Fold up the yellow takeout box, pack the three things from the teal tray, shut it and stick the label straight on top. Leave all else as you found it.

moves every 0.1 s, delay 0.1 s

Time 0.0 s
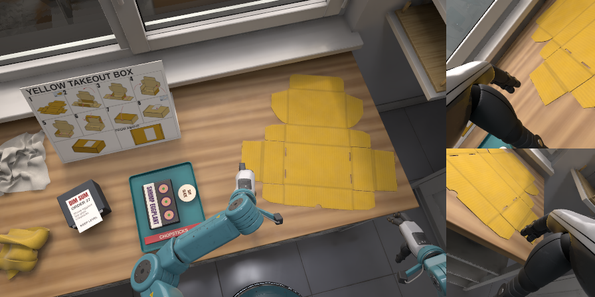C569 R624753279500600500501500600096t515488623i521606624m504606625e653742200 L516744312500600500499500400096t515512623i521394624m504394625e458725253

hold
B501496502
B502487508
B504474515
B507462522
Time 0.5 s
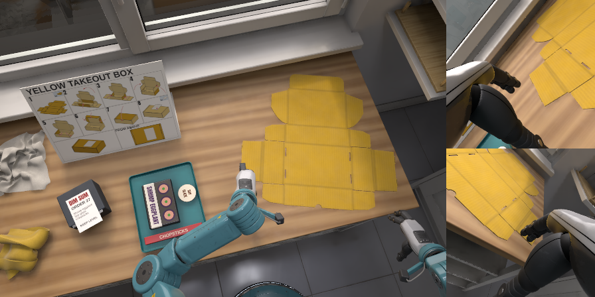C569 R626753281500600500499500600096t515488623i521606624m504606625e655742201 L517744312500600500501500400096t515512623i521394624m504394625e460725253

B509452528
B510445532
B511441534
B512439535
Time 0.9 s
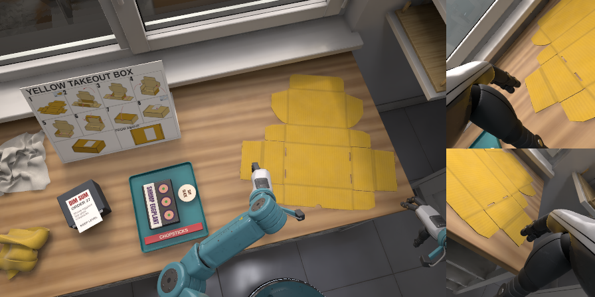C569 R639753291500600500490500600096t515488623i521606624m504606625e674742213 L529744313500600500510500400096t515512623i521394624m504394625e475725249

B512441534
B510446532
B509454528
B507464522
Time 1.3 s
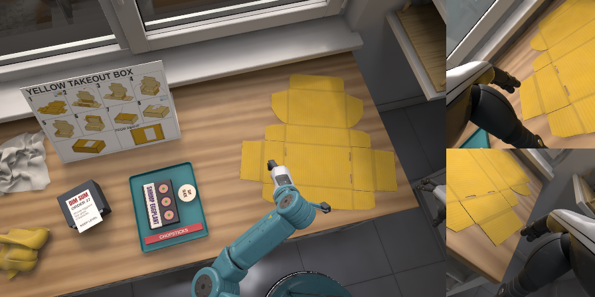C569 R654754305500600500480500598096t515488623i521606624m504606625e696742231 L542744316500600500520500402096t515512623i521394624m504394625e495725246

B504475515
B502488507
hold
hold
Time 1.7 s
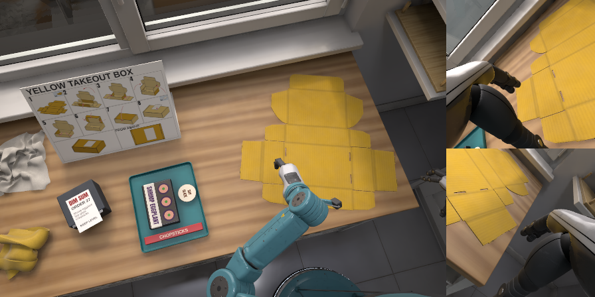C569 R659754311500600500476500597096t515488623i521606624m504606625e706742241 L546744317500600500524500403096t515512623i521394624m504394625e504725245

hold
hold
hold
hold
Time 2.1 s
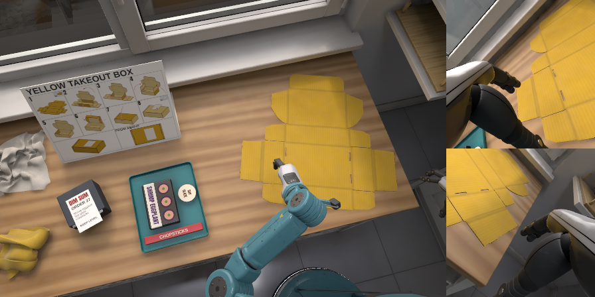C569 R658753311500600500476500597096t515488623i521606624m504606625e706742241 L546744317500600500524500403096t515512623i521394624m504394625e504725245

R498500503500501500500 L498501503500501500500
R489501518498505500500 L489506520498505500500
R478502535497510500500 L478512538497510500500
R472501545496512499500 L473515548496512499500
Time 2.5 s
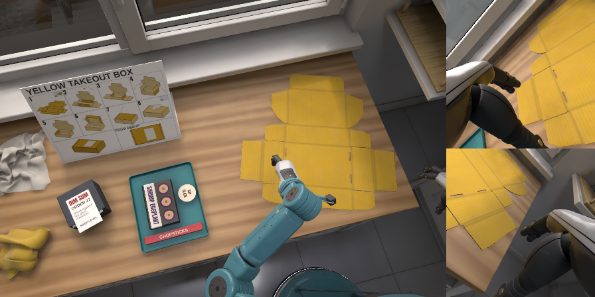C569 R655754315500600498481502598096t515488623i521606624m504606625e703743244 L543745322500600498519498402096t515512623i521394624m504394625e503724246

R471501545496513499500 L472515549496512499500
R472501544496513500500 L472514548497513500500
R473503543497512500500 L474516548497513500500
R479510541498509500500 L479521545498510500500
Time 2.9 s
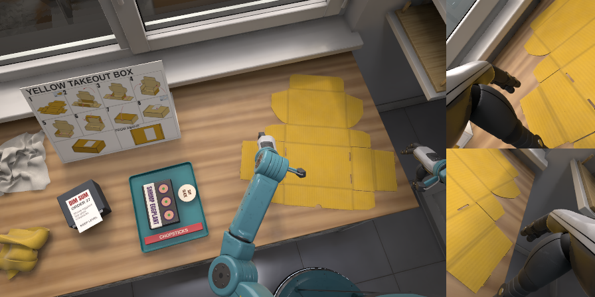C569 R643754334500600492500508600096t515488623i521606624m504606625e686744266 L531752342500600492501492400096t515512623i521394624m504394625e506718254

R487518535498506500500 L486525540499507500500
R494515522499503500500 L493518525
hold
L499501501501500500500
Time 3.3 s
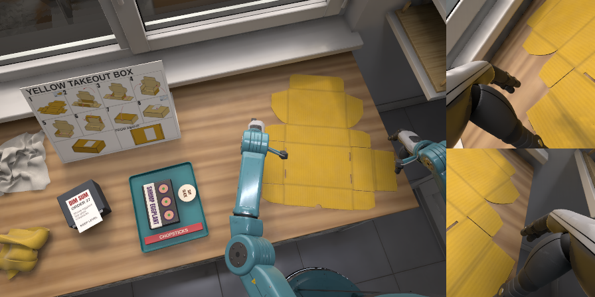C569 R638760346500599489508511599096t515488623i521606624m504606625e676741275 L526760355499599489492489401096t515512623i521394624m504394625e516711265

hold
hold
R501503500 L500503500
R500510500e493513497 L500510500e504515501
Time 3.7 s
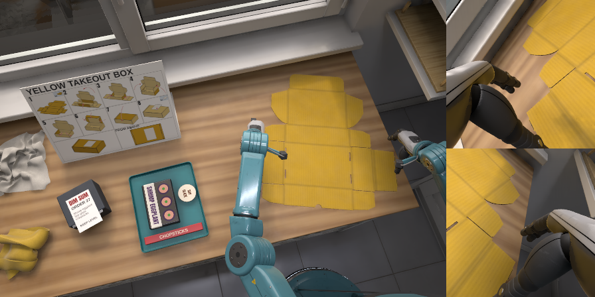C569 R638760346500599489508511599096t515488623i521606624m504606625e676741275 L526760355499599490492490401096t515512623i521394624m504394625e516711265

R500518500e487524496 L500518500499500500500e506529502
R499521500e486530497 L501522501e506536502
R500517501e488525498 L500517501e504531501
R500509500e489517497 L500508500501500500500e505522500
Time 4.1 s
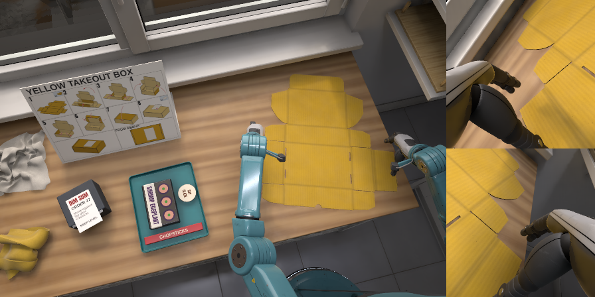C569 R638767346499599489508511599096t515488623i521606624m504606625e672749273 L526767355500599489492489401096t515512623i521394624m504394625e518721265

Re492507497 Le505510500
hold
hold
hold
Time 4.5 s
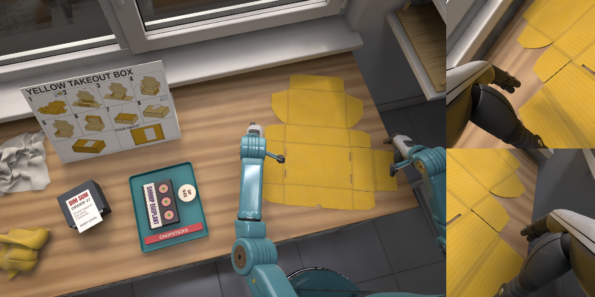C569 R638768346499599490508510599096t515488623i521606624m504606625e669753273 L526768355500599490492490401096t515512623i521394624m504394625e519727265

hold
hold
Re513497504
Re525492509
Re530488512
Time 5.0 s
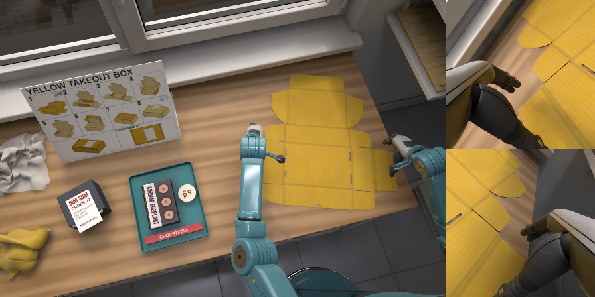C569 R638768346500599489507511599096t515488623i521606624m504606625e671753273 L526768355500599490492490401096t515512623i521394624m504394625e520727265

R500499500e530486512
Re528484512
R500500500e519488508
Re508495503
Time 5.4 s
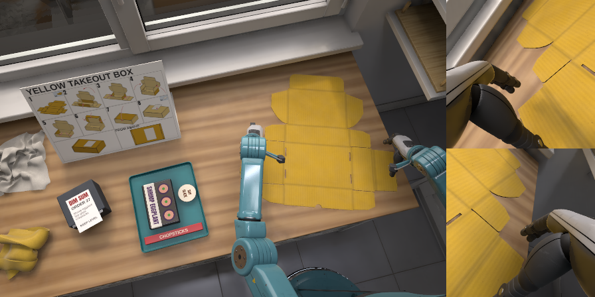C569 R638768346500599490508510599096t515488623i521606624m504606625e684746279 L526768355500599490492490401096t515512623i521394624m504394625e520726265

hold
hold
hold
R501514501500501501500 L500514501
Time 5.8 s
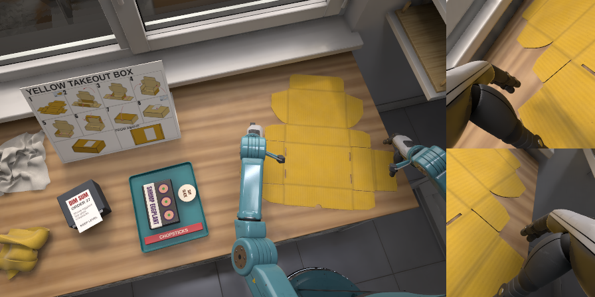C569 R638768346500599489508511599096t515488623i521606624m504606625e685746279 L526768355500599490492490401096t515512623i521394624m504394625e520726265

R501527501 L500527501500500501500
R500527500 L501527500
R500517497 L501516497
R500507490 L500507490
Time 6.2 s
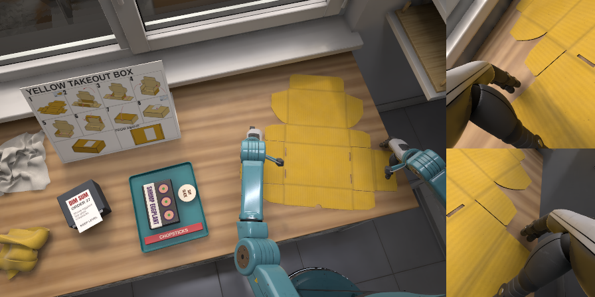C569 R638777346499599489508511599096t515488623i521606624m504606625e685748276 L526777355499599489492489401096t515512623i521394624m504394625e521728265

R500502484 L499502484
R501501482 L501501482
R503501481 L503501481
R506501476 L506501476
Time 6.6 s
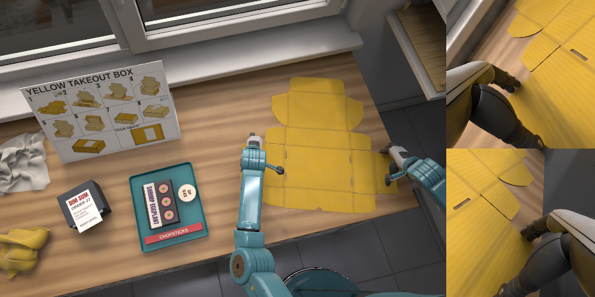C569 R639778340499599490508510599096t515488623i521606624m504607625e687750272 L526778349499600490492490401096t515512623i521394624m504393625e519733260

R507501471 L507500469
R508500470499499500500m500498501 L508500465499499500500
R507500473499497500500 L507501463499497499500m500501500
R506501482500494500500 L507501459499494499500
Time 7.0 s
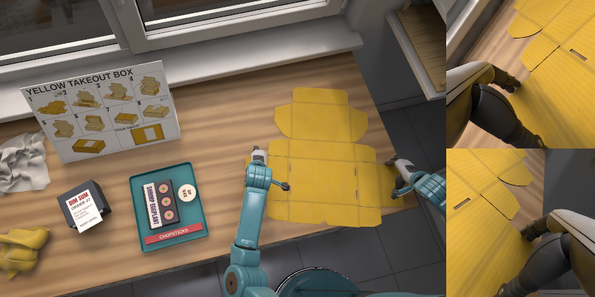C569 R642778328499599490507510599096t515488623i521606624m504607625e692751265 L529778336499600490493490401096t515512623i521394624m504393625e514741249

R504501489500491500500m500498500 L506501455499491500500
R503501492499490500500e516493498 L507501453499490500500
R503501493499490500500e516492499 L507500452499490500500m500501501
R504500493499489500500m500498500e514493497 L506500452499490500500
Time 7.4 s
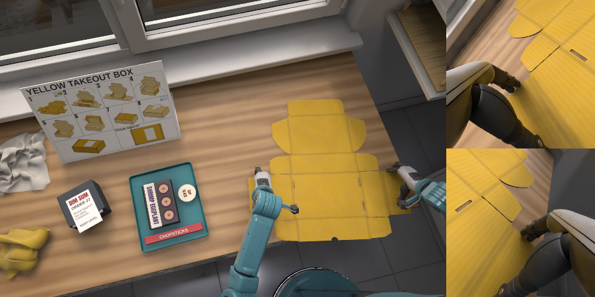C569 R643778324500600490495510599096t515488623i521606624m504607625e699750261 L532778317500600490506490401096t515512623i521394624m504393625e511748234

R504500493499489500500 L506501453499490500500m500502501
R503501493500491500500 L506501458499491500500
R503501493500493500500 L505501464499492500500m500502500
R503500492499496500500 L504501474499495500500
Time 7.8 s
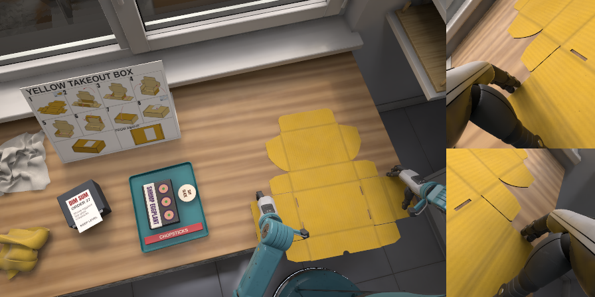C569 R645778321502600490480510598096t515488623i521606624m504606625e705747259 L535778298502600490520490402096t515512623i521394624m504393626e510752218

R502500493499498500500m500499501 L503501484499498500500
R500500501 L501500497
R498500508 L499500507
R498500508 L498500508
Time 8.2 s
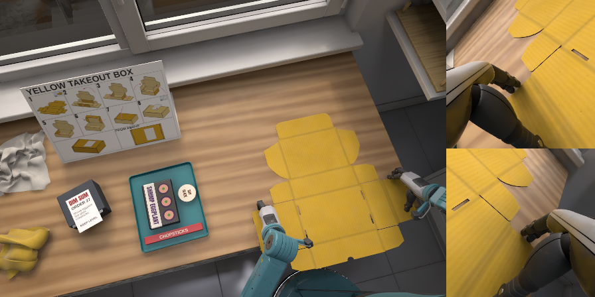C569 R645778319502599490477510597096t515488623i521606624m504605626e707746258 L536778293502599490523490403096t515512623i521394624m504394625e510753212

Rm500501500 L499500504m500499500
hold
Rm500502500
hold
R500493501m500502499 L500493501m500499500
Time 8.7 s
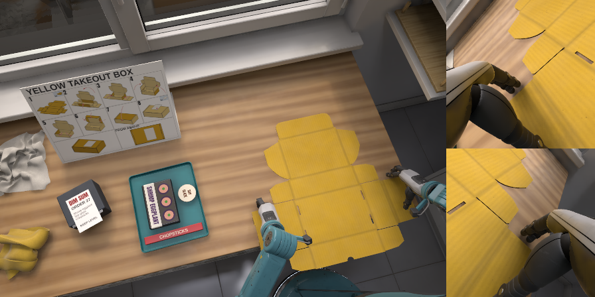C569 R645778321502599490478510597096t515488623i521606624m504605626e706746259 L535778295502599490523490403096t515512623i521394624m504395626e510753214

R499479502 L500479502
R499476503 L499476503
R500486501 L499486502
hold
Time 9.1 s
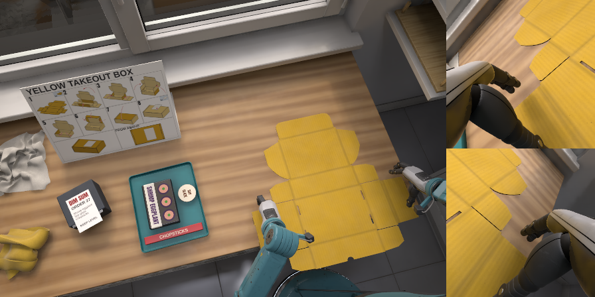C569 R645771322502599490478511597096t515488623i521606624m504607625e705746262 L535771296502599490523490403096t515512623i521394624m504394626e509752218

R500500500
hold
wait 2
B496500500
B484498499
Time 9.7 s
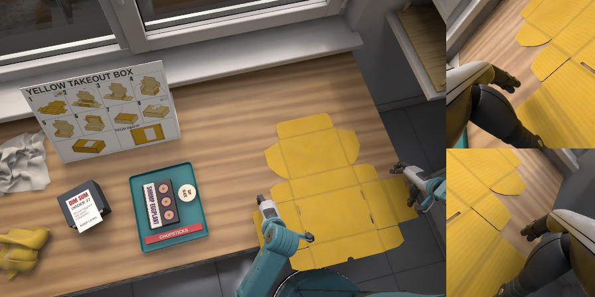C569 R645771322502599490478511597096t515488623i521606624m504607625e705745263 L535771296502599490523490403096t515512623i521394624m504394626e509752218

B469495499
B456493499
B450492499
B452493498
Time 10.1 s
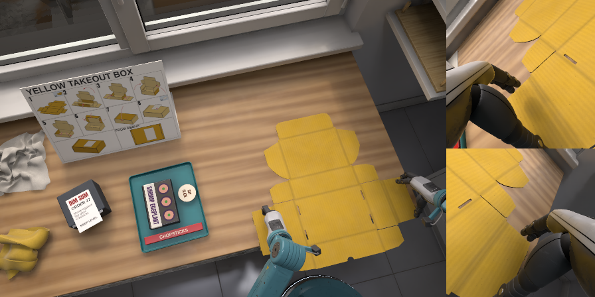C569 R650771310502599489478511597096t515488623i521606624m504607625e710745251 L540771285502599490522489403096t515512623i521394624m504394626e514752207

B461494499
B475496499
hold
hold
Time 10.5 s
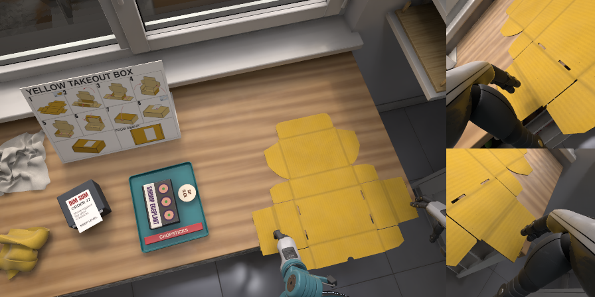C569 R657771293502599490478510597096t515488623i521606624m504607625e717745234 L547771268502599490522490403096t515512623i521394624m504394626e521752191

hold
hold
hold
hold
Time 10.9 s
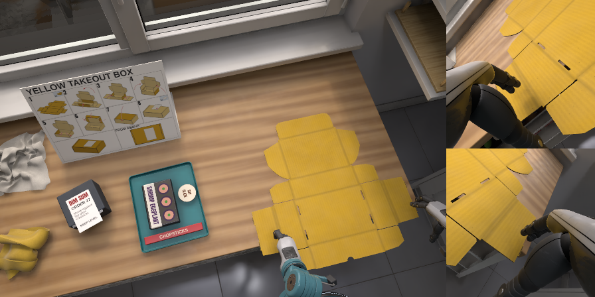C569 R657771294502599490478511597096t515488623i521606624m504607625e717745235 L547771269502599490522490403096t515512623i521394624m504394626e521752192

R499500503499501502500m500499500 L503500502
R495497516493508511500t500505501i500494501m500493500 L522500512501503500500
R491495530487515521500t500511501i500489501m500488500 L542500524503505500500
R489495538484519527500t500512501i500488501m500487500 L553499531503506500500
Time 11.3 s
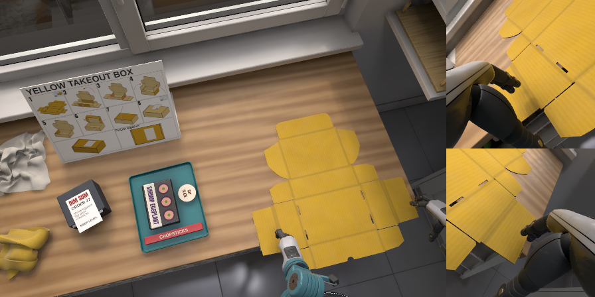C569 R656770296495599486482513597096t515489623i521604625m504605625e715746236 L550771270502599490521490403096t515512623i521394624m504394626e523752194

R488495538483520528500t500513500i500488500m500487500 L554499531503507500500
R488494537483520528500t500503500i500499500m500499500 L553499529504507500500
R488495537483520528500t500512500i500492500m500496500 L553499530504507500500e526494533
R488497536484520528500t500503500i500498500 L554499530504507500500e515484539
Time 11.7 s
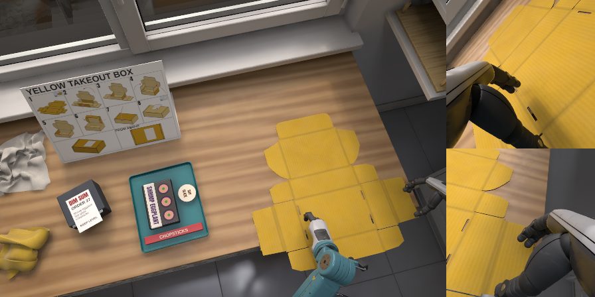C569 R649767311451582470500534594072t515503624i521590626m504590625e704748243 L573771283501600494511494401096t515512623i521394624m504394626e537754209

R487498535484520527500t500504500i500496500m500495500 L552500530504506500500e516482537
R486499533485519525500t500505500i500497500 L547504527503506500500e523488528
R486501530486517523500t501520498i500487499m500494499 L540508522503505499500
R487507526489513518500t500503500i500498500m500499500 L527515515502503499500
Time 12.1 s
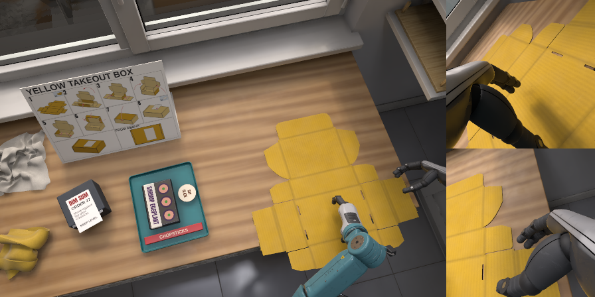C569 R642765326417548473506557582064t515508624i521587626m504588625e693748250 L594771296499600499502499400096t515512623i521394624m504394626e546748224

R487511521493510512500t500495500i500502500m500499501 L514520508501502499500
R490512513496506506500m500501501 L505519503
R493510507 L501513500502500500500
R497506502500501500500 L500505498507500502500
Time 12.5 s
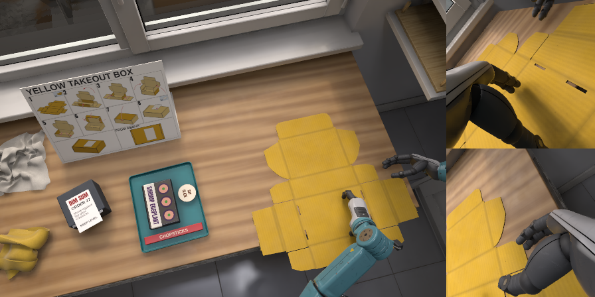C569 R636768336406527481505568573059t515511624i521584626m504586625e686747254 L602778300500600501499501400096t515512623i521394624m504394626e551748225

L500500496513500503500
R500500500t500499500 L500498495515500503500
R498501500500499500500 L500499495514500503500
R490501501500496500500 L501500495513500503500
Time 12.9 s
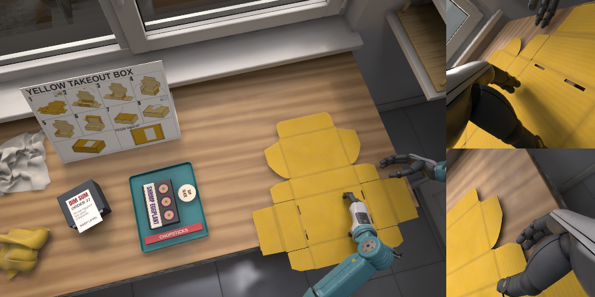C569 R636769336405527482506568573062t515509624i521585625m504586625e685747254 L602778300497599516498516401096t515512623i521394624m504394626e550751220

R480500501500492500500 L501500496512500503500
R467500501500487500500
R457500501500484500500 L499501499503500501500
R455500499500485500500
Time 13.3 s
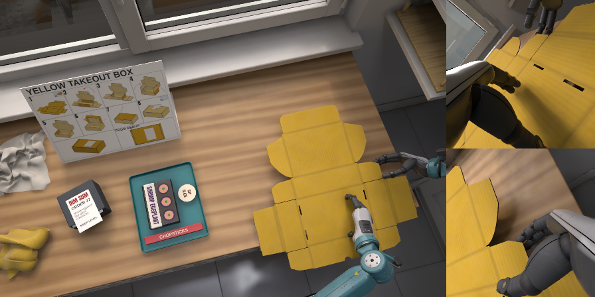C569 R628769336408526471497569573063t515508624i521585625m504586625e681743259 L603777299493595530497530405096t515512623i521394624m504394626e548753216

R460500496500489500500 L498502500499500500500
R476500496500494500500 L498504503494500498500t501500500
R491500498500498499500 L498506505488500497500e502493512
R500501497501498498500 L498507505484500497500e503491516
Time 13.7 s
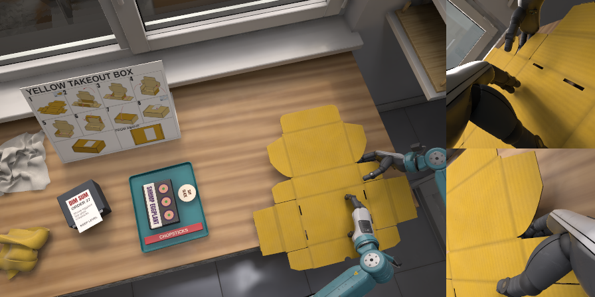C569 R612769334414526456485569571063t515508624i521585625m504586625e672735266 L603778299494596528497527404096t515512623i521394624m504394626e549753217

R501501495501497497500 L498508505484500496500e505491515
R501502493501495496500 L498509504485500496500
R501501492502495497500 L498509502486500497500
R500500494501497498500i500494501 L499508501t501498501
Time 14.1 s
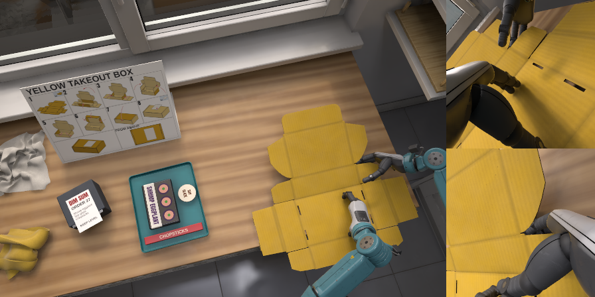C569 R612770332417530453485569571065t515508624i521591625m504586625e672735266 L602779300499600508498508400096t515514622i521394624m504395625e550749223

Ri500492501 L499507499495500500500
R499500498i500490501 Lt500498501m501498501
Ri500489500m500498500 Lm501498501
Ri500489500 Lm501497501
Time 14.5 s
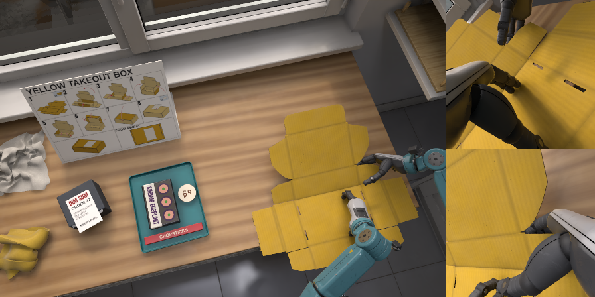C569 R613770331419532452484568572066t515508624i521591625m504587625e672736266 L602779301500600502498502400096t516512623i521394624m504395625e551748225

Ri500489500
Ri500489500
R499500497503499500500i500489500m500499499
R500499493512499501500i499488500 Lm501497500
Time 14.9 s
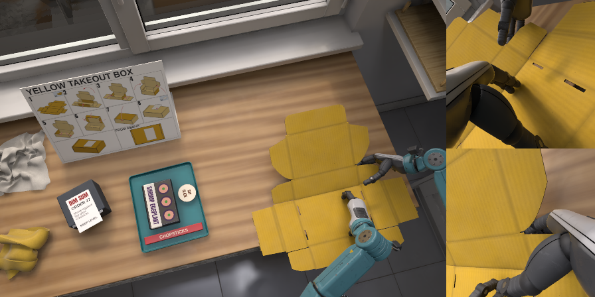C569 R613771331419532452484568572064t515508624i522588625m504586626e672736266 L602779300500600502498502400096t515512623i521394624m504395625e551748224

R502498487522499501500e522530470 Lm501496500
R502499483528499501500i499488500e533531465
R501501480530499500500m500501501e530528463
R500504481530499499500 Lm501496501
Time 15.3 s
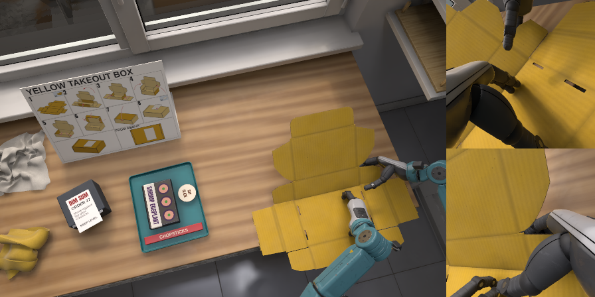C569 R614770328419544462484546587062t515508624i521586625m504585625e680746256 L602779300500600502498502400096t515512623i521394624m504395625e551748224

R500506482531500498500
R500508483531502497500 Lm501495501
R500510484530503497500i500493500 L499508500t500499500
R500512487527503497500i500495500
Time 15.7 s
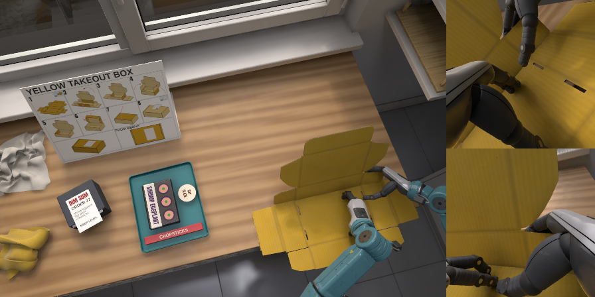C569 R614772322420559486486504599061t515508624i521582625m504586626e687755240 L602779300500600502498502400096t515512623i521394624m504395626e551748224

R499513489522503497500i500496500
R499514492513502498500i500497500
R499515495506501499500i500498500 Lm501494500
R499516496502500500500i499498500 Lt500501500m501494499
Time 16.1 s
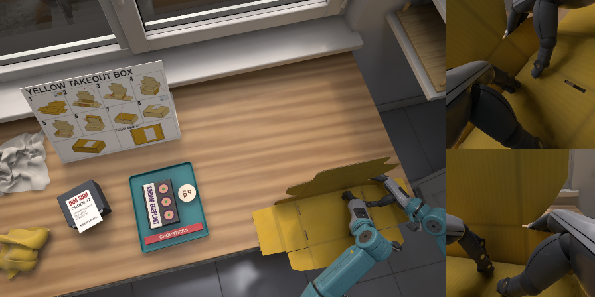C569 R614775319423562510490472596061t515508624i521581625m504586626e688759229 L602779300500600502499502400096t515511623i521394624m504395626e551748224

R499517496501500499500i499498500
R499516496i498498500m500500499
R498513497t496498500i499499500
Rt494497500
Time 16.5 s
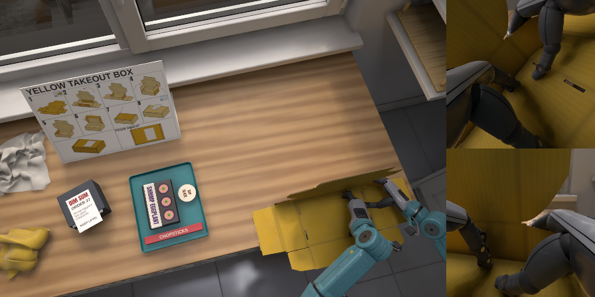C569 R615777319423562513490468594059t520511624i522583625m504586625e689759227 L603780300500600502498502400096t515512623i521394624m504391625e551748224

Rt492495500i499500501 Lm500499501
Rt491495500m500500501
Rt490494500 Lm500501501e495497504
Rt490493499i499498500 Le487491510
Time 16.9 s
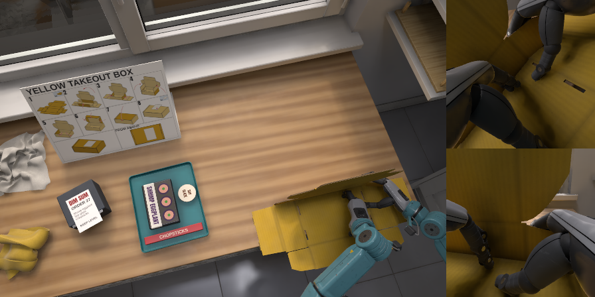C569 R615777319423562512490469594059t520511624i521585626m504586625e689759227 L603780300500600502498502400096t515512623i521394624m505390625e551748225

Rt489493499 Lm500502501e483486514
Rt488492499 Lm499503501e483484515
R498512498500500498500t487492499i500499500 L498500497498500499500t500495502i500505502m500509501e484486511
R497511498500500496500t487492499 L499489492500501499500t500489501i500511501m500514500e486492504
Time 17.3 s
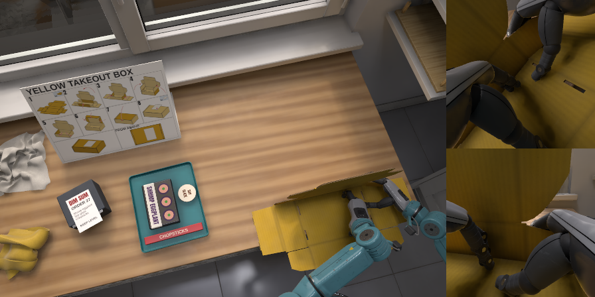C569 R615777319423562512490469595060t519511624i520585626m504586626e689760227 L603780300500600502498502400096t515512623i521394624m504390625e545743230

R496511497501500493500t485492499 L502481485506504497500t500489501i500511501m500514500
R496511496502499492500t484492499 L507482478515507495500t500488501i500511500m500511500
R496511496502499492500t484491499 L511488472522510493500t500492500i500510499m500512500
R497511497502500492500t483491498i501499500 L514492468526512492500i500511500m500512500
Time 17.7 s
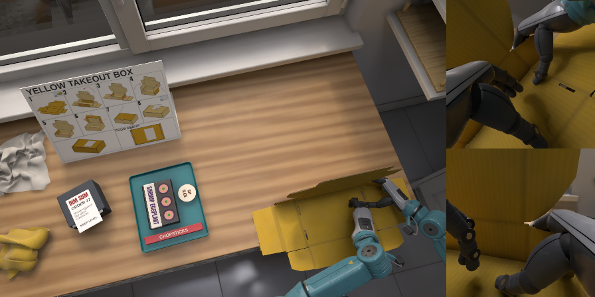C569 R614777319427567513488469594060t519511625i520585626m504586626e687760227 L605773293506598517491517402076t515498627i521408626m504407625e538743227

R497512497502500493500t482490498e498501497 L515494466528514492500t500498498i500510500m500511500
Rt481490498e501500498 L515495465529514491500t500493499i500506500m500505500
Rt479489497 L515495466529514491500t500493500i500505500
Rt478489497i502499500 L515496467529513491500t501475498i500515498m500508499e490512451
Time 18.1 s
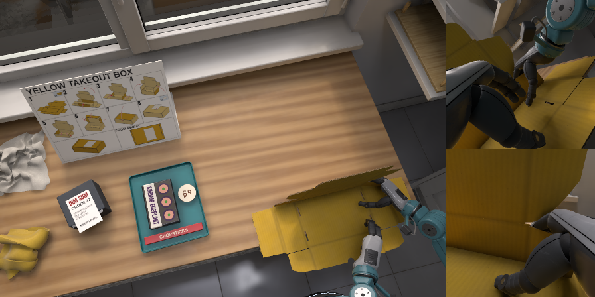C569 R614777319430570513487470594060t520510625i520585625m504586626e686760227 L611769281523582551479556420059t515492624i521419625m504418625e529750209

Rt477489496 L514498469527513492500t500498500i501500500m500501500e496511455
Rt477488496 L512502473523511493500t500501500i500496500e501509462
Rt476488496i502499500 L510508478519509495500i500492501e504506475
Rt475488496 L509516485514507497500t500503500
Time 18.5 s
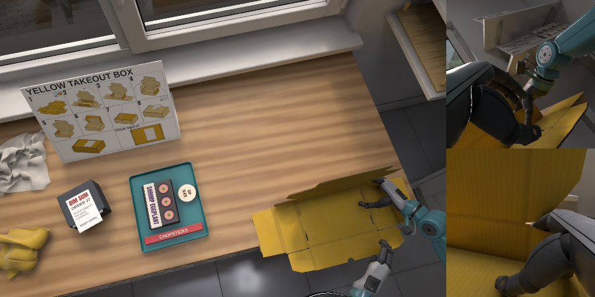C569 R614777319430570513487470595061t519510624i521585625m504586626e686760228 L618768269541556572476583449050t515485624i521421625m504420625e527755191

Rt490497500i501497500m500499500 L507522491508505498500
Rt495501500i500496500m500498499 L504523498504503498500
Rt496501500 L502523504
Rm500499500 L501518512500500500500
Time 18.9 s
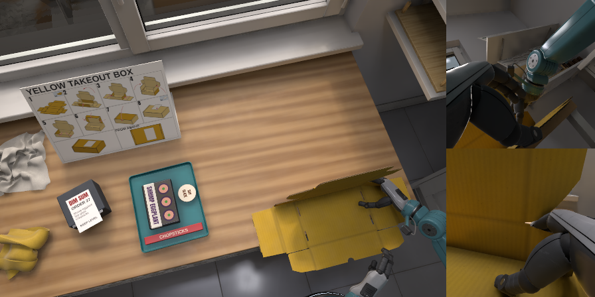C569 R614777319430570513487470594058t521511624i521584625m504584625e686760227 L620776266547547575475588461052t515487624i521420626m504420625e528756190

Rt494498500i500498500 L499513518
Rt493497500i500499500 L498506519
Rm500501500 L496502517
Rt493496500 L496498515
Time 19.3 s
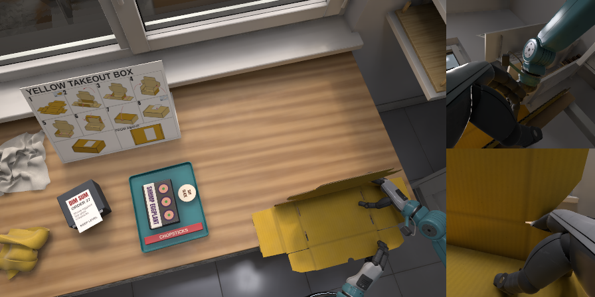C569 R614777319431571513486469594058t522511624i521584625m504584625e687760227 L620780273547547575475588461052t515487624i521420626m504420625e531756195

Ri500500501 L497496511
L499491505
Rt493495500 L500486500
L500481500
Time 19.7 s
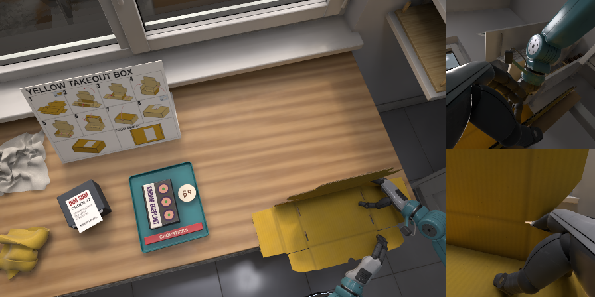C569 R614777319431571514486469594059t522511624i521586625m504585625e687760227 L619778276547547575475588460053t515487624i521420626m504420625e530755197

L499479502
L498477506t500497500
L497477510
L497478516t500495500
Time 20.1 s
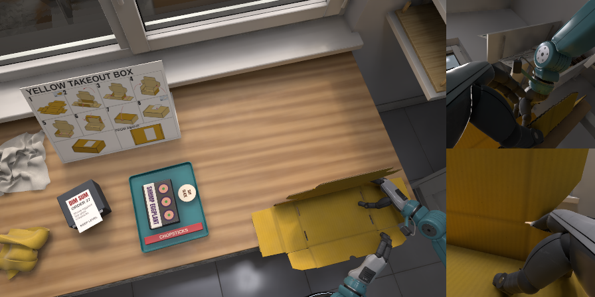C569 R614777319431571513486469594059t523511624i521586626m504585625e687760227 L619769277547547575475588460057t515491624i521420626m504420625e529755196

L496481520t500492500
L495486524t498489500
L494492527t498487500
L493497529t497486500
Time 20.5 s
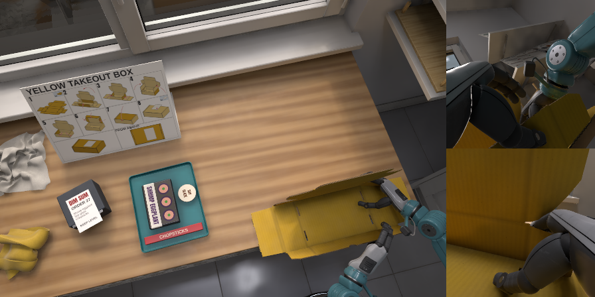C569 R614777319431571514486468594059t523512624i521586626m504585625e686760228 L617762285547547574475588460059t517493624i521420626m504420625e528754198

L493502528t497486500
L494507526t496486499
L495510522t495490499
L496510515t495495499
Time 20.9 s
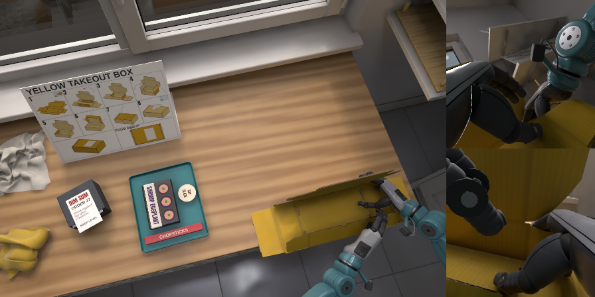C569 R614778319431571514486468594058t523512624i521586626m504585625e686760227 L615764296547547575475588460045t517479624i521420626m504420625e530752207

L497508509t495499499
Lt495503500
L498503504t495504500
Lt494506500
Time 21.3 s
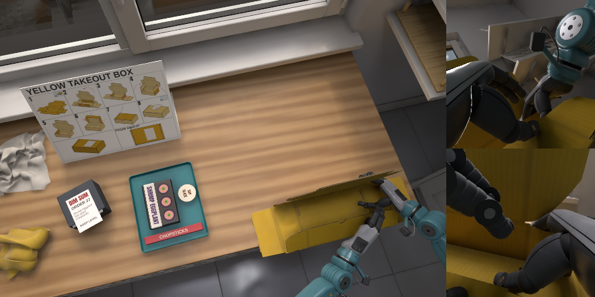C569 R614778319431571514486468594058t523512624i521586626m504585625e686760227 L615765297547547575475588460044t517478624i521420626m504420625e530751208

Lt494507500
Lt494509500
L495499494t494509501
L492493481t493510501
L491493469t495510500
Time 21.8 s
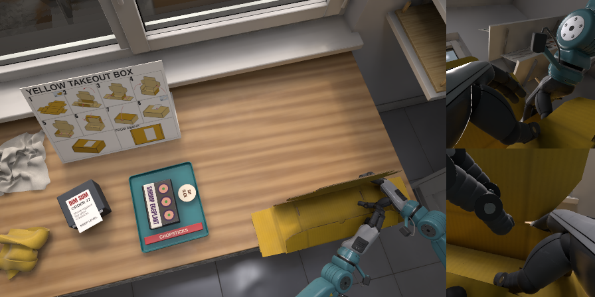C569 R614778319431571514486468594058t523512624i521586626m504585625e686760227 L614764296547547575475588460047t515482624i521420626m504420625e529752207

L491498464t497507500m500501500
L487504462494498496500t499511499i500495500m500495500
L480508461484495488500t500515499i500489500m500489500
L473509461475492481500t504513500i500485500m500484500e479494460
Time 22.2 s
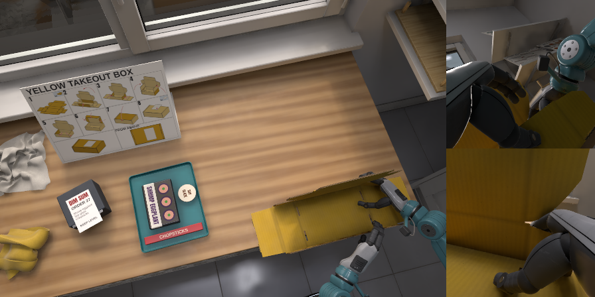C569 R614778319431571514486468594058t523512624i521586626m504585625e686760227 L610762282547548574477587457058t510492624i521419626m504419625e523752195

L469509462469491478500t504512500i500483500m500482500e474487464
L467509463467490477500t504510499i500488499m500484500e472481467
L466508465466490476500i500491498e471476471
L464507471466489475500e469471478
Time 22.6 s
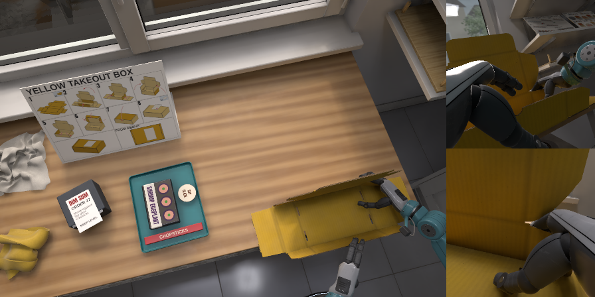C569 R614778319431571514486468594058t523512624i521586626m504585625e686760227 L598766265555560557509564424095t514509624i521398626m504399625e513747179

L462506478466489475500e467465486
L460504486467490476500e465458494
L456505492465489477500m497500500
L455503497465489476500m496498500
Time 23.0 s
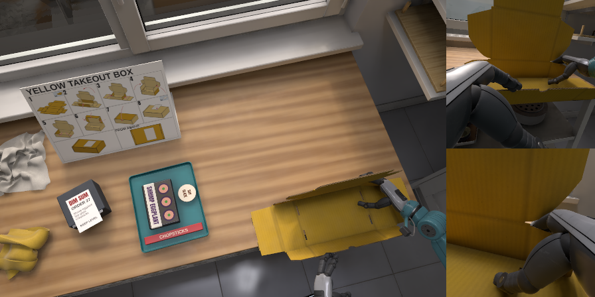C569 R614778319431571514486468594058t523512624i521586626m504585625e686760227 L583768254571560536536514408096t515512623i521399626m508395625e499733172

L458502498467490476500
L464501498472492480500
L474500499480494486500
L486499500489496492500
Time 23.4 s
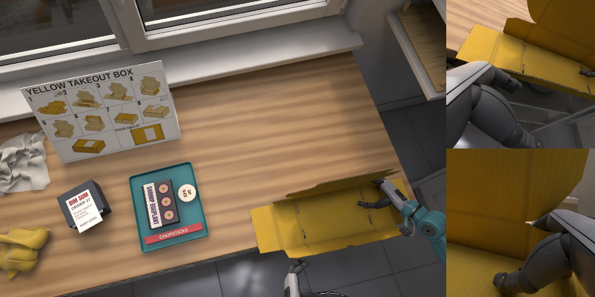C569 R614778319431571514486468594059t523512624i521586626m504585625e686760227 L566768251585548521544459420096t515512623i521399626m504393625e488712173

L495500500
hold
hold
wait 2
L500501501
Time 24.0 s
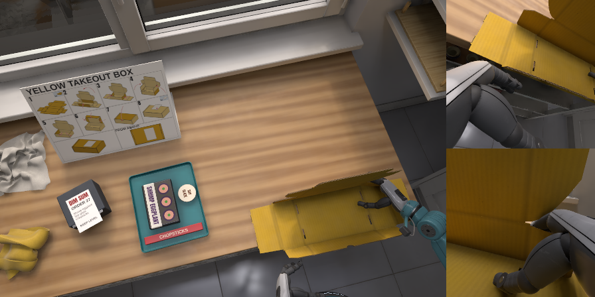C569 R614778319431571514486468594059t523512624i521586626m504585625e686760227 L563768251588544520543448426096t515512623i521399626m504393625e486708173

hold
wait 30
R499509498 L495504513499501500500
R499509499i500499500m500501500 L490507525
Ri500501500m500502500 L489502530500501499500
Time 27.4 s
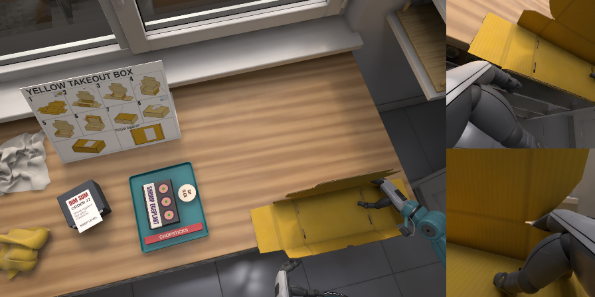C569 R614778319431571514486468594059t523512624i521586626m504585625e686760227 L561769255588544519542448426096t515512623i521399626m504393625e487709174

R499509499m500503500 L492494529
Rt491495500i500501500 L498489529i500495498
Rt489494500 L506486529500501501500i501494498
Rt487493500 L515487526500503501500i501493498e504508526
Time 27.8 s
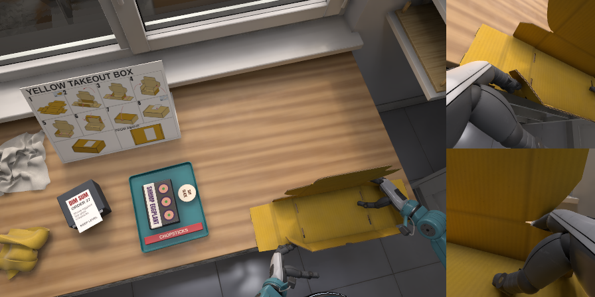C569 R614778319431571514486468594062t524511624i521588625m504588625e686760228 L559766267588544518541447426096t515512623i520399626m504393625e487711182

Rt486492500i501499500 L522490522501507500500i502493497
Rt484491499 L527495515501512500500i502494498
Rt482491499 L529499507500515500500
Rt481490498i501499500 L527504499500515500500i501499500
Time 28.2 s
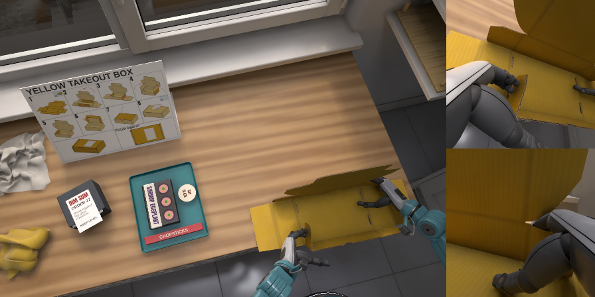C569 R614777319431571514487469594063t523510624i521588625m504588625e686760228 L569763274590544507532448421096t515512623i521390623m504393625e489715193

Rt480489498 L524508493500514500500i500503501m501501500
Rt478489498 L518509490500510500500i499504501
Rt477489497i501499500 L511507491500505500500i499503501
Rt476488497 L505504495500502500500
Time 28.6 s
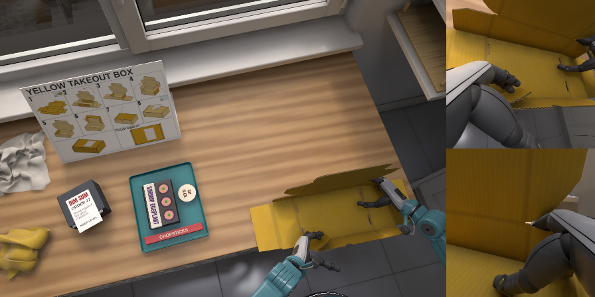C569 R613777319430570513487469594063t522510625i521588625m504588625e686760228 L578765270589544492518448416096t515512623i521394624m504393625e492717200

Rt475487496
Rt474487496
Rt473487495 L498499501500499500500
Rt472486495i501499501 L485494508500492500500
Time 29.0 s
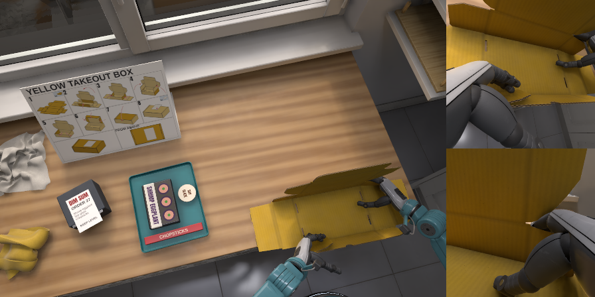C569 R613777319430570513488470594064t521509625i521587625m504588625e686760228 L579766270589544491517448416096t515512623i521394624m504393625e493718200

Rt471486494 L471490516499485499500
Rt471486494 L460495520499480499500
Rt488494499i501497500m500499500 L455502523500480500500
Rt494500500i500496500m500498500 L453504525500487500500
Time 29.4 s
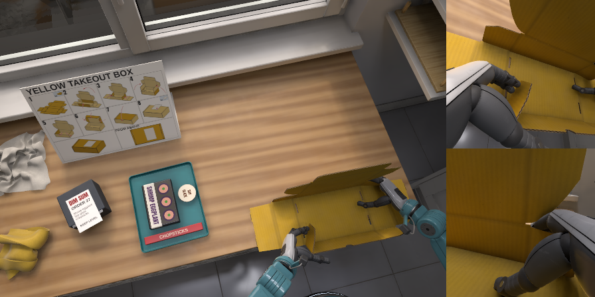C569 R613777319429569513488470595064t519508625i521587626m504588625e685760228 L566763277589544511535448422096t515512623i521394624m504394625e490716195

Rt495500500 L452503528500494500500
Rt494499500 L455504534
Rt493497500i500499500 L460506539
Rt493496500m500501500 L472509544e512508530
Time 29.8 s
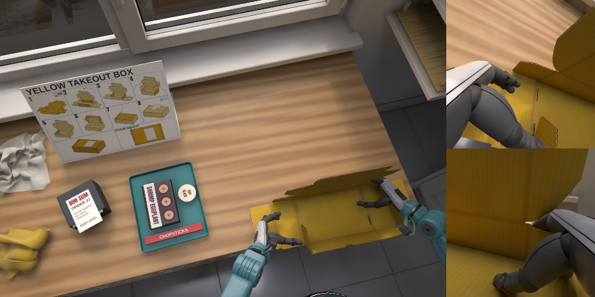C569 R614777319431571514487469594060t523511625i521586626m504586625e686760228 L547765290588544518541448426096t515512623i521394624m504394625e489713195

Rt492495500 L483510546
Ri501500500 L493508537
Rt492494500 L499505524
L500503511
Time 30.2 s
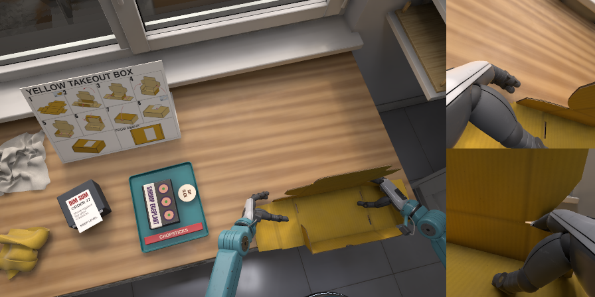C569 R614777319431571514486468594061t524511625i521587625m504587625e686760228 L540769307588543518541447425096t515512623i521394624m504394625e497718210

Ri500499500 L500502504
L500501501
hold
hold
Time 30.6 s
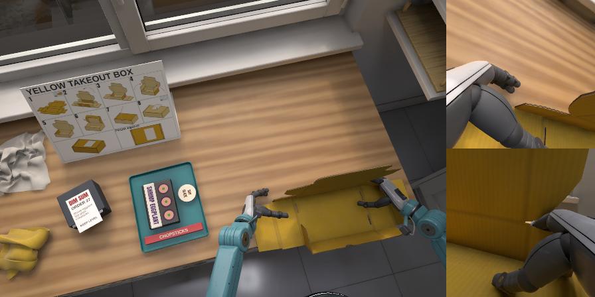C569 R614777319431571514486468594061t524511625i521587625m504587625e686760228 L541769308588544518541448425096t515512623i521394624m504394625e497718211

hold
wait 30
R499509498 L513500500
R499509499501500497500t491493500i499500500m500501500 L525500498500501500500
R499508499i500502500m500502500 L524499491
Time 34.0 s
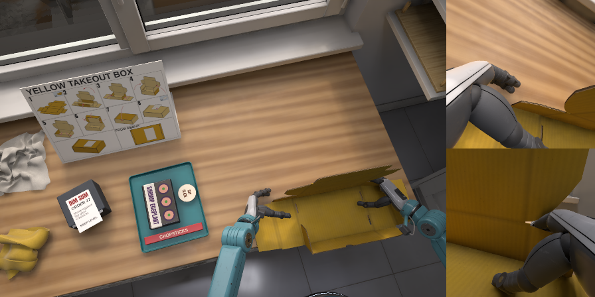C569 R614777319431571514486469594062t524511625i521587625m504587625e686760228 L544769308588544518541448425096t515512623i521394624m504394625e497718211

R498508499501500497500m500503500 L515500483
Ri500502500 L510500475
Rt488493499 L512500472
Rt486492499 L517500474
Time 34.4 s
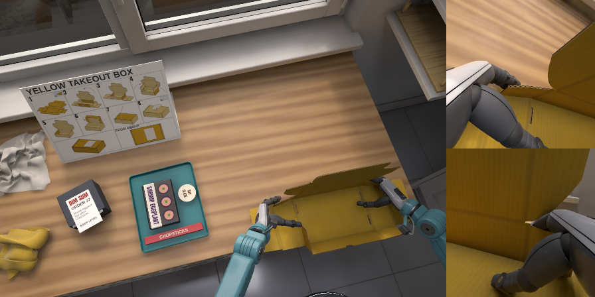C569 R613777319432572513486469594065t524509625i521590625m504590625e685760228 L551768300588544518541448425096t515512623i521394624m504393625e495717207

Rt485491498 L523500478
Rt483490498i501500500 L528499485500500500500
Rt481490498 L531499492500498500500
Rt480489498 L533499501e509512510
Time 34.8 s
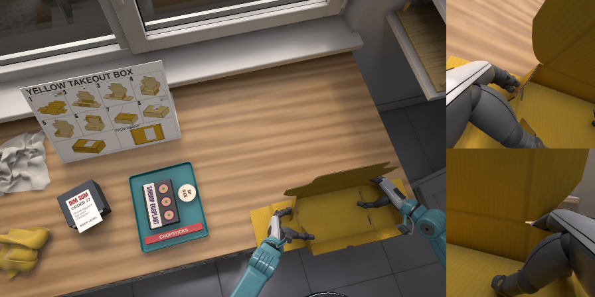C569 R613777320432572513486469594067t523508624i521590625m504590625e685760228 L560768292588544519542448425096t515512623i521393623m504393625e493717202

Rt478489498 L532499508500497499500i500502501e513513515
Rt477488498i501500501 L527499514500497500500i500503501e515514518
Rt476488497 L521500517500498500500i501503501
Rt475488496 L514501517500498500500
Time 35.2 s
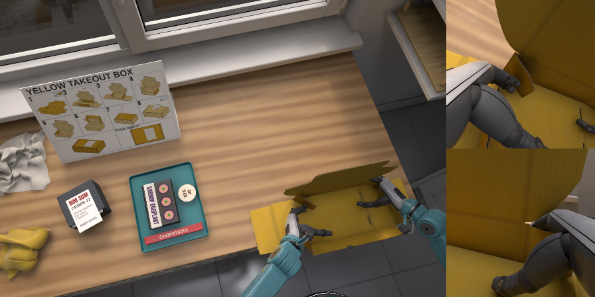C569 R613777320431572513487470594068t522507625i521590626m504590625e685760228 L573767295587544522545448427096t515512623i520394624m504394625e498723207

Rt473487495i502499500 L509500514i501501500
Rt481491498i501502500 L504500508
Rt491500500i501499500m500498500
Rt493502500 Li501499500
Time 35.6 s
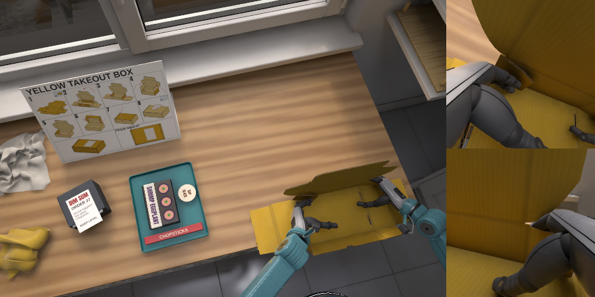C569 R613777320431571513487470595069t521507625i521591626m504590625e685760228 L576768300587544523546448428096t515512623i521396624m504394625e502726213

Rt493501500i500498500 L498501498i501498499
R501509499i500499500 L486501487500502500500
Rt492498500 L473500476500503500500i500500499
Rt491497500i500501500m500501500 L464495473500504500500i500501500
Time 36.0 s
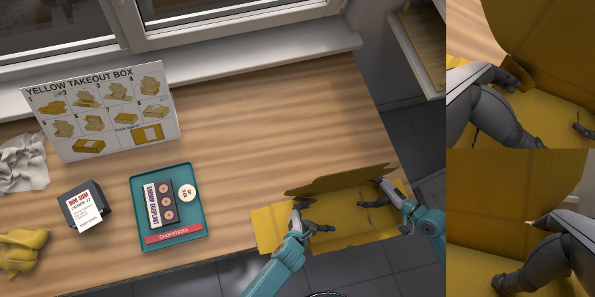C569 R613777319432572513486469594065t524509625i521591626m504588625e685760228 L572768296587544522545448427096t515512623i522396624m504394625e501725210

L461490475500504501500i500501501
Rt491496500 L457489474502508503500i500499501
L454492471505512505500i500498500
L452495467506514506500
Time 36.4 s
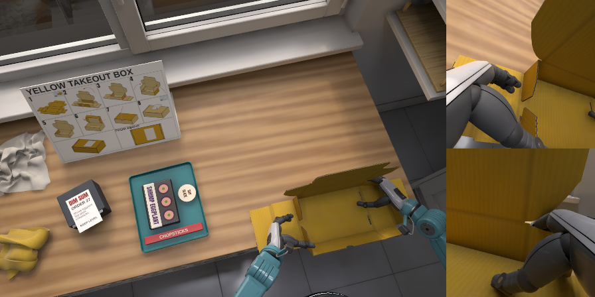C569 R613777319432572514486469594067t524509625i521592626m504589625e685760228 L555764284587546515539451422096t515512623i522395624m504394625e490714197

Rt491496500 L453497465506514506500
L455501462506514507500
Rt491495500 L458504462507514507500
L464511466506512506500
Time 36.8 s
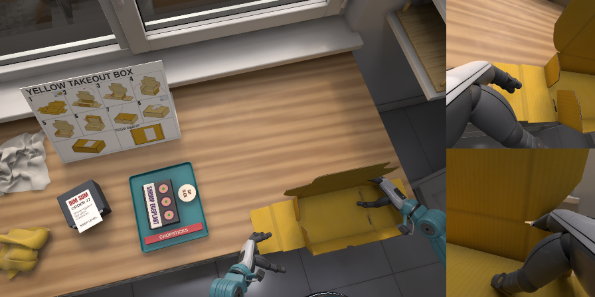C569 R613777319432572514485469594067t524509625i521592626m504589625e685760228 L535764268584554503528462412096t515512623i522397625m504394625e485703182

L472518472505510504500
L482524481503506502500
L490524489501503501500
L496516495
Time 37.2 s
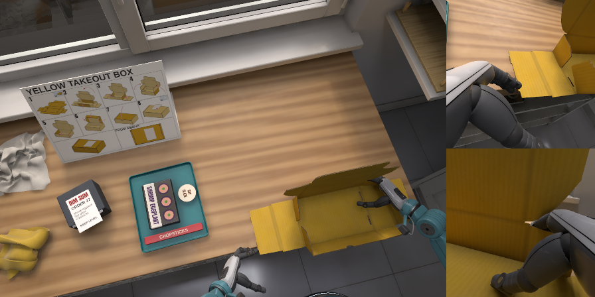C569 R613777319432572514486469594067t525509625i521592626m504589625e685760228 L525772257581558498519469407096t515512623i522397625m504394625e485700174

hold
hold
Ri500501500
hold
hold
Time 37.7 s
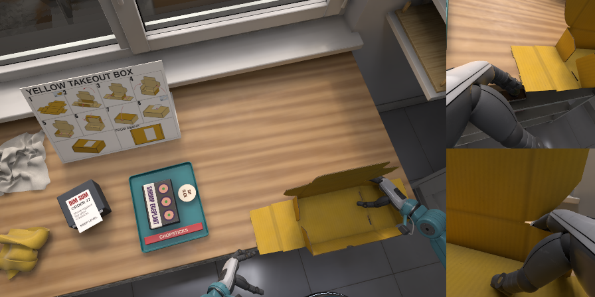C569 R613777320432572514485469594067t525509625i521593625m504589625e685760228 L524774257581558497519469407096t515512623i522397625m504394625e485702174

hold
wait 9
Le501504498
hold
Le502508496
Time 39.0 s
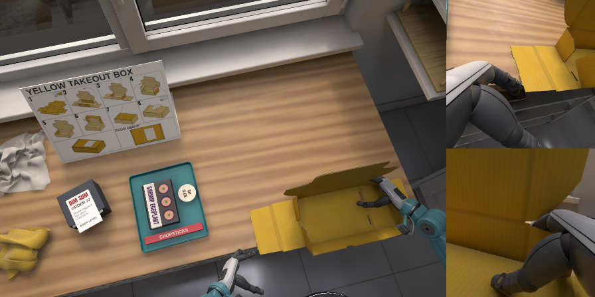C569 R613777320432572514485469594068t525509625i521594625m504589625e685760228 L524774256581558497518469407096t515512623i522397625m504394625e485702174

L500500501e503511494
Le503510493
Le503510495
Le504513494
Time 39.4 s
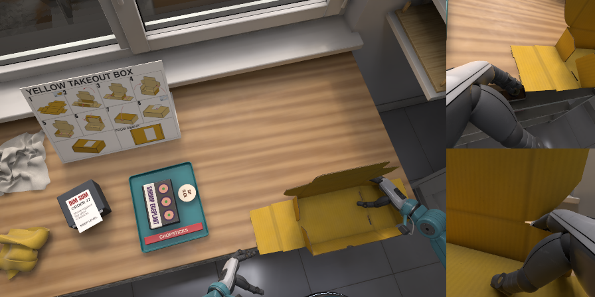C569 R613777320432572514485469594068t525509625i521594625m504589625e685760228 L524774257581558497519469407096t515512623i522397625m504394625e486706172

Le505514493
Le506516493
Le508519492
L500501501e508519493
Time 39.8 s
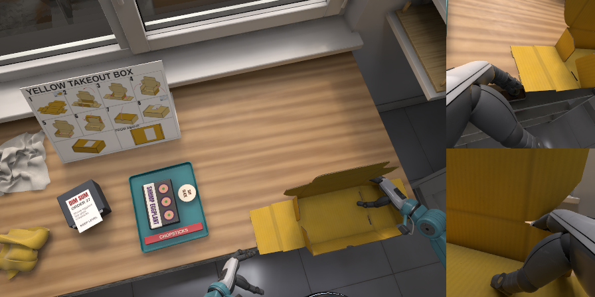C569 R613777320432572514485469594068t525509625i521594625m504589625e685760228 L524774257581558497519469407096t515512623i522397625m504394625e488711169

Le505511496
hold
hold
hold
L503516501
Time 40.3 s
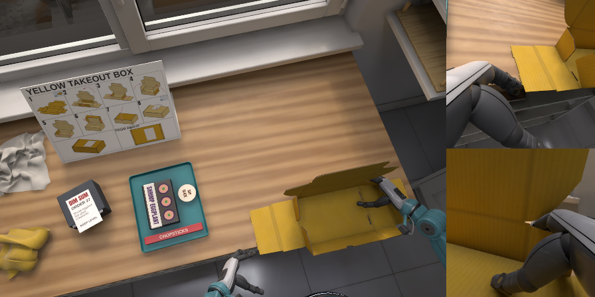C569 R613777320432572514485469594068t525509625i521594625m504589625e685760228 L524774257581558497519469407096t515512623i522396625m504394625e490716167

L508529502500499500500
L517525504500498500500
L523511506
L523499507m499496499
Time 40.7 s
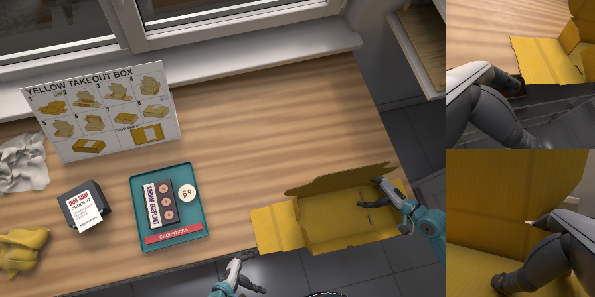C569 R613777319432572514485469594067t525509625i521594625m504589625e685760228 L529782257581559499521470407096t515512623i522396625m505396626e493723168

L516485506m499496499
L509476504i500498499
L505472503501502501500m501498499
L508467504506503507500i500497499m501500500
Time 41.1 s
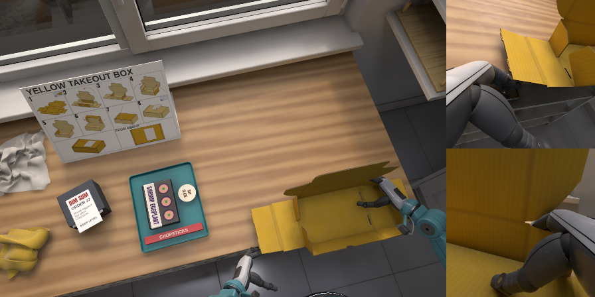C569 R613777320432572514485469594068t525509625i521594625m504589625e685760228 L535778259581559499521469407096t515512623i521396625m503393625e492720169

L514464507512505513500m501501500
L522466513516507516500i500495498
L527472520518507516500
L529479526520506512500i501497499
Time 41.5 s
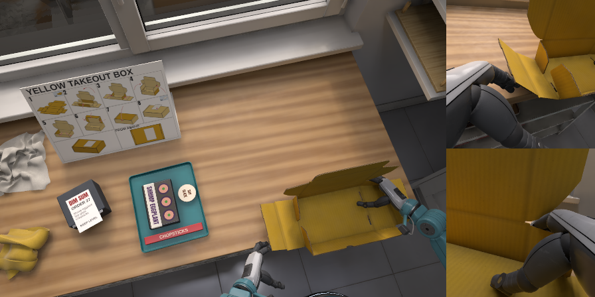C569 R613777320432572514485469594068t525508625i521594625m504589625e685760228 L540764262570571503518486403096t515512623i521394624m504393625e488712169

L530486529521506509500
L532493526520505507500
L535497521519504507500
L535504513518500507500
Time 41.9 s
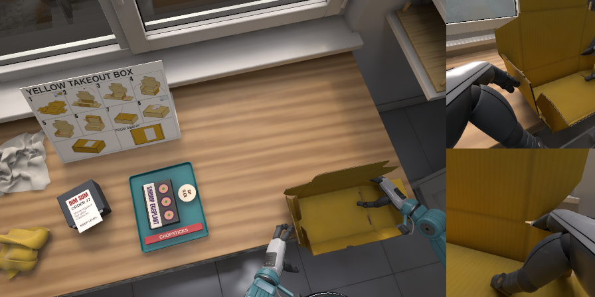C569 R613777320432572513485469594068t525508625i521594625m504589625e685760228 L552758273560578520510517402096t515512623i521393624m504393625e494725175

L533509507516496508500
L528510503511494510500i501500500
L522509505506494513500
L515508517501498518500i502502501
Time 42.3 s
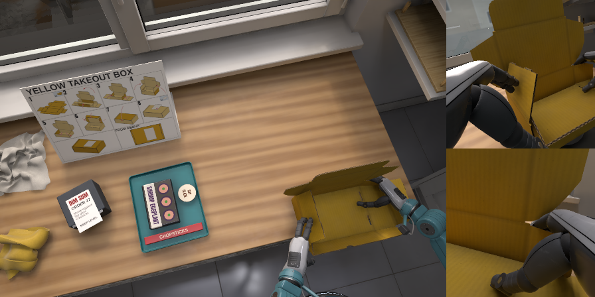C569 R613777320432572514485469594068t525508625i521594625m504589625e685760228 L566760278547578540510540409096t515512623i520391623m504393625e514748174

L510508527496504521500i503502501
L506510525491506523500i503502501
L504511515490508522500i502502501
L498507503492517519500m500501501
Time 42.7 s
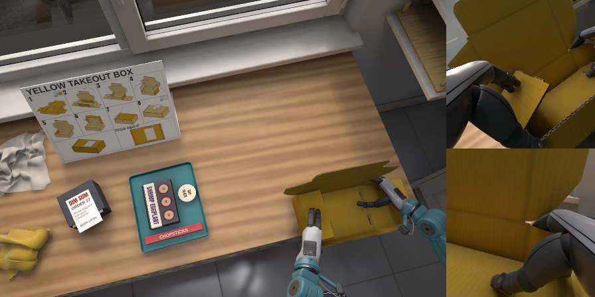C569 R613777320432572514486469594068t525509625i521594625m504589625e685760228 L569763286527590535498537407096t516513622i522393624m504393625e517750188

L492504497494525514500i499501501m500501501
L489503499497525511500t499498500i498500500
L491502505500519510500t499497501i498503501m500507501
L495501509502514507500m500508501
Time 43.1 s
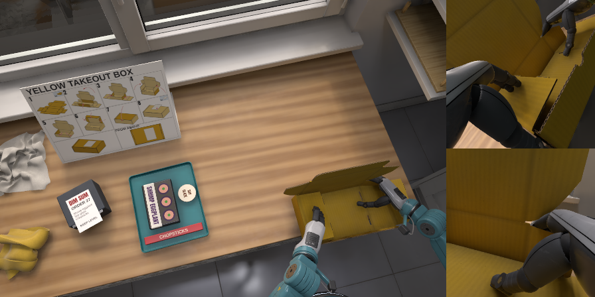C569 R613777320432572514486469594068t525509625i521594625m504589625e685760228 L567765286513596523463527411096t516512623i522394624m504391625e507740198

L497501509503511503500t500496501i500505501m500506500
L497502508503510501500t500495501i500501500m501500500
L497502507502510501500t500488502i500504501m500501500
L497501508502510501500t501477502i499512503m500506501
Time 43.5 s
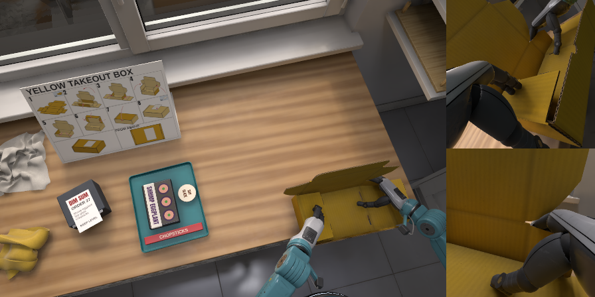C569 R613777320432572514486469594068t525509625i521594625m504589625e685760228 L565765289511596526446527420095t515508624i521398625m504398625e504735201

L498501508503511501500t501471501i499517503m500510501
L498502509503513501500t502464496i499524502m500513500
L497502510503515500500t502469493i500524499m500513499
L497501511503517500500t499513498i501500497m500507499
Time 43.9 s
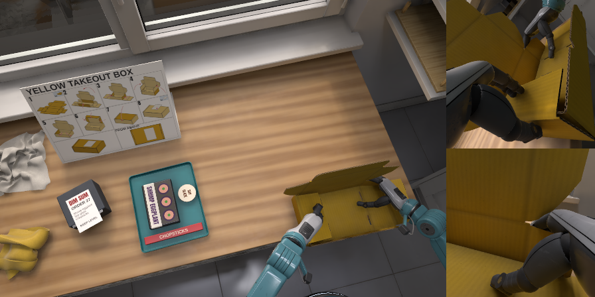C569 R613777320432572514486469594068t525509625i521594625m504589625e685760228 L564766292514595527433530432057t516481626i520412628m504406626e502731204

L498501513503518500500t499520499i501496496m500504500
L498501514504519501500t499528499i500490496m500498500
L498502514505521501500t500508500i500498498m500502500
L500502516506523503500i500499500m500501500
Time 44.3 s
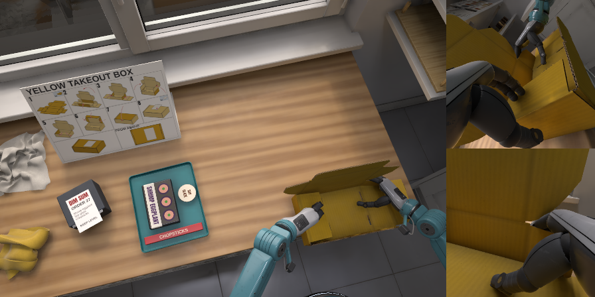C569 R613777320432572514486469594068t525509625i521594625m504589625e685760228 L563766297521594527418532453065t515493624i521414624m504414625e503729210

L502503517508523506500t500496500i500504501m500503500
L506509511511515516500t500495500
L507514505514504525500t500492500i500508501m500503500
L505513501514498524500t501481499i500515500m500507499
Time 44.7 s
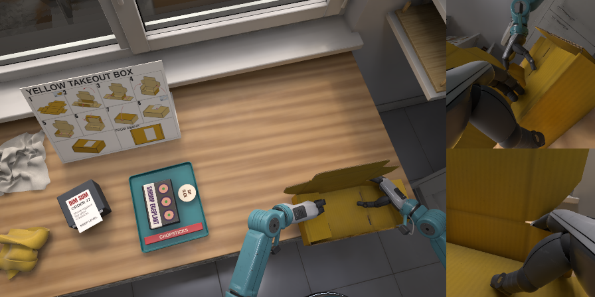C569 R613777320432572514486469594068t525508625i521594625m504589625e685760228 L564767303519593532405526482063t515493624i521415624m504416625e509729219

L502510499512495517500t500489500i500510500m500504500
L500509499509495512500t500496500m500504500
L500507499506496508500t500497500i500506500m500504500
L500505500503498505500t501496500
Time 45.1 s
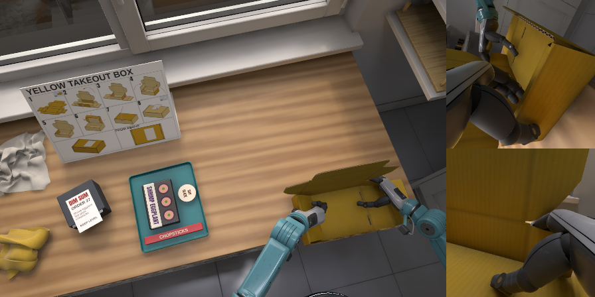C569 R613777320432572514486469594068t525509625i521594625m504589625e685760228 L565771303492587548402502480045t515482624i521424625m504421625e507728217

L499503500m500504500
Lm500503500
Lt501498500
Lt501499500
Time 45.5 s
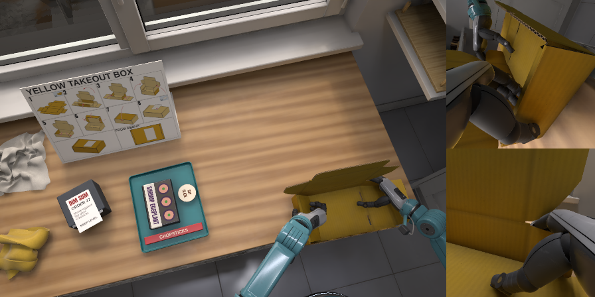C569 R613777320432572514486469594068t525509625i521594625m504589625e685760228 L565772303488585551402499478041t515481624i521426625m504425625e507729217

L499503501500499502500t501494499i499505499m500501500
L499506502501498506500t502490499i499507499m500502500
L498509502502497508500t502489498i499508499m500503500
L498509500503496507500t502489498i500507499m500504499
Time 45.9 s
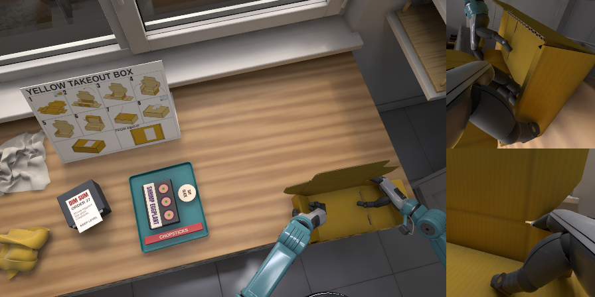C569 R613777320432572514486469594068t525509625i521594625m504589625e685760228 L564773303484584551403495477037t515479624i521428625m504427625e508729217

L498508499502496505500t501489498i500507499m500504499
L498506499501498503500t502488498i500506499m500504499
L498505500501499502500t502488498i500506499m500504500
L497505500t502488497i500506499m500504500
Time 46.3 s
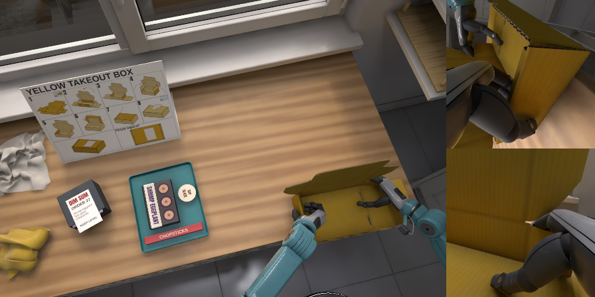C569 R613777320432572514486469594068t525509625i521594625m504589625e685760228 L563775303475581553405488472025t515474623i521435624m504432624e509731217

L497505500t502487497i500508499m500504500
L496505500500500500500t503486497i500510498
L495506501t503485496i500512497m500503499
L494506501t503484496i500513497m500504499
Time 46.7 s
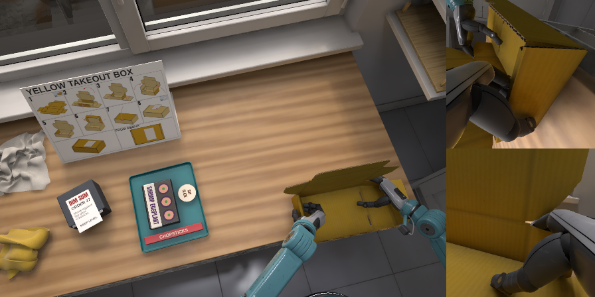C569 R613777320432572514486469594068t525509625i521594625m504589625e685760228 L562775303474580555405488472022t515471623i521434625m504436624e508731216

L494506501i499514496
L493506501t503484495i499515496m500504499
hold
L493507502t503483494i500516495m500506498
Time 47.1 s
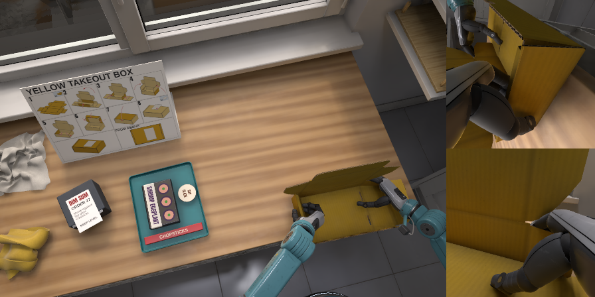C569 R613777319432572514486469594068t525509625i521594625m504589625e685760228 L562775303475580555405489472020t515469623i521434625m504436624e508731215

Lt503482494i500517495
hold
Lt503480493i499519494m500507497
hold
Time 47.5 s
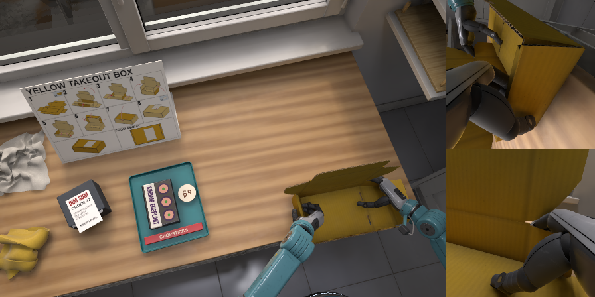C569 R613777319432572514486469594068t525509625i521594625m504589625e685760228 L562775303475580555404489473019t515469623i521434625m504436624e508731215

Lt504478492i499520493
hold
L494507501499500500500t504477491i500520493m501508497
L494506501499502498500
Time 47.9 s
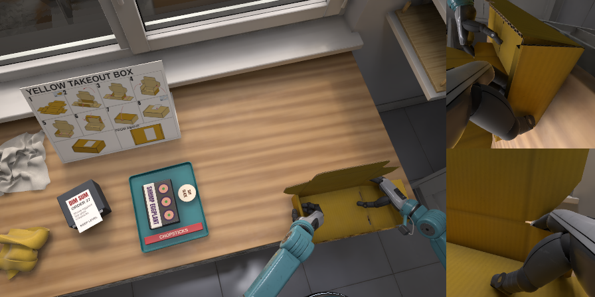C569 R613777319432572514486469594068t525509625i521594625m504589625e685760228 L561775303475580555404489473017t515468623i520436625m504437624e508731215

L495506501500503496500t504475490i499521492m500509497
L496506501500504494500
L498505500500505494500t505477491i499519493m500508498
L498504501501505494500t505477490m501507497
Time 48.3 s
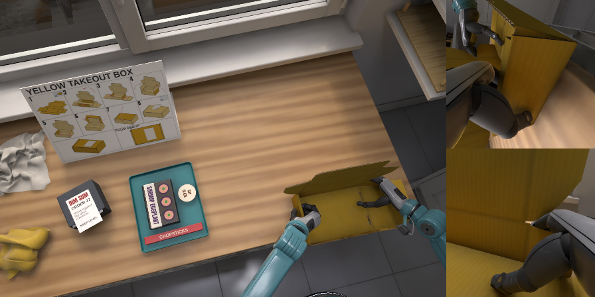C569 R613777319432572514486469594068t525509625i521594625m504589625e685760228 L560776303482580556403494476004t514462621i519443623m504442622e506730214

L498504501501504493500t506476489i501519492m501508497
L498504501500504493500t506474488i500521491m501510496
L499504501500504495500t506473488i499522490m500511496
L499505501
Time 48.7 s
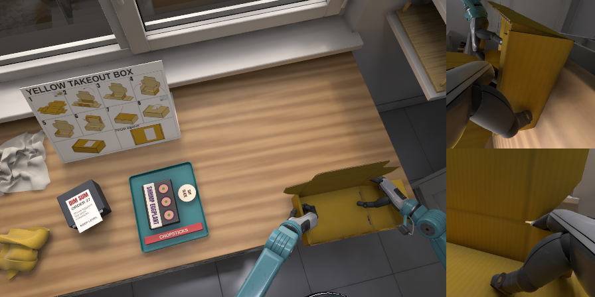C569 R613777319432572514486469594068t525509625i521594625m504589625e685760228 L560775303493580559402504483003t515461621i522443624m505443623e504728212

Lt505471486i497523488m500511494
hold
Lt505470484i497524487m501512493
L500505501499500499500t505472487i497522489m500510495
L499505501501502497500t504479491i498518491m500508496
L499505500504504495500t503486495i498514494m500506497
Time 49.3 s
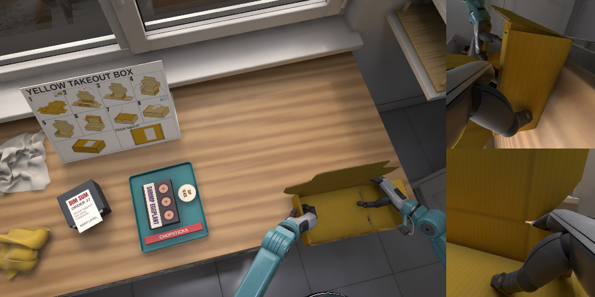C569 R613777319432572514486469594068t525509625i521594625m504589625e685760228 L560775303495580560401506485003t515461621i522444624m505443624e504728212

L498505500505505495500t503490497i497511496m500505498
L498505499506505495500t502492498i496509496
L499505500509504497500t503495499i499509497m500505498
L499507500511503498500t503496499i499508497m500504497
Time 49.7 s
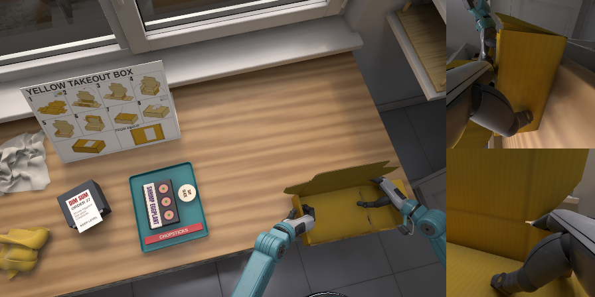C569 R613777319432572514486469594068t525509625i521594625m504589625e685760228 L560775303504576565401513492004t515462622i521443625m504442624e503730209

L499509501508502499500t503496500i499506498m500504498
L498512503t502496499m500503498
L498515504t501496499i500504498m500502499
L497517505t500494498m500499500
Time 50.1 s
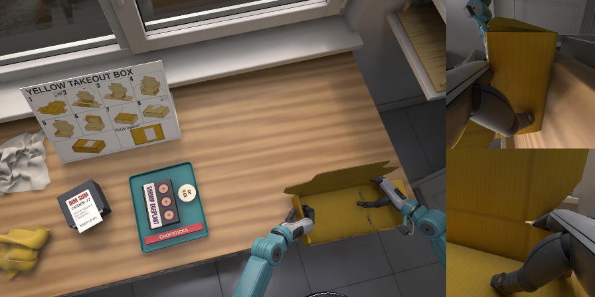C569 R613777319432572514486469594068t525509625i521594625m504589625e685760228 L560776303508569572401516495006t516464623i520444624m504443623e504732206

L497517505
L497516504
hold
hold
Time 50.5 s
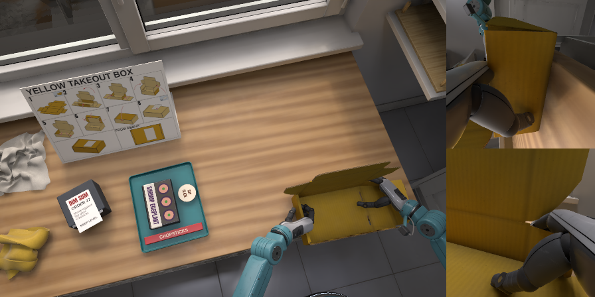C569 R614777319432572514486468594067t525510625i521594625m504589625e685760228 L560776303508570571401516495006t515464623i521444624m504442624e504733207

hold
L497514504e503504499
L498507501
L499500498502501501500t501496499i500503499
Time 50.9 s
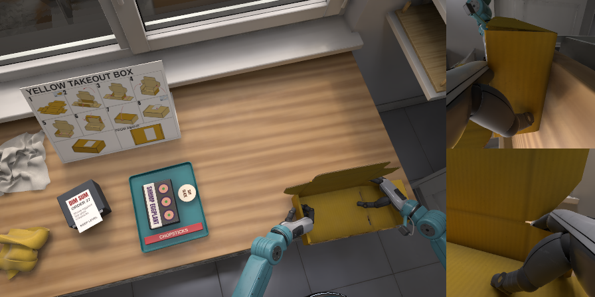C569 R614777319432572514486468594067t525509625i521594625m504589625e685760228 L560776303507570571401516495006t515464623i521444624m504442624e504732207

L499499498t500499500i500501500
L499499499502501500500t500501500i500500499
Lt500501500i500499500m500499500
Lt500502500i500499500m500498500
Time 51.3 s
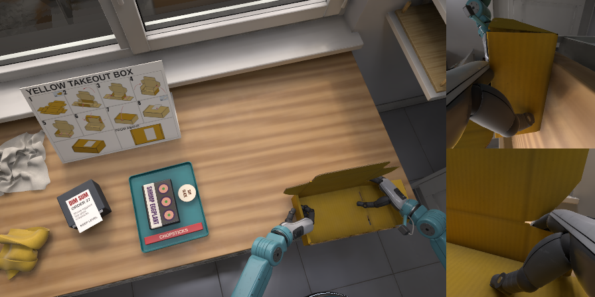C569 R613777319432572514486469594068t525508625i521594625m504589625e685760228 L560776303507570571401515495009t515465623i521442624m504442624e503731206

Li500499500m500497500
Lm500498500
hold
L501500501499500500500t500501500i500499500m500499500
L505497502490497503500t500509501i500489501m500491501
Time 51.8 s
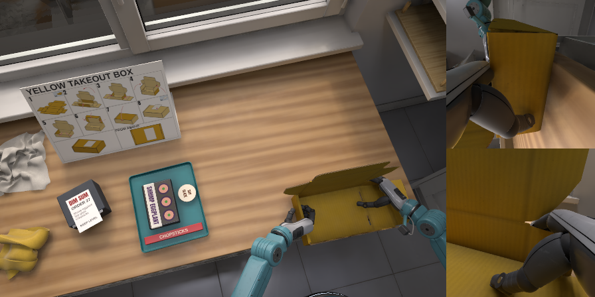C569 R613777319432572514486469594068t525508625i521594625m504589625e685760228 L560775303507569572401515495012t515467623i521441624m504439624e503731206

L510493505481494506500t500515501i500482500m500485501
L512490508476492507500t500516501i500483501m500485501
L512491507476491507500
L507494505484493505500t500506500m500495500
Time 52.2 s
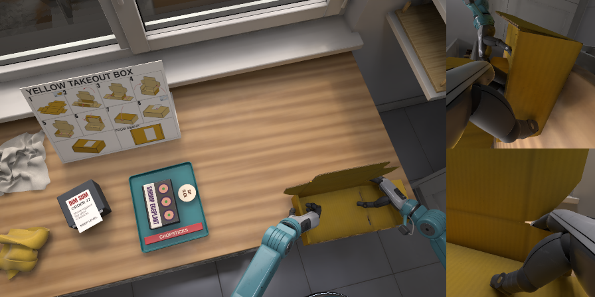C569 R613777319432572514486469594068t525508625i521594625m504589625e685760228 L563774304497584554401506486039t515479624i521425625m504426625e504725216

L503498502493497502500
hold
L500501500500500500500t500501500
hold
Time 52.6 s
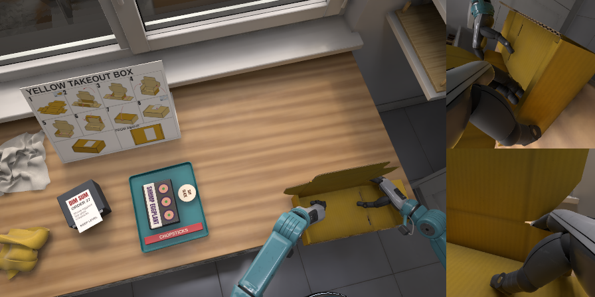C569 R613777319432572514486469594068t525508625i521594625m504589625e685760228 L564772304490591541402499480049t515485624i521422626m504421625e507723222

hold
L499504499493500498500t500505500i500495500m500495500
R500507499i500499500m500501500 L499508497486500496500t500510500i500489500m500490500
R501502500t491495500m500502500 L499509497484500496500t500515500i500485500m500485500
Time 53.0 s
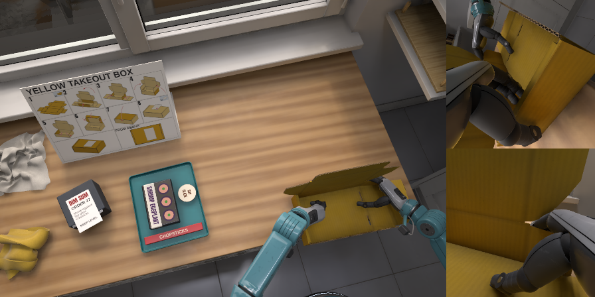C569 R613777319432572514486469594068t525509625i521594625m504589625e685760228 L564773304491592538402499480051t515486624i521421626m504420625e508723223

R504496501499500499500t491494500m500503500 L499509497485500496500t500518500i500483500m500483500
R507492503488504505500t491488499i501505500m500508500e506496508 L499510498490500497500t501518499i500486499m500482500
R511490504476508511500t492482498i501510500m500513500e504496512 L500510499495500499500t501513499i500490499
R512491504469511515500t497483498i500511499m500514500e497497511 L500511499i500493499
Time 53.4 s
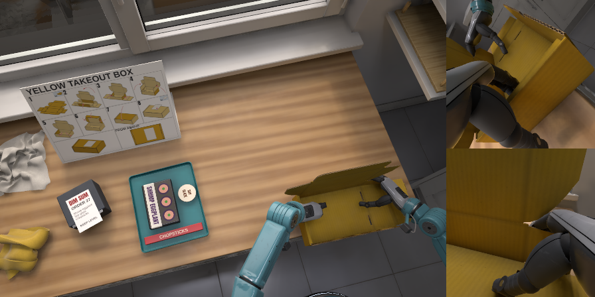C569 R615776320431571510489476596075t518503625i521594625m504592625e686759229 L564777302496598519402500480090t515506624i521401626m504400625e512723227

R512492502467511515500t499490499i500508499e500496512 L500511499
R516491499467510513500e509493514 L500507500500500500500
R522492494467509510500e512493512 L500506500
R522493488472507508500
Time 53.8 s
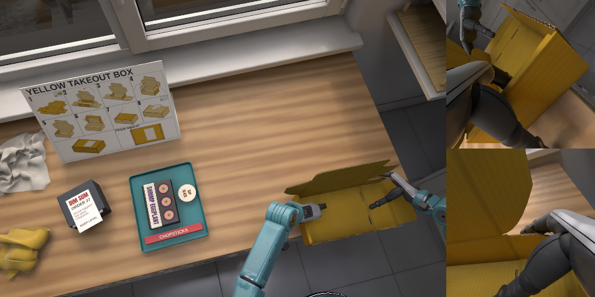C569 R620771320417555491504521598096t515488623i521605624m504606625e687757235 L564780302497598518402501480096t516512623i521395625m504394625e513724227

R517495482478505505500 Lm500499501
R507497476488503502500 Li500498499m500498501
R496499472
R485500472499500500500 Li500498499
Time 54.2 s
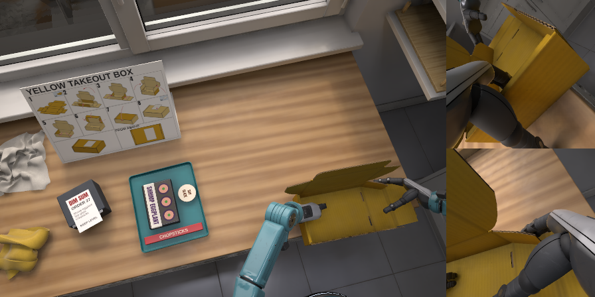C569 R626768312412544483509551585096t515488623i521606624m505608625e691757234 L564780302498598518402502480096t516512623i521395625m504394625e513724227

R478500476m499497500 Li500497499
R473500483500501500500e490505490
R469499489500503500500i500498501m500499500e492502498 Li500497499
R468499498500503500500i500497501e492499507
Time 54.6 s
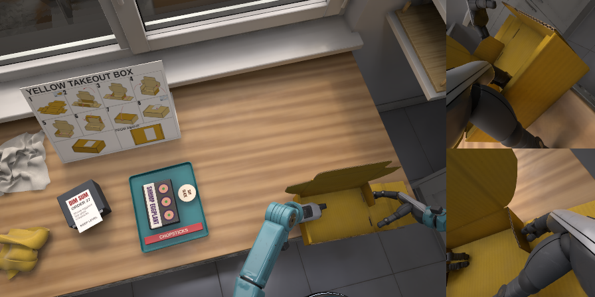C569 R618768302412544484510552585096t515488623i521608623m504606625e688760227 L564780302498598518402502480096t516512623i521394624m504394625e513724227

R469500505500502501500i500496501e492497515
R474500509500502501500i500497501e491497516
R482500510500502500500e494496515 Li500501500
R490500508e500495512
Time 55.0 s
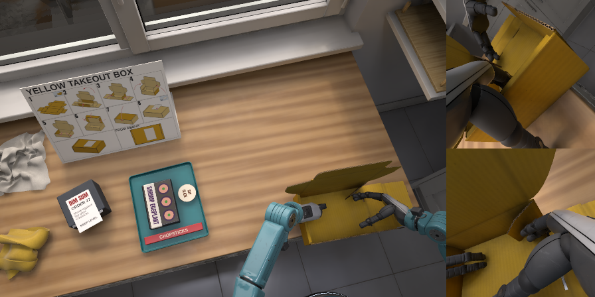C569 R606768303411544487513552584096t515488623i521604624m504606625e685759231 L564780302498598518402502480096t516512623i521393624m504393625e513724227

Re504496508
R499501502 Li500501501
R503501500i500501499
R517501494500498500500
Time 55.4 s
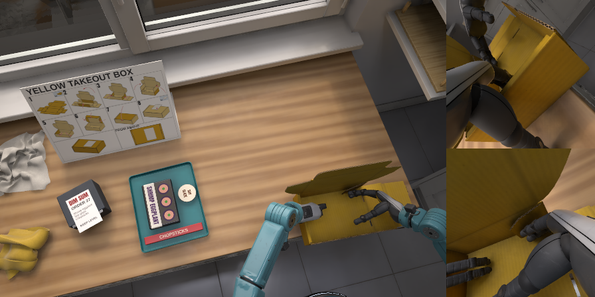C569 R603768305411544488514552584096t515488623i521604625m504606625e685758235 L564780302498598518402502480096t516512623i521393624m504393625e513724227

R534500488500497500500 Lm500500501
R546494488500496500500i501500500
R549490491499495500500
R550492489i500501500
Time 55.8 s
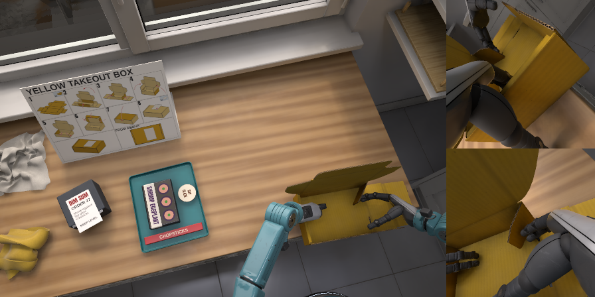C569 R615767301412544485512552585096t515488623i521605624m504606625e696757230 L564780302498598518402502480096t516512623i521394624m504394625e513724227

R550497482
R546502472
R538505464 Lm499500500
R527508457
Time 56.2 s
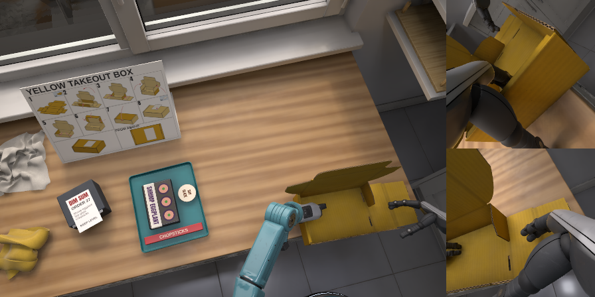C569 R636765293412544483509552585096t515488623i521606624m504606625e714752220 L564780302498598518402502480096t516512623i521394624m504394625e513724227

R517508454500499500500
R507507463
R501505476
R499503489
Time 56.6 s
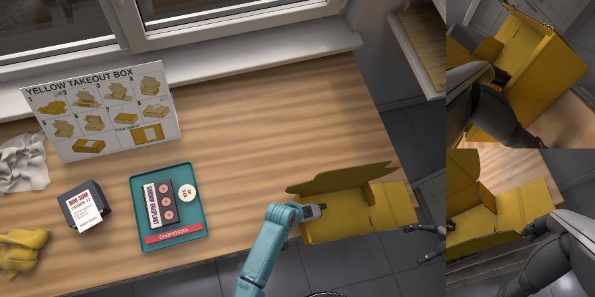C569 R644768275412544482509552585096t515488623i521606624m504606625e722747201 L564780301498598518402502480096t516512623i521394624m504393625e513724227

R499501496
Lm500500501
Li500501500
hold
hold
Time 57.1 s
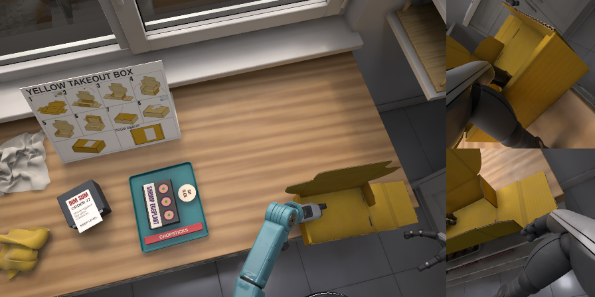C569 R644768272412544482509552585096t515488623i521606624m504606625e723746198 L564780302498598518402502480096t516512623i521394624m504394625e513724227

Li500501500
R500501502 Li500502500
Li500503501
Li500504501
Li500505502
Li500507502
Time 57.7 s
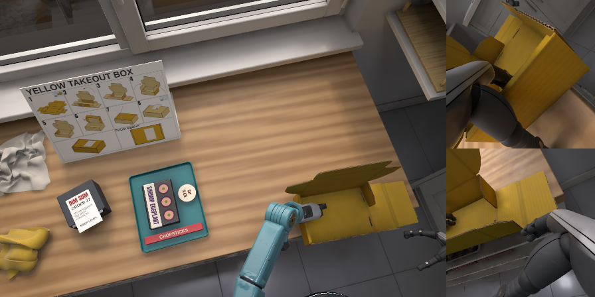C569 R644768272412544482509552585096t515488623i521606624m504606625e723747198 L564780302498598518402502480096t516512623i521397625m504394625e513724227

Li500508502
Li500508502
Li500508502
Li500509502
R494501500 Li500510502m499498500
R482501499500501500500
R475501502500502500500 Li500511502m500498500
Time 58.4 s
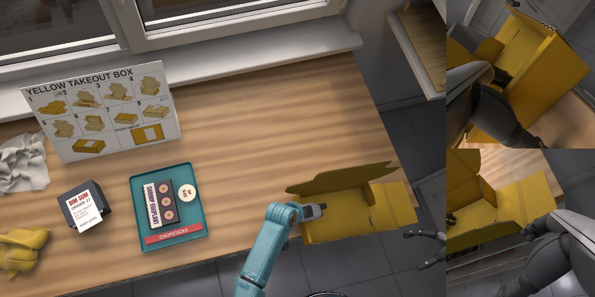C569 R643768272412544482509552585096t515488623i521606624m504606625e722747198 L565780302499598518402502480096t516512623i521399625m504394626e513724227

R480500511 Lm501500499
R487500520500501500500 Li500511502
R490500527
R487499528
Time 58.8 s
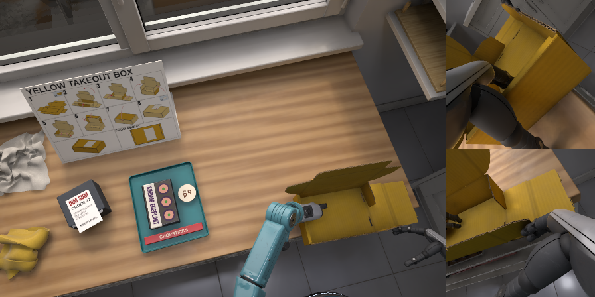C569 R635768276412544484510552585096t515488623i521605624m504606625e715752204 L565780302499598518402502480096t516512623i521399625m504393625e513724227

R481498526500499500500i501501500 Li501510502
R475498521500497500500
R471498514500492500500
R469498506500488500500i501501499 Li502509502
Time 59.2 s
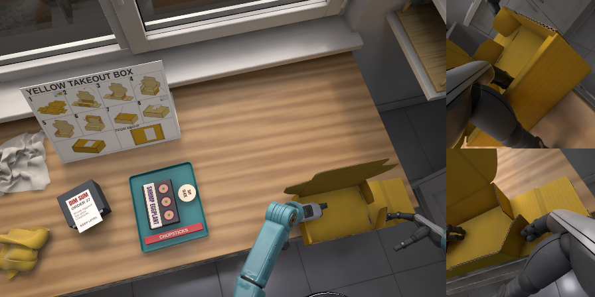C569 R628768286412544482509552585096t515488623i521605624m504606625e708756216 L565779302499598518402502480096t516512623i520401626m504393625e513724227

R470499495500485500500
R475500487501484500500i501501499
R482501483500487500500i501500500 Li502509502
R489501483500491500500i500500501
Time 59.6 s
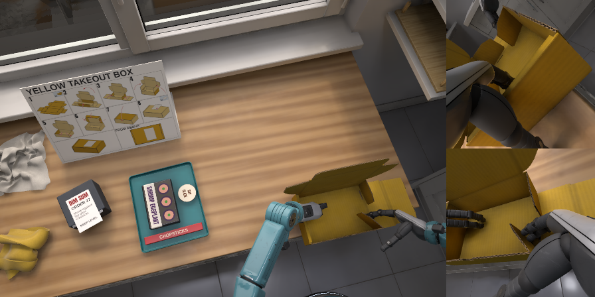C569 R616767285418544465492552585096t515488623i521606623m504606625e703756227 L565779302499598518402502480096t516512623i520401626m504393625e513724227

R493501487500495501500
R497500492
R498500497500499500500
R503500505500502500500m500499501
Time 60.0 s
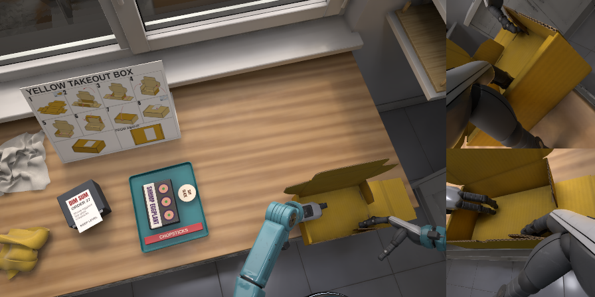C569 R613767279421544458484552584096t515488623i521606624m504607625e702756226 L565779302499598518402502480096t516512623i520401626m504393625e513724227

R513500519499510500500
R525498528499515500500t500509501i500496501
R536493525500512500500i500490501m500499500 Li502509501
R545489517500506500500t500508501i500491501
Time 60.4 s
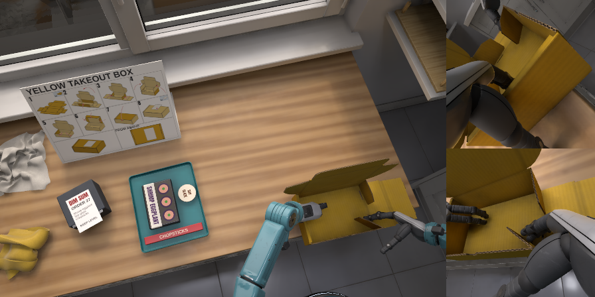C569 R618767286416544467494552585096t515490623i521605624m504606626e704756226 L565779302499598518402503480096t516512623i520401626m504393625e513724227

R552489511500502500500t500506500 Li503509502
R556492509500502500500t500504501m500499500
R559497509500505500500t500516501i500491501m500494500
R559500509500507500500t499501500i500497500m500497500
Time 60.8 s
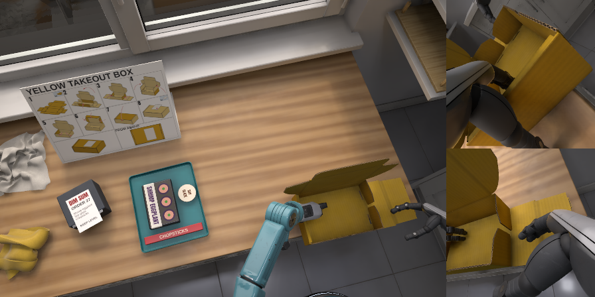C569 R639763291414544473499552585087t516499624i521596625m504606626e717750223 L565779302499598518402503479096t516512623i521401626m504393625e513724227

R557503508501509500500m500493500e520488477
R547504507501508500500e512493481
R525502504
R507501502t500499500m500495500
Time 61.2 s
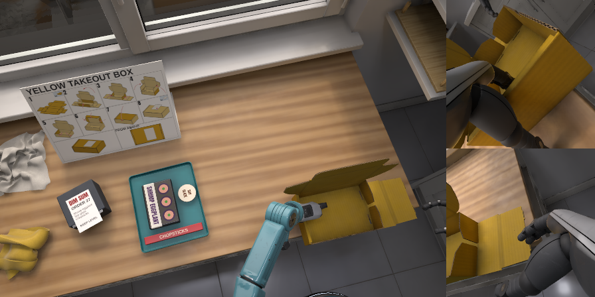C569 R662763295412543483509551585079t515502625i521593625m504599625e726744214 L565779302499598518402503479096t516512623i521401626m504393625e513724227

Rt501507501i500495501m500498500
Rt501521500i499486501m500494500 Li502508501
Rt500499500i500501500m500498500
hold
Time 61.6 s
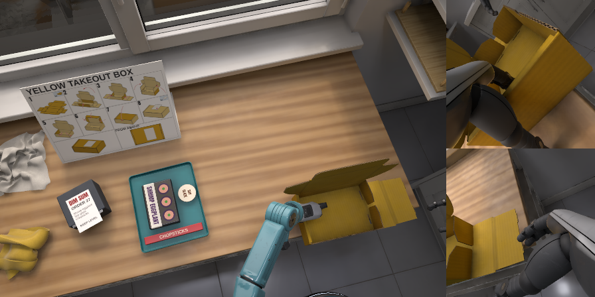C569 R664764296411544484510551585069t515508625i521588626m504595626e726744213 L565779302499598518402503479096t516512623i521401626m504393625e513724227

hold
Rt500494499 Li501509502
hold
hold
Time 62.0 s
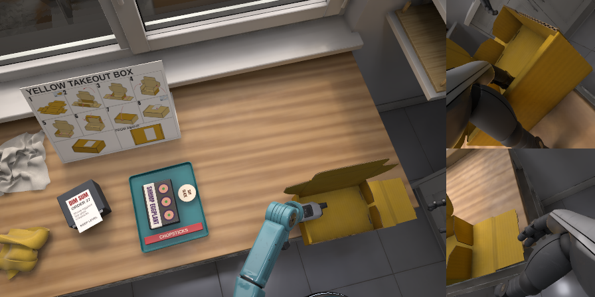C569 R664764296412544484510551585077t515501625i521593626m504593625e726744214 L565779302499598518402502479096t516512623i521401626m504393625e513724227

hold
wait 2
R499517498
R498534496500499500500
R496540494499498500500
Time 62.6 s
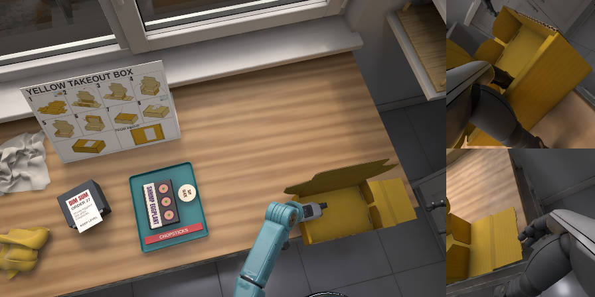C569 R664768295412544483509551585078t515500624i521593626m504593625e726745213 L565779302499598518402502479096t516512623i521401626m504393625e513724227

R493536494
R486524494500499500500
R480511495
R481499496501499499500
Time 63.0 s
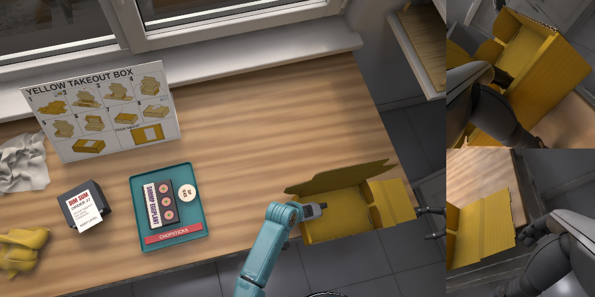C569 R660781292412543481507552585078t515500624i521593626m504593625e721748210 L565779302499598518402502480096t516512623i521401626m504393625e513724227

R485490497502499499500 Li502509502
R492483497505498500500
R497478497509495502500
R499476498517491502500
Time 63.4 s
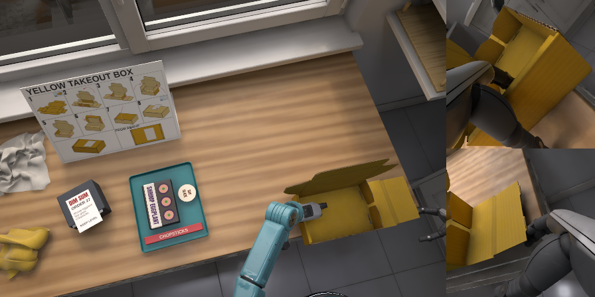C569 R655776291413545481505547588078t515500624i521594626m504593625e720749209 L565779302499598518402503480096t516512623i521401626m504393625e513724227

R498476500525487503500
R495479502531483504500
R493483506535481504500e489508502
R491487510537480505500e481513510 Li502508501
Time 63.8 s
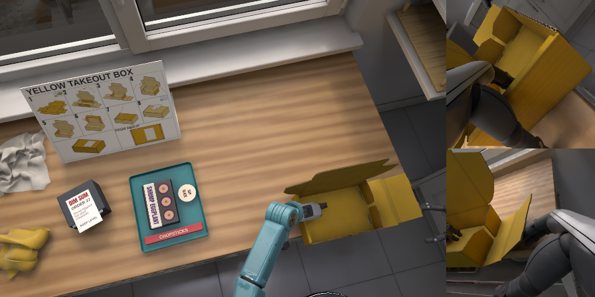C569 R653767291414548481484511598078t515500624i521593626m504593625e721748208 L565779302499598518402502479096t516512623i521401626m504393625e513724227

R489491513538479505500e476514519
R486493517538478504500i500500499e474512531
R483494519537477504500 Li502508502
R480494522536477504500i500501499 Li502509502
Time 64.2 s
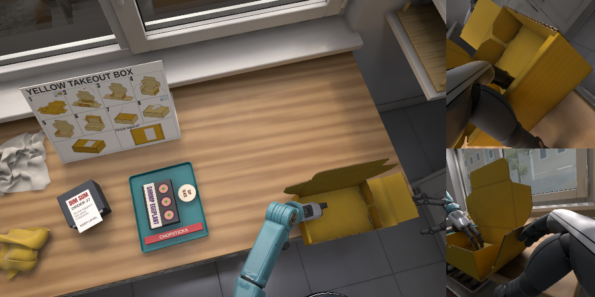C569 R649763297417552482457459580077t515500624i521591625m504593625e712754215 L565779302499598518402502479096t516512623i521401626m504393625e513724227

R478494525536477504500i501503500
R476495526536477503500
R474496527535477503500t500503500i501499500m500497500
R471496524530480503500t500505501i500495501m500499500
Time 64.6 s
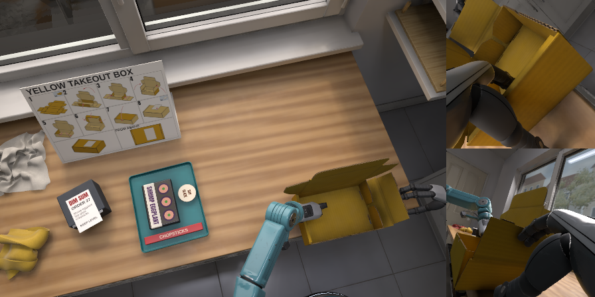C569 R639761307419556482441425531078t515500624i521593625m504593625e700753238 L565779302499598518402502479096t516512623i521401626m504393625e513724227

R468496520524483502500t500512501i499491501m500497500
R468497513517488501500t500501500i499500500
R469498507511493500500t500495500i500506500m500502500
R470501503508497495500
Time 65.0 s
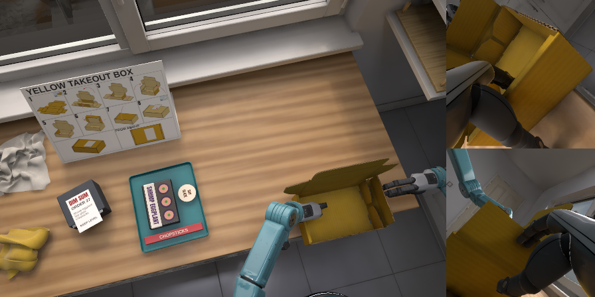C569 R626759314421559483441419493066t515507625i521587626m504590625e687743258 L565779302499598518402502479096t516512623i521401626m504393625e513724227

R470504502508499488500t500499500i500503500m499500500
R473507501511500481500i500500499
R477510500515502476500t500500499i500500499m500498500
R482511498518504474500t500502500i500496500m500497500 Li501509501
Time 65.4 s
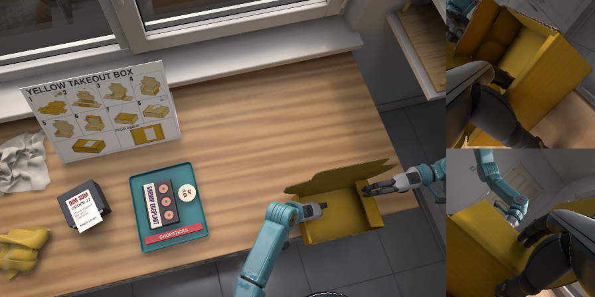C569 R615761315435575491427434480072t515504625i521591625m504590625e682741260 L565779302499598518402502479096t516512623i521401626m504393625e513724227

R487511497520505474500t500503500i500494500m500495500
R491511497520505477500t500505500m500495500
R494512497520506480500t500506500i500495500m500495500 Li501509502
R497513497519506483500t500509500i500494500m500495500
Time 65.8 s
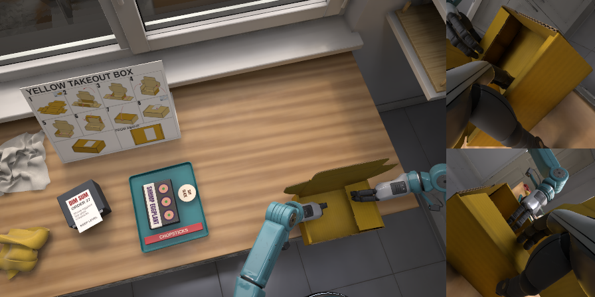C569 R611766314465592519408471473064t515507625i521586625m504585625e685743258 L565779302499598518402503480096t516512623i521401625m504393625e513724227

R499513497518506486500t500504500i500494500m500495500
R501512498516506489500t500503500i500499500m500496500
R501511499513506492500t500501500i500498500m500499500
R501508500509504494500t500505500i500496500m500499500
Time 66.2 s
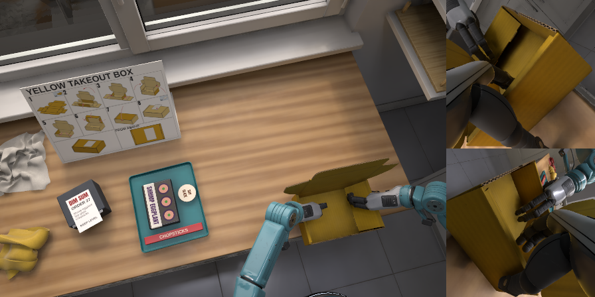C569 R612771314487588546403497478054t515512625i521583625m504580625e689747252 L565779302499598518402502480096t516512623i521401626m504393625e513724227

R501505500505502496500t500506499i500494500m500499500
R501503500502501498500t500506499m500498500 Li502509502
Rt500499500i500498500m500499500
Rt500497500
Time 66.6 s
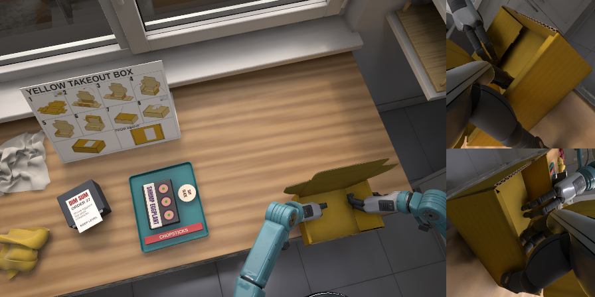C569 R612772314491586551402501480047t515517624i521580625m504579625e689748251 L565779302499598518402503480096t516512623i521401626m504393625e513724227

R500501501m500501500
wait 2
Ri500498500 Li502508501
hold
Ri500497500
hold
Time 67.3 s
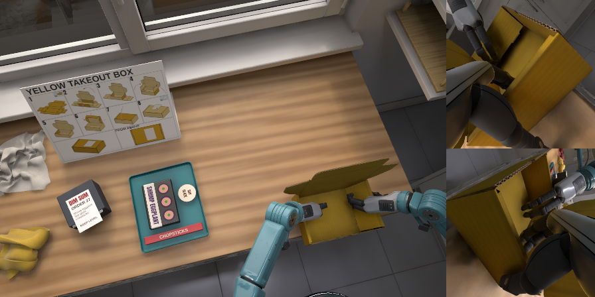C569 R612772314491586550402501480051t515514624i521580625m504579625e689748251 L565779302499598518402503480096t516512623i521401626m504393625e513724227

Li502509502
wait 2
R501504500503502497500t500503500i500499500m500497500
R501507499506504494500t500505500i500500501m500495500
R502508499507505493500i500500501m500495500
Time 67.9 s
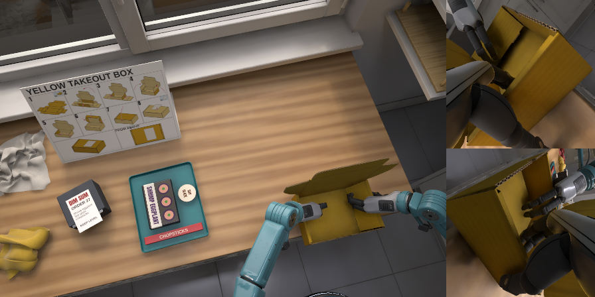C569 R613773314494585553402504482048t515515624i521579625m504578625e689749250 L565779302499598518402503480096t516512623i521401626m504393625e513724227

R502508500505505494500t500507500i501500500m500494500
R502506501503503497500t500509500i500500499m500495500
R502504501502501499500t500503500m500501500
R503503501502500499500t500503500m500502500
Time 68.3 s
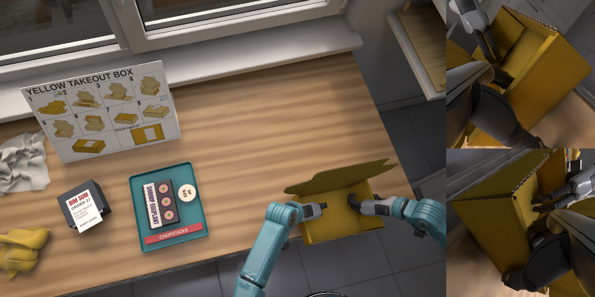C569 R614775314502581558401511488039t515522624i521580625m504573625e689750248 L565779302499598518402503479096t516512623i521401626m504393625e513724227

R503503501t500504499i500495500m500497499
R503503502
R503502502500501500500
R504501502t500502500i500497500m500496500
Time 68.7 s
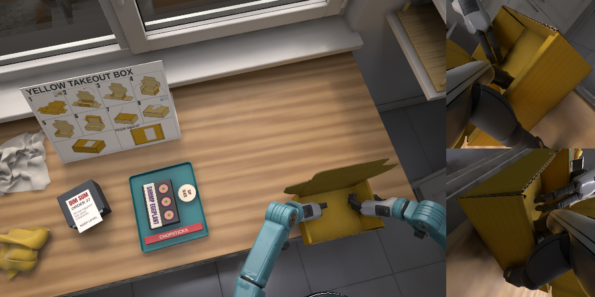C569 R615776314503580560402512488034t515527624i521578625m504573625e690750248 L565779302499598518402503479096t516512623i521401626m504393625e513724227

R503500502t500502500i500497500
R503500503m500496500
R503500503t500502500i500497500m500496499
Rt500502500m500495499
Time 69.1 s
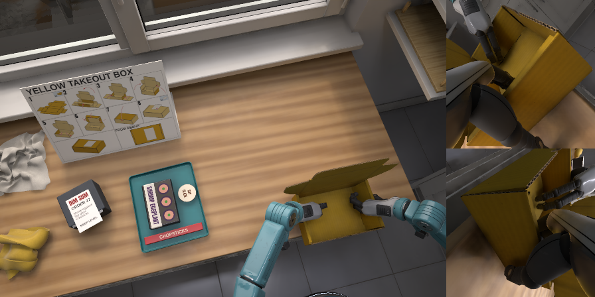C569 R616776315503580560401512488030t515529623i521576625m504572626e691750248 L565779302499598518402503479096t516512623i521401626m504393625e513724227

hold
hold
hold
hold
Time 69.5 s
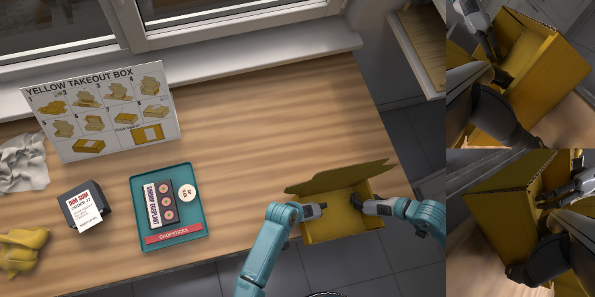C569 R616776315503580560401512488028t515531623i521576625m504572626e691750248 L565779302499598518402503479096t516512623i521401626m504393625e513724227

hold
hold
hold
hold
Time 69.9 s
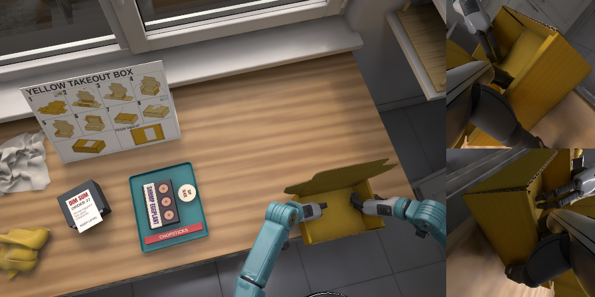C569 R616776315503580560401512488028t515531623i521575625m504571626e691750248 L565779302499598518402503479096t516512623i521401626m504393625e513724227

hold
hold
hold
hold
hold
hold
hold
hold
Li501509502
hold
hold
hold
hold
hold
hold
Li502508501
hold
hold
hold
Li502509502
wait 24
R502500502500498503500
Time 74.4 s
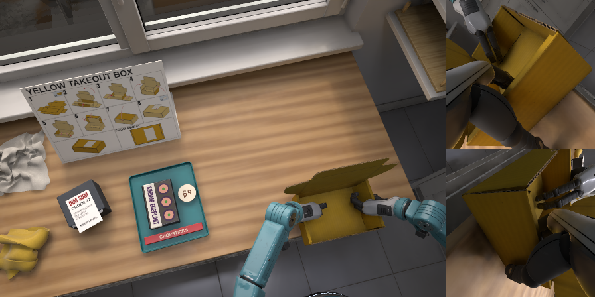C569 R616776315503580560401512488028t515531623i521575625m504571626e691750248 L565779302499598518402503479096t516512623i521401626m504393625e513724227

R503500502499495506500
R503500502499494508500
R503500502499494508500t500503499i500495499m500494499 Li502509502
R503500502498494508500t500504499
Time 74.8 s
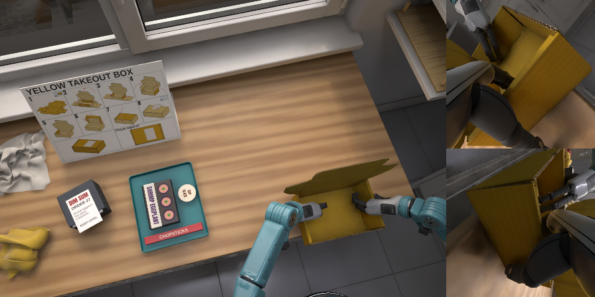C569 R616777315492581559402504481028t515531623i521575625m504571626e694750247 L565779302499598518402503480096t516512623i521401626m504393625e513724227

R503500502498495508500t500505499i500494499m500494498
R503499502499497506500t500504499i500494499m500494498
Rt501505499i500493499m500493498
Rt501505499m500493498
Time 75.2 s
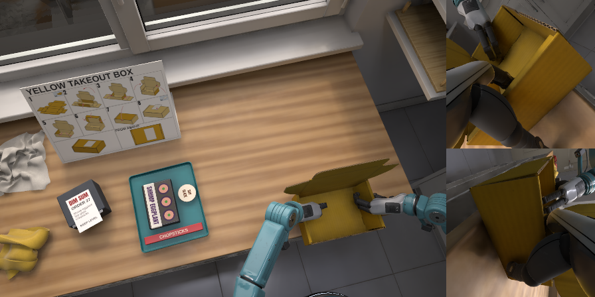C569 R616777315481581556403494475022t516534623i521573625m504570626e697749247 L565779302499598518402503480096t516512623i521401626m504393625e513724227

Rt500506498i499492499m500492498
Rt500507498i499491499
Rt500509497i499491498m501491497
Rt501510497i500490498
hold
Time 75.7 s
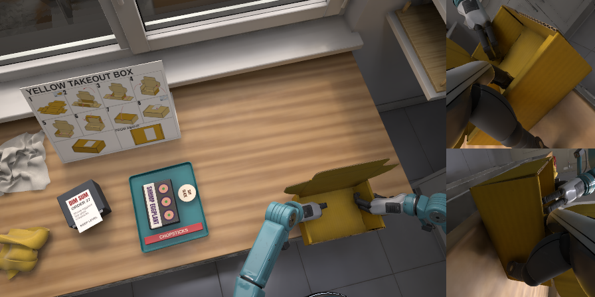C569 R616777315481581556403494475021t516535623i521572625m504569626e697749247 L565779302499598518402503480096t516512623i521401626m504393625e513724227

Rt501511496i500489497m500491497
Rt501512496m500490497
Rt501513495i499488497 Li501509501
Rt501514495
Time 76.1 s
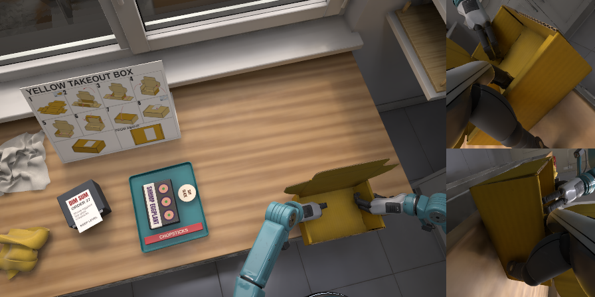C569 R616777315481581556403494475020t516535623i521571625m504568626e697749247 L565779302499598518402503480096t516512623i521401626m504393625e513724227

Rt501515495i499487497m500490497 Li501509502
Rt501516494m500489496
hold
Rt501518493i500486496m501488496
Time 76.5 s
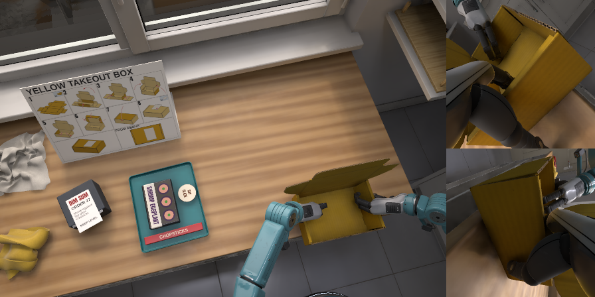C569 R617777315481581556403494475018t516536622i521570625m504567626e697749247 L565779302499598518402503480096t516512623i521401626m504393625e513724227

Rt502519492i500486496
hold
Rt502521491i499486496m500489496
Rt502522491i499486496m500489496 Li501508501
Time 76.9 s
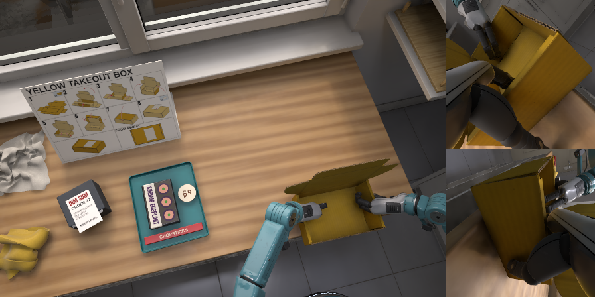C569 R617777315481581556403494475013t516538622i521566624m505565625e697749247 L565779302499598518402503480096t516512623i521401626m504393625e513724227

Rt502522490i499486496m500489496
Rt502523489i499486495m500489496 Li501507501
R498499500t502523489i500488496m500489496
Rt502523489i500488496
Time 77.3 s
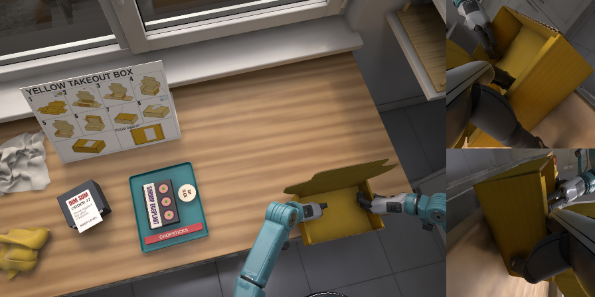C569 R617777315481581556403494475004t516542621i521561623m504561624e698749247 L565779302499598518402503480096t516512623i521402626m504393625e513724227

Rt503524488m501489496 Li501507501
Rt503526487i499487495m501488496
Rt503528486i499486495m501487495
Rt503529485i499485494 Li501508502
Rt503530484i499484494m500486494
Rt503530483i499483493
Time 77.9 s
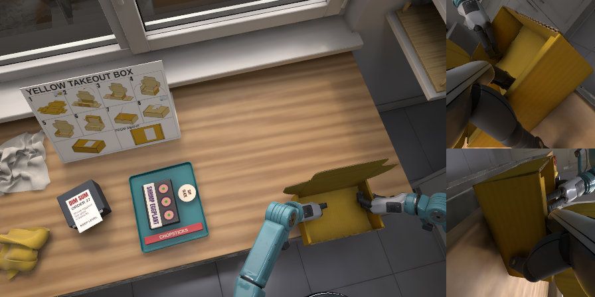C569 R617777315481580556403494475003t516542622i521560624m505560625e698749247 L565779302499598518402503480096t516512623i521403626m504393625e513724227

Rt503531482m500485493
Rt504532481i500482492 Li501507501
hold
Rt504533480i500481491m500484492 Li501506501
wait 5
Ri497482492 Li501506501
hold
hold
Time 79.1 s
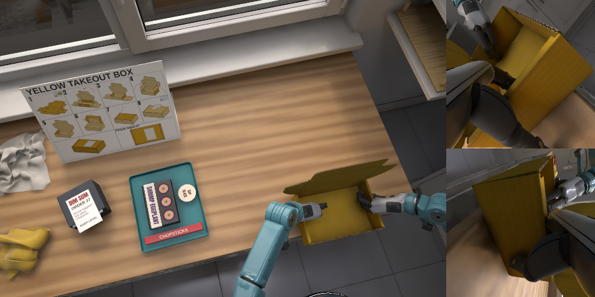C569 R617777315481580556403494475003t516542622i522560624m504560625e697749247 L565779302499598518402503480096t516512623i521403626m504393625e513724227

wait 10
Li501507501
hold
hold
hold
hold
hold
hold
hold
hold
hold
Li502507501
hold
hold
Li502508502
hold
R499499500501499502500t502527486i501486495m500486494
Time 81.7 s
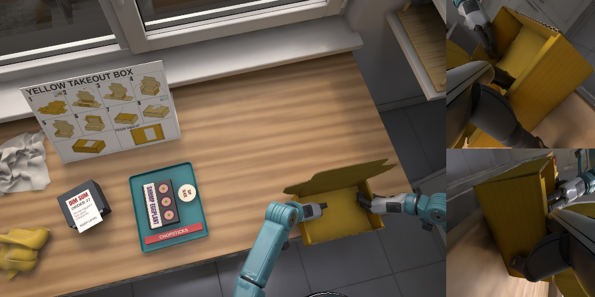C569 R617777315481581556403494475003t515542622i519560624m504560625e697749247 L565779302499598518402503480096t516512623i521403626m504393625e513724227

R500499499502497505500t501520490i502491497m500489495 Li501507501
R501499499503496507500t500516494i502494499m500490496
R501498500503495507500t500512495i501497499m501492496
R500499500506495507500t499508497i500499500m501493497 Li501506501
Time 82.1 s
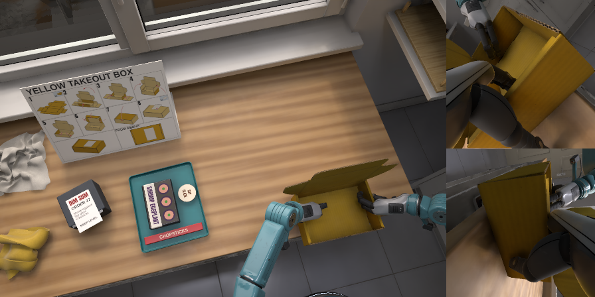C569 R617777315473577557405488471004t515541622i521561624m503560626e699749245 L565779302499598518402503480096t516512623i521403626m504393625e513724227

R501501499510496507500t498505498i500502500m501495497
R501504499510498505500t497505498
R500509501t496507497i500501500 Li501507501
R500513502t497509497m500495498
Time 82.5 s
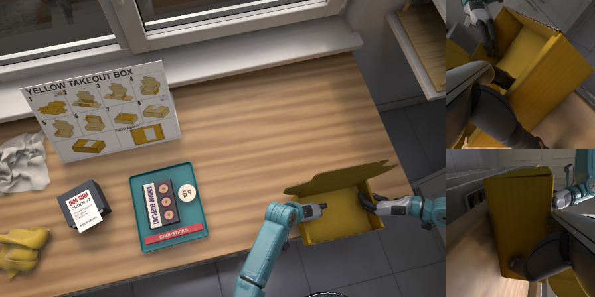C569 R617775316465569563407484466007t517539623i522562624m504559625e701750242 L565779302499598518402503480096t516512623i521403626m504393625e513724227

R501516503
R501517503t500508498i499496499
hold
hold
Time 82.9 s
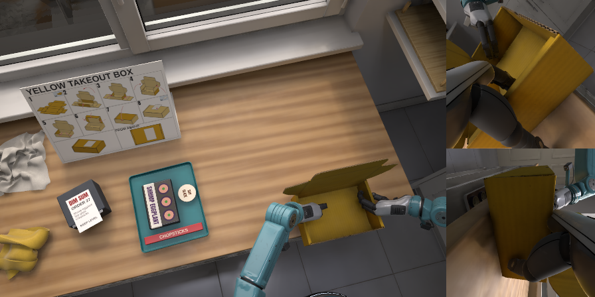C569 R617776316465570563407483467006t516539623i521561624m504559625e701750243 L565779302499598518402502479096t516512623i520403626m504393625e513724227

hold
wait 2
R501511501
R502503498502498499500t500506498i500499500m501496499
R502500497t500503499m500498499
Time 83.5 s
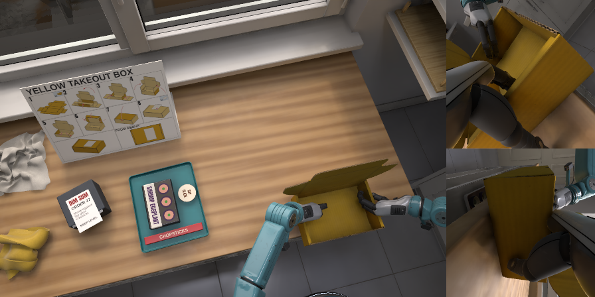C569 R617776316465570562407484467006t516539623i521560624m504560625e701750243 L565779302499598518402503480096t516512623i521403626m504393625e513724227

R501500497t501500500i500499500m500500499
Rt500499500i500501500m500501500
Rt500498500i500502500m500501500
Rt500498500i500503500m500502500
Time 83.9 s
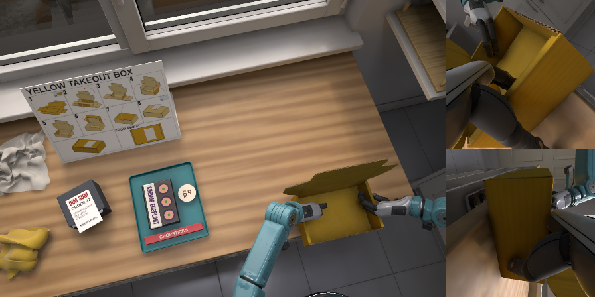C569 R617775315465570563407485465009t516537624i521561625m504561625e702750243 L565779302499598518402503480096t516512623i521403626m504393625e513724227

Rt500497500i500503500m500503500
hold
Rt500499500
hold
Rt500501500m500499500
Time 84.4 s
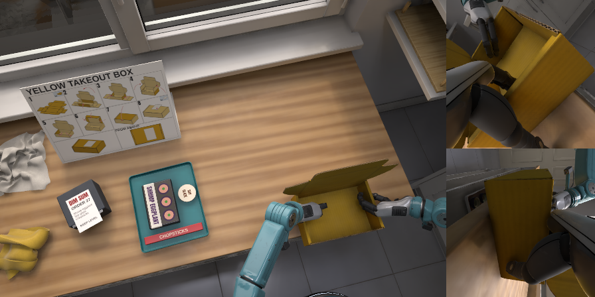C569 R617775315465569563408485465015t516535624i521565625m504564626e702750242 L565779302499598518402503480096t516512623i521403626m504393625e513724227

R496499500495502496500t500492501i500508500m500505500
R491495500487505489500t499485501i500516500m500511500
R486491501482508484500t499481500i500518500m500515499
R486490503480509482500i500510501m500511500
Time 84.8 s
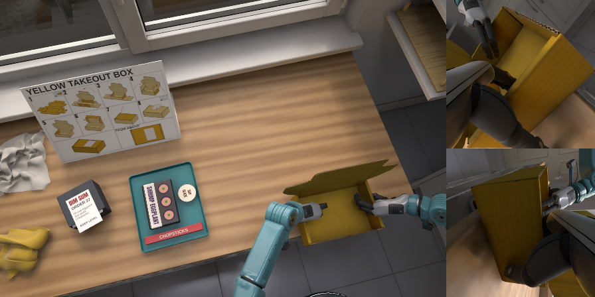C569 R615774314475580555405490471033t515526625i521575625m504571626e699749246 L565779302499598518402503480096t516512623i521403626m504393625e513724227

R489493502485507486500t500492500i500502501 Li500507502
R495496501493504493500i500497500
Ri500497500
hold
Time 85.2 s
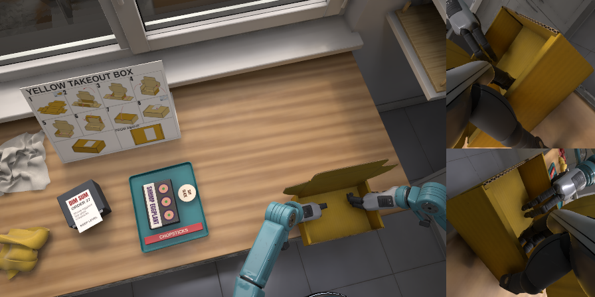C569 R612772314493591542402502480050t515515624i521580625m504579626e690744256 L565779302499598518402503480096t516512623i521403627m504393625e513724227

Li501506500
Li501505500
Li501504500
hold
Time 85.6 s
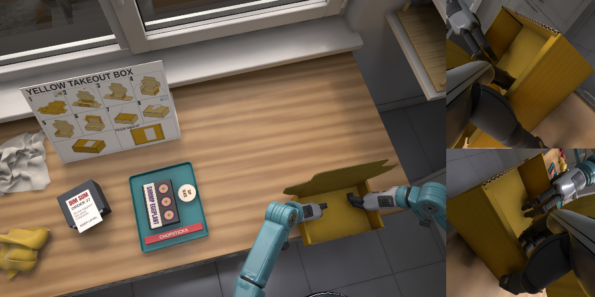C569 R612772314493590542402502480050t515514625i521579625m504579626e690744256 L565779302499598518402503480096t516512623i521403626m504393625e513724227

Li501506501
Li500507502
Li500508502
hold
Li501507501
hold
Li501506501
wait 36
Li500506501
Rt500501500m500499500
R500501501501500501500t500505500i500495500m500494500 L498505500
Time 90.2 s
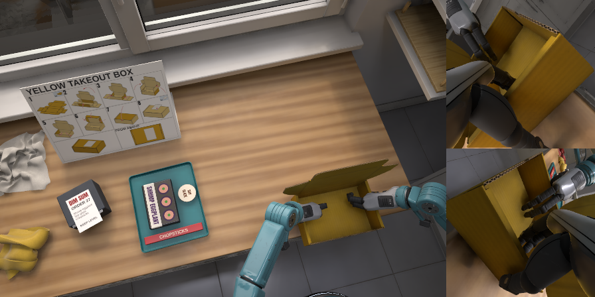C569 R612772314493590542402502480050t515514625i521579625m504579626e690744256 L565779302499598518402503480096t516512623i521403626m504393625e513724227

R502503500503499502500 L497502501
R503503500504499502500t500505500i500495500m500494500 L497498502
R503503500505499502500t500505500i500495500m500494500 L498495502i500507501
R503503500505500502500t500505500i500495500m500494500 L499494502502500502500i500504501
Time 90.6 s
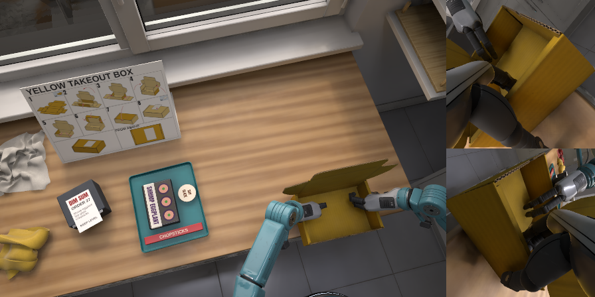C569 R613773314490588546402500479039t515519625i521574625m504573626e691745254 L564779302497598517402501480096t516512623i521407627m504393625e513724228

R503503499505500502500t500505500i500495500m500494500 L499493503505500502500i500491498
R503503499504499502500t500505500i500495500m500494500 L498494503508500502500i500486497
R503504500504499502500t500505500i500495500m500494500 L498495503510500502500i500487497
R503504500505499502500t500505500i500495500m500494500e504506491 L498496502511500502500
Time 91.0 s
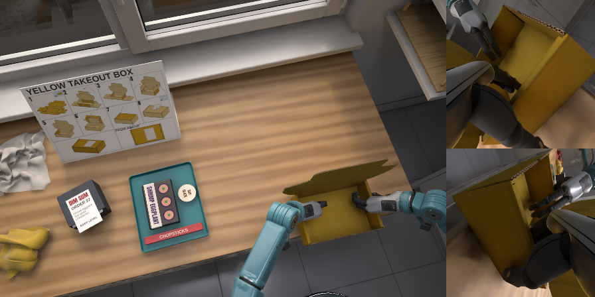C569 R614774314487585552402499478026t515525625i521568625m504565626e694747251 L563776303495597525402500480096t516512623i521399625m504393625e511723227

R503503499505499502500t500505500i500495500m500494500 L498496503511500502500
R503503499505499502500t500505500i500495500m500494500 L498495503511500502500
R503503500505500502500t500505500i500494500m500494500 L498495503511500502500
R503504500505500502500t500506500i500494500m500494500 L498496502511499502500
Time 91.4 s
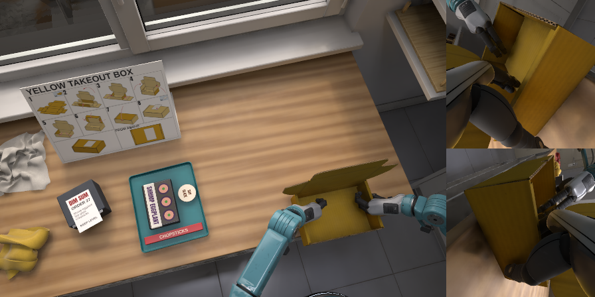C569 R615775314484580557403497477014t515531625i521562626m504558626e696748248 L562774305492591540402500480096t516512623i521394624m504393625e508724223

R503504500504499502500t500506500i500494500m500499500 L498496503510499502500
R504503503503499502500t500501500i500494500 L500497506508500502500
R504502507502499501500i500494500 L501500510504499501500
R504502511t500508498i500495498m501494498 L502501513
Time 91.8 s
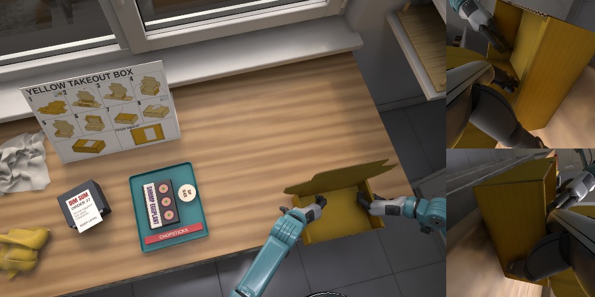C569 R616776315481576562403496476007t515534625i521556626m504557626e699749246 L562772308489585552402500479096t516512623i521394624m504393625e506725219

R503501512500498500500t502519493i500490495m501491496 L502500515500498500500
R503501509t503528488i499485492m501489495 L502500511
Rt503528488 L501500505
R500500501t503526489i498484493
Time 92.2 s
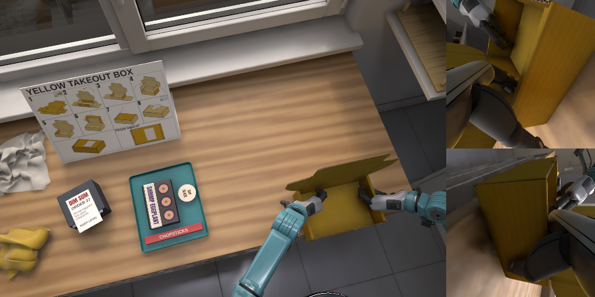C569 R618776319480576561404496474004t515536624i521555625m504555626e699748248 L563772313488585552403500477096t516512623i521394624m505393625e509725223

hold
hold
hold
hold
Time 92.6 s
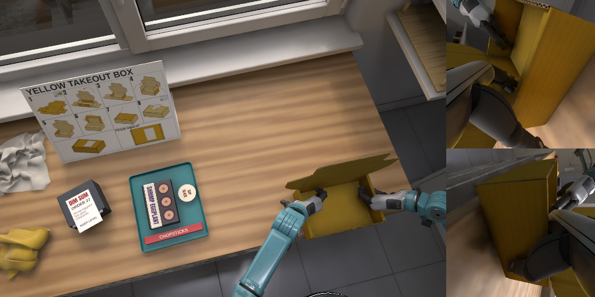C569 R618776319480576561404496474004t515536624i519555625m504555626e699748248 L563772313488585552403500477096t516512623i521394624m505393625e509725223

hold
R500499499
hold
R500500499
L499500500
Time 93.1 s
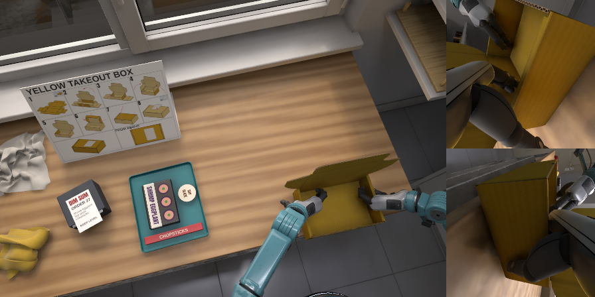C569 R618776319480576562404496474004t515536624i519555625m504555626e699748248 L563772313488585552403500477096t516512623i521394624m505393625e509725223

hold
hold
B502503500
B505512500
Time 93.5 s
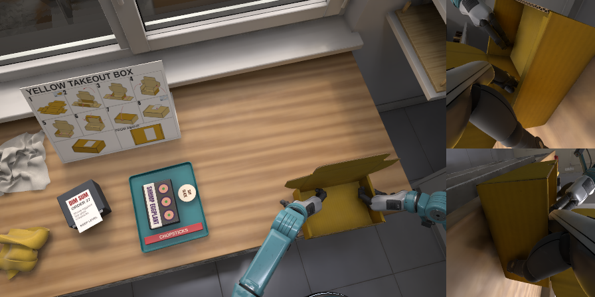C569 R618776319480576562404496474004t515536624i519555625m504555626e699748248 L562772313488585552403500477096t516512623i521394624m505393625e509725223

B509525500
B514537500
B518546500
B520553500
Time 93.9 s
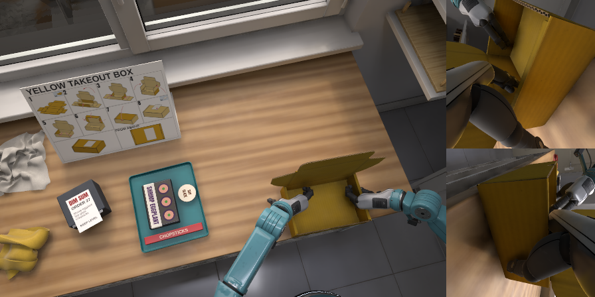C569 R601776321480576562404496474004t515537624i519555625m504555626e683748250 L546772315488585552403500477096t516512623i521394624m505393625e493725225

L500500500 B521556500
B521556500
B520553500
B518547500
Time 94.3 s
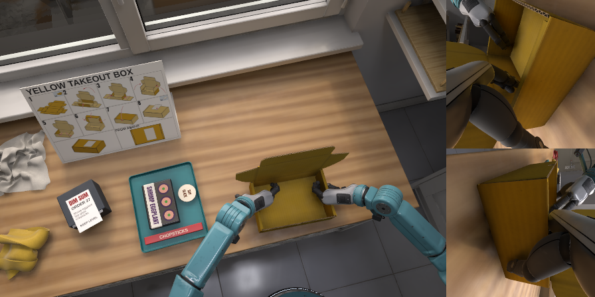C569 R578776324480576561404496474004t515537624i519555625m504555626e663748253 L523772318488585552403500477096t516512623i521394624m505393625e473725228

B515538500
B510527500
B505515499
hold
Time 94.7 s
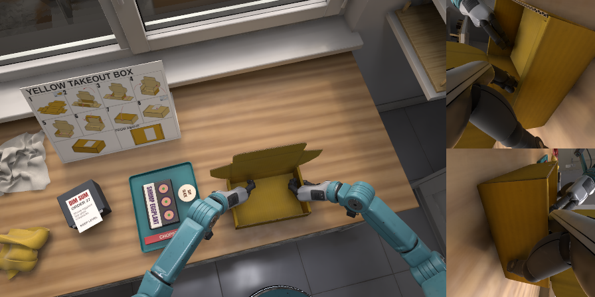C569 R561776326480576561404496474004t515537624i519555625m504555626e644748255 L506772320488585552403501477096t516512623i521394624m505393625e454725230

hold
hold
hold
hold
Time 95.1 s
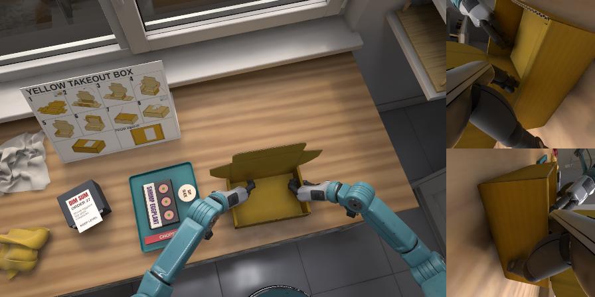C569 R562776326480576562404496474004t515537624i519555625m504555626e643748255 L507772320488585552403500477096t516512623i521394624m505393625e453725230

hold
hold
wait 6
Rt502525490i501483492m500489495
hold
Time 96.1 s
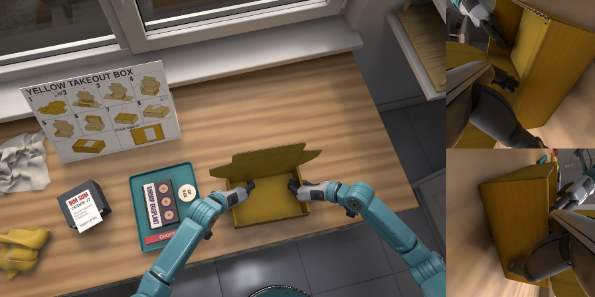C569 R562776326480576562404496474004t515537624i519555625m504555626e643748255 L507772320488585552403500477096t516512623i521394624m505393625e453725230

hold
Ri498486493m501490495
hold
hold
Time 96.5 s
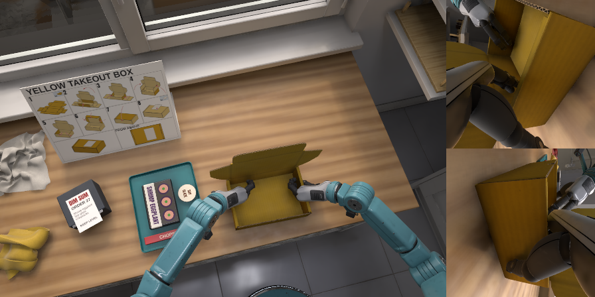C569 R562776326480576562404496474004t516536625i523555625m504554626e643748255 L507772320488585552403500477096t516512623i521394624m505393625e453725230

hold
hold
hold
hold
hold
hold
hold
hold
hold
hold
hold
hold
hold
hold
hold
hold
hold
hold
hold
hold
Rt503525489m501489494
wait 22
Li500499500
Lt500504498i500494497m500498499
Lt499512494i500486492m500490495
Lt499519489i500481488m500486491
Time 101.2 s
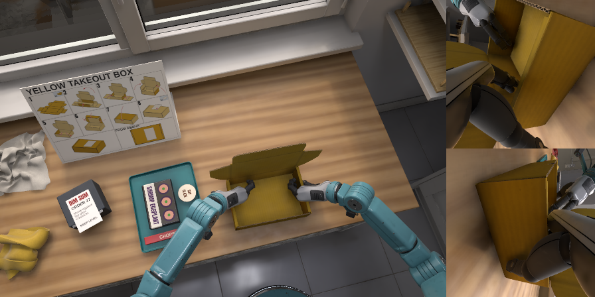C569 R562776326480576562404496474003t516536624i523555625m504555626e643748255 L507772320488585552403500477096t516514622i521393624m505392624e453725230

Ri497484494m500488494 Lt498519487i500479486m500480486
Lt498513489i500486488m500485488
Lt500507493i500493492m500490492
Lt501503496
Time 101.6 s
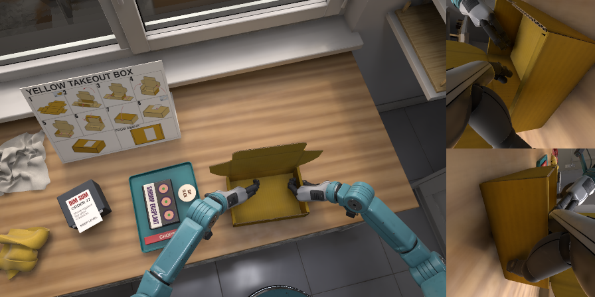C569 R562776326480576561404496474003t516537624i520556626m503554626e643748255 L507772320488585552403500477096t514535609i521371609m504372610e453725230

Rt503524490i500482492m502489494
Rt502516494i500488495m502493496
Rt500504499i501497499m500498499
Rt500499500i501501500m499501500
Rt500499500i500502500m499501500
Rt500499500i499502500m500502500
Rt500498500i499502500m500502500
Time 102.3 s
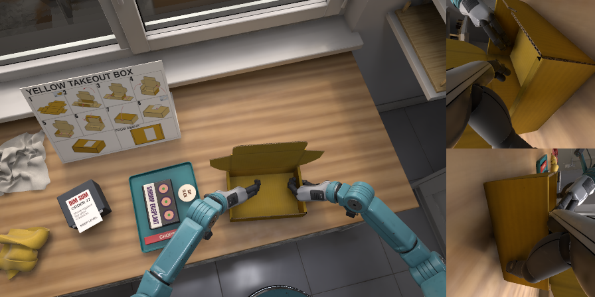C569 R562776326480576562404496474008t516535624i519558626m502556626e643748255 L507772320488585552403500477096t515537606i521370607m504370608e453725230

Rt500493500i500506500m500509500
Rt500492499i501506499m501508499
Rt500495500i502505500
Rt500499500i502502500m502502500
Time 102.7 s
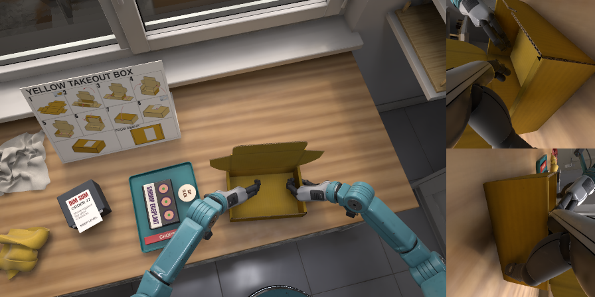C569 R562776326480576562404496474018t516529624i519563626m502563626e643748255 L507772320488585552403500477096t515537606i521370607m504370608e453725230

R501496498t500498500i501503500m501503500 L500495499
R502481492t500494500i500508500m501508500 L499478497500498499500
R503467486 L497464494499494498500t500496504i500504504m500504504
R505462484499500501500i500505500 L493464487497486495500t500490508i500510508m500510508
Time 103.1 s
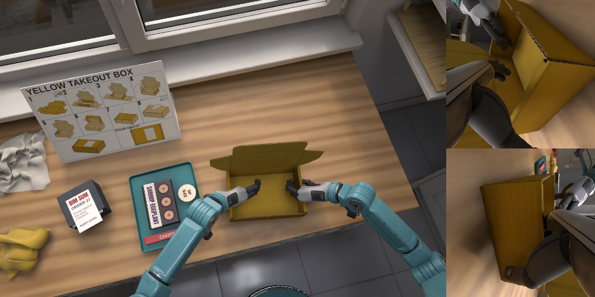C569 R562773325480576562404496474027t515526624i521567626m504567625e644747255 L506768320488585552403501476096t515537606i521370607m504370608e452724230

R509464486495500503500 L487472481496476492500t500488510i500512510m500512510
R517468490485499508500t500494500i500505500m500506500 L481482473494464489500t500490507i500513509m500513509
R526472494476499513500m500505500 L478488470493456486500t500493505i500511507m500508505
R532474496470499517500e514490503 L477491472493452484500t500495503i500506504m500506504
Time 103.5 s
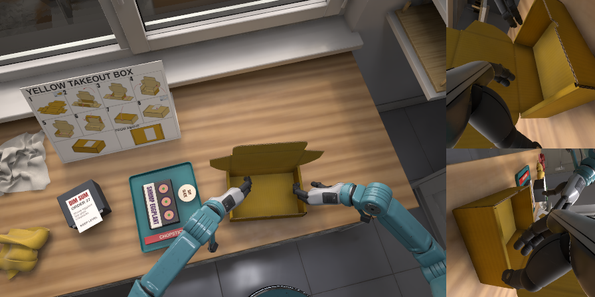C569 R566758319476581554404488474038t515521624i521573626m504574625e650743256 L501756311481589542417508445096t515526615i521382617m504381618e446722223

R531478498471499517500 L477494477494450484500t500496502i500503502m500503502
R521486499480499512500t500499500 L479498485495449485500t500497502
R511493500489499506500 L481501493496449486500t500500501i500504502m500503501
L481504499498450488500t500506496i501500500m500501500
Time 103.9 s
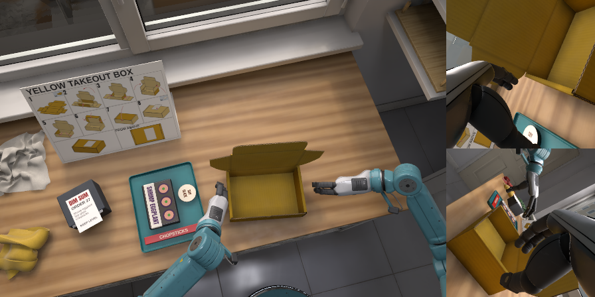C569 R577749316457587522410460483046t515517624i521577626m504577625e655740257 L491754301481596519476515404096t515519619i521388621m504387622e446728216

L478507503498450490500t501500500
L472509506499450491500t500497501i500499500
R500500500 L466510507500451493500
L461512508500452495500e519504518
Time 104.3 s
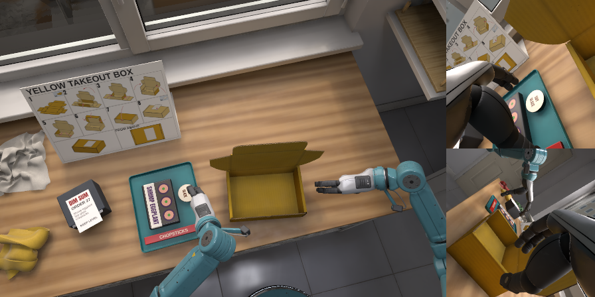C569 R578749316455588518411458484046t515516624i521577626m504578625e655740257 L482756301488599506548511413096t516520619i521388621m504388622e456735222

L458513508500453495500e518499520
L457512509501453496500e518497521
L460512509501455496500e510486524
L465511508500460496500e494470525
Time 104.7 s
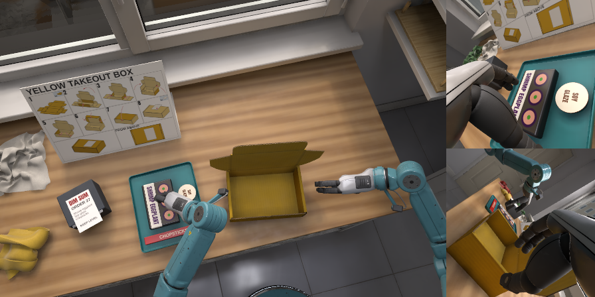C569 R578749316455588518411458484046t515516624i521577626m504578625e655740257 L464760304494600501593506464096t515518620i521389621m504388622e463736230

L468508506500465497500e492467522
L472506504501471498500e501478518
L482504503501480498500e506489512
L491503502501489499500
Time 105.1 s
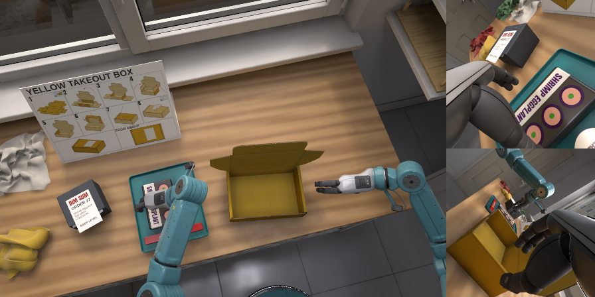C569 R578749316455588518411458484046t515516624i521577626m504578625e655740257 L451764306499600499599501516096t515518620i521389621m504388622e462725239

L496501501
L499501500
hold
hold
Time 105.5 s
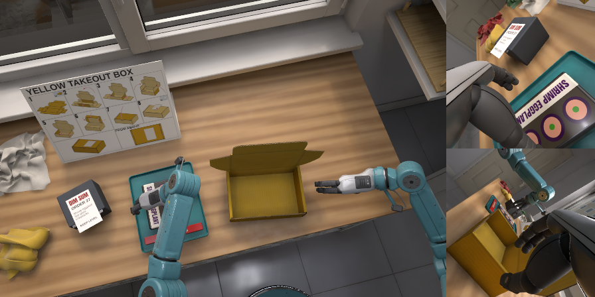C569 R578749316455588518411458484046t515516624i521577626m504578625e655740257 L448765307500600500597500526096t515518620i521389621m504388622e464724241

hold
hold
hold
R501501500
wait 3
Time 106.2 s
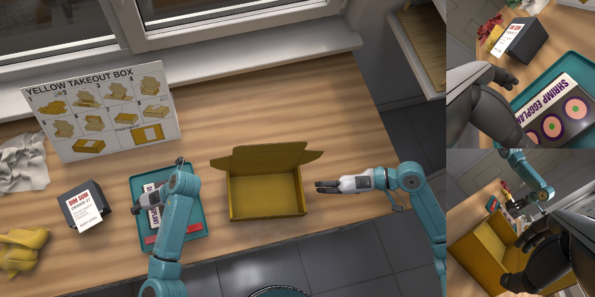C569 R578749316455588518411458484046t515516624i521577626m504578625e655740257 L448765307500600500597500525096t515518620i521389621m504388622e464724241

L500513501
L500526501
L501528501
L501521501
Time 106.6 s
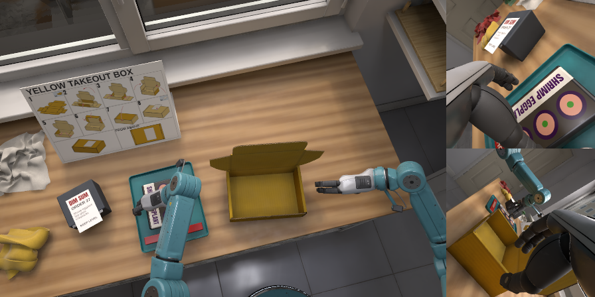C569 R578749316455588518411458484046t515516624i521577626m504578625e655740257 L448772307500600500597500526096t515518620i521389621m504388622e465726241

L500512500
hold
hold
Lt500497501i500505502m500502501
L500500500t500492504i500510504m500507503
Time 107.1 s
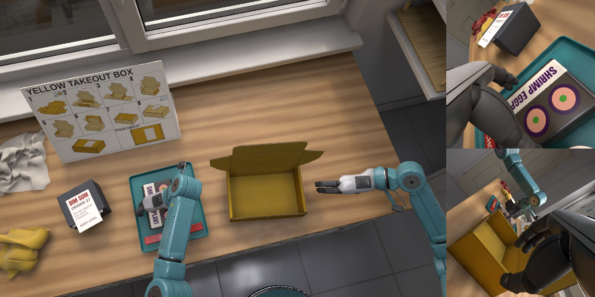C569 R578749316455588518411458484046t515516624i521577626m504578625e655740257 L448776307500600500597500525096t515518620i521389621m504388622e466727240

Lt500489504i500513503m500511503
Lt500490503i500510502m500511502
Lt500498501i500503501m500509501
Lt500503499i500503501m500501500
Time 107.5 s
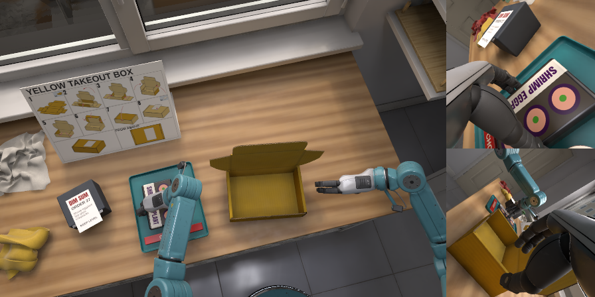C569 R578749316455588518411458484046t515516624i521577626m504578625e655740257 L448776307500600500597500525096t515511623i521399625m505398625e466728240

Lt500498500i500506501m500501500
Lt501492502i500508501m500501500
L500499500t500487503i500508501m500504501
L500492500
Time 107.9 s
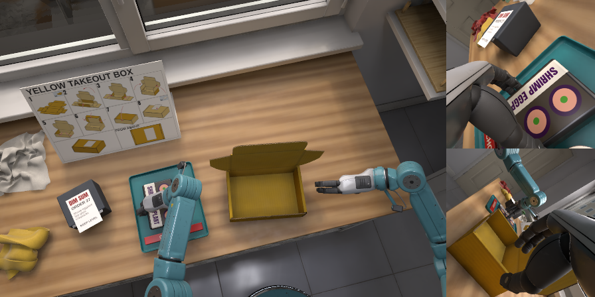C569 R578749316455588518411458484046t515516624i521577626m504578625e655740257 L448776307500600500597500526096t515513622i521401625m505400625e466728240

L500484500t500484504i500512501m500508500
L500471500
L500464500t501485504e488481504
L500473500e487480504
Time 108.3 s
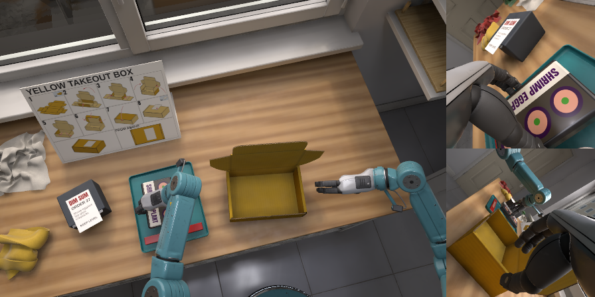C569 R578749316455588518411458484046t515516624i521577626m504578625e655740257 L448768307500600500597500525096t515513623i521403625m505402625e465726241

L499487500e492487503
Le497495501
L500498500
hold
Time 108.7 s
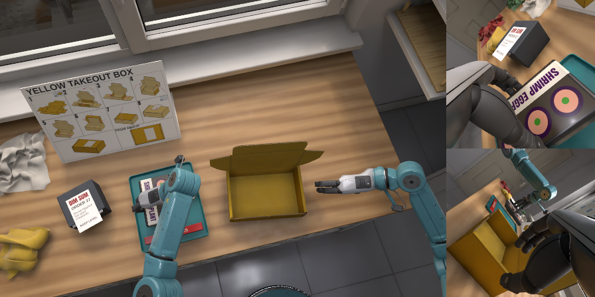C569 R578749316455588518411458484046t515516624i521577626m504578625e655740257 L448762307500600500597500525096t515513623i521403625m505402625e461720242

hold
hold
L506496500500515500500
L513492501500530500500
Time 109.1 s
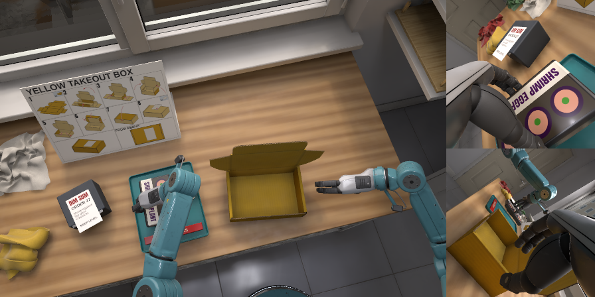C569 R578749316455588518411458484046t515516624i521577626m504578625e655740257 L449762307500600500597500523096t515513623i521403625m505402625e461720241

L516490501500537500500
L516490501500538500500
R500500500 L517491501500538500500e477495480
L519491501500538500500
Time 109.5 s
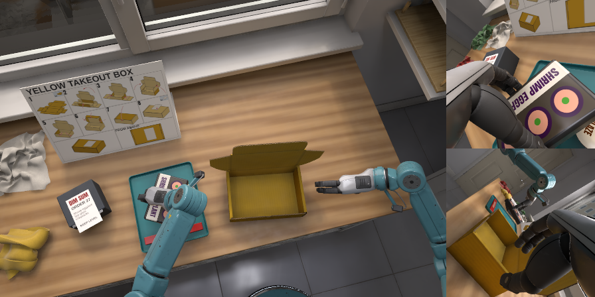C569 R578749316455588518411458484046t515516624i521577626m504578625e655740257 L455758308500600500595501470096t515513623i521403625m505402625e453721233

L525492501500537499500
L532493502500535499500
L541495503500534500500
L549496504500533500500
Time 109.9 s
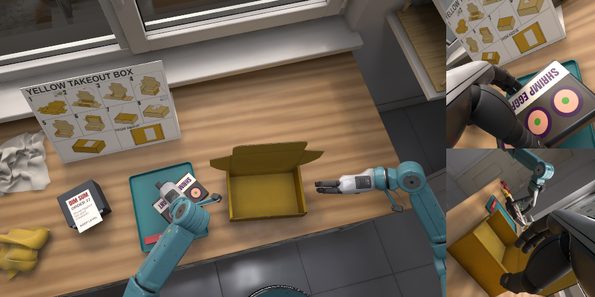C569 R578749316455588518411458484046t515516624i521577626m504578625e655740257 L467755308500600500567500426096t515513623i521403625m505402625e447719227

L555497505500531499500t500483504i499509501m500505500e507499509
L559497505500530499500e511499514
L559498505500526500500e516502518
L558499505500521500500e520504521
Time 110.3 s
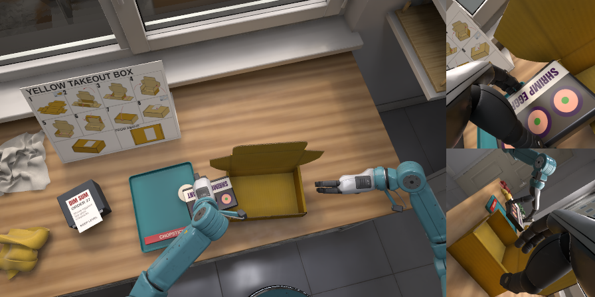C569 R578749316455588518411458484046t515516624i521577626m504578625e655740257 L490754310500600500527500404096t515513623i521402625m504402625e449719230

L556500507500514499500e525504523
L553500508500508499500
L552500508
L550502508
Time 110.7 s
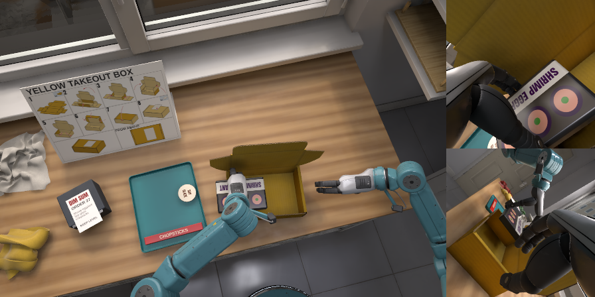C569 R578749316455588518411458484046t515516624i521577626m504578625e655740257 L514754313500600500509500400096t515513623i521402625m504402625e460721240

L542508507500500500500
L532516505
L519527503
L508535501e507512496
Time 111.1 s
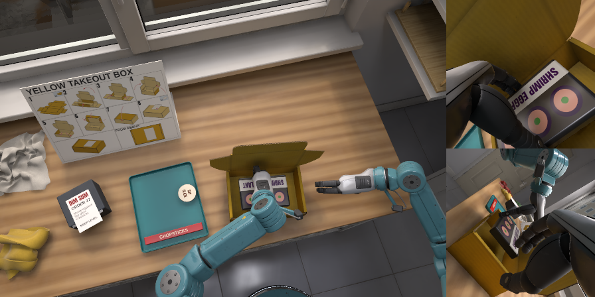C569 R578749316455588518411458484046t515516624i521577626m504578625e655740257 L530760316500600500509500400096t515513623i521402625m504402625e474724247

L502536500
L500532500t499484504i500510501
L500523499
L500514499t499488503i500508501m500504500
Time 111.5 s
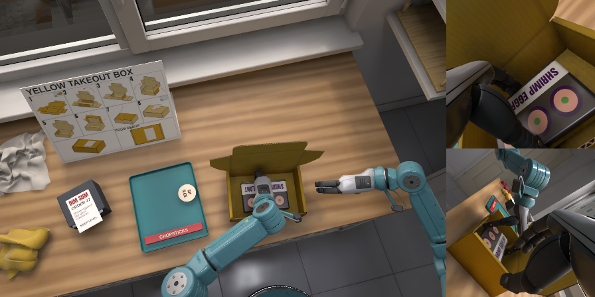C569 R578749316455588518411458484046t515516624i521577626m504578625e655740257 L531774316500600500509500400096t515513623i521402625m504402625e476729245

L500506500t500496501i500502500m500501500
Lt501500500i500499500m500499500
Lt501501499i500498500m500499500
Lt501501499i500498500m500498500
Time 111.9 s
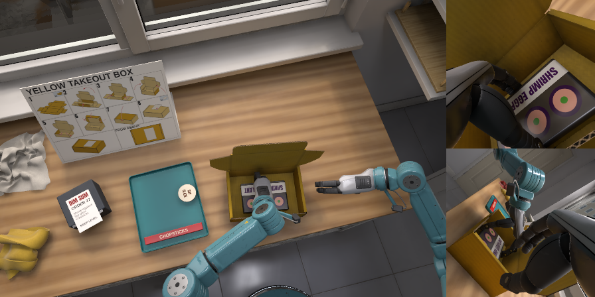C569 R578749316455588518411458484046t515516624i521577626m504578625e655740257 L531776316500600500509500400096t515514622i521401624m504400625e477730244

Lt500502499i500498500m500497500
Lt500505497i500495500m500493500
Lt500504498i500492498m500492499
Lt500501499
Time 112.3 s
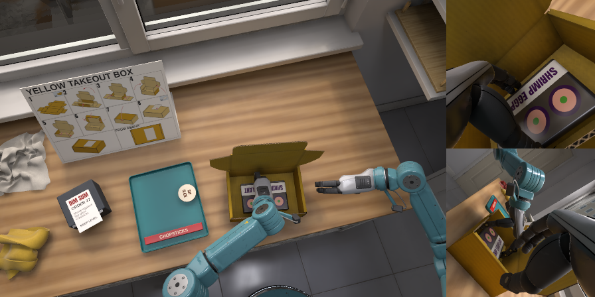C569 R578749316455588518411458484046t515516624i521577626m504578625e655740257 L531776316500600500509500400096t515518620i521395624m504395625e477731244

Lt500498501i500498499
Lt500497502i500498499
Lt500497502
hold
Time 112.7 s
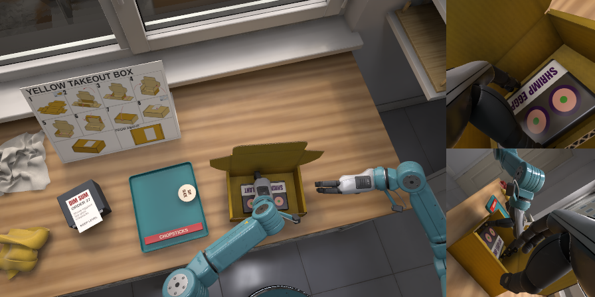C569 R578749316455588518411458484046t515516624i521577626m504578625e655740257 L531776316500600500509500400096t515516621i521395625m504391624e477731244

hold
hold
L500481499
L500462498t500497501i500503500m500502501
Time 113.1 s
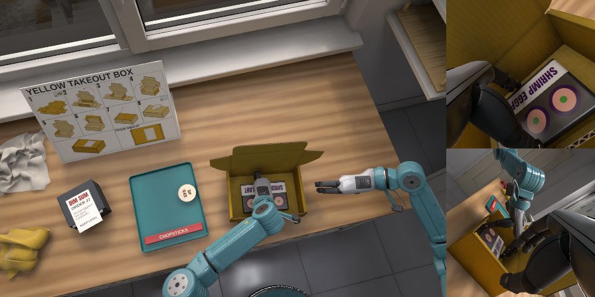C569 R578749316455588518411458484046t515516624i521577626m504578625e655740257 L531776316500600500509500400096t515515622i521396625m504391624e477731244

L495455496t500492502i500508500m500508501
L488460493500501500500t500488502i500510500m500512501e484482504
L473469489500503500500i500508499
L459478486499505500500t500492501i500502500m500506501
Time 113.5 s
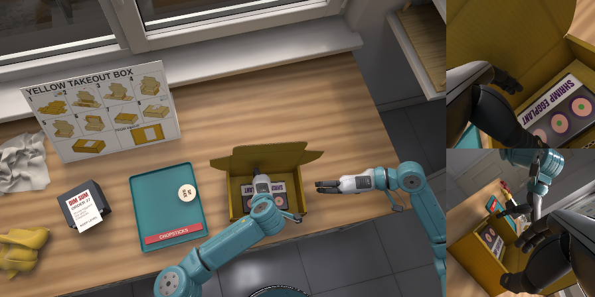C569 R578749316455588518411458484046t515516624i521577626m504578625e655740257 L528758313500600501508501400087t515505624i521406626m504400625e472725246

L448487487499505500500t500494500i500502500m500506500
L443494490500505500500m500505500
L440500493500505500500t500499500i501500500m499500500
L440504498499505500500t500494500i500503500m500502500e465488468
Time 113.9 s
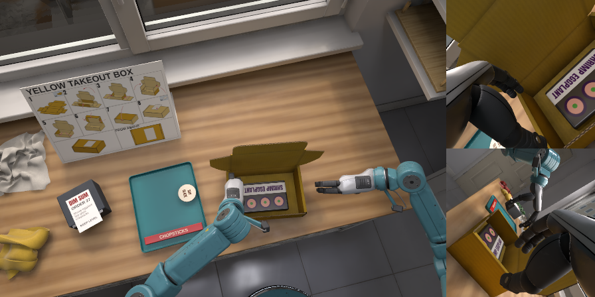C569 R578749316455588518411458484046t515516624i521577626m504578625e655740257 L506754308500600501500501400075t515498624i521409625m504407625e455721236

L443510504499504500500t500499500i501500500e474489473
L446515510500504500500i500500499e483493479
L451523517500505500500t500502500i500499500m500501500e492498489
L457527523500505500500
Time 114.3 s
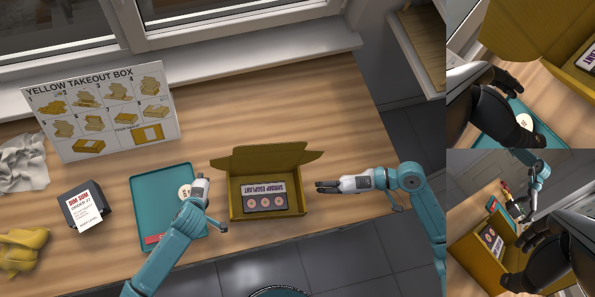C569 R578749316455588518411458484046t515516624i521577626m504578625e655740257 L482758311500600500493500400073t515496624i521409625m504408625e444717224

L469523520
L481515514501502501500
L492507506
L497502502
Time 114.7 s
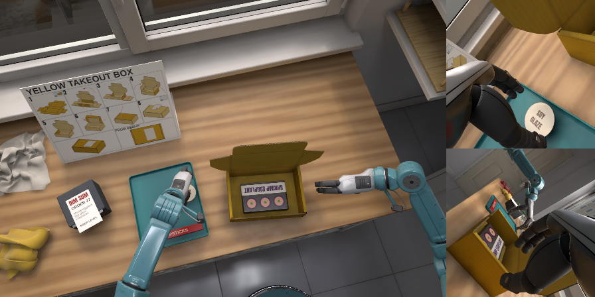C569 R578749316455588518411458484046t515516624i521577626m504578625e655740257 L470767318500600500489500401074t515497624i521409626m504408625e445718225

L500500500500500500500
hold
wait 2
L500514500
L500527500
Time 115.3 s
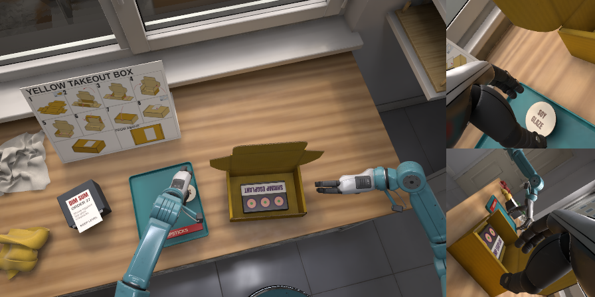C569 R578749316455588518411458484046t515516624i521577626m504578625e655740257 L470767318500600500489500401074t515497624i521409626m504408625e445718225

L500529500
L500521501
L500512500
hold
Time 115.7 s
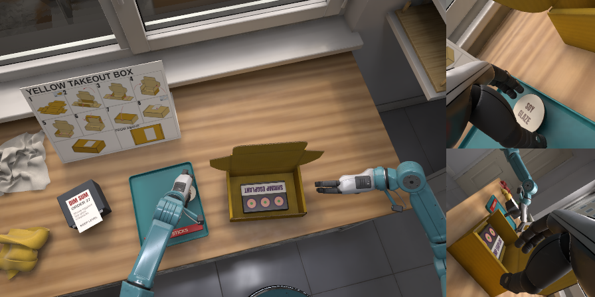C569 R578749316455588518411458484046t515516624i521577626m504578625e655740257 L470777318500600500489500401074t515497624i521409626m504408625e447722225

hold
Lt500497500i500502500m500503500
Lt500492500i500508500m500508500
Lt500488500i500511500m500512500
Lt500488500i500511500m500512500
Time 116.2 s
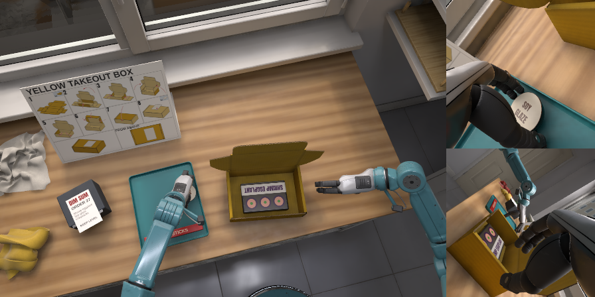C569 R578749316455588518411458484046t515516624i521577626m504578625e655740257 L470778318500600500489500401069t515495624i521412626m504411625e447722225

Lt500495500i500506500m500507500
Li500501500m500499500
Lt500493499i500503499m500499499
hold
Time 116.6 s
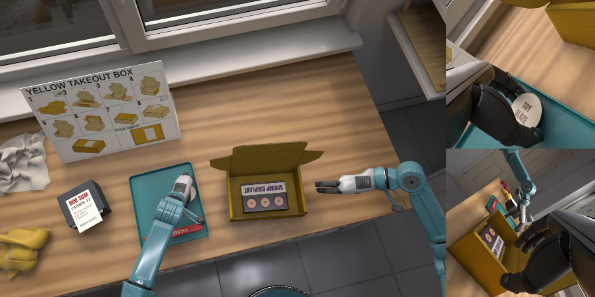C569 R578749316455588518411458484046t515516624i521577626m504578625e655740257 L470778318500600500489500401055t515489625i521419626m504419625e447722225

L500499500t500492499i500505499m500504499
L500493500i500506500m500505500
L500484500
L499472500
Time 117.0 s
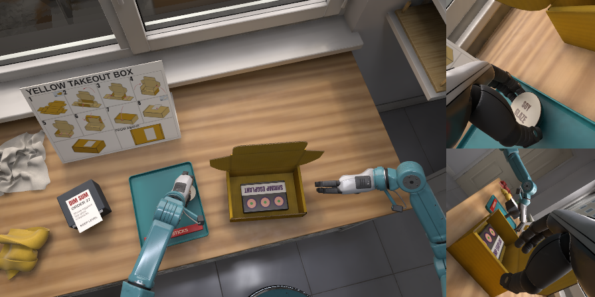C569 R578749316455588518411458484046t515516624i521577626m504578625e655740257 L470776318500600500489500401053t515487624i521420625m504419625e447722225

L499464500
L500473500
L501487501
hold
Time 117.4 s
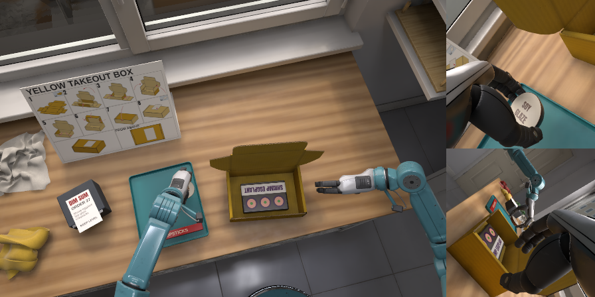C569 R578749316455588518411458484046t515516624i521577626m504578625e655740257 L470765318500600500489500401053t515487624i522420625m504420625e445718225

L500499500
hold
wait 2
L503494495500515500500
L507488489500531500500
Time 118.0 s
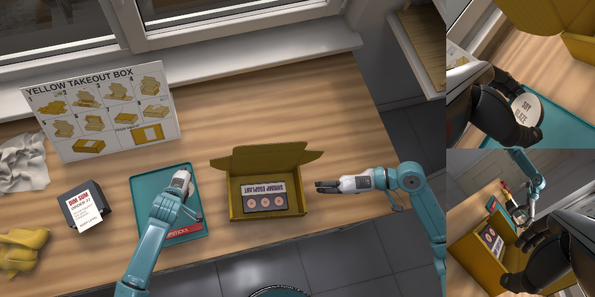C569 R578749316455588518411458484046t515516624i521577626m504578625e655740257 L470764318500600500489500401053t515487624i522420625m504420625e445717225

L512484488500536500500t501492500i499505500
L519486489500535500500
L529490491500533500500
L538492493500530500500
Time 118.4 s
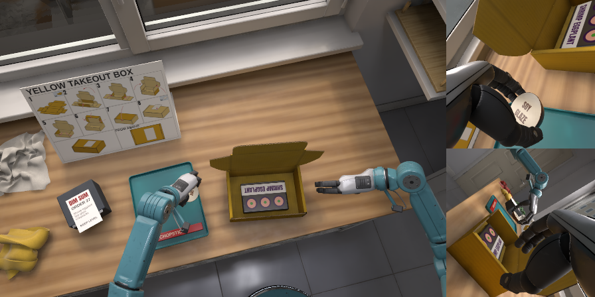C569 R578749316455588518411458484046t515516624i521577626m504578625e655740257 L475759314500600500445500416053t515488624i521420626m504420625e443715226

L548495495499527500500e515499521
L555497498499524500500e520499525
L558498501500519500500
L557499504500515500500
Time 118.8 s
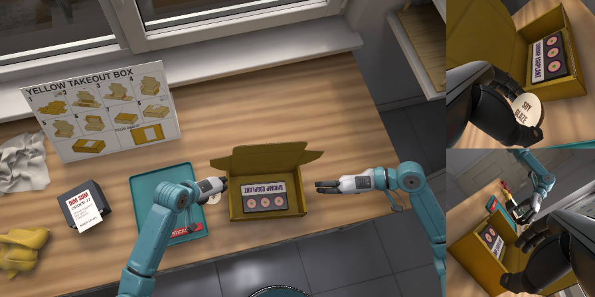C569 R578749316455588518411458484046t515516624i521577626m504578625e655740257 L494757312500600500417500445053t516488624i521420626m504420625e450714234

L554500507500509500500
L552500510500505499500
L551501513
L550502514
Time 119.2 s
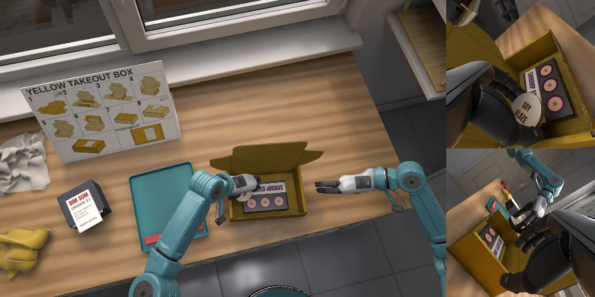C569 R578749316455588518411458484046t515516624i521577626m504578625e655740257 L518756314500600500409500459053t516488624i521420626m504420625e462716244

L548503513
L544505512e533496517
L533515509
L521524506
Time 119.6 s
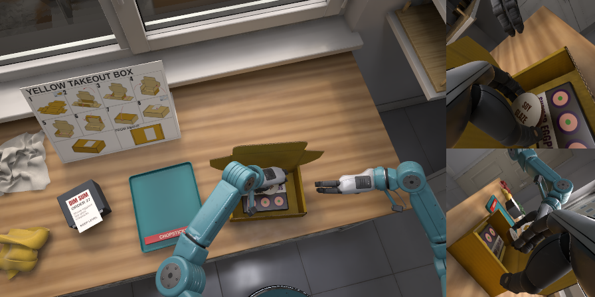C569 R578749316455588518411458484046t515516624i521577626m504578625e655740257 L540759321500600500409500459053t516488624i521420626m504420625e479715254

L509529502
L503528501
L500521500
L500513500t500494500i500504500m500502500
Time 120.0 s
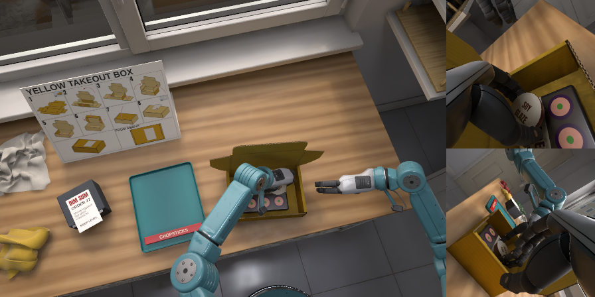C569 R578749316455588518411458484046t515516624i521577626m504578625e655740257 L543769321500600500409500459053t516488624i521420626m504420625e483719253

L500506500t500498500i500501500m500501500
Lt500501500i500499500m500499500
L500500500t500501500i500499500m500499500
Lt500502500i500498500m500498500
Lt500502500i500497500m500497500
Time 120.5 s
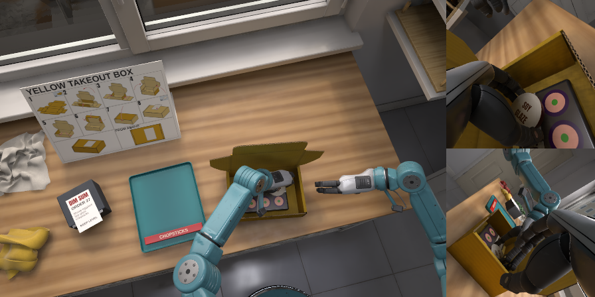C569 R578749316455588518411458484046t515516624i521577626m504578625e655740257 L543773322500600500409500459056t515489625i521418626m504418625e484721253

Lt500505500i500494500m500494500
hold
hold
hold
hold
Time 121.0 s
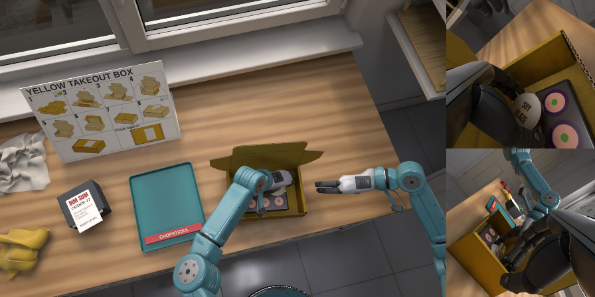C569 R578749316455588518411458484046t515516624i521577626m504578625e655740257 L543773322500600500409500459067t515494625i521413626m504412625e484721253

hold
R503495501490511506500t500498500i500502500m500502500 L500481498
R505491502481522512500 L498463496500498501500t500497500i500501500m500503500
R507489502477526514500m500501500 L490459491500492501500t500492500i500507500m500508500
R507489502477527514500 L479467485500485500500t500488500i500510500m500512500
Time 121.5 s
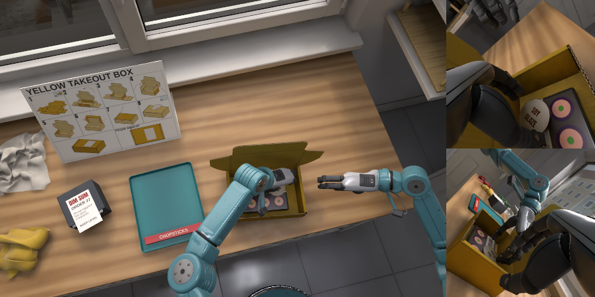C569 R579746316449585512415448510049t515515624i521579626m504579625e656741254 L543763320500600500410500457065t515493625i521413626m504414625e482718253

R506489502477527514500 L465477479500477499500t500489500i500510500m500512500e451495479
R506489501477526515500 L455485475499471500500t500491500m500505500
R507490501477526515500 L448492479499470500500t500497500i500506500m500504500
R507490501477527515500 L444497486500472499500t500497500
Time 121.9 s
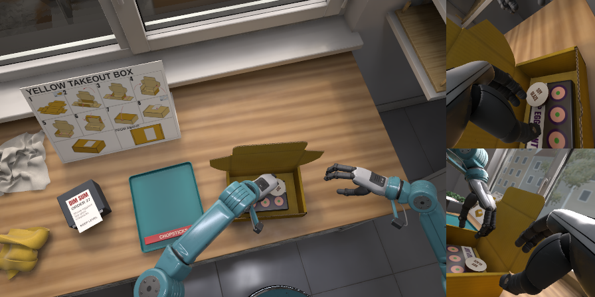C569 R582741317436576507440444557049t515515624i521579626m504579625e660745244 L527754312500600500430500428041t516481625i521424626m504425626e463716245

R506490501476527515500e494512480 L441501492500474499500t500498499i500504499m500503499
R505490500476526515500e485516482 L440502495499476500500t500499500i500501500m500501500
R505490500476526514500e478518486 L440503496499477500500
R506490501477526514500e473518490 L441505494499477500500
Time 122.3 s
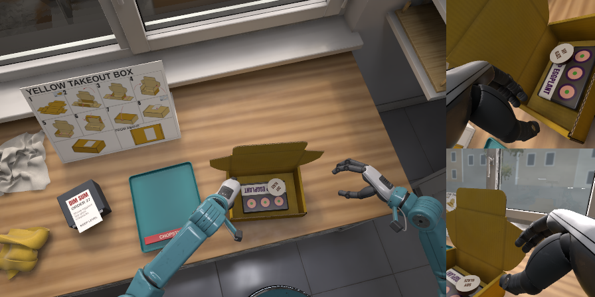C569 R584737317424564510480461590049t515515624i521579626m504579625e658750236 L502754308500600500462500408036t516479624i521428625m504428625e448715231

R505491501481523512500 L444509488500477500500
R504493500485517509500 L448513481500477501500
R502496500492509505500 L452517472500478501500
R501499501497503502500 L455520467500478500500
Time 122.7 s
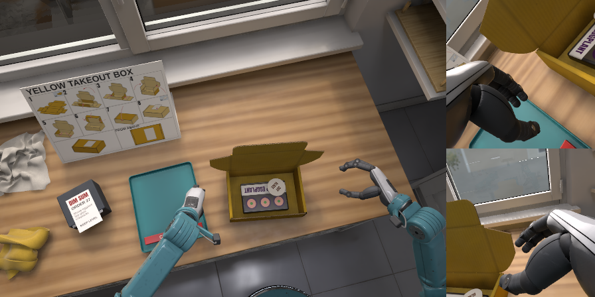C569 R586733317419555518512485598049t515515624i521579626m504579625e648756233 L479758302500600500495500400037t516479625i521427626m504428625e439715218

L456522464500478500500
L460521465499480500500
L475513477499487500500
L491505491
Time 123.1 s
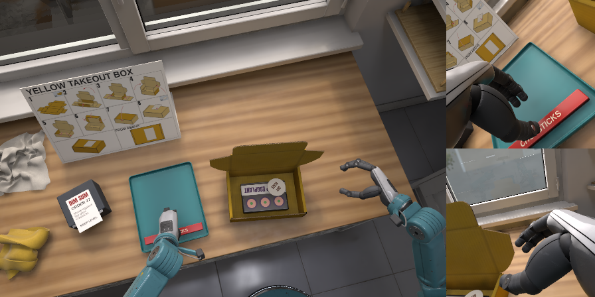C569 R586733318418555519513486598049t515515624i521579626m504579625e647756233 L461767287500600500524500403037t516479625i521427626m504428625e433713200

hold
hold
hold
L499514500
L499527500e503507501
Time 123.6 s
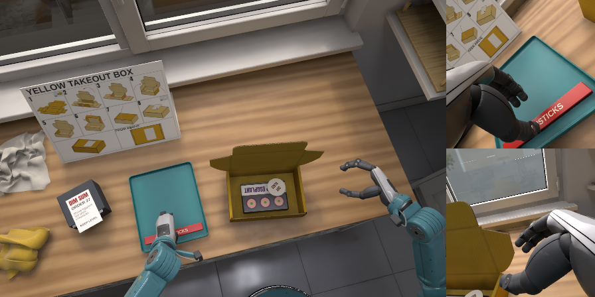C569 R586733318418555519513486598049t515515624i521579626m504579625e647756233 L460767286500600500526500403037t516479625i521427626m504428625e432712198

L500529500e503508502
L500521500
L500512500
hold
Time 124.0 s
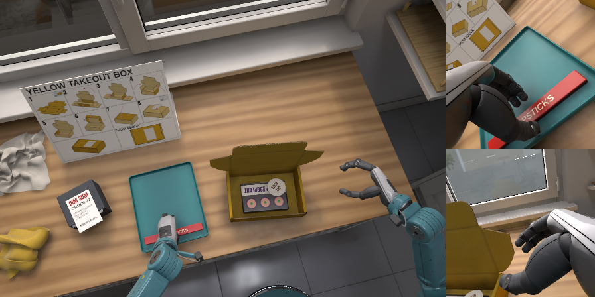C569 R586733318418555518513486598049t515515624i521579626m504579625e647756233 L460778287500600500526500403037t516479625i521427626m504428625e433715199

hold
Lt500497500i500504500m500503500
Lt500495500i500507500m500505500
Lt500495500m500505500
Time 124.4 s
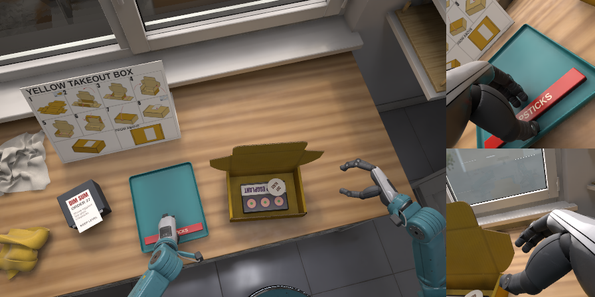C569 R586733318418555519513486598049t515515624i521579626m504579625e647756233 L460779287500600500526500403034t516478625i521429626m504429625e433715199

Lt499495500i500507500m500505500
Lt499495500i500507500m500505500
Lt500495500i500507500m500505500
Lt500500499i500502500m500506500
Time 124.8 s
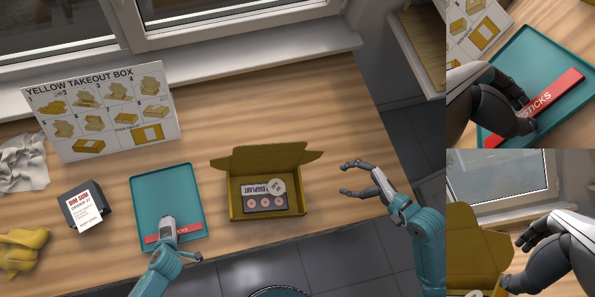C569 R586733318418555519513486598049t515515624i521579626m504579625e647756233 L460778287500600500526500403022t515473625i521436626m504435626e433715199

Lt500498500i500503499m500501500
Lt501493498i500506498m500501499
Lt501488498i500508498m500501499
L500499500t501486496i500509497m500503498
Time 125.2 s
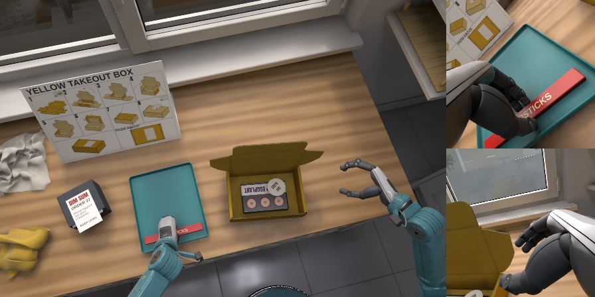C569 R586733318418555519513486598049t515515624i521579626m504579625e647756233 L460778287500600500526500403021t515473625i521438626m504437626e433715199

L500493500
L500484500i499509497
L500472501t501488497
L500465501
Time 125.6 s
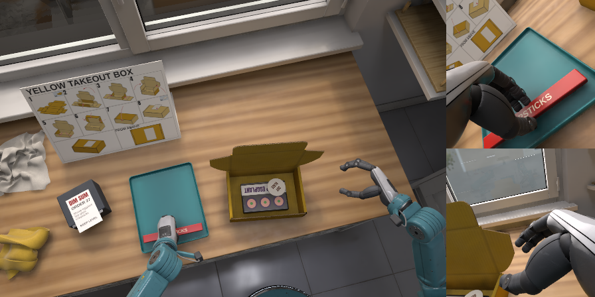C569 R586733318418555519513486598049t515515624i521579626m504579625e647756233 L460774286500600500526500403019t515472624i522439626m504437625e433714198

L500473500
L500488499
L500497500
hold
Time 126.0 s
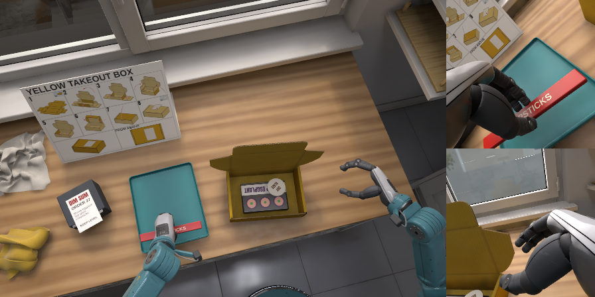C569 R586733318418555519513486598049t515515624i521579626m504579625e647756233 L460765286500600500526500403019t515472624i521439626m504437625e431710198

hold
B501504496
B506515484
B511528471
L498501501500500500500 B514535465
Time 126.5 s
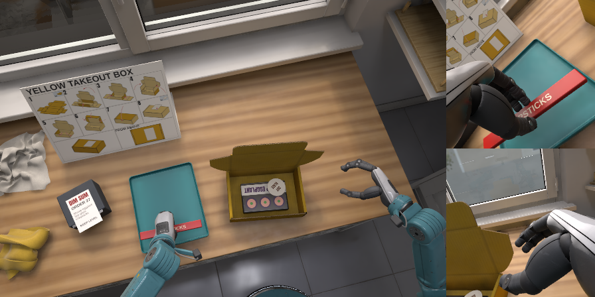C569 R586733317419555520515486598049t515515624i521579626m504579625e645756232 L460764289500600500524500403019t515472624i521439626m504437625e429710201

R498500500 B512531469
B507518482
hold
hold
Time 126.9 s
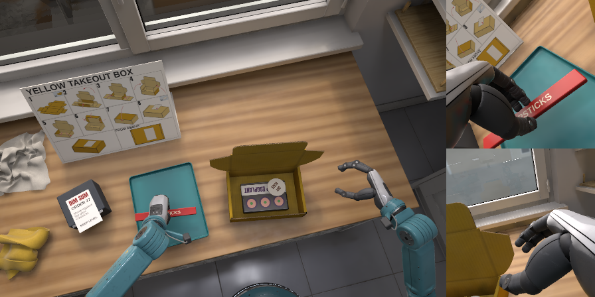C569 R583733317421555527523486596049t515515624i521579626m504579625e635756227 L455765300500600500515500401019t515472624i521439626m504437625e418710216

hold
L499501500
hold
hold
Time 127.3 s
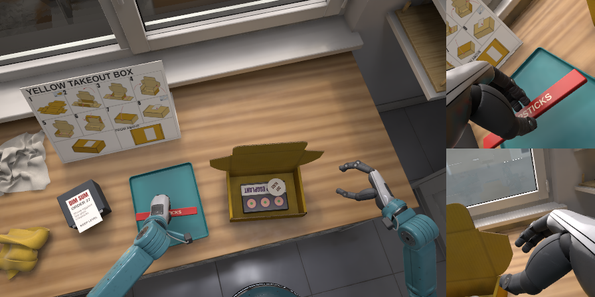C569 R584733317421555527523486596049t515515624i521579626m504579625e636756227 L456765300500600500516500401019t515472624i521439626m504437625e418710215

R500500501498501501500 L504498501
R496498505486504505500 L522490504500501500500t503488497m500503499
R493496510473508510500 L543482508500502500500
R493495513467510513500 L554482510500502500500
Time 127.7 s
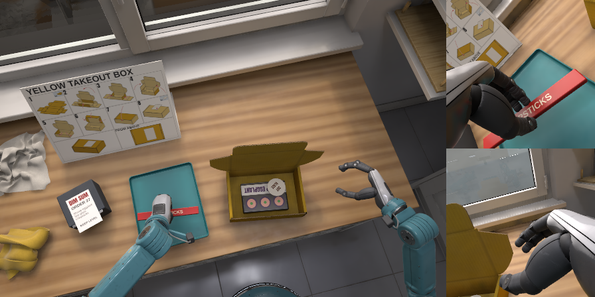C569 R583732318420554525526495596049t515515624i521579626m504579625e635756230 L460763300500600500515500401019t515472624i521439626m504437625e419712217

R492496512466511513500 L558487509
R492495511466510513500 L559492507500501500500e531517542
R491495511466510513500e487480540 L560496507e535515541
R492496512466510513500e500475535 L560499506500501500500e539514538
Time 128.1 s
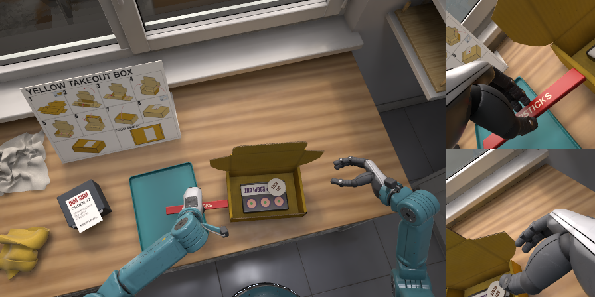C569 R579730323411545511536551578049t515515624i521579626m504579625e626749253 L486757304500600500513500401019t516472624i521439626m504437625e433721238

R492496512466510513500e509472531 L559499505e542513535
R493496511466510513500e512472527 L556500505e543510531
R492496511466511513500e510473524 L553501505e543508528
R492496511466511513500e509474521 L552501504e543506524
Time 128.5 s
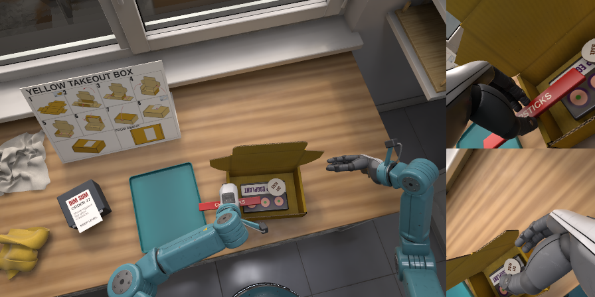C569 R576728327406533505532584543049t515515624i521579626m504579625e629740262 L508757307500600500512500401019t516472624i521439626m504437625e447724249

R492496510466511513500e507474518 L551503503t501488497e543505520
R492496510466510513500e506475516 L544507503
R492496510466510513500e505477514 L534515502
R492496510466511513500e503479513 L520527502
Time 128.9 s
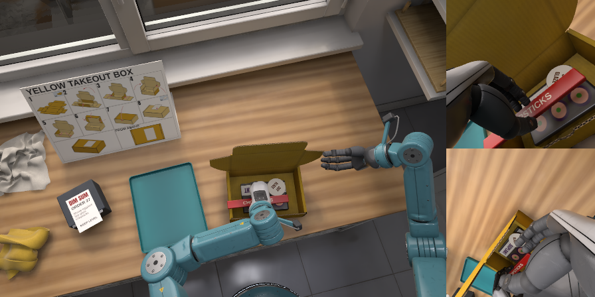C569 R572726332402517507517598492049t515515624i521579626m504579625e632729270 L529758308500600500512500401019t515472624i521439626m504437625e465726258

R492496510466511513500e498484511 L509533501
R492496509469510512500e491490509 L502526500
R492497507473508510500 L500516500
R495498504484505506500 L499509500
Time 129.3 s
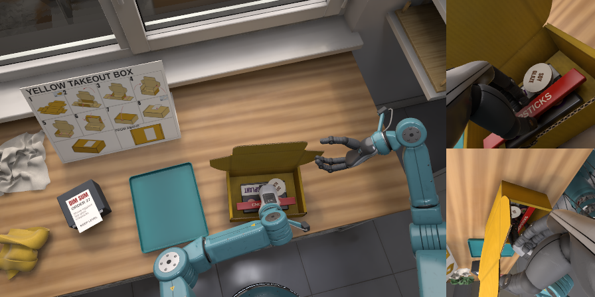C569 R569724336402504517494584445049t515515624i521579626m504579625e631722275 L535770309500600500512500401019t515472624i521439626m504437625e470731256

L500507499t500491498i500507498m500502500
L500504500t500497500i500502500m500501500
Lt500501500i500499500m500499500
R500500500500500500500 Lt501501500i500498500
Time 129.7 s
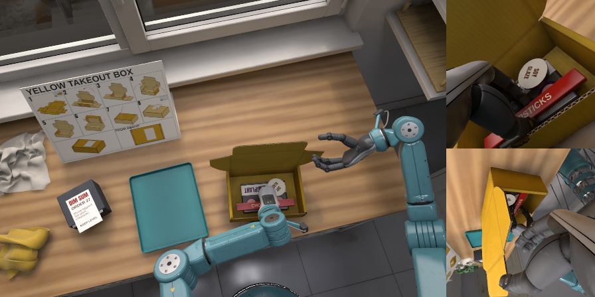C569 R567723337402502521488575435049t515515624i521579626m504579625e628722276 L535773309500600500512500401021t515474625i521438626m504437625e470732255

Lt501501500i500498500m500498500
Lt500502500i500497500m500497500
Lt500505500i500492500m500494500
Li499490500
Lt500502499i499491499
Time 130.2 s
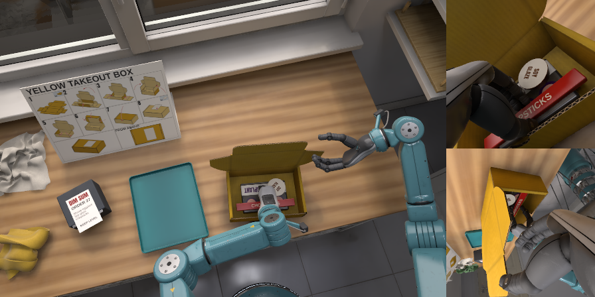C569 R567723337402502521487574434049t515515624i521579626m504579625e628722276 L534773309500600500512500401030t515477625i521433626m504432625e470732255

Lt500499500i499494499
Lt500498500
Li501502500
hold
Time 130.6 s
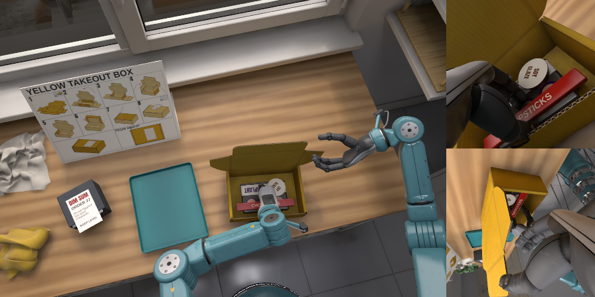C569 R567723337402502521487574434049t515515624i521579626m504579625e628722276 L534773309500600500512500401035t515478625i520426625m504430625e470732255

hold
hold
R483500498 L502492500i500501500
R467500496 L506485499500501500500
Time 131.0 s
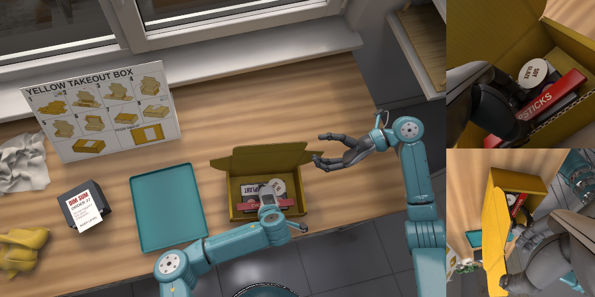C569 R567723337402502521487574434049t515515624i521579626m504579625e628722276 L534773309500600500512500401033t515477625i521429625m504430625e470732255

R464500496502499500500 L514486499500502500500
R473501497504500500500 L521492498500502500500
R485502497510500499500 L524496498500503500500
R494503495517500497500 L522497498
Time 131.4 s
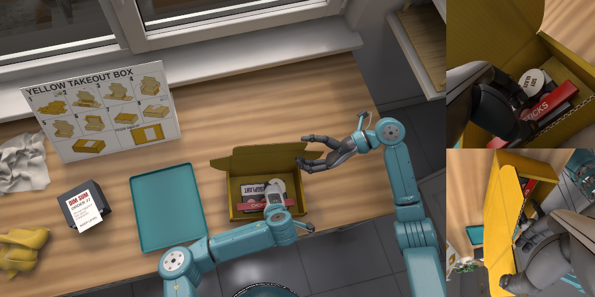C569 R554723336402501520488576437049t515515624i521579626m504579625e623724277 L540768308500600500510500401032t515477625i521430625m504430625e474731257

R499502495521500496500 L513498499
R501503494522501496500
R502502494523501497500
R502501493524502497500 L500500500
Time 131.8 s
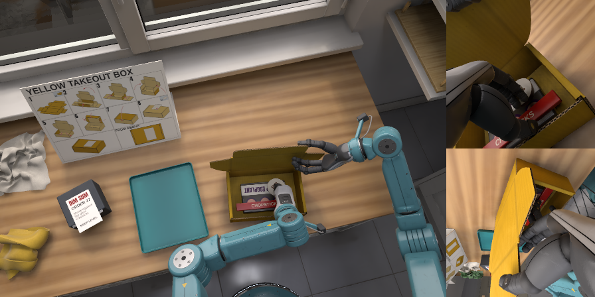C569 R553724334402500521492591460050t515514624i521579626m504579625e626729273 L546767308500600500508500400032t515476625i521430625m504430625e479731259

R502501493523503496500
R502502493523503496500t499501500
R502503494523503496500t497501500i502499499 Lt500501499
R503504495524504495500
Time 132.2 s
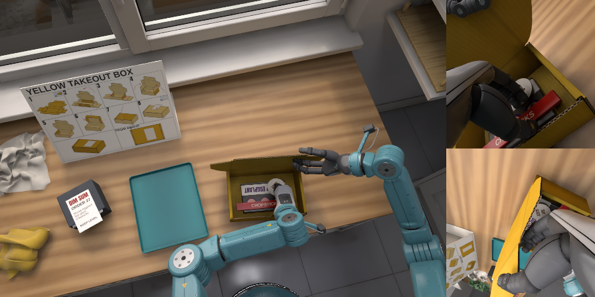C569 R554724331403498524496600493050t518514624i519580626m504579625e632735266 L546767308500600500508500400032t515476625i521430625m504430625e479731259

R503506495524504495500t494501500
R502507495524504495500t493501500 Lt500502500
R502509496524505494500t492501500 Lt500503501
R503511496524506494500i503502501
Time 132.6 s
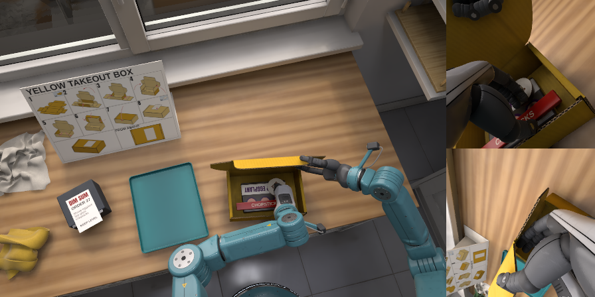C569 R555727329404495527503597526049t519514625i519577624m504579625e637740258 L546767308500600500508500400031t515475623i521430625m504430625e479731259

R502515496523506495500t492502500i504504501
R502519497521506495500
R501522499514506497500t493502499i504508501
R500523500506505500500i503510501 L500501500t500503500
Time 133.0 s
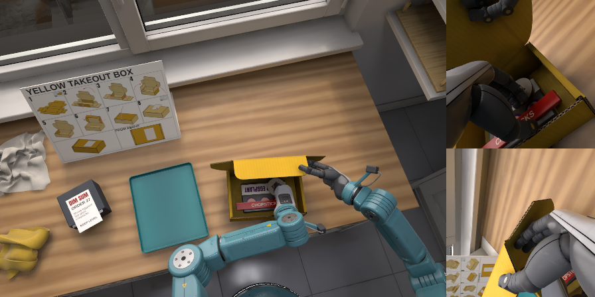C569 R556731327406493533513583555047t516514625i521573625m504579625e640746247 L546767308500600500508500400032t515476624i521430625m504430625e479731259

R500522502500504501500t493502499i502511501
R500520503498503502500t493503499i501512501 Lt500503501
R500514503t494505499
R500507503498500500500t495503499i500511500m500502500
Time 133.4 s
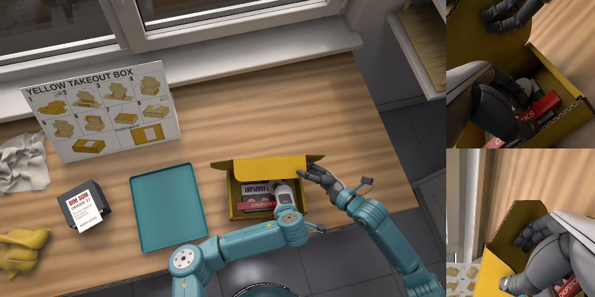C569 R556738327408490538515580558052t514512625i523578625m504579625e638751241 L546767308500600500508500400032t515477624i521430625m504430625e479731259

R500492501498497498500t497503499e506492511
R500478500496495498500t498503499i500508500e509486519 L499498500500501500500t501504500i500499500m500499500
R499474502486494502500i500504500e504481528 L493486500500502500500
R498478503477494505500t502504500i499503500e498481531 L487474500501503500500
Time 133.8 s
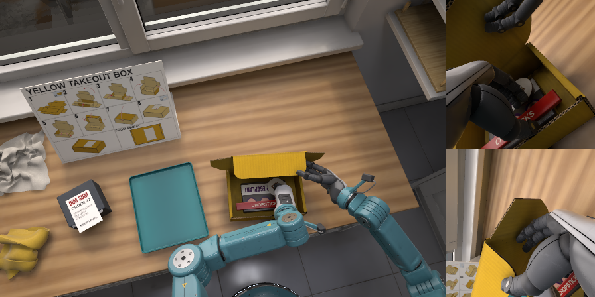C569 R556735327407492535514581556057t511512624i522588626m504581625e639748245 L545767308500600499508499400033t515477625i521429625m504430625e479731259

R498488502482496504500t504507500i499496500m500498500e497487521 L490479500t499500500
R499496501t505512500i499491500m500496500 Lt499498499
Rt504517498i499486499m500494499
Rt501495501i500496500m500502500 Lt500498500
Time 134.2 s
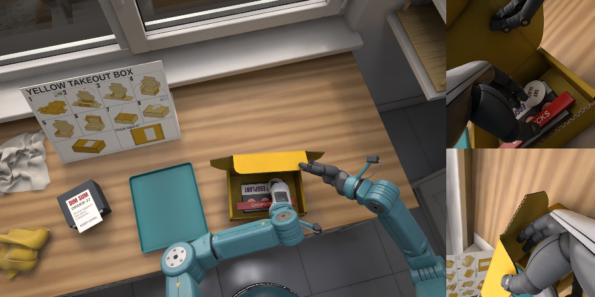C569 R555729328405494531507592537050t514517624i521585626m504579625e639743253 L542760308500600500505500400036t515480625i521429625m504429625e475728260

Rt500490501
Rt500486500
R501499500497500501500t500491500i500501500 L496497500500502500500
R506494502488498503500 L482487498500509500500e475491499
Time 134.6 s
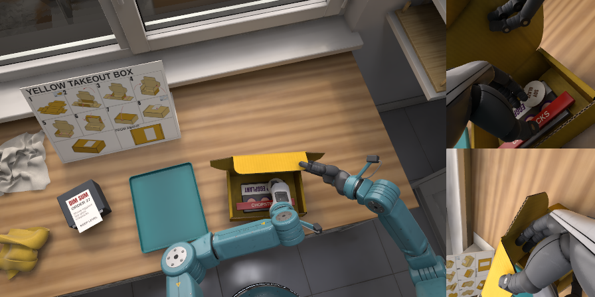C569 R555729328405495531507592537054t516512625i521581626m504581625e639743253 L542760308500600500505500400034t515478625i521429625m504429625e475728260

R514490504482496504500t499500500 L466477496500518500500
R530492504489496501500t500504500 L453476494500527500500
R541496502503496494500 L446480492499533500500
R537497499521492484500 L443483490499535501500
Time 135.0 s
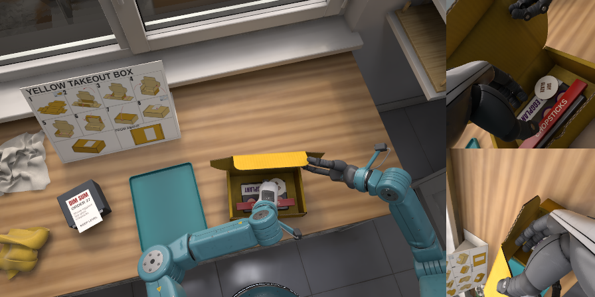C569 R562726329404496528503598521057t515509624i521581626m504581625e642738256 L530752306500600501481501402034t515478625i521429625m504429625e458723257

R526495496535488476500t500502500 L444483491501535500500
R519494494542485471500 L449485495503535500500
R517494493544484469500 L456486499506534500500
R516495492544484468500 L464487504509532500500
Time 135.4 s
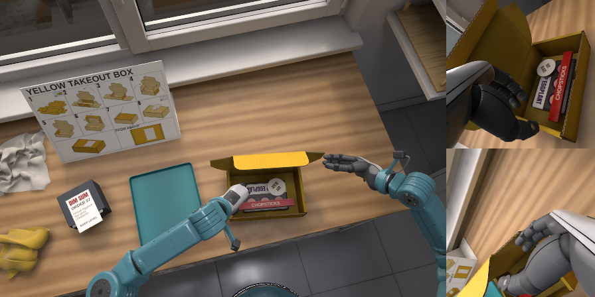C569 R575725327403518516524575562054t516512624i521581626m504581625e653733252 L507745303500600502436502424034t515478625i521429625m504429625e434714242

R514495492544484469500 L471490508512530500500
R513495493544481470500 L478492512515529500500
R511497495541478472500t500503500i500497500m500497500e526477482 L484494515517528500500
R508499499535476476500t500509500i500495500m500495500e523471490 L488495515517525499500
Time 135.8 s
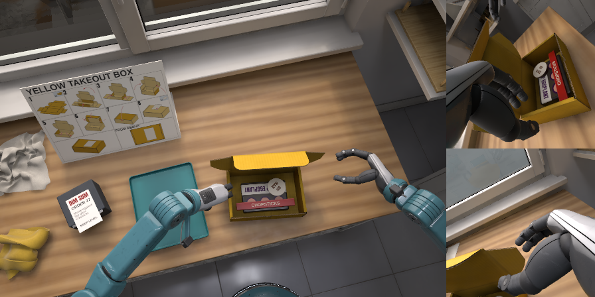C569 R581724324415551516523509597054t516512624i521581626m504581625e663727244 L494740306504598519409512460034t515478625i521429625m504429625e427711235

R505501502528474480500t500506500i500495500m500495500e518467499 L490496513515522499500
R504502505523474482500t500504500i500495500m500495500 L491497512514519499500
R504502508520475484500t500504500i500495500m500495500 L492497511513518499500
R503502508518476485500t500502500i500498500m500499500 L492498511512517500500
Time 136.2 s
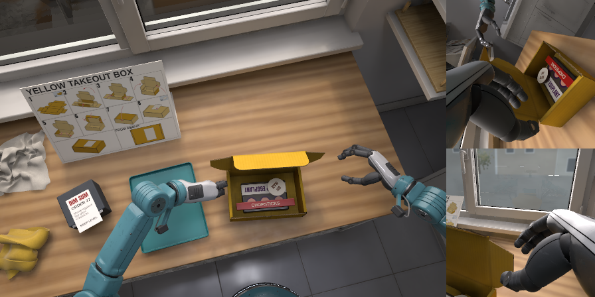C569 R584725324429569513483465592042t516519625i521576626m504576625e671715243 L490738313516592537402519495034t515478625i521429625m504429625e428713235

R501502507517475485500t500515497i500491498m500496499 L492497511512516500500
R500504507520469482500t500501500i500499500m500499500e478516524 L490497513514519500500
R500504509525463479500t500511498i500492499m500495499 L488496516516523499500
R500505509530461480500t499495501i500503501m500500501 L487495519518526499500
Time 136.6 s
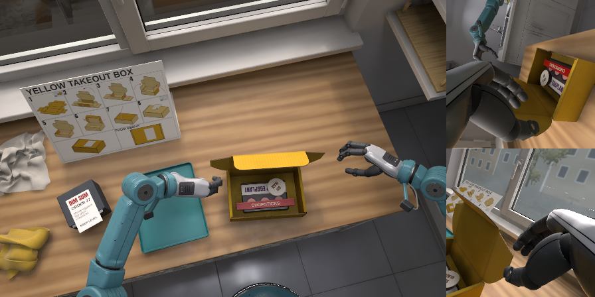C569 R586727327443581509442452566028t516528623i521569625m504572625e666716250 L487737318527583548404518524034t515478625i521429625m504429625e431714238

R500505509534461483500 L487496519519527499500
R500506507536462487500 L487495519519527499500
R499506507537463492500 L486496519519526499500
R499507508538464496500 L491497514514519499500
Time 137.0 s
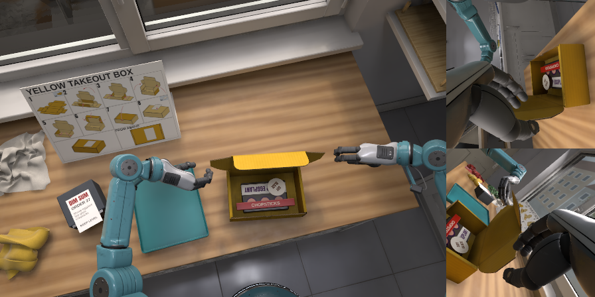C569 R586729332456587521411455500033t515524624i521571625m504571626e654719262 L482734326549569553422509562034t515478625i521429625m504429625e439712249

R499507509539464497500 L496498507507509500500
R499507509539464497500
R499507509538465497500
R499506507528474498500
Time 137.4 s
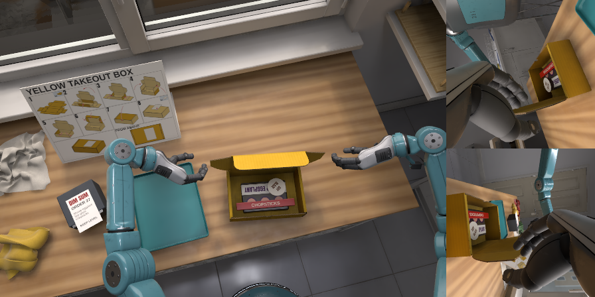C569 R585732336443572540427478435034t515523624i521571626m504571626e645719270 L480732330560561552434500575034t515478625i521429625m504429625e446707257

R499503504515486499500
R500501501506495499500
hold
hold
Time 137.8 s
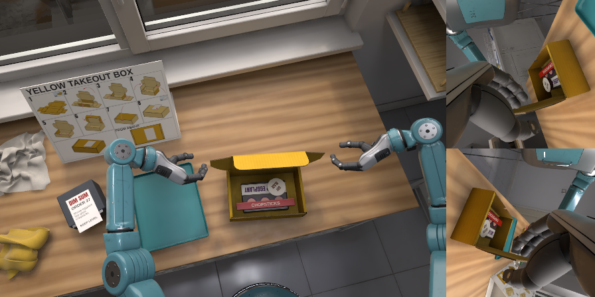C569 R585733338433561542446500416034t515523624i521571626m504571626e640717273 L480733330559561552434500575034t515478625i521429625m504429625e446707257

hold
R489507500501498500500t501505500i500495500m500495500 L511507502501502501500
R479514499503497500500m500494500 L522514504503503501500t500497500i500501500m500503500
R477516499t500505500i500494500m500494500 L523516505t500494500i500504500m500505500
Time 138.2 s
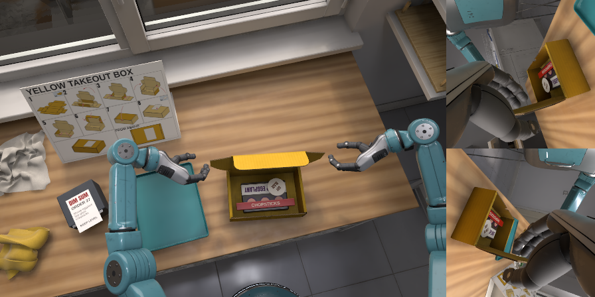C569 R582735338433561542448501415029t515525624i521569626m504569626e640717274 L483734330560561552435499576034t515478625i521429625m504429625e446708257

R482513499501499499500t500504500i500494500m500494500e494504501 L518513503501501500500
R486511499t500504500i500494500m500494500 L515511502t500495500m500505500
R487510500t500504500i500494500m500494500 L513511501t500495500i500504500m500505500e503503501
R487511500t500504500i500494500m500494500 L513511501t500495500m500505500
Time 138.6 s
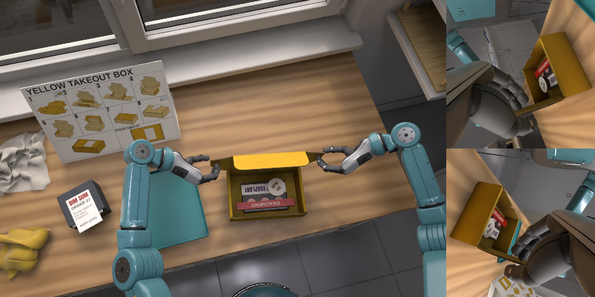C569 R574741337433561542449503414015t515531624i521561626m504561626e635720274 L491741331560560552436498577021t515471625i521433625m504436625e450711258

R488510499t500504500i500494500m500494500 L512510501t500495500i500504501m500505500
R492506499t500502500i500494499m500499499 L508506501t500495500i500504500m500505500
Rt500499500i500494500m500500499 L503502501t500500499i500505500m500505500
Rt501505499i500497499m500497499 Lt500501500i500506500m500501500
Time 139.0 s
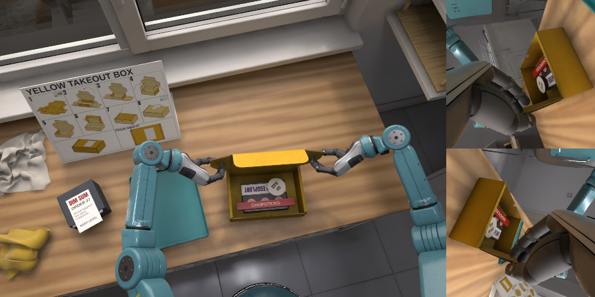C569 R570743337433561542449503414009t515532625i521555625m504557625e634722274 L495743332560561552436498577013t515467625i521437625m504440626e452713258

R500501500500502500500t501514496i499493497m500494498 L500500499500498500500
R499501495500510501500t501516495i499493496m500493498 L502501495500490500500i500505500
R498501489500518501500t501512496 L504501490500482500500i500506500
R496501485500524500500t502512496i500494497m501492497 L506501486500477500500i500506500
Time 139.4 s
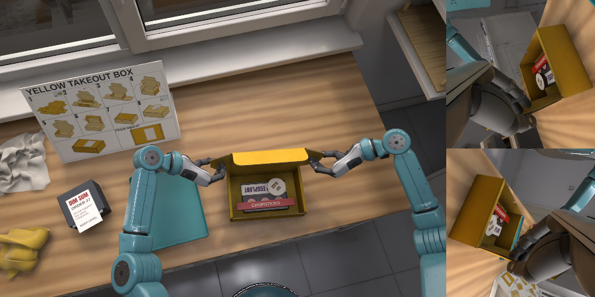C569 R570743336436560548441503419003t515536623i521551624m504557626e636723272 L495744331555561557429498571012t515469625i521443626m504441625e449715255

R494501485500528501500t502514495i499493497m501491496 L508500486500475499500t500497500i500504500m500501500
R492502485500529501500t503517494i499492497m501490496 L511500486500474499500t501486496i499506497m500504498
R490502486500529501500t503519492i499491496m500489495 L513500487501473498500t503476492i499510494m501507497e477504470
R488501488500529502500t504521491i500489495 L515501489501472498500t503472489i498513493m501510496e482500477
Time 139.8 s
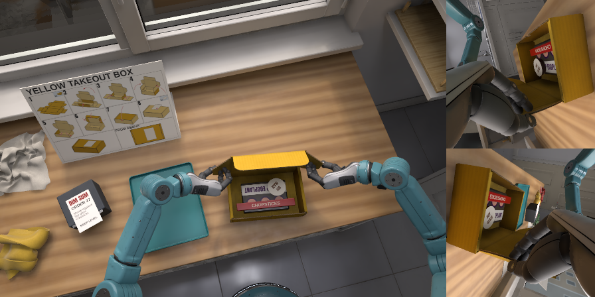C569 R568744331459560569415503447001t515537623i520550624m505556626e647731260 L497744326530561573408497540006t515466624i521450625m504441625e436723240

R486501489500529502500 L516500491500472498500t502478491i499513493m501510496e490501486
R485501491500528502500t504522492i499489495m501489495 L517500493500472498500i499514493e501508493
R485501493501528502500 L517499495501473498500t503480492e512519498
R485502494502528502500 L517501496503473498500t503479491i495512494
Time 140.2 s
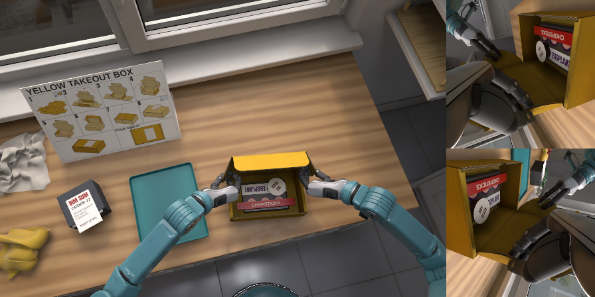C569 R564744327489559580401501486000t515538623i522549624m504554625e647737254 L503744322500560580400499501000t516462623i525452623m505445624e432724233

R484504494504528503500 L516503497505472498500t502478491i494510495
R485506493506527504500 L516505496507473497500
R487508492509525505500t503521491i499488494 L514507494510475496500i496513494
R491512489513518505500 L510511491514481496500
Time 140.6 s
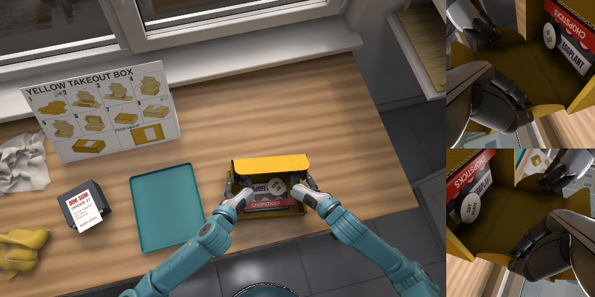C569 R559745324518554582403495524000t515538624i521550624m505554625e630750249 L508745320472554580407505464000t515462623i522450624m505446624e444739232

R496518485517508505500 L505516486518491497500
R500522483520501504500 L502521484520498499500
R502525485522499503500 L500524485521501500500
R502526488521498502500 L500525488521502501500t504478491
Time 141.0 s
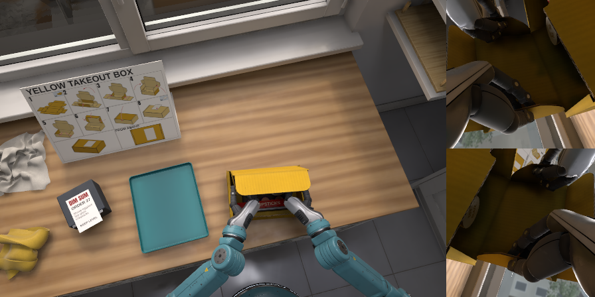C569 R558750318524533591407479531000t515538623i523549624m505554625e624759231 L510750315465533588412521457000t515462624i526452624m505447624e454752217

R502525490520496501500 L499525490520503502500
R501523492514496499500t504521490 L499523492513503502500
R500517496 L499517495505502502500
R500508500 Li493513493m500504498
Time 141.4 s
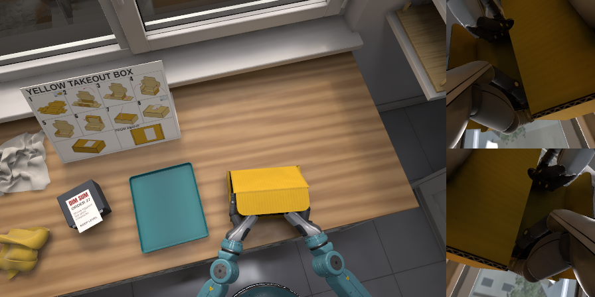C569 R558757314519510598406472521000t515538623i524549624m505553625e619763208 L510757311469510594410529467000t516462624i526452624m505447623e467761196

hold
R500504501499500500500
Rt505521491i496488494 Lt506478491i496514492
hold
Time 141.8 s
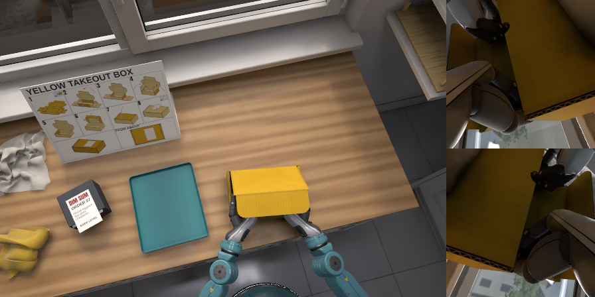C569 R558757314519509598406471521000t515538623i523549624m505553624e617763206 L510758311469509595410528467000t514462623i522451624m505447624e470761194

Lt505484494i498511495m500503499
Lt502494498i499504498m500501499
Lt500501500i500499500m500499500
Lt500501500i500498500m500499500
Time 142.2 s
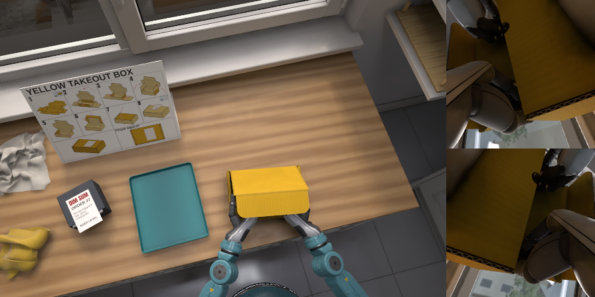C569 R558758314519509598406472521000t514538623i518550624m505553624e617763206 L510758311468509594410528467000t514463624i523450624m505446623e470761194

Lt500501500i500498500m500498500
Lt501501500i501497500m500497500
Lt501505500i500492501m500494501
Lt502510500i500486501m500490501
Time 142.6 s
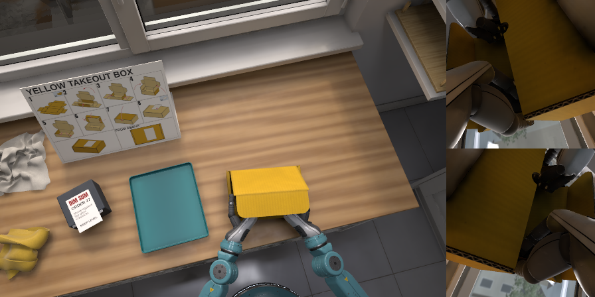C569 R558758314519510598406472521000t514538623i518550624m505553624e617763206 L510758311468510594410528467006t513466624i523448624m505444623e470761194

Lt503511500i499487501m500491501
Lt503509500
Lt501503500m499497501
Lt500498500i499499500
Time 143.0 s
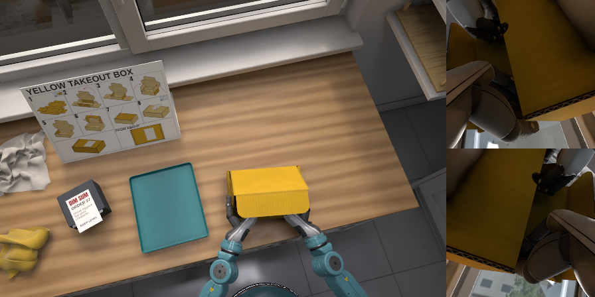C569 R558758314519510598406472521000t514538623i518550624m505553624e617763206 L510758311468510594410528467029t516477624i522434625m505434625e470761194

L499500498499501500500t499496500i499499500
L495496483496509500500
L490493467493517500500
L485489463487519494500
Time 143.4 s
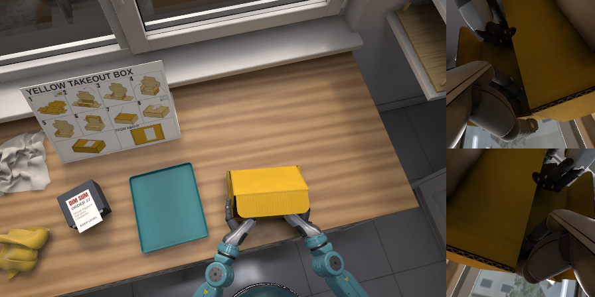C569 R558758314519510598406472521000t514538623i518550624m505553624e617763206 L509757306476513596407527474027t515474624i521433625m504433625e462759194

L483486469482517488500
L482483478478513482500
L482481485475510478500
L483479492472506475500
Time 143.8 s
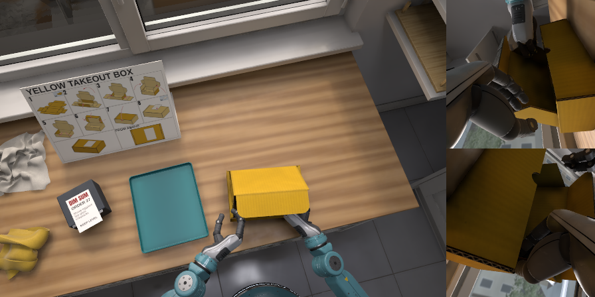C569 R558758314519510598406472521000t514538623i518550624m505553624e617763206 L503752294503541591410540485026t515474624i521433625m504433625e431738195

L485479498470502474500
L490478503469498474500
L493479507469495475500t500503500i500497500m500496500
L498479511469491477500t500509500i500491500m500491500
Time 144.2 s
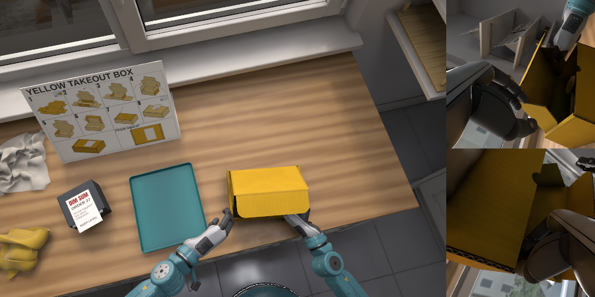C569 R558758314519510598406472521000t514538623i518550624m505553624e617763206 L498744293526570567429560464026t515474624i521433625m504433625e418717202

L503480514469488479500t500514500i500486500m500486500
L511481515470486483500t500517500i500483500m500483500
L516482516471485487500t500518500i500482500m500482500e509503536
Rt508521492i502486494 L522484517472484491500t500516500i500485500m500484500e516508545
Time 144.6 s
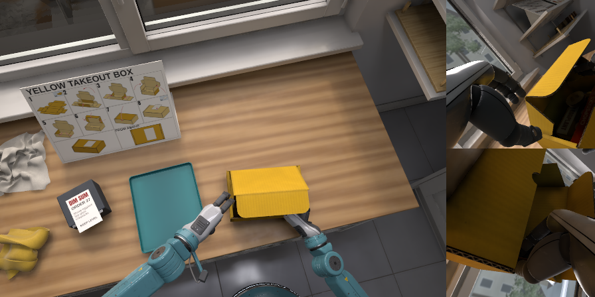C569 R558758314519510598406472521000t514538623i518550624m505553624e617763206 L501737297538584537456552427058t515489624i521416625m504417626e417709212

L526486517474483495500e525510554
L531488517476483500500e534508561
L533491516477483505500
L536494515478484509500
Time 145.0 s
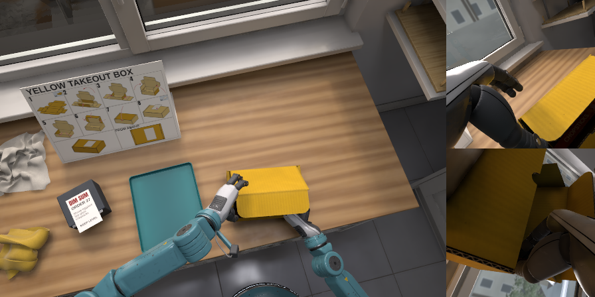C569 R558758314519510598406472521000t513537623i517549624m505552624e617763206 L513731303537592513479522405083t515502624i521405625m504404626e427713234

L537497513480485512500
L537501510482487515500
L534504508484490517500
L530509505485493517500
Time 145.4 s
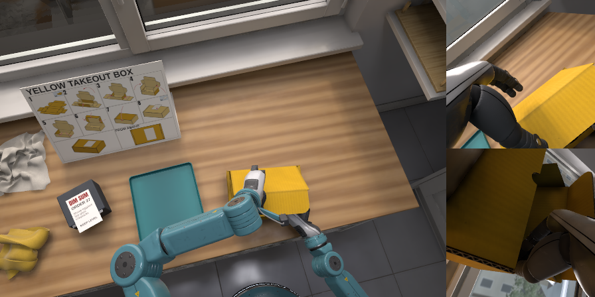C569 R558758314519510598406472521000t513537623i517549624m505552624e617763206 L528731307519598491498491400084t515503624i521405625m504404626e450708259

L524513502487495516500e547479522
L514516500493497510500e525483512
L504517500498499504500e506495503
Rt509522490i502486492m499493496 L500518500
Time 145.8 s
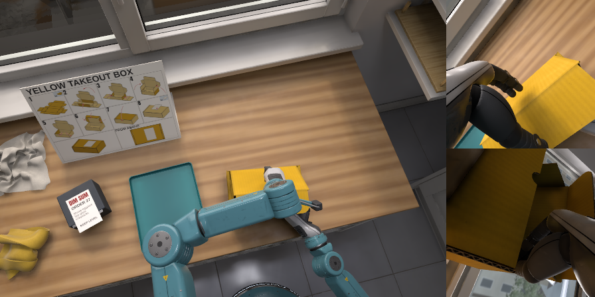C569 R558758314519510598406472521000t513537623i517549624m505552624e617763206 L535736308502597477508477403084t515503624i521405625m504404626e469700269

L500516501
Ri501487493m500494497 L500510501
Rt508522491i499490496m501495498
Rt507522491i498492497 L500501500
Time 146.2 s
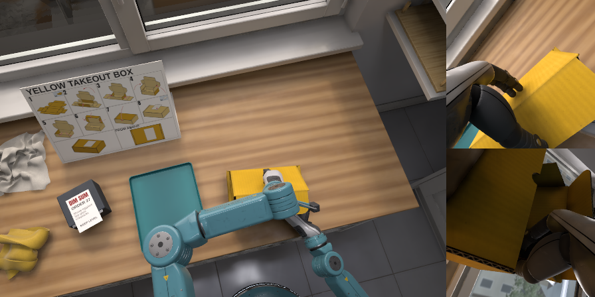C569 R558758314519510598406472521000t515537623i523548623m504553624e617763206 L535742308502597477508477403084t515503624i521404625m504404626e469702269

L500501500
Ri499489494m500493496
hold
Rt505516494i499491495m500495497
Rt502506498i499497499m501498499 Lt501498501m501501500
Rt500499500i499501501m501500501
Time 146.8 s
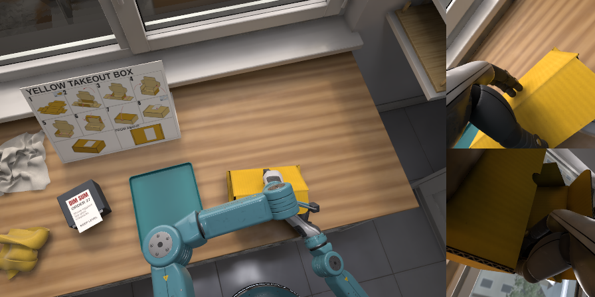C569 R558758314519510598406472521000t515538623i522550624m503553624e617763206 L535742308502597477508477403085t515503624i521404625m504403625e469702268

Ri500502501m500501501 Li500499500
Rt501499499i500503500m500502500
Rt501499500i500503500m500503500 Lt500499500
Rt501495500i500508500m500508500
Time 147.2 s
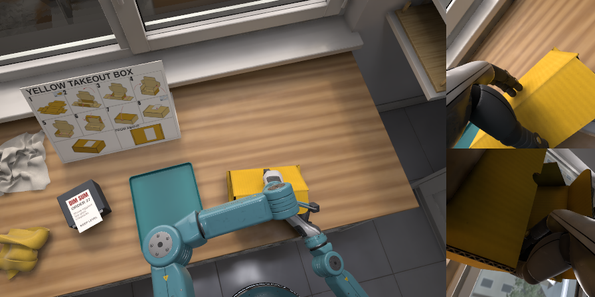C569 R558758314519510598406472521003t514535623i521552625m504555625e617763206 L535742308502597477508477403084t515502625i521403625m504404625e469702268

Rt501489501i500513501m500512501 Li500503501m500501500
Rt502488501i500512501 Lt500494501i500506501m500502500
Rt502490500m500506500
Ri500504500 Lm500502500
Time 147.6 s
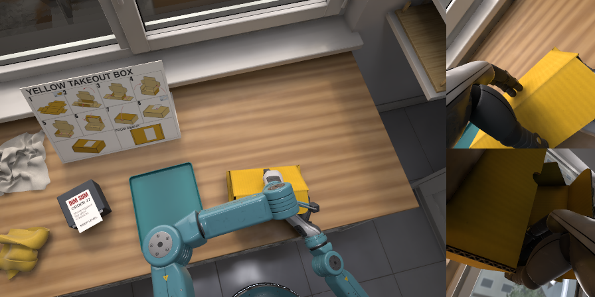C569 R558758314519510598406472521024t514525624i521563625m504565626e617763206 L535742308502597477508477403083t515502625i521405626m504404625e468702268

Rt500502500
R501500497500498499500t500505500 Lm500502500
R503502483501492495500
R507505470500486492500 Lt500498500
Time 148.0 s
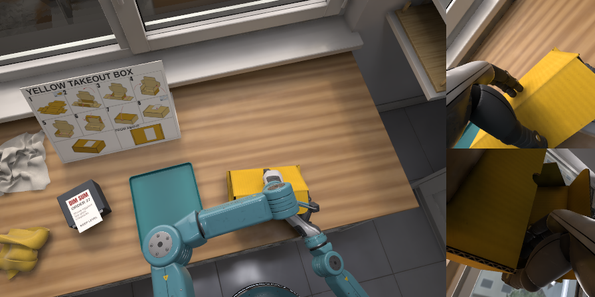C569 R558758314518510598406472520029t516523624i521567625m504567625e618763207 L535742308502597477508477403079t515499625i521406626m504405625e469702268

R512505468497487495500t499502500 Lt500499500i500502500m500501500
R517502475495493501500
R520500483491500506500 Lt500501500i500501500
R523498491488506508500 Lt500498500i500503500
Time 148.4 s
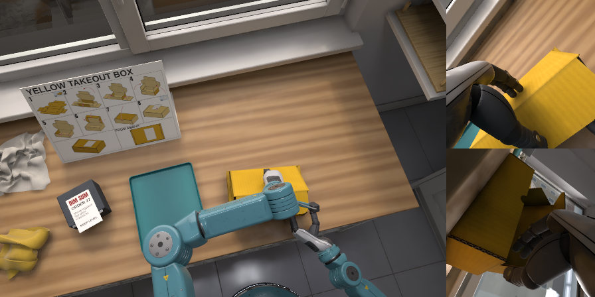C569 R562760302503513599403478506026t515526624i521567625m504567625e637757204 L535742308502597477508477403078t515499625i521406626m504406625e469702268

R524496500485509509500 L500501500502500500500t500497500
R523495508483511510500 L500502500504500500500i500504500m500502500
R521494515482511508500 L500504500508499501500t500496500
R519494521480511506500t500502500i500498500m500497500 L500505500510499501500i500504500m500502500
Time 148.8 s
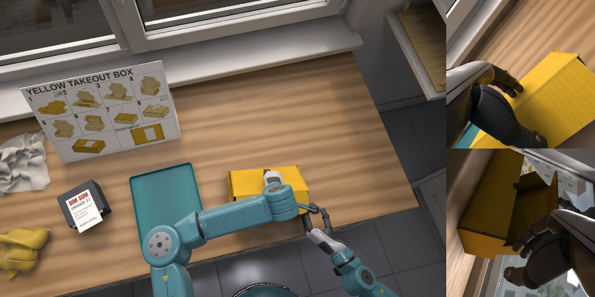C569 R572759301511534594408468522026t515526624i521567625m504567625e646753206 L535742308502598480508480402076t515498625i521408625m504406625e468703268

R515494527478508503500t501503500m500499500 L500505500510500501500t500496500m500502500
R510494532477505501500t501513497i499492498m500496499 L500505501509500501500t501496500i500503500m500503500
R506495536477501498500t500501500i500499500m500499500 L500504501508500501500t501495500i500503500
R502495538477498496500t501509498i500494499m500496499 L500504501508500500500i500503500m500503500
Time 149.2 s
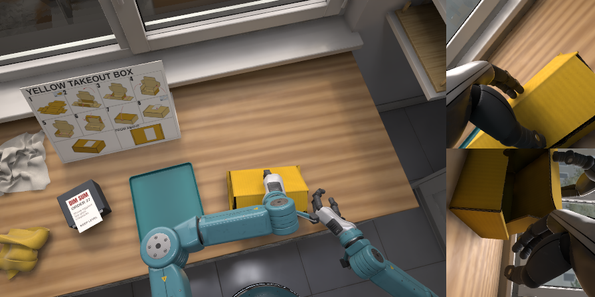C569 R579758311519561577413474542020t515530624i521564625m504566625e650749226 L535744308500600494508494401071t515496625i521411625m504409625e467704267

R496495540478493494500t500495501i500503501m500500501 L499504501507500500500t501495500i500503500m500503500
R491496541478488493500t500496501 L499504501507500501500t501495500i500503500
R486497541480484493500 L500504501507500501500t501494500i500503500m500503500
R481498539481481494500 L500503501506500500500t500494500i500503500m500503500
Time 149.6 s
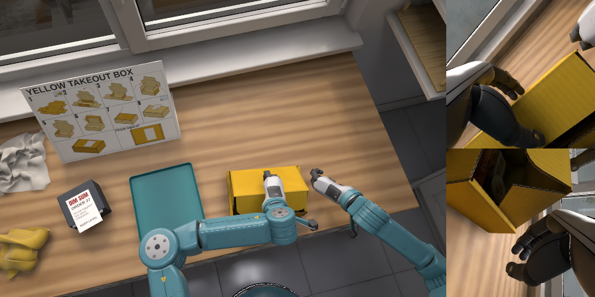C569 R578757327520581556408496539017t516532623i521563625m504564625e647738252 L535745309500600505508505400065t515493625i521414625m504412625e465706267

R476501535483479497500 L500504501506500500500i500503500m500503500
R474503531485478500500 L500504502506500501500t501494500i500504500m500503500
R473507525488478504500 L500504501506500501500i500504500
R472510518491481508500 L500504501506500500500t501494500m500503500
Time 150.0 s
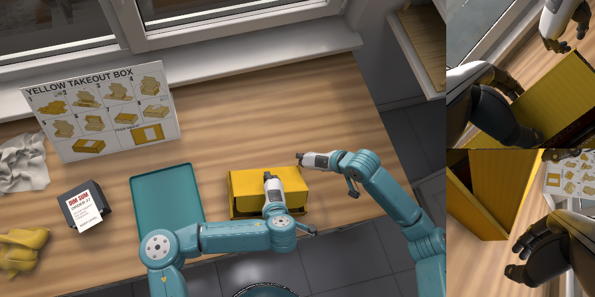C569 R568758342511592538401508510020t515529624i521565625m504564626e633727272 L535746310499599514508514401060t515491625i521417625m504415625e465707266

R470516508495489507500 L500504501506499500500t501493500i500503500e499500499
R469520501 L500504501506499501500i500503500m500503500
R472520496 L500504501506500501500t501494499i500503500
R478517494 L500505500506500501500t501494499i500504500m500503500
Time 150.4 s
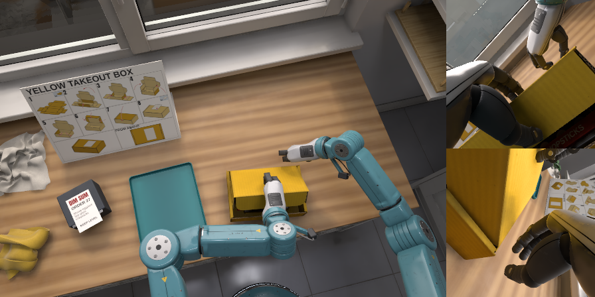C569 R555764345497595531400499491020t515529624i521565625m504564626e618724277 L535747310498597523508523403054t515488625i521419625m505418625e465707266

R487512493500500500500 L500506500505500500500
R494507493 L500506499505500500500
R498502496 L500506498505500501500
L500507498505500501500
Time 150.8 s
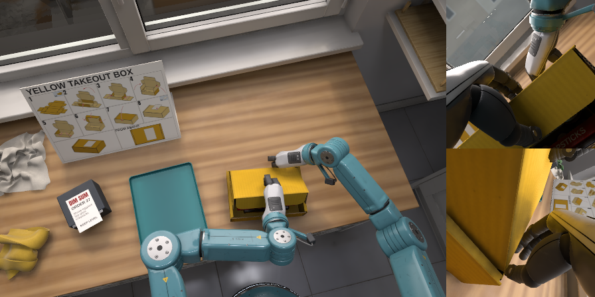C569 R549769343497595531400500491020t515529624i521565625m504564626e615727276 L535748310498595531508531405051t515486624i521421625m505420625e464709265

L500509498506500501500
Ri501500500 L500511497506500501500
L500513496506499501500
L500513495506499501500
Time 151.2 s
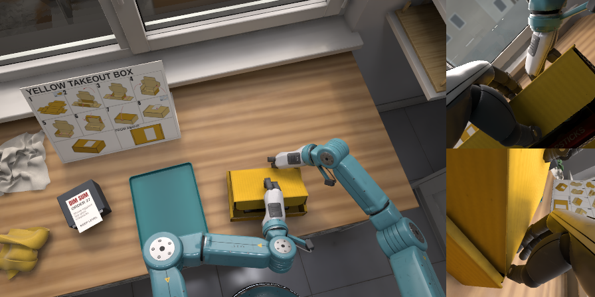C569 R549769342497595531400500492020t515529624i521565625m504564626e615727276 L535750308497592539507539408050t515486624i521421625m505420625e465712265

L500513495505500500500
L500513495504500500500
L500513496e502505499
Ri500500501 L500511497
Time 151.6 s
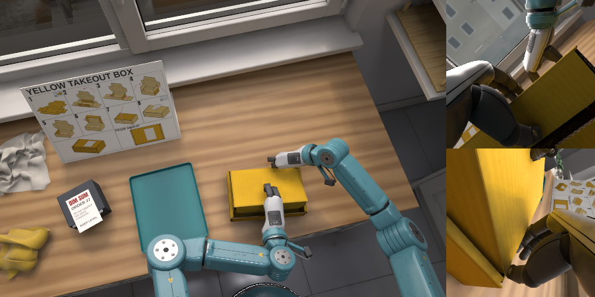C569 R549769342497595531400500492020t515529624i521565625m504564626e615727276 L535755306497588547508547412051t515486624i521421625m505420625e466716263

L500507499
L500504500498500501500
hold
L499502502
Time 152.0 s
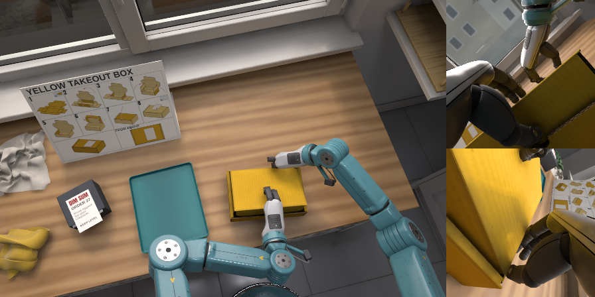C569 R548769342497595531400500492021t515529624i521565626m504564626e615728276 L536757305496588547507547412052t515487624i521421625m504419625e466717263

Ri500499499
L499502499492499499500t500498500i500501500m500501500
R500501500 L500501495478499498500t500499500i500499500m500499500
L501503493475500498500t500501500
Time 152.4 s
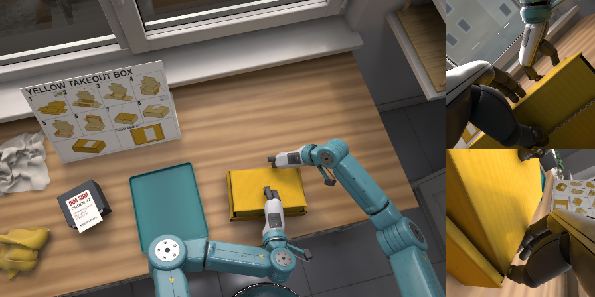C569 R549769342497595531400500492020t515529624i521564625m504564626e615728276 L536757304497592540508540409053t516487624i521420625m505418626e466716263

L501509492485501499500t500503500i500499500m500499500e499498501
L501515494494500500500t500504500i500498500
L500517497498500500500t500504500i500497500m500499500
R503495501 L500514498t500508500i500492500m500495500
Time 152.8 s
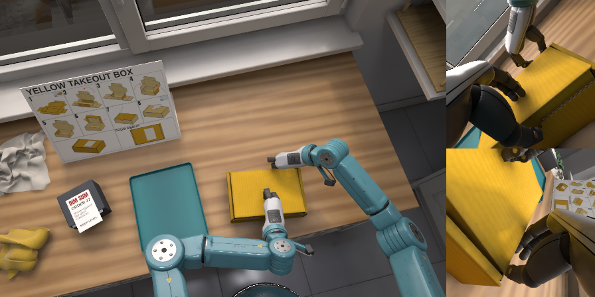C569 R548769342497595531400500492020t515529624i521564625m504564626e615728276 L536761301498598521508521403058t516489624i521418625m504414626e465716263

R509487502 L500510499m500494500
R516477501 L499501499m500494500
R523468498 L497488500i500499500
R526464489497500499500t500494500i500506500m500506499 L490479502496502497500t500492500i500506500m500507500
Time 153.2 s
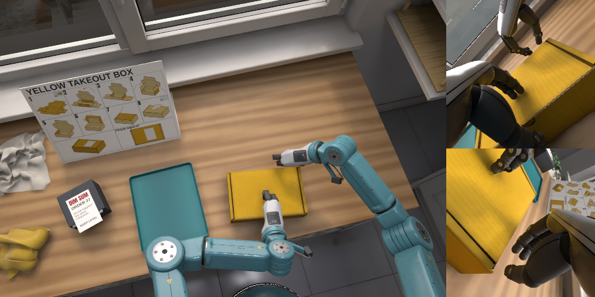C569 R553762343497595531400500492020t515529624i521564625m504564626e618726276 L536763300498598521508521403071t515496624i521411625m504409625e465718263

R527463478493500499500t500492500i500508500m500508499 L479478504489507491500t500487500i500512500m500512500
R523468467486500499500m500507500 L467482507487511486500t500487500i500512500m500512500e442480477
R518475456477500498500 L459486508490512483500t500489500i500512500m500512500e436482466
R512484460477500498500 L454491508494511482500t500490500i500512500m500512500e437487455
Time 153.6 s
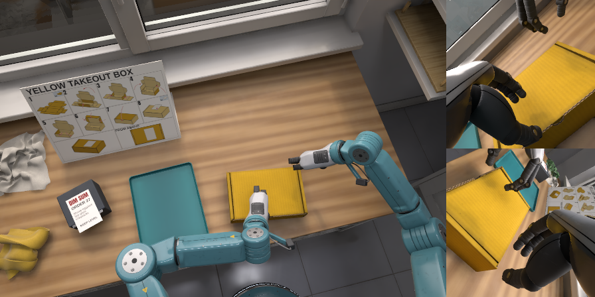C569 R564748331498598518400500492035t515522624i521572625m504572625e629723275 L526755302514599507499507400048t516484624i521422625m505420626e451712258

R506492477486500499500 L449496507499511482500t500491500i500505500m500511500e443490447
L444499505504509482500t500498500i500505500m500506500e450489442
L441501501507507483500t500498500m500504500
L439503497511504486500i500503499m500501499
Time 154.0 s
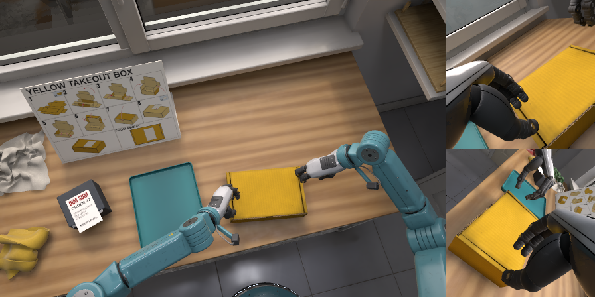C569 R566745322499600501400500492036t515521624i521572625m504572625e631721275 L505753304539592503486509401030t516476624i521431626m505431626e427706237

L437504493515502488500t500489497i500508498m500504498
R500500499 L436506488517499490500t499500500i500501500m500501500
L434506484519495493500t500494499i500504500m500503500
L442506482518493496500t500503501i500496501m500498501
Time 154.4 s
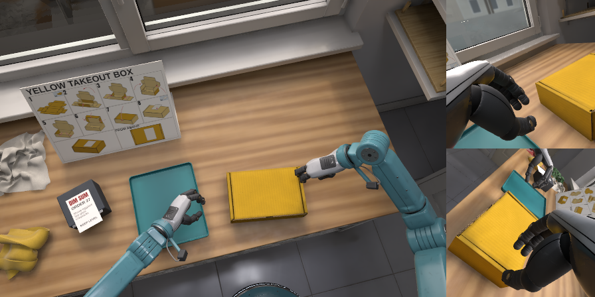C569 R566745322499600500400500492036t515521624i521572625m504572625e631721275 L479755301553582522489532406022t515471623i521435625m505434625e415701213

L457504483515494499500t500502501
L466503486513493500500
L468503487512493500500i500499500
L463505483514490502500
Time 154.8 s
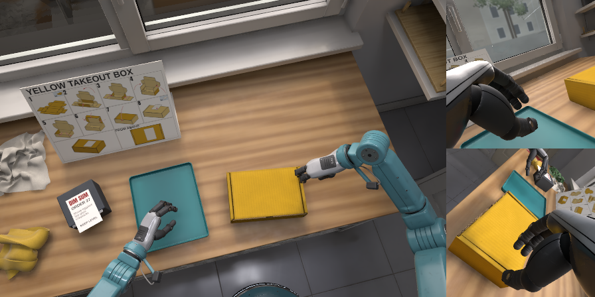C569 R566745322499600500400499492036t515521624i521572625m504572625e631721275 L460756295551574544498552415026t515474624i521433625m505432625e413697198

L453506476518485504500
L446506470520480506500
L445505469521477509500
L449505471520474511500
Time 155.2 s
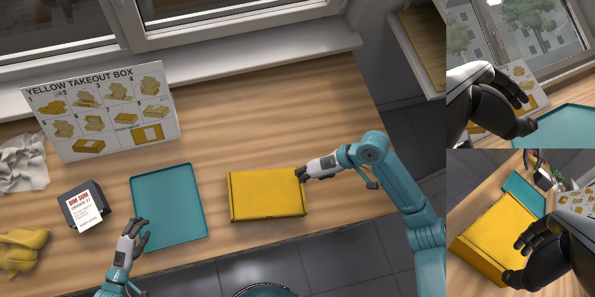C569 R566745322499600500400500492036t515521624i521572625m504572625e631721275 L439758285533562572512573432027t515474625i521433625m505432625e413693192

L453506475517471511500
L458506481514470511500
L462505488511469511500
L467505499507469510500
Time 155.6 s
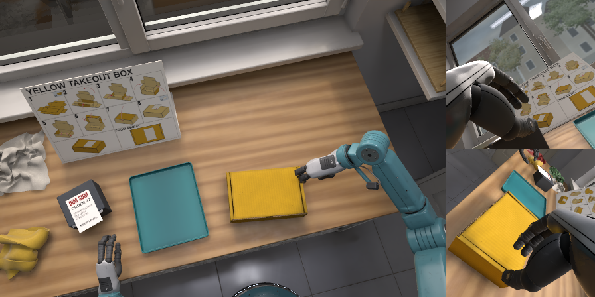C569 R566745322500600500400500492036t515521624i521572625m504572625e631721275 L417759276489545589521588458027t515474625i521433625m505432625e413698192

L472505512503470509500
L480504516501477506500
hold
L499500504500497500500
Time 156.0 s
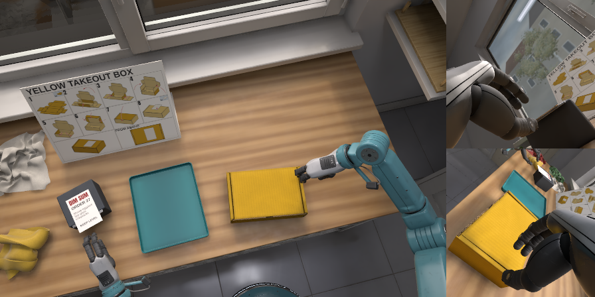C569 R566745322500600500400500492036t515521624i521572625m504572625e631721275 L405761279453538580524593471027t515474625i521433625m505432625e415707197

hold
hold
hold
hold
L495503509
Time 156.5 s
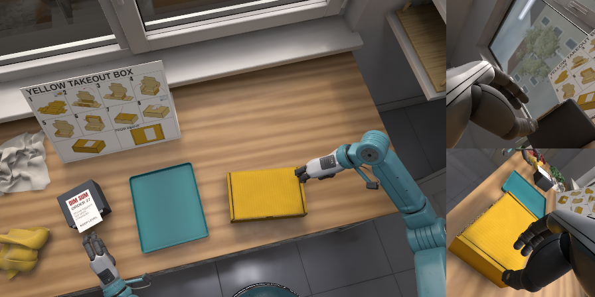C569 R566745322500600500400500492036t515521624i521572625m504572625e631721275 L405761279452538579524592471027t515474625i521433625m505432625e415708197

L490506518
L488506520
L490504517
R500500500 L491503515
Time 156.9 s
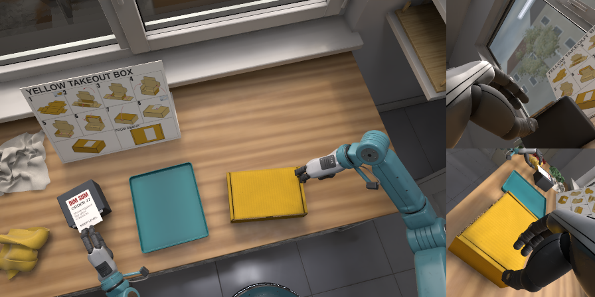C569 R566745322500600500400500492036t515521624i521572625m504572625e631721275 L402763285452538579524592471027t515474625i521433625m505432625e416711200

L492502514
L495501509
hold
hold
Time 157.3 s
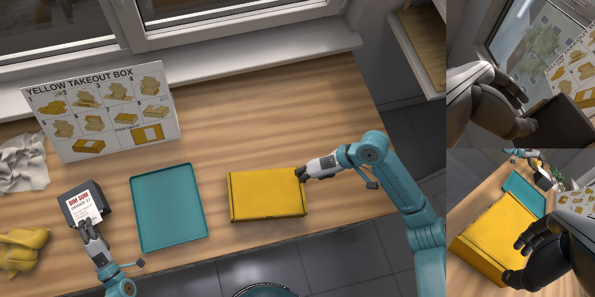C569 R566745322500600500400500492036t515521624i521572625m504572625e631721275 L399764290452538579524592471027t515474625i521433625m505432625e417713202

Lt500496500i500502500m500503500
Lt500494500i500504500m500505500
Lt500494500i500504500
Lt500495500i500504500m500505500
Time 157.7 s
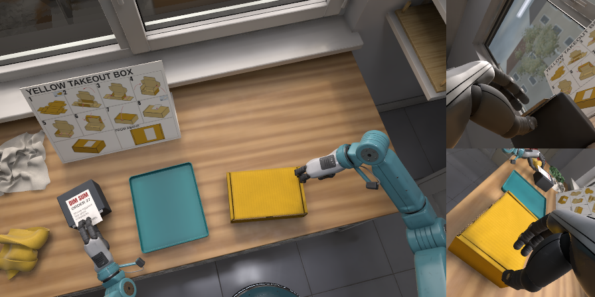C569 R566745322500600500400500492036t515521624i521572625m504572625e631721275 L399764290452538579524592471020t515470625i521435625m505436625e417713202

Lt500495500i500504500m500505500
Lt500495500i500504500m500505500
Lt500495500i500505500m500505500
Lt500495500i500505500m500505500
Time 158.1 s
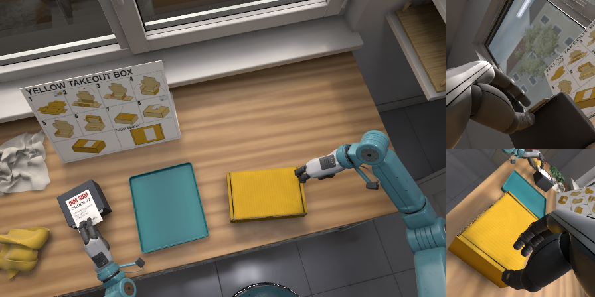C569 R566745322500600500400500492036t515521624i521572625m504572625e631721275 L399764290452538579524592471009t515464625i521440625m505441625e417713202

Lt500495500i500505500m500505500
Lt500495500i500505500m500505500
L500499500i500505500m500501500
L499494501t500497499i500502500m500501499
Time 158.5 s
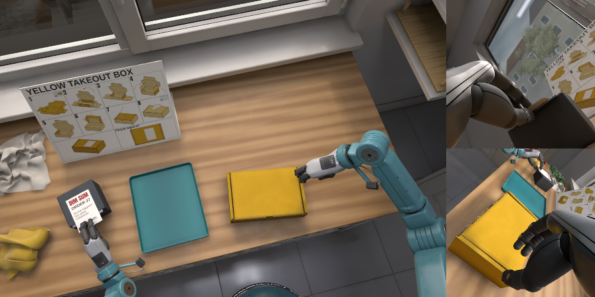C569 R566745322500600500400500492036t515521624i521572625m504572625e631721275 L399764290452538579524592471000t515460625i521446626m505446626e417713202

L499488501t500492497i500502498m500503498
L500481500t501488495i499505497m500505497
L501474498t501486495i499507497
L503467495m500505497
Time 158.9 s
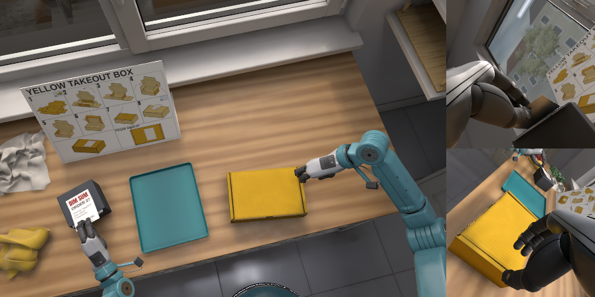C569 R566745322500600500400500492036t515521624i521572625m504572625e631721275 L399758291452538579524592471000t515457624i521446625m504446625e415709201

L505465493t501489496m500505498
L505470493i500508497
L503478494
L501488497
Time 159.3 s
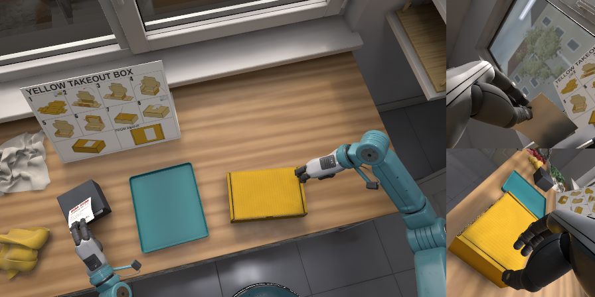C569 R566745322500600500400500492036t515521624i521572625m504572625e631721275 L400744288452538579525592471000t515457624i521446625m504447625e413699195

hold
L500500500501500500500
L500500500
hold
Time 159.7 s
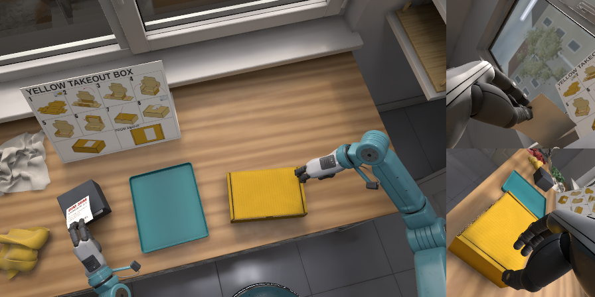C569 R566745322500600500400500492036t515521624i521572625m504572625e631721275 L400742287452537580525593471000t515457624i522447625m504447625e413697194

L513500502500502500500
L536500506500505500500
L554499509500508500500
L560499510500509500500
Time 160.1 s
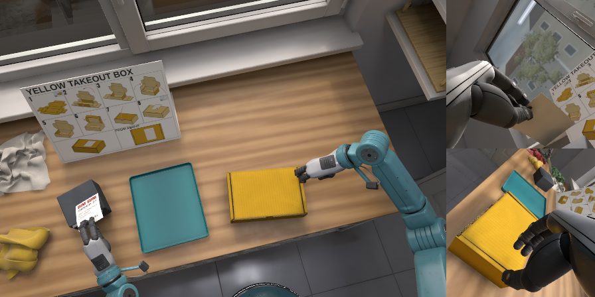C569 R566745322500600500400500492036t515521624i521572625m504572625e631721275 L410742289456537582523593470000t515457624i522447625m504447625e413698195

L560499511500509500500
L559499511500509500500
L559498510500509500500
L559498510500509500500
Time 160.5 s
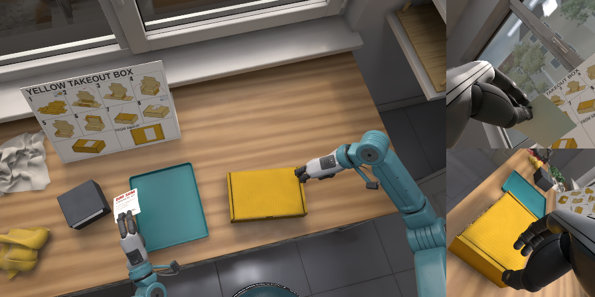C569 R566745322500600500400500492036t515521624i521572625m504572625e631721275 L436742293467538587519592467000t515457624i522447625m504447625e414706199

L559499510500510500500e510524520
L559499510500510500500e512524523
L559499510500509500500
L559499510500509500500
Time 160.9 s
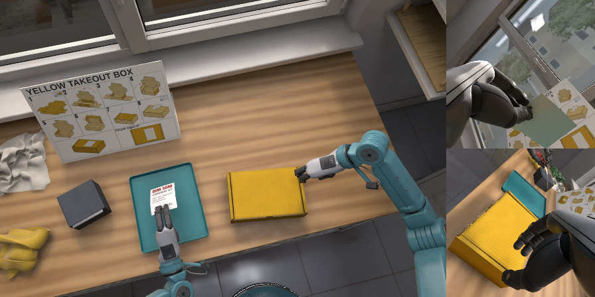C569 R566745322500600500400500492036t515521624i521572625m504572625e631721275 L465741298480538590514592465000t515457624i522447625m504447625e420720210

L558499511500509500500
L557499510500508500500
L556500509500507500500e527525527
L554501509500506500500e530523527
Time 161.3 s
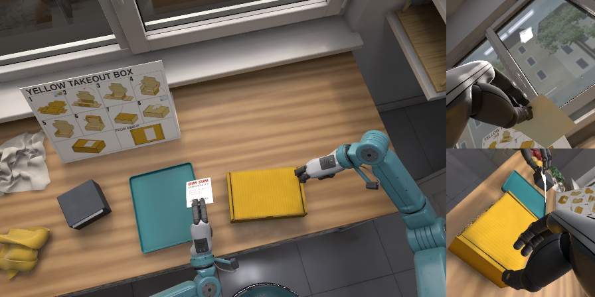C569 R566745322500600500400500492036t515521624i521572625m504572625e631721275 L487741302489538592510593463000t515457624i522447625m504447625e428729217

L551502508500504500500e533522525
L549503508500503500500e536522523
L548504507e538521521
L547504507e540519519
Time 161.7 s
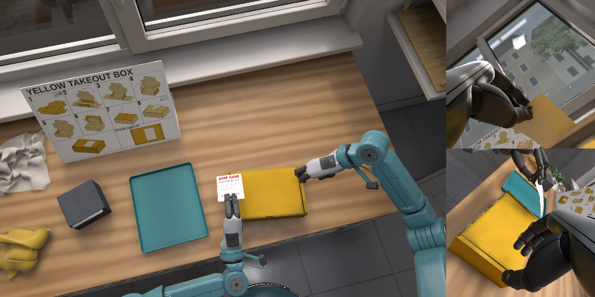C569 R566745322500600500400500492036t515521624i521572625m504572625e631721275 L509742306494537593508593463000t515457624i522447625m504447625e442739228

L547504506e542516518
L547504506e543513516
L545504506e542511514
L543503506e541508511
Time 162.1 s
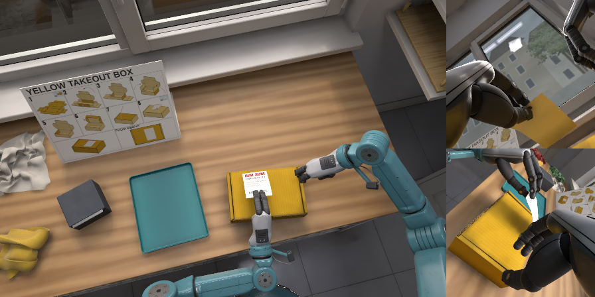C569 R566745322500600500400500492036t515521624i521572625m504572625e631721275 L528743309494537593508593463000t515457624i522447625m504447625e460746236

L534502505e532505508
L517501502
hold
hold
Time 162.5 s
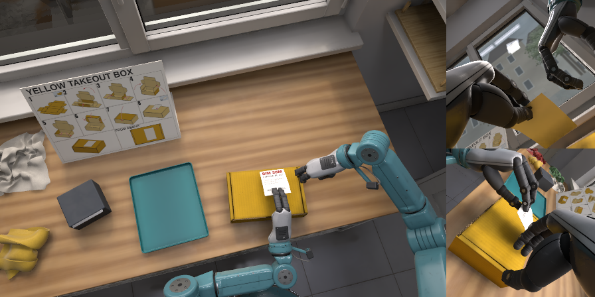C569 R566745322500600500400500492036t515521624i521572625m504572625e631721275 L540744310494537593508593463000t515457624i522447625m504447625e473748240

hold
R476504503 L500507499
R451508505 L501514496
R443511506 L500517493
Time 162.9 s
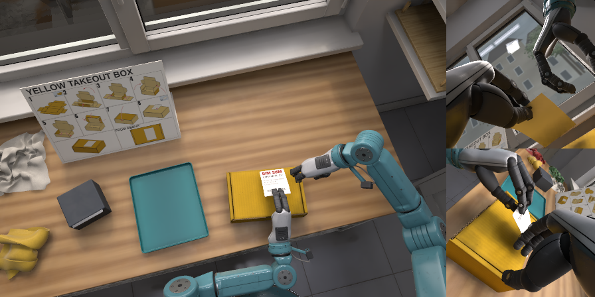C569 R560746323499600500400499492036t515521624i521572625m504572625e628721276 L540746310494537593508593463000t515457624i522447625m504447625e473749239

R451513505 L500515491
R464519503500500500500 L501516491
R475523502 L501517492
R486524501 L501516494i498508496
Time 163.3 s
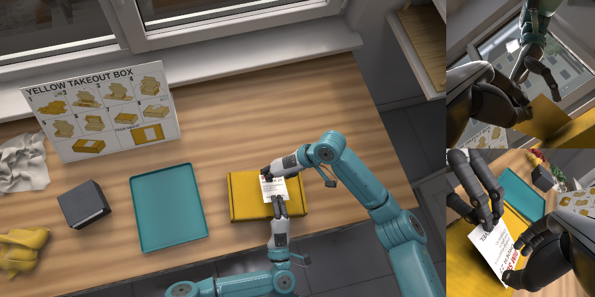C569 R541753325500600499400500492036t515521624i521572625m504572625e612721280 L540753306494537593508593463000t515457624i522447625m504447625e473751236

R495522500 L501513495
R499518499 L500508497
R500513499 Lt501491497i500506498m500503499
R500506500 Lt500497499i501502499m500501499
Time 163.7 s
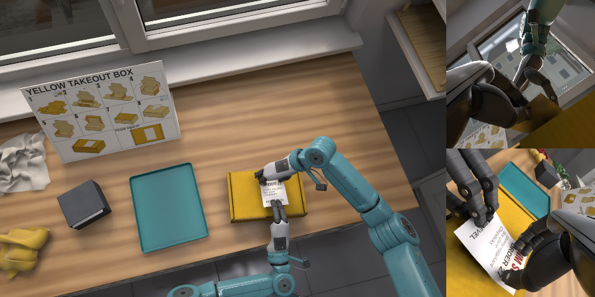C569 R538761325500600500400500492036t515521624i521572625m504572625e609724278 L540758304494537593508593463000t515457624i520447624m504447625e474753234

Lt500501500i501500500m500499500
Rm500501500 Lt500501500i500499500m500499500
Lt500502500i500498500m500498500
Lt500503500i500497500m500497500
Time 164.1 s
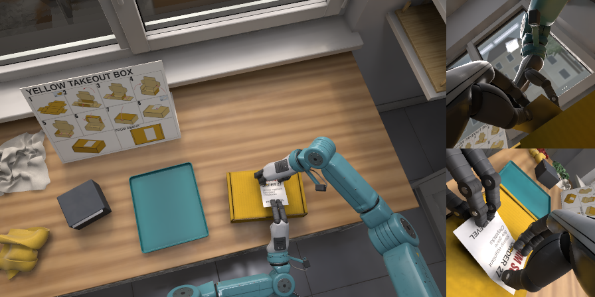C569 R538761325500600500400500492036t515521624i521572625m504572625e609725278 L540758304494537593508593463000t515459624i521446625m504445625e474753234

Rm501501500 Lt500508500i500494500m500494500
Lt500510500i500494501m500494500
Rt499499501 Lt500510500
Rm500501501
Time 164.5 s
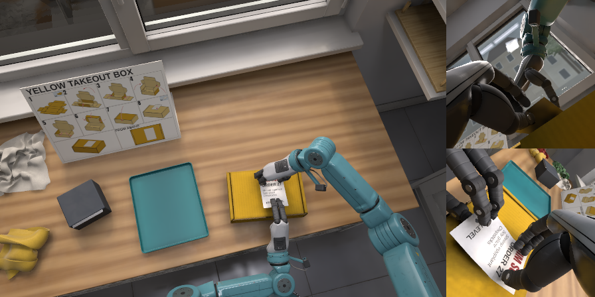C569 R538761325500600500400500492036t516521624i521572625m505572625e609725278 L540758304494537593508593463015t515468624i521439625m504439625e474753234

Lt500504499
hold
Lt499500500
Rm499500500 Lt499498500
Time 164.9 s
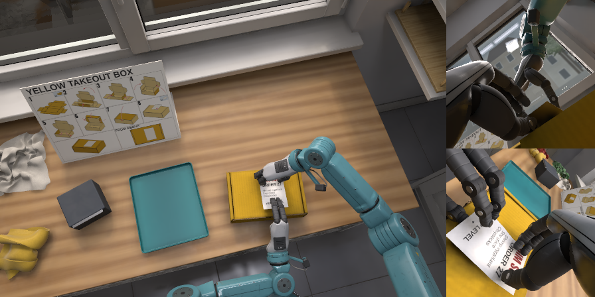C569 R538761325500600500400500492036t515521625i521572625m505573625e609724278 L540758305494537593508593463019t515472624i521439626m504438625e474752234

hold
Lt500497500
Lt500497500
L500500499500501500500t500497500e497498503
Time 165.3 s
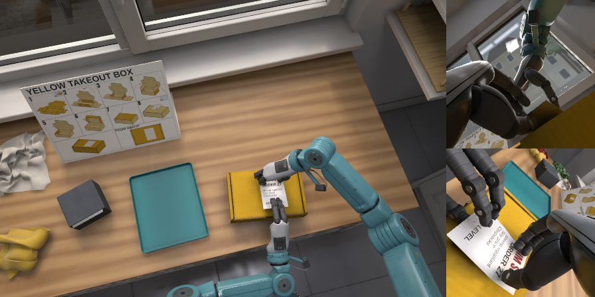C569 R538761325500600500400500492036t515521625i521572625m504573625e609725278 L540757304494537593508593463017t515470624i521439626m504438625e474753234

L499500490500508500500e483495501
L498499480500516500500
Rt497499500 L497499474500520500500t500497500
L494498473500519499500
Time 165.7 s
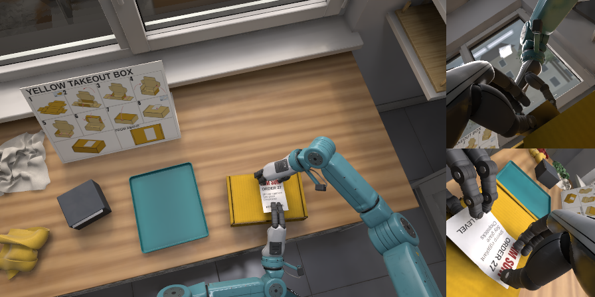C569 R538761325500600500400500492036t517521625i521572625m504572625e609724278 L540757300508537592503593462016t515470625i521439626m504438625e468751234

R501503500 L482496477500513500500
R501500500t497499499 L468495483500507500500t500499500
R501497499 L460494487499503500500t500501500e458479488
R501493496 L457493489498502501500t500503500i500498500m500498500
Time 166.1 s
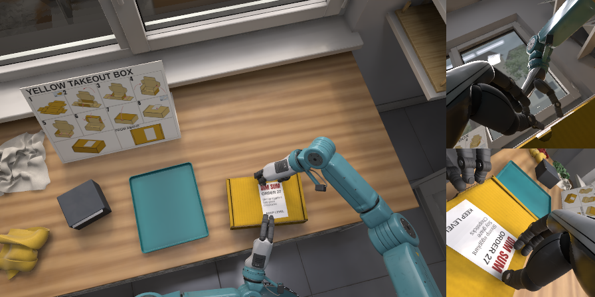C569 R538761324500600500400500492036t514521624i521572625m504572625e609725278 L531756291523537590497593462013t515467625i521439626m504438625e451745229

R502494484t501500500 L455492491497502502500t500509500i500492500m500493500
R503499474 L454492492496503503500t500513500i500487500m500487500
R502507479 L454491494494504503500t500517500i500483500m500484500
R501511491 L454490496493504504500t500518500i500482500m500482500
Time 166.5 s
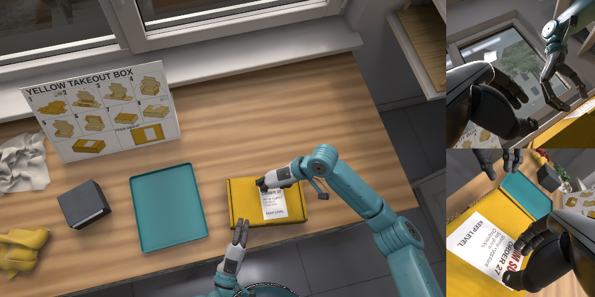C569 R539760317500600500400500492037t514521624i521572625m504572625e613727276 L512752287525543587492590457033t515477625i521429626m504429625e432733222

R500509498 L453491496493504504500t500519500i500482500m500482500
R500503500t501500500 L454491496493505504500t500519500i500482500m500482500
R501498499m501501500 L460492496494504504500t500519499i500486500m500482500
R501493495 L467494497495503504500t500516498i500486499m500484500
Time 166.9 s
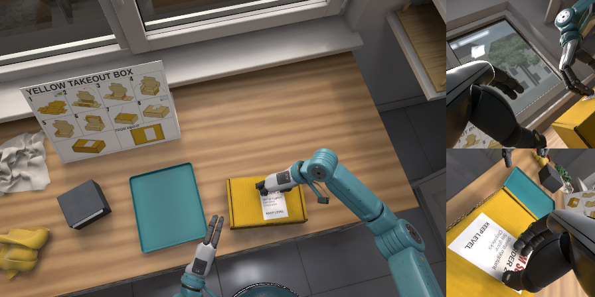C569 R539761316500600500400500492036t514521624i521572625m504572625e614729275 L493749284528554580484584449078t515499625i521406626m504407626e418713209

R502493484e511501498 L481496498497502502500i500490498
R502498475
R502506480
R500511491 L500501501
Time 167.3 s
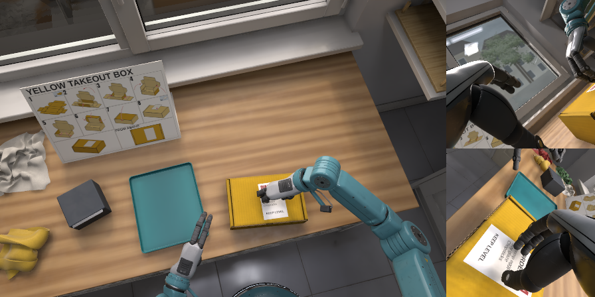C569 R540760309500600500400500492037t515521624i521572625m505573625e618730274 L486747283529557577480582446096t515512623i521395624m504394626e414704201

R500509498
hold
L500500500
Rt500505500i500497500m500499500
Rt501509499i500495499m500498500
Rt501511499i500493499m500497500
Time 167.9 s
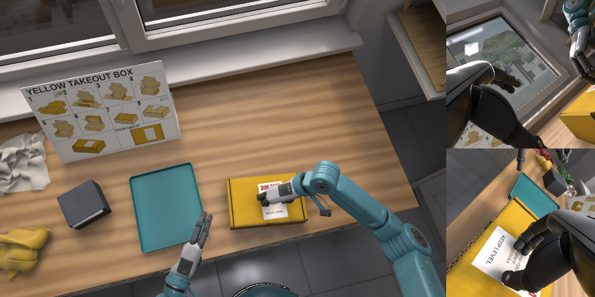C569 R540762308500600500400500492037t515520624i521572625m505572625e619732272 L486748283528557577480582447096t515512623i521394624m504394626e414704201

Rt501509499i500496499
R501497500t500503500i500501500m500499500
R505483500500501500500t500498500
R516472499500504500500t499494501i500506502m500504501
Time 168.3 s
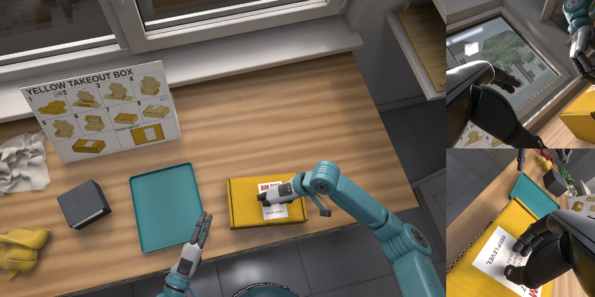C569 R540762307500600500400500492024t516529623i521566624m505570625e619732272 L486748284528557577480582446096t515512623i521394624m504394626e414704201

R533471497500508500500t499480502i500518503m499517502
R547474496500512500500t500467501i500530501m500530501
R554477495500514500500t501469499i500531498m500531499
R556477494499514500500t500477497i500519497
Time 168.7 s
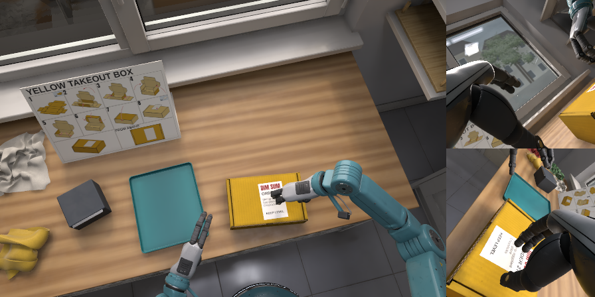C569 R552750307500600501400500503059t515511626i521585627m504586627e630729271 L486748284528557577480582447096t515512623i521394624m504394626e414704201

R557477495499514500500i500510498
R557477495499514500500m500503500
R556478495499514499500
R546481495500511499500
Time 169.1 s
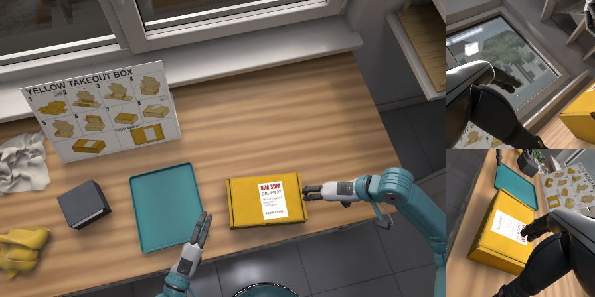C569 R576740304499600500403499523096t515489623i521605624m504606625e651725262 L486748284528557577480582447096t515512623i521394624m504394626e414704201

R528488497500507500500
R512495499
R504499500
hold
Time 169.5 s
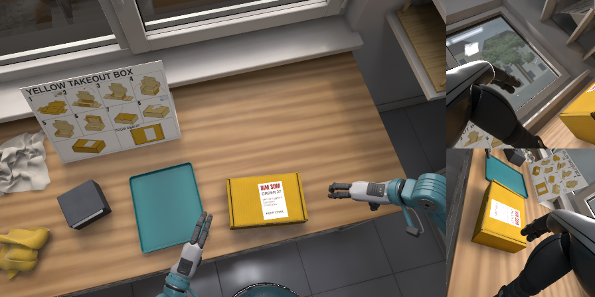C569 R590735303499600500406499534096t515488623i521606624m504607625e661720255 L486748284528557577480582447096t515512623i521394624m504394626e414704201

hold
hold
hold
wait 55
R476509500499492497500
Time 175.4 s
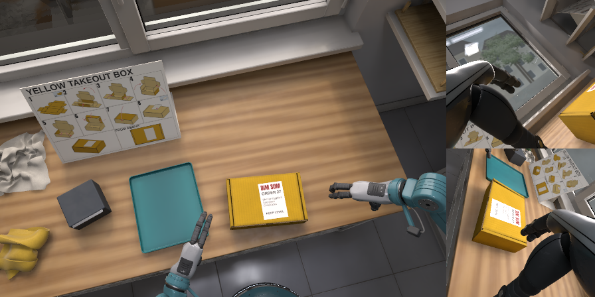C569 R590735303500600500406500534096t515488623i521606624m504607625e661720255 L486748284528557577480582446096t515512623i521394624m504394626e414704201

R452518499499484494500
R440522499500480493500
R442522498500480494500
R448523497499482495500
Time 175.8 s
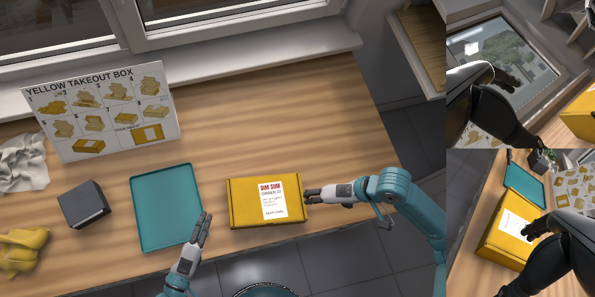C569 R571742302508600500401508512096t515488623i521606624m504606625e647724265 L486748284528557577480582446096t515512623i521394624m504394626e414704201

R456525498499485496500
R469527499500489497500
R482528499501493498500
R492523499
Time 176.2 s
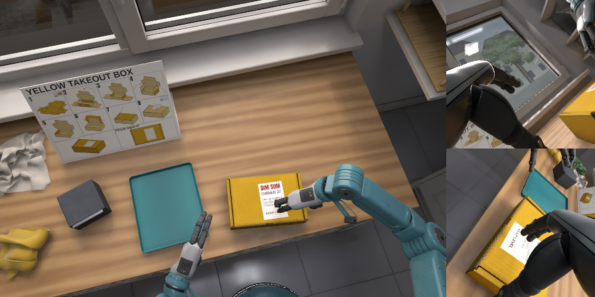C569 R555753302514599501401514492096t515488623i521606624m504606625e630727273 L486748284528557577480582446096t515512623i521394624m504394626e414704201

R498518499
R500513500
R501511500
R500507500
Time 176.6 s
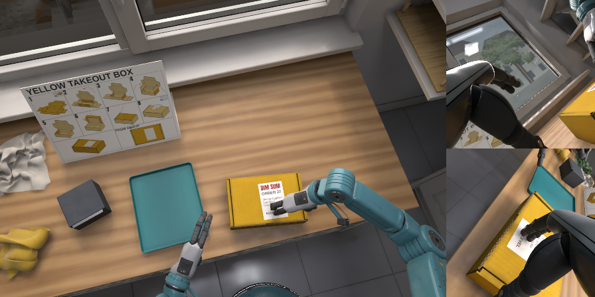C569 R554760302514599502401514491096t515488623i521606624m504606625e629730271 L486748284528557577480582447096t515512623i521394624m504394626e414704201

hold
hold
R501504500499500498500
Rm499502501
hold
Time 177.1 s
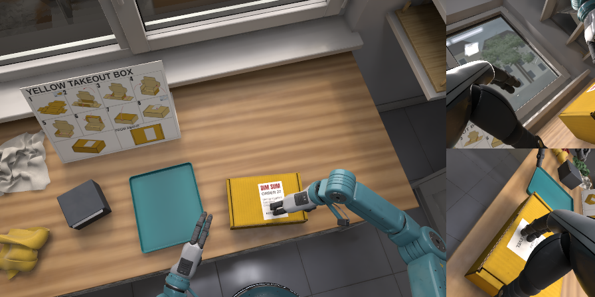C569 R554760301512599502401512491096t515488623i521606624m504605625e629731270 L486748283528557577480582447096t515512623i521394624m504394626e414704201

hold
R501495500m499503500
R502485500
R506472500500501499500m500501500
R514467499500503501500m501499500
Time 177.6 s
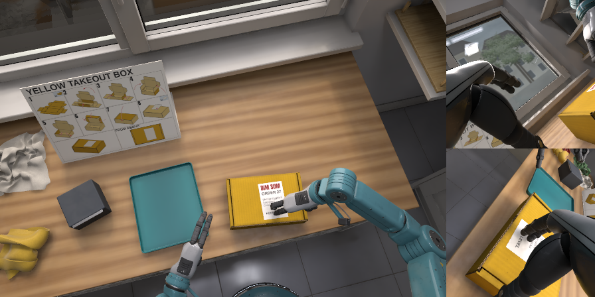C569 R554758302513599502401513491096t515488623i521606624m503607625e629729271 L486748284528557577480582446096t515512623i521394624m504394626e414704201

R530471498500506503500
R547479496499510505500
R557484494499512506500
R559485494500512506500
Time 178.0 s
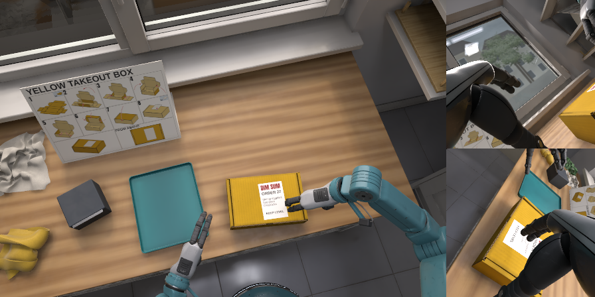C569 R566746301509600501400509500096t515488623i521606624m504607625e640726269 L486748284528557577480582447096t515512623i521394624m504394626e414704201

R552487495500511505500
R542490496500509504500
R525494498500505503500
hold
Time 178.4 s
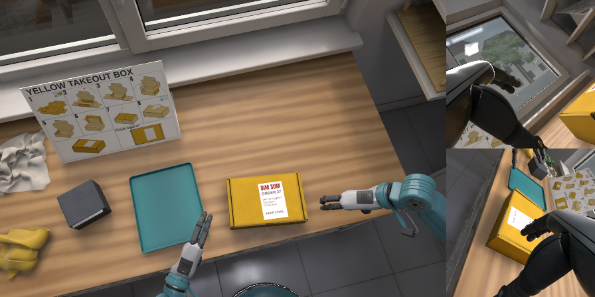C569 R588740298501600500401501516096t515488623i521606624m504607625e660721255 L486748284528557577480582447096t515512623i521394624m504394626e414704201

hold
hold
R500500500
hold
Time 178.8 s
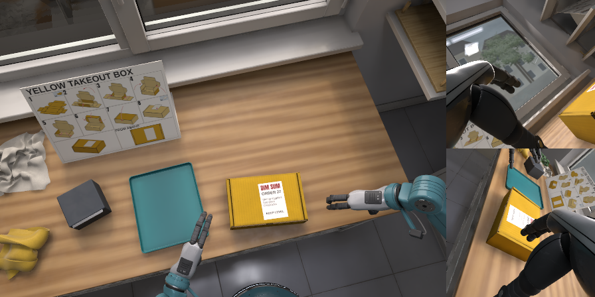C569 R590740298500600500401500517096t515488623i521606624m504607625e662721253 L486748284528557577480582446096t515512623i521394624m504394626e414704201

hold
hold
hold
hold
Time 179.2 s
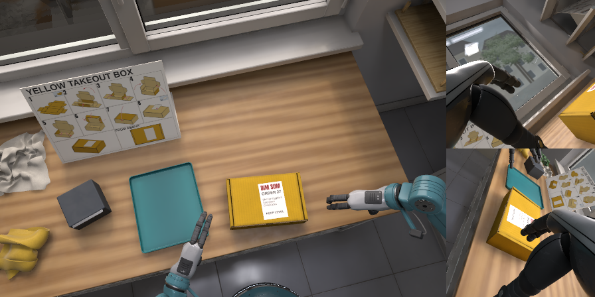C569 R590740298500600500401500517096t515488623i521606624m504607625e662721253 L486748284528557577480582446096t515512623i521394624m504394626e414704201

hold
hold
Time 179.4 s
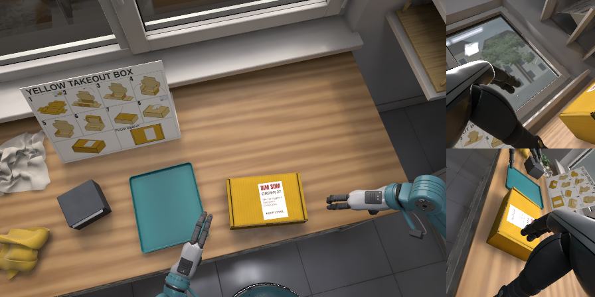C569 R590740298500600500401500517096t515488623i521606624m504607625e662721253 L486748284528557577480582446096t515512623i521394624m504394626e414704201

hold
hold
hold
hold
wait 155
done
